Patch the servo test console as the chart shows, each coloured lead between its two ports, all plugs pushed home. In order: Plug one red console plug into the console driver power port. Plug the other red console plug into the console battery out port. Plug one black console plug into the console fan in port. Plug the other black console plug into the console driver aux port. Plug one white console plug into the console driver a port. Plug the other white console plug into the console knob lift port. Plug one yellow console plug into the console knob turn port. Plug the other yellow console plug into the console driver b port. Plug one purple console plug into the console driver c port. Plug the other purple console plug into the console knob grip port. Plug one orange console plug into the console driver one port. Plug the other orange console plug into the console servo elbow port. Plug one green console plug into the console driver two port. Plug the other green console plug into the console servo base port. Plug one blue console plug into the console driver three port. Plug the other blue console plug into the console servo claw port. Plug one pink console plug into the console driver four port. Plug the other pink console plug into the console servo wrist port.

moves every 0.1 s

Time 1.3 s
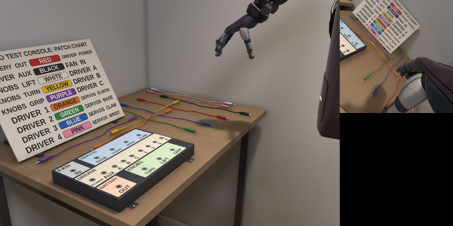C520 R549545492500600500410500543080t513490603i518589604m503590605r489590602l476588586e611458453

R499500499
Rm500499500
Ri498500500m500484499r500491501l500498501
R500499499i496500500m500463488r500464495l502480506
Ri496500500m501453468r502447473l505455497
Ri497500500m502465463r502457456l506449473
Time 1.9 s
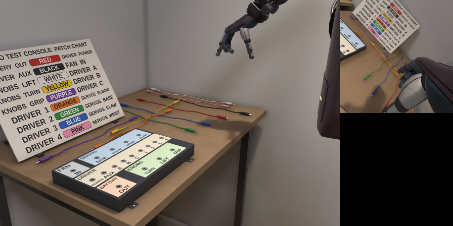C520 R549545492500600500410500543068t513490603i514589604m504552592r489553596l478565591e611458453

Rm501485474l503468461
Rm501496489l502490471
Rm500499495l500500486
Rm500500496r500501496l501501495
R499498499
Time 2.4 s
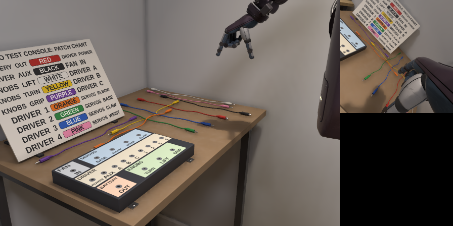C520 R549545492500600500410500543060t513489603i513589604m505536564r491533558l482532551e611458453

R499492499e500493501
R499484499e500485501
R500477499r500500499e501479500
R500473499e502478498
R500475499e502479499
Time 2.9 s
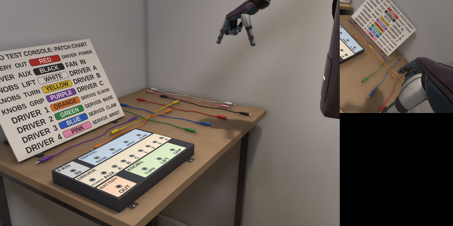C520 R549534492500600500410500543061t513489603i513589604m505537563r491534556l482533550e611449453

R499478499e501480501
R499479499e501480501
R499479499e501480501
R499479499e501480501
R499479499e500480501
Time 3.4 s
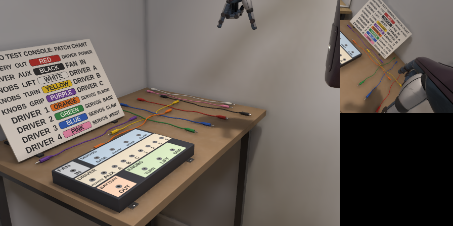C520 R548523492500600500410500543061t513489603i513589604m505537563r491534556l482533550e611438452

R500479499e500480501
R500481499e500481502
R499486499e499483505
R499493499e499491505
hold
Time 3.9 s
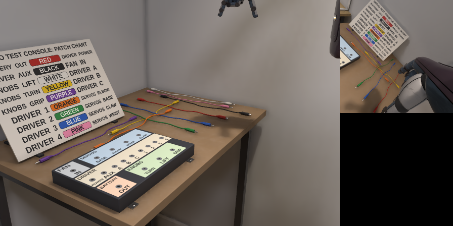C520 R548517492500600500410500543061t513489603i513589604m505537563r491534556l482533550e610429454

hold
hold
hold
hold
R504503500499500500500
R514511500495500500500
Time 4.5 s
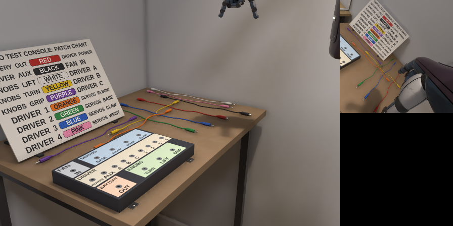C520 R550518492500600499410500543061t513489603i513589604m505537563r491534556l482533550e611430454

R525525499490498501500e527525514
R531539493485495502500e534539520
R528548482481491504500e534549522
R519550472480488507500e527554522
R508544468482486509500e518550519
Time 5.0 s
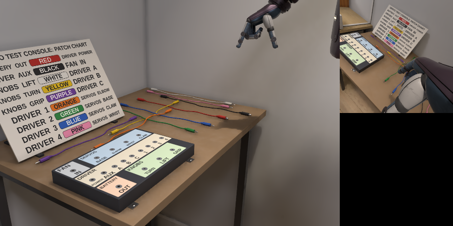C520 R563539483494595468404504528061t513489603i513589604m505537563r491534556l482533550e627450463

R500532471486488508500
R497518481492492505500
hold
R499501498
hold
hold
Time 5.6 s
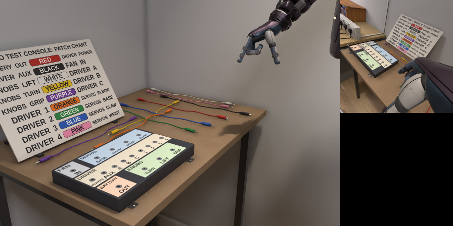C520 R562546476492591458402500519061t513489603i513589604m505537563r491534556l482533550e629461467

hold
hold
R499499498
hold
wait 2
B502498502
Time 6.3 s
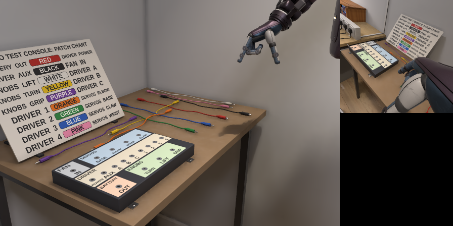C520 R562546476492591458402500519061t513489603i513589604m505537563r491534556l482533550e629461467

B507491508
B515483516
R497501503 B523474523
B530468530
B535461536
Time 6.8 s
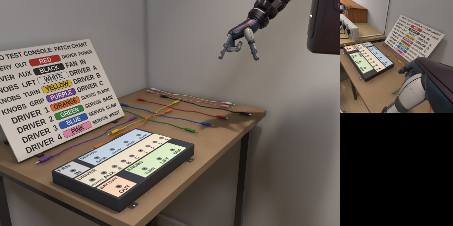C520 R548546490495591458401500511061t513489603i513589604m505537563r491534556l482533550e618462483

B540457540
B544453544
B546451546
B546451547
B545451546
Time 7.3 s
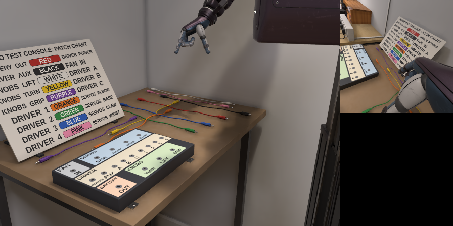C520 R515546514502590457400500494061t513489603i513589604m505537563r491534556l482533550e586461518

B542454543
B539457540
B534463534
B528470528
B521477522
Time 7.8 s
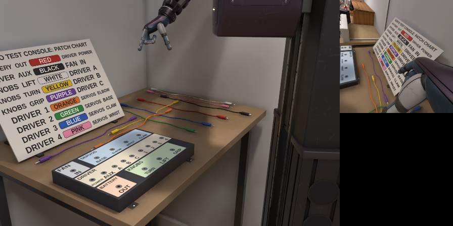C520 R487546529508590458402500481061t513489603i513589604m505537563r491534556l482533550e555461543

B513485514
B506493506
hold
hold
hold
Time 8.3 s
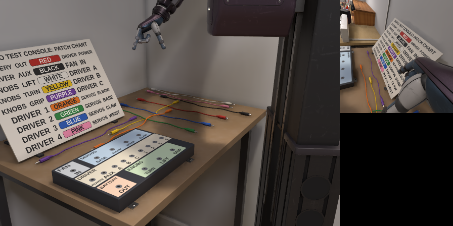C520 R484546529508591459402500480061t513489603i513589604m505537563r491534556l482533550e549461547

hold
hold
hold
hold
R513518498500497500500t500504501i500496501
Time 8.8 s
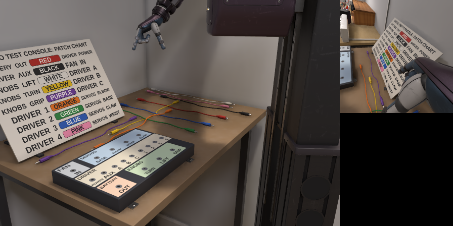C520 R483546530509591458402500480061t513489603i513589604m505537563r491534556l482533550e549461547

R527535498499493500500t500509499i500490498
R536541497499489500500t500511496i500486493
R541537497499486499500t500513490i500486487
R547531496499483499500t500512488i500490489
R551527496498480499500t500512491i500490494
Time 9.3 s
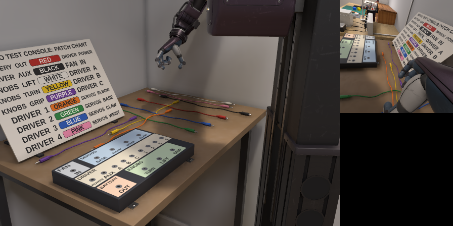C520 R505566529519590459410499457031t513508594i513568592m505537563r491534556l482533550e550471550

R553524496498479498500t501511495i501490498
R555524496499478498500t501510498i501489500
R550524497499479498500t501510499i501495500
R544526496499481498500t500505500i500499500
R535529497499485498500t500501499i501495498m500500499r500500499l500500499
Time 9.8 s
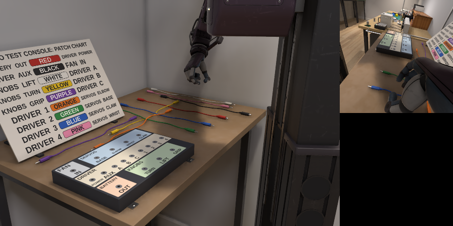C520 R530578528533588466429499430013t514522591i514558592m505537563r491534556l482533550e548478551

R526531497499488498500t500497500i500498500m501500500r500500499l500499500
R519533498500490498500t500501500r501500500
R514535498500492499500t501505498i501495498m500500499r500500499l500500499
R513535498500493499500t501514495i502487494m500500497r500500498l500500498
R512533498501493499500t500502499i500498499m499500500r499500500l500501500
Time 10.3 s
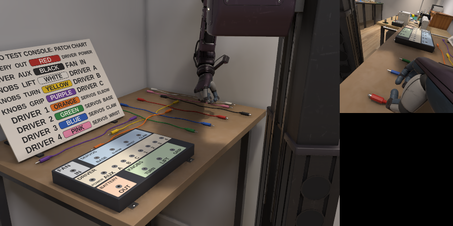C520 R542597527541586471443499418001t515529588i516547588m505537560r492534554l482533549e540494552

R508521498t500497502i499506503r500500501l500500501
Rm500500502
hold
R499499500500500500500
hold
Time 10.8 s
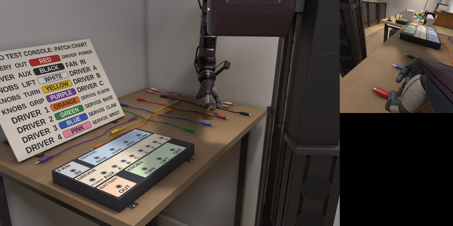C520 R543601527542587473445500416010t515523590i515556592m505536562r492534555l482533550e538499551

hold
R504505497
R508510495
R510512494
R509512495
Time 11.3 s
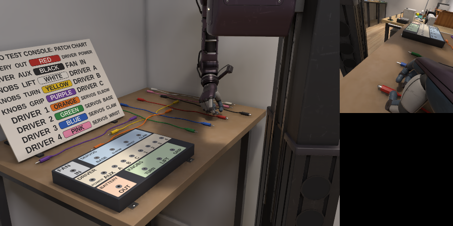C520 R546604526542586472445500416010t515523590i515556592m505536562r492534555l482533550e537502551

R506513496501500501500
R502513498
R500508499
R500503499
hold
hold
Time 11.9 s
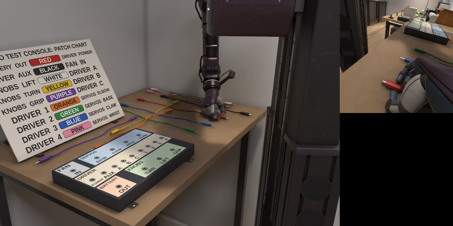C520 R547609525541587473445500416010t515523590i515556591m505536562r492534555l482533550e537507550

Rt500505500i500495500
hold
hold
Ri500496500
Ri500496500
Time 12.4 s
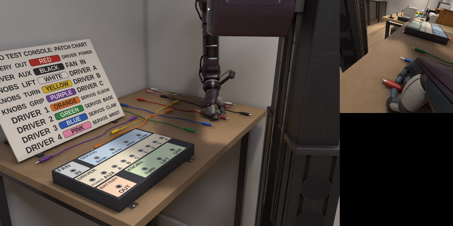C520 R547609525541587473445500416003t515528590i515551591m505536562r492534555l482533550e537507550

Rt499496500i500496500
Rt499499499i500499499
Rt500504498i501497498m500500498r500500498l500500499
Rt500509497i501494497m500500497l501500498
Rt501508497i501494497r500500497
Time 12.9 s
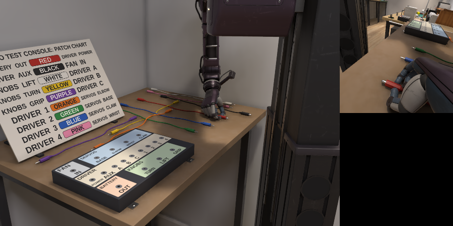C520 R547609525541587473445500416002t515528589i516548590m505537561r492534554l482533549e537507549

R499497499t500508497i501493497m500500497l501501498
R499493499t501508497r500500498l501500498
R500490499t501505499i501495499m500500497r500500498l500500498
R500489499t500502499i500497499r500500498l500500498
R499491499m500500497r500500498l500500498
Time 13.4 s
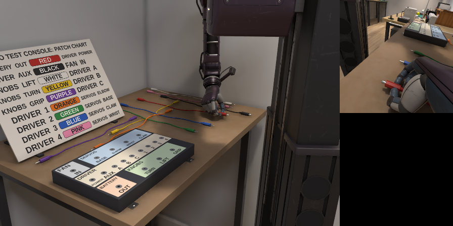C520 R547605525541587473445500416002t515528590i515548591m506537556r492534550l482533546e538503550

R499495499r500501498l500501498
Rt501504499i501496499m500501498
hold
hold
R495483491501497502500r499501499
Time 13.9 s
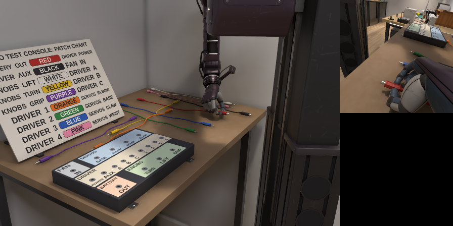C520 R547604525541587473446500416002t515528590i516548592m506538554r492534549l482534544e538502551

R489467484503494504500
R486461480504493506500
R485465477504492507500t501505498i501495497l500501500
R481472471504489509500t501506497i501494496r500501499l500501499
R476481466504487511500t500504499i500496498
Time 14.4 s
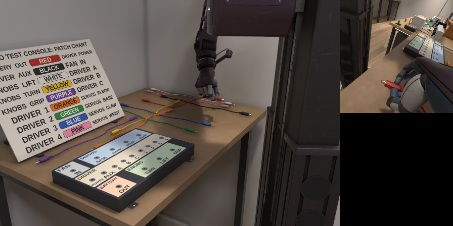C520 R539587513532594487460500408002t515528590i516548591m506538554r491536548l482535543e544484552

R472489460504486512500
R469494456504485513500t501505498i501495498
R470496457503485514500t501505498i501496498m500500499
R472497459502486513500i501495497
R472498459502486513500t501507497i501494497
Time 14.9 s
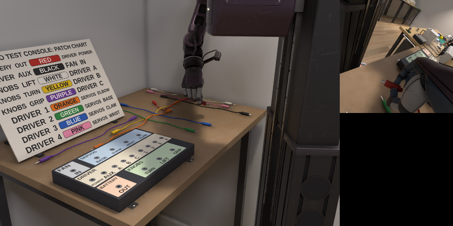C520 R525585494514599497483499401002t515528590i516548592m506538553r491536547l482535543e540488552

R469499456502485515500t501508496i501493496
R467499454501484517500t501509496
R466499453500484517500i501492495
R467499454499484516500t501509496e477544487
R467499454498484516500e473542483
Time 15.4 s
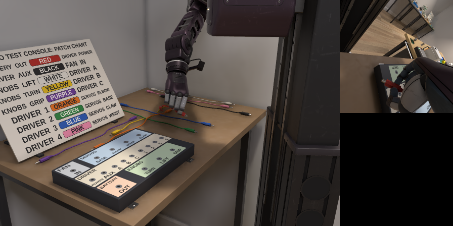C520 R505584468483598497515499401001t516529590i515548591m506538553r491536547l482535543e531510548

R467499454497483516500t501507497i502493497e471540479
R467499454496483516500i501494497e470537476
R467499454495483516500i501493496e468532474
R467499455494483515500i500494496e467526473
R467499455493483514500i501493496e465520472
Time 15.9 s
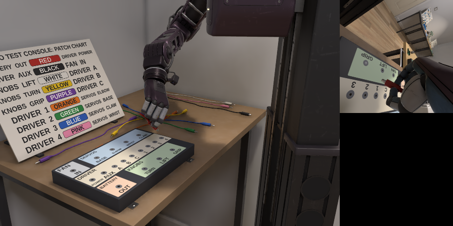C520 R487583444460589479545499411001t516529590i515548591m506538553r491536547l482535543e514529535

R466500455492484514500t500509496i501492496e464515471
R466500455492484514500e463510470
R466499455491483514500e462504469
R466500456490483513500i502491495e461499468
R467502457489484511500e464499465
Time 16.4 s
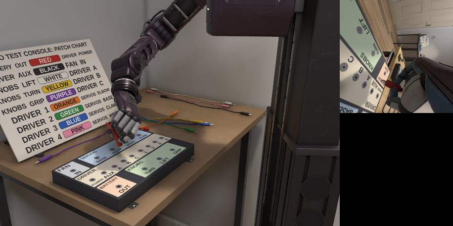C520 R469583420451572452570500428001t516529590i515548592m506538553r491536547l482535543e494533519

R469505461490486510500e475505465
R474510466491487509500
R481516474492490506500
R489519483495494504500t500508496i501492496
R495518491t500507497
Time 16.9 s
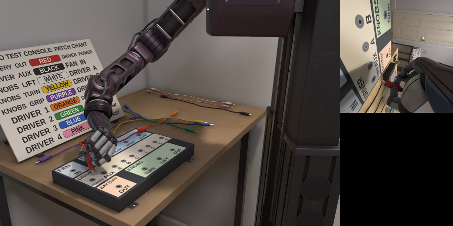C520 R458590406454560434581499442001t515529590i516548592m506538553r491536547l482535543e488540502

R499510496499499501500t500508497
Rt500507497
Rt500504498i501495498
hold
Rm500500501
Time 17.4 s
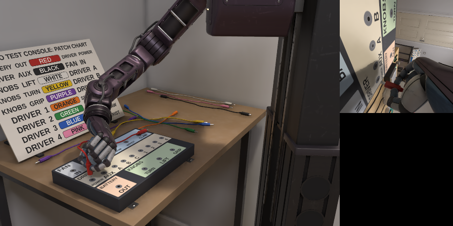C520 R458592405454559434582499442002t515528590i516548592m506538553r491536547l482535543e489542500

Rr500500501l500500501
hold
hold
hold
R501501499
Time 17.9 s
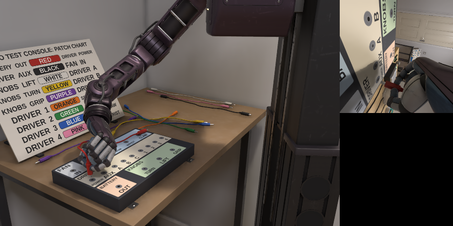C520 R458592405454559434582499442002t514528590i516548592m506538554r491536548l481535544e489542500

R502503499
R502504499
R502503500
R501503500
R501504500
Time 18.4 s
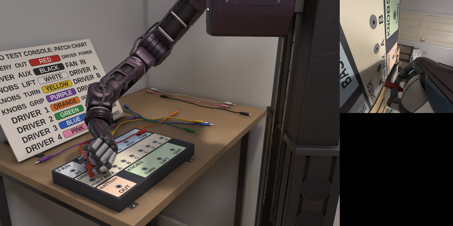C520 R458593405454559434582499442002t514528590i516548592m506538554r491536548l481535544e490542499

R501503500
R501502501501500500500
R500502502t502506498i501494497
R500502502i501493496m500500499r500500499l501500499
Rt502507497i501492496
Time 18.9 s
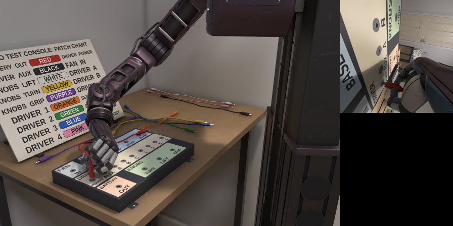C520 R459594406454559434582500442001t515529590i516548592m506538553r491536548l482535543e490543500

Rt501508496i501492495l500500499
R500502500t502509496i502491495
Rt502510496
Rt502512494i502489493
R499503500t503517490i503483488
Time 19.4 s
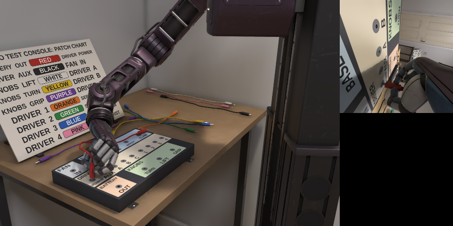C520 R459594406454559434582499442001t515529590i517548592m506538553r491536547l481535543e491543500

R499504501t502519488i502481486
R499506501t503519488i503481486
R499507501
R498508501
R498509501
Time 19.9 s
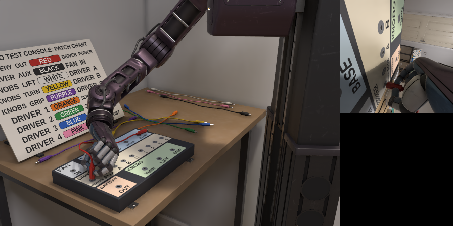C520 R459595406454559434582499442001t513530590i515549592m506538553r491536547l481535543e491543499

R498510501
R498510501
hold
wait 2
R499504501t505516490i504482488
R499502501t503508496i502491494m500499504r500500502l500500502
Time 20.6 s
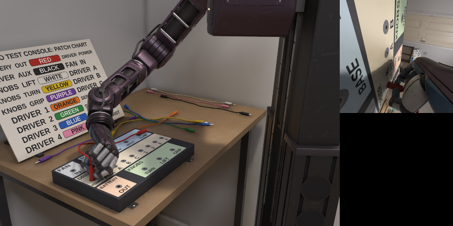C520 R459597406454559434582499442000t512530590i515549592m506538553r491536547l481535543e491544499

Rt502497501i500503499m500500505r500499503l501497504
R500500502t502493502i499507499m500498507r500498507l501498506
R505489508501500500500t502491503i499507500m500500506
R510474514503501499500t501494500i499505500
R512461516505501497500t500498499i500502500r500500502l500500502
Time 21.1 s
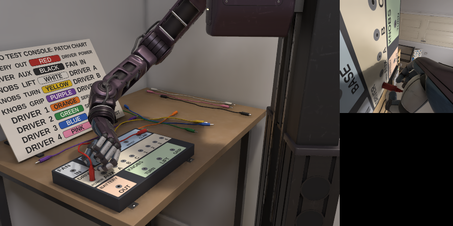C520 R460592410454561436581500442011t515522592i514556591m506536561r492534554l482533549e490540504

R511454515507501495500
R510454515510501492500t500501500i500499500
R509457518514502489500
R510467527518503486500
R510479535521503483500
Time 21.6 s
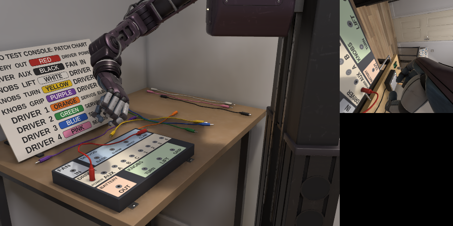C520 R466571421463579452579500439010t515523591i514556591m506537562r492534555l482533550e481520516

R511489541524503481500
R511495544525504479500
R511498546526504478500
R510500545525504478500
R509504543524504479500
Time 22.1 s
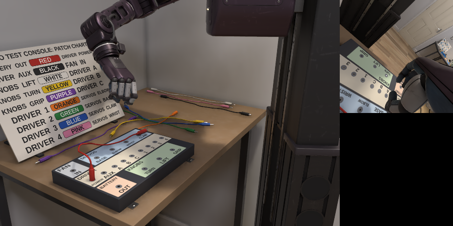C520 R472569446493600493575500433010t515523591i514556591m506537562r492534555l482533550e479509521

R509510539522503480500e495491498
R508519531518502483500e491492492
R505527523515502486500e489495488
R504533518512502488500e490504484
R503536515510502490500e491509482
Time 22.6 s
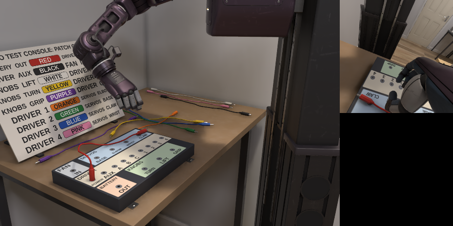C520 R477580462522595522571500430010t515523591i514556591m506537562r492534555l482533550e476507517

R503538514509502491500e494516481
R503536513509501493500
R503523507506501496500
R502508502
hold
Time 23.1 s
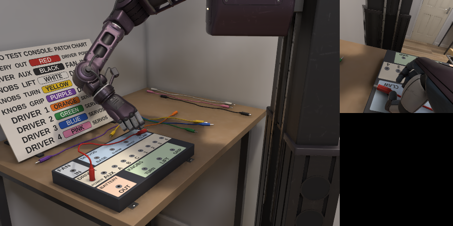C520 R478593468533589532569500428010t515523591i514556591m506537562r492534555l482533550e474514510

hold
hold
hold
R507508503498496502500
R512516506496493503500
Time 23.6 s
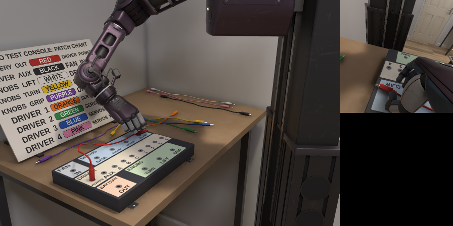C520 R480596469530590532572500431010t515523591i514556591m506537562r492534555l482533550e474514511

R511518505497495502500
R505515502498498501500
R501509499
hold
hold
Rt498504500i500496501
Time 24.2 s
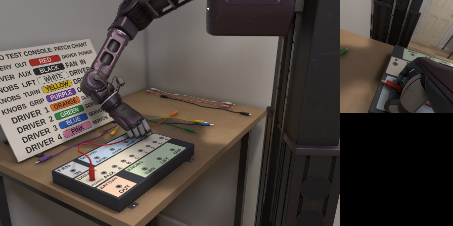C520 R481600470528591530574499433010t516523590i515555591m506537562r492534555l482533550e476517511

Rt499504500
Ri501496500
Rt499503500i500495500
hold
Ri500496501
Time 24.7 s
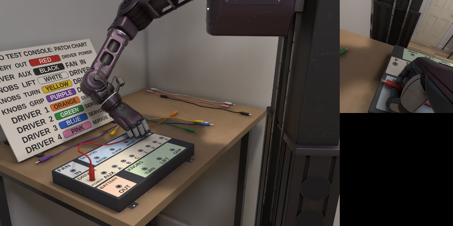C520 R481600470528591530574499433003t515527590i515550591m506537562r492534555l482533550e476517511

Rt499499500i500499500
Rt500503498i501496498m500500499r500500498l501500498
Rt500507497i501493496m500500497
Rt500508497r500500497
Rt500509497i501492497m500500497l501500498
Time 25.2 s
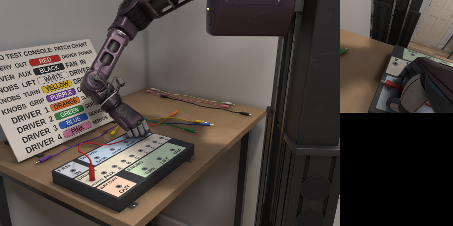C520 R481601470528591530574499433002t515528589i516548591m506537560r492534553l482533549e476518511

R501497500m500500497r500500498
R501494500r500500498l500500498
R500491499t501507497m500500497r500500498l500500498
R500490499t501504498i501496497r500500498l500500498
R501493499t501503499i501497498m500500498r500500498
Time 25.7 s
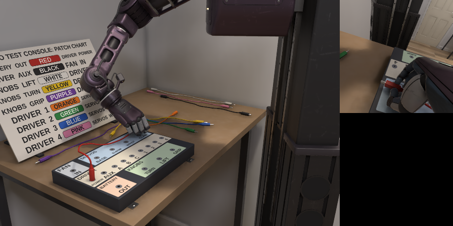C520 R481598470528591530574500433001t515528590i515548592m506537556r492534551l482533546e476515512

Rm500501498r500501498l500501499
R500499499l500501499
hold
R500497497500500501500
R500486487496500504500
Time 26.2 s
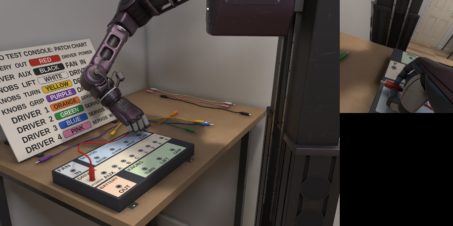C520 R481597470528591530574500433002t515528590i516548591m506538553r492534549l482534544e476515512

R499475475492500508500
R499473467488501511500
R499477463486501513500t500505498i500495498r500501499l500501499
R499484460484501515500i501494497
R498491457482501516500t501507497
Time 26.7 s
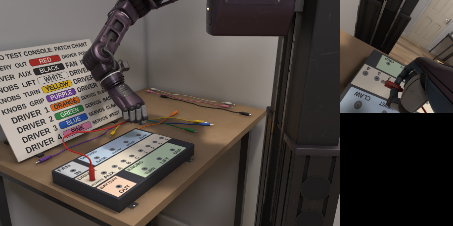C520 R480585453508599510573501432002t515528590i515548592m506538553r492535548l482535543e476509516

R498495455481501517500i501493496r499501499
R499498454480501518500t501508496i501492495m500500499
R499499454480501519500t501509496
R499499454480502519500i502491496e500514491
R498499454480501519500
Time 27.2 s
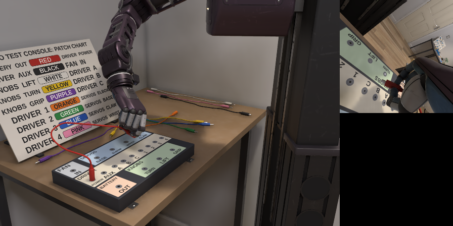C520 R477584428476594476572500430001t515529590i516547591m506538553r491536547l482535543e476514513

R499499453480501519500
R499501454481501519500
R498503457482501518500
R496509462484501517500
R495515468487501514500
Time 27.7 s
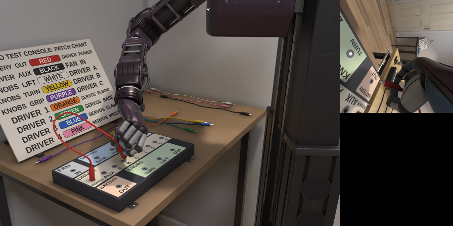C520 R475584405449569449571500429001t515528590i517547592m506538553r491536547l482535543e483533505

R495521479491501510500e513522484
R496523488495501506500
R498517495
Rt502508497i500492495
Rt501505498i499495497l500500499
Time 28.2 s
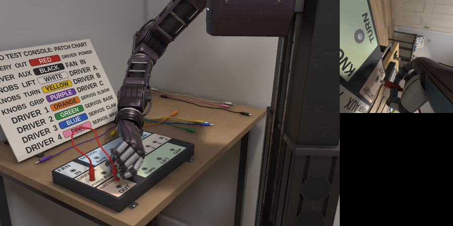C520 R473591399443559443570500429001t516528590i517547592m506538553r491536547l482535543e487539500

Rt501504498
R500500499i500496497m500500501l501500500
Ri501496498r500500501
R500501498
hold
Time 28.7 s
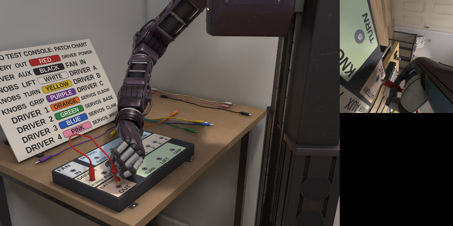C520 R473591399442559444570500429002t516528590i516548592m506538553r491536548l482535543e487539500

hold
hold
hold
R500501499
R500503498
R500504498
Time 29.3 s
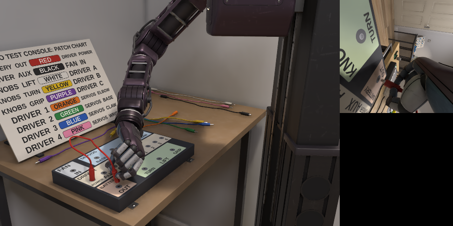C520 R473592398442559444570500429002t516528590i516548592m506538553r491536548l482535543e487540499

R501503499
R501503500
R501503500
R502503501
R503502501
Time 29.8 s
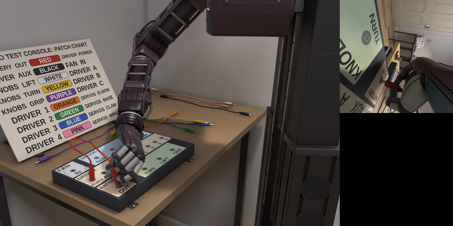C520 R473594399442559444570500429002t516528590i516548592m506538553r491536548l482535543e487540499

R503502502t501504499i501495497l500500501
R503502502t501505498i501494496
R502502501t501506498i501493496r500500499l499500500
R501502500t501508497i501492496l500500499
Rm500500499
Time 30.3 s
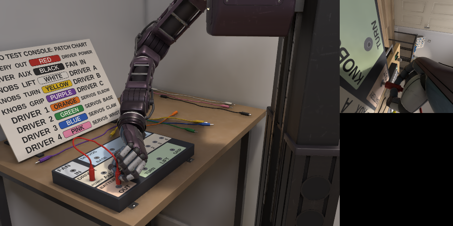C520 R474594399442559444570500429002t516528590i515547591m506538553r491536548l481535543e488540500

R501502500500500500500t502509496i502491495
hold
R500501500
hold
Rt500510496
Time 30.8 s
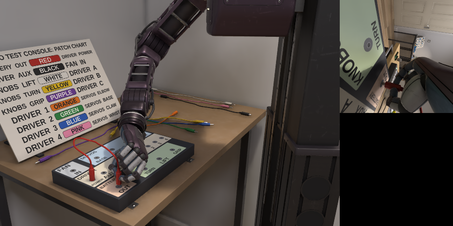C520 R474594399443559443570500429002t516528590i517547592m506538553r491536547l482535543e488540500

R500502500
Rt501512494i501488493
R499503500t502518490i502483488m500500501
R498503501t503519489i503482487
R498505501i504481487
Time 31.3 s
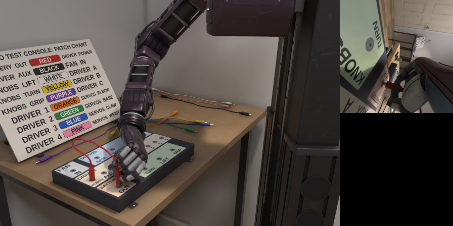C520 R474594399443559443570500429001t514529590i515548592m506538553r491536547l482535543e488540500

R499507501t503519488
R499509501m500500499
R499510502
R499510502
R499509502
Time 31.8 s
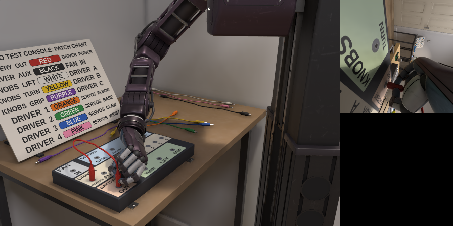C520 R474596400443559443570500429000t512530589i515548592m506538553r491536547l482535543e488540500

R498507501
hold
hold
R498503501t504513493i503485490
R498502501t501504499i501495498
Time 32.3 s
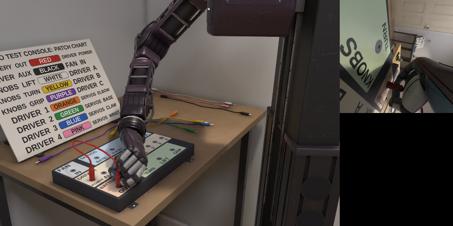C520 R474596400443559443570499429001t512530590i515548592m506538552r491536547l482535543e488540500

Rt500499500i500501500
R500500502t500496500i500503500
R509493510t500494501i499506500
R520483519501501500500t501492501i499507499m500499504r500499504l500500501
R529480529503502498500t501496500i499505499m500499505r500499503l501498505
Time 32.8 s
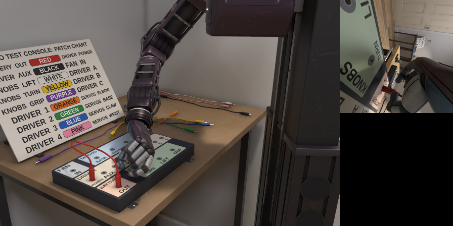C520 R479592406442560445569500428011t513523591i514556592m506537555r491535549l481535543e493541506

R534481536505503496500t502499500i500502499m500500506r500499506l500499503
R537486542507505493500m500500505r500499504l501499505
R537492546509507492500i500499500m499500505r500499504
R538496551510508490500r500500502l501499502
R538498553511508489500m500500502l500500501
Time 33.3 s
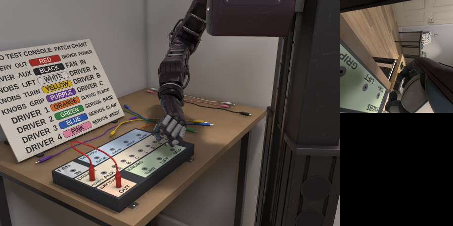C520 R496587428446573459563502422011t514523590i514556592m505537562r491534555l482533549e514539526

R538499554511508488500r500500501l500500501
R537500554511509488500
R537501555510509488500
R537501554510509487500
R537500554509509487500
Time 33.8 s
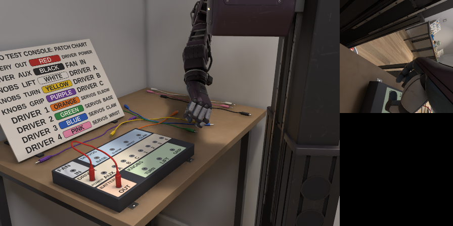C520 R519587461461591484549505413011t514523590i514556592m505537562r491534556l482533550e533521544

R537500554509509486500
R536500554509509486500
R536501554509509486500
R536501554508509486500
R534501553507509486500
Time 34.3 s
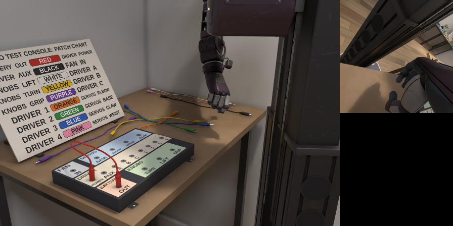C520 R539588490484599502536508407011t514523590i514556592m505537562r491534556l482533550e540494552

R531500548506508487500
R527500541505507489500
R524501537505506490500
R522503535505506490500
R522503533504506490500
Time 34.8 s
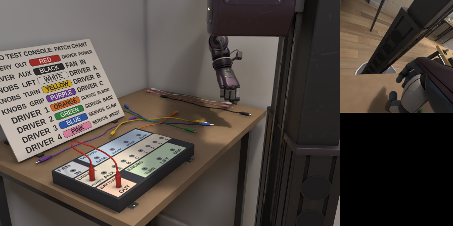C520 R552589511502599511527510404011t514523590i514556592m505537562r491534556l482533550e539482552

R521505532503506491500
R521511532503506491500
R520519532503506491500
R518525528502505492500
R514526523502504494500
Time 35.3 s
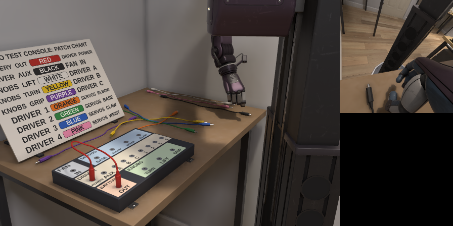C520 R564598529520597515518511402011t514523590i514556592m505537562r491534556l482533550e542486552

R508517512
hold
R500500499501500499500
hold
hold
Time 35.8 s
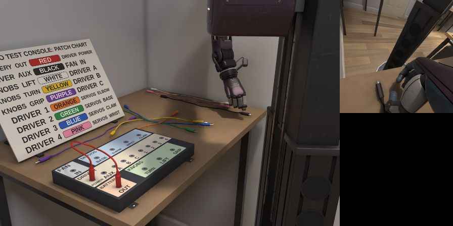C520 R566601531522596516517512402011t514523590i514556592m505537562r491534556l482533550e542491552

R498482502499508496500
R498466505497516492500
R498470507496521490500
R498484507495522489500
R498501507494522489500
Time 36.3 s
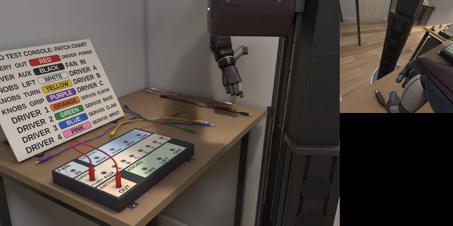C520 R566590534540592500487506401011t514523590i514556592m505537562r491534556l482533550e542483552

R498516507493521490500
R499528506494519492500
R499531504495516494500
R499521501497510496500
hold
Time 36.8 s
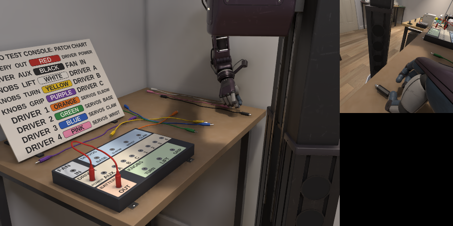C520 R566601536547586480461500408011t514523590i514556592m505537562r491534556l482533550e542502551

hold
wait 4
R499499500
hold
hold
hold
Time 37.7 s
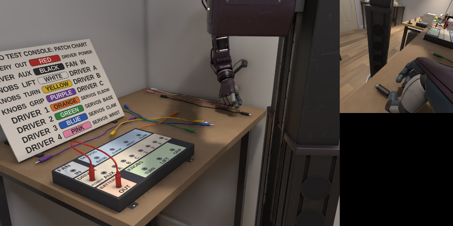C520 R566601536547586480461500408011t514523590i514556592m505537562r491534556l482533550e542502551

R503504497
R508509495500499500500e497512497
R510511494
R508511495
R506512497
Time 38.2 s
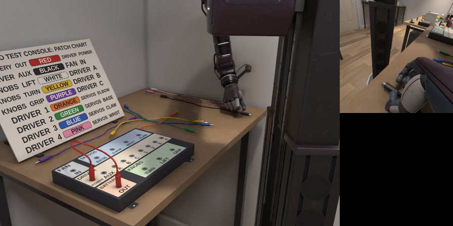C520 R570606535547586481462500407011t514523590i514556592m505537562r491534556l482533550e541507549

R502513498
R500508499
hold
hold
R500501499t500505500i501495500
hold
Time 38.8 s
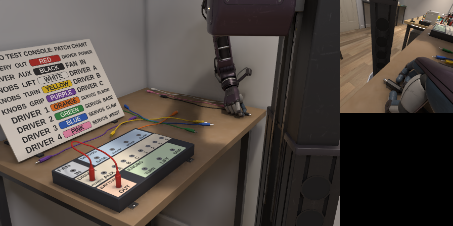C520 R570609535547586481462500407010t515523590i515555591m505537562r491534556l482533550e541511548

hold
R499501498i500496500
Ri500496501
Rt499497501i500496501
Rt499501499i500498499r500500499
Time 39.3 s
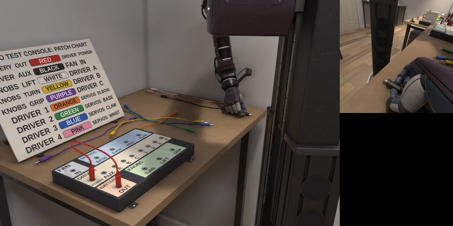C520 R570609534547586481462500407004t515526590i515549592m505537562r491534556l482533550e541511548

Rt500505497i501496497m500500497r500500497l500500498
Rt500509496i501494496
Rl501500498
R499498499t500508497i501493497m500500497r500500498l501501498
R499495499r500500498
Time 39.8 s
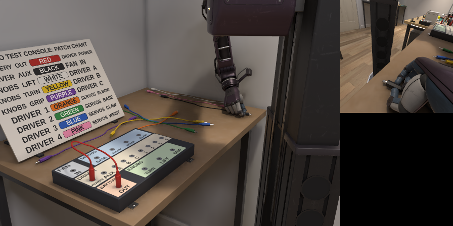C520 R570609534547586481462500407001t515528589i515548590m506537559r492534552l482533547e541511548

R499492499t501506498i501493497m500500497r500500498l500500498
R499489499t501503500i501496499m500500497r500500498l500500498
R499491499i500497499r500500498
Rt501503499m500500498r500501498l500501498
hold
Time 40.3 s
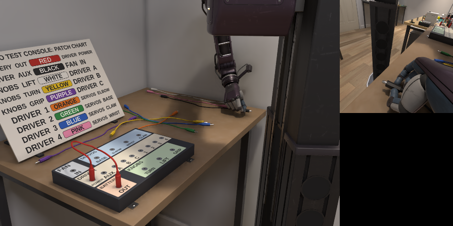C520 R570605534547586481462500407002t515528590i515548591m506537555r492534549l482534545e541507549

R500499499
hold
R496490496501498501500
R490473490501495504500
R484462484502493506500
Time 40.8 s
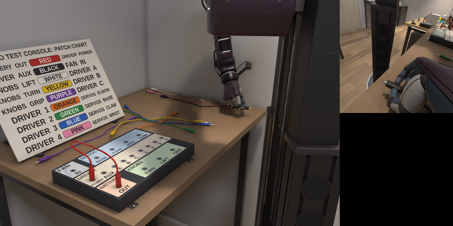C520 R568601533546587483465500406002t515528590i515548591m506537554r492535549l482534544e541500551

R482461481502492507500i501496498r500501499
R477466477502491508500t501505498m500501499
R472475471502488510500t501506497i501495497
R466484465502486511500t501507497i501494496r500501499l500501499
R461491460502485513500t501508497i501493496
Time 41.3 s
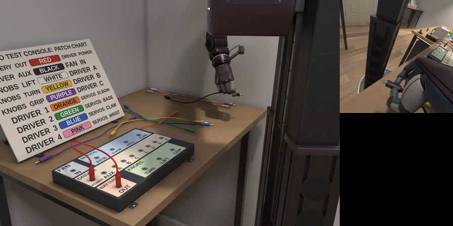C520 R557586522535594494482500402002t515528590i516548591m506538553r492536548l482535544e543480552

R458495458501484514500i501492496
R456497457500483515500
R456498457499483515500t502509496i502491496
R456499455498483515500m500500499
R456499456497483515500
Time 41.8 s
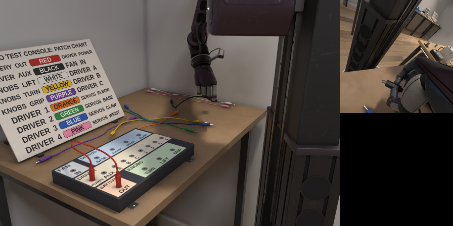C520 R532584498508600501515500401001t515529590i517547592m506538553r492536547l482535543e539486552

R457499457497484515500
R457499457496484515500
R456499457495483515500
R456499458494483514500
R456499458493483514500e477546484
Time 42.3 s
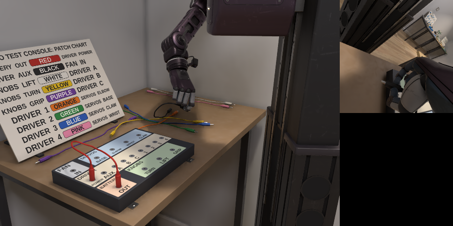C520 R508584476482598491544500410001t515529590i517547592m506538552r492536547l482535543e534510549

R456499458492483513500
R456499458492483513500
R456500459491483512500t501506498i500493496
R456500459490483512500t501503499i499496497
R456499459490483511500m500500501
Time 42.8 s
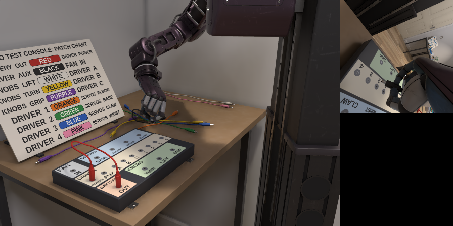C520 R485583454467589468570500429002t516528590i516548592m506538552r492536547l482535543e517530535

R456499459489483510500t501505498
R455500459488483509500t501505498i501496498r500500501l500499501
R455500459488484509500t499505498i501495498
R456500460488484508500
R456501460487484508500t499506497i501494497r500500499
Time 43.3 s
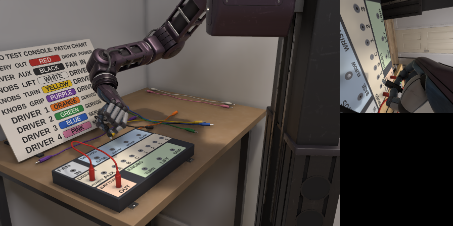C520 R461583431469574440589499454002t515528590i516548592m506538553r492536548l481535544e498540514

R461505463488485506500t500507497i501493496l501501499e466502451
R468511467490487505500t500508497i501492496e467495454
R477517475492491504500t501509496i502491495e474492461
R486521484495495503500t501510496e483494469
R494518491i502491495m500500499e491497480
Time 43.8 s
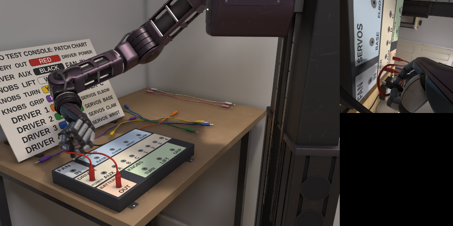C520 R446589416479559422596500473001t515529590i517547592m506538553r492536547l482535543e483539491

R499510497500500501500
Rt501508496
Rt501505498i499494497
Rt501504498i499495497m500500501
hold
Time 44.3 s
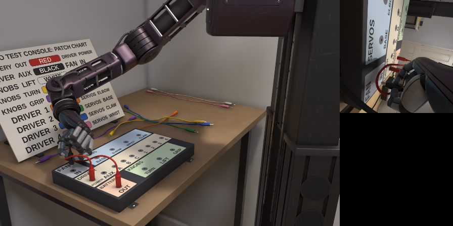C520 R446591415478558422596500473002t514528590i516548592m506538552r492536547l482535543e482539489

Ri500495498r500500501l500499501
R502500499
hold
R501500499
hold
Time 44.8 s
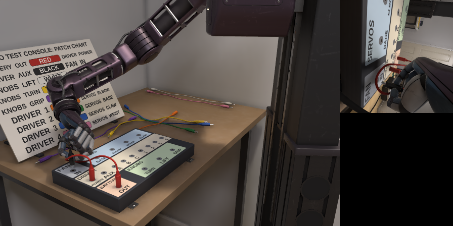C520 R446591415478559422596500473002t514528590i516548592m506538553r492536548l482534544e482539489

hold
hold
hold
R501502498
R500504498
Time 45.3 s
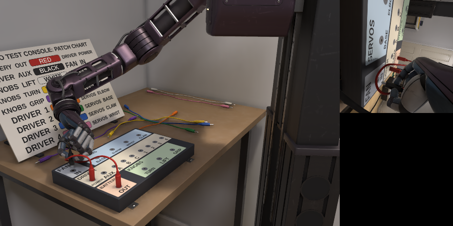C520 R446592415478559422596500473002t514528590i516548592m506538553r492536548l482534544e482539488

R500505499e497497497
R500504499e496496498
R501503499e498499499
R501503499
R501503501
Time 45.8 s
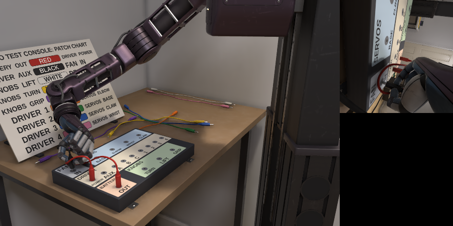C520 R446594415478559422596500473002t514528590i516548592m506538553r492536548l482534544e481538487

hold
R501502501t501505498i501494497
R500502501t501506498
R500502501t501507497i501493496r499500499
Rt502508497i502492495l500501499
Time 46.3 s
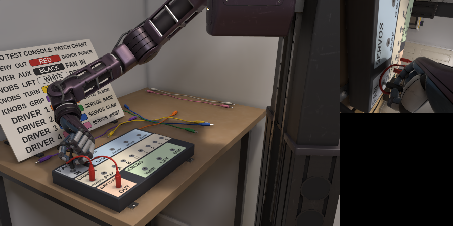C520 R446594415478559422596500473002t514528590i515548592m506538553r492536548l482534544e481538487

Rt502509496i502491495
Rt502510496i502490495m500500499
R500502500i501490494
hold
hold
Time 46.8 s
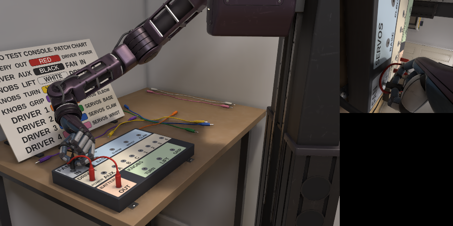C520 R446594415478559422596500473001t514529590i519548593m506538552r491536547l481535543e482538487

R498503501t502511495i499487492
R498504502t503517490i500482487m500500501
R498505502t504519488i502480485
R498507501
R498508501e496498495
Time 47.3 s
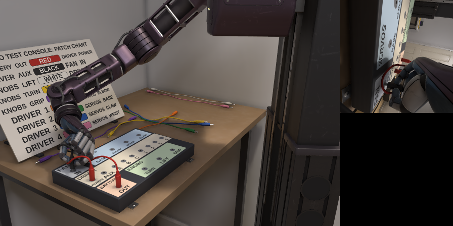C520 R446595416478558422596500473001t512530590i515548592m506538553r491536547l481535543e481538486

R498509501m500500499e496497495
R498509501501500500500e498499495
R498509501
hold
R499506501
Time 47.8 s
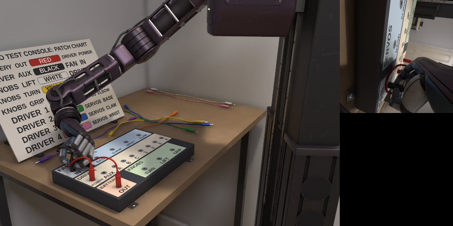C520 R446597416479558422596500474000t512530589i515549593m506538552r491536547l481535543e480538485

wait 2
R499504501t505517490i504482487m500500501
R499502501t504508496i502491493m500499504r500499503l501499503
R499501501t503497501i500503498m500500505r501497505l501498505
R499499502t502493502i499507499m500498507r500499504l501498506
R501489509501500500500t501491503i499507500m500499506r500500502
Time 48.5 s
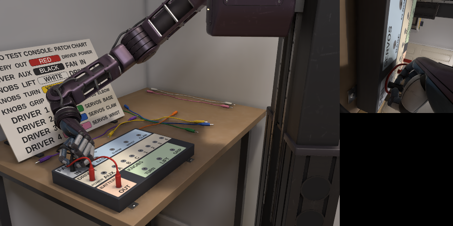C520 R446597416479559422596500473004t514528590i515552591m506537558r492534552l482533547e480538486

R504475515503500500500t500492500i499506500r500500502l500499502
R506463516505501499500t501497499i500502500m500501502l500500501
R505454512508502498500t500501499r500500502l500500501
R504447508510502497500i500499500r500500502
R503443506511503496500
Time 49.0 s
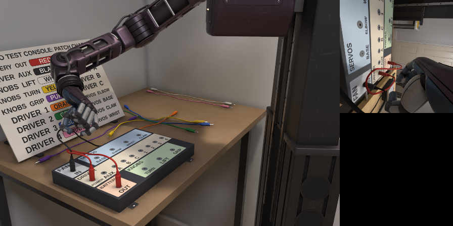C520 R447577424478568430596501471011t514523590i514557591m506537562r492534554l482533550e478527504

R503443505512503495500
R504445506513503495500
R507454508516504494500
R510464510519505492500e486460503
R514478512523505490500e486457499
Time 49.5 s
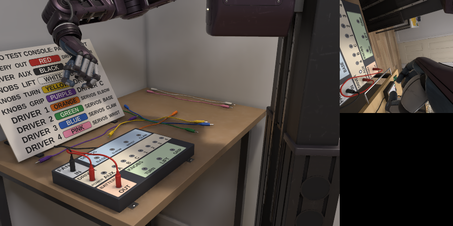C520 R450552429481586453593501464011t514523590i514556591m506537562r492534555l482533550e472508510

R517488514526506488500e486454494
R519495515527507487500e487456488
R519499516527507487500e488457483
R518504516526507486500
R517509515524506487500
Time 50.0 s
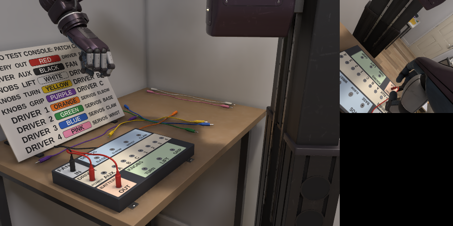C520 R460550439500600499588500453011t514523590i514556591m506537562r492534555l482533550e465487504

R515518513520505489500
R512527511516504491500e493501481
R511533509513504492500e494507481
R510535508512503493500e497518486
R510538508511503493500e498527486
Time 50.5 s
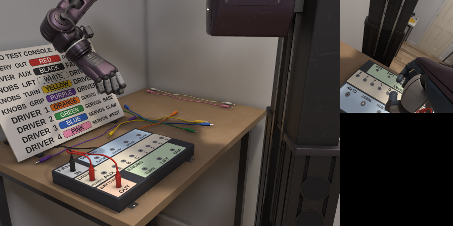C520 R467564446518594528584500446011t514523590i514556591m506537562r492534555l482533550e463491495

R509535508509503494500
R506522504506502497500
hold
hold
R501499499
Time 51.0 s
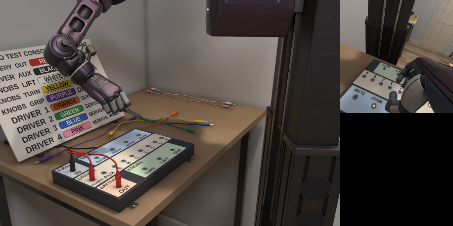C520 R469574449524590536583500444011t514523590i514556591m506537562r492534555l482533550e462498492

R499502499499500500500
R489516498496504501500
R478529496492509503500
R472530496489513506500
R471521496486515508500
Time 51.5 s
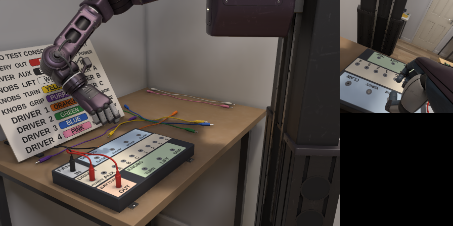C520 R461583448524594524576497435011t514523590i514556591m506537562r492534555l482533550e464505492

R471510496484518510500
R471503497484519511500
R472502497485519512500
R473505497487519512500
R475512496489517511500
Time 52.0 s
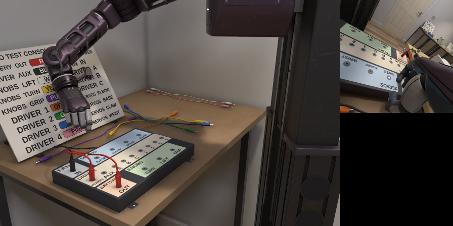C520 R446587445508599492552489416011t514523590i514556591m506537562r492534555l482533550e469511503

R478517496491514509500
R486513498495508506500
R495505499
hold
hold
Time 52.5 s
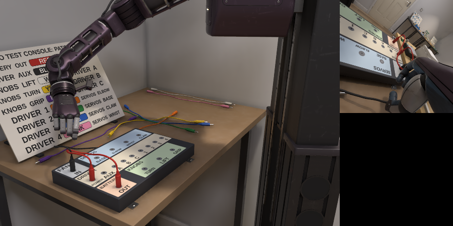C520 R439592444498599484542486410011t514523590i514556591m506537562r492534555l482533550e472516504

hold
hold
hold
R501499498
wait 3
R502508506502496501500
R504516512504491502500
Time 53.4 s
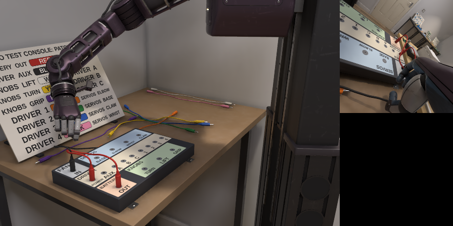C520 R439593445498599485544487411011t514523590i514556591m506537562r492534555l482533550e472516503

R504520512504491503500
R504521509504493502500
R503521506503495501500
R502520503
R501514500
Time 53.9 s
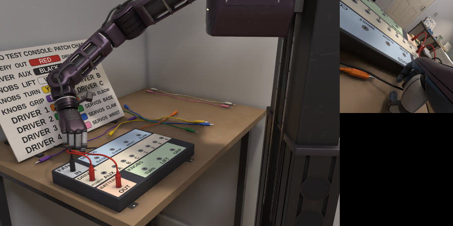C520 R441604450497599489554493416011t514523590i514556591m506537562r492534555l482533550e472522498

R501508499
R500502499500500501500
hold
R501500499
hold
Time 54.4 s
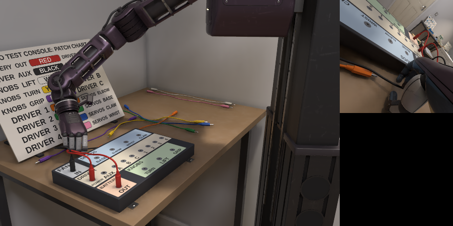C520 R441606450496599489555493417011t514523590i514556591m506537562r492534555l482533550e473524496

Rt500504500i500495500
hold
hold
Rt500502500i500495500
hold
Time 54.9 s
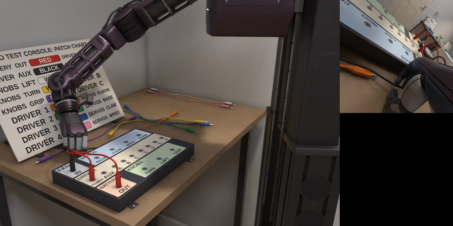C520 R441606450496599489555493417003t514527591i515550592m506537562r492534555l482533550e473524496

Rt500497500i501495500
Ri501495500
Ri501495500
Ri500495500
Ri500495499
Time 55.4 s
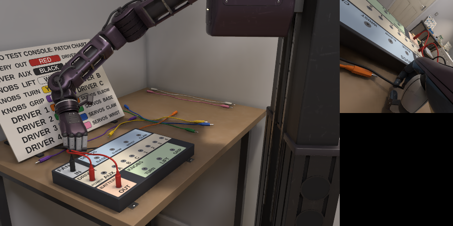C520 R441606450496599489555493416002t514524591i516542592m506537562r492534555l482533550e473524496

Ri500495499
Rt500504499i500498498l500500499
R501497500t500505500i500498499l501500500
R501492500t500505500l501500500
R501486499t500505500
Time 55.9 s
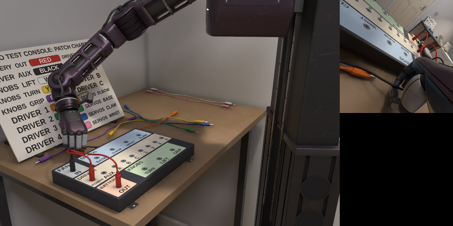C520 R441604450496599489554493416000t514529591i517539591m506537562r492534555l483533550e473523498

R500480499t500506500
R501482499t500506500
R501490499t500506500
Rt500506499
Rt500506499
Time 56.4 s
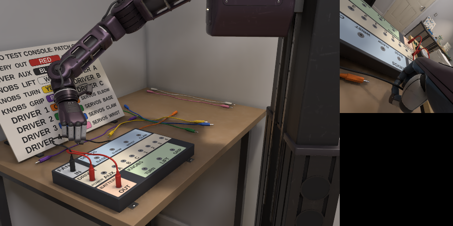C520 R441599450496599489555493416000t514533592i516541592m506537562r492534555l483533550e472518502

Rt501506499
Rt501507499
Rt501503498i501497498
R501499499t501505496i501494496m500500498r500500499l500500499
R509492500502495499500t502505496m500500497r500500497l500500498
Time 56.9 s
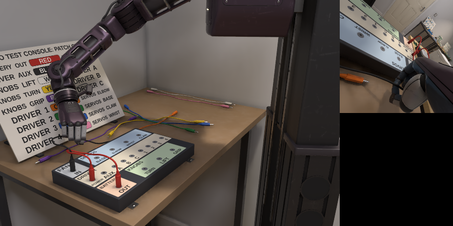C520 R441599450497599489555493417000t513534592i516542592m506537561r492534555l483533549e472518502

R520482502505489499500l500500498
R527476503507485498500m500500497l500500498
R530476503507484498500r500500498l500500498
R532480502506483498500m500500497
R533486501505483498500r500501498l500501498
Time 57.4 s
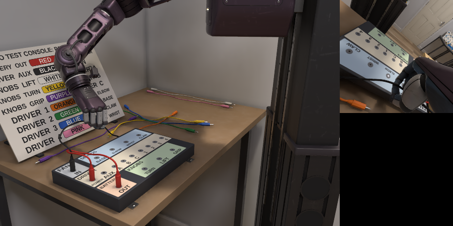C520 R456588452500600500576500434000t514534592i516542592m506537557r492534551l482533546e470507507

R533491499504483497500
R534493498504482497500e495489495
R535495498503482498500r500501499e495491494
R534496498503483498500e495493493
R532497497503485498500
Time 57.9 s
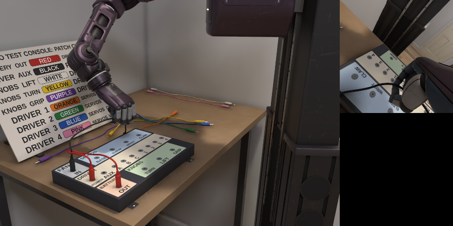C520 R473585452503600506592500461000t514534592i516542592m506537556r492535549l482534545e468502505

R530499497503486499500
R526501496503487499500
R524503495503489499500
R522504495503490499500
R520505495502491499500
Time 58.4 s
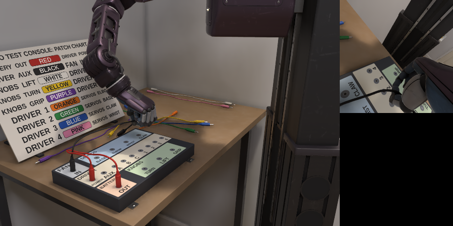C520 R486586450502599512598500481000t514534591i516542592m506537556r492535549l482534545e465502499

R519506495502491499500
R518508495502492500500
R517511496501494500500
R514513496500496500500e504517496
R511515497500497500500e506521498
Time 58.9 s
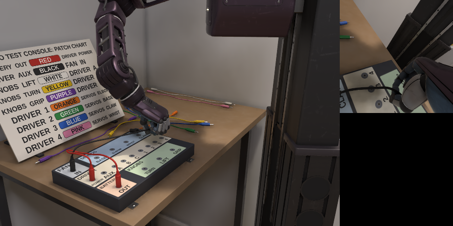C520 R494592448501599514600500493000t514534591i516542592m506537556r492535549l482534545e465508493

R510517497500497500500
R508513498
R504506498
hold
hold
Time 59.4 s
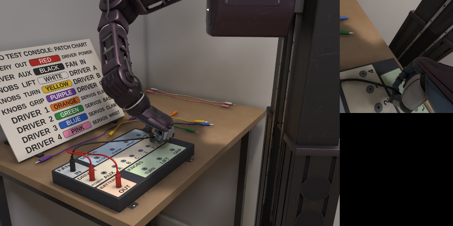C520 R496596448501599514600500495000t514534591i516542592m506537556r492535549l482534545e466513491

hold
hold
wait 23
Rt501498502i500503501m500500501r500499501l500500501
Rt500485505i498520506m499501503r500500502
Rt498471506i497530506m499499506r500498504l501498503
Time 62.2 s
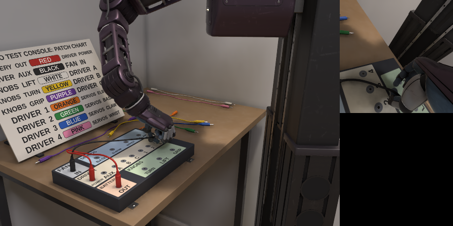C520 R496596448501599514600500495006t514526595i515553597m505537558r492535551l482534546e466513491

Rt499475504i497528504m500500505r500498503
Rt499483501m500499503r500499503l500499502
Rt500492499m500500501l500500501
Rl500500501
R499499499r500500501l500500501
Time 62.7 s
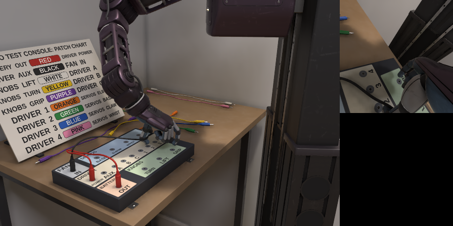C520 R496596448501599514600500495040t513503597i513575599m505537562r492533554l482532549e466513491

R491495500501499500500
R482490501502497500500
R480484502503494500500l500501501
R484482503505491500500t500504497i500495494
R489482508507489501500t501513494i501489493
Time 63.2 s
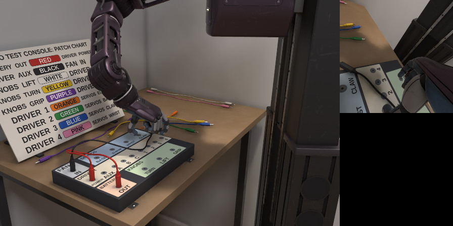C520 R488590450499598519600500505036t513505595i513571595m505537562r492533555l482533550e464508490

R494484513508487501500t501512494i501489494
R496487518509485501500t501509496i501490498
R497491520509485501500t501510498
R499495513506490501500i501495500
Rt500503500i500499499
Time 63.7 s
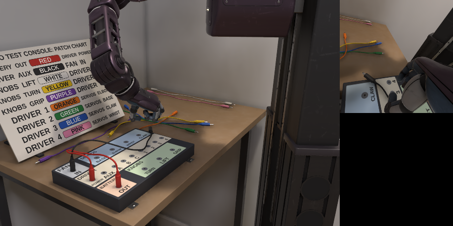C520 R486585458492595530596500526013t514522590i514559592m505537562r492533555l482533550e462502486

Rt499497500i500496499m500500499r500501499l500500499
R500500499t500498500i500497500m500500501r500500501l501500500
Rt500502500m500500501
Rt501503500i500500501
Rt500502499i500497499m500500499r500500499l500500499
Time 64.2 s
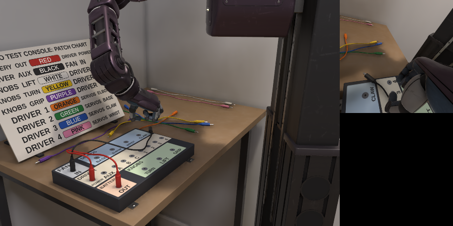C520 R485585458492595530596500526012t514522590i514556592m505536563r492533556l483533550e462502486

R503504508502503501500i500498500m500500499r500501500l499500500
R506510521505508502500t500502499i500496498m500500498r500501498l500500498
R508516527507511502500t500501501i500501501m500500501r499500500l500500501
R507521524507511501500i500502500m500500501
R504518515505508501500r500500501l500500501
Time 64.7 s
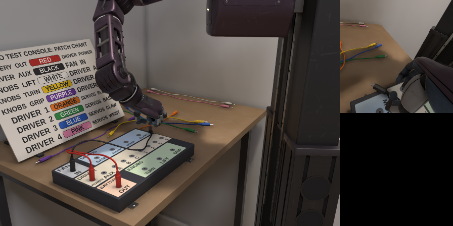C520 R488592469495592540599500512010t514523591i515555591m505536562r491534555l482533550e464505491

R502508506503503500500i500501500
R501501500
R501500499500500500500
hold
R501505504
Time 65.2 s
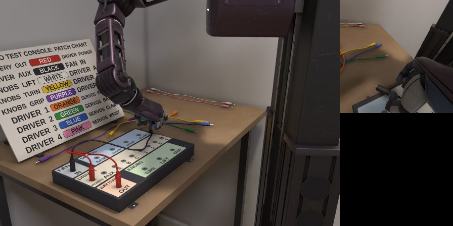C520 R488593470496591541599500510010t514523591i515556591m505536562r492534555l482533550e465507492

R500513510
R500518511
R500518506
R500512501
hold
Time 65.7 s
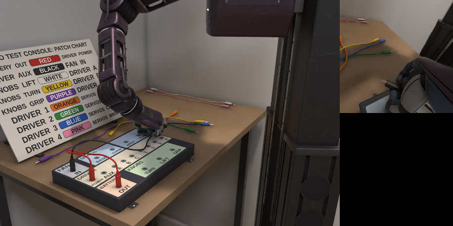C520 R488601474496591541600500510009t515524590i515556591m505536562r492534555l482533550e466512493

hold
R501501500t499500501i500499500
Rt499504500i500495500
hold
Rt500504501i501495500
Ri501495500
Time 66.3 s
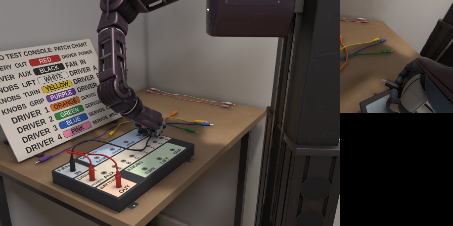C520 R488601474495591541599500510004t515527590i515552592m505536562r492534555l482533550e466512493

Ri500500499
Rt499498500i500499499
Rt499501499i500495498m500500499r500500499l500500499
Rt500505497i502491496m500500497r500500497l500500498
Rt500508497i502490495l501500498
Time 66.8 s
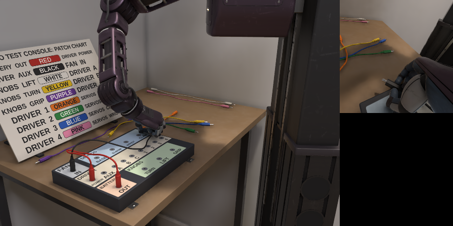C520 R488601474496591541599500510002t515528589i515549591m505536561r492534554l482533549e466512493

Rm500500497l501500498
R500498498t500507498i501491496m500500497r500500498l501500498
R500495498r500500498l500500498
R500491498m500500497r500500498l500500498
R501489499t501506498i501493496r500500498l500500498
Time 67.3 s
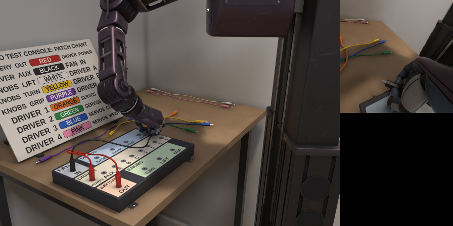C520 R488599474496591541599500510001t515529589i516548592m505536557r492534551l482533546e466511494

R501491500t501503499i501496497m500500497r500500498
Rt500502499i500497498r500501498l500501498
Ri501496498m500501499
hold
Rr499501499l500501500
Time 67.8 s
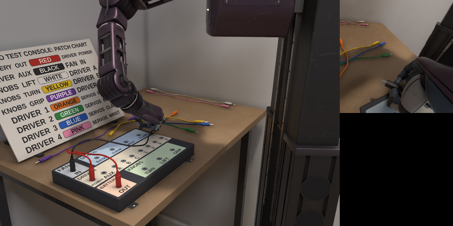C520 R488597474496591541599500510002t515528590i516548592m505537554r492535548l482534544e466509494

R497491491496500500500
R493478481490501499500
R489472473485502499500
R488475469482503499500
R487482467479503498500t501505498m500500499l500500499
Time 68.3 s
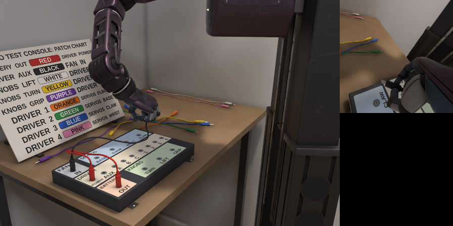C520 R484587464498597523600501508002t514528590i516548592m505537554r491535548l482535544e465503498

R485490465476503498500t501506498i501494497r500501499
R485495464475504499500t501507497
R485497462474504500500t501507497i501493496
R485498462473504500500t501508496i501492495
R485499462473504500500
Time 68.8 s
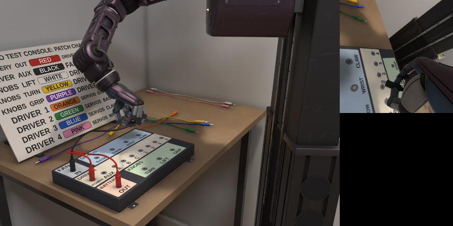C520 R476584444500598478600500501001t515529589i516548591m505537553r491536547l482535543e468507504

R485499462473504500500t501509497i501491496
R485499462473504501500t501508497i502490495
R486501462473504502500
R487503463474504502500
R488507465476503502500
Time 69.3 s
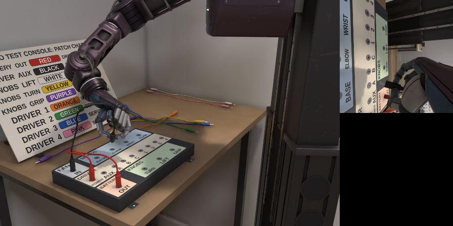C520 R468583423496577436600500494001t514529590i519547592m505537553r491536547l482535543e473520503

R491512469480503502500
R494518476485502501500
R498522484490502501500
R500518491
R501509496
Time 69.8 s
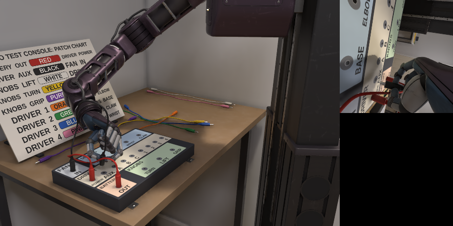C520 R465591412493559420600500491001t514528590i519547592m505537553r491536547l482535543e478532495

Rt501507497i498493496m500501499
R501500499500500500500t501504499i498495498
Rm500500501
Rr500500501
Rt501505498i500494497
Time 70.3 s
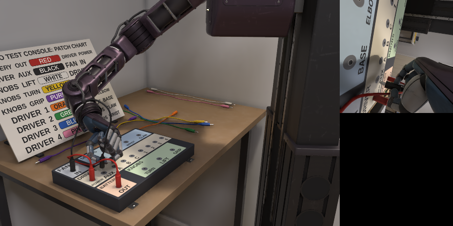C520 R465592412492559419600500491002t514528590i516548593m505538553r491536547l482535543e478533494

hold
hold
hold
hold
hold
R501502500
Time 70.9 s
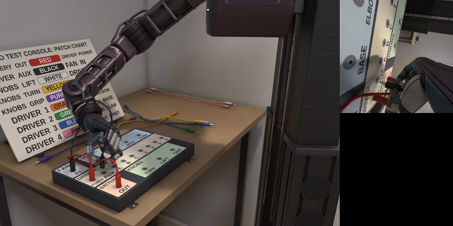C520 R465592412492559419600500491002t514528590i515548593m505538554r491536548l482535543e478533494

R502504500
R502504499
R501504499
R501504500
R501503500
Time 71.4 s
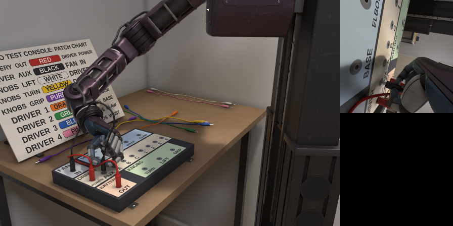C520 R465594412493559419600500491002t514528590i515548593m505538554r491536548l482535543e479534494

R500502501
R499502503l501500501
R498502503t502507498i502493496
R498502503t502507497i502492495m500500499r500500499
Rt502508497i502491495l500500499
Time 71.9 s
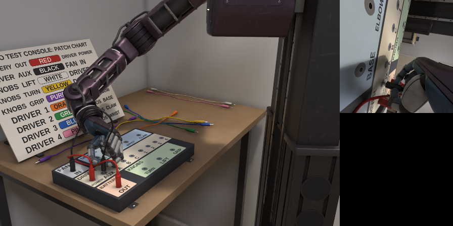C520 R465594413493559419600500491001t514529590i516548592m505538553r491536548l482535544e479534494

R499502501t502509496i501490494
Rt502510496i501489494
hold
hold
R499502500t502512494i502487492
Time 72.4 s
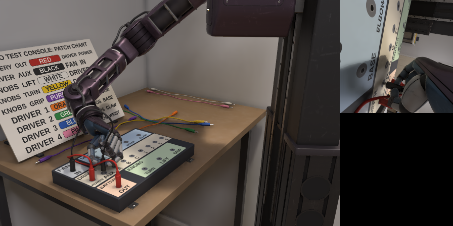C520 R465594413492559419600500491001t514529590i515548592m505538553r491536547l482535543e479534494

R499503500t503518490i504482488
R499505500t504519488i504480485
R498508501t504519488
R498509501
R498509501
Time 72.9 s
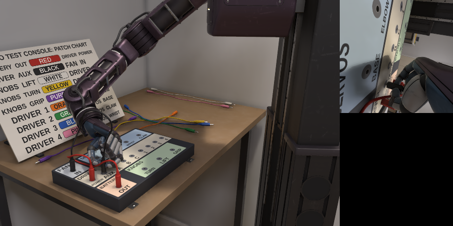C520 R465596413493558419600500491000t512530590i515548592m505538553r491536547l482535543e479534493

R498509501
R498508500
hold
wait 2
R498504500t504517490i504482487l500500501
R498502500t503508496i502491494m500499504r500499503
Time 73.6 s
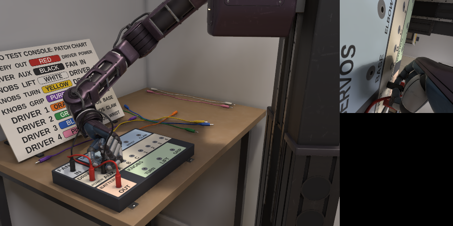C520 R464597413493559419600500491000t512530590i515548592m505538553r491536547l482535543e480535492

R498501500t502497501i500503498m500501506r500497505l501499504
R499500503t502493502i499507499m500499508r500499504l501498506
R501492514t502491502i499507499m500500506r500499504
R504483527502500500500t501494500i499506500m500499503
R508480539504501499500t500498499i500502500m500500501r500500502l500500502e503478542
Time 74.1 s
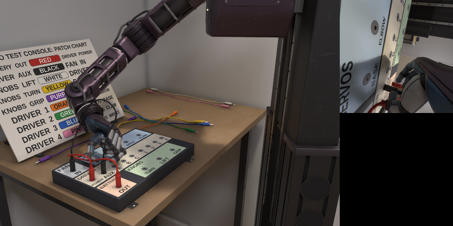C520 R464593420492560420600500490011t515522591i514556591m505537562r492534553l482533549e480532500

R512481546505502498500m500500501r500500502
R519486550508503497500t500501500i500499500
R525491553511504496500
R531495554513504495500
R535497555515505494500
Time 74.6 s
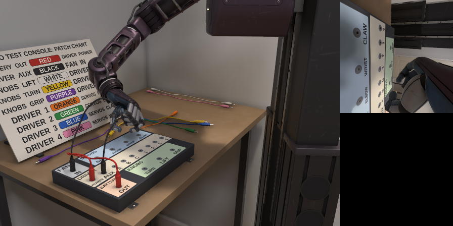C520 R473587444491571430599498484011t515523591i514556591m505537563r492534555l482533550e488520524

R537499554517505494500
R537500555518505493500
R536500555519505492500
R536500555520506492500
R536500554521505492500
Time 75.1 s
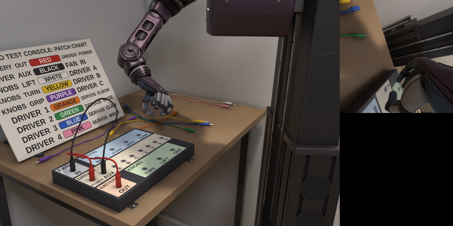C520 R492587474494589456596493473010t515523591i514556591m505537563r492534555l482533550e503508541

R536500555521505492500
R536500555521505492500
R535501555522505491500e528484513
R535501555522505491500e526485510
R535501556521504492500
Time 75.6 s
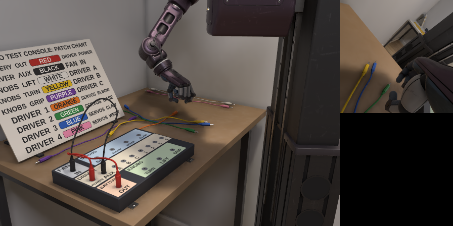C520 R513588507506600495591493459010t515523591i514556591m505537563r492534555l482533550e519499549

R536501556521504492500
R536501555520503492500
R535501556520503492500
R534502556518503493500
R534504553516502494500
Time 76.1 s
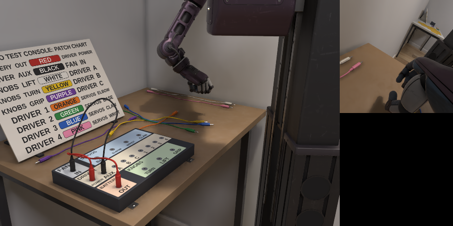C520 R531588537519594527587496451010t515523591i514556591m505537563r492534555l482533550e533494552

R532507551515501494500
R527513545512501495500
R523519538509500497500
R518525531506500498500
R514527524504500499500
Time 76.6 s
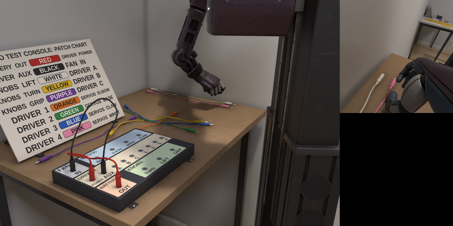C520 R546596560526586543586499449010t515523591i514556591m505537563r492534555l482533550e532497551

R508517514
R503506505
hold
R500499498501500500500
hold
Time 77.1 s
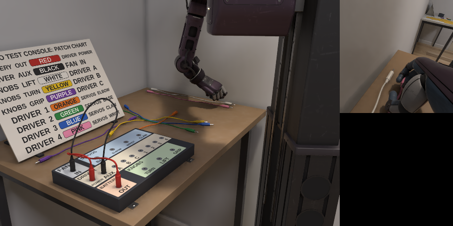C520 R548601564526586545586500449010t515523591i514556591m505537563r492534555l482533550e529501551

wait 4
R499500499
hold
hold
hold
R501509501e499510498
R503518503499500500500e497519496
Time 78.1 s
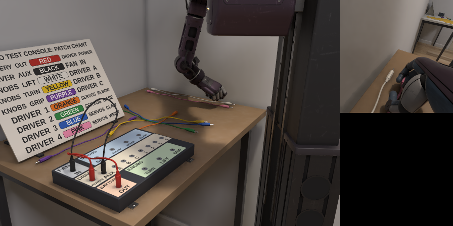C520 R548602564526585545586500449010t515523591i514556591m505537563r492534555l482533550e529502550

R503519503e495519495
R501514502e493514495
R499508498
R496502493
R491500483
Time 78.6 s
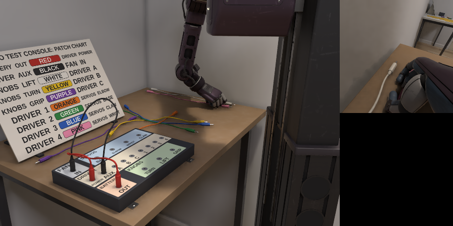C520 R548609564526586544586500449010t515523591i514556591m505536562r492534555l482533550e526508548

R486500476
R482500472
R481500470
R481500470i500500501
R482500471
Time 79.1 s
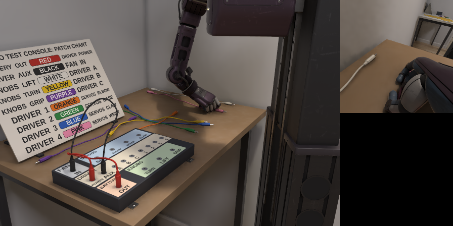C520 R540609552526586544586500449010t515523591i514556591m505536563r492534555l482533550e523509547

R483500471t499499500
R485498474
R495491492
R506484511
R516486526
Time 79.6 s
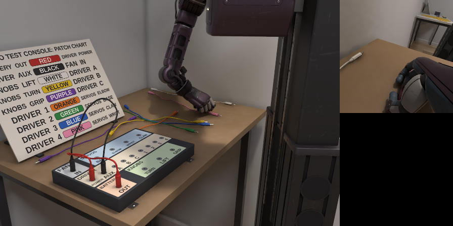C520 R535605544526586544586500449011t514523591i515556592m505537563r492534555l482533550e522508548

R521491532i500500499
R523495535
R522498536
R522499537
R522500535
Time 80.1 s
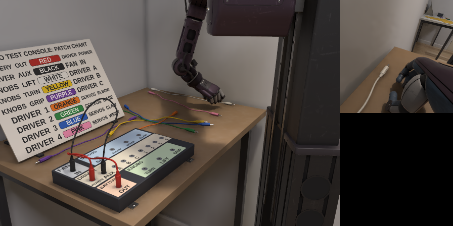C520 R546603563526586544586500449011t514523591i515556591m505537563r492534555l482533550e529503550

R518504529
R512507521
R506506511
hold
hold
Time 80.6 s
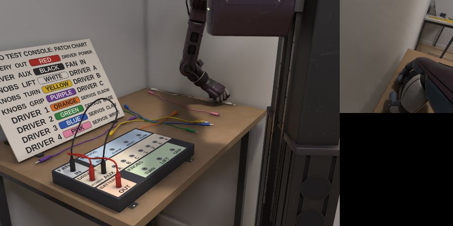C520 R552606572526586544586500449011t514523591i515556591m505537563r492534555l482533550e530506549

hold
R500505498
R500510498501500500500
R499508497
R497503495
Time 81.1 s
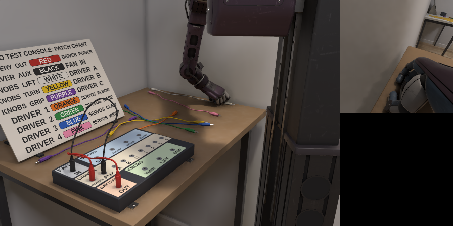C520 R552608572526585545586500449011t514523591i515556591m505536562r492534555l482533550e528508549

R493501487
R488501480500500500500i499501501e492500499
R486500478
R485500478
R486500477
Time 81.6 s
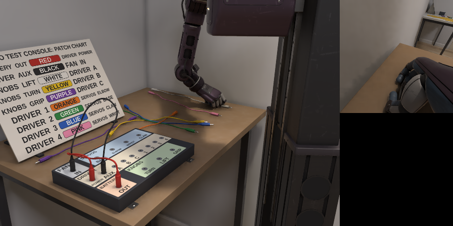C520 R547609563526586545586500449011t514523590i514556592m505537563r492534555l482533550e526508548

R487500477
R486500477
R486498478500501500500
R492490486500506500500
R498483495500512500500
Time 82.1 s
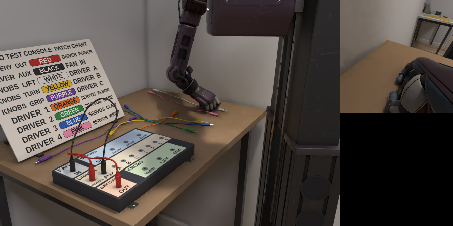C520 R540607553528586544584500446011t514523590i514556592m505537563r492534555l482533550e524508548

R501485500500516500500
R501491500500517500500
R501495499500518500500
R500496498500518500500
R501497498500518500500
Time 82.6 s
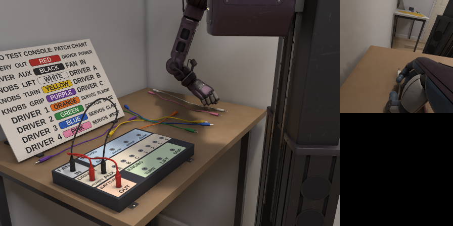C520 R541602552540586533564500423011t514523590i514556592m505537563r492534555l482533550e527504550

R502497498500519500500
R501498498500519501500
R502498498500519501500
R502497497499518500500
R502497497499518500500
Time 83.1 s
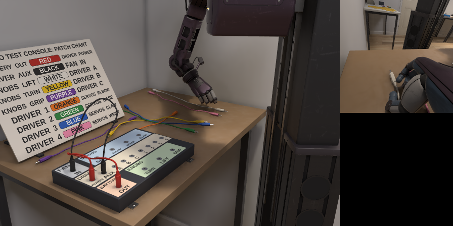C520 R543601551548586518535500406011t514523590i514556592m505537563r492534555l482533550e529504550

R501497498500518500500
R502497498500518500500
R502497498500519501500
R502498498500518501500
R501499499500511500500
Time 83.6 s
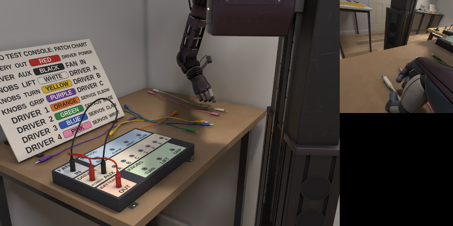C520 R544600550550586501502500400011t514523590i514556592m505537563r492534555l482533550e532504550

R500499499
hold
hold
R501500496501506500500
R501501493501512500500
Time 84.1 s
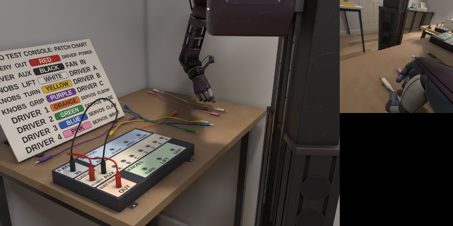C520 R544600549551586497493500400011t514523590i514556592m505537563r492534555l482533550e532504550

R502502492500515501500
R502503492500515501500
R504505492500513500500
R506507492500509500500
R509510493500506500500
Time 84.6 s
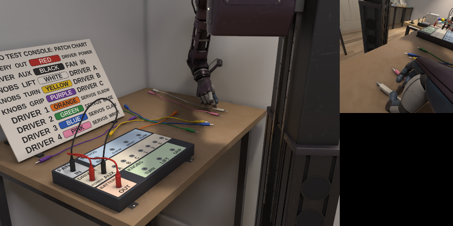C520 R546603545548587486472500404011t514523590i514556592m505537563r492534555l482533550e534505550

R511513494
R508514496500501500500
R503513498
R500508498
hold
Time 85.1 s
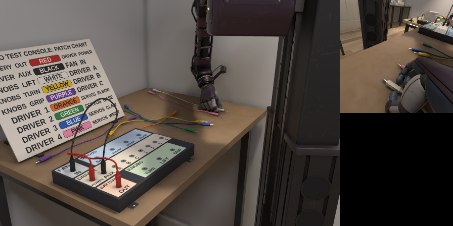C520 R549609544548586485469500405011t514523590i514556591m505537563r492534555l482533550e534512548

hold
Rt500505500i500495500
hold
hold
Ri501495500
hold
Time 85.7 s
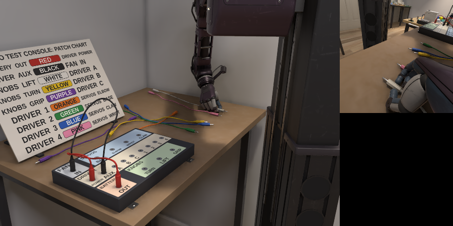C520 R549609544548587485469500405004t515527590i515551591m505537563r492534555l482533550e534512548

Rt499502500i500496500
R500501499t500499500i500499500
Rt500503498i501496498m500500498r500500499l500500499
Rt500507497i501492496m500500497r500500497l500500498
Rt500509497i501491496l501500498
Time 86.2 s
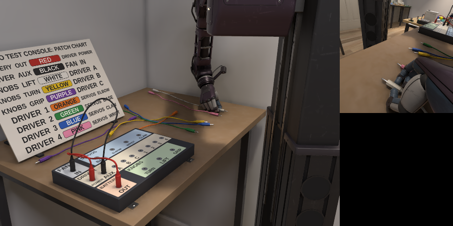C520 R549609544548587485469500405002t515528589i516547590m505537561r492534554l482533549e534512548

Rm500500497l501500498
R499497499m500500497r500500498l501500498
R499494499t501508497i502492496r500500498
R500490499t501507497i502493496m500500497r500500498l500500498
R500489499t501504499i501496498r500500498l500500498
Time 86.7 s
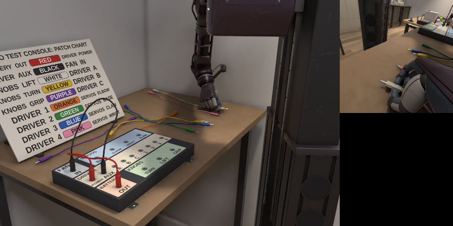C520 R549607544548587485469500405000t514529590i517547591m505537557r492534551l483533546e534510549

R500492499t501503499m500500497r500500498
Rm500501498r500501498l500501498
Ri500496498l500501499
hold
hold
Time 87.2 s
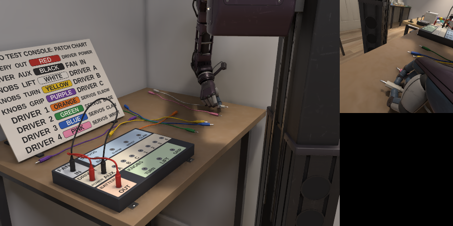C520 R549605544548587485469500405002t515528590i516547591m505538554r492534548l482534544e535508549

R497489495501499502500
R493474488502497504500
R489463482502496506500
R487462479502495508500t500504498r500501500l500501500
R484467474502495509500t500505498i501495498l500501499
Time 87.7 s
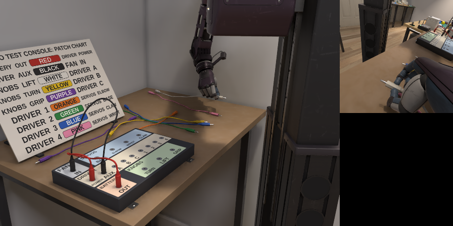C520 R545593538541591490475501403002t515528590i516547591m505538554r492535548l482534544e541490552

R481475468502494510500t500506497i501494497r500501499e518471499
R477483462502492512500t501507497i501493496m500500499
R473490456501491514500t501508497i501492496r499501499
R471494452501490515500t501509496i501492495
R470497450501490516500
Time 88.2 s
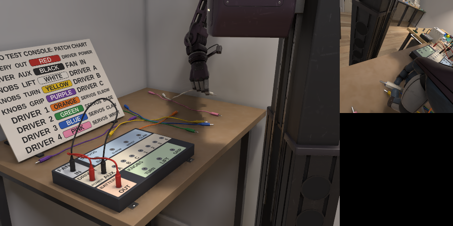C520 R532585518520598498489501401001t514529590i516546591m505538553r491536547l482535543e546481552

R469498450501490517500t501509496i502491495
R469498450500490516500
R470497450499490516500
R470497450499490517500
R469498450498490517500
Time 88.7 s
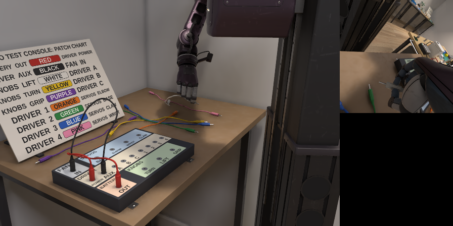C520 R516584493491600500508500400001t513529590i517546591m505538553r491536547l482535543e539490552

R469498450498490517500
R469498451498490516500e476536493
R470498451497490516500e474537490
R470499452496490516500e475538486
R470499453495490516500e476538483
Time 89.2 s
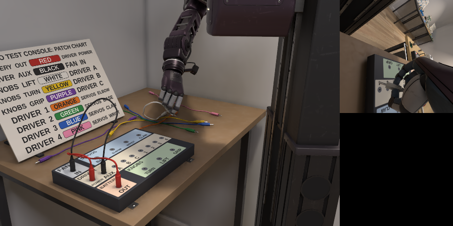C520 R499583467464593490526500403001t513529590i517546591m505538553r491536547l482535543e526510548

R469499453495490516500e475537480
R469499452495490516500e474536477
R469499452494490516500e474532474
R470500453493490515500e473527473
R470500454493490515500e475525471
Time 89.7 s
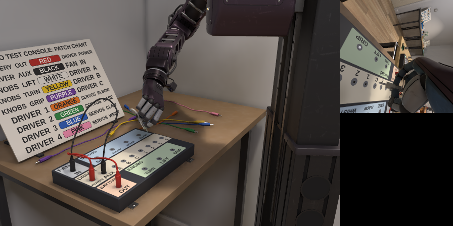C520 R483582444444579474542500409001t513529590i517546591m505538553r491536547l482535543e512528535

R471502455493491514500e477523470
R473506460493492512500
R476511468494493510500t503510496
R482517477495495508500
R489521486497497505500
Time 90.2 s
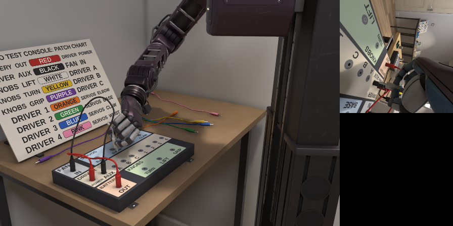C520 R468586422434560456556500417001t513529590i517546592m505538553r491536547l482535543e500537520

R495517494
R498508498
Rt502507497i500493496
Rt501504499i499495498
hold
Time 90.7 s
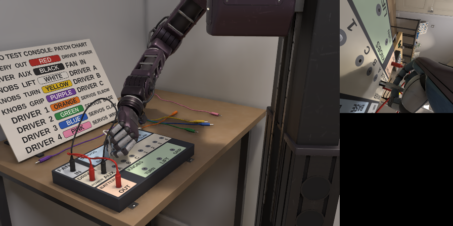C520 R467590421433559454556500417001t513529590i516547592m505538553r491536547l482535543e499538518

Rt502505498m500500501
Rr500500501
R501500499
hold
hold
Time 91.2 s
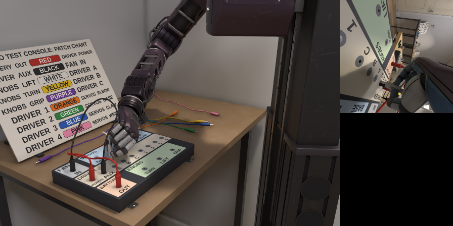C520 R467590421433559454556500417001t514528591i515547592m505538554r491536548l482535543e499538518

R501501500
R502503500
R503504500
R502504500
R501504499
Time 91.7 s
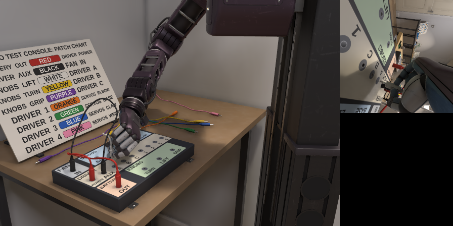C520 R468592421433559454556500417001t514528591i515547592m505538554r491536548l482535543e500538518

R500504499
R501504499
R502503500
R503503501
hold
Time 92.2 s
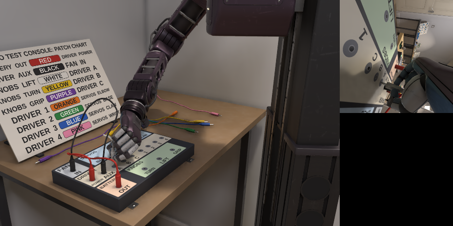C520 R468593421433559454556500417001t514528590i515547592m505538554r491536548l482535543e500539518

Rt501506498i501494497
R501501499t501507497i501493496
Rt501508497i501492496r500500499
Rt502510495i502490494
R500502499t503516492i504485490
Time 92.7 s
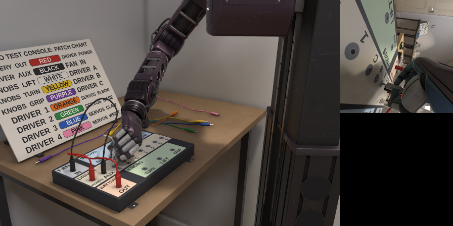C520 R469594421433559454556500417001t514529590i515547592m505538554r491536548l482535543e501539518

R500504500t504520488i505481486
R500506500i504481485m500500499
R500508501
R499509501
R500510501
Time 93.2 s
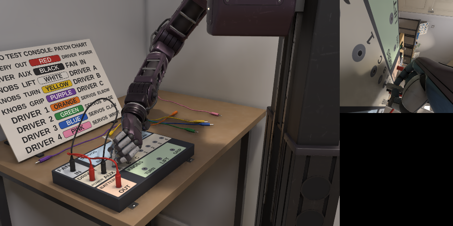C520 R468595422433558454556500417000t513529590i515547592m506538553r491536547l482535543e500539517

R500510501
R500510501
hold
R500508501
R500505501
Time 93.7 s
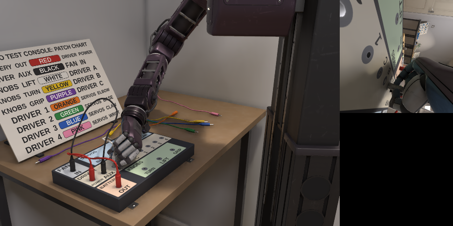C520 R468597421433558454556500417000t511530590i515547592m506538553r491536547l482535543e500540517

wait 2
R500503501t505517490i504483487m500500501
R500502501t504508496i502492494m500499504r500500502l500500502
Rt503497500i500504498m500499507r501497505l500499503
R502500502501499500500t503493501i499508499m500501506r500499504l501498506
R508489506501499499500t502492502i498509500m500500505r500499504
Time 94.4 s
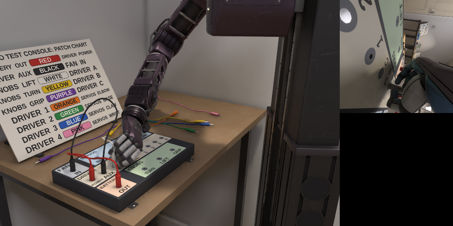C520 R469597423434559454557500418006t514526590i515552591m506537559r492534552l482533548e500539517

R515476510502498498500t501495501i499506501m500500504
R518467513504495495500t500498500r500500502
R517462515507493491500r500500502l500500501e481463521
R513465519510490487500i500499500
R510471524513487484500
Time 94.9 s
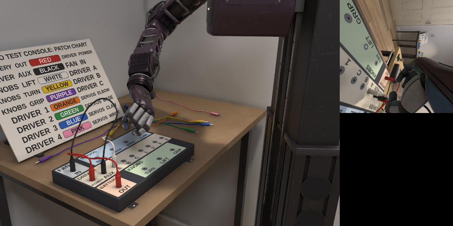C520 R477581430446570454565500424011t514523590i514556592m506537563r492534555l482533550e495525527

R506479530517485482500r500500501e459433502
R504485533520484482500e474451499
R506488533521483482500
R506490533521483483500
R505496533521484486500
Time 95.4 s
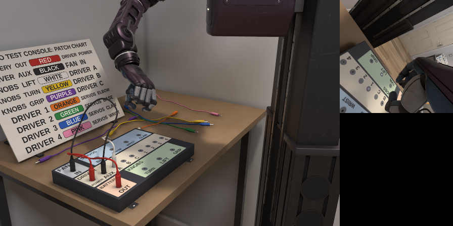C520 R482574448482594472584500445011t514523590i514556592m506537563r492534555l482533550e482502527

R505503532520486488500
R505511531518488490500
R505517529515490493500
R503513519510494496500
hold
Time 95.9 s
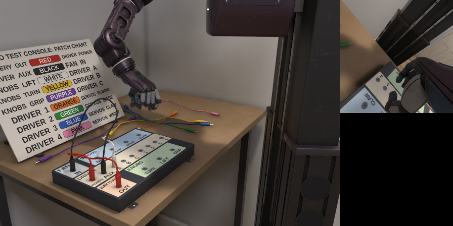C520 R484579464500600498593499463011t514523590i514556592m506537563r492534555l482533550e478500524

hold
R500500499
R500502501
R495511514498501501500
R490522530496502502500
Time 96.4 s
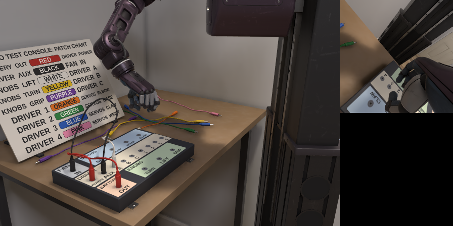C520 R483582468499600497592500462011t514523590i514556592m506537563r492534555l482533550e480501525

R487524540494503503500
R486520542492504504500
R487519538493504504500
R490522531494503504500
R493526523495503503500
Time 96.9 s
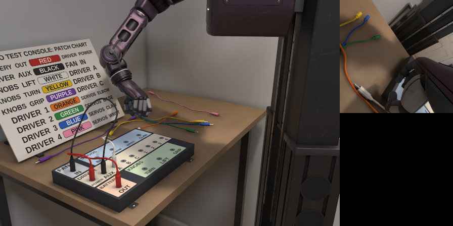C520 R476594487493598484590500456011t514523590i514556592m506537563r492534555l482533550e491506534

R494528516496502503500
R497520509
R499508503
hold
hold
hold
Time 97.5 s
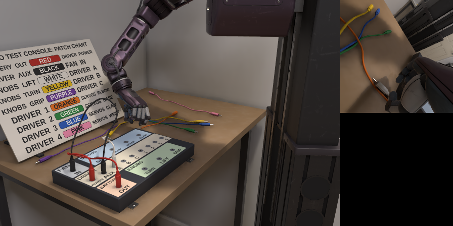C520 R475601491491598482589500455011t514523590i514556592m506537563r492534555l482533550e493510534

hold
R500507501
R500514503
R500515502
R501511500
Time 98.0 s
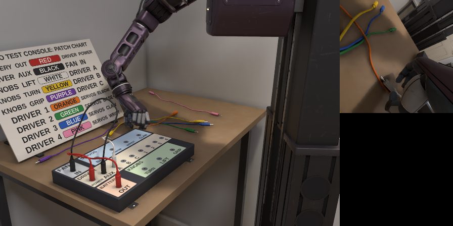C520 R475606492491598482589500455011t514523590i514556592m506537563r492534555l482533550e492513532

R503506498
R506502496
R508500496
R508500496e500497501
R506501496
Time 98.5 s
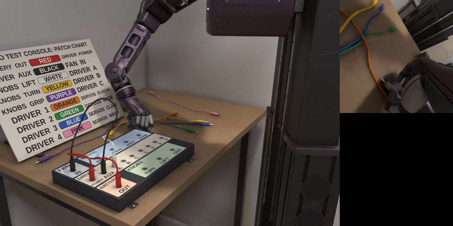C520 R478608491490598482589501455011t514522590i514556592m506537563r492534555l482533550e493514532

R504501496
R504503498t500501500
R502504499
hold
hold
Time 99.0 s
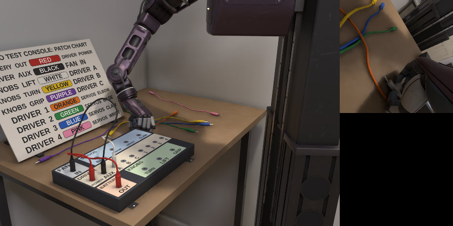C520 R479609490491598482589500455010t514523590i514555591m506537563r492534555l482533550e493514532

Rt500505500i500496501
hold
Ri500495500
Ri500495500
Rt500501500i500495500
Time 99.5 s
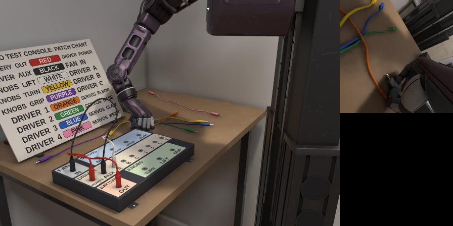C520 R479609490491598482589500455003t514528591i515550591m506537563r492534555l482533550e493514532

Rt500501500i500496501
Rt500499499i500499499
Rt501503498i501497498m500500498r500500498l500500499
Rt501507496i501494496m500500497l500500498
Rt501508496i501493497r500500497l501500498
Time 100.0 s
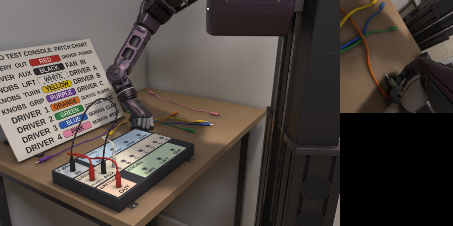C520 R479609490491598482589500455001t515528590i516548590m506537561r492534554l482533549e493514531

R500499499t501508497i501492497m500500497l501500498
R500496499t501505499i501495499r500500498l501500498
R500493499t500502500i500498500m500500497r500500498l500500498
R501490499t500503499r500500498l500500498
R501490499m500500497r500500498l500500498
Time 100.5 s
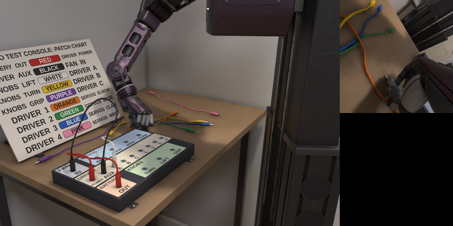C520 R478606490490598482589500455001t515528590i515548592m506537557r492534551l482533546e493513533

R501493499t500505498i501495498r500501498l500501498
hold
hold
R500500499
R501500500
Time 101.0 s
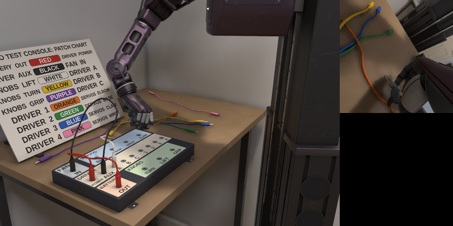C520 R479605490491598482589500455001t514528590i516547592m506537555r492535549l482534544e493512533

R507502506500503500500
R514503512500507499500
R517504515501510499500
R516504514501509500500
R510506508500506500500
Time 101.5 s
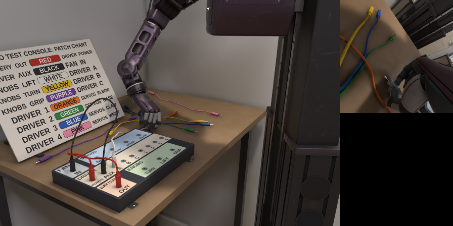C520 R485607496489598484583500445001t514528590i516547592m506537555r492535549l482534544e500511538

R504507502500502500500t501503499i500497499r500501499l500501500
R501505499t500501500i500499500r500501500l500501500
Rt500499500i500501500r500499500l500499500
R500500500t500497500i500503500r500499500l500499500
Rt500495500i500505500
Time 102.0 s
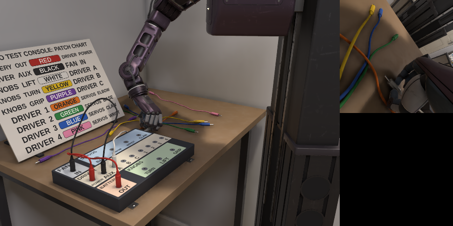C520 R485609497489598484582500443004t514526591i515549592m506537555r492534549l482534544e500512538

Rt500494500i499509500m500500503r500500503l500500502
Rt500497500i498509500m500500505l500500503
Rt501500500i498507500m500500505r500499503
Ri499504500m500500504r500499503
Rt500501500l500500501
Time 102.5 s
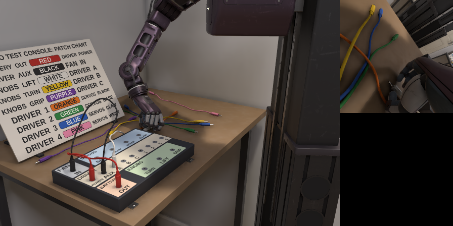C520 R485609497489598484582500443012t515523591i514559591m506537561r492533553l482534547e500512538

R500499499501500499500r500500503l501499503
R499493498507500496500i500499500m500500501
R499487497513500492500i500497500
R498489496516500489500
R498494496516500488500i500498500
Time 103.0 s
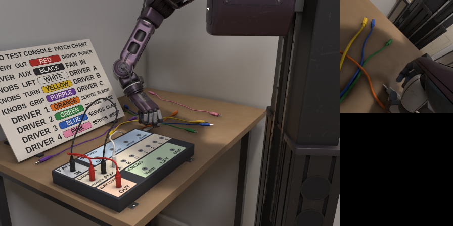C520 R485605497499600499582500443011t514523591i514557591m506537562r492533555l482533550e495510535

R497497495516500488500
R498498496516500489500i500499500
R498498496517500489500
R498499495517500489500
R498499495516500489500
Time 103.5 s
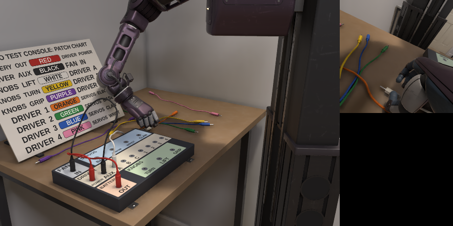C520 R485604496519594528582500443010t514523591i514556591m506537562r492533555l482533550e483512524

R498499496515500489500
R499499497510500493500
hold
hold
hold
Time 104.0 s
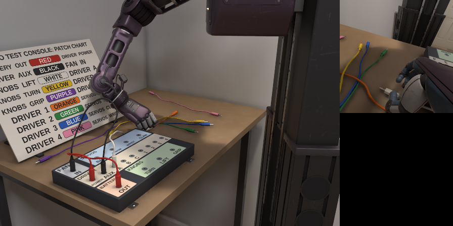C520 R484604495528587541582500443010t514523591i514556591m506537562r492533555l482533550e478514516

R498500497497501502500
R495500495494502504500
R498505498494502504500
R501510501496502503500
R502514502
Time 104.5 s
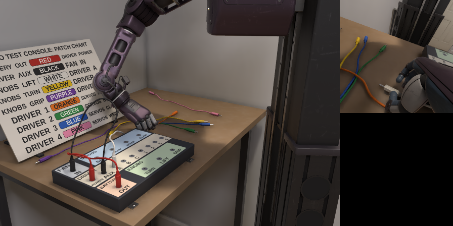C520 R484606495525591533581499441010t514523591i514556591m506537562r492533555l483533550e480515519

R500514500l499500501
R499510498
Rt500504500i500495500
hold
Rt501504500i501495500
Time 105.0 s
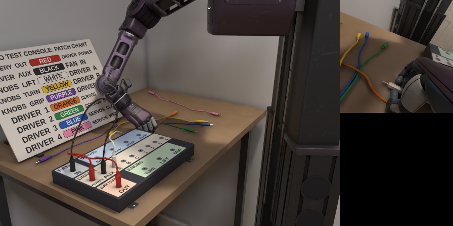C520 R484609496524592531581499441005t514526591i515552592m506537562r492533555l483532550e482517519

Ri501495500
R498503497t500502500i500495500
Rt500502500i500495500
Rt500500499i500497499
Rt500505497i501494496m500500498r500501498l500501498
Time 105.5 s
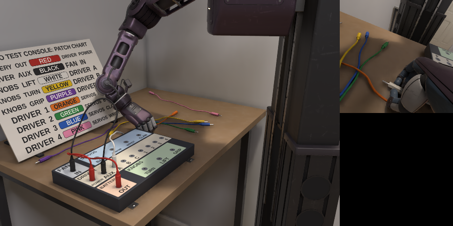C520 R484609496523592531581499441002t515527591i515547592m506537562r492533555l483533550e482517519

Rt501509495i502491494m500500497r500500497l500500498
Ri502491495l500500498
Rt501509496m500500497r499500498l500500498
R498500497r499500498l500500498
R497496497m500500497r500500498l500500498
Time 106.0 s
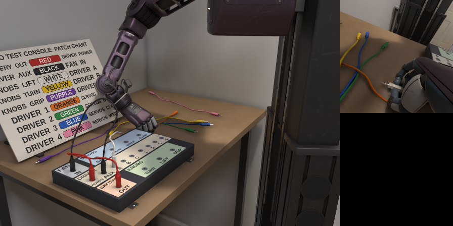C520 R484609496524592531581499441001t514528590i517546591m506537558r492533552l483533546e482517519

R497492497r500500498l500500498
R498490496
R500493497m500500498r500500498l500501498
hold
Rt502506497i500494497m500500498r500501498
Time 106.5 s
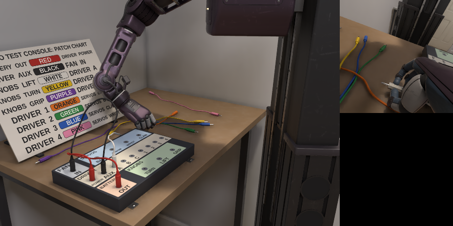C520 R484606495525591533581500441001t514528590i517546591m506537555r492533549l483534544e481515520

Rt502504498i499496498m500501498l500501499
hold
Rm500501500r500501500l500501500
Rr499502500
hold
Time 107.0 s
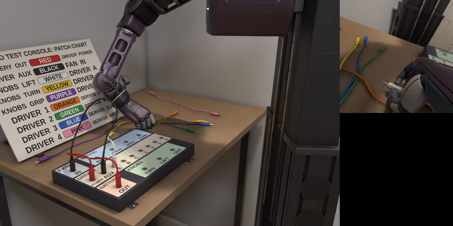C520 R484606495525591533581499441002t515527590i516546591m506538553r492535548l482535543e481515520

R501489495497500502500
R503474488494500505500
R504464483491500508500
R506462480489500508500t500505498
R506467477488500508500t500506498i501494497r500500499
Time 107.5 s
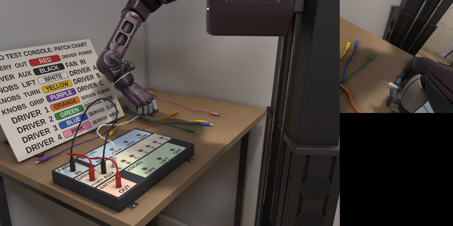C520 R485591488514597520581500441002t515527590i516546591m506538554r491536548l482535543e484505528

R506474472486500510500t500507497m500500499
R508483468484500511500t501508497i502493496
R509490464482500513500t501509496i502492495
R510494461480500514500t501509496i501491495
R510496460479500514500t501510496
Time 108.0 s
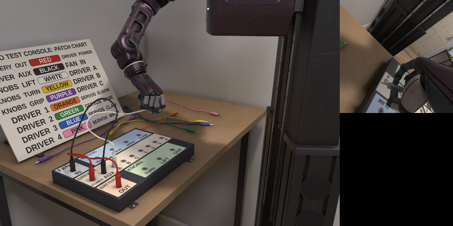C520 R489584469492599489581500441001t515528590i519546591m506538553r491536547l482535543e491502535

R510498459479499514500
R509498458479500515500e506512501
R509498458479500515500
R510499459480500515500
R510500459480500515500
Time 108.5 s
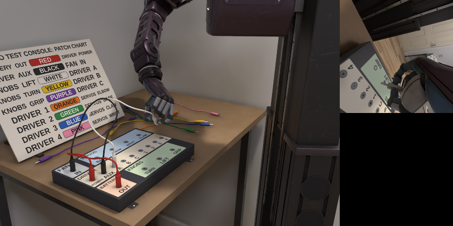C520 R492582447467583455581500442001t514528590i519546592m506538553r491536547l482535543e494510534

R509501460480500515500
R507506464482499513500t503510495i499490494
R504512469484499511500e494522483
R501518476489500508500e479512477
R498522485494500505500
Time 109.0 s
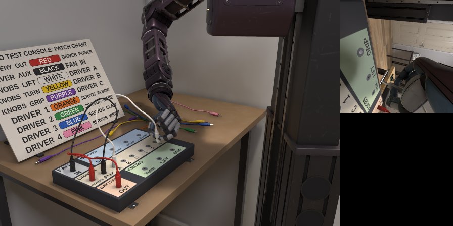C520 R494587430454560435582500442001t516528590i516546592m506538553r491536547l482535543e491521527

R499518493497500502500i502491495
R499509498499500501500
hold
Rt501507497i501494496r500501499l500500499
Rt501504499i501496498
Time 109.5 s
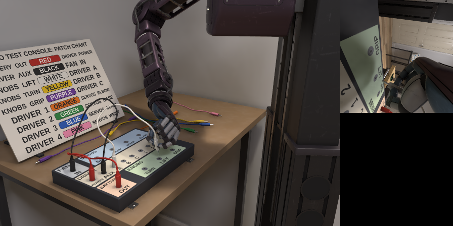C520 R494590430453559434582500442001t516528590i516546592m506538553r491536547l482535543e485520521

Rm500500501r500501500l500499500
Rr500500501
Rt500505498l500500501
hold
hold
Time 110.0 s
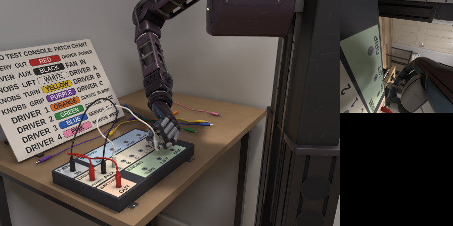C520 R493590430453559434582500442002t516528591i516546592m506538554r491536548l482535543e485520521

R501504499
R501508499
R501508499
R500505500
R501503500
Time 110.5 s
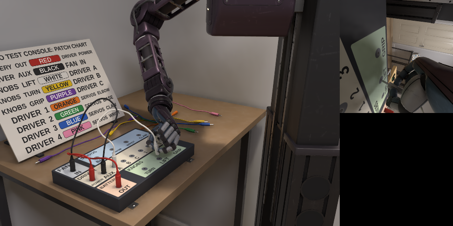C520 R494593430453559434582500442002t516528591i516546592m506538554r491536548l481535543e484521519

R502503500
R502503500
R503502501
R503501502
R503501502
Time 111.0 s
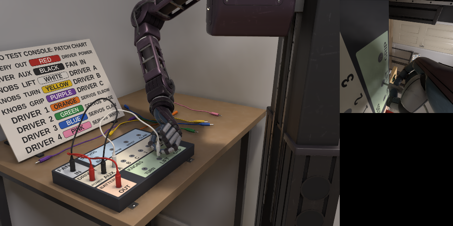C520 R495594431453559434582500442002t515528591i516546592m506538554r491536548l481535543e484521519

R502501501
Re504503503
Rt500506497i501494497
Rt500507497
Rt500508497i501492496
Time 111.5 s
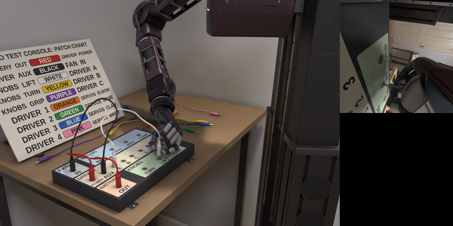C520 R495595431453559434582500442001t515528591i516546592m506538554r491536548l481535543e485522520

Rt500505498i500495497r500500499
hold
Rr500499500
hold
Rt501506498i501494497
R500501499t501509496i502491495
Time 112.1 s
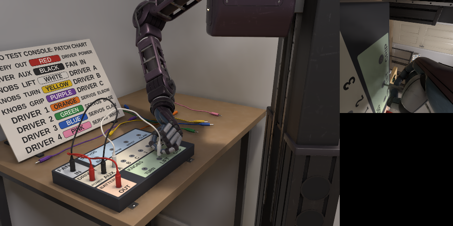C520 R495595431453559434582500442001t514528591i515547592m506538554r491535548l481535543e485522520

R500503499t501510495i502490494r500501500
R500505500t501511494i502489493
R499508501t502513494i502487492m500500499r500501499
R498509501t503514492i502485490
R499508500t503516491i503483488l500500499
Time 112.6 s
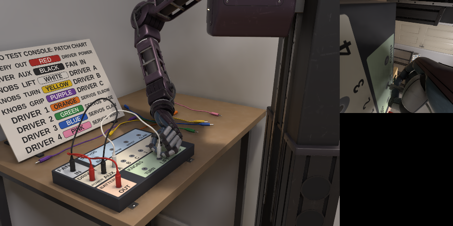C520 R495597431453558434582500442001t513529590i515547592m506538553r492536547l481535543e484522518

R499509501t504518490i504482487e502504498
R499509501t505519488i505480485e503505499
R499508500
hold
hold
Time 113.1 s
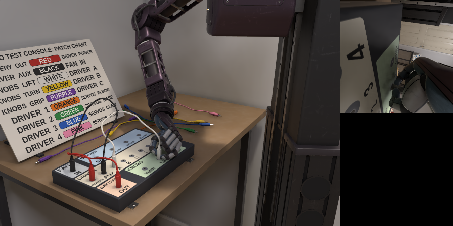C520 R495599431453559434582500442000t512530590i515547593m506538553r492536547l481535542e485524518

hold
R500502500
R500500500t504513493i503486490m500499502r500500501l501500501
Rt503502498i501498496m500498506r500499503l501499503
R501499501t502494501i499507499m499499506r500497506l501498506
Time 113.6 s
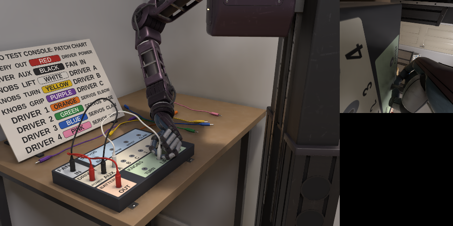C520 R495598431453559434582500442000t513529589i516548592m506536556r492536549l482534544e485524518

R507491510500503498500t502493502i499509499m499500505r500498506l500499504
R515482520500506496500t501493501i498509500m500500505
R519479526500511492500t500497500i499504500m500500502r500500503l500500501
R519481527500516487500m500500502l500500501
R511485524499521484500i500499500l500500501
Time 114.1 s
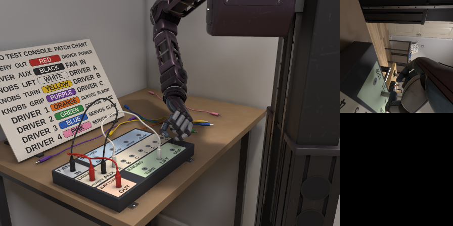C520 R502590444451566443568489428011t514523590i514557592m505536562r492534555l482533548e498520533

R502489521498523482500l500500501e534490525
R493494519498524481500
R487497517498524481500
R483498516497524482500l501500501e514493509
R482499515496523482500e513494508
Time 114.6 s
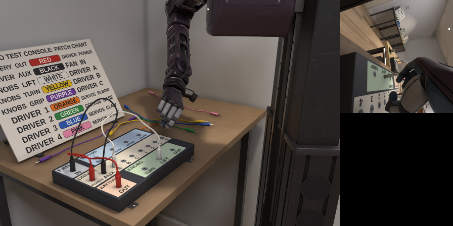C520 R497588454455580461525469408011t514523590i514556592m505536562r492534555l482533550e510515542

R482499514496522483500e510494506
R483499514496522483500
R483499513496522484500
R484500513496522484500
R484500513495522485500
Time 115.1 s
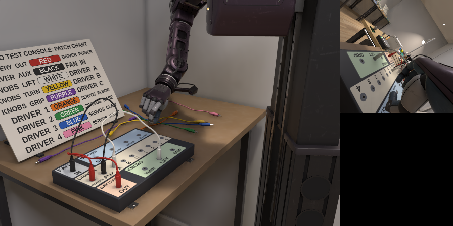C520 R488588462468590470476462411011t514523590i514556592m505536562r492534555l482533550e515512544

R484499513495522485500
R483499513494522485500
R483499514494523485500
R483500515494523486500
R483500515494523486500e500495502
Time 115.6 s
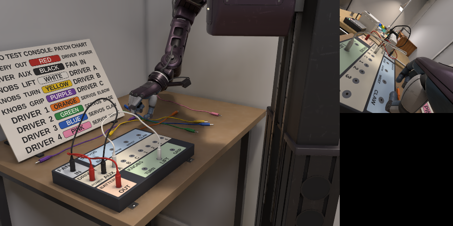C520 R480588470481593470433465434011t514523590i514556592m505536562r492534555l482533550e517510546

R482500516493524486500e499494502
R481500516492524486500
R481500517492525486500
R480500518492526487500
R480503519491527487500
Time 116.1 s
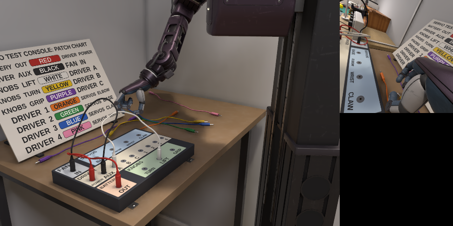C520 R471588479489592463407478471011t514523590i514556592m505536562r492534555l482533550e517508547

R480508519491527487500
R480515519491526489500
R480521518491524490500e491510494
R481527518492521492500e489513492
R483528516494516494500
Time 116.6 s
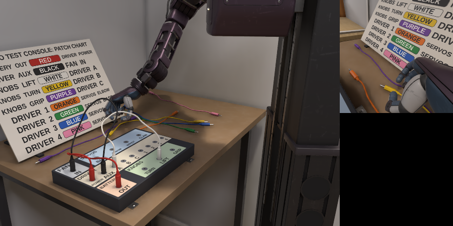C520 R461597488489587452402497517011t514523590i514556592m505536562r492534555l482533550e514512544

R490519510497509497500
hold
R500500500501501500500
hold
hold
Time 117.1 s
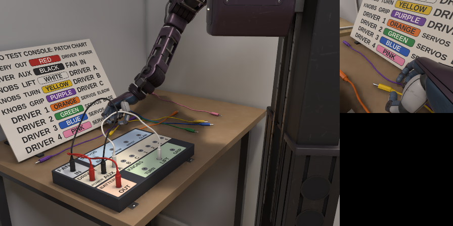C520 R458602491487586451403500526011t514523590i514556592m505536562r492534555l482533550e513515543

R495508492501496500500
R491516485502493500500
R492518487502494500500e493517489
R497515494e500514493
Re502508497
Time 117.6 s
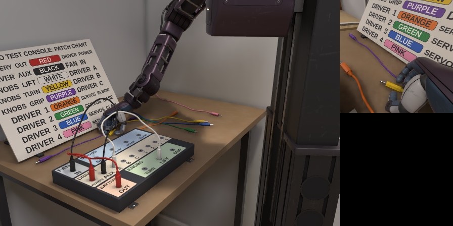C520 R455609487491587452402500518011t514523590i514556591m505536562r492534555l482533550e510521539

R501502499
R501502499t500505500i500495500
hold
hold
Ri501495500
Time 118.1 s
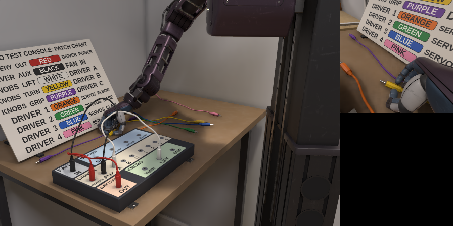C520 R455609487490587452402499519005t515527590i515553592m505536562r492534555l482533550e510521538

hold
Rt500496500i501495500
Ri500495500
Ri500495500
R501502499500500499500i500495500
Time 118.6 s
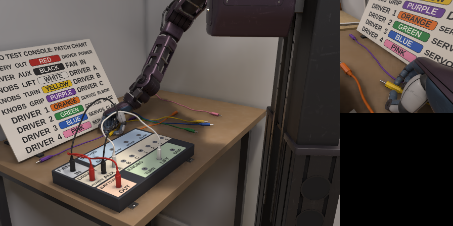C520 R455609487490587452402499519005t515524590i515547592m505536562r492534555l482533550e510521538

Ri501495500
R502502499i501495499
Ri501495499
Rt500502500i500498499
Rt500506499i501495497m500500498r500500498l500500499
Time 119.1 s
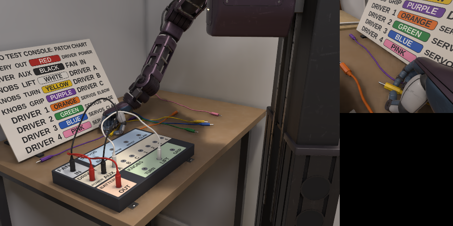C520 R455609487491587452402500519004t515523590i516544592m505536562r492534555l482533550e510521538

Rt500510497i501492495m500500497l500500498
Rt500510496i501491494r500500497
R501499499i500490494m500500497l501500498
R501496499t500510496i499490494r500500498l501500498
R500493499m500500497r500500498
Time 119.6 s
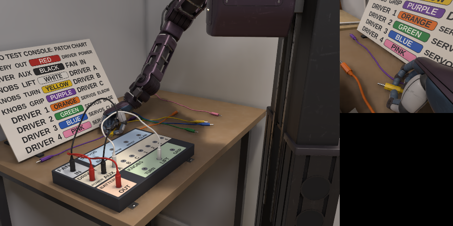C520 R456608487491587452402500519001t514526590i517544592m505536558r492534552l483533547e510521539

R500490499t501507497i500492495r500500498l500500498
R500491499t501504498i500494497m500500497r500500498l500500498
R501495499r500500498
Rm500501498r500501498l500501498
Rl500501499
hold
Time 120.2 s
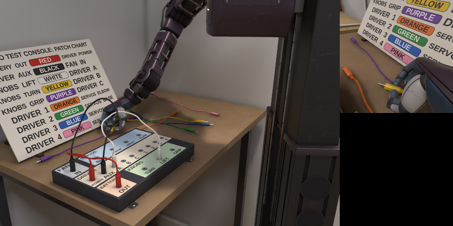C520 R456605487491587452402500519002t514526591i516544592m505537554r492534549l482534544e510518540

hold
hold
Re495497499
Re490494498
R499499499e488493498
R499498499e488492498
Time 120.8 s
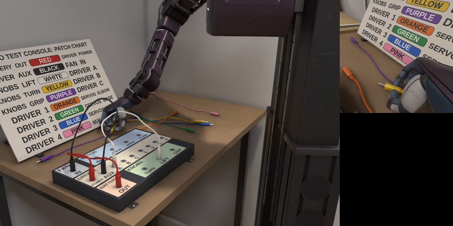C520 R456605487491587452402500519002t514526591i516544592m505537554r492534549l482534544e507516539

R501485495501494498500
R502469491502486496500
R503460489502480495500t501505498i501493496r500501499
R503460489501478495500t501506497i501492495l500501499
R503462489499476497500t501507497i501491494
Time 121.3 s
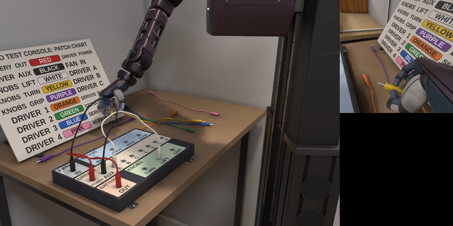C520 R457589483510588454401506490002t514526591i517544592m505537554r492535548l482535543e502502542

R502465489498474498500t501508496m500500499r499501499
R503467490496474500500t501509496i500490493
R503468491494474502500t501510496i500489493
R504471489492475505500
R505475487491477507500
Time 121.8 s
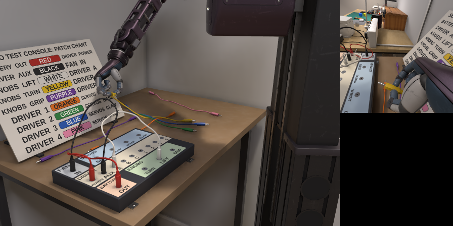C520 R459573478527585455415499447002t514526591i516543592m505537553r491536547l482535543e501491543

R508481484489479510500
R509486481487481512500
R511490477486483514500
R512492475485485516500
R513494474485488517500
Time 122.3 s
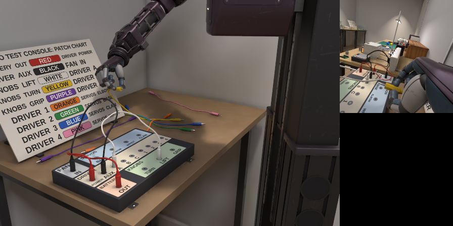C520 R464567469523580445437469428002t514526591i516543592m505537553r491536547l482535543e506501545

R513494475486491517500
R514495475487495519500
R515495475487498521500
R514495475488501521500
R514495475489504520500
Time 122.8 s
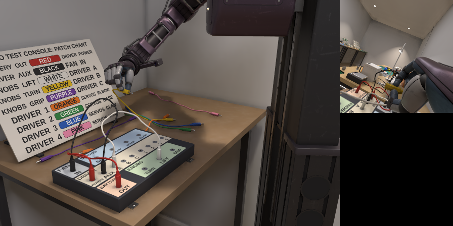C520 R471563454499569427462432437002t514526591i516543592m505537553r491536547l482535543e513514543

R514496476491507519500
R514496476494508519500
R513495475497510518500
R513495475500512517500t502509496i502491494
R513496476502514516500
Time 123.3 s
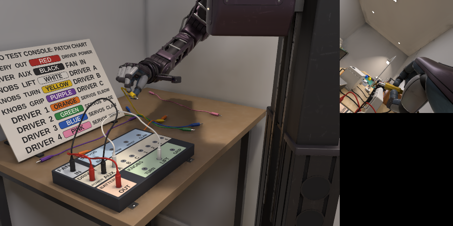C520 R477561442466558426476419447002t514526591i516543592m505537553r491536547l482535543e527528539

R514496476503514515500i502491494
R514495475505515513500t501508497i502492495
R514495474508515512500t501509496i502491494
R514495472512516511500t501510495
R513494471516516510500t501507497i502493495
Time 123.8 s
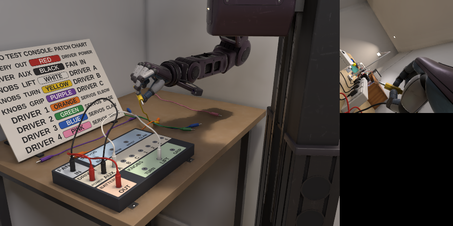C520 R483558429435556448480422441002t515526591i516543592m505537553r491536547l482535543e554546520

R512496473518515509500t500505498i501495497
R510500475520513508500m500500501
R506507481522511506500
R503515487523509504500i501494496r500500501e522502459
R500523491525506502500e513501468
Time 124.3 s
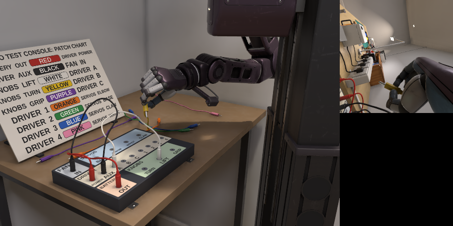C520 R487562421421560486474446420002t515526591i516544592m505537553r491536548l482535543e575552492

R498528494526504501500e508501472
R497533496526502500500t500506497i501493496e501503478
R497536497525501499500t501507496i502492495r500500499e492507488
R496538498524499498500t501508496i502491494m500501499
R496538499521498497500t501509496i502490494
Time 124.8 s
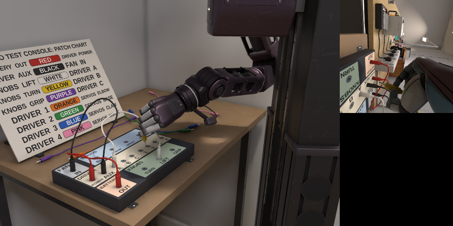C520 R485580420421560515472487405002t515526590i516544592m505538553r491536547l482535543e574554482

R496535500515498498500t500510495i502490493
R497531499510498498500
R498520499505499499500t501510496
Rt501509496i501490494
Rt501508497i501491495
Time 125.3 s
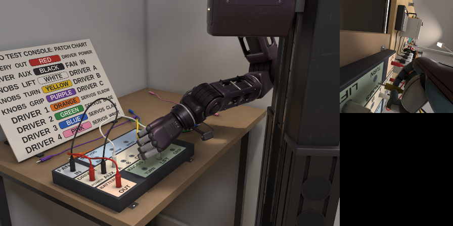C520 R484590421422559521474499404002t514526591i517544592m505538552r491536547l482535543e571556480

Rt501505498i500494496
Rt501504498
Rm500499501
Ri501494497
R498500500
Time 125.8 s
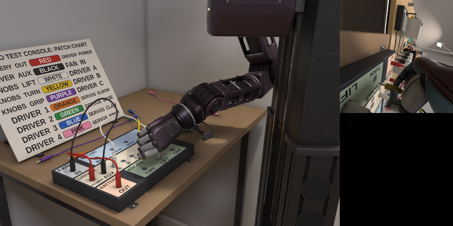C520 R484590421422559521474499404002t514526591i516544592m505537553r491536547l482535543e571556480

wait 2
R499501499
hold
R499501498
R500503494e497501498
R500504493e496502498
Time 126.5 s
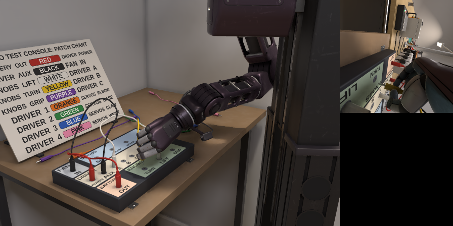C520 R484591420422559521474499404002t514526591i516544592m505537553r491536547l482535543e570556480

R500504495e496502501
R500503498e496502503
R500503500
R500504500
R500504499
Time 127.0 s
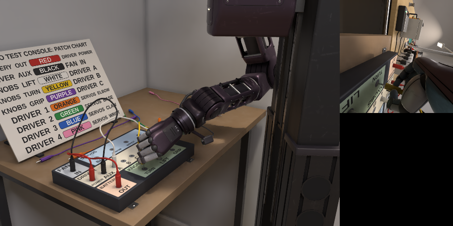C520 R484592419422559521474499404002t514526591i516544592m505537553r491536547l482535543e569557480

R500503499
R501502500
R501502500
R502503500
hold
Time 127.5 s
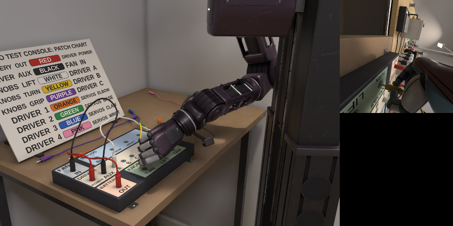C520 R485593419422559521474499404002t514526591i516544592m505537553r491536547l482535543e570556480

Rt501505498i502493495r500500501l500499501
Rt501506498i502492495
Rt501507497i501491494r500501500l501500500
Rt501508497i499490493l500501499
Rt502507497i501491494m500501499r500500499
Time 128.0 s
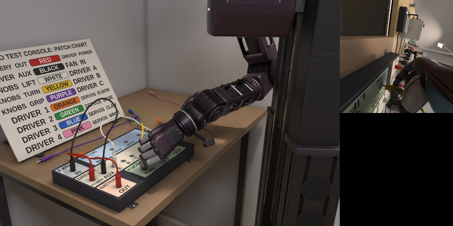C520 R485594419422559521474499404002t513526591i517544592m505537553r491536548l482535543e570556480

Rr500500499
R500501500t502510495i501488491
R501502500t502513494i503486490
R501504501t503515493i504484488
R501506502t503517491i504483486
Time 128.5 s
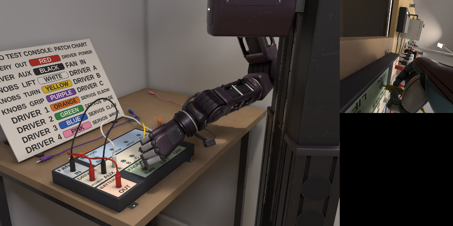C520 R486594419422559521474499404002t513526590i516544592m505538552r491536547l481536543e570556480

R501508502t504519490i505481485
R500509501t504520489i505480483
R501510501501500499500
R500510502t504519489
R500510502i505480483e497501502
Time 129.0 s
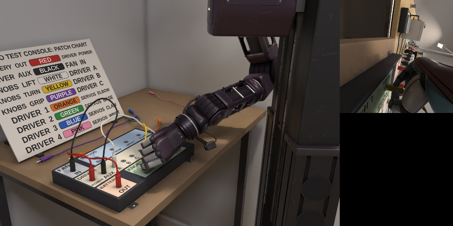C520 R486596419421558520474499403002t512527590i516545593m505538552r491536547l481536543e571556479

R500509502e497501502
Re499501501
hold
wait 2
R500504501t503510496i503488492
R500502501t499500500i500499500
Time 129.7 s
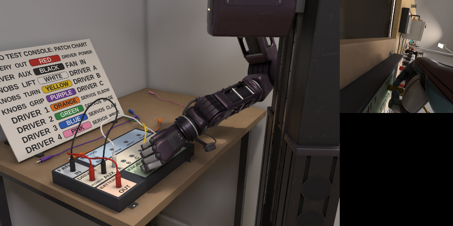C520 R486597420422559521474499403001t512527590i516545593m505538552r491536547l481536543e570556480

Rt500498500i500502500
R501500501t500495500i499504500
R507490499500498498500t501491501i499512499m500500502r500500501l500500501
R513478496500495494500t502495500i499512498m500499506r500500503l501498504
R513470496499490489500t502500500i499507498m500498506r500499503l500499503
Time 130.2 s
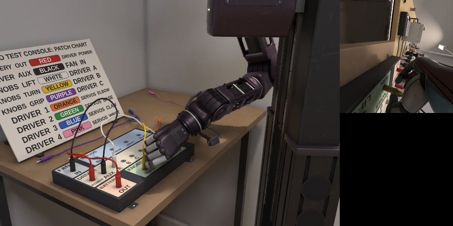C520 R488594420423561519476500403012t512521591i515553593m505538554r491536548l481535543e570556484

R510468498498485484500t502503500i500501499m500499506r500498505l501498504
R505469502498480480500i500498500m500500504r500498504l500500503
R501472506499476478500m500500503r500500503l500500501
R499476510501474478500m500500502r500500502l500500501
R498480514503473479500r500500502l500500501
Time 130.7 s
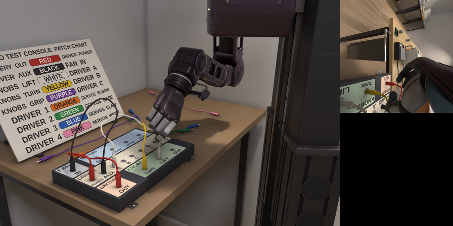C520 R493579421446584494513501401011t514523591i514556592m505536562r492535554l481534548e542559501

R498481516505471480500e418480530
R497483517507471481500e413468530
R496486520509473481500l501500501e419459525
R495488524510473482500e430454520
R496493532511474484500e445452520
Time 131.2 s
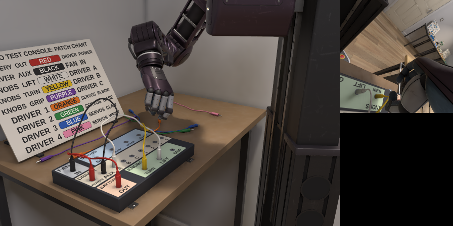C520 R494571431482598488560502420011t514523591i514556592m505536562r492534555l482534549e502543515

R497499541512475486500l500499501e460452521
R498504551512475488500e471451523
R498508557512476490500e479452521
R498511561513477491500e484455517
R498511562514477493500e486458512
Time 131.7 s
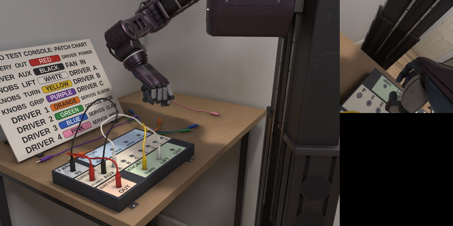C520 R494574458503600507589501454011t514523591i514556592m505536562r492534555l482533550e488518525

R499512562515476494500e485460507
R499511557514478495500e485464502
R499506537509486497500e489477498
R499502514
R500500501502499500500
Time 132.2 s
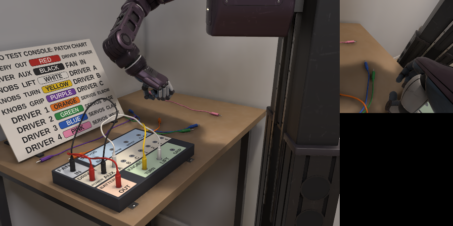C520 R493578482505597525598500481011t514523591i514556592m505536562r492534555l482533550e483504527

hold
hold
hold
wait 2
R501500498
hold
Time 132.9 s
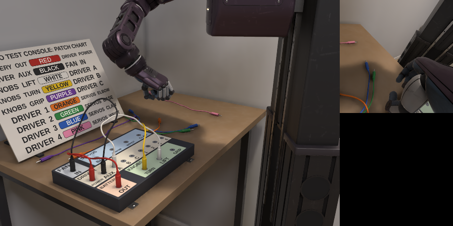C520 R493578482505596526598500482011t514523591i514556592m505536562r492534555l482533550e483504527

hold
hold
R497508495497495501500e494499494
R493516491493490502500e488500486
R491519488492487501500e486501483
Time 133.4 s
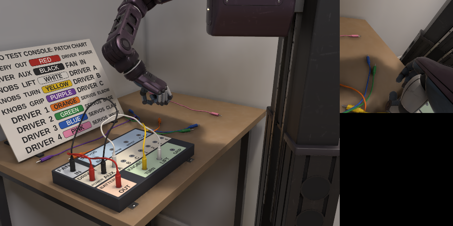C520 R491582479501598520600500491011t514523591i514556592m505536562r492534555l482533550e480504524

R491518488492487501500e487502483
R491518489492487500500e490505485
R492517490492488500500e494508488
R495511493495493500500
hold
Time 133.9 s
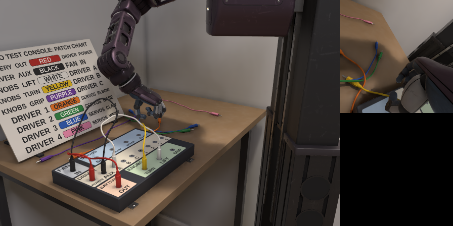C520 R487590475499600509600500509011t514523591i514556592m505536562r492534555l482533550e475507517

hold
hold
hold
R500505497493500500500
R500511495485501499500
R500514495482502499500
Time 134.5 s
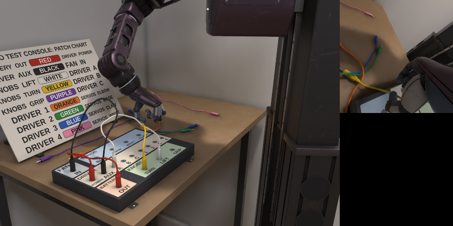C520 R487593473500600495600500508011t514523591i514556592m505536562r492534555l482533550e478509519

R500513496483503499500
R501513496489502499500
R501512497
R501508498
hold
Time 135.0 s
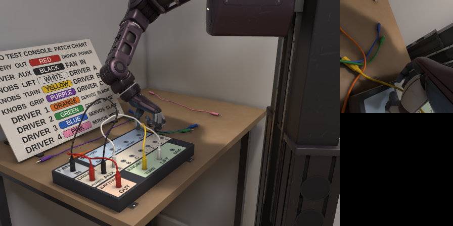C520 R487599471501598482600500506011t514523591i514556592m505536562r492534555l482533550e482513522

R500501499
Rt501505500i501495500
hold
Rt500504500i500495500
Ri501495500
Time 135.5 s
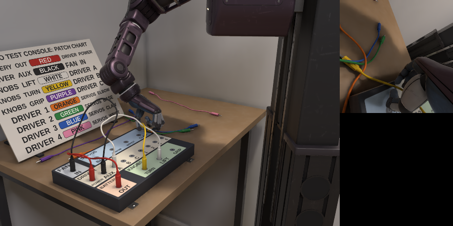C520 R487599471501598482600500506004t515527591i515551592m505536562r492534555l482533550e482514522

Rt500501500i501495500
Rt500501500i501495500
Rt500497500i500495500
Rt500498500
Rt500503498i500498498l500500499
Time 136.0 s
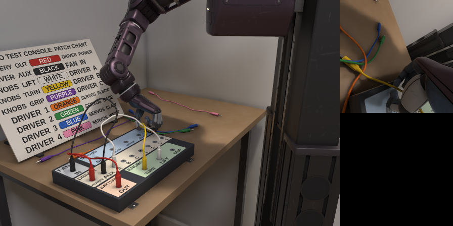C520 R487599471501598482600500506001t515526591i516544592m505537562r492534555l482533550e482514522

Rt500505500i501496499
R501499498t500505500i501496499
R501493493502500501500t500505501l501500500
R501487487504499501500t500505500i500496499
R501482485506498500500t500503499i500498499
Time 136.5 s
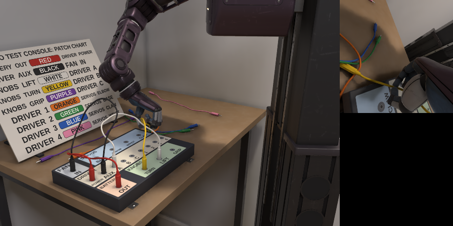C520 R487595468500599486600501506000t514531592i516543593m505537562r492534555l482533550e480513520

R502480485507497500500i500496497e484489485
R502479485509496501500t501506496i502493495m500500498r500500498l500500498
R502479487510495501500t501508495i502492494m500500497
R501486492507497500500i502492495r500500498
R501495496503499500500m500500497r500500498l501500498
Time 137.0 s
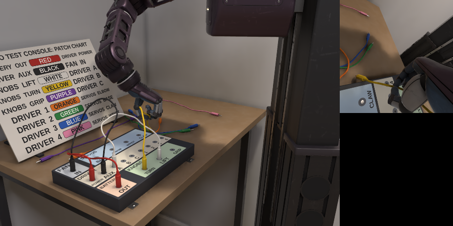C520 R488586463500600500599500512000t515531590i516542591m505537559r492534553l482533548e473507512

Rr500500498
Rm500500497r500500498l501500498
Rr500500498l500500498
Rm500500497r500500498
Rr500500498l500500498
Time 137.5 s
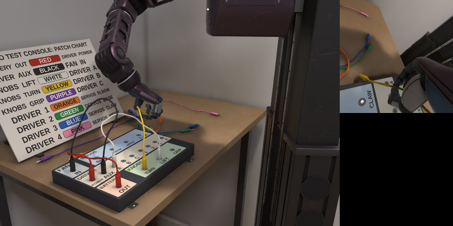C520 R488586463500600500599500513000t515531590i516542591m506537555r492534550l482533545e472507512

Rm500500498r500500498l500501498
R502492497504497500500m500501498r500501498e492491490
R503481492510493501500e480478472
R506478487513489502500l500501499e476476460
R509485484513487503500r500501499e481488457
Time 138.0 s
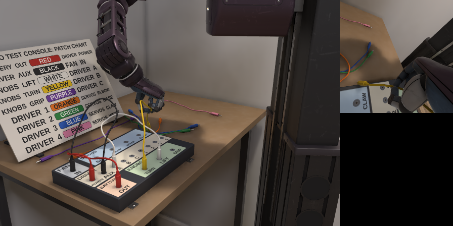C520 R490580460497599513597500524000t515531590i516542591m506538553r492535548l482534543e466501502

R513496484510486503500e487500458
R517507484507486502500l500501500
R518516484503487501500r499501499
R518522484501489500500
R516525487499490499500
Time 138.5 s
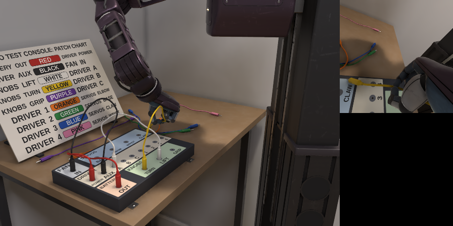C520 R497585453490598520590500544000t515531590i516542591m506538553r491536547l482535543e463507482

R515525489498492499500
R514525492497493499500
R512524493497494498500
R509517495498496499500
hold
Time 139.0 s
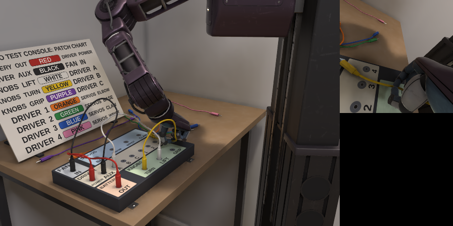C520 R504598449491598515584500555000t515531590i516542591m506538553r491536547l482535543e466517475

R501501499
R500500500499500500500
hold
hold
hold
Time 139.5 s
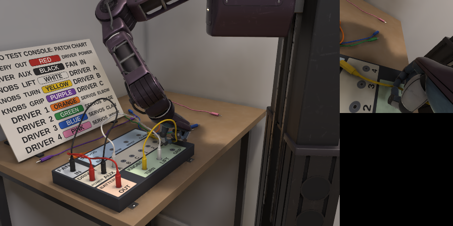C520 R504598449491599514584500555000t515531590i516542591m506538553r491536547l482535543e466517476

hold
hold
Rt501507497i502493496
Rt500500499i500502499m500500502r500500501l501499502
Rt499488501i498516501m500499504r501497504l501497503
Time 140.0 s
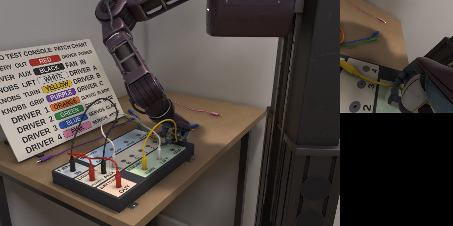C520 R503598449491599514584500555000t515531590i516542591m506538553r491536547l482535543e466517476

Rt498482501i497523500m500499505r500499506l500499505
Rt498482501i497522500r500499504l500499503
Rt498488500m500500505l500500502
Rt499495499m500500505r500500502l500500501
Ri500501500l500500501
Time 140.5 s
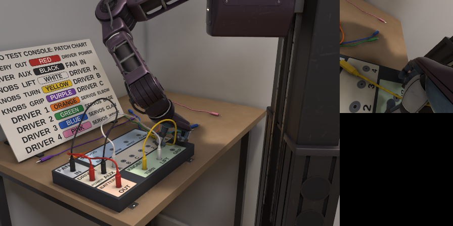C520 R503598449491599514584500555029t512511591i513568591m506537562r491534553l482533548e466517476

Rt501500499l500500501
Rr500500502l500500501
R498499500
R489496504501501500500l501500501
R481492508503502501500r500499501e495486507
R479489511505505502500e494484508
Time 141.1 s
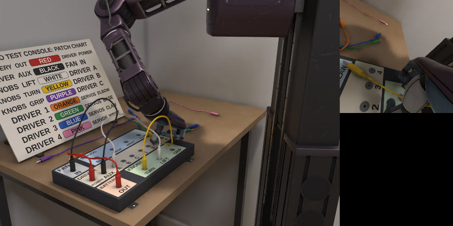C520 R499596451490598516584500554028t513511590i513568591m506537563r491534555l482533549e465515477

R482488513506508504500t501505500i501493500
R486489514508511505500t501509500i501494500
R489491515510512505500t500504500i500497499m500500499r500500499
R491495515511513504500t500502500i500495500
R492498514511513504500t501506500
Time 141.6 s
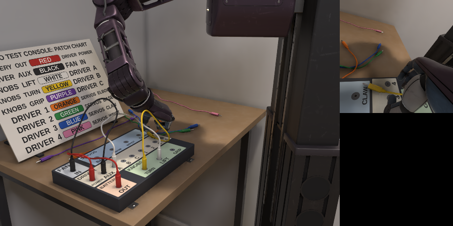C520 R492591459488594532593500536020t514517591i514562591m506537562r492534555l482533550e464509483

R496499508507508502500t501506500i501495500
Rt500502500i500496500m500500501
Rt500501500
R501500499500500501500t500501500i500499500
Rt500500499i500498499m500500499
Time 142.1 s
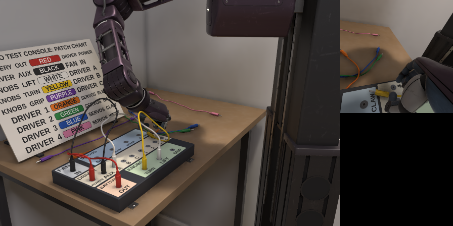C520 R490591462488591539596500530011t514522591i514556592m506537563r492534555l482533550e464509483

Rt500503498i501495498m500500498r500500499l500500499
R500502500t500501500i500500501m499500500r500500501l500500501
R499507503501498500500t500500501i500502501m500500501r500500501
R498513506502497500500m500500501
R497516507502496500500
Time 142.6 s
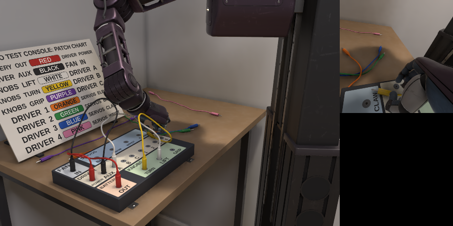C520 R490594463487591540595500532010t514523591i515556592m505537562r492534556l482533550e464511483

R497516506502497501500
R498515504501498501500
R499514502
R501508500
Rt500501500i500499500
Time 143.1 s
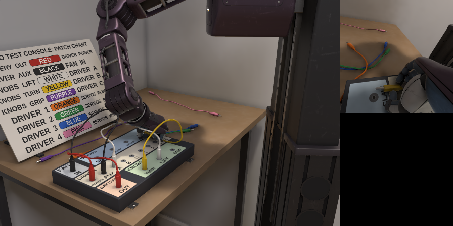C520 R489600466485590541594500535010t515523590i515556591m505537562r492534556l482533550e466516482

Rt499505501i500496501
hold
Ri500496500
Ri499500500
Rt499502500
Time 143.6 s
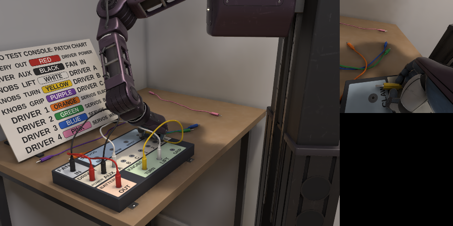C520 R489600465485590541594500535005t516527590i515552591m505537562r492534556l482533550e466516482

Rt499497500i500499500
Rt499501499i501496499m500500499r500500499l500500499
Rt499505497i501492497m500500497r500500497l500500498
Rt500508497i502491497l501500498
Ri501492497m500500497r500500497l501500498
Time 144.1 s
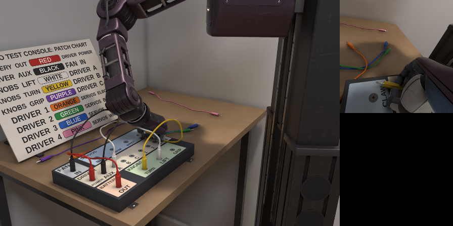C520 R489601466485590541594500535002t515528589i516549590m505537560r492534554l482533549e466516482

R500499499t500507497m500500497l501500498
R500496499t500508497i501493497r500500498l500500498
R500492499m500500497r500500498l500500498e497492499
R501489499t500505498i501495498r500500498l500500498
R501492499t500503499i500498499m500500498r500500498
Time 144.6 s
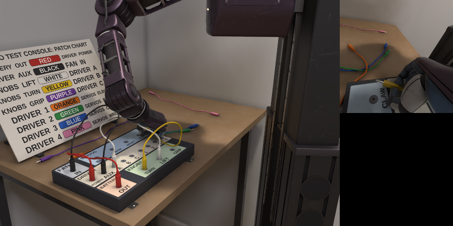C520 R489598465485590541594500535001t515529590i516548590m505537556r492533551l482533546e465513482

Rm500501498r500501498l500501498
R500499500
Ri501496499
hold
Rr500501499
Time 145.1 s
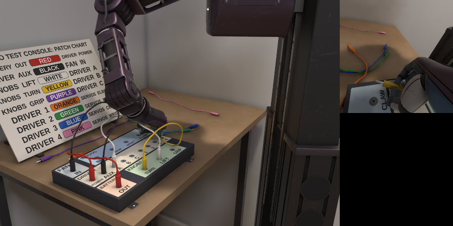C520 R489597466485590541594500535002t515528590i516548591m505538554r492534549l482534544e465513482

R498491492495503498500
R493478483488507496500
R490473478482511495500t500505498i500495498
R489475478480512495500t500506498r500501500e499478526
R490481479480512496500i501494497r499501499l500501499e502484526
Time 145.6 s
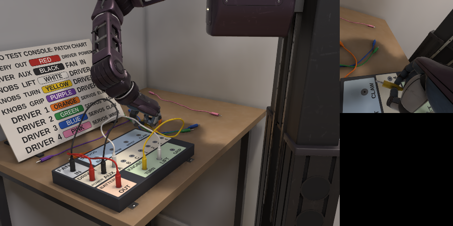C520 R485588457495598521598500522002t515528590i515548591m505538554r492535548l482534544e464505491

R491487480479512496500t500507497i501493496m500500499e506494527
R492493480478512497500t501509496i502492496
R492496481478512499500t501510495i502491495
R493497482479512500500
R493497482478513500500
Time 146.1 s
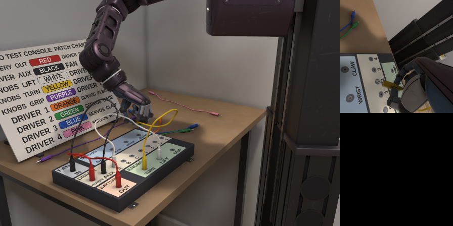C520 R481584446500598482600500500001t515529590i517547591m506538553r491536547l482535543e469506505

R493497481478513501500
R493498481478512502500e516513521
R494498481478512504500
R494498481479513505500
R494499481479513505500
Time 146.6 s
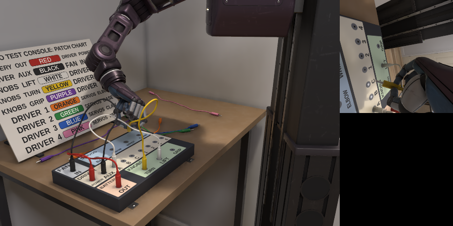C520 R476582435488584447597500477001t515529590i517547591m506538553r491536547l482535543e478513516

R494501481479512506500
R495505482481511507500
R495511483484510507500
R496517486487508505500
R497521490492505503500e514523494
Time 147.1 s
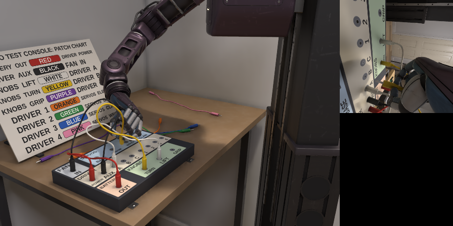C520 R473585426468562428591500460001t515529590i517547591m506538553r491536547l482535543e489527519

R499517494496503502500t501508496i500493496e507514494
Rt500505498i499495498
R501502499t500504498i500496498
Ri501496499m500500501
Rt500505498r500500501l500499501
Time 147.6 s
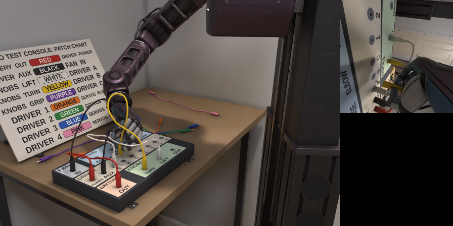C520 R472590425465559427590500457001t515528591i516547591m506538553r491536547l482535543e490531518

hold
hold
hold
hold
hold
hold
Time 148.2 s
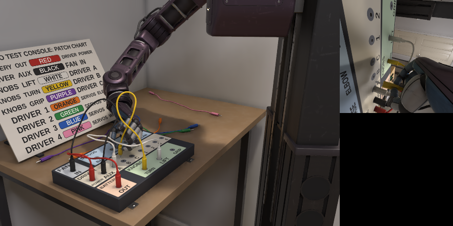C520 R472590425466559427590500457001t515528591i516548592m505538554r491536548l481534544e490531518

R504501496
R508502494
R506502496
R503502499
R501503500
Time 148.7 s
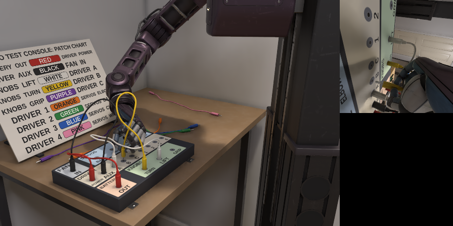C520 R474591424465559427590500457001t515528591i516548592m505538554r491536548l481534544e491532517

R500504500
R500504500
R500503501
R500501502
R499500503
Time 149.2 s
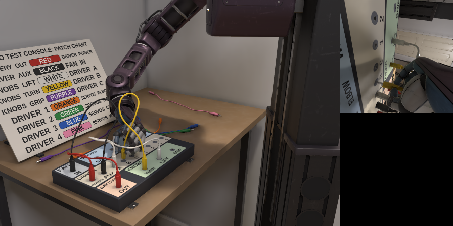C520 R474592425466559427590500457001t514529591i516548592m505538554r491536548l481534544e492532517

R499499504
R498500505
R499500506
R499501505
hold
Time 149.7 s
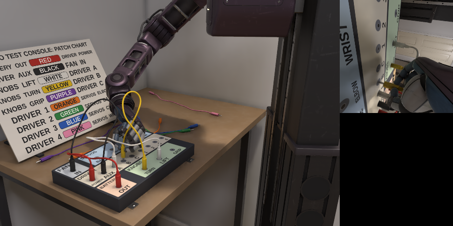C520 R473592428466559427590500457001t514529591i516548592m505538554r491536548l481534544e493532519

hold
hold
hold
hold
R499502500t501507497i501493496l501500500
R499503501t501510495i501491494
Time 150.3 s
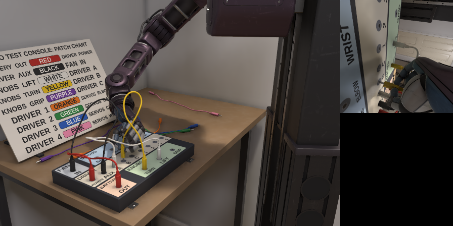C520 R473592428466559427590500457001t514529591i516548592m505538554r491536548l481534544e493532519

R499505501t502511495i502489494r500500499e505506499
R499508501t502512494i503488493m500500499l500501499e507508497
R500510500t502514492i503486491
R499509500t502516491i503484490
R499509500t503517490i504482488
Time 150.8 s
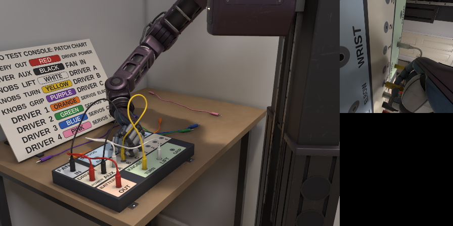C520 R473595428466559427590499457000t513530590i515548592m506538553r491536547l481535543e495535518

R499509501t504519488i504481486
R499508501
hold
Rt506518489
hold
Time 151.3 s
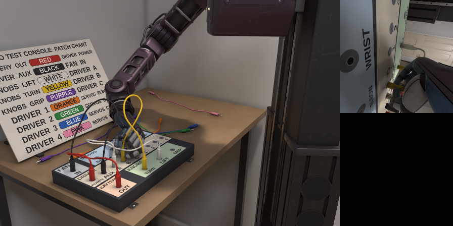C520 R473596428466559427590499457000t511531589i515549593m506538553r491536547l481535543e496536517

hold
hold
Ri505480485
R499502500t505516491i504483488m500500501
R499501500t504506497i502492494m500499504r500499503l500500501
R499500500t503496500i500504498m500500505r500498507l501497504
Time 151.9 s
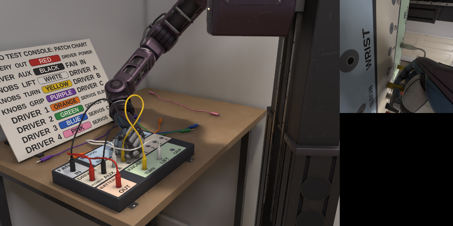C520 R473596428466559427590499457000t512531590i515548593m506538553r491536547l481535543e495536517

R500499502t502492501i499507499m500499507l501498504
R503490512500503500500t502491502i499508500m500500506r500499505
R507480522499507499500t501494501i499505500l500500502
R508474530497513496500t500498500i500501500r500500502
R507472532495519493500
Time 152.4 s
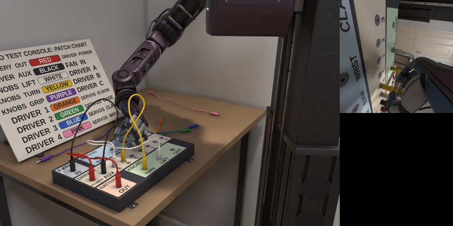C520 R475590437460559430585497448011t515522591i514557591m506537562r491533555l482533548e502531527

R505473531493524491500l500500501e545489533
R503476528492527490500l500500501e552495526
R501480524491529488500l500500501e552498519
R500482521490529487500l501500501e549499512
R496486516489527487500e545504505
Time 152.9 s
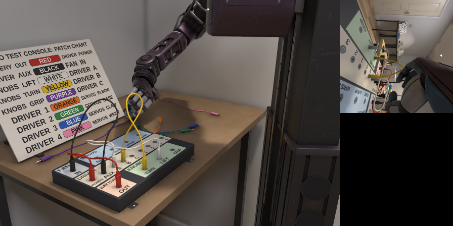C520 R475579451443560444554476419011t514523590i515556591m506537562r491534556l482533549e525527540

R492490513489526488500e540509498
R487495508489525488500e533515492
R483499504489524488500e525518488
R481500502488523488500e519519485
R481501501488522488500e515518485
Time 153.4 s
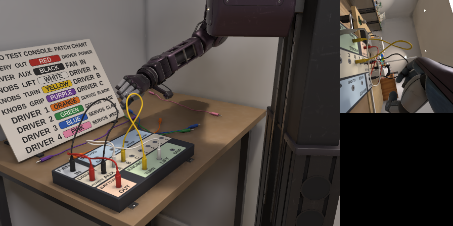C520 R469575457435564459507452412011t514523590i515556591m506537562r491534556l482533549e540534536

R482501501489521489500
R483501500490519489500
R484501501490518490500
R484501501489518490500
R485501501489517491500
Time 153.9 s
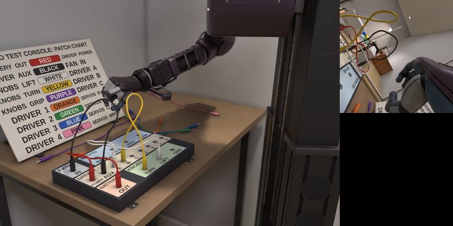C520 R460576458436570469467438428011t514523590i515556591m506537562r491534556l482533550e543540530

R485501500489517492500
R485501500490516492500
R485500501490516491500
R485500501490516490500
R485501501490516491500e491506493
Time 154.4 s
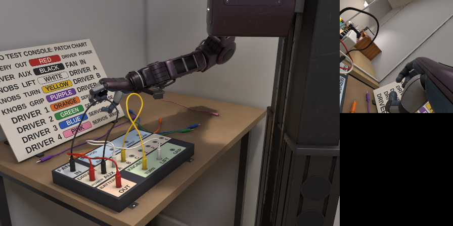C520 R452576459440575473439435455011t514523590i515556591m506537562r491534556l482533550e542546524

R485501500489516492500
R485501500489517492500
R486503497489517492500
R487504495488518491500
R486505492488519491500
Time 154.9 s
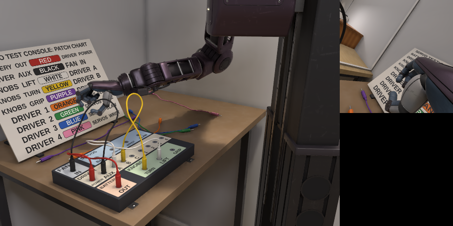C520 R444578459445579475419442494011t514523590i515556591m506537562r491534556l482533550e538552515

R485506491487519490500
R485508489487520490500e495519458
R485508489487522490500
R484509488486524490500
R483511488486524489500e484511454
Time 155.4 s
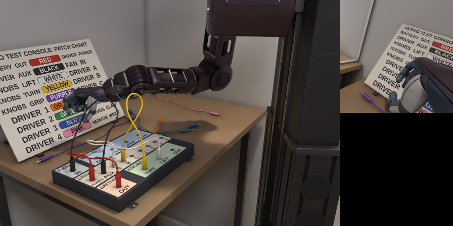C520 R436582454450583475417461539011t514523590i515556591m506537562r491534556l482533550e535561493

R483515489486524489500e475505466
R483519491487525489500e472501469
R483523493487525490500e476499464
R483526494488523491500e478497462
R483531493490520492500e476495469
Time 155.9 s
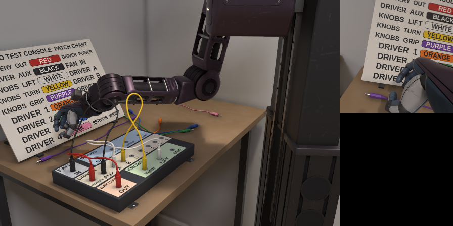C520 R427593450454585474438490578011t514523590i515556591m506537562r491534556l482533550e523562474

R484531494493516493500e472493482
R490520496496509496500e481495493
hold
hold
hold
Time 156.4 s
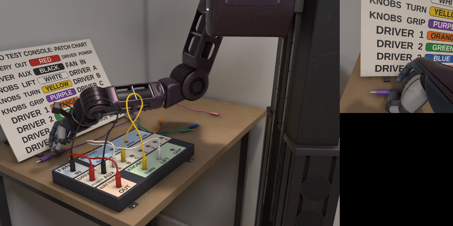C520 R423602448456586475450500587011t514523590i515556591m506537562r491534556l482533550e515560469

hold
hold
R494509495e490497501
R489517492e481493501
R490519494e482493502
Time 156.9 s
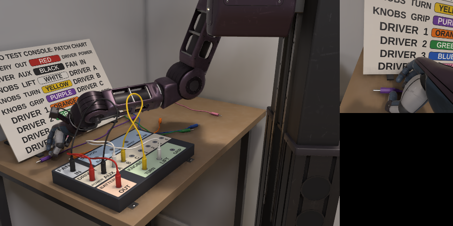C520 R421605447456586475450500587011t514523590i515556591m506537562r491534556l482533550e511559470

R496515497e490496501
R500508499
R501503499
Rt499500501
hold
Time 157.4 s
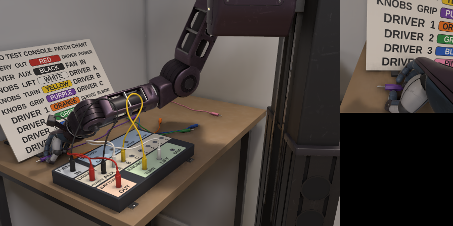C520 R420609446456586475450500587010t515523590i515556591m506537562r491534556l482533550e508558470

Rt499504501i500496501
hold
Ri500495500
Rt500503500i501495500
Ri501495500
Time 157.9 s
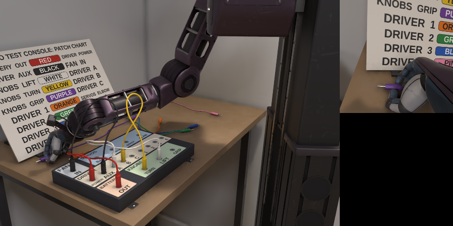C520 R420609446456586475450500587005t515526590i515551591m506537562r491534556l482533550e508558470

Rt499497500i500495500
Rt499500499i500498499
Rt500505498i501495497m500500499r500500498l500500499
Rt500509497i501493496m500500497l500500498
Rt500509496i501492496r500500497
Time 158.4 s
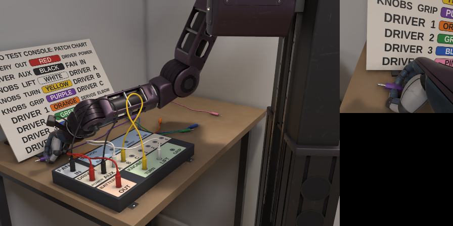C520 R420609446456586475450500587002t516527589i516547590m506537561r491534555l482533549e508558470

R500500500t500509497m500500497l501500498
R500497500m500500497r500500498l501501498
R500493500t500509497i501493497r500500498
R500490500t500506498i501495499m500500497r500500498l500500498
R500491500t500504498i501497499r500500498l500500498
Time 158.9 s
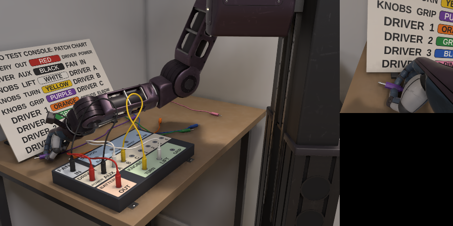C520 R420607446456586475450500587001t515528590i516547591m506537556r492534551l483534546e509558470

Rm500500498r500500498
R501499499t500504498m500501498r500501498l500501499
hold
hold
R502482499504493504500
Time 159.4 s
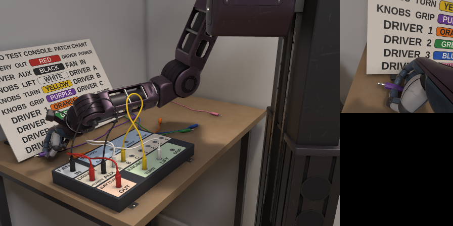C520 R420606446456586475450500587002t515527590i516547591m506538554r492534549l482534544e509558470

R503464499507486507500
R505458500509482509500r500501499
R505461500510481510500t500506498i500495498l500500499
R505465499512480510500t500507497i500494497r500501499
R504468498512480510500i501493497r500501499
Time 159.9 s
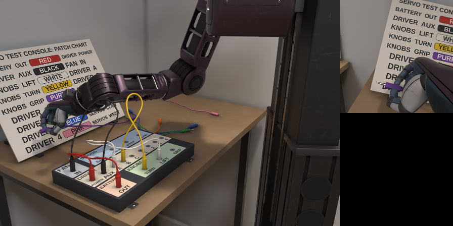C520 R422587446451583475428478566002t515528590i516547591m506538553r492535548l482534543e514559483

R503469499512480510500t501508496i502493496m500500499l500501500
R502472499512481510500t501509496i502492496r500501499
R503474499512481510500
R503477499511482509500
R504479500511482509500t501508496i499494497
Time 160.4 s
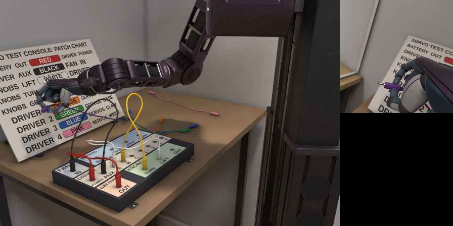C520 R423572446445580475417453531001t515528591i518546591m506538553r492536547l482535543e513555499

R505482501511483509500t501507497i499495498
R507487503511484509500t501506497
R509493505510485508500t501505498i500496499
R512498507510486507500i500496498m500500501
R513500508510487507500t500505498r500499501l500499500
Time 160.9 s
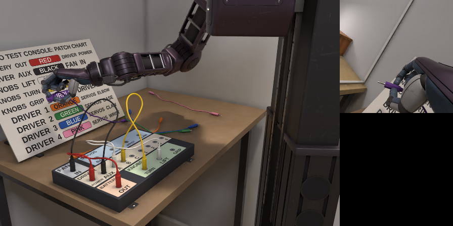C520 R427566448441576474422438497002t516528591i516547592m506538553r492536547l482535543e513549514

R513501508510487507500
R514503508509487508500
R514503508508487508500
R513502508508488507500
R512502508509488506500
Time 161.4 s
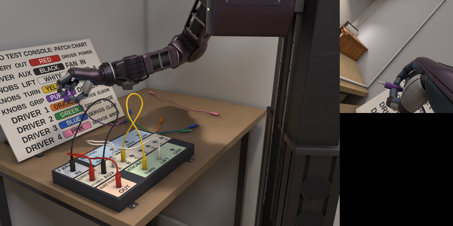C520 R434567453436572472435431470002t516528591i516547592m506538553r492535548l481534543e519543524

R512503508509488506500
R511502507509489506500
R511502507508489506500
R511501507508489507500
R512502507508488507500
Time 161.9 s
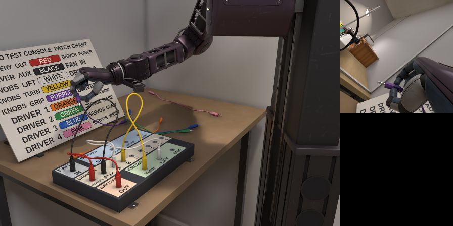C520 R440568457434569470451431447002t516528591i516547592m506538553r492535548l481534543e525539530

R512502507508488507500
R512503508508488507500
R513503508508488507500t500507497i501494497
R514503509509487507500r500501499e522508492
R514502509509487508500t500508496i501493496l501501500e514502498
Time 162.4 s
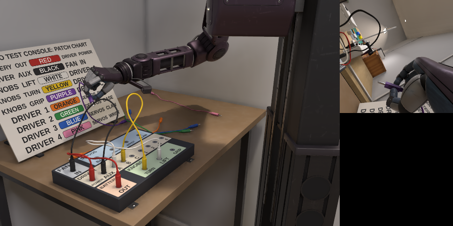C520 R446569462433566465472434430002t515528591i516547592m506538553r492535548l481534543e537543527

R513502509509486508500t500509495i501492495m500500499e510500500
R513503507509486508500t501510495i502491495e507500500
R513504504509485509500t501509496i502492496e504498501
R514504498509484509500t500508496i500493496
R514504492510483509500t501507497
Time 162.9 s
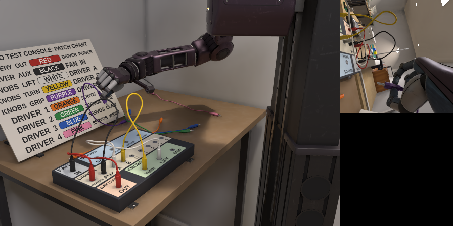C520 R453571465433561458502445416001t515528591i519546591m506538553r492536547l482535543e540543527

R514505487510483509500t501505498i498496498
R514506484510482509500m500500501
R514506482510481510500
R515507481510480510500t500506497
R516507479509479510500
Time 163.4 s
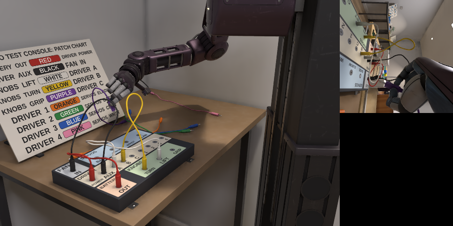C520 R462574457438558446542467416002t516528591i516546592m506538553r492536547l482535543e536543527

R517507477509478510500i501495497
R518507476509478509500t500507497i501494497
R519508475509478509500t500508496i501493496m500500499
R520510473508477509500t501509496i502492496
R519512472507478508500t501510495i502491495
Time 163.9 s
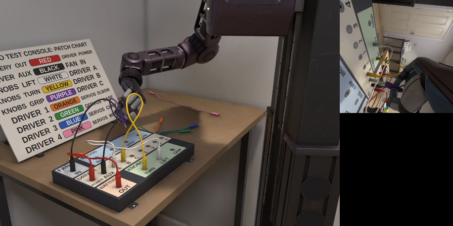C520 R472578444452557433577489436001t516528591i516546591m506538553r492536547l482535543e527545524

R515516474506481506500
R510520477505484505500
R505523484503489503500
R502523489502494502500
R500514495
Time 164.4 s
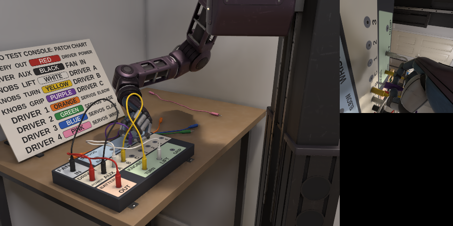C520 R477589434465559427590500457001t515528591i519546591m506538552r492536547l482535543e521550515

R500505498t502509496i498493496
Rt502508496
Rt501505498i497496498
Rm500500501
Ri499497498
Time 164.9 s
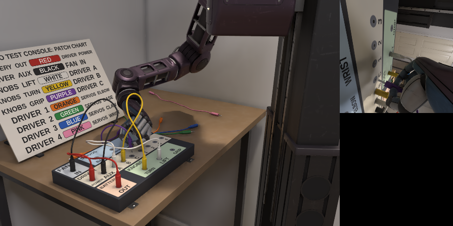C520 R477590433465559427590501457002t516528591i515546592m506538553r492536547l482535543e520550514

Rr500499500l500499500
hold
R499501497
R498503496
R499504497
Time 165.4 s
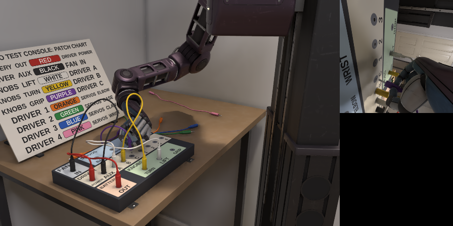C520 R477591433465559427590500457002t516528591i515547592m506538553r492535547l482534543e520551514

R500504499
R501503500
R501503500
R501502501
R501501503
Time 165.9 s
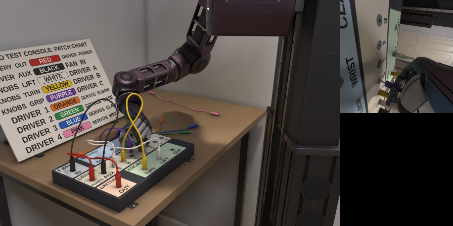C520 R477593433465559427590500457002t516528591i515547592m506538553r492535547l482534543e520551513

R501501504
R502502504
hold
hold
Rt500504498i501495498l500500501
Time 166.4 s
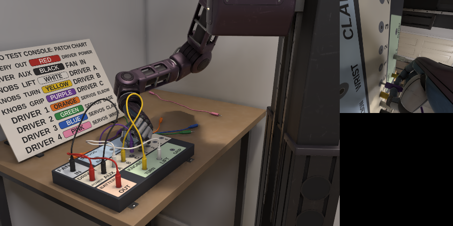C520 R478593435465559427590501457001t516528591i515547592m506538553r492535547l482534543e521551514

Rr499500501
Rt500506497i501494497m500500501
R499502499t501509495i502492495
R499503499i502491495m499500500r500501499l500500499
R499505499t501510495i502490494m500500499
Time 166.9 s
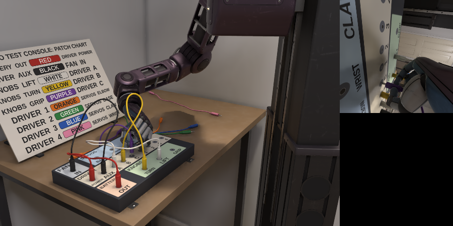C520 R478593435465559427590500457001t516529590i517547592m505538554r491536548l482534544e521551514

R498508500t501512494i501487492l500501499
R498509501t502513493i502486490
R499509500t502515492i503485490
R499509500t503517491i504483488
R499508500t504518490i504481486
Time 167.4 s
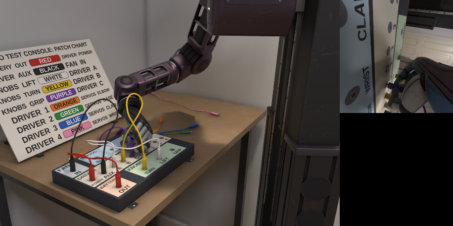C520 R478596435465559427590500457001t513529589i515547592m506538553r491536547l481535543e521551513

hold
R498505500
hold
hold
R498505500
R498506500
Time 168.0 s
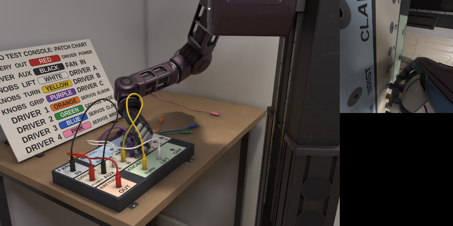C520 R478596435465559427590500457000t513530589i515547592m506538553r491536547l481535543e521551513

hold
R498505500
R498505500
hold
R498505500
hold
R498506500
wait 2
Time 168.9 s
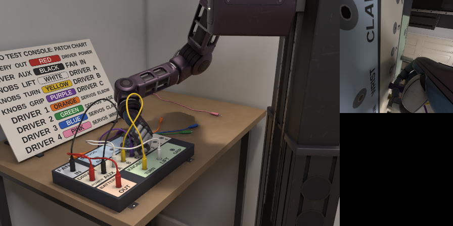C520 R478597435465558427590500457000t513530589i515547592m506538553r491536547l481535543e521552512

R498503500t503509496i502489494
R498501500t501500500i500499500
R498501500t500498500i500502500
R499499501t499495500i499504500
R503489508500499499500t500492500i499508499m500499502r500500501l500500501
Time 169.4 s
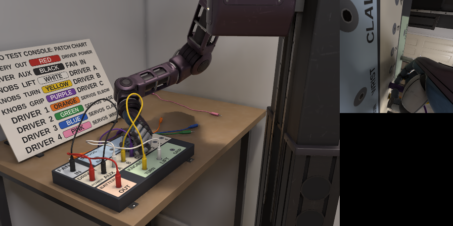C520 R477597435465559427590500457004t513528589i515551593m506538553r491536547l481535543e521552513

R507477517501497497500t501495501i499507499m500500505r500498505l501498504
R507467522502494494500t501498501i499504499m500500505r500499503l500499503e489478528
R504463524504491491500m500500505r500498504l501498504e474469530
R495468528509487487500i500499500m500499504r500498503l501499503e460464524
R488475533514485484500m500499504l501499503e451462515
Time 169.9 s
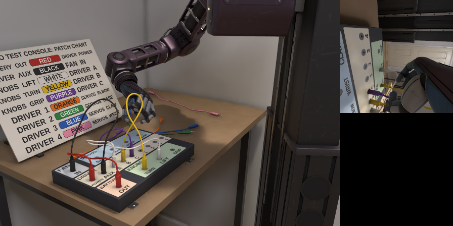C520 R479581449486570430595489471011t514523590i514556591m506537561r491533553l482533548e512539525

R484484533517486485500r500500502e447457508
R482492532519487487500l500500501e445449503
R481496533522489489500l500500501e443442496
R480498535526491491500r500500501e446440487
R480500535529493494500e452444478
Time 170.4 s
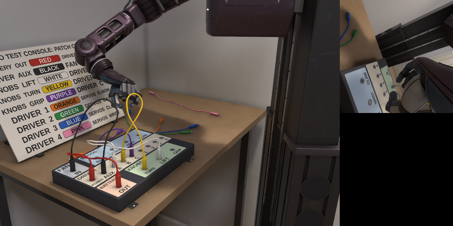C520 R470579468514591462596478483010t514523590i514556592m506536562r492533555l482533550e485513525

R481504533531495496500e462458473
R484510527531497499500e470473470
R487519521531499501500e477489468
R490527516529501503500e484503470
R493533513525503504500e489514472
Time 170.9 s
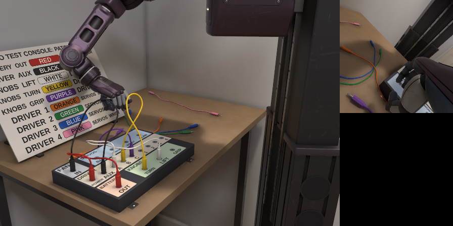C520 R463588482515598513596489475010t514523590i514556592m506536562r492533555l482533550e470502510

R494535512521503504500e493521474
R494536512517503504500e497525475
R496530509512502504500
R498516504
R501504500502500501500
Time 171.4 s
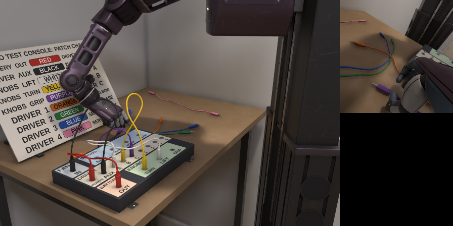C520 R460602488511593534595500470010t514523590i514556592m506536562r492533555l482533550e468512500

R501499499
hold
R502504502499499501500
R505512508498498501500
R506517510498497501500
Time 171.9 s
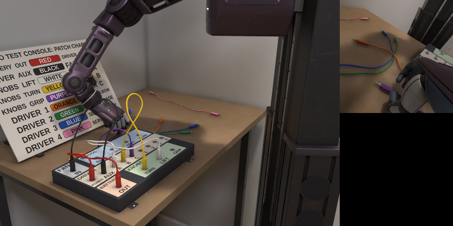C520 R462605490510594533596500472010t514523590i514556592m506536562r492533555l482533550e469513500

R504517506
R502512501
R501506499
hold
hold
Rt500504500i500496500
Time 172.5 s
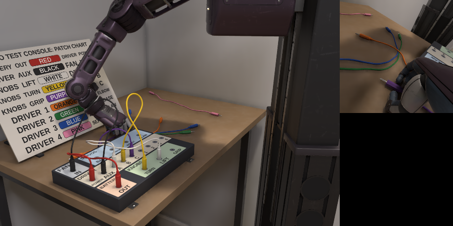C520 R462609491509594532596500473010t514523590i514556591m506536562r492533555l482533550e471517499

hold
Ri500496500
Rt500503501i500496501
Ri501496501
Ri501495500
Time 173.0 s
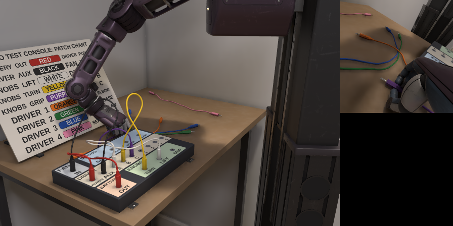C520 R462609491509594532596500473003t515527591i515550592m506536562r492533555l482533550e471517499

Rt500497500i501495500
Rt500500499i500498499
Rt500504498i500496497m500500498r500501498l500500498
Rt501509496i501494496m500500497r500500497l501500498
hold
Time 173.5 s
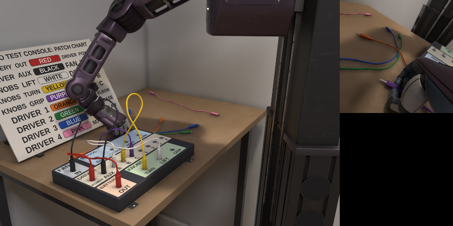C520 R462609491509594532596500473001t515528589i516547591m506536561r492534554l482533549e471518499

R501497499t501509497i502492497m500500497r500500498l501501498
R501493499t500505498i501495498r500500498
R501490499t500503500i500497499m500500497r500500498l500500498
R501490499r500500498l500500498
R500493499t501503499m500500497r500500498
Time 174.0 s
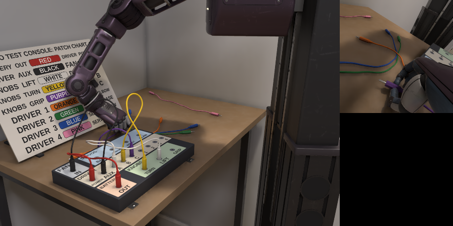C520 R462606491509594532596500473001t515528590i516547592m506536557r492534551l482533546e470515501

Rr500501498l500501498
R501498499
R501499499
hold
R502496498499501500500e498495501
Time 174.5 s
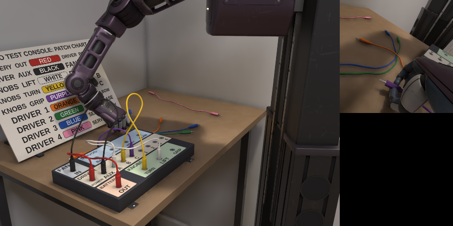C520 R462605491509594532596500473001t515528590i516547592m506536555r492534549l482534544e470514502

R506482493495502501500m500501499r500501499e498480514
R511468489491504503500
R515463486488505504500t501504498i500496498
R517464484487506504500t501505498l500501499
R519470481485507505500t501506497i501494497m500500499r500501499e519483536
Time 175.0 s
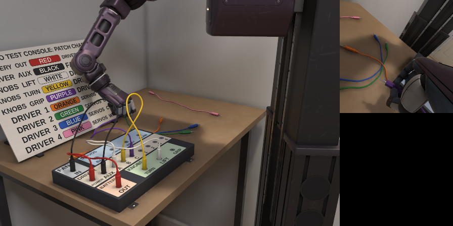C520 R467591485505599516594500466001t515528590i516547592m506537554r492535548l482534544e473500515

R521478478484507506500t500507497e525493536
R525486475481508507500t500508497i501493496e531504536
R527492473480509509500t501509496i501492495e533509533
R529495471479509510500e533510529
R529497471479509511500t502509496i502491495e531509524
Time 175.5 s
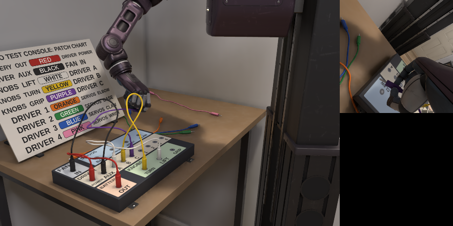C520 R480584471491598484588500453001t515529590i516546591m506537553r492536547l482535543e487501532

R529498470479509512500t501509496
R530498470480510512500
R530498470480510513500
R530499470481509514500
R529500470482509515500
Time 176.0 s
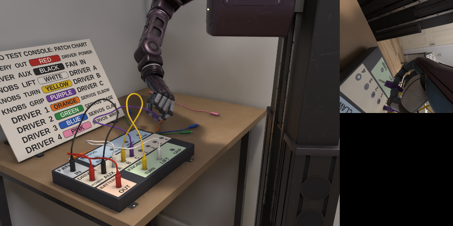C520 R494583455465582455579500439000t515529590i518546591m506537553r492536547l482535543e501508540

R526502470482509514500
R520507473484507512500
R513514478488506510500
R506519485493504507500
R502520491496502505500
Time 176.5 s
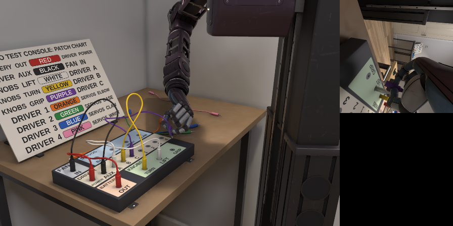C520 R501586444445562444571499430000t515529590i518546591m506537553r492536547l482535543e513523539

R500513495t502508497i499492496
R500505498t502505498i499495498
Rt502504498i500496498
Rm500500501
Rr500500501
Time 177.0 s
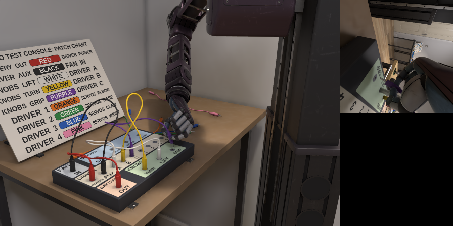C520 R501590442443559443571500429001t516528590i516547592m506537553r492536547l482535543e512525537

Rl500500501
R499501499
R496502498
R496503498
R498503498
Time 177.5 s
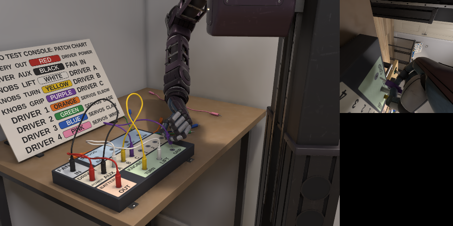C520 R500591442443559443571500429001t516528590i516547592m506537554r492536548l482535544e511525536

R500503499
R501503499
R501503500
R501503500
R502503500
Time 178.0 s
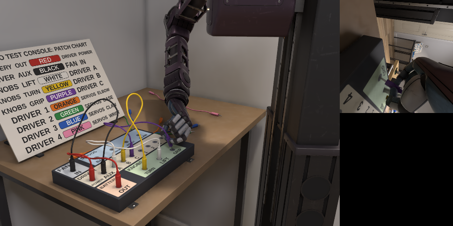C520 R500593442443559443571500429001t516528590i516547592m506537554r492536548l482535544e510525536

R503501500
R504500501t500504499
R504500502t500505498i501494497
R504501502t500504499i501495498r499500499l500500499
R504501501
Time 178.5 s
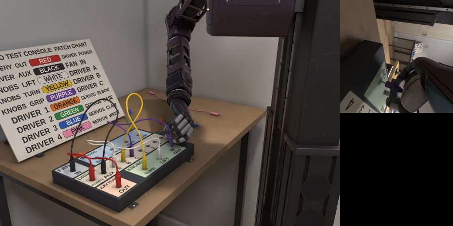C520 R502593443443559443571500429001t516528590i516547592m506537554r492536548l482535544e511525536

R503501501l501500500
Rt501506498i501494497
R500501499t501507497i501494496m500500499
Rt501505498i501495497
Rt501505498
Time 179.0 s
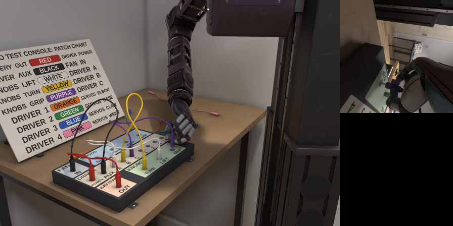C520 R503593444443559443571500429001t515528590i516546592m506537553r491536547l482535543e511525537

Rt501508497i501492496
R500502499t502513494i502488492m500500501
R500503500t502517490i503484488
R500505500t503519489i504483487
R499508500t503519488i504482486m500500499l500500499
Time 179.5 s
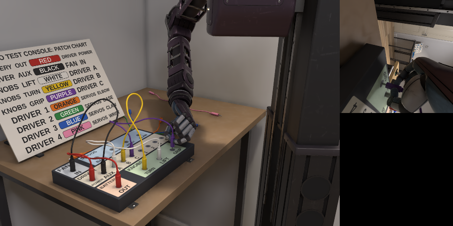C520 R503594444443559443571500429001t515529590i515547592m506537554r491536547l482535543e511525536

R499509500
R499509501t504519489
R499509501
R499509501
R499506500
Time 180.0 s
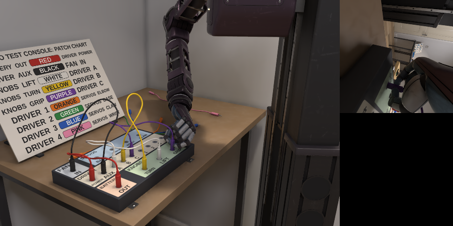C520 R503597444443558442571500429000t513529590i515547592m506537553r491536547l482535543e508526535

hold
hold
R499503500t504513493i503486490
R499501500t501504499i501495498
R499500500t500499500i500501500
R501498501t500496500i500503500
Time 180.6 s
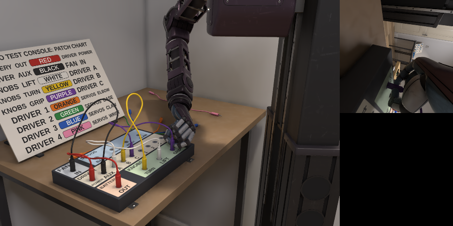C520 R503596444443559443571500429002t513529590i515549593m506537553r491536547l482535543e509526535

R507489507500501498500t500494500i499506499
R512477512501502496500t500493500i499508499m500499505r500499504l500499501
R512467514502504492500t501497500i499506499m500498506r500499503l501498505
R508464512503507487500m500499506r501497504l500499503
R496469507504511482500t501501501m499501505r500499504l500499502
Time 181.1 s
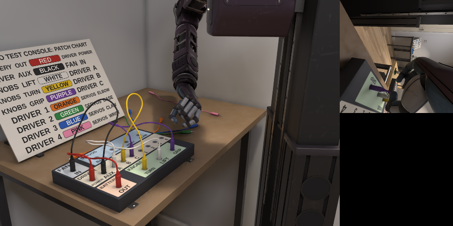C520 R507583451448569450564492424010t514523590i514556591m506536559r492534551l482533546e518517543

R483476503505514479500i500499500r500500504l500499503
R473485500505518479500
R467493499505520480500m500500501r500500502l501500503
R466497498504522481500
R468499498503523482500m500500501
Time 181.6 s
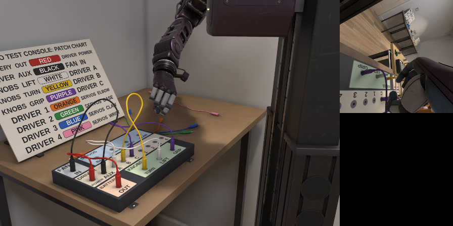C520 R494578452463588469534482408010t514523591i514556591m505537562r491534555l482533550e521517544

R470499498503525484500
R472499498502526485500
R474499498500527486500
R475500499499528487500
R476500499499528488500
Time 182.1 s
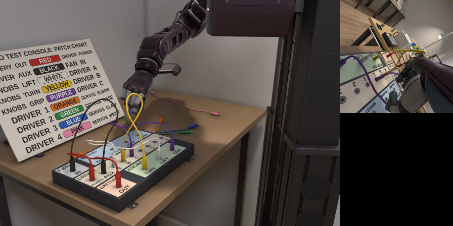C520 R479578453480597486478482404010t514524591i514556591m505537562r491534555l482533550e521526539

R476500499498528488500
R477500499497529489500
R478500499496529490500
R479500499495529491500
R480500500494529492500
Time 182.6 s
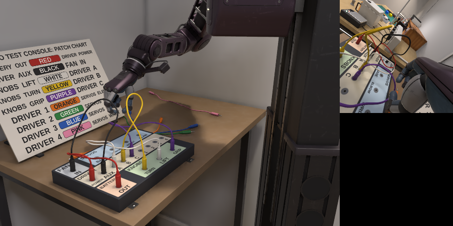C520 R467578453492599486430485430010t514524591i514556591m505537562r491534555l482533550e523536532

R480500500494529493500
R480500499494529493500
R480501499493529494500
R481502500492530495500
R484505500492530495500
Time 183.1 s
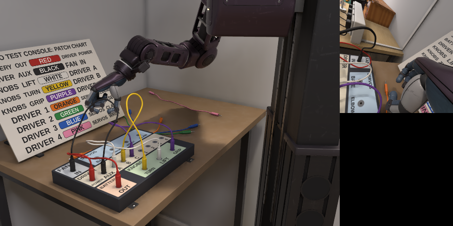C520 R457579453494597476403489478010t514524591i514556591m505537562r491534555l482533550e526548520

R486509499491530496500
R487514499491530497500
R489517499491530498500
R490520499491530499500
R490522498491530500500
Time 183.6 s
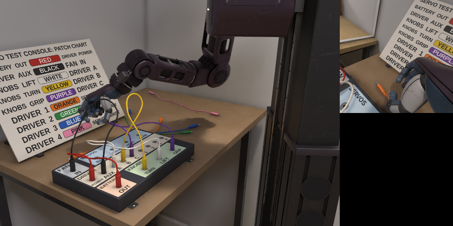C520 R450587453483592465406495533010t514523591i514556591m505537562r491534555l482533550e535559501

R490524498492529500500
R489526498493526501500e506508464
R486530498494523501500e495504479
R485530498495518502500e488501489
R490519498497511501500e491500494
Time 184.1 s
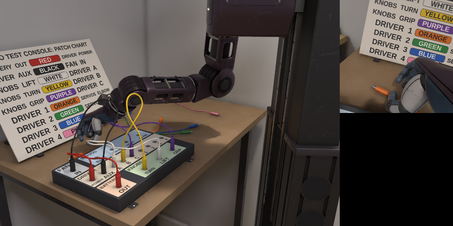C520 R444600453468588465426500567010t514523591i514556591m505537562r491534555l482533550e535563486

hold
R500500498
hold
R499502498
R495509492e492500499
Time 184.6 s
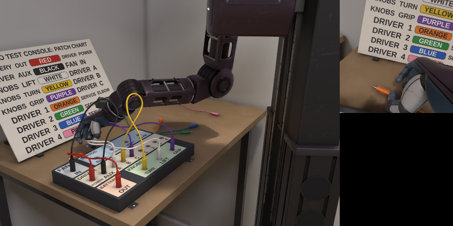C520 R443602453467588465428501570010t514523591i514556591m505537562r491534555l482533550e534563485

R492516487501500500500e485500498
R494518490e485499502
R497516496e488498506
R500510499500500500500t500499500e494498505
Rt500504500i501495501e499500501
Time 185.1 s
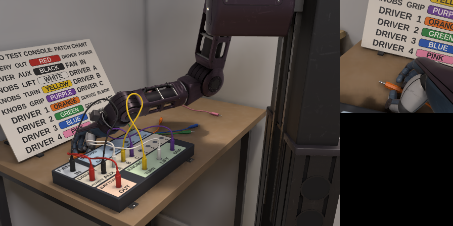C520 R440609450467588466429501570009t515525591i514556591m505537562r491534555l482533550e528562486

hold
Ri500495500
Ri500495500
Rt499501500i500495500
Rt499497500i500499500
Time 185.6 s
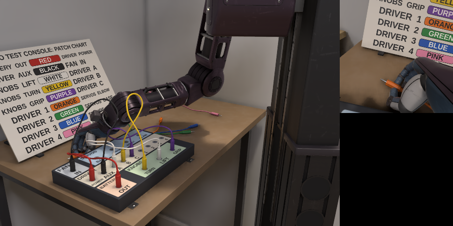C520 R440609450466588466429500570001t515529591i515549592m505537562r491534555l482533550e528562486

Rt500502498i501495498m500500499r500500499
Rt500506496i502492496m500500497r500500497l500500498
Rt500508496i502490495
R502498497t500508496m500500497l501500498
R502494497m500500497r500500498l501501498
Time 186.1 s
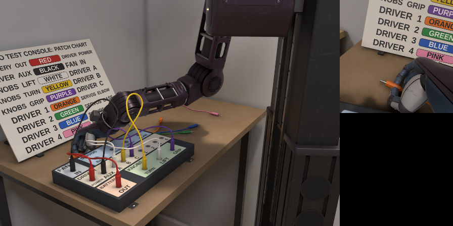C520 R440609450467588466429501570000t515530590i516548591m505537559r492534553l482533548e528562486

R502490498r500500498
R503489499m500500497r500500498l500500498
Rt501505498i501493497r500500498l500500498
Rt500503499i500496498m500500498r500500498
Rm500501498r500501498l500501498
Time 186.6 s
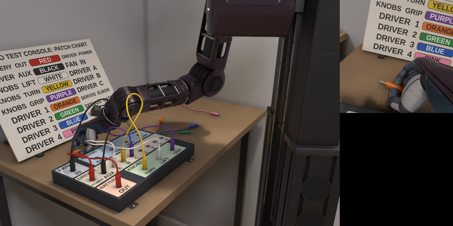C520 R441605450467588466429500570001t514529590i516548592m505537555r492534550l482534545e528562487

hold
R500497499501499500500
R501483501503490498500
R502469504506481495500e487491533
R503462505508476494500t501504498i501495498r500501499e481487539
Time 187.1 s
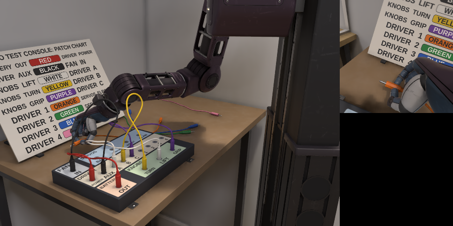C520 R441599450474590466420499560001t514529590i515548592m505538554r492535549l482534544e526561493

R504463505509475494500t501505497i501494497e479485537
R505464504510474495500t501506497
R506467504510474496500t501507497i501493496m500500499r500501499l500501499
R507474505510474497500t501508497i502492496
R509481506511474498500t501509496i502491495
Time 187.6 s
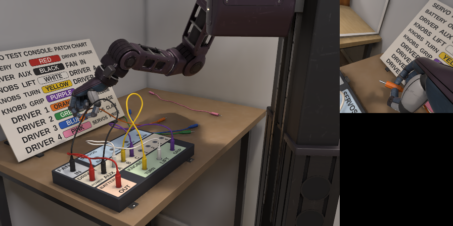C520 R445581454496597477401499514001t514529590i516547592m505538553r492536547l482535543e516552510

R510488507511474498500
R511492508510474499500
R511494508510475501500
R512495508510475502500
R513496508510475503500t501508497i500492496
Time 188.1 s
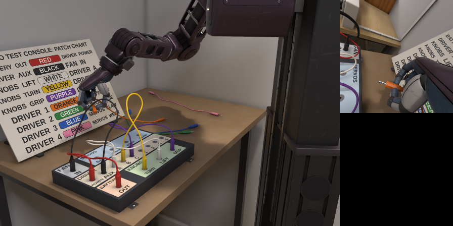C520 R451578459500600496405499468001t514529590i517547592m505538553r492536547l482535543e513542522

R512495508509475503500t501507497i500493497
R513495508509475504500t501506497i500494497
R512496508509475505500i500495497
R513496508508475506500t501504498e503477520
R513496507508475507500m500500501l500500501e504477520
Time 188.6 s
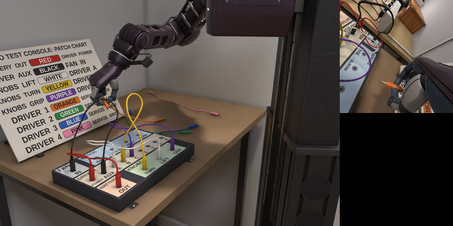C520 R458575465489599510429499430001t514529590i515547592m505538553r492536547l482535543e513532533

R514496505507475508500t501505498
R514497503506475508500t501505498i501496498r500500501
R515498497505475508500
R515499492504475509500l501499500
R515500488504475509500
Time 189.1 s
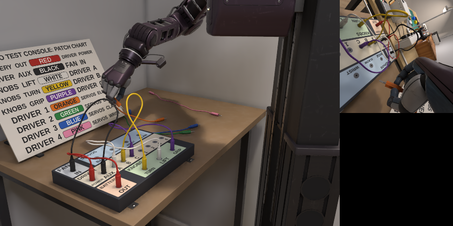C520 R464574464468594510468499405001t515529590i516547592m505538554r492536548l482535543e516524539

R515500486503475510500
R515500485502475510500
R515500485501475510500i501495497
R514501486500475510500
R514501486499475510500
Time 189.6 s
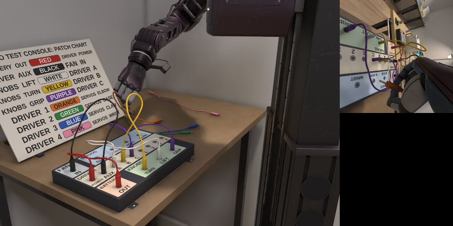C520 R472574456450586493513500401001t515528590i516547592m505538554r492536548l482534543e515521540

R514501486498475510500t501506497i501494497
R514501485497475510500t501507497r499500499l500501500
R514501485496475509500t501508497i501493496m500500499
R514501486495474509500t501509496i501492495
R513502486495474508500t501510496i501491495
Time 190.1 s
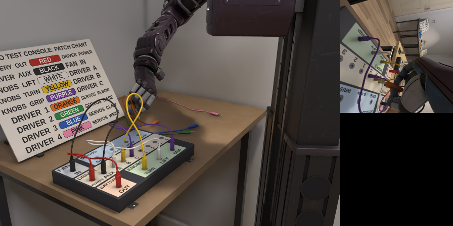C520 R478574449445576466552499414001t515529590i516547592m505538553r491536547l482535543e509516541

R511504487494475508500l500500499
R508508489494477507500e483498492
R505512490494478507500e496514492
R504517490493479505500t500506497i501493496
R501524492493480504500t500504498i501495498
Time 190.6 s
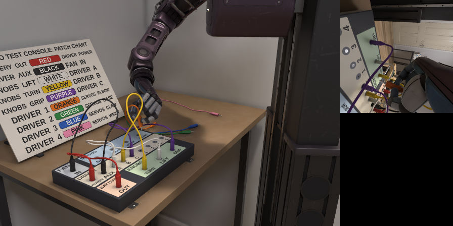C520 R482581442458564435584499445001t514529590i515547592m505538553r491536547l482535542e503519536

R499527493494484504500m500500501l500500501
R498527494496489503500r500500501
R499520496498494501500
R500510498
hold
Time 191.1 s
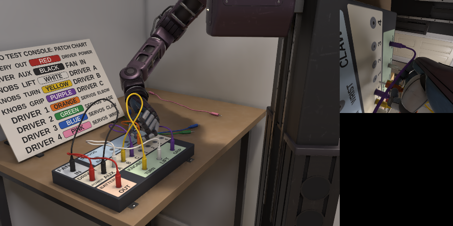C520 R482590440466559426591499458001t514529590i516547592m505538554r491536548l481535543e503529530

hold
hold
R500502500
R501504500
R502504500
R501504500e506505499
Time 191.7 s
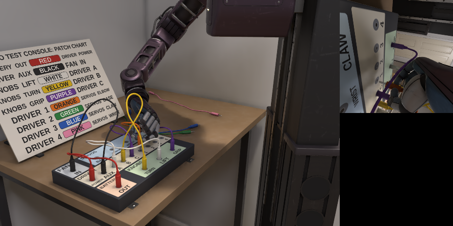C520 R482592441466559427591499458001t514529590i516547592m505538554r491536548l481535543e503529530

R500504500
R501504500
R500502500
R500501501
R500501502500500501500
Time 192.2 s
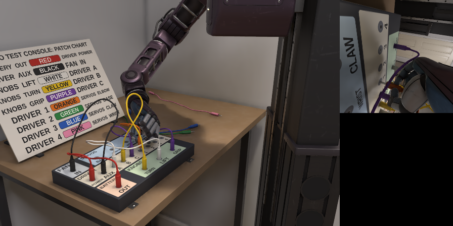C520 R482593441466559427591499458001t514529590i516547592m505538554r491536548l481535543e505531529

R500502503
hold
R500501500t501505498i501494497
Rt501506497i501493496
Rt501507497i501492496r500500499
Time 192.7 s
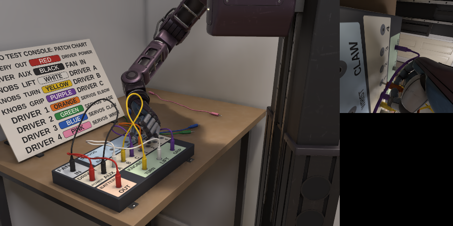C520 R482593442466559427591500458001t514529590i516547592m505538554r491536548l481535543e506531530

Rt502510496i502490494
R500502499t502515492i503485490
R500503499t503519488i504481486
R499505500t503519488i504481486
R499508501m500500499
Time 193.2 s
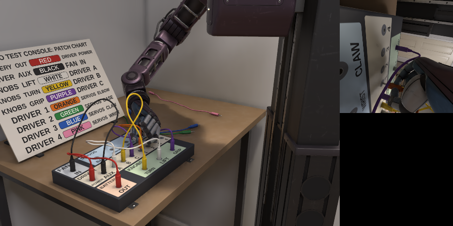C520 R483594442466559427591500458000t514530590i516547592m505538554r491536547l481535543e506531529

R499508500t503519488e505507497
R499509501l501500499e506508496
R498509501e504507496
R498509500
R498507500
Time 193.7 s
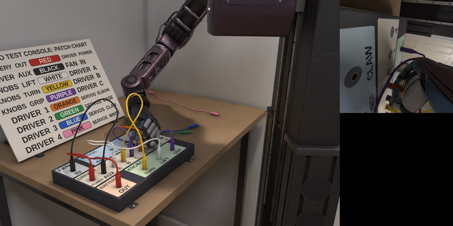C520 R483597442466558426591500458000t512530590i515548592m505538553r491536547l482535543e507534528

hold
hold
hold
hold
hold
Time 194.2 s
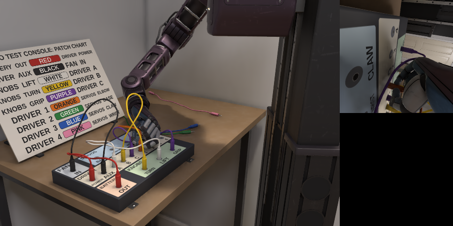C520 R482597442466558426591499458000t512530590i515548592m505538553r491536547l482535543e507534528

R499503500t505517490i504482487m500500501l500500501
R499501500t504508496i502492494m500499504r500500502l500500502
R499500500t503497500i500503498m500499507r501497505l501498505
R499499502t502495501i499506499m500501506r500499505l501498506
R503489509502500499500t500482501i497518499m500500505r500499504
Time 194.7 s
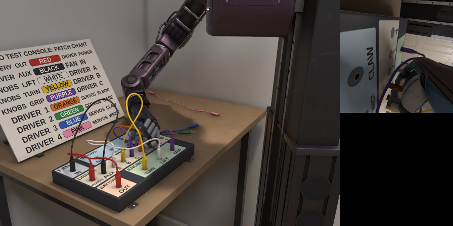C520 R482596443466559427591500458005t514527590i515552591m505537559r492534552l482533548e508534528

R507477515505500498500t499482502i497522499m500500502r500500503l500499503
R509468518509500497500t498488501i498513500m500499502
R508463519513499494500t499495499r500500502l500500501
R506467521518497491500i500498500
R504475524523496489500m500500501e485471508
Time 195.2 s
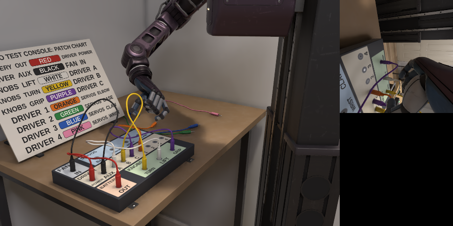C520 R486582453472574439591500459028t513511591i513569591m505536562r492534555l482533550e507519538

R502486528526496489500i500499500e482476502
R500495531528495488500
R500501532529494488500
R500503533530493489500t501503500i501494500e476489490
R500505532530493490500t502510500i501492500e470484486
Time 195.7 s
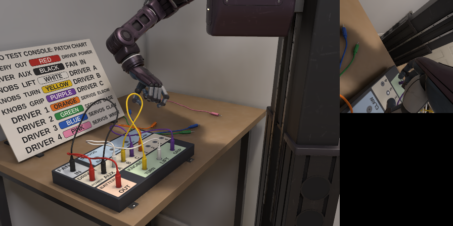C520 R487580473494599486595501469025t513513590i513565591m505536563r492534555l482533550e497510537

R499508532530494490500t501506500i501495499m500500499r500500499l500500499e466483481
R499514531529495491500t500502500i500496500m500501500r500500501l501500500e466486477
R499520529529496492500t500505500i500496500m500501500e466493471
R500526527528496493500i500496501m500500501r500500501e468501466
R500528524525496494500t500502500i500497500e472507464
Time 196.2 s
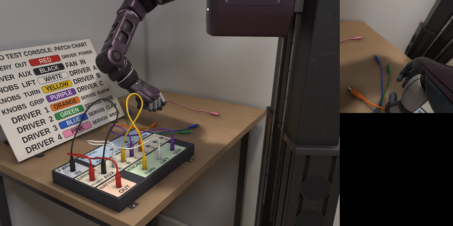C520 R488588489507595531597500476014t514521591i514558591m505537562r492534556l483533550e480505524

R499518515516498496500t500501500i500498500e482505475
R500506505t501501499i501495498m500500499r500500499l500500499
R501500500t501510496i502488495m500500497r500500497l500500498
Rt500501499i500498499m500500499r500500499l499500500
Rt500499501i499504502m500500501r500500501l500500501
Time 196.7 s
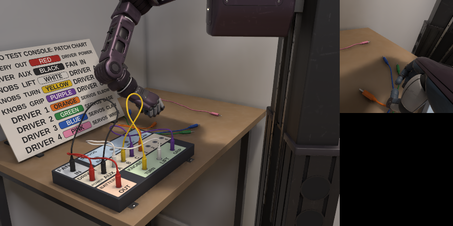C520 R487593494510589544597500478005t514526589i515551589m505537561r492534554l482533549e476507518

Rt500496502
R500505504501502500500
R499513514503506499500
R500520521503508499500
R501521520502507500500
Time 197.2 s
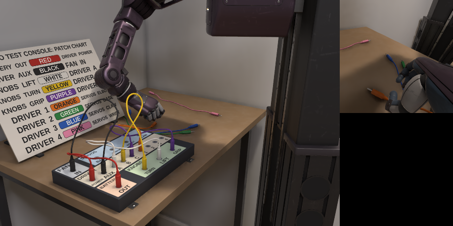C520 R487599500515587546595500470010t514523590i514556591m505537562r492534556l482533550e478510519

R502521517501505500500
R503521514501503500500
R503520510
R502517504
R501512500
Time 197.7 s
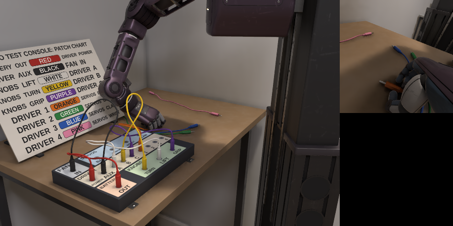C520 R488608506517587546594500466010t514523590i514556591m505537562r492534556l482533550e481517518

R501505499
Rt500505501i501496501
Ri500496501
hold
Ri500495500
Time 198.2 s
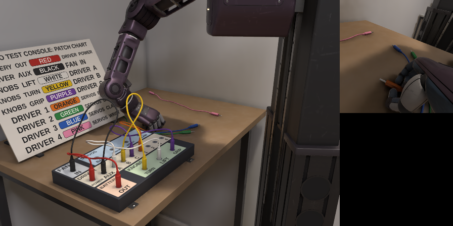C520 R488609505517587546594500466005t516527591i515552591m505537562r492534556l482533550e481517518

hold
Ri501496501
Rt498497500i500498501
Rt499501499i500497499m500500499r500500499l500500499
Rt499506497i501494497m500500497r500500497l500500498
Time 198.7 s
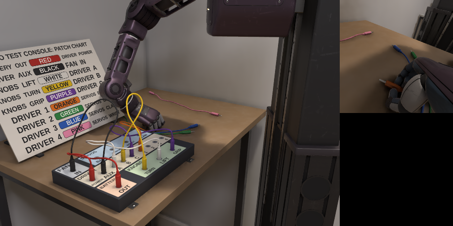C520 R488609505517587546594500466003t516527590i515548591m505537562r492534555l482533550e481518518

Rt500509496i502492496
Rm500500497l501500498
R501498499t500508497i501493497m500500497r500500498l501500498
R501494499t500508497r500500498
R501490500t500507497m500500497r500500498l500500498e498491503
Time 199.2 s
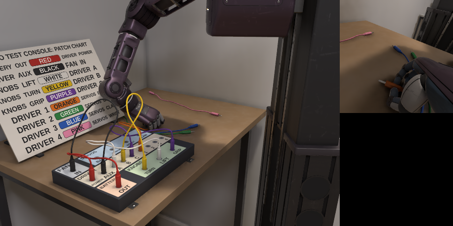C520 R488608506516587546594500466001t515529590i517547591m505537557r492534552l483533547e481517519

R500489499t500505498i499496498r500500498l500500498
Rt500504499i499496499m500500498r500500498
R501497499m500501498r500501498l500501498
hold
hold
hold
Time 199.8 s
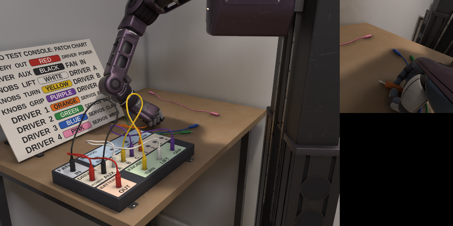C520 R488605506516587546594500466001t515528590i515547592m505538554r492535549l482534544e481514520

R500500499
R499491496498500501500
R497474492494500502500
R496462488491501503500
R496458487490501503500t500506498i501495497r499501499l500501500
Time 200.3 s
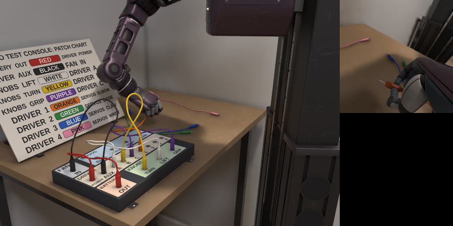C520 R487594502514591538594500465001t515528590i515547592m505538554r492535549l482534544e482508525

R496459486490501503500i501494497l500501499e509472519
R495461484490501504500t500507497i501493496m500500499e508472516
R493466480487501505500t501508497i502492496r500501499
R490474474484501505500t501509496i502491495
R487483467482502506500t501510495
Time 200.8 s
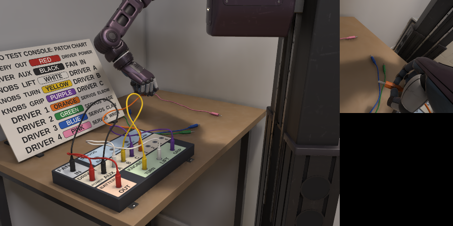C520 R482577491506599515593500464001t514529590i517547592m505538553r491536547l482535543e486496533

R485491462479502508500
R484496458477502509500
R484498457477502510500t502510495e501508499
R484498456477502510500e499510497
R484499455476502510500e500514497
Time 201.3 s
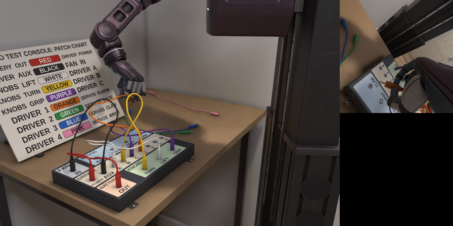C520 R473575468489596475592500461001t515529590i517547592m505538553r491536547l482535543e487499532

R484500457476502510500e501518496
R484500458476502511500e501521494
R485505460478502510500e501525492
R487511464480502509500e502529490
R490519471483501508500e504531489
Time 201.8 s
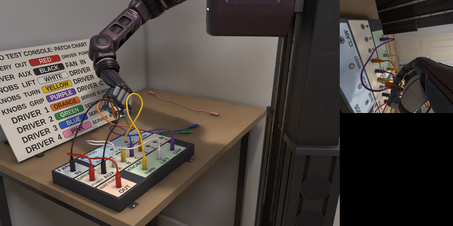C520 R465577447474577441591499458001t515529590i517547592m505538553r491536547l482535543e487510529

R493528479486501507500e506532488
R496532487491501505500
R498531493495501503500
R500522496
R501511498499500501500
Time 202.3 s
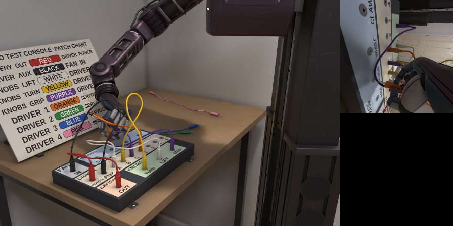C520 R463590441469567433591499458001t515529590i517547592m505538553r491536547l482535543e489524522

Rt501509496
Rt501506498i500494497
Rt500505498i499495498
R501500497
R502502493m500500501
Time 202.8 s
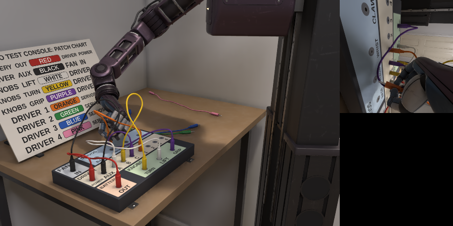C520 R463591441469567433591500458001t514529591i515547593m505538553r491536547l482535543e489524522

R502503492i501495497r500500501l500500501
hold
R501502499
R501503500e505506501
R501503500e506507501
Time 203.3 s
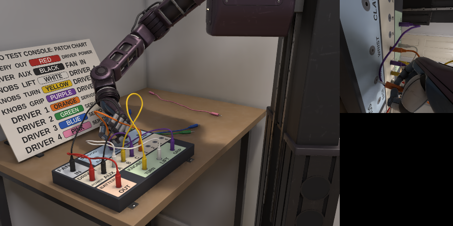C520 R463593440469567433591500458001t514529591i515547592m505538554r491536548l482535544e490526521

R501504501e506506500
R501503502e505504501
R501501503
R500501504i501493497
R500501505t502506497i502492496r500500499l500500499
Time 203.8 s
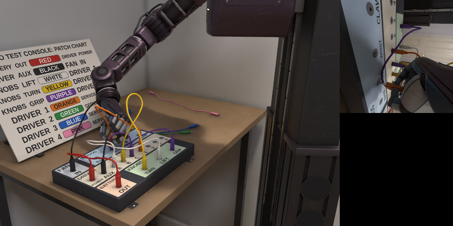C520 R464593441469567432591500458001t513529590i515547592m505538554r491536548l482535544e491528521

R500501505t502507497i502492495m500500499
R501502505t502509496i502491495
R500502504
Rt502510495i500490494
hold
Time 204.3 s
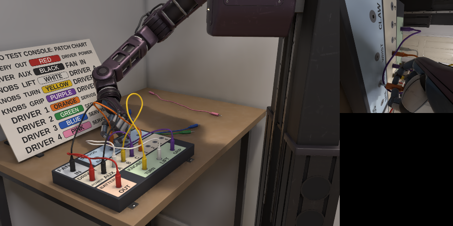C520 R464593443469567432591499458001t513529590i521547592m505538553r492536547l481535543e492528523

hold
hold
Rt502506497i497496498
Rt502506498
Ri498495498
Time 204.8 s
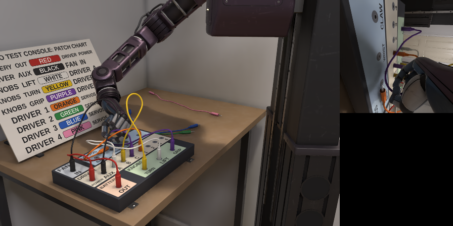C520 R463594443469567433591500458000t513534588i517542590m505538553r492536547l481535543e492528522

Ri500494497
Rt502507497i500493496
Rt502508497i499493496
hold
R501500499t502508496i500492495
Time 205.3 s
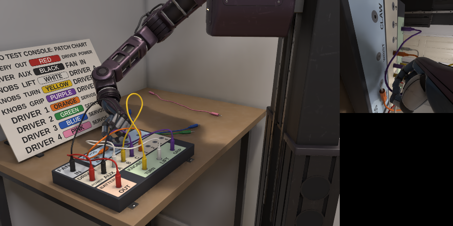C520 R464594443469567433591500458000t513535589i517542591m505538553r492536547l481535543e492528522

Rt503508496
hold
R501501501
hold
hold
hold
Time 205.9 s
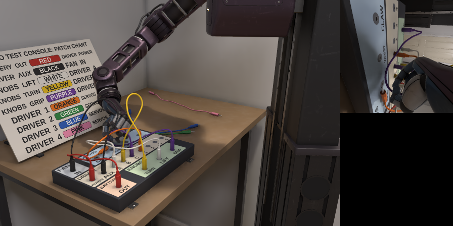C520 R464594444469567433591500458000t513535590i517542591m505538553r492536547l481535543e493528523

R504489508503500499500
R507477516506500497500t502501499i500499498m500499503r500500501l501499502
R507468519512501495500t502493501i499509500m500500506r500499503l500499503
R503464516517501492500t502488502i499514501m500499508r500499505l500499504
R498464510522503489500i499512501m500499506e479462503
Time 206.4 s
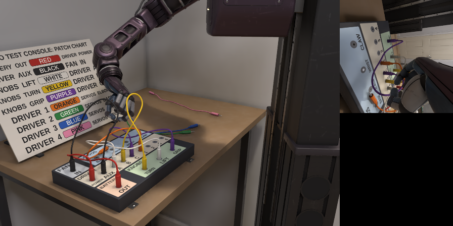C520 R466580452474581447590500456005t515527591i516552592m505536560r492535551l481534546e492517530

R493469503525505486500t500494500i498507500m500500504e471464491
R489476496526507485500r500500502l500500501
R486483491525509485500l500500501
R485491488525509485500r500500502l501500501
R485500485524508484500l501500501
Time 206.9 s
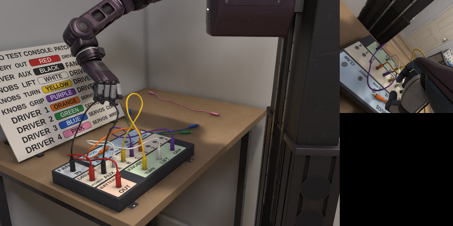C520 R460572451495600492583500444010t515523590i514556591m505537562r492535554l482534548e475503518

R486512482523505484500e469500445
R486521479522503485500r500499501l500500501e472503435
R486527478521501485500e478509425
R488528479520500486500e487512418
R493518485513500492500l500499501e495508442
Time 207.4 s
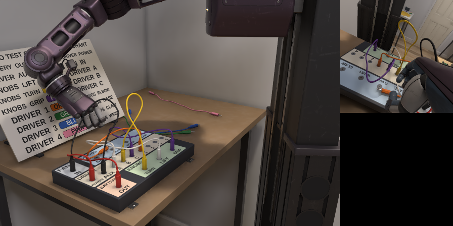C520 R454584442522593529581499441011t515523590i514556591m505537562r492534555l482534549e463507483

R497506493e499502476
hold
hold
hold
hold
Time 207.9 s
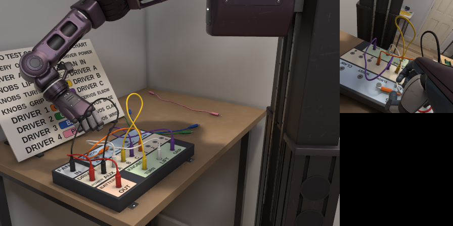C520 R453584442522593530580500441011t515523590i514556591m505537562r492534555l482533550e463507477

R503511499500499500500
R506521501501499500500
R509525500501499499500
R510523499
R511520495
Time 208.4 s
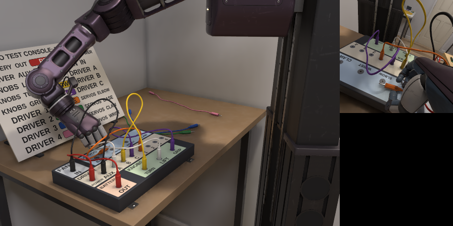C520 R456594442523592531581499442011t515523590i514556591m505537562r492534555l482533550e465515474

R511516494501500500500
R509514495
R505512497
R502508499l501500500
R501505499
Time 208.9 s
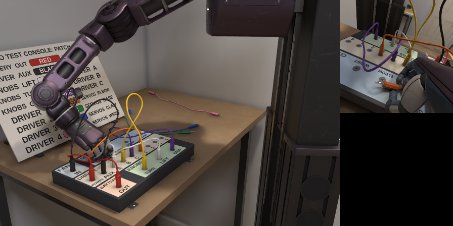C520 R459600440523592532581500442010t515523590i514556591m505537562r492534555l482533550e468520470

Ri500499501
Rt499504501i500496501
hold
Ri500496501
Rt499503500i500495500
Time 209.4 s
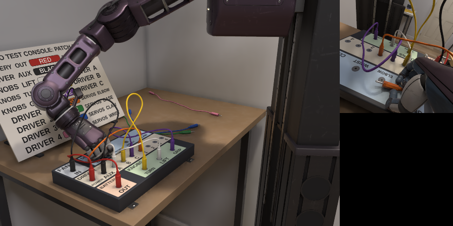C520 R460600440523592532581500442006t515526590i515553592m505537562r492534555l482533550e468520470

hold
Ri500495500
Rt499497500
Ri500495500
hold
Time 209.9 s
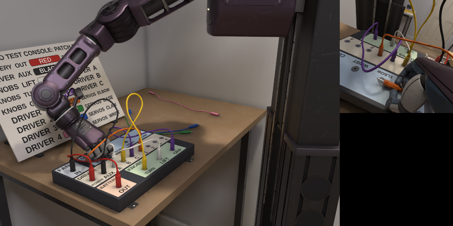C520 R460600440523592531581499442005t515526590i515549591m505537562r492534555l482533550e468521470

Ri500496501
Ri500496501
Ri500499500
Rt500504499i501497498m500500499l500500499
Rt500508497i501494496m500500497r500500498l500500498
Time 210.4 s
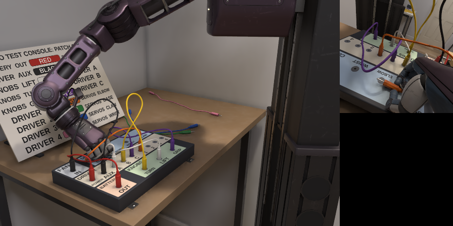C520 R460601440523592531581500442003t515526589i516547591m505537562r492534555l482533550e468521470

Rt501509497i502491496
R500499501m500500497r500500497l501500498
R500495501t500508497m500500497l501500498
R500491501i500492496r500500498
R501490500t500506498i498494497m500500497r500500498l500500498
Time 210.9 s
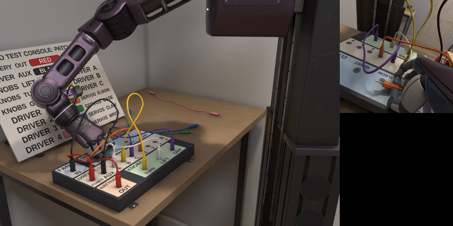C520 R459598440523592532581500442001t514528590i519545591m505537557r492534552l483533547e467519472

R501493499t501504499i498496498r500500498l500500498
Rm500500498r500500498
R501499499m500501498r500501498l500501499
Ri500495498l500501499
R501499500499500502500
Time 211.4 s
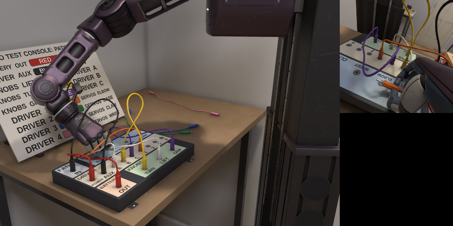C520 R459597440523592532581500442002t514527590i516546592m505538554r492534549l482534544e466518473

R502495501491502507500
R503490503483503512500
R504486504479504516500t501506498i501494497r500501499l500501499
R504485504478505517500t501507497
R504486502479505517500t501508497i502493496m500500499
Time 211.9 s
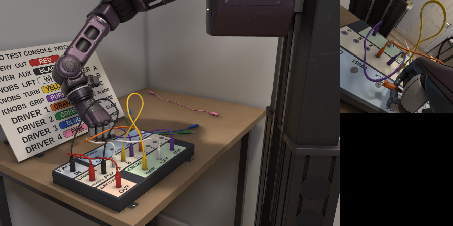C520 R460592441500600501577500437002t514527590i516545592m505538554r492535548l482535543e466510496

R504488502479505517500t501509496i502492495r499501499
R504491502479505518500t501510496i501491495
R504495502479505518500t502510495i500490494
R504498502480504518500
R504501502481504519500t503510495
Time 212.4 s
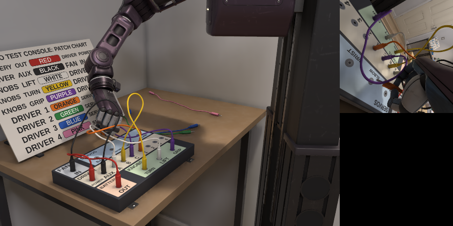C520 R460589441467588466572500430001t514528590i516545592m505538553r491536547l482535543e479512518

R504503502481505520500
R504504501481505519500
R504505501481505520500
R504505501483504519500
R503504502490503513500
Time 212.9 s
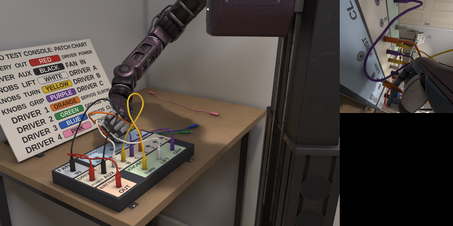C520 R461589441440560447566500425001t514528590i516545592m505538553r491536547l482535543e501529529

hold
Rt501509496i502491495
Rt501506498i501494497l500500499
Rt501505498i501495497
Rt501506498l501500500
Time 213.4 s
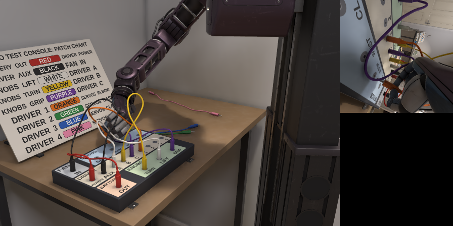C520 R461590442437556446565501424002t514527591i516545592m505538553r491536547l482535543e505531529

R501501496m500500501l500500501
R502503493
R502504495
R501504498
R501504500
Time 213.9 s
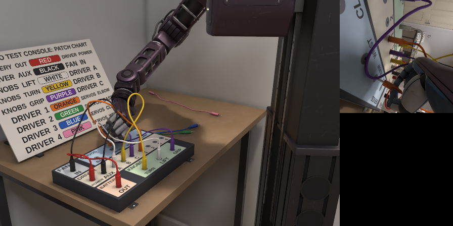C520 R461591440437556446565501424002t514527591i516545592m505538554r491536547l481535543e505532528

R502503501
R503501502
R503500503
R503500503
R504500504i501494497r500500501l501500500
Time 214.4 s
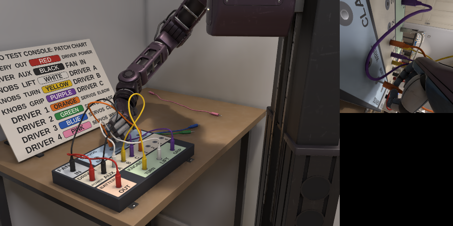C520 R462592442437556446565500424001t514527591i516545592m505538554r491536547l481535543e507533529

R504500504t501507497i501493497r501500500e510503503
R504501504t501508496i502492495m500500499
Rt501509496i502491495r500500499
Rt501510495i501490494
Rt502511495i500489493l500500499
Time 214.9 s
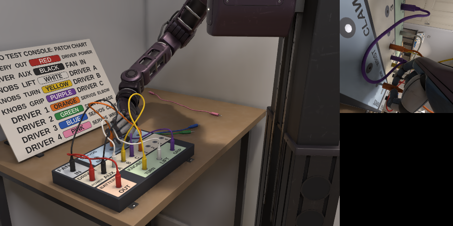C520 R464592443437556446565500424001t514528591i519545593m505538553r492536547l482535543e510533530

hold
hold
Rt502508496i502492495
Rt501506497i501494496
Rl500500501
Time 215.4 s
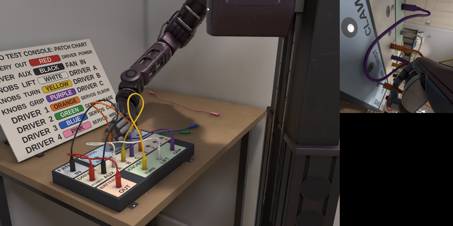C520 R464592444437556446565501424001t514527591i515546593m505538553r491536547l482535543e510533530

Ri501493496m500500501
Ri501494496r500500501
hold
R501501501
R501503502
R501504502i501493496
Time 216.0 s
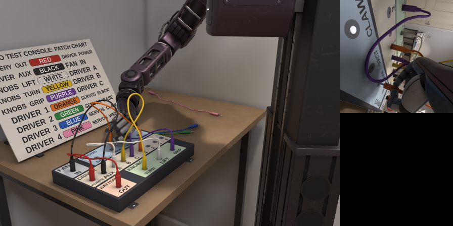C520 R464592444437556446565500424002t513527591i515546593m506538554r492536548l481535543e510534530

R500504500t502507497i502492496
R500504499t502508497i502491495r500500499e506507497
R500504499t502510496i502490494m500500499
Rl500500499
Rt502511495i500489493
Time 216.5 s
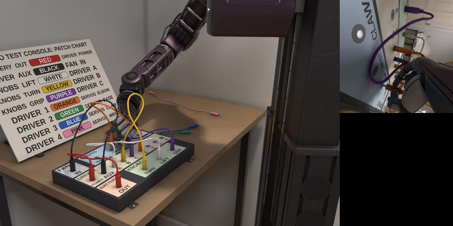C520 R464594444437556446565500424002t513527591i516546593m506538553r492536547l481535543e512535529

hold
hold
hold
hold
hold
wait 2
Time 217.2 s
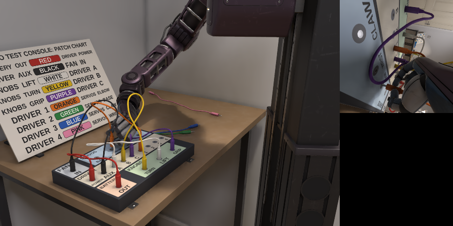C520 R464594444437556446565500424001t513528591i517546593m506538553r492536547l481535543e512535529

Rt502510495i500490493m500500501l501500501
Rt502505497i500496496m500499504r500500501l501499502
Rt502499499i499504498m500499507r500498506l501499504
Rt501497500i498508499m500501506r500498507l501498506
Ri498508500m500500505
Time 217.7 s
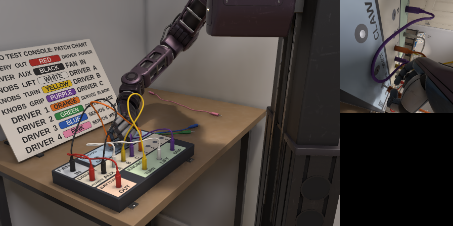C520 R464594444437556446565500424005t514526590i516551591m506537559r492534553l482533548e512536529

Ri497507500m500500504r500500503
Ri497504500l500500501
Rr500500501
R498499498
R496498497l500500501
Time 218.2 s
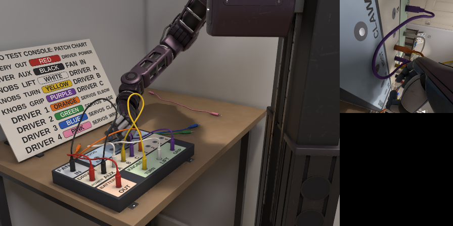C520 R463594444437556446565501424009t514525591i514556592m506537563r492534555l482532550e512536529

R496498497t500505500i500496500
R498498498i500495500
Rt500503500i500495500
Ri501495500
R500500499i500495500
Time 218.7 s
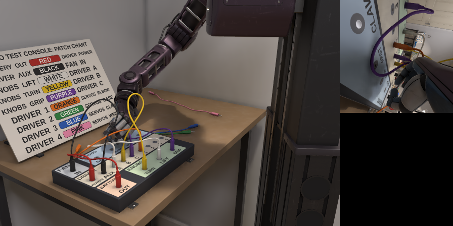C520 R463593444437556446565501424002t514529591i515550592m506537563r492534555l482532550e511535529

Rt500496500i500495500
Ri501495500
Ri501495500
Ri501495499
Ri500495499
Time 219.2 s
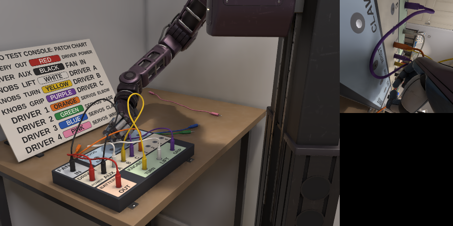C520 R463593444437556446565501424002t514525591i516542592m506537563r492534555l482532550e511535528

Rt501502499i500499499
Rt501506498i501497498m500500499r500500499l500501499
Rt501510497i501494496m500500497r500500497l501500498
Rt501511496i502492495l501500498
Rt501509496i501493495m500500497l501500498
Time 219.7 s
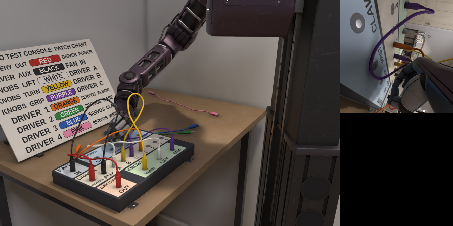C520 R463593444437556446565501424000t515531589i517539590m506537560r492534553l483533548e511535528

Rt501509496i501492494m500500497r500500498l501500498
Rr500500498l500500498
Rm500500497r500500498l500500498
Rt501509496r500500498l500500498
R504495503500501499500t501507496i501494495l500500499
R511486510501504498500t501501499i500502499m500500502r500500501l500500501
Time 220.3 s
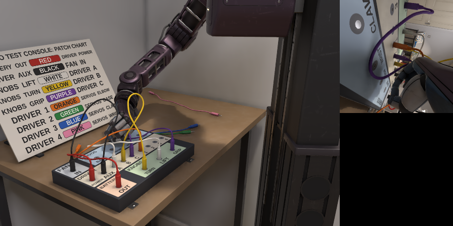C520 R463593444437556447565500424000t515531590i517539590m506537556r492534550l482533545e511535529

R513480514502507497500t500494501i499513501m500500505r500500504l500501503
R511480513503510496500t500491502i498516501m500500505l500500503
R508481512504512495500m500500504r500500502l500500503
R506483509502512495500t499496500r500500502
R504486505501511495500
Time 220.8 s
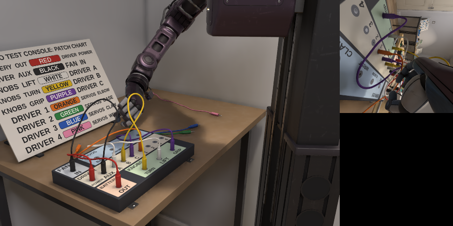C520 R468584452433563460552501415010t515523591i515555591m506537562r492533554l482533549e510520539

R502490503501510495500l500500501
R500493505502510496500e520509502
R499494505502510496500e515506501
R499494504502510496500
R497494504503513494500
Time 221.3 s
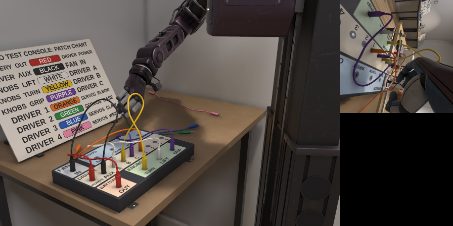C520 R468579455433569475534499406011t514523590i515556591m506537562r492533555l482533550e519524540

R492496505503520490500
R486498506502526487500
R483500506501529486500
R482501505500529486500
R481502505499529486500
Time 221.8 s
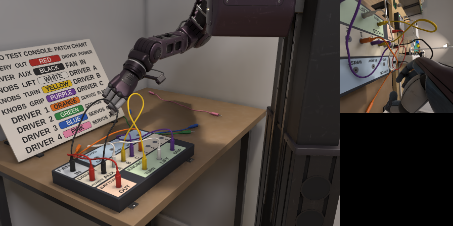C520 R463579459443582502496499400011t514523590i515556591m506537562r492533555l482533550e524535534

R481503505498529487500
R481503505496528487500
R481503506494528488500
R481503506493528488500
R482505506492529489500
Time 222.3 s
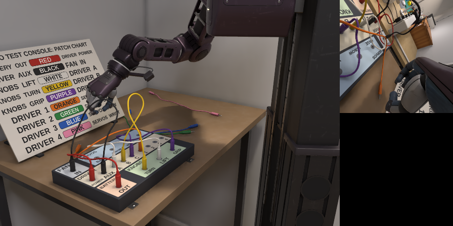C520 R453581464474595518442499418011t514523590i515556591m506537562r492533555l482533550e521544523

R482508504491528490500
R482512503490528491500
R482517501489528492500
R483522499489528493500
R483525498488528495500
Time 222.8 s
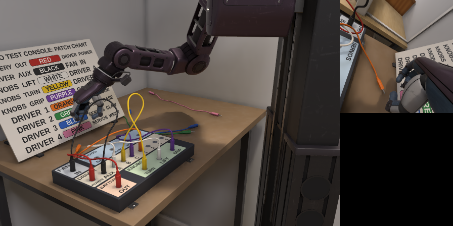C520 R444589465497600506409500458011t514523590i515556591m506537562r492533555l482533550e520553511

R484525498487528497500
R484525499487528498500
R488521498490523499500
R494512498495513500500
R498503499
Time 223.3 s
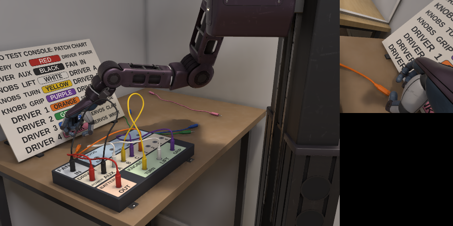C520 R437600464501599487400501498011t514523590i515556591m506537562r492533555l482533550e522559498

hold
hold
hold
R500506497499499500500
R500513495498498500500
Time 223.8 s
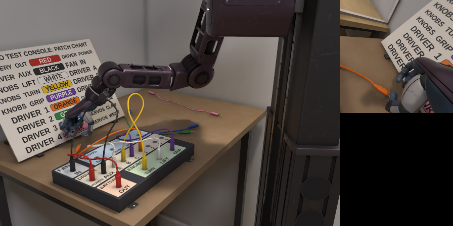C520 R437601464500599486400500498011t514523590i515556591m506537562r492533555l482533550e522559497

R500516494497498500500
R500515494
R500515495
R500514497499500500500
R500509499
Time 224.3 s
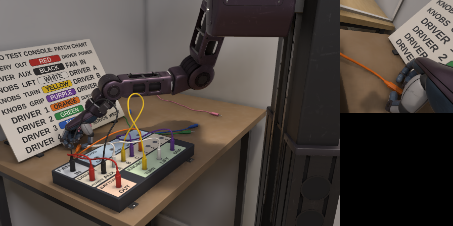C520 R437609461501599483400500497011t514523590i515556591m506537562r492533555l482533550e522559495

hold
Rt501500501
Rt501504501i500496501
hold
Ri500496501
Rt500502500i500495500
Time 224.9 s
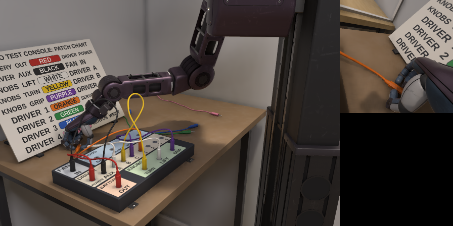C520 R437609461500598483400500497006t515526590i515552592m506537562r492533555l482533550e522559495

Rt500502500i501495500
Ri501495500
Rt499497500i500497500
Rt500501499i500498499
Rt501505498i501495497m500500497r500500498l500500498
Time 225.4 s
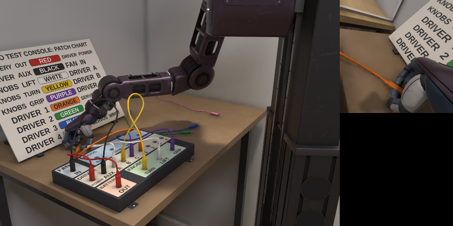C520 R437609461500598483400500497003t515526590i515548591m506537562r492533555l482533550e522559495

Rt501509497i501493496l501500498
Rt501508497r500500497
R501498499t501509497i502492497m500500497l501500498
R501494499r500500498
R500490500t501507497i501493497m500500497r500500498l500500498
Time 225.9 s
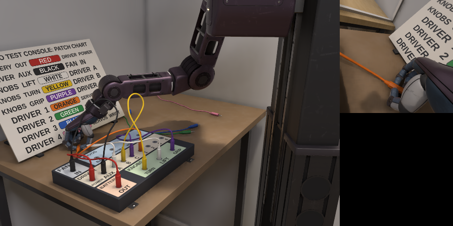C520 R437608461501598483400500497000t515529590i517547592m506537557r492533552l483533547e522559495

R500490500t501504498i499495497m500500497r500500498l500500498
R500493499t501503499i499496498r500500498
Rm500500498r500501498l500501498
hold
hold
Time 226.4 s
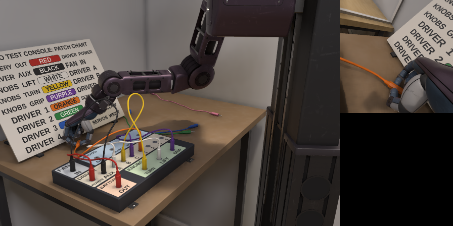C520 R437606461501598483400500497001t515528590i516547592m506537554r492534549l482534544e522559496

R504481502500501500500
R508463505500503500500r499501500l500501500
R514457509500505500500
R519459514501506500500t501505498i501495497r499501499l500501499
R527464520501506500500t501506497i501494496m500501499r500501499
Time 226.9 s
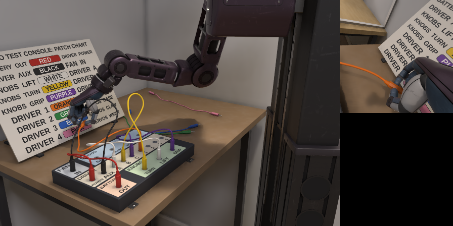C520 R442589465499599483400500503001t515528590i516547592m506537554r491535548l482535544e526558500

R533470527500506500500t501507497i501493496
R538481532500507499500t500508496i501493495r500501499
R541491535500507499500t501509496i502492495
R542501536500507500500
R542508537500507500500i501491495
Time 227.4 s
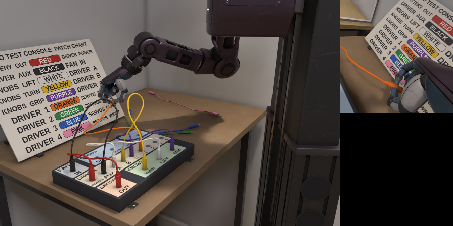C520 R462581482497598483401499515001t515529590i518547591m506538553r491536547l482535543e547553513

R541514536501507499500
R539519534501507499500
R534525530501506500500
R530530527500505500500
R525534522500504500500
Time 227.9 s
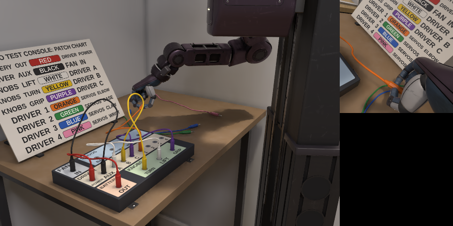C520 R481592500495598483403500526001t515529590i516547591m506538553r491536547l482535543e571542517

R521535518501504500500
R514533512501503500500
R509529507
R503520503
R500512501t500506498i501494497
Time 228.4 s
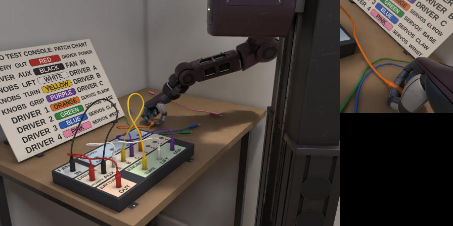C520 R488608506494599484405499530001t515529590i516547591m506538553r491536547l482535543e575542513

R499505499t500502499i500498499
Rt500499500i500501500
Rt500497500i500503500
Rt500495501i499505500
Rt499493500i499508499m500499504r500498502l500498502
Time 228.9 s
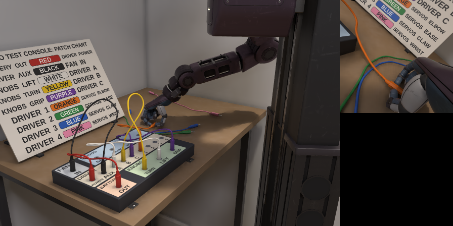C520 R488609506494599484405499530006t515525590i515550592m506538553r491536547l482535543e575542513

Rt499497500m500500505r500497503l500499502
Ri500503500m500500505r500499505l500498505
Rt500501500m499500505r500500503
Rr500500502l500500502
R500499499m500499503r500500502l501500501
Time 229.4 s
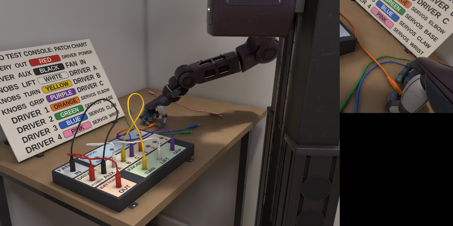C520 R488609506494599484405499530011t514523590i515556592m505537560r492534552l482533548e575542513

R500492499l501500501
R499486499r500500502
R499489499m500500501r500500502l500500502
hold
hold
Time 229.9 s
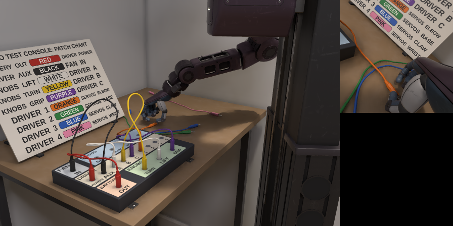C520 R488605506494599484405500530011t514523590i515556592m505536562r492534555l482533550e576541514

hold
hold
hold
R499500500
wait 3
R499489499505492499500
R499478498509483499500
R500477498510476502500
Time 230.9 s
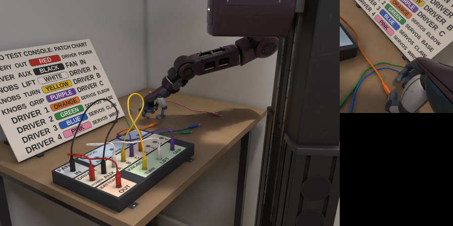C520 R488600506497599490402498519011t514523590i515556592m505536562r492534555l482533550e575537519

R501483498508473504500
R502487498506472506500
R502489498505471508500
R502490499503471509500
R502490500502470509500
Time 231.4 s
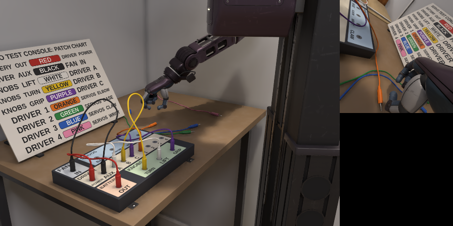C520 R488593506487599498406487468011t514523590i515556592m505536562r492534555l482533550e568519538

R502491500501471510500
R502491500500471510500
R503491499498471509500
R502491499497471509500
R501490500497472509500
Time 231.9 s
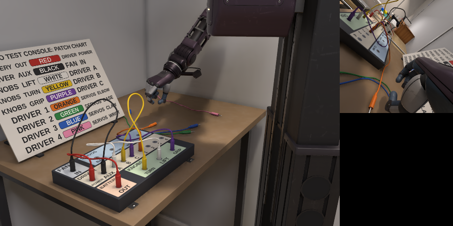C520 R490588506473595486439472426011t514523590i515556592m505536562r492534555l482533550e548500550

R501490501496471509500
R501490501495471507500
R502492500495471505500
R501496499497471502500
R498501498501470499500
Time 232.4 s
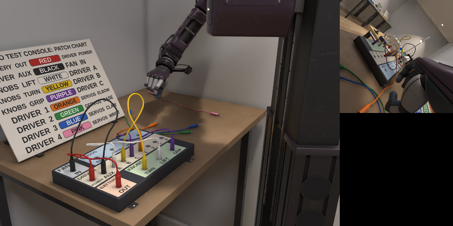C520 R490584506475590465488461409011t514523590i515556592m505536562r492534555l482533550e541502551

R495505496505469496500
R494508495508468495500
R493509495510468496500
R493509494511469497500e470524489
R493509494512469499500e466516490
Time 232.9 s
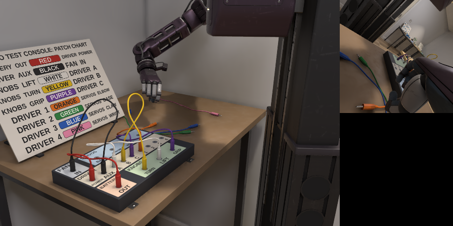C520 R489588505501596471538473412011t514523590i515556592m505536563r492534555l482533550e531517546

R493510493512468500500e463508490
R494510493511469501500e460500491
R495509493511470502500e459493492
R496509494512471503500e462492491
R496509495512473503500e465494489
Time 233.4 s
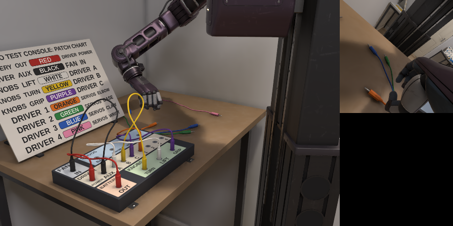C520 R486594503508600495581491442011t514523590i515556592m505536563r492534555l482533550e511517541

R497509495513480501500e470497487
R498509495515488499500e472498486
R499510495518499495500e472501483
R498510496520508492500e471504479
R498510496521515489500e471504476
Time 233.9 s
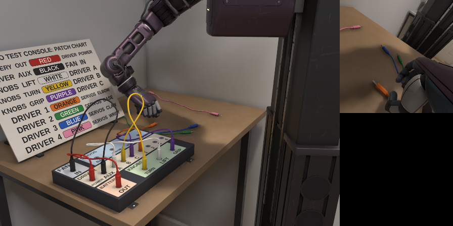C520 R485599502513596525588500453011t514523590i515556592m505536563r492534555l482533550e495516533

R498510497520517488500e472504474
R498506498513511492500e482503482
Re493501493
hold
hold
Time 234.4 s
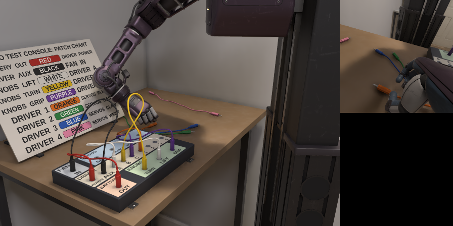C520 R484602502529587539580501440011t514523590i515556592m505536563r492534555l482533550e487518525

hold
hold
R502500498
hold
hold
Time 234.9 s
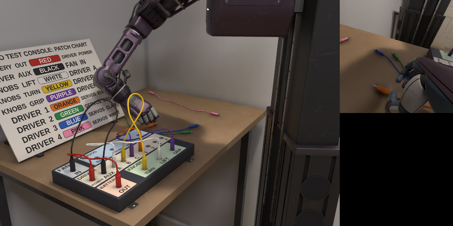C520 R485602502529587539580501440011t514523590i515556592m505536562r492534555l482533550e487518525

hold
R506508505500503499500e501502500
R509517510500504499500e502504499
R507519509500503500500e498505495
R504515504e494504492
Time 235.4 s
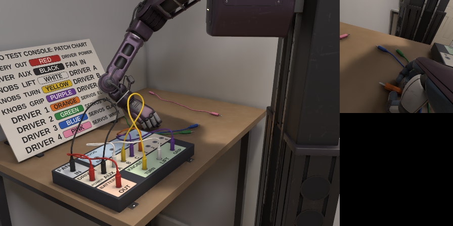C520 R488608505531587538577500437011t514523590i515556592m505536563r492534555l482533550e487519524

R501508500
hold
hold
Rt499505501i500496501
hold
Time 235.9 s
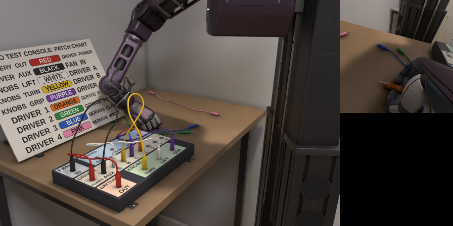C520 R488609505531587538577500437010t515523590i515555591m505536563r492534555l482533550e486519523

Ri500496500
Rt499503500i500495500
Ri500495500
Rt499502500
Rt499497500
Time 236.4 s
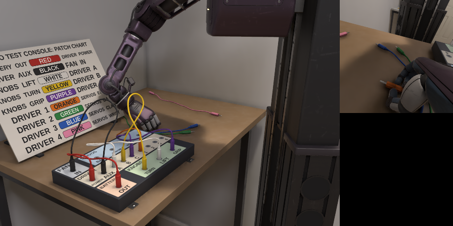C520 R488609505531587538577500437003t516527591i515548592m505536562r492534555l482533550e486519523

Rt499502499i500497499m500500499l500500499
Rt499506497i501493497m500500497r500500498l500500498
Rt500510496i502491495l501500498
Rm500500497r500500498l501500498
R501498499m500500497r500500498l501500498
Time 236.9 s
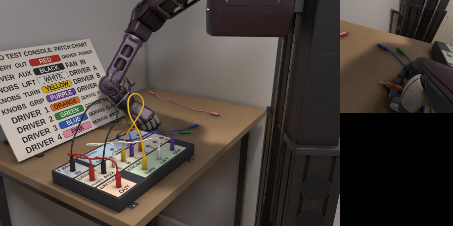C520 R487609505531587538577500437001t516528590i516546591m505537559r492534553l482533548e486519523

R501494499i501492496r500500498
R501490500t500508497i500493497m500500497r500500498l500500498
R500490499t500505498i499496498r500500498l500500498
R500493499t500504498i499497498m500500497r500500498
Rr500500498l500501498
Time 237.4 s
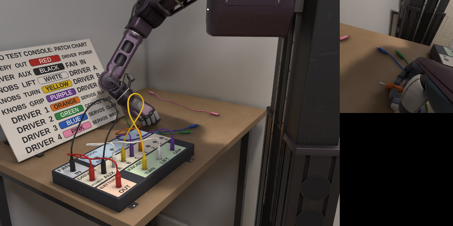C520 R488606505531587538577500437001t514528590i516547591m505537555r492534550l482533545e486517525

Ri501496498m500501499r500501498
hold
R500497498
R498483491497500502500
R496468485493499505500
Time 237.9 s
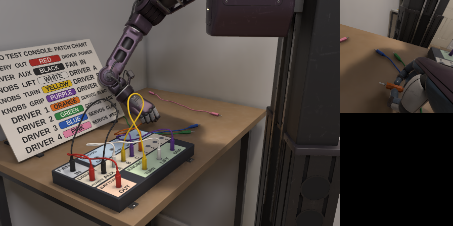C520 R487601503529589535578500437001t514528590i516547591m505537554r492535548l482534544e487515526

R494461481491499508500r500501500l500501500
R493462479489499508500t501505498i501495498m500500499r500501499l500501499
R492467476487499509500t501506497i501494497
R491472473485498511500t501507497i501493497
R490477469483498513500t501508496i501492496r499501499
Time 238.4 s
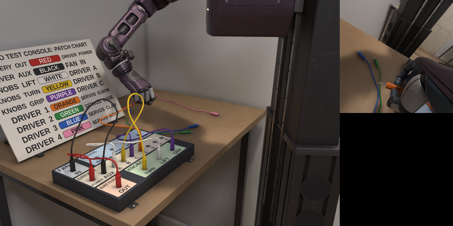C520 R482585492513598517579500439001t514528590i516546591m505537553r492535548l482535543e491503535

R489482467481498514500t501509496
R488484465479498515500
R488485464478498515500
R488488464479497515500i501492495
R487491463479497515500
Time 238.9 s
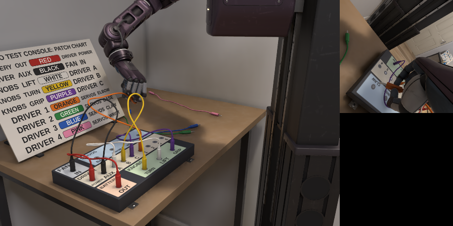C520 R475577473487597481582500443001t514528590i516546591m505537553r491536547l482535543e495503538

R485495461478498515500
R484498459477498515500e498515494
R483502458477498515500
R484504458478497514500
R485508461479498514500
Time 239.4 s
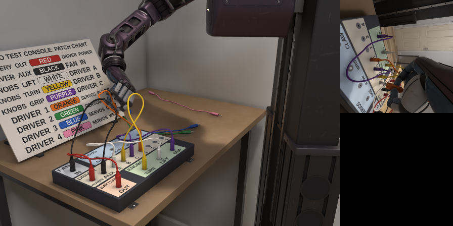C520 R465575449464573441585499448001t514528590i516546591m505537553r491536547l482535543e494512534

R487513466480498513500
R491520477483499511500
R496525486486499508500
R501526496490499506500
R504523503494500504500
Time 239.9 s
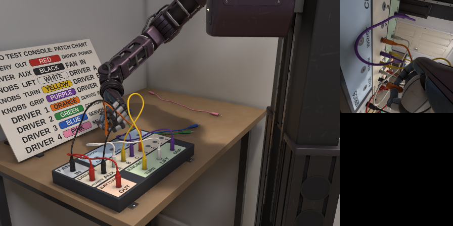C520 R462585440457549425586499450001t514528590i516546591m505537553r491536547l482535543e498529526

R506518508497500502500t501507497i501495497
R506513509499500501500t501504498i500497498
R505508506
R502503502t501505498i501496498r500500501
Rm500500501l500500501
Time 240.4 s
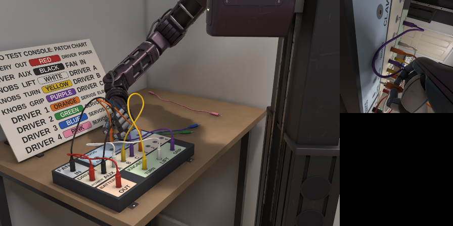C520 R464590443456548424586500450001t515528590i516546591m505537553r491536547l482535543e502532526

hold
hold
R501503499
R502506499
R501505499
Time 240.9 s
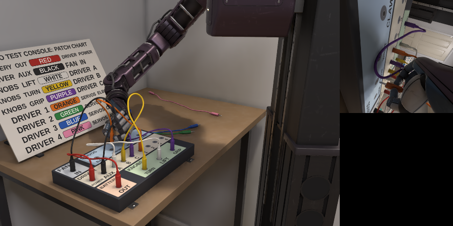C520 R464592443456548424586500450001t515528590i516546591m505537554r491536548l481535544e502533526

R500504499
R500504499
R501504499
R500503500
R499503500i501495498
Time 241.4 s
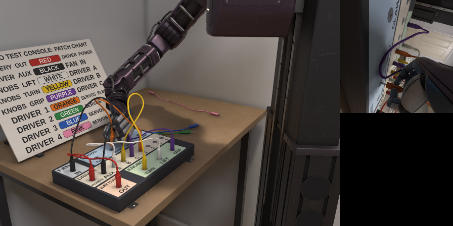C520 R464593443456548424586500450001t515528590i516546591m505537554r491536548l481535544e502534525

R499502500
hold
Rt500506497i500494497m500500499l501500499
Rt501507497i501493497r500500499
Rt501508496i501492496l500500499
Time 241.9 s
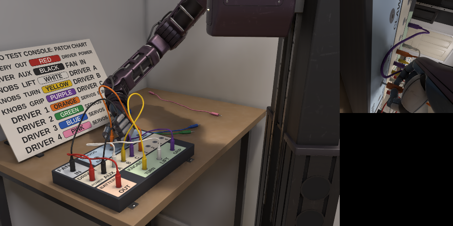C520 R464594444456548424586500450001t514528590i516546592m505537553r491536548l482535543e502534525

Rt501509496
Rt501510496i501491495
hold
R499501499t501512494i502489493
R499502499t503518490i504483489
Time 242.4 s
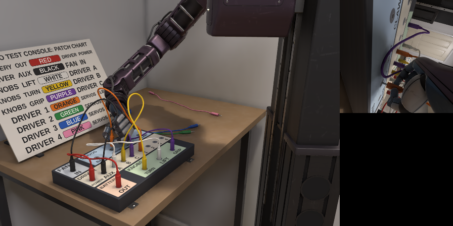C520 R464594443456548424587500450001t514529590i516547592m506537553r491536547l481535543e502534525

R498503499t503520488i504482486
R498505499i504481486
R498508500
R498509500
R499509501
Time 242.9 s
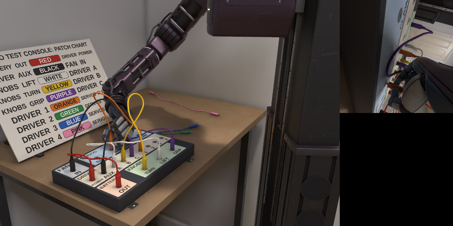C520 R463596443456547424587499450000t513530590i515547592m506537553r491536547l481535543e502535523

R499509501
R499510501
hold
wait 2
R499503501t505518489
R499501501t504512493i503487491m500500502r500500501l501500501
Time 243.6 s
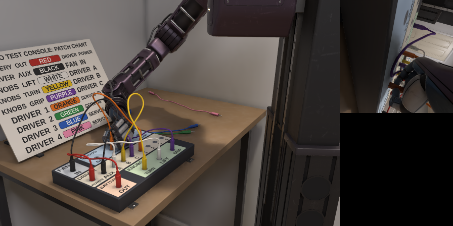C520 R463597443456547424587499450000t512530590i515547592m506537553r491536547l481535543e502536523

Rt503501499i501500497m500499506r500499503l501498505
R500499502t502494501i499508499m500499507r500499505l500499505
R505490510502500500500t501492502i499509500m500500504l500499503
R510478518504500498500t500492501i498508500m500500504l500500501
R514469524508500496500t500497500i499504500r500500502l500500501
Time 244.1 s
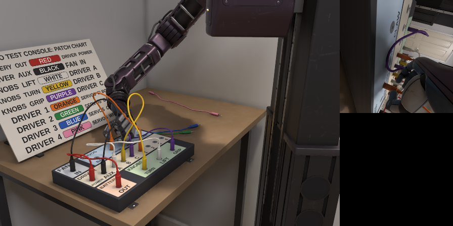C520 R465593448456550425586500450010t514523591i514556591m506537560r491535552l482533547e503531528

R515465526513501493500i500500501
R517469525517504490500i500499500r500500502l501500501
R519476523519507487500l501500501
R522488521520510485500i500499500
R523498519521513483500r500499501l500500501
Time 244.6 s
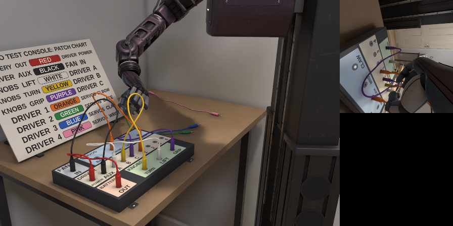C520 R475580462462577449581501441011t514523590i514556591m506536562r491535554l482533549e506512541

R524505517521515482500
R524508516520517481500
R525509516519518479500l500499501
R524510517518517478500
R523510517516517478500
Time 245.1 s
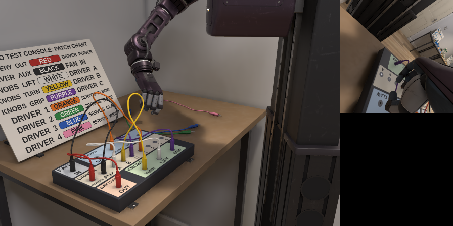C520 R488585473484598488560500420010t514523590i514556592m506536562r491534555l482533550e506507543

R523512517515517477500
R523514517513516477500e498501499
R523517518511515477500
R522520518509515478500
R522523518508514479500
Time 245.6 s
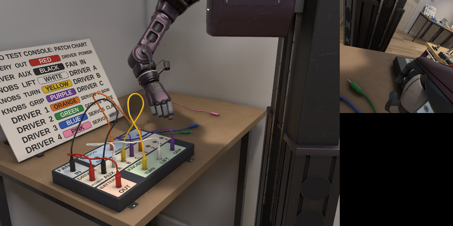C520 R501593483525596509535500406010t514523590i514556592m506536562r491534555l482532550e506509542

R521525518506513480500
R519524517505511482500
R513516511503507488500
hold
hold
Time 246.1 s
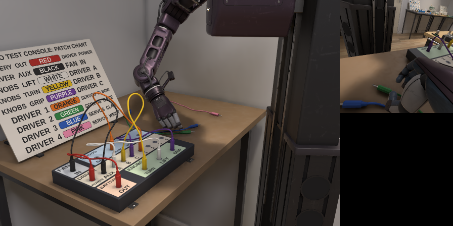C520 R510602490550586510519500402010t514523590i514556592m506536562r491534555l482532550e507515540

hold
hold
hold
R500500500
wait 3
R508507500500500501500
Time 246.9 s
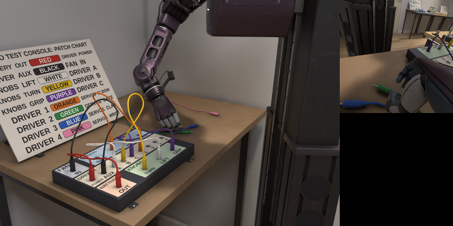C520 R510602490550586510520500402010t514523590i514556592m506536562r491534555l482532550e507515540

R515515500500500502500
R513517500500500502500
R506515500
R501509499
hold
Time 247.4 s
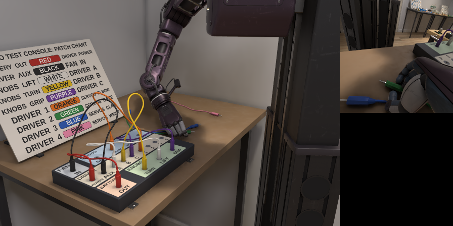C520 R514609491548587510520500402010t515523590i515555591m506536562r491534555l482532550e508518539

R500502499t500505500i501496500
hold
Ri500496500
Ri500496500
Ri500496500
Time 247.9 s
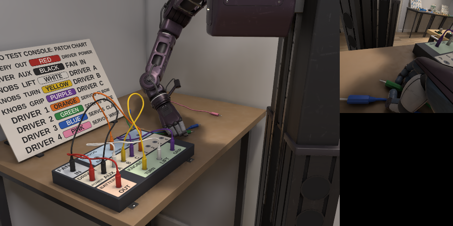C520 R514609491548587510520500402004t516526590i515550591m506536562r491534555l482532550e508518539

Rt499503500i500496501
Rt498498500i500496501
Rt499499500i500500501
Rt499504499i500497499m500500499l501500499
Rt500508497i501494497m500500497r500500497l501500498
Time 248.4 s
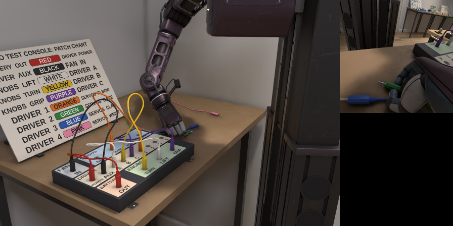C520 R514609490548587509519500402002t516527590i515547591m506536562r491534555l482532550e508518539

Rt500510496i502492496
R500498500i502492496m500500497l501500498
R501494499t500509496m500500497r500500498l501500498
R500491499t500508497i500493497r500500498
R500490499t500505498i498496498m500500497r500500498l500500498
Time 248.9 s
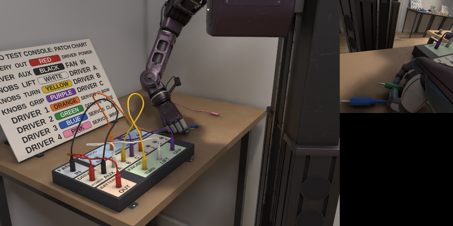C520 R514607491548587510520500402001t515528590i518546591m506536557r492534552l483533547e509517540

R500493499t500504499r500500498l500500498
Rm500500498r500500498
Ri501496498m500501498r500501498l500501499
Rl500501499
R502498499
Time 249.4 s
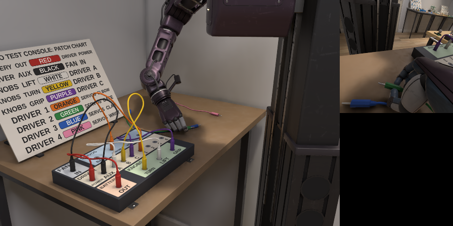C520 R514605491548587510520500402001t514528591i516547591m506537554r492534549l482534545e509516541

R511490495499499504500
R521481492499499507500
R527476489498500509500
R527475488498501509500
R527475487498500509500
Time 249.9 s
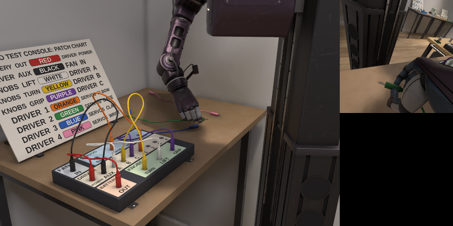C520 R525595486536593508520500402001t514528591i516547591m506537554r492534549l482534544e518508547

R526476486498500508500
R526476485498500508500
R524478486498500508500
R515486490499500505500
hold
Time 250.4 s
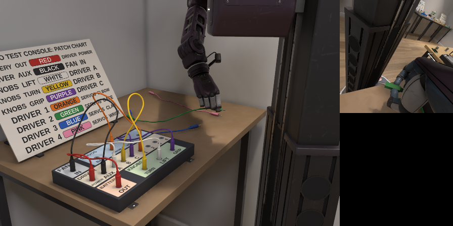C520 R536585480524597505520500402001t514528591i516547591m506537554r492534549l482534544e529502550

hold
R499500499
R500500499
R496499500499499502500
R478493504498495506500
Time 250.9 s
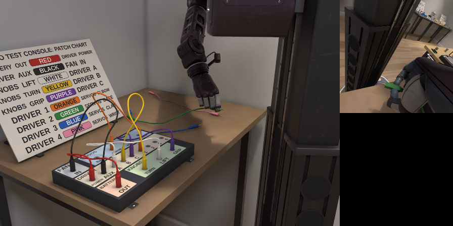C520 R534585481522597504521500402001t514528591i516547591m506537554r492534549l482534544e529502550

R458488507497490511500
R449487508496487514500
R448490509495486515500t501506497r500501499l500501499
R448493509494486516500t501507497i500495498
R448495509493485517500t501505498i500497499e487495499
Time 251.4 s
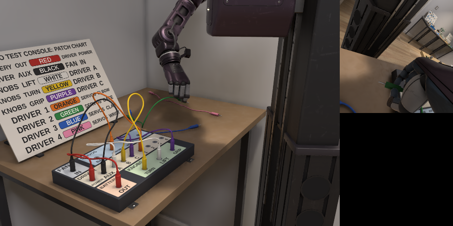C520 R507580486496600497544499410001t514528590i515547592m506537554r492535548l482535544e526498551

R447497508491484517500t501504498e484497498
R447499505490483517500i501496498
R449500497488484517500
R452500489487484517500
R455500480487485516500
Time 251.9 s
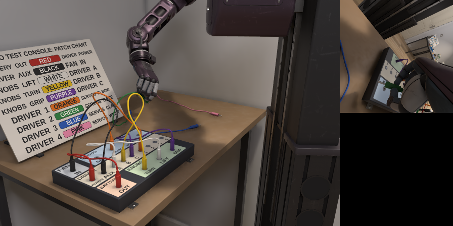C520 R480579484471592472568499427001t515528590i516547592m506537554r492535548l482535544e516500548

R457501473486485515500
R458501469485485515500
R460502468484486514500t500505498i501495497
R462504467484485512500t500506497i501494496
R465507465485484510500t500507497i501493496m500500499r500501499
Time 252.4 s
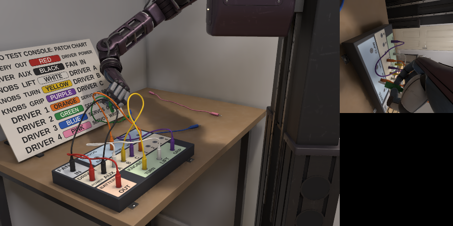C520 R458580467464571439586499449001t515528590i516547591m506537554r492535548l482535544e500512538

R469510463487482508500t501506498i501494497
R474513462489482506500t501505498i501495498l500501499
R479514462491482505500i501494497
R486514464493484503500t500507497i501493496
R495513467495486502500t500509496i501492495
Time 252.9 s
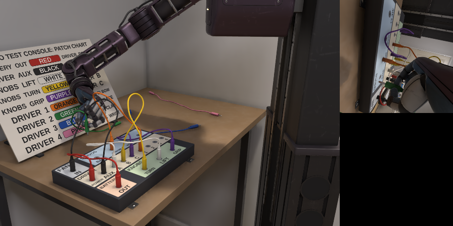C520 R447586447482555418598499478001t515528590i515547592m506537553r492536547l481536543e483525514

R503511470498488501500i502491495e483506466
R508509474500491501500i502492496e487500476
R511506478500494501500t501505498i501495498e493500486
R513504481
R515503484501499500500m500500501r500500501l501499501
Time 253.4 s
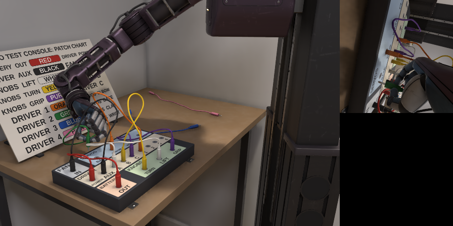C520 R452590435492554416600500490001t515528590i516547592m506537553r492536547l481536543e477527502

R515502485t500505498
R514501487
R509500492
hold
hold
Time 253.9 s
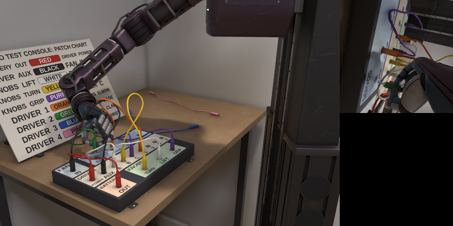C520 R457590431492554416600500491001t515528591i516547592m506537554r492536548l482535544e478528503

hold
R501497499
R501494499
R501493499
R501494499
R501496499
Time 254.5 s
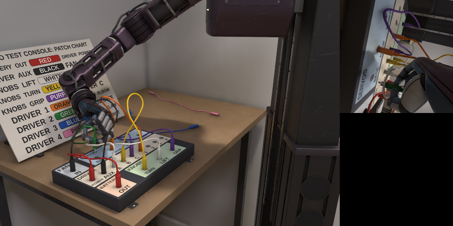C520 R457588431492554416600500491001t515528591i516547592m506537554r492536548l482535544e478527504

R500498499
hold
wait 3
R502499499
hold
hold
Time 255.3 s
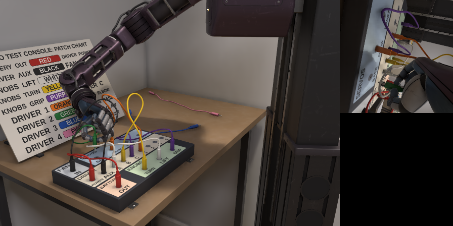C520 R457588431492554416600500491001t515528591i516547592m506537554r492536548l482535544e478527505

hold
R502507499
R503512500
R503511500
R502506500
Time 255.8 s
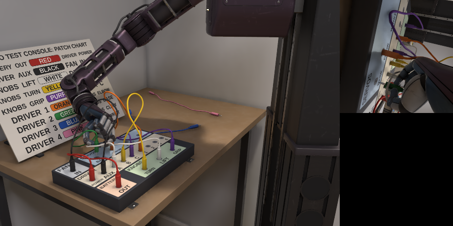C520 R458591431492554416600500491001t515528591i516547592m506537554r492536548l482535544e479528503

R500504500t501507497i501493496
R500504500
R500503500t501508496i502492495m500500499r499500499
R499502500t501509496i502491495l500501499
R498502501t501510495i501490494
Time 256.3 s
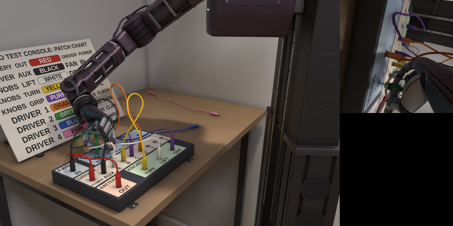C520 R457593431492554416600500491001t515529590i518547592m506537553r491536547l482535543e479529502

R498502501
hold
Ri496490494
hold
Rt501506498i498496499
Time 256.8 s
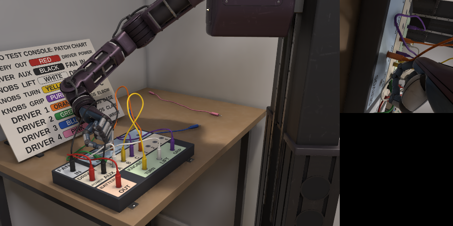C520 R457593432492555417600500490000t514534588i519541589m506537553r491536547l482536543e479529502

hold
Rt502507497i499495498
Rt502508497i499494497
Rt502508496i500493496
Rt503509496i502492495
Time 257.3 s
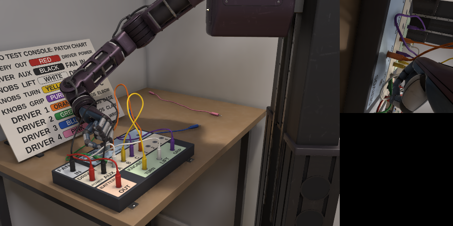C520 R457593432492555417600500491000t513534590i516541591m506537553r491536547l482536543e479529502

hold
hold
hold
hold
R492494503501502500500
R483488508503506500500
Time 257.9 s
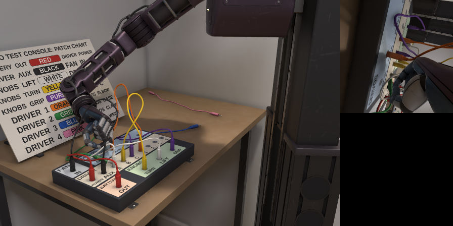C520 R456592432492555417599500490000t513534590i516541591m506537553r491536547l482536543e478529502

R481486512506510500500t503504497i501497497m500500502r500500501l500499501
R485487514508514499500t502496501i499507500m500499506r500500503l501498504
R489487516511520497500t501490502i498514501r500498507l501499504
R492488519513524495500t500489502i498513501m500499507r500499504l500499503
R493489520514526494500m499500505
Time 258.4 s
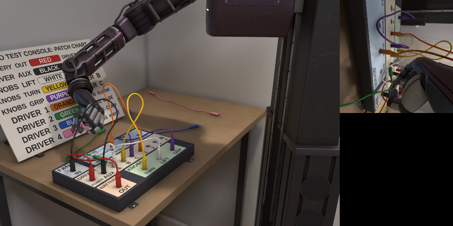C520 R447586441472569433592500461006t514526591i515553591m506536559r491535552l482534547e480520514

R494490520513527493500t500497499r500500502l500500501
R497492519512529491500m500501501l500500501
R500494518510530491500l500500501
R503496516508530491500r500500501l500500501
R505498516506530491500l501500501e501473512
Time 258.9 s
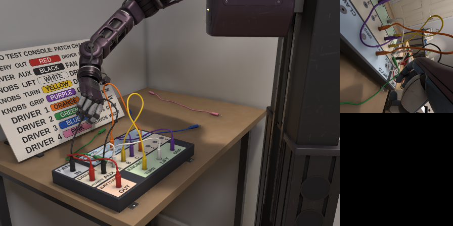C520 R445583453457585468560500420010t514523590i515556591m505537562r491534554l481533548e483508526

R506500515504530491500
R506500514504531491500r500499501
R506500514503531490500l500500501
R505500515501531490500
R505501516500531490500e495482496
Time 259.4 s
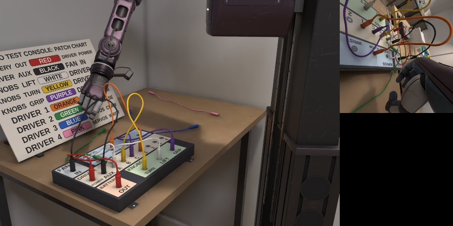C520 R448584462463593496509499400010t514523590i515556591m505537562r491534556l482533550e478491524

R505501517500531490500l500499501e503493504
R506502518500531490500e508497510
R506501517498531491500e511502512
R505502513497531492500e514509514
R503504512496531492500e519517517
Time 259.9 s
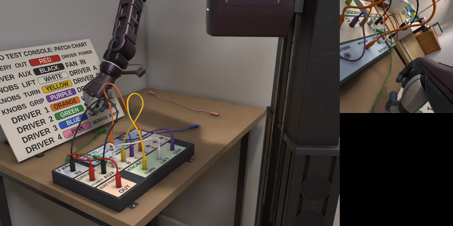C520 R451585471481598509453499412010t514523590i515556591m505537562r491534556l482533550e482490529

R503506510495531492500e524525519
R502507509494531493500e526530517
R502508508493530495500
R502508508492531496500
R502508507492531496500
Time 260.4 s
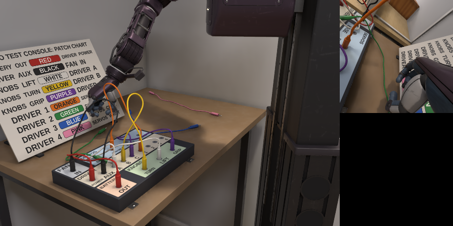C520 R452589476498600503413500451010t514523590i515556591m505537562r491534556l482532550e493503536

R501509507492531497500
R501509508492531498500
R502509508492531499500e511517501
R503509507491531500500e509516499
R503509506492529501500e508516498
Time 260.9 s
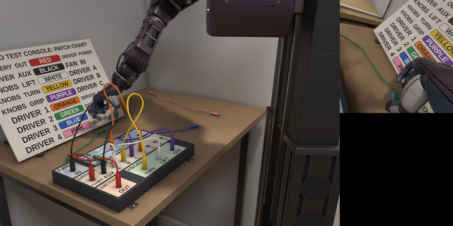C520 R453593480500599489400500500010t514523590i515556591m505537562r491533556l482532550e499513537

R502505503495518501500e505510498
R501501500498507501500
hold
R500500499
R499502499501499500500
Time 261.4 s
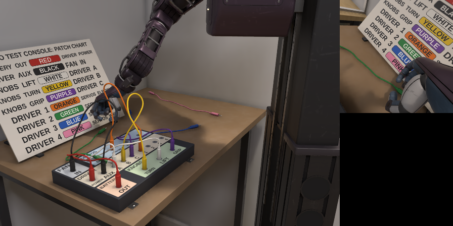C520 R454595481496598483402500522010t514523590i515556591m505537562r491533556l482532550e500515536

R493510499504499499500
R486518499508498498500
R482522499510498498500
R482522498509498498500
R489520498506498499500
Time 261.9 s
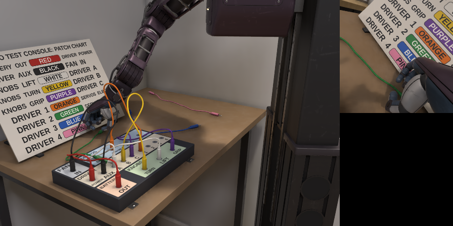C520 R447604481499600495402500519010t514523590i515556591m505537562r491533556l482532550e494520529

R497516499
R501511500
R502507498e498502497
R508503494500497500500
R516501489500493500500
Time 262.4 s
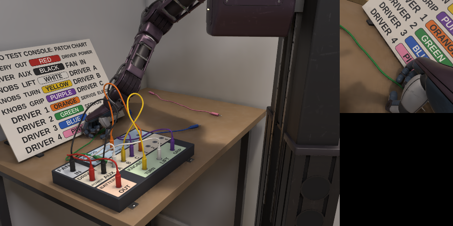C520 R447609481499600497401500516010t514523590i515556591m505537562r491533556l482532550e492523526

R521501487500491500500
R520501487500491500500
R513501491500494500500i500500501
R505500497500497499500
R499500504500498499500
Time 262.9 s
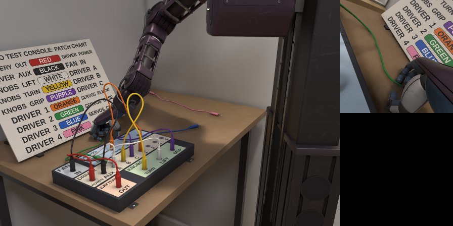C520 R454609476499600497400499505010t514523590i515556591m505537562r491533556l482532550e494524527

R497498509500498500500
R498491512498496500500i499501501
R500484511496495500500
R501481511495494500500e508480517
R501482509496494500500
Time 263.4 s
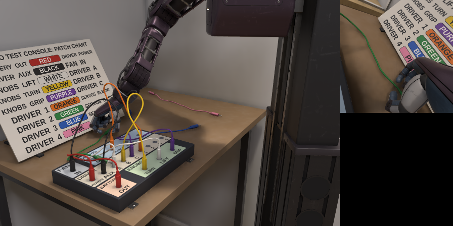C520 R453604482500600492400500497010t514523590i514556592m505537562r491533556l482532550e498517534

R501488505497496500500i500500499
hold
R500499500
hold
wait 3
R500501500
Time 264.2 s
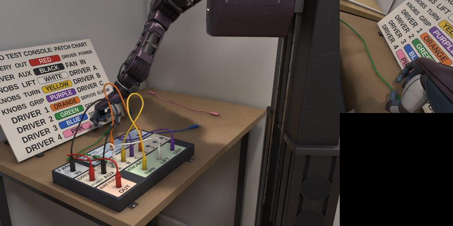C520 R453601483500599490400500494010t514523590i514556591m505537562r491533556l482532550e499514536

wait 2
R500499499
hold
R500500504500504500500
R500500513500512500500
R499502518500516500500
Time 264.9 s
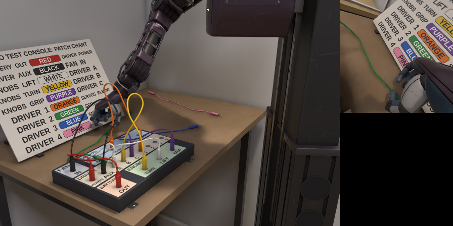C520 R453601486500599490400500501010t514523590i514556591m505537562r491533556l482532550e500514537

R499504516500516500500
R498508511500514500500
R499513503501510500500
R499515499501505500500
R499516498e494508492
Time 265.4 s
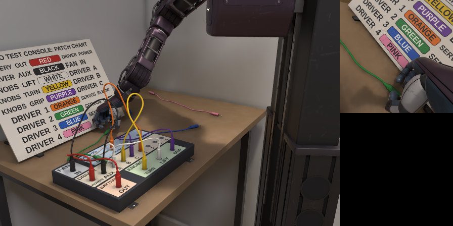C520 R452606491498600490402500522010t514523590i514556591m505537562r491533556l482532550e501519535

R500512499
R500506499500500500500
R501501499
Ri500500501
Rt500504501i500496501
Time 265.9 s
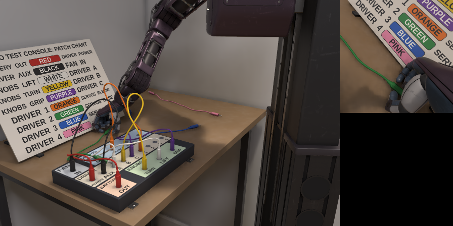C520 R452609491498599490403500522010t514523590i514556591m505537562r491533556l482532550e500520534

hold
Ri500495500
Ri501495500
Rt501502500i501495500
Ri500495500
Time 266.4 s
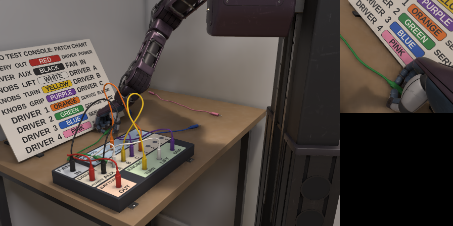C520 R452609491498599490403500522003t514528590i516549592m505537562r491533556l482532550e500520534

Rt500497500i500499500
Rt500501499i500498499r500500499l501500499
Rt501505497i501495497m500500497r500500498l501500498
Rt501508496i501493496r500500497
Rt501507497l501500498
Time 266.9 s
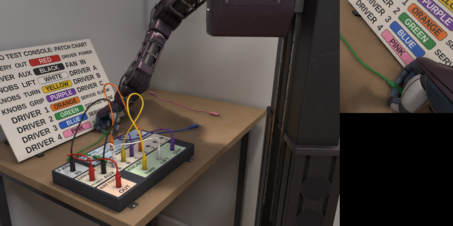C520 R452609491498599490403500522001t515528589i516547590m506537560r491533554l482533549e500520534

R500497499t501508497i502492497m500500497r500500498l501500498
R500493499r500500498l501500498
R500490499t501508497m500500497r500500498l500500498
R501489499t501509497i500492496m500500497r500500498l500500498
hold
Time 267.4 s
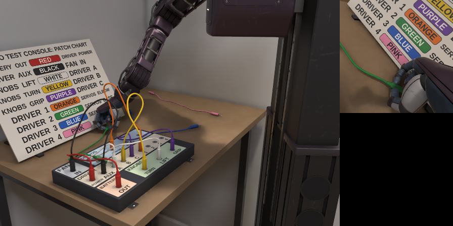C520 R452606491498599490403500522000t514529590i518547591m506537555r492533551l482533546e501518535

R500497499i499491495m500500498r500500498l500501498
hold
Rm500501498r500501498
hold
R507496503499502500500
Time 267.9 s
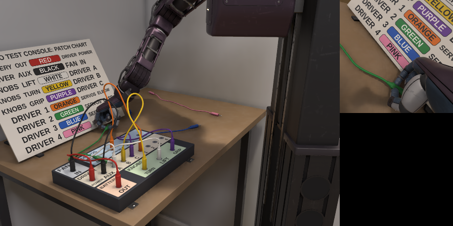C520 R452605491498599490403500523001t514529590i516547591m506538553r492534548l482534544e501518535

R518490510498505501500
R526486518497507501500
R527486522497507501500
R526489525498506501500
R524491527498505501500
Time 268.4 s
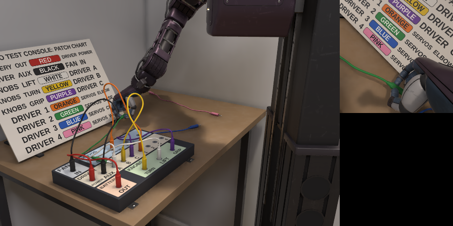C520 R465599502495599486406500533001t514529590i516546591m506538553r492534548l482534544e513512544

R524493530498505500500
R523495532499504500500
R522498532499504500500
R522501532499504500500
R521504533499504500500
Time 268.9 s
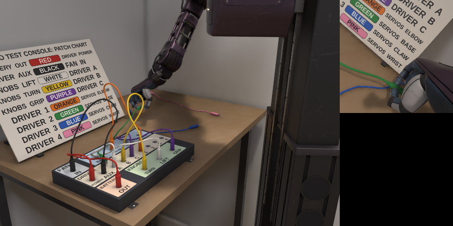C520 R477598519493598484409500540001t514529590i516546591m506538553r492534548l482534544e527504550

R520505534500503500500
R520506533500503500500
R520507532500503500500
R519507531501503500500
R518508530501503500500
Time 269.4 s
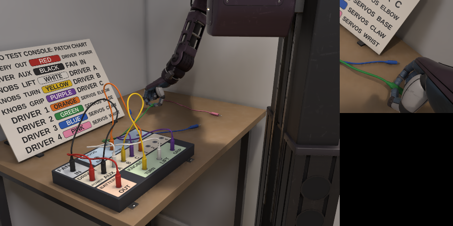C520 R487601536492598485411500545001t514529590i516546591m506538553r492534548l482534544e534499551

R517508528
R516508527500502500500
R513507522
R508504513
R505502507
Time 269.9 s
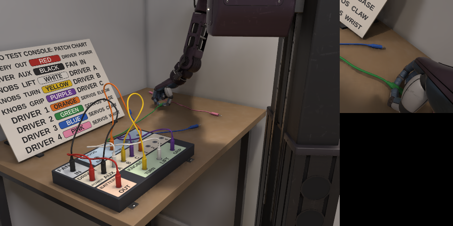C520 R493605548491598484412500547001t514529590i516546591m506538553r492534548l482534544e536499551

R504502506
R504502506500501499500
R503503506
R503503505t503509496r500501499l500501499e504504499
R504502506e509505499
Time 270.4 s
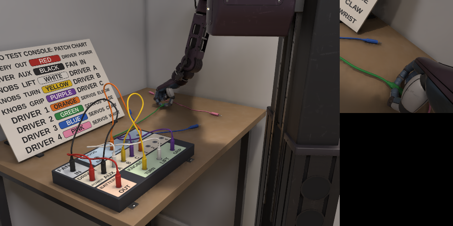C520 R495606551492598484412500548001t514529590i516546591m506538553r492534548l482534544e536500551

R504500505
hold
hold
hold
hold
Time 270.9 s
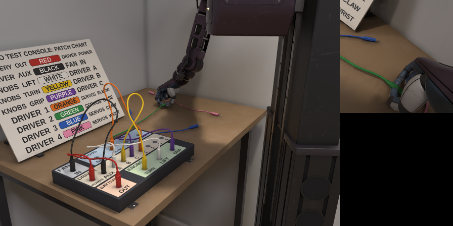C520 R496607552492598485412500548001t515529590i516546591m506538553r492535547l482535543e538500551

hold
hold
R499500498
hold
R499499498
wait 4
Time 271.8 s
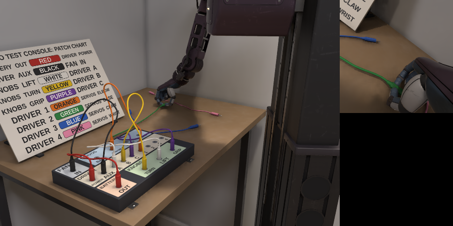C520 R496607552492598485412500548001t515529590i516546591m506538553r492535547l482535543e538500551

Re504502500
hold
Re507504499
R499499499500500501500
R501500499e507503499
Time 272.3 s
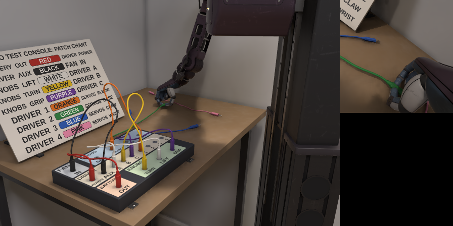C520 R496607552492598484412501548001t515529590i516546591m506538553r492535547l482535543e541500551

Re508504499
hold
Re508503499
Re512505498
R500500498e514506497
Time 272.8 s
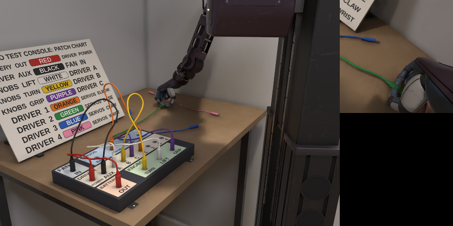C520 R496607552491598484412500548001t515529590i516546591m506538553r492535547l482535543e545502550

Re513506497
Re516508496
Re518509495
R499500502500498500500e519511493
R500500510500492501500
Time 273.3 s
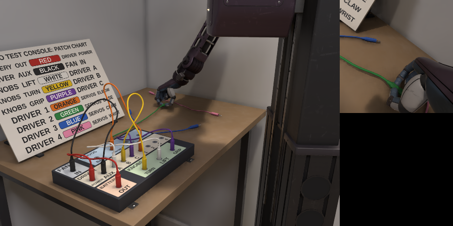C520 R496607552492598484412500547001t515529590i516546591m506538553r492535547l482535543e553506548

R504501518501487501500
R508505522501486500500
R508506518501489499500t500506498i501494497r500501500
R504504508500494500500t500501499i500498499r500501500
Rt500498500i500501500r500499500
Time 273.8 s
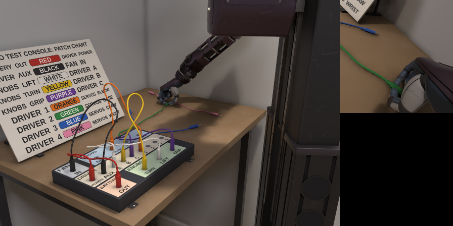C520 R499609561494598484404499529002t515528591i515547592m506538553r492535547l482535543e565520539

Rt501497500i500504500r500499500
Rt500495501i499508500m500500501r500499501l500500501
Rt499494500i499509500m500499504r500500503l500500502
Rt499498500i499505500m500498506r500499503l500499502
Rm500499506r500499505l501498505
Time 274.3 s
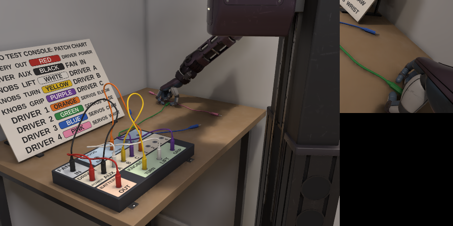C520 R499609561494598484404499529012t515522591i515555592m506537555r492534549l482534544e565521538

Rm500500505
Rm500500504r500500503l500500503
R499496497r500501503l500500501
R496485491498500500500r500500502l500500501
R492475483497500501500l500500501
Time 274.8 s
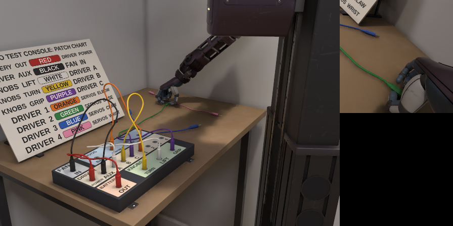C520 R498606560494598483404499529010t514523591i514556592m506536562r492534555l482533549e565517540

R487474473495501501500
R483478464494501502500
R478483455493501502500
R474486448492501502500e466478515
R473489444492501502500
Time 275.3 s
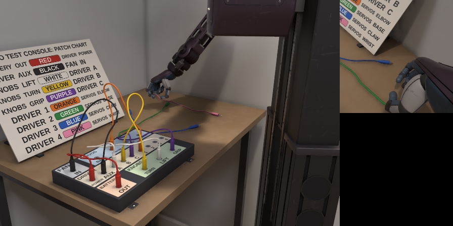C520 R489596540491596472405500531010t514523591i514556592m506536562r492533555l482533550e554500549

R473491446493501503500
R474495449493502503500
R474499451493502503500
R474503449492501502500
R473505449492501502500
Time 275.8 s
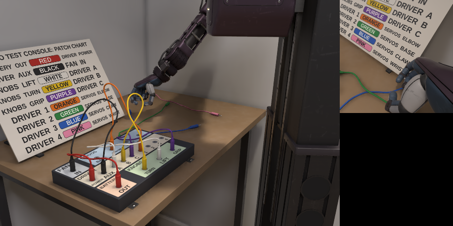C520 R475594513485591461406499534010t514523591i514556592m506536562r492533555l482533550e544509549

R472507448493501503500
R474507453494501503500
R484504471
hold
hold
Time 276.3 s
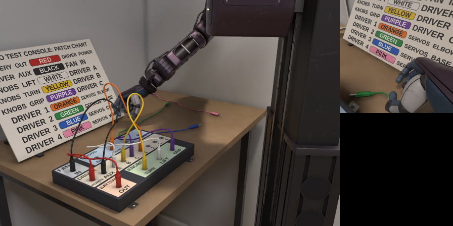C520 R465596495482587454406499535010t514523591i514556592m506536562r492533555l482533550e541524542

hold
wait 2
R500500500
hold
hold
R500500499500499500500
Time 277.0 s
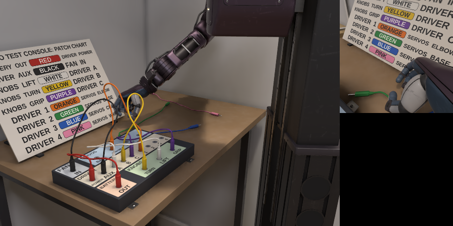C520 R466596495482587454406499535010t514523591i514556592m506536562r492533555l482533550e541524542

R498502494499493500500
R496504488500486500500
R495505486500482500500
R495505486500481499500
R495505486500482499500
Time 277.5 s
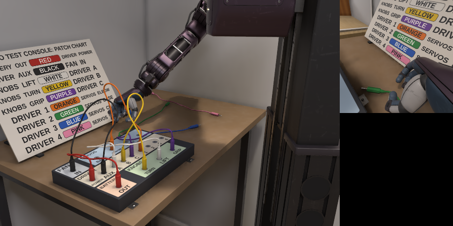C520 R464599490494587450401500513010t514523591i514556592m506536562r492533555l482533550e533523543

R495505486500483500500
R497507486500485500500
R498510485500488500500
R499514484500492500500
R501517485500496499500
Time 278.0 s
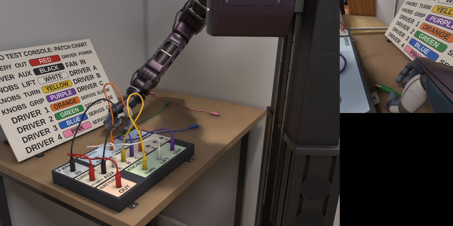C520 R463605482506586450401500488010t514523591i514556592m506536562r492533555l482533550e522523541

R501517490
R501515495
R500509498
hold
Rt500505500i501496500
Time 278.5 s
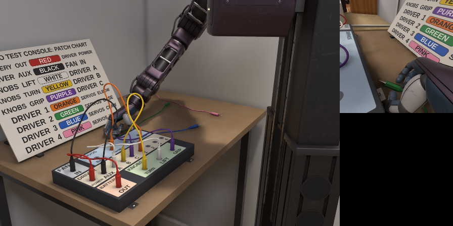C520 R463609480507586450401500487010t515523590i515555591m506536562r492533555l482533550e521527538

hold
Ri500496500
Ri500496501
Ri500496501
Rt499497501i500496501
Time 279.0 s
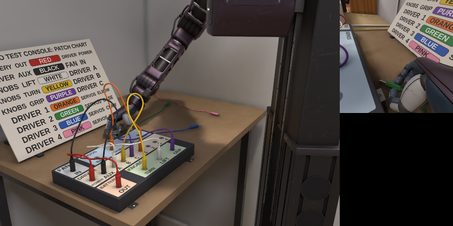C520 R463609480507586450401500487003t516527590i515550591m506536562r492533555l482533550e520528538

Ri500496500
Rt499497500i500495500
hold
Rt499502499i500499499
Rt500507498i501497498m500500498r500500498l500500499
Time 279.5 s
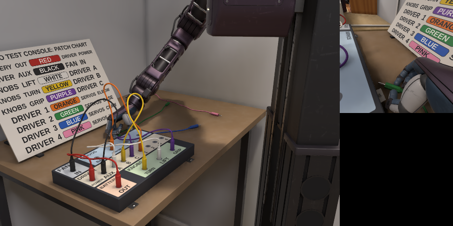C520 R463609480507586450401500487003t515526590i516546591m506536562r492533555l482533550e520528538

Rt500510496i501494496m500500497l501500498
R501500500i501493496r500500497
R501497500t500509497i501492496m500500497l501501498
R500493499m500500497r500500498l500500498
R500490499t500506498i501495498r500500498l500500498
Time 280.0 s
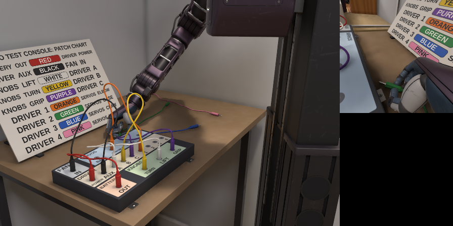C520 R463607480507586450401501487001t515528590i516546591m506536557r492533552l482533547e521527539

R500491499t500503499i500497499m500500497r500500498l500500498
Ri501497499r500500498
Rl500501498
Ri501496498m500501499r499501499
R500499499
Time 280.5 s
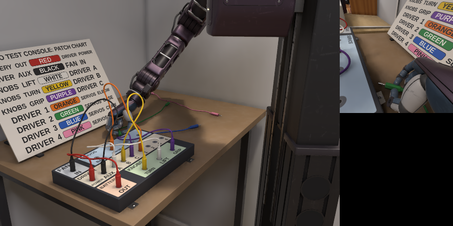C520 R463606480507586450401501487001t514528590i516547591m506537555r492534549l482534544e521525540

R502491498503495501500
R505476496507487502500r500501499
R507469495510482503500
R509473495511479503500t501505498i501495497m500500499r500501499l500501499
R510481496512478504500t501506498i501494497r500501499
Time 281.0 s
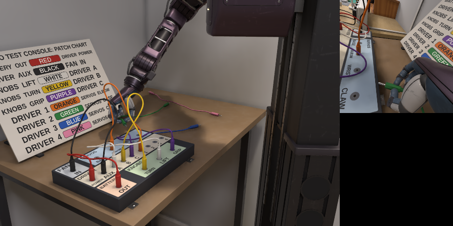C520 R467595479514593466408499461001t514528590i516546591m506537554r492535548l482535543e514513544

R510486497512477505500t501507497i501493496
R510490496511477506500t501508497r500501499
R510491496511477507500t501509496i501492495m500501499
R510492495510477508500t501507496i501493496e484481498
R510492495510476509500t501506497i501494497
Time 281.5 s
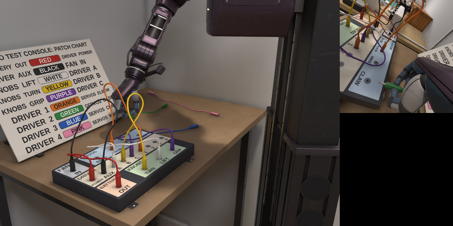C520 R472590478509599491431499427001t515528590i516546591m506538553r492536547l482535543e505502544

R510493495509476510500t501503499i501497499
R510494495508477510500
R510496494507477511500m500499501
R510497492506477511500l500500501
R509498492504477512500r500500501
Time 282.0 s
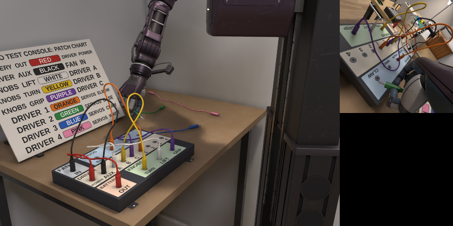C520 R476587476490599504467500405002t515527590i516546592m506537553r492536547l482535543e501497542

R509500492503477512500
R509500492503477512500
R509500493502477513500
R509500493500477513500
R509501494499477513500t500504498i500496497
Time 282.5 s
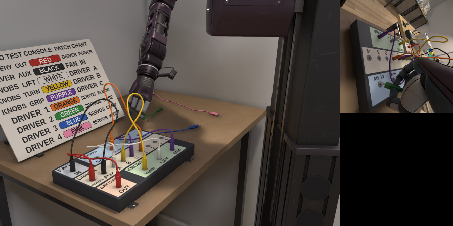C520 R480587472466594497509500400002t515527590i516546592m506537553r492536548l482535544e500498542

R509500494498477513500i500496498
R508500494497478512500
R508500494496478512500t501505498i501496498r500500499
R508501494495477512500t501504498i501497498l500500499
R508501493494477512500i501496498
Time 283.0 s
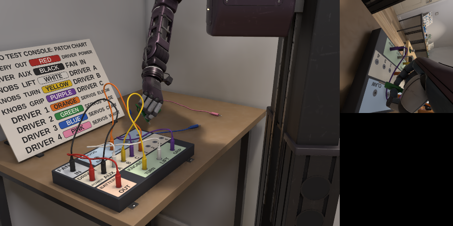C520 R484587469452583473549500413002t515527590i516546591m506537553r492536548l481535543e502500543

R508502491493477511500t500505498i501495497
R508503490492477510500t500506498i501494497
R508504487491477510500t500505498i501495497m500501499
R507504486491478509500t500506497
R507504485490478508500t500504498i500497498
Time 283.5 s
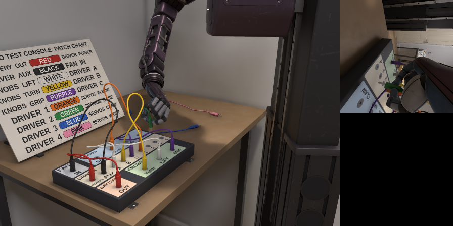C520 R488588463454569444578500437002t515527590i517546591m506538553r492536547l481535543e503506541

R506504484491480506500t500505498i500496498m500500501
R504504483492483505500
R500504482494488503500l501500501
R497503481496493502500
R494501481499497501500
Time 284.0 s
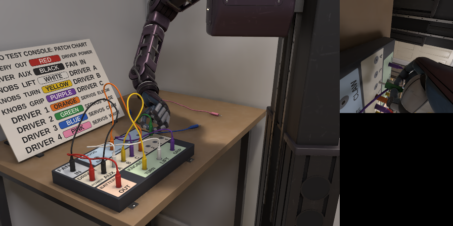C520 R489590453467557425592500460002t515528590i516546591m506538554r492536547l482535544e497513535

R493501481500499500500
R494500484
R497500492500500500500
hold
hold
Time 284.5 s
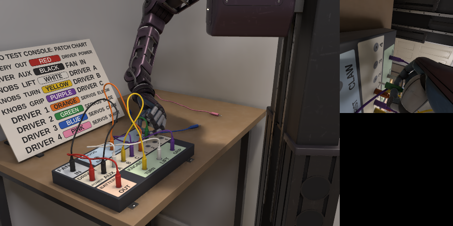C520 R487590448468557425592500461002t515528590i516546591m506538554r492536547l482535544e493515531

hold
R502502499
R504504498
R503504499
R501504499
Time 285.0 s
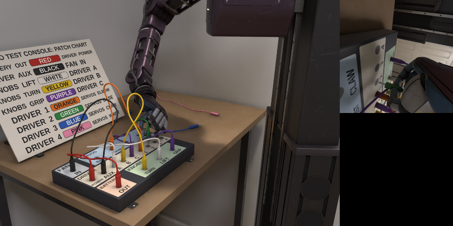C520 R488592448468557425592500461002t515528590i516546591m506538554r492536547l482535544e493516531

R500504500
R500503500
R500503501
R500503501
R500502501
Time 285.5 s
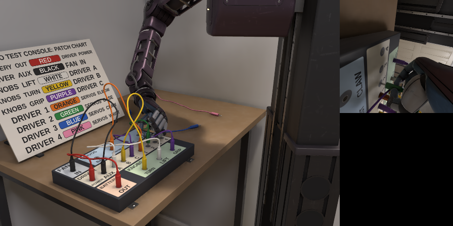C520 R487593449468557424592500461002t515528590i516546591m506538554r492536547l482535544e494517531

Ri501495498
Rt501506498i501494497
Rt501507498i501493497l500500499
Rt501508497i501492496m500500499
Rt501508496
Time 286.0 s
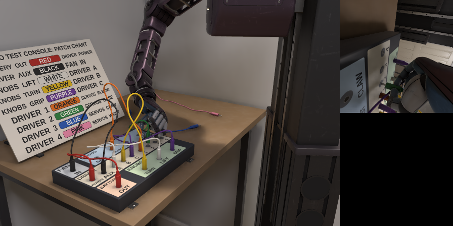C520 R487593449468557425592500461001t514528590i516546592m506538553r492536547l482535543e494517531

R499501499t501512494i502489493
R498502499t503518490i504484488
R498503499t503519489i504482487
R498506499i504481486
R498508499
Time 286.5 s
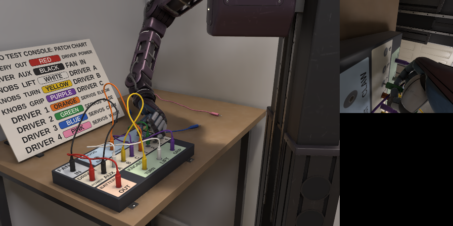C520 R487595449468557424592500461001t514529590i515546592m506538553r492536547l482535543e494518531

R498508500
R498509501t503519489
R498509500
R498509500
hold
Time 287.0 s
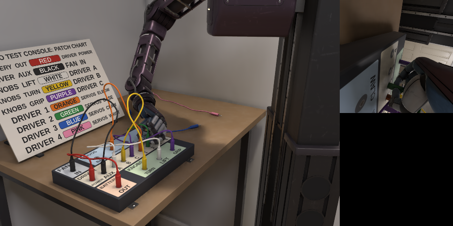C520 R487597449468557424592500461000t512529590i515547592m506538553r492536547l482535543e494520530

hold
hold
R498502500t504513493i503485490
R498500500t501504499i501495498
Rt500499500i500501500
R499499501
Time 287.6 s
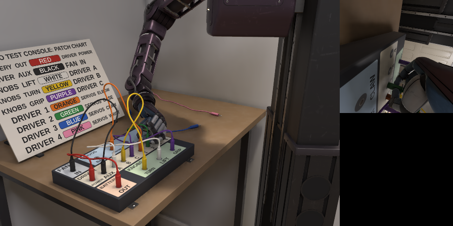C520 R487597449468557425592500461002t512529590i515549593m506538553r492536547l482535543e494520530

R504492511502499500500t500497500i500502500
R509483522506499498500t500495500i500503499
R512478530511497496500t500486501i498517499m500499504r500500501l500499503
R513478532516496493500t499485501i498518499m500498506r500498506e502463516
R509479530521494491500m500498506r500498505l500498505e497463510
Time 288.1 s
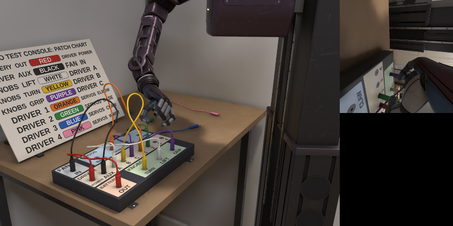C520 R492588463475572435594500465024t512514591i514565592m506536557r492534551l482534545e495506537

R506481527526493490500t500495500m499500505r500499502l500500503e490466502
R501484522529493490500t501498500m499501504r500500502l500500502e483472494
R497486518531493491500l500500501e480479489
R496486517531493491500l500500501e478486484
R495486517532493492500t501504500i500494500r500500502l501499502e479492483
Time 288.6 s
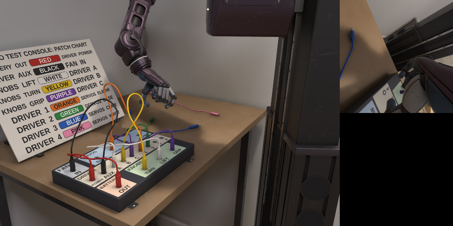C520 R492581476495598478597500477028t512511591i513568591m505537562r492534554l481534549e488493534

R496488516532493493500t502510500i501492500e477497479
R496490516532493494500t501506499i501495499m500500499r500500501l501500500
R496495517531493495500t500502500i500496500m501500500r500500501l500500501
R496502518530493495500t500505500i500495500
R497511521529494496500t501505500m500500501
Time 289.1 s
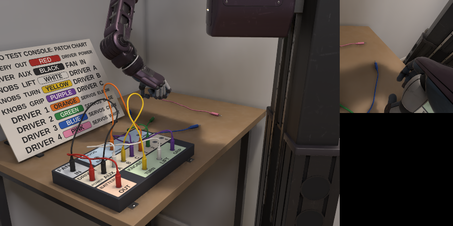C520 R490579487504595532599500489015t513520591i514558591m506537562r492534556l482533551e474491520

R497517521526494497500t501502500
R498513514516496499500t501501500l500500499
Rt500502499i501495499m500500499r500500499
Rt500510496i502488495m500500497r500500497l500500498
Rt500501499i500498499m500499500r499500500l501500500
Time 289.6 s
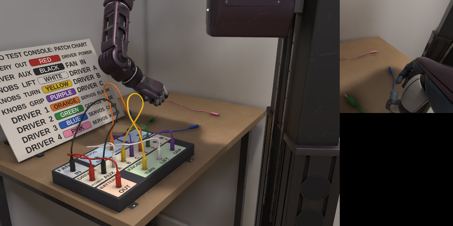C520 R490583493503587550600500493003t514527589i516549589m505537560r492534554l482533549e470496512

Rt500498501i499504502m500500501r500500501l500500501
Rl500500501
R501500498
hold
hold
hold
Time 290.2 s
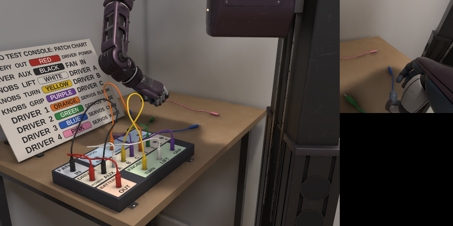C520 R490583493503587550600500493010t514523590i514555592m505537562r492534555l482533550e469496511

R498512512501503500500
R495524525501507500500
R493530532500508500500
R493530532500508500500
R494529531500508500500
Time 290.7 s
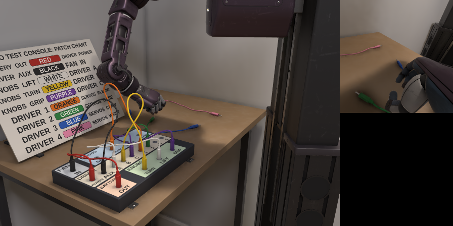C520 R487593503508586550599500484010t514523590i514555592m505537562r492534555l482533550e474503517

R494527529501508500500
R496517518
R499506506500501501500
hold
hold
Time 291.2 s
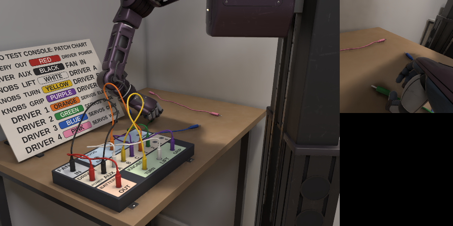C520 R485602513513586549597500475010t514523590i514555592m505537562r492534555l482533550e477508519

hold
hold
R501504503
R502508508
R503510510e508510505
R502510509e509510505
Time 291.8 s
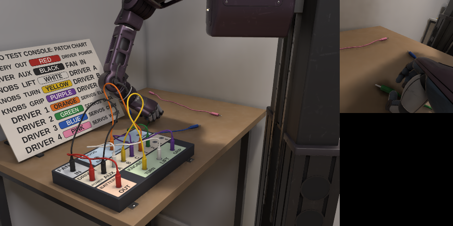C520 R486605516513586549597500475010t514523590i514555592m505537562r492534555l482533550e478511519

R502512506
R501513502
R501509499499500500500
hold
Rt499505501i500496501
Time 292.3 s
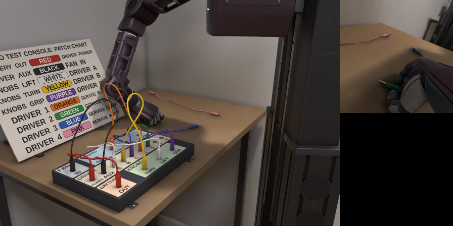C520 R486609518513587548597499475010t515523590i515555591m505537562r492534555l482533550e480514519

hold
Ri500495500
R500502500t499503500i501495500
Ri501495500
Rt499497500i501496500
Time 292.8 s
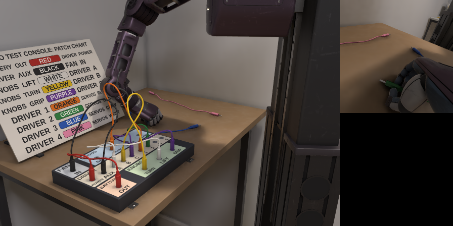C520 R486609517513587548597500475002t516528590i516549591m505537562r492534555l482533550e480514519

Rt499499500i500499500
Rt499503498i500497498m500500499r500500499l500500499
Rt500508497i501493496m500500497r500500497l501500498
Rt500509497i501492496
R500499499m500500497l501500498
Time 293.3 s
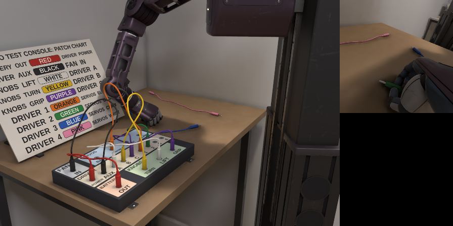C520 R486609518513587548597500475001t516528589i516547590m505537560r492534554l482533549e480515519

R501496499t500508497i501492497m500500497r500500498l501500498
R501492499t500507497i501493497r500500498
R500489499t500504498i501496498m500500497r500500498l500500498
R500491499t500503499i501497499r500500498l500500498
R501495499m500500498r500500498
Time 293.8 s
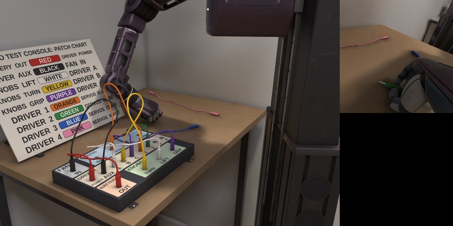C520 R486606518513587548597500475001t515528590i516547591m505537555r492534550l483533546e480512521

Rm500501498r500501498l500501499
Ri500496498l500501499
hold
R498492495495501502500
R493478487487503504500
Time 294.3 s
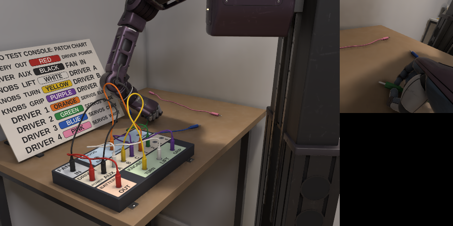C520 R486604517512588546597500475002t515528590i515547592m505538554r492535549l482534544e480510522

R489471479480504506500r499501499l500501499
R485472474477504507500i501496497
R481477471476504508500t500505498i501495497
R479481467476504508500t500506497i501494496r500501499
R477484465476504508500t501507497m500500499
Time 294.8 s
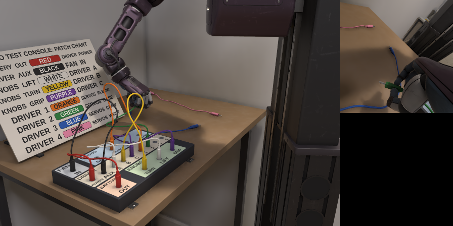C520 R477592502502600507595501468001t515528590i516547591m505538554r491536548l482535543e487500532

R477486464477504508500t501508497i501493496
R477487464477504508500t501509496i501492495
R477487462477503509500
R476488461478502509500t501509496i502491495
R476489458478500509500
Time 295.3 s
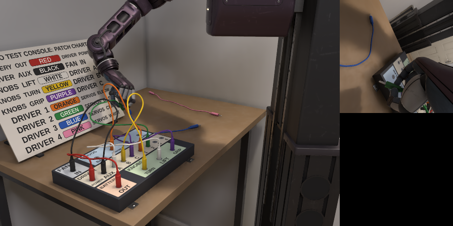C520 R465585484488595471593500463001t515529590i516547591m505538553r492536547l482535543e489503533

R476491456478498508500e491513488
R476492453479497508500e487515483
R477493452480496508500
R480495452481495507500
R486496453483493506500
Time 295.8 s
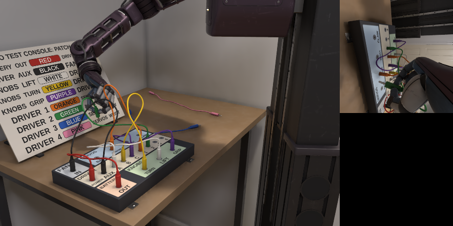C520 R451580457478572434595500469001t515528590i516546591m505538553r492536547l482535543e482511523

R493498454486491504500
R501500458489490503500t501508497i501492496l500500499
R508502464492490502500t501505498i500495498
R515503469494491502500t501504498i500496498
R520504473496492501500m500500501l500500501
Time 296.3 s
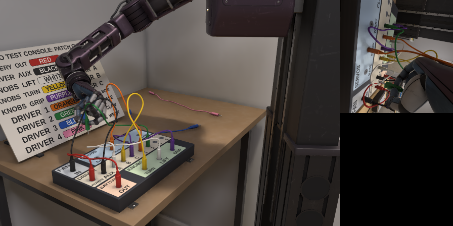C520 R452579436488557419599500485001t515528590i515547592m505538553r492536547l482535542e477519510

R518503481498494500500r500500501
R510501490
hold
hold
hold
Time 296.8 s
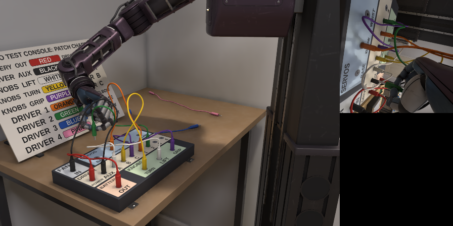C520 R457580431492556417600500491001t515528590i516547592m505538553r492536548l481535544e476521508

hold
R501509500
R501517500
R501520499
R501518499
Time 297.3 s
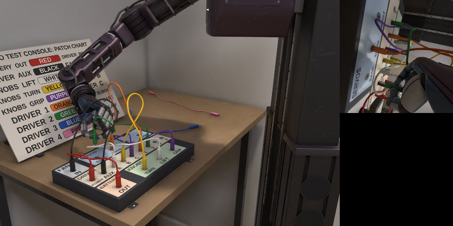C520 R457587431493556417600499491001t515528590i516547592m505538553r492536548l481535544e477524506

R502514499
R501509499
hold
hold
hold
R501502499
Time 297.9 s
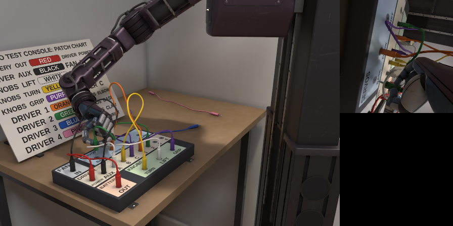C520 R457590431492556417600500491001t515528590i516547592m505538553r492536548l481535544e478527503

R501504498
R501505498
R500504499
R501503499
R501503499
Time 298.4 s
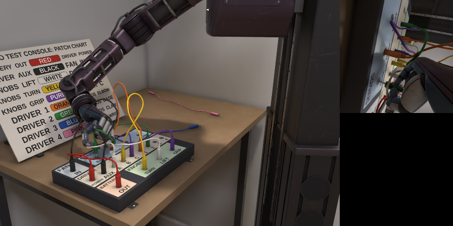C520 R457592431492556417600500491001t515528590i516547592m505538553r492536548l481535544e478528502

R501503500
R500502501
R500502501
R500502501t500505498i501495497
Rt500506498i501494497r500500499
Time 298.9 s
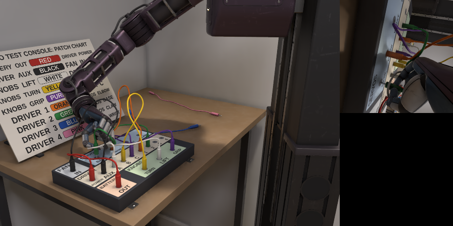C520 R457593431493556418600499491001t515528590i516547591m505538553r492536548l481535544e478528502

Rt500507497i501493496
R500501500500500501500t501508497i502492496m500500499l500500499
Rt501509496i502491495
Rt501512495i502489494
R499502500t502517490i502483488m500500501l501500500
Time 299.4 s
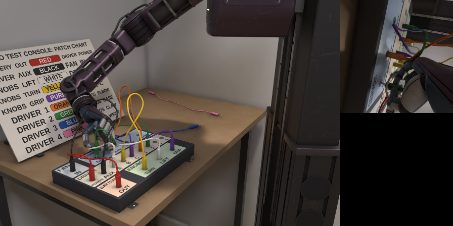C520 R457593432492556418600500491001t515529590i518547592m505538553r492536547l481535543e478528502

R498504500t502519488i502481486
R499506499t503519488m500500501
R499508499m500500499
R498509500
R498509500t504519488
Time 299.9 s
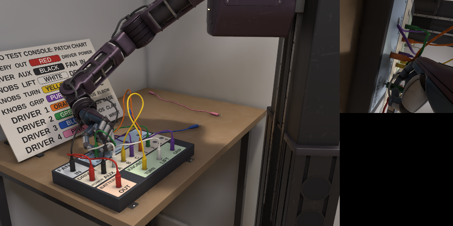C520 R457595432492556418600500491000t513530590i515547592m505538553r492536547l482535543e478529500

R498510500
R498510500
R498509500
R499509500
hold
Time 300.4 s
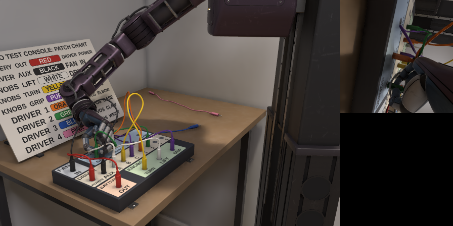C520 R457596432493557418600499491000t512530589i515547592m505538552r492536547l482535543e478530499

hold
hold
R498507500
hold
R498508500
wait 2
R498508500
hold
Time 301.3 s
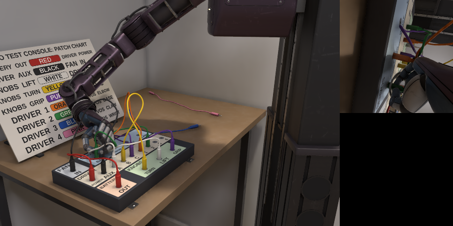C520 R457596432493558419600499490000t512530589i515548592m505538552r492536547l482535543e478530499

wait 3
R498508500
hold
hold
R498504500501502501500
R498501500505504501500
R498500499507504501500
R498501499507505501500i505479485
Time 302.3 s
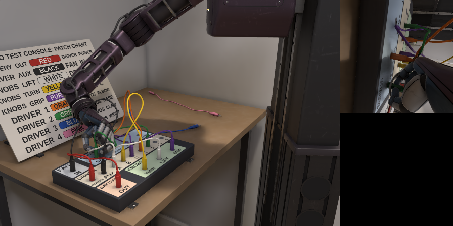C520 R456596432490564424599499487000t513530590i515548593m505538552r492536547l482535543e477528501

R499501499508505501500e496490504
R499501500508505501500
R498501500505503500500
hold
hold
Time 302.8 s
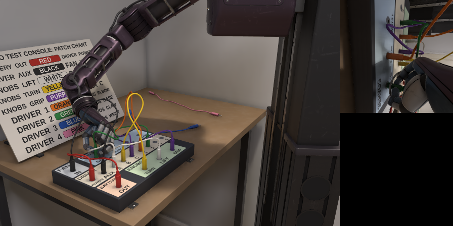C520 R456596432486571431598501481000t513530590i515548593m505538552r492536547l482535543e476524502

R499502501
hold
R498504501
R498505501
R498505502
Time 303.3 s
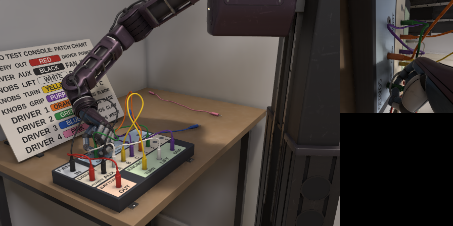C520 R456597432486570431598501480000t513530590i515548593m505538552r492536547l482535543e476525502

R498506502
hold
R498507501
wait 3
R498504501t504517490i504481486m500500501
R498502501t503508496i502491493m500499504r500498502l501499503
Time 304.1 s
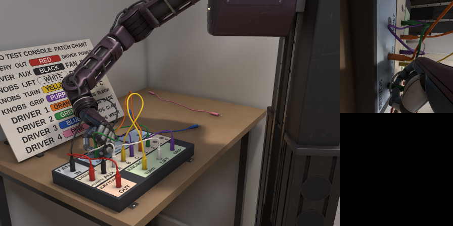C520 R456597432486571431598501480000t513530589i515548593m505538553r492536547l482535543e476525502

R498501501t502497500i500503497m500500505r500499504l501498506
R498500502t501492502i499508499m500499507r500499505
R498492508t501491502i499508499m500500506r500499505
R497483515t500494501i499506500r500500503
R493477520500501500500i500502500m500500502r500500503l500500501
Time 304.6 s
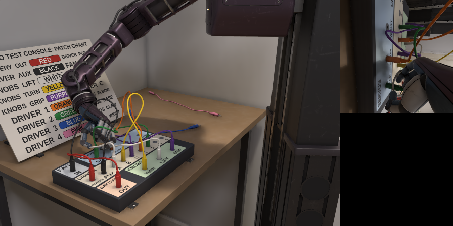C520 R455594436485571431598501480011t514523591i514557591m505537561r492534553l483533549e476522506

R488476523501503499500t500500499i500499500l500500501
R486477529503505499500t500501500l500500501
R489479535506507498500
R499482542510509497500
R510486547514511495500
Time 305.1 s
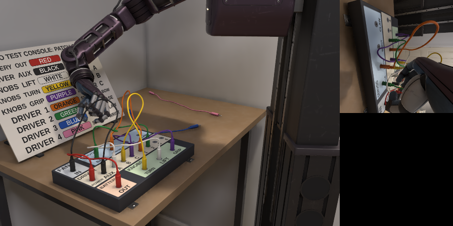C520 R450583453480577439595501470010t514523591i514556591m505537562r492534555l482533550e479512519

R522491548518512493500
R531496547521512491500e517471529
R536499545522512489500
R540501542522512488500
R545505536522512486500
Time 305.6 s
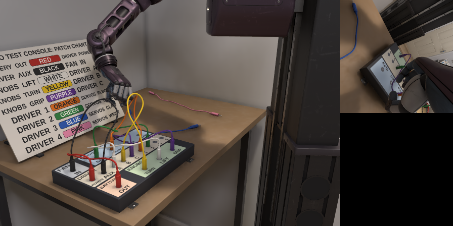C520 R465581479485596475586501450010t514523591i514556591m505537562r492534555l482533550e489498534

R549509530521513485500e519497515
R552513525521514484500e522508514
R555515521520514483500e522513512
R555516518519513483500e518514508
R552518515517512483500e516517505
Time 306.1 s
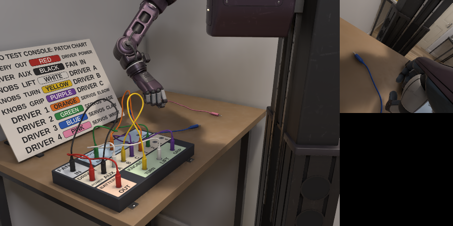C520 R493588494511599512572500430010t514523591i514556591m505537562r492534555l482533550e499501541

R548521513515511484500e512518502
R543524510512510486500
R536527507510508487500e504522495
R531527505508506489500e505524494
R519517502505503494500
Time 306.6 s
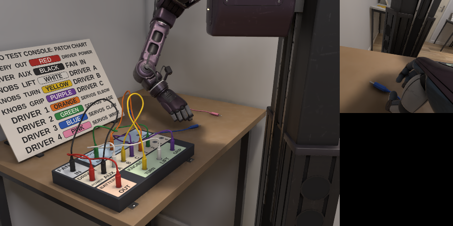C520 R516601500538588528559500419010t514523591i514556591m505537562r492534555l482533550e503511540

R507506500502501498500
R501500499
hold
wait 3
R499500500
hold
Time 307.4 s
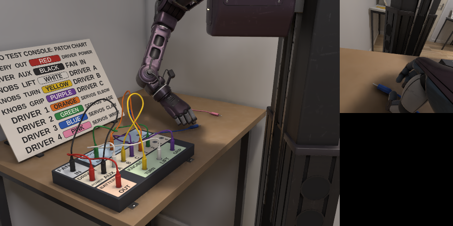C520 R517602500540587529558500419010t514523591i514556591m505537562r492534555l482533550e503513539

hold
hold
R508507503500502500500
R515515506499504501500
R513518505
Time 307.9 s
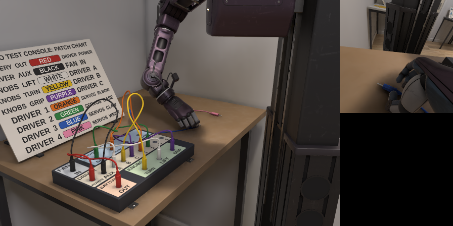C520 R521606502541587527555500417010t514523591i514556591m505537562r492534555l482533550e505514540

R506515501
R501509499
hold
Rt499504501i500496501
hold
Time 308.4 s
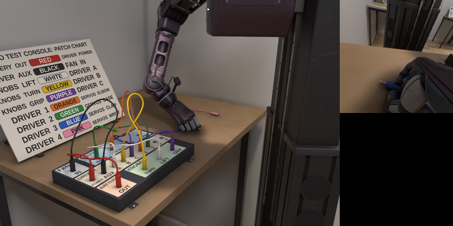C520 R522609502540587527555500417009t515524590i515554591m505537562r492534555l482533550e505516539

Rt499504500i500496500
Ri501495500
Rt499503500
Rt499497500i501496500
Ri500496500
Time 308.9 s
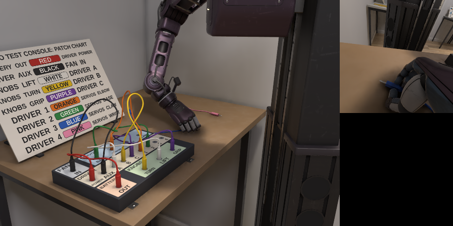C520 R522609502540588527555500417004t516526590i516549591m505537562r492534555l482533550e506516539

Ri500496501
Rt499498501i500496501
Ri500496501
Rt499501500i500499499
Rt500505498i501497497m500500498r500500499l500500499
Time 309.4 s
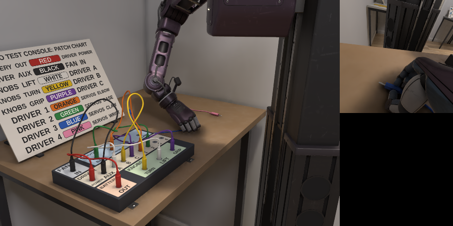C520 R522609502540587527555500417003t515525590i516545591m505537562r492534555l482533550e506516539

Rt500508497i501494496m500500497r500500497l500500498
Rt500508497i501493496
R500499499t500508498i502492497m500500497l501500498
R500496499r500500498l501500498
R500492499t500506498m500500497r500500498
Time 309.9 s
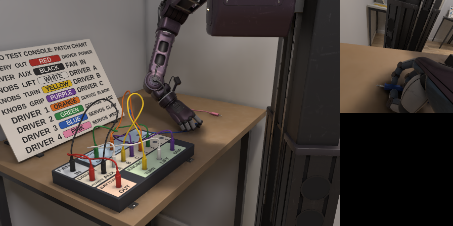C520 R522608502540588527556500417001t514526590i522544591m506537558r492534552l483533547e506516539

R500490499t501504498i496495497r500500498l500500498
R500491499i495497498m500500497r500500498l500500498
Rt503503498r500500498
Ri499497498m500501498r500501498l500501499
hold
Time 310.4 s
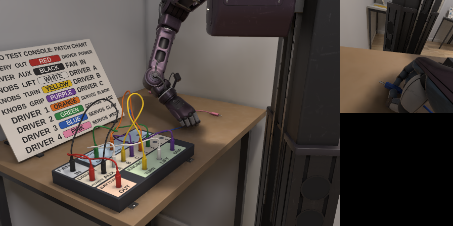C520 R522605502540588527555500417002t516526590i516545592m506537554r492535549l482534544e506514540

hold
R502488490495498508500
R504477481489495516500
R504474476486493519500r499501500l500501499
R502479475485493519500
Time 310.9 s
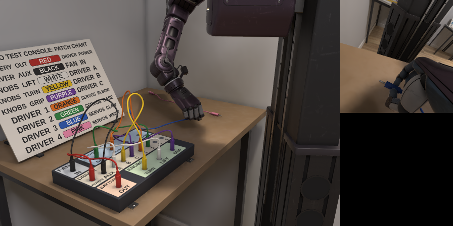C520 R522599496523596517560500420002t516526590i516545592m506538554r492535548l482534544e513508545

R501484475484493519500t500505498i501495497r500501499
R500487476484493518500t500506498i501494497
R499489476484493518500t500507497i501493496m500500499
R498490476483493518500
R496492477483493517500t501509496i501492495
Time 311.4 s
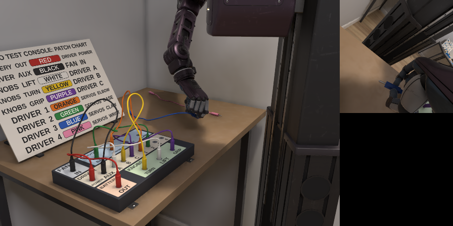C520 R521591481486598486571500430002t516527590i516545591m506538553r492536548l482535543e521504549

R493493479482493516500
R488495481482493516500i501492496r499500499l500500499
R484497483482493516500t500507497i501493497
R480499484481493515500t500504498i501495498
R478500485481493514500l500500501
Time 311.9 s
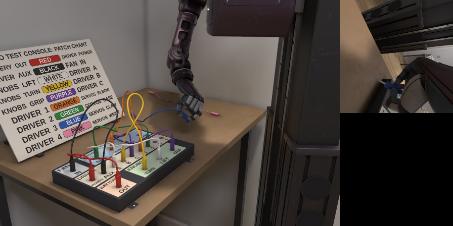C520 R512589471465581452580499440002t516526590i516545592m506538553r491536547l482535542e523505549

R475500484481493514500m500500501r500500501
R473501483482494513500
R470502482483495512500t500506498i501494497
R470503481486496510500i501493496
R473503481490497507500i501494497m500500499r500500499l500500499
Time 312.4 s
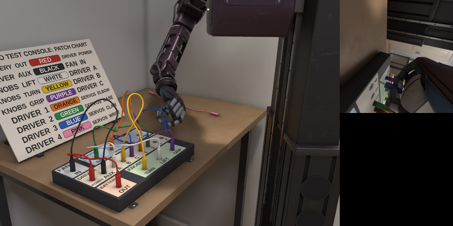C520 R497589462457555429585499448002t516526590i516544592m506538554r491536548l481535543e520515545

R479503481493498504500t500505498i500495497
R484502482l501500500
R489501483499499501500m500500501
R494500489r500500501
hold
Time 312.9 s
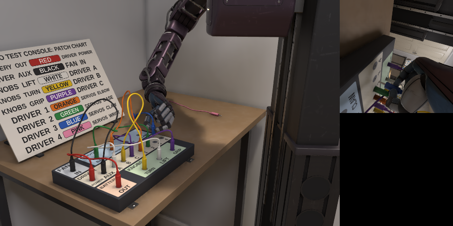C520 R491590455457550425586499450002t516526590i516545592m506538554r491536548l482535543e514522540

R500500499
hold
hold
R501502500
R502504501
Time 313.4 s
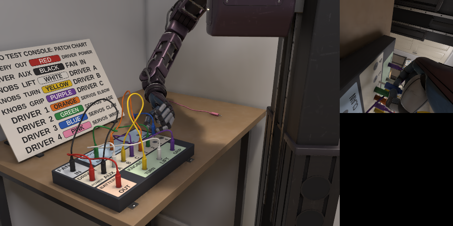C520 R491591455457551425586499450002t516526590i516545592m506538554r491536548l482535543e514522540

R502505501
R501504500
R500503500
R500503500
R501503500
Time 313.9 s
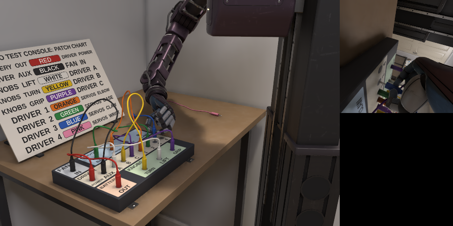C520 R491592455457550425586499450002t515526590i516545592m506538554r491536548l482535543e514523539

R501504500
R501503500t501506498i501494497
Rt500505498i501495497
Ri501494497
Rt501507497i502493496m500500499r500500499
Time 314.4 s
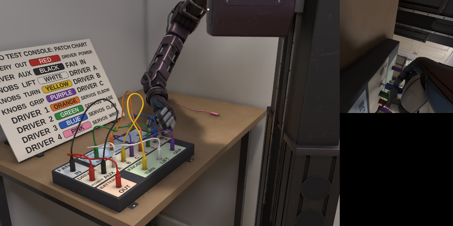C520 R492593456457550425586499450002t515526590i516545592m506538554r491536548l482535543e515523539

Ri502492495
Rt501509496i501491494r500501499
R499502499i499490493
R498503499t501510496i498489493
R498503499t502510496
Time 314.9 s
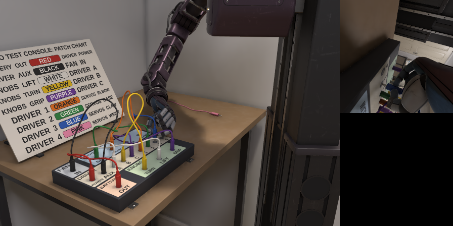C520 R492594456457550425586499450002t514527590i516545592m506538553r491536547l482535543e515524539

R499504499t503509496i501491494l500500499
R500504499t503510496i502490494
R500504499i501490493
hold
hold
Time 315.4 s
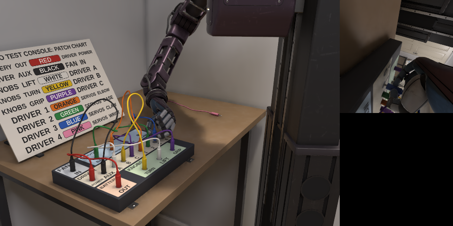C520 R492595455457550425586499450002t515527590i517545592m506538553r491536547l482535542e514524538

R500500499
hold
hold
hold
R500500499
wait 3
Rt503509496
Rt501505498i500495497
Rt500499500i500501500
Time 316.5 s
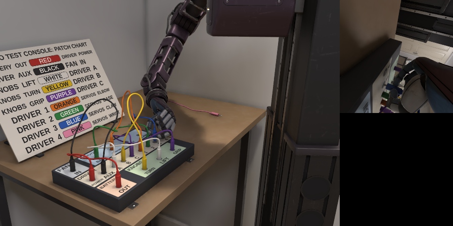C520 R492595455457551425586499450002t515527590i517545592m506538553r491536547l482535542e514524538

Rt500497500i500503500
Rt500495501i500505500
Rt500494501i500509500m500499503r500499502l500499502
Rt500499500i499507500m500499506l500498504
Rt500503499m500499506r500498505l500499503
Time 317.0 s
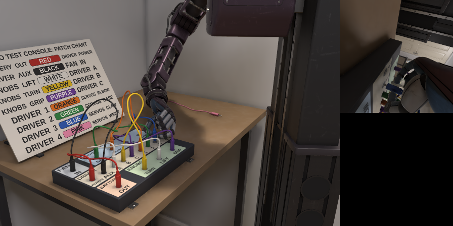C520 R492595455457551425586499450011t515521591i516552592m506537554r492536548l482534543e514524538

Ri499501499m500500505r500499504l501499505
R499499499m500500504r500500503
R497498498t500501500i499498500r500499504
Rt500504500i500495500r500499503l500500502
hold
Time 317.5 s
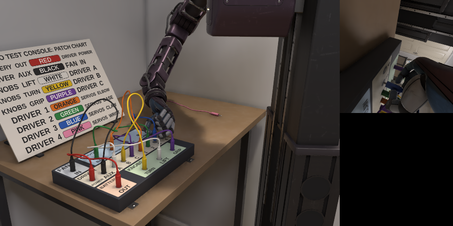C520 R491594455457551425586499450006t515525590i515552592m506536562r492534555l482533549e514524538

R500499499i501495500
Rt500501500i500495500
Rt500497500i500497500
Rt500501499i500497498l500500499
Rt500506497i501495496m500500498r500500498l501500498
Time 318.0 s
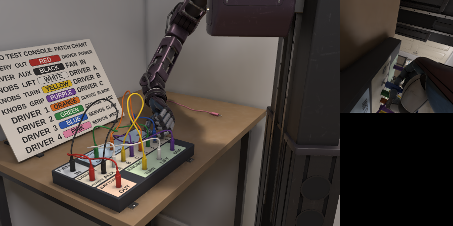C520 R491594455457551425586499450003t515526590i515547592m506536562r492534555l482533550e514524538

Rt501510495i502493495m500500497
Ri501494496r500500497l501500498
R500500499t501509496i501492496m500500497l501500498
Rt501508497r500500498
Rm500500497r500500498l500500498
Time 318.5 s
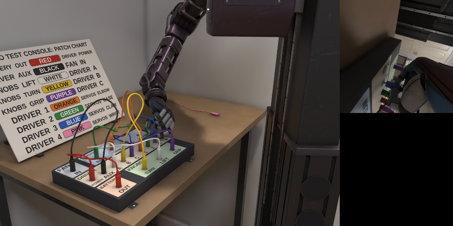C520 R491594455457550425586499450001t515528589i516547591m506536558r492533552l483533547e514524538

Rr500500498l500500498
hold
Rm500500498r500500498l500500498
Rt502514493i503487492r500501498l500501499
R500502500t502518490i504484489m500501498l500501499
R500503500i504483488
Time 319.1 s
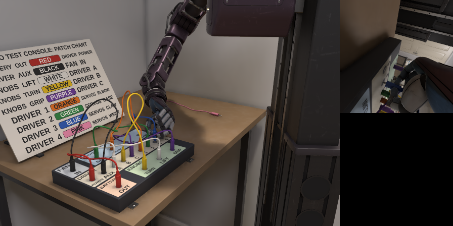C520 R491594455457550425586499450000t515529589i516546591m506537554r492534549l482534544e514524538

R499505500t502519490i504482488m500501499r500501499l500501499
R499507501t503518489
R499508501i504482487
R498509501
R498509500r499501499
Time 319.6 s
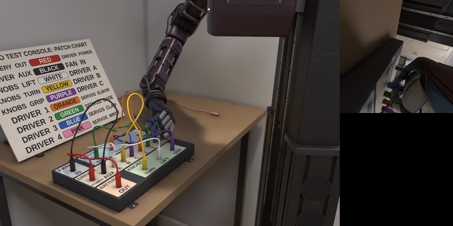C520 R491596455457550425586499450000t512530589i515547592m506538553r492535548l482535543e514525538

R499507500
hold
hold
R499502500t504513494i503486492
R499500500t501504499i501495498
Rt500499500i500501500
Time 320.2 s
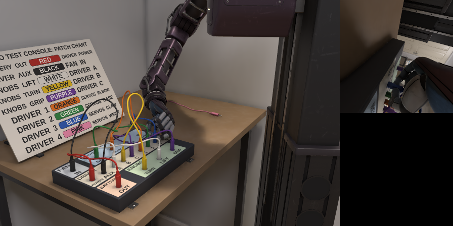C520 R491596455457551425586499450000t513530590i515547592m506538553r491536547l482535543e514525538

R499499501t500496500i500503500
R504488507502500500500t499494500i499506499
R508473514503499500500t501493500i499508499m500499504r500498502l501498502
R510461517506497498500t501497501i499506500m500500505r500498505l500499504
R508454516508495495500t502499501i500502500m500500505
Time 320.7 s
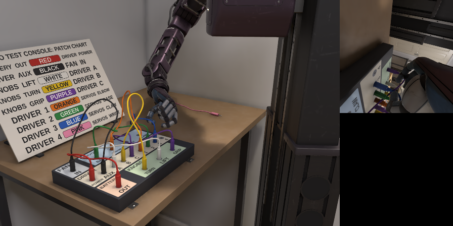C520 R493587461459555427587501451011t513523590i514556592m506537556r491534549l482533545e516516543

R503453516512493493500m500500505l500500502
R498457519515491492500r500500502l500500501
R491468525520489491500m499499503l500500501
R485481531524487490500r500500502l500500501
R480491536527486490500m500500501l501500501
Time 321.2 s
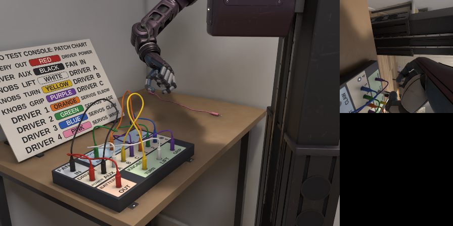C520 R492569474479579443594501466010t514523591i515556591m505536562r491534553l481533548e515500548

R478496539530486491500r500500502l501500501
R477498539531485493500l500500501e463487487
R477499539532485494500l500500501e457478483
R478500537531486496500l500500501e455472478
R479503537531486497500e454469473
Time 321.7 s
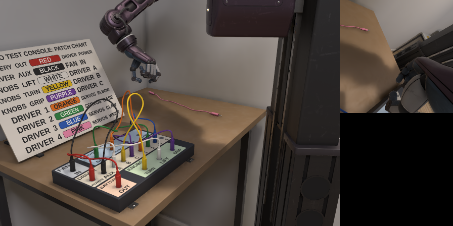C520 R482568496499599489600501492011t514523591i515556591m505537562r491534555l482533549e497491541

R482509533529487499500e459478472
R485516529526488501500e465491472
R489525522521490501500e469503471
R492532517517492501500e474514473
R493537513515493502500e479523475
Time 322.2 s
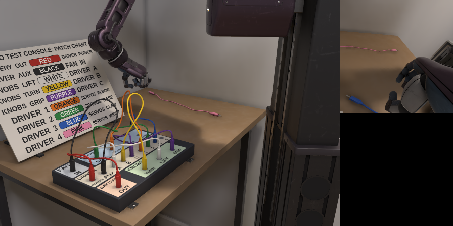C520 R474579512497595530599500511011t514523591i515556591m505537562r491534555l482533550e479488526

R494539511514493502500e482529474
R495540510513493503500
R496537509512494503500
R498523505508496502500
R500508501
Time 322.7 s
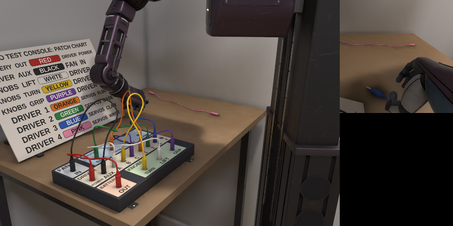C520 R471597518489587549598500521011t514523591i515556591m505537562r491534555l482533550e473503514

hold
hold
hold
R498508508499500500500
R497517516499501500500
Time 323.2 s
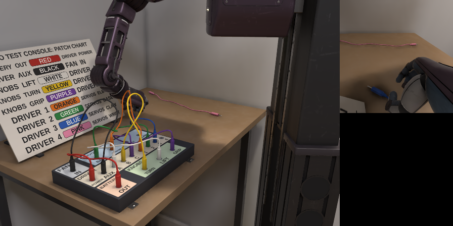C520 R471598519489587549598500522011t514523591i515556591m505537562r491534555l482533550e473504514

R497521519499501500500
R497521516
R499518509
R500514503
R500508500
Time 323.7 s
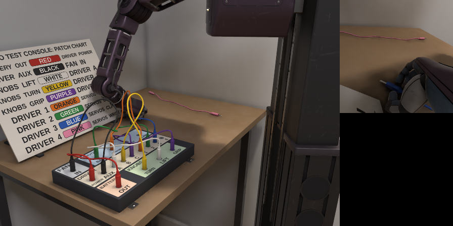C520 R470609526490587548598500521011t514523591i515556591m505537562r491534555l482533550e475513513

hold
hold
Rt499501501
Rt500505501i500496501
R501501499500500499500
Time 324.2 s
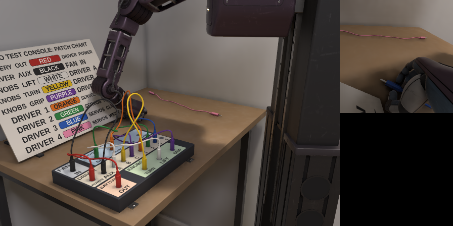C520 R469609526489587548598501521009t515524590i515555591m505537562r491534555l482533550e475513513

R501498500i500496500
R501494500i500495500
R501490499500500500500i500495500
R501489498t499496499i500495500
R501492499i501495500
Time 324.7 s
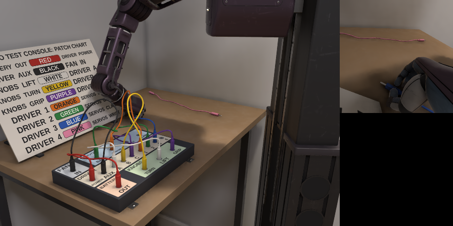C520 R470606526490587547598500521002t515527591i515548592m506537562r491534555l482533550e475510515

Ri501495500
Rt500501500i500499499
R500500499t501506498i501497497m500500498r500500499l501500499
Rt500504501i500498500m499500500r501500500l501500501
Rt500504501m500500501
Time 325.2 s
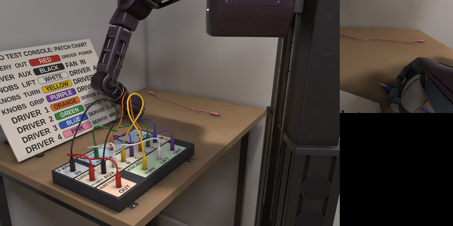C520 R470605526490587548598500521000t515528589i516543590m506537561r491534555l482533549e475510515

Rt500504501m500500501r500500501
Rt500505500
Rt500496500i499511500
Rt500492500i499513500
Ri499511500
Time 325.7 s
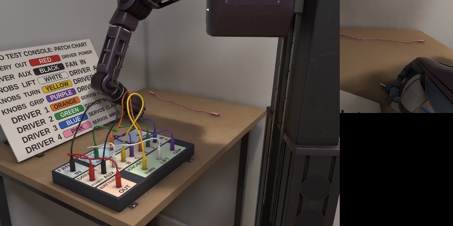C520 R470605526490587548598500521003t515528591i515551592m505537562r492534556l482533550e475510515

Ri499505500
Rt500498500
hold
R500500499
R500505499
R500510499
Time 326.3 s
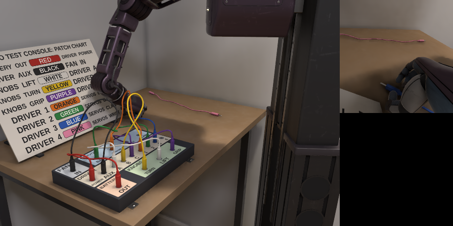C520 R469606526490587548598500521010t515523591i514556592m505537562r492534556l482533551e475511514

R501510499
R500507498
R500504499
hold
Rt499501501i500500501
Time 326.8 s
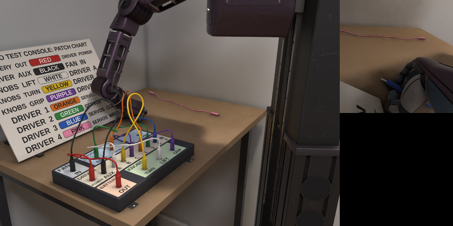C520 R469609526490587548598500521010t515523590i515555591m505537562r492534556l482533551e475514513

Rt499505501i500496501
hold
Rt499504500i500495500
Ri501495500
hold
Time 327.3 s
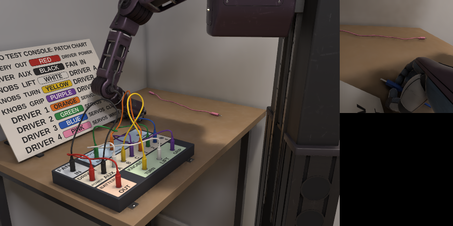C520 R469609526490587548598500521004t516527590i515551591m505537562r492534556l482533551e475513513

Rt498497500i500496500
R501502499t499498500i499500500
Rt499502499i500497499m500500499r500500499l500500499
Rt500507497i501494497m500500497r500500497l500500498
Rt500509497i501493497
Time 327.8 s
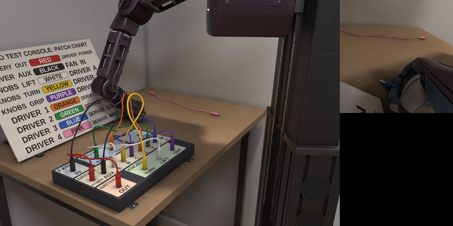C520 R470609526490587548598500521002t516527589i516547590m505537561r492534555l482533550e475514513

R500499499i501493497m500500497l500500498
R501495499t500508497i501493497m500500497r500500498l501500498
R501491500t500508497r500500498
R500489499t500505498i501495498m500500497r500500498l500500498
R501491499t500503499i501497499r500500498l500500498
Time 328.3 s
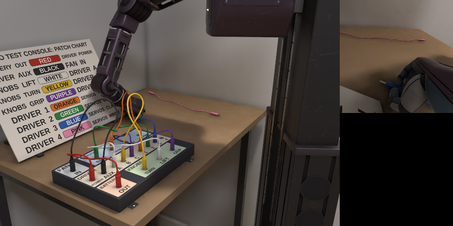C520 R469607526490587547598500521001t515528589i516547591m505537557r492533552l483533547e475511514

Rm500500498r500500498
Rm500501498r500501498l500500498
hold
hold
R503488489491503498500
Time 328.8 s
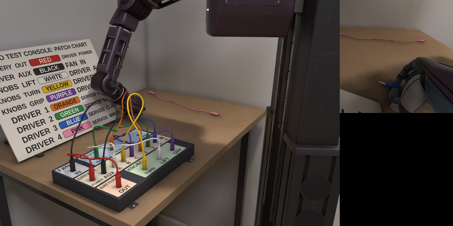C520 R470605526490587548598500521001t515528590i516547591m505538554r492534549l482533544e475510515

R507477480481505497500r500501499l500501500
R507474476476505497500i500496498
R507479475474506496500t500505498i500495497l500501499
R506484475474506496500t501506498i501494497m500500499r499501499l500501499
R506487476475506497500t501507497
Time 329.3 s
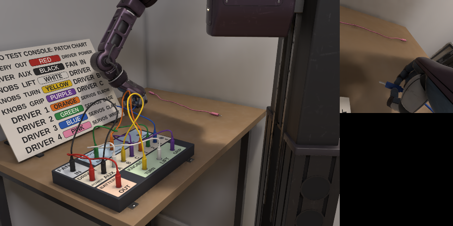C520 R473595513499599510599500512001t515528590i516547591m505538554r492535548l482535543e482500527

R506489476475506498500i501493496
R506489476475506498500t501508496i501492495
R506490475475505499500
R506491474475505499500t501509496i502491496
R507494472475506500500
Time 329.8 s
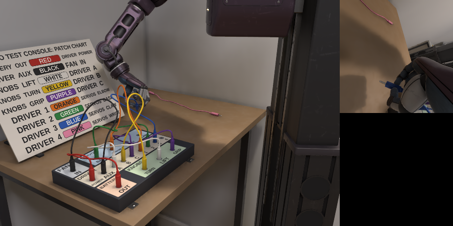C520 R476590499501594466600500502001t515529590i516547591m506538553r491536547l481535543e491501535

R507497470475506500500
R507500467475506501500
R507502465475506501500
R506503464476506502500
R506504466479505502500
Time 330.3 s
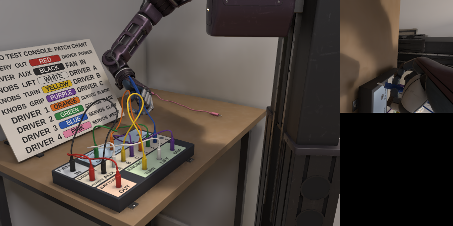C520 R479589481494570429600500491001t515528590i519546592m506538553r491536547l481535543e496509536

R505504469484503502500
R502503472489502502500t502510495i498491494
R500502475494502501500t502509496i498492495
R499501479t503506497i497495496r500501499
R500500487499500500500t503505498i497496497
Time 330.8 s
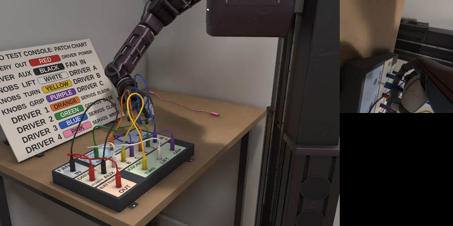C520 R480590468489556418599500487001t514528591i518546592m506538553r491536547l481535543e496516533

Ri500496498m500500501r500500501
hold
Rt500505498i500496498
hold
hold
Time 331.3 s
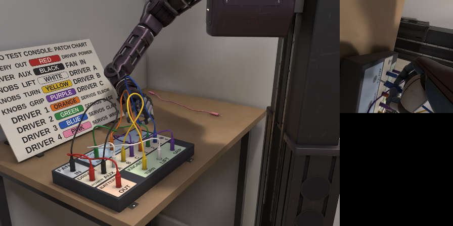C520 R480590466490556418599500487001t516528590i516547592m505538554r491536548l481535543e495516533

R500500499
R499502500
R498503500
R498504500
R500503499
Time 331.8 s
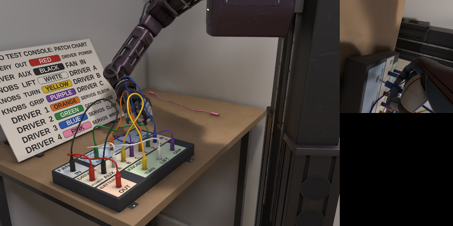C520 R479591466490556418599500487001t516528590i515547592m506538554r491536548l481535543e495517532

R501503499
R501503500e498498499
R501503501
R501502501
R502501501
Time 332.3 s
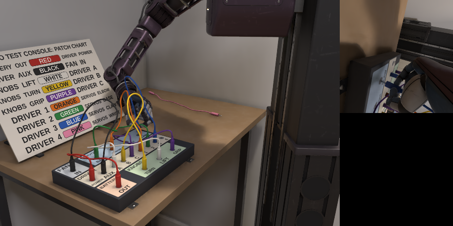C520 R479593467490556418599500487001t516528590i515547592m506538554r491536548l481535543e494517531

R502501502
hold
R501501500
Ri501495497
Rt500506497i501494496r500500499
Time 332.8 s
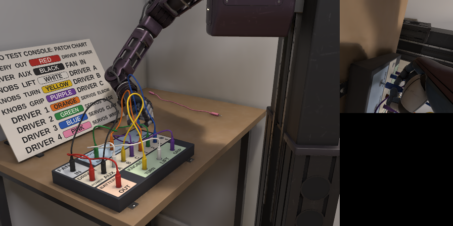C520 R480593467490556418599500487001t516528590i515547592m506538554r491536548l481535543e495517532

Rt501509496i502492495
R500501499t502514493i503487491
R500503498t502516492i503485490
R499505498t502518490i503483488m500500499
R499507499t503519488i504482486
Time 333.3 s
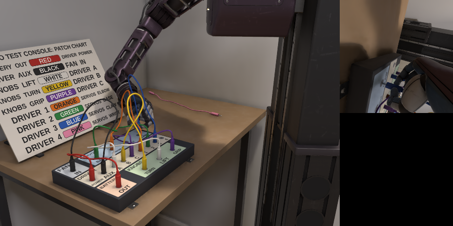C520 R480594467490556418599500487001t515529590i516547592m506538554r491536547l482535543e494518531

R499509500
R499509500
R499509500
R499508500
R499505500
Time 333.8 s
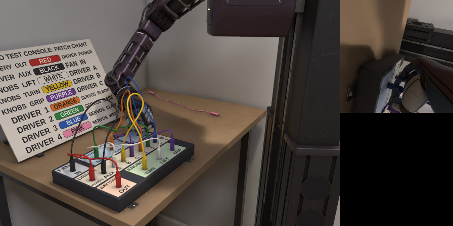C520 R479597467490555417599500487000t513530590i515547592m506538553r491536547l482535543e494520530

hold
hold
R499502500t504513493i503486491
R499500500t501504499i501495498
Rt500499500i500501500
R499498501t500496500i500503500
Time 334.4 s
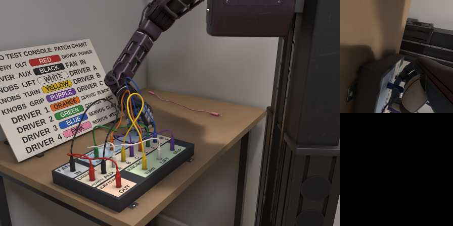C520 R479597468490556418599500487001t513529590i515549592m506538553r491536547l482535543e494520530

R501489509501501499500t500494500i499506500
R503477518501503498500t501493501i499508499m500499504r500499504l500500502
R506468522502507494500t501496500i499506499m500500505r500499503l500498504
R508464523504511490500t501499500i500502499m500500506r500499506l500499503
R513469523505515486500m500500505r500499504l501499504
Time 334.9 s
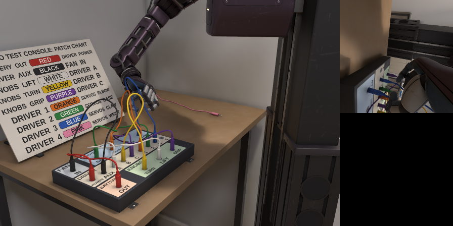C520 R482583478486561422596490475011t514523590i514556591m506537559r491534552l481534546e501510539

R519476524506518483500m500499504r500499504l501499503
R524486524506520481500r500500502
R526493525506520480500m500500502l500500501
R526497524506519480500r500500501l500500501
R525499523507518481500
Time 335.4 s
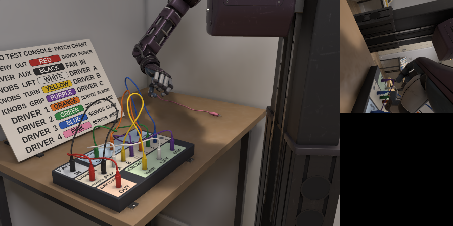C520 R494578492484575436573466441010t514523590i515556591m506537562r491534555l482533550e518501548

R523499521507517482500
R522499520506516482500
R522499519506516482500
R521500519506516483500
R520500519507516483500
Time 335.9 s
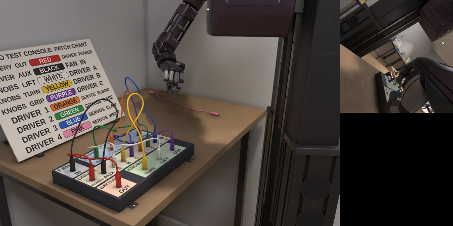C520 R506578503493586449539456419010t514523590i515556591m506537563r491534556l482533550e531496552

R520499519507515483500
R520499519507515483500
R520499519507516483500
R521500520507516482500
R522500521507516482500
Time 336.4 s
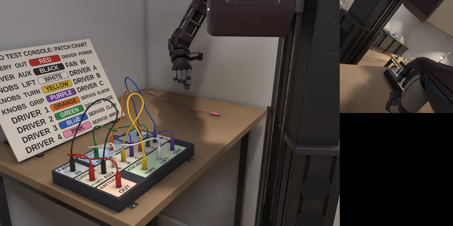C520 R517578515508592461500460408010t514523590i515556591m506537563r491534556l482533550e541490552

R523500523507517482500
R523501523508517482500
R524504524508517482500
R523509523508517482500
R519517520508516483500
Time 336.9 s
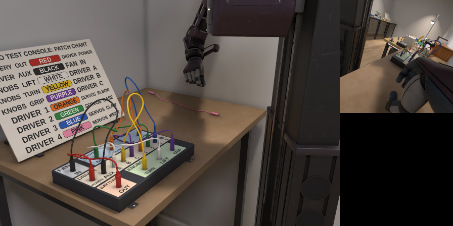C520 R530581528527591468461480410010t514523590i515556591m506537563r491534556l482533550e547486552

R515525516508514485500
R512531513507512487500
R511534511505510489500
R511536511504508492500
R510534510504506494500e482531495
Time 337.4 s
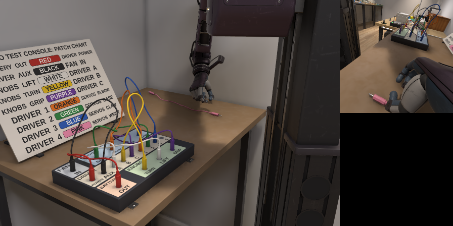C520 R537598535539587469442498419010t514523590i515556591m506537563r491534556l482533550e537497552

R506522505
hold
R500500499
hold
R501501499
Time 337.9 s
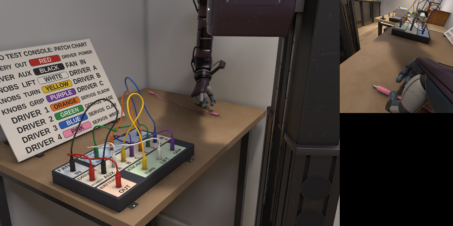C520 R539602536540587470440500420010t514523590i515556591m506537563r491534556l482533550e535502551

R506508495501502500500
R512515491501503500500
R510517492501502500500
R504515496
R500508498
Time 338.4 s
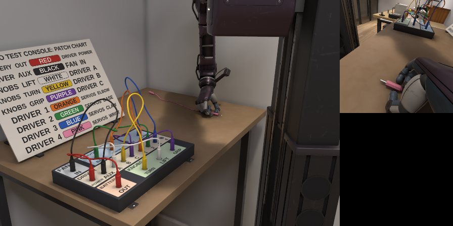C520 R542609533539587470438501422010t514523590i515556591m506537563r491534556l482533550e534508549

hold
Ri500500501
R500501499t500504501i500496501
hold
Ri500496501
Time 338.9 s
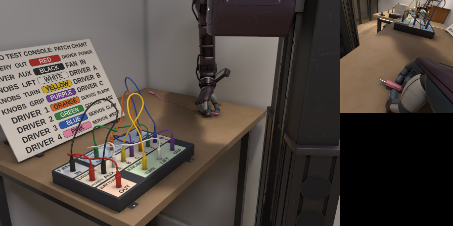C520 R542609533539587470438501421006t515526590i515553591m506537563r491534556l482533550e534509549

Rt500503500i501495500
hold
Ri500495500
Rt499497500i500498500
Rt499501499i500497499m500500499r500500499
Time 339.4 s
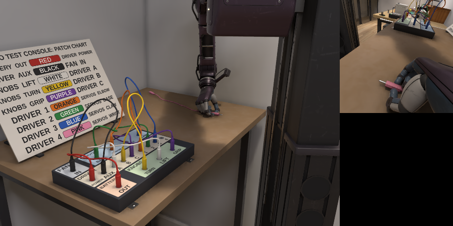C520 R542609533539587470438501421003t515527590i515548591m506537563r491534556l482533550e534509549

Rt500506497i501494497m500500497r500500497l500500498
Rt500509496i501492496l501500498
Rm500500497
R499497499t500508497i501492497m500500497r500500498l501501498
R499494499r500500498
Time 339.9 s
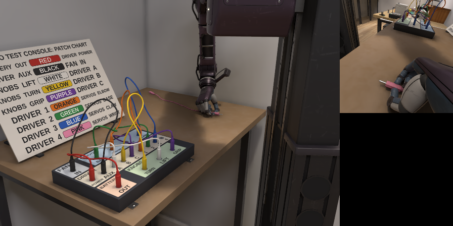C520 R543609533539587470438501421001t515528589i516547591m506537558r492534552l483533547e534508549

R499490499t501507498i501494497m500500497r500500498l500500498
R500489498t501504499i501496498r500500498l500500498
R500493499t501503499i501497499m500500497r500500498
R499497499r500501498l500501498
Rt500504498m500501499
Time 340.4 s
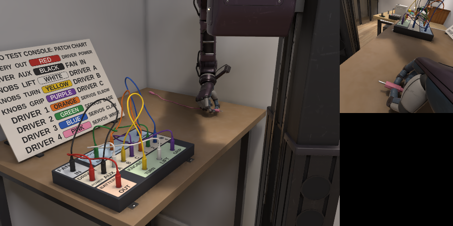C520 R542605533539587470438501421001t515528590i516547592m506537554r492534549l482534544e535505550

Ri500497498r500501499
hold
R496492492502495503500
R491481482505486508500
R487476475507480513500
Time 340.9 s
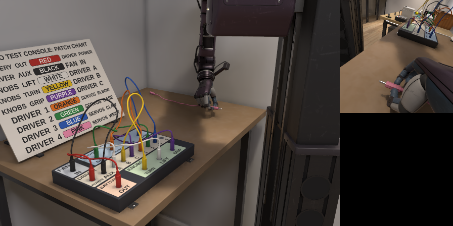C520 R540601529535591479449500414002t515528590i515547591m506538554r492535549l482534544e537499551

R485477473507478515500i501496498r500501499
R485482475506478515500t500505498i501495498m500500499
R486487477505479515500t500506497i501494497l500501499
R487491478504479516500t501507497
R487493478502478516500t501508497i501493496r500501499
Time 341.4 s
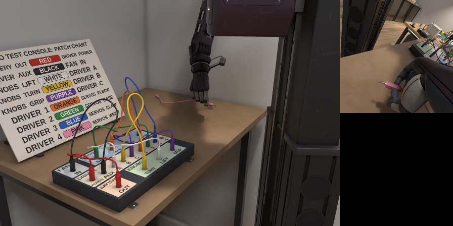C520 R533594519515599497481500402001t514528590i516547591m506538553r492536548l482535543e543488552

R487493478501478516500t501509496
R487493478500478516500i502492495m500500499
R487494478499478516500t501509496i502491495
R488494479497478515500
R488494480496479515500
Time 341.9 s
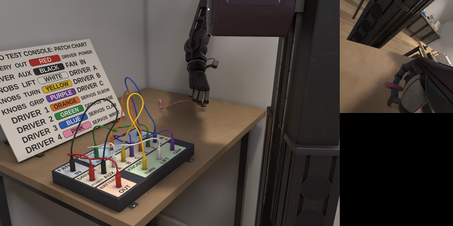C520 R525590507484599495526499403001t514529590i518546591m506538552r492537547l482535543e543488552

R487494480495479515500
R486495479494479515500
R486496479493478514500
R486497479492478513500
R486498478490478513500t502510495
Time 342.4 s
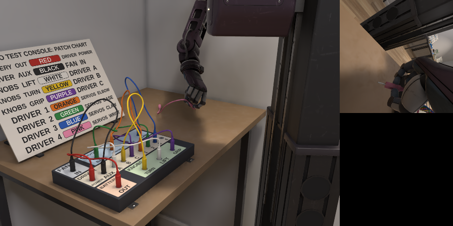C520 R517588496465590473561500421001t514529590i518546591m506538552r492537547l482535543e539492552

R485499478489479512500
R485500477489479511500t502507497i498494498
R484501477488479510500t502505498i498496499
R484502477487479509500m500500501r500499500
R482502476487479508500i501496498l500500501e472523492
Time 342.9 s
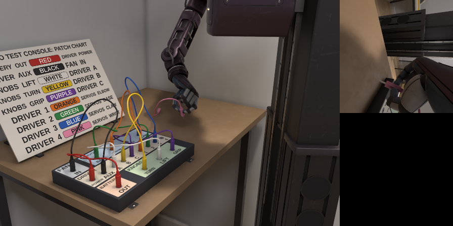C520 R510588483466573441587499450001t515528590i515547592m506538553r492536547l482535543e530502551

R481502476487479507500t501505498r500499501
R478503474488480506500
R476504472489483504500
R478505472491487502500
R482504473494491502500
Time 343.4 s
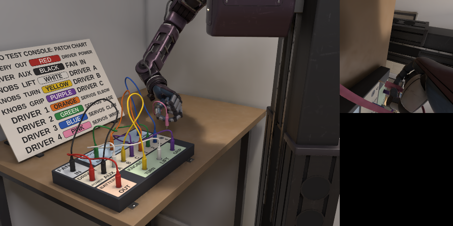C520 R499590469483557419598499479001t516528590i516547592m506538553r492535548l482535544e514514543

R487503475496495501500
R491502477
R495501483
Rt499505498i500495497m500500501
hold
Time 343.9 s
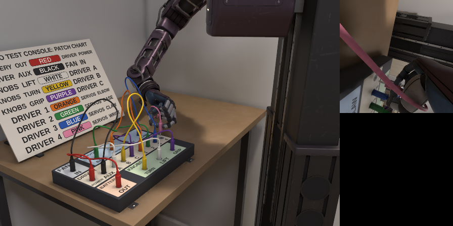C520 R496590461485555418598499482001t515528590i515547592m506538554r492535548l482535544e507520538

hold
R501500499500499500500
hold
hold
R502502501
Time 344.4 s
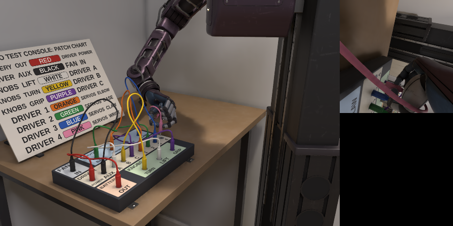C520 R496590461486554417598499483001t514528590i515547592m506538554r492535548l482535544e507520538

R503503502
R503504501
R501503500
R500503499
R500504499
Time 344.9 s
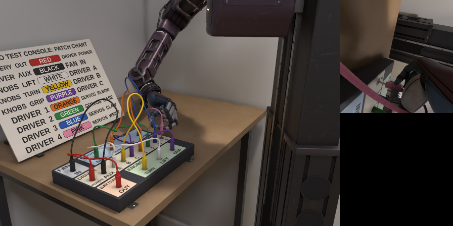C520 R497592461486554417598499483001t514528590i515547592m506538554r492535548l482535544e507520538

R499504501
R499503502
hold
R499501500t501506498i501494497
Ri501493496m500500499
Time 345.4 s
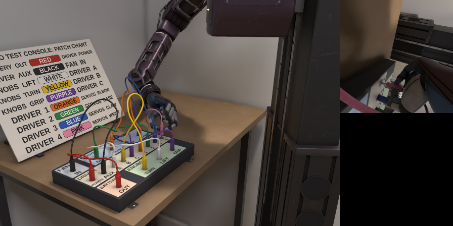C520 R496593462486554417599499483001t514528590i515547592m506538554r492535548l482535544e507521537

Rt501508497r499501499l500500499
Ri502492495
Rt502509496i502491495
Rt502512494i503488493
R499502500t503518489i503483488
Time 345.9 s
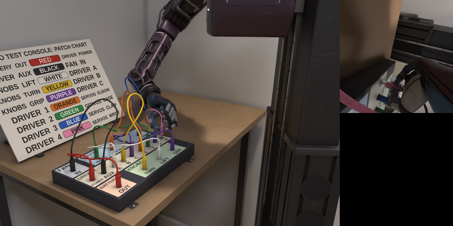C520 R496593462486554417598499483001t514529590i515547592m506538553r491536547l481535543e507521537

R498504500t503520488i504481487
R499506500t503518489i504483488
R499508500t503519488i504481486
R498508500
R498509500
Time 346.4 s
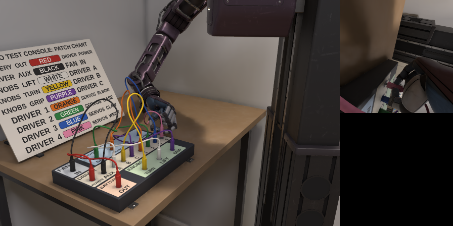C520 R496595462486554417599499483000t513530590i515547592m506538553r491536547l481535543e507522536

R498509500m500500499
R498508500
R498505500
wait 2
R498502500t504513493i503485491
R498500500t501504498i501495498
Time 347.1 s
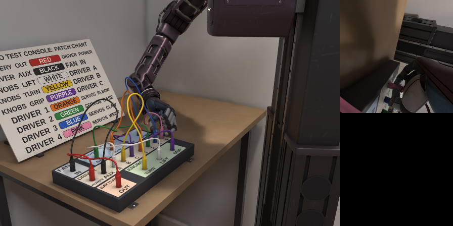C520 R496597462486554417599499483000t512530590i515547592m506538552r491536547l481535543e507523536

Rt500499500i500501500
R500499501t500496500i500503500
R504493511502500501500t500494500i500506499m500500501
R509486522504500501500t501492500i499508498m500499504r500500503l500500502
R512481529508500499500t501496500i499506499m500498506r500498505l501498504
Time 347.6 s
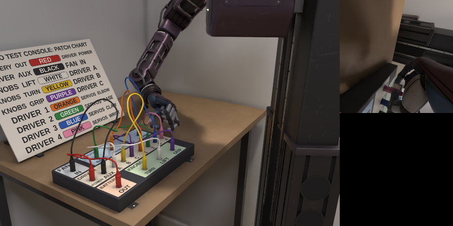C520 R497594467485557419598501482009t512524590i515554592m506537554r491536548l481535543e510519540

R512480531513500498500t501499501i499502500m500499506r501497504l501498505
R509483531520499497500t501501500m499500505r500499504
R506486529525499496500t501500500m499501504r500500504l500500502
R503489528528499495500t501500500e499478506
R502492527530498494500l500500501
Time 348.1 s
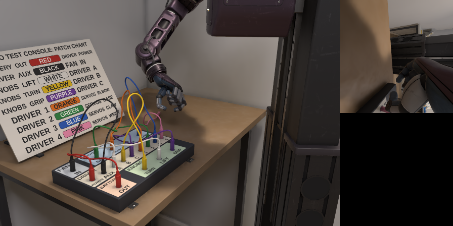C520 R502586485490583445599501484011t514523590i514556592m505537561r491534555l482533548e515505547

R501495527531498494500
R500498528532498495500
R500504528532498495500l501500501
R499509528532498495500e477504490
R498514530532498496500e470503486
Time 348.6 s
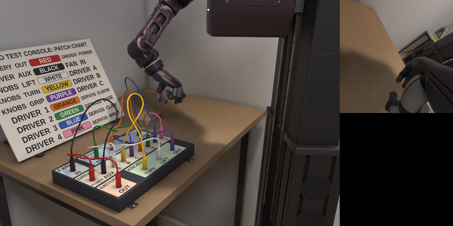C520 R502587502499600497599501487011t514523590i514556592m505537562r491534555l482533550e508503545

R497518531532498496500e464504481
R497519531532498496500e464510477
R497518530530498496500e465510475
R498511518519499498500e477507482
R499504506
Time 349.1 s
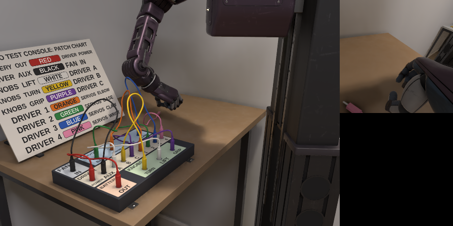C520 R501596518504589545600501490011t514523590i514556592m505537562r491534556l482533550e492506535

R501501500502500500500
hold
hold
R489505508500502499500
R478510518501505499500
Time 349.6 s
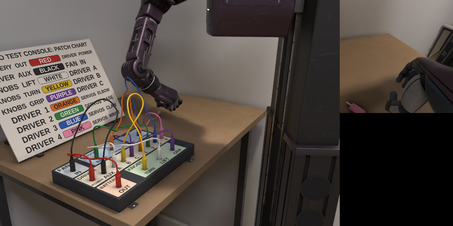C520 R501596519504588547599501490011t514523590i514556592m505537562r491534556l482533550e491507534

R477513521502506499500
R481515520501505500500
R489518518501503500500
R496519516
R499518509
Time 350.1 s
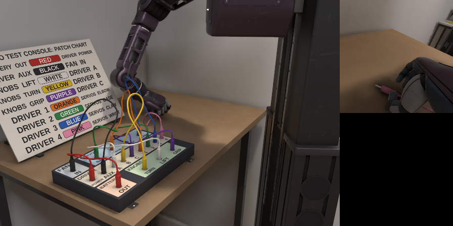C520 R491605530510587548598499482011t514523590i514556592m505537562r491534556l482533550e490512531

R500515503500500501500
R500508500
hold
Rt500504501i501495501
hold
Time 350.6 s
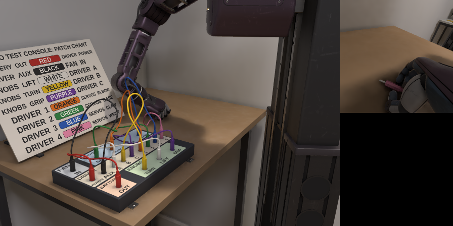C520 R491609531509587548598500482010t515523590i515555591m505537562r491534556l482533550e490515529

hold
Rt499503500i500495500
Ri500495500
Rt499498500i500495500
Ri500495500
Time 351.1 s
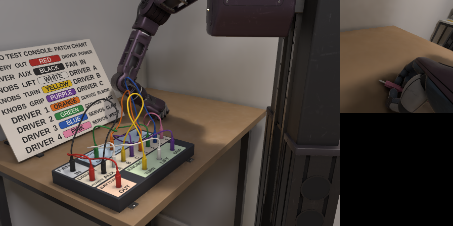C520 R491609531509587548598500482003t516526590i516548591m505537562r491534556l482533550e490515529

Rt499501499i500498499
Rt500506498i501496497m500500498r500500498l500500499
Rt500510497i501493496m500500497l500500498
R500500499t500509497r500500497
R501496499t500509497i501493497m500500497l501500498
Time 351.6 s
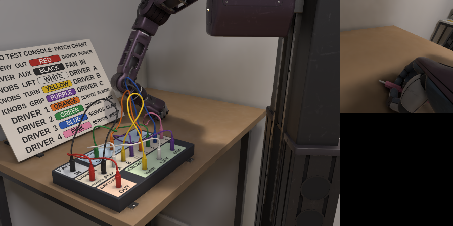C520 R491609531509587548598500482001t516528589i516546590m505537559r491534554l482533548e490515529

R502492499r500500498l501500498
R501489499t500508497m500500497r500500498
R501491499t500505498i501495498r500500498l500500498
Rt500504499i501496499m500500498r500500498l500500498
Rm500500498r500500498
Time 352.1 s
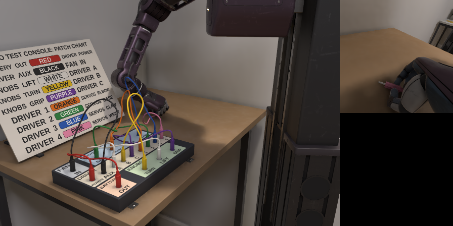C520 R491606532509587548598500482001t514528590i516546592m505537556r492534550l482533545e491512531

Rm500501498r500501498l500501499
R500499499
R499496497498501500500
R493487489490504502500
R488478479481506505500
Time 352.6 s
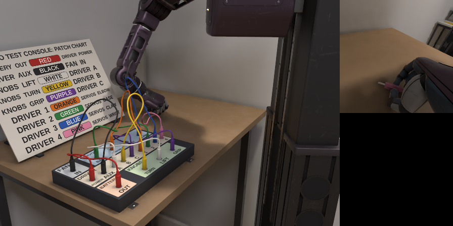C520 R490604530510590543598499479002t514528591i516546592m505538554r492535549l482534544e492510533

R484476473476507506500t501505498r500501499
R482479470475506506500t501506497i500495497l500501499
R480483467476506507500t501507496i501494496
R479485465476506508500t501508496i501493496m500500499r500501499
R479488464476506508500t501509496i501492495
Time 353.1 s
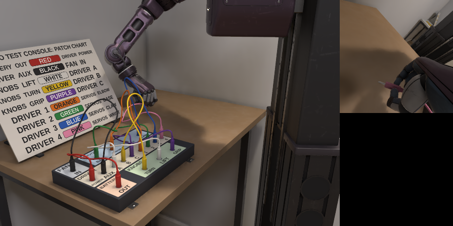C520 R480594512500600500595500468001t514528590i516546591m505538553r492536548l482535543e498504539

R478489463476505509500e502500501
R478490462476506509500i502492495
R478492460476506510500
R479495458477507510500
R479497457478508511500
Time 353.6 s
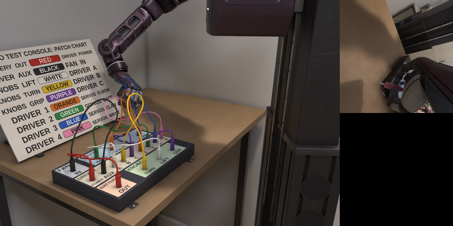C520 R468589491482590460591500459001t514528590i518546591m505538553r492536547l482535543e498506539

R481499456478508511500
R484501455479508511500
R492502458482507510500
R501503461485505509500t502509496
R512503466489503507500
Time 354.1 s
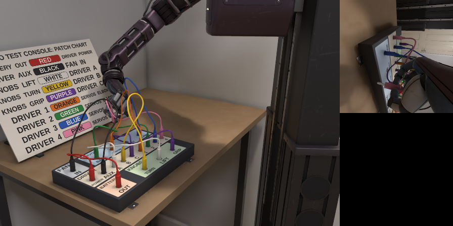C520 R460588471463569438586499448001t514528590i518546591m505538553r492536547l482535543e499516536

R518504471492501505500
R520504476495501503500
R519504479t501507497i498494497
R515504481499500501500t501504498i498496498
R511504483
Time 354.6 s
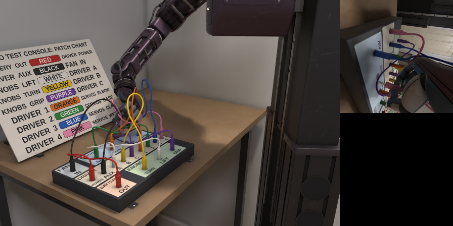C520 R469590456457559432585500447001t514528590i516546591m505538553r492536547l482535543e503521535

R505502490t501505498m500500501r500499500
R502501496l500499500
hold
hold
hold
hold
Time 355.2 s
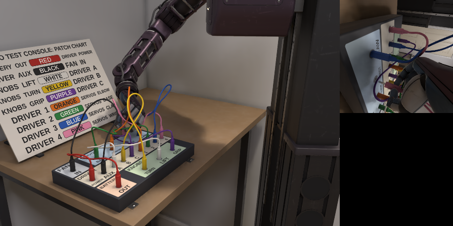C520 R470590454457559432585500447002t514527591i516546591m505538553r492535547l482534543e502522534

hold
hold
hold
R502502499
R503504500
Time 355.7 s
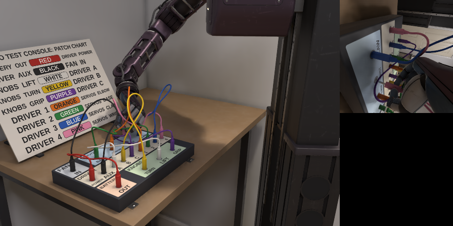C520 R471591454457559432585500447002t514527591i516546591m505538553r492535547l482534543e502522534

R503504499
R501502498
R498501496
R496500494
R496500492
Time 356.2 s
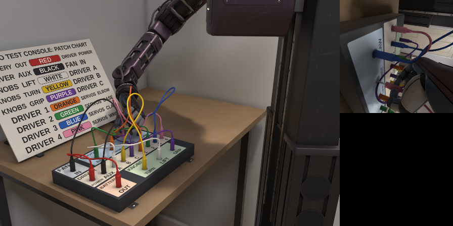C520 R470592453457559431585500447002t514527591i516546591m505538553r492535547l482534543e502523533

R496500492
R496500493e492499496
R497499493e493499497
R498499495
hold
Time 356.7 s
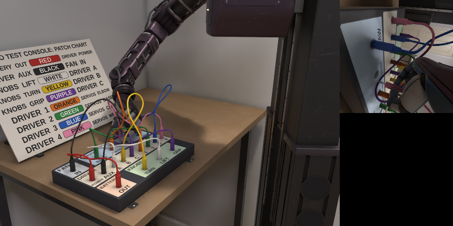C520 R469592450457559432585500447002t514527591i516546591m505538554r492535547l482534543e499523531

R501497500
R503495503
R506496508
R508498511
R506499508
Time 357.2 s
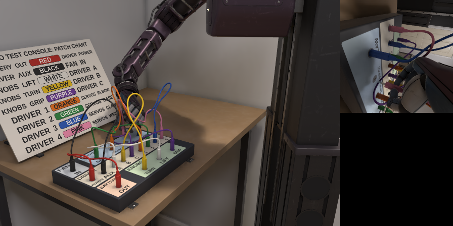C520 R471590454457559432585500447002t514527591i516546591m505538554r492535547l482534543e501521534

hold
hold
hold
hold
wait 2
R500502498
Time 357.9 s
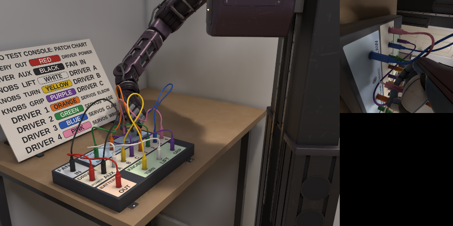C520 R471590454457559432585500447002t514527591i516546591m505538554r492535547l482534543e502521534

R500504498
R501504499
R501503499
R501503499
R500503500
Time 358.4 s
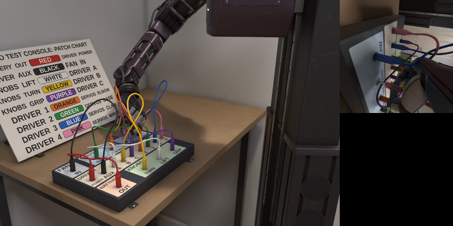C520 R471592454457559432585500447002t514527591i516546591m505538554r492535547l482534543e502523534

R500502501
R501502502
R501502502
R501502502
Rt501506498i501494498
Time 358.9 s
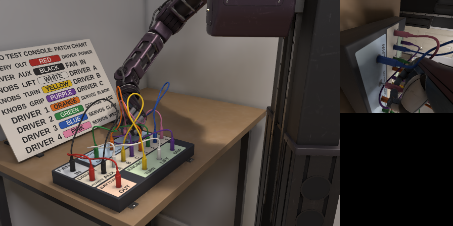C520 R471593455457559432585500447002t514528590i516546591m505538554r492535547l482534543e502523534

Rt501507497i501493497
R500501500t501508496m500500499r499501500l500501500
Rt501509496i502492495
Rt501512494i502489493
R500502500t503517490i504484488m500500501l501500500
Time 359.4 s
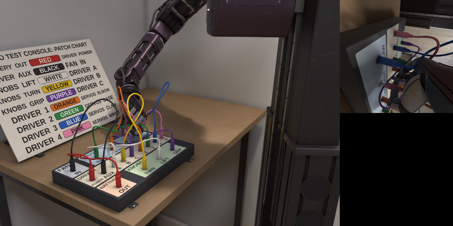C520 R472593455457559432585499447001t514528590i517547592m505538553r491536548l481535543e502523534

R499503501t503520488i503481486
R499506502m501500500
R499508501m500500499
R499509501r500500499
R498509501
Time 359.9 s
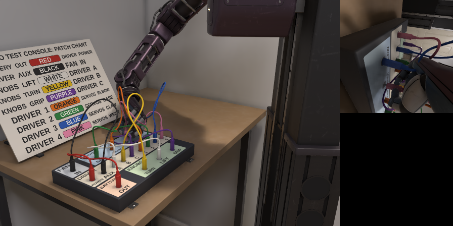C520 R472595456457559431585499447000t512529590i515547592m505538553r491536547l482535543e503524533

R498509500
R498509500
hold
hold
R498507501
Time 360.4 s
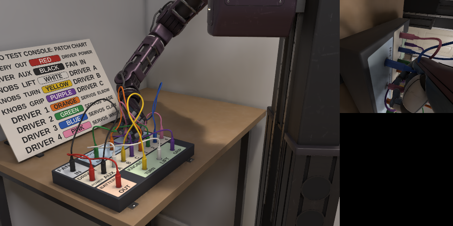C520 R472596456457559432585500447000t511530590i515547592m505538552r491536547l482535543e503525533

hold
hold
hold
hold
hold
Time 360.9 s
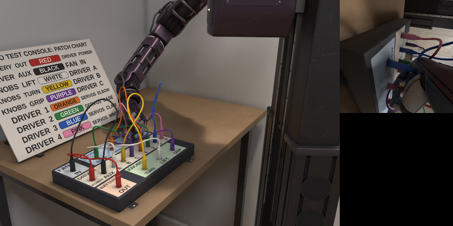C520 R471597456457559432585500447000t511530590i515547593m505538552r491536547l482535543e503525532

hold
hold
R498504500
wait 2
R497505500
hold
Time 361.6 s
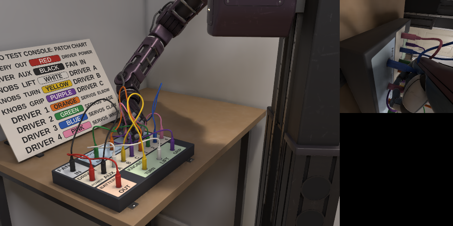C520 R471597456457559432585500447000t511530590i515547593m505538552r491536547l482535543e502525532

hold
R498504500
hold
R498505500
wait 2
R498502500t506517490i505482486m500500501r500500501
R498500500t504508496i502492493m500499504r500498502l501499503
Rt504498500i500504498m500498507r501497505l501497504
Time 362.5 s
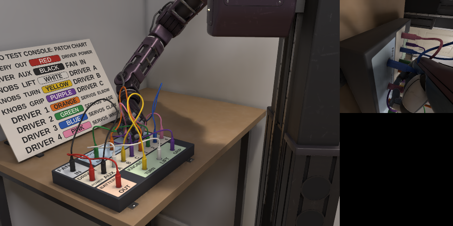C520 R471597456457559432585500447000t511530590i515547593m505538553r491536548l482535543e502525532

R498499501t502493501i499508499m500499505r500499504l500499503
R500491504t502492502i499509500m500500503r500500503l500499502
R500481507500500500500t500494501m500500502r500500502
R496477511501499500500t500498500i500502500m500500504l500500501
R490476515t499494500i499505500r500500502l500500501
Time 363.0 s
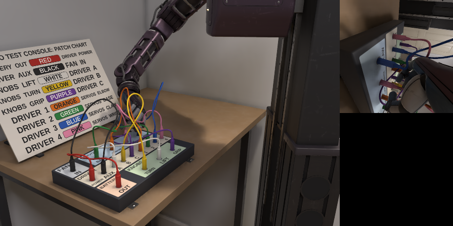C520 R471591459457560432585500447011t514522591i514557592m505536561r492534553l482533547e504520536

R484477519502497499500t499490500i499511500m500501502l500500501
R480478523502495498500t498490500r500500502l500500501
R479479528503491498500l500500501
R481479532503488499500l500500502
R490479535504486499500t500499500
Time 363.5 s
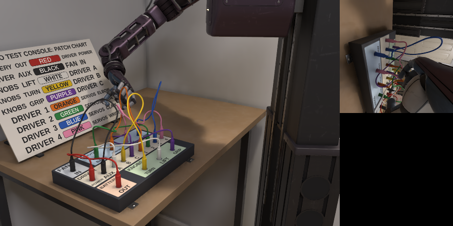C520 R461579473467564430590500457028t512512591i513568592m505537563r492534555l482533549e501512538

R500479536504484498500
R507479536505483498500e495479504
R510481534505484498500e495476504
R508488521503490499500e497483503
R504495507
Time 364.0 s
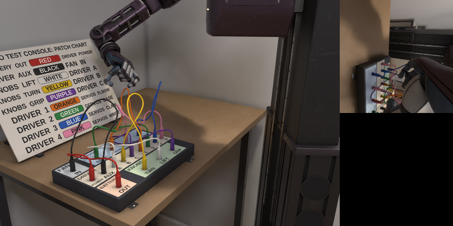C520 R464570490486569429598500481028t513511591i513568592m505537563r492534555l482533550e499502540

hold
hold
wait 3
R501501498
hold
hold
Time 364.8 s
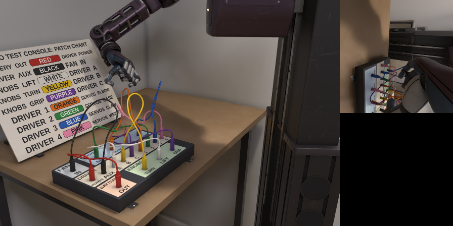C520 R464570490487569429598500482028t513511591i513568592m505537563r492534555l482533550e499502540

hold
hold
hold
hold
hold
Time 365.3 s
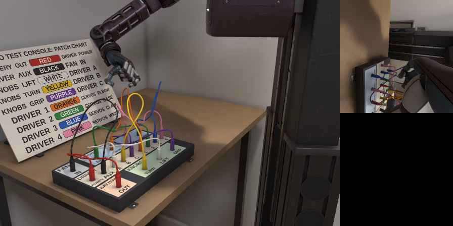C520 R464570490487569429598500482028t513511591i513568592m505537563r492534555l482533550e499502540

hold
hold
hold
hold
hold
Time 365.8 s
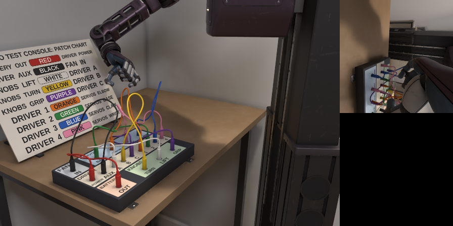C520 R464570490487569429598500482028t513511591i513568592m505537563r492534555l482533550e499502540

done
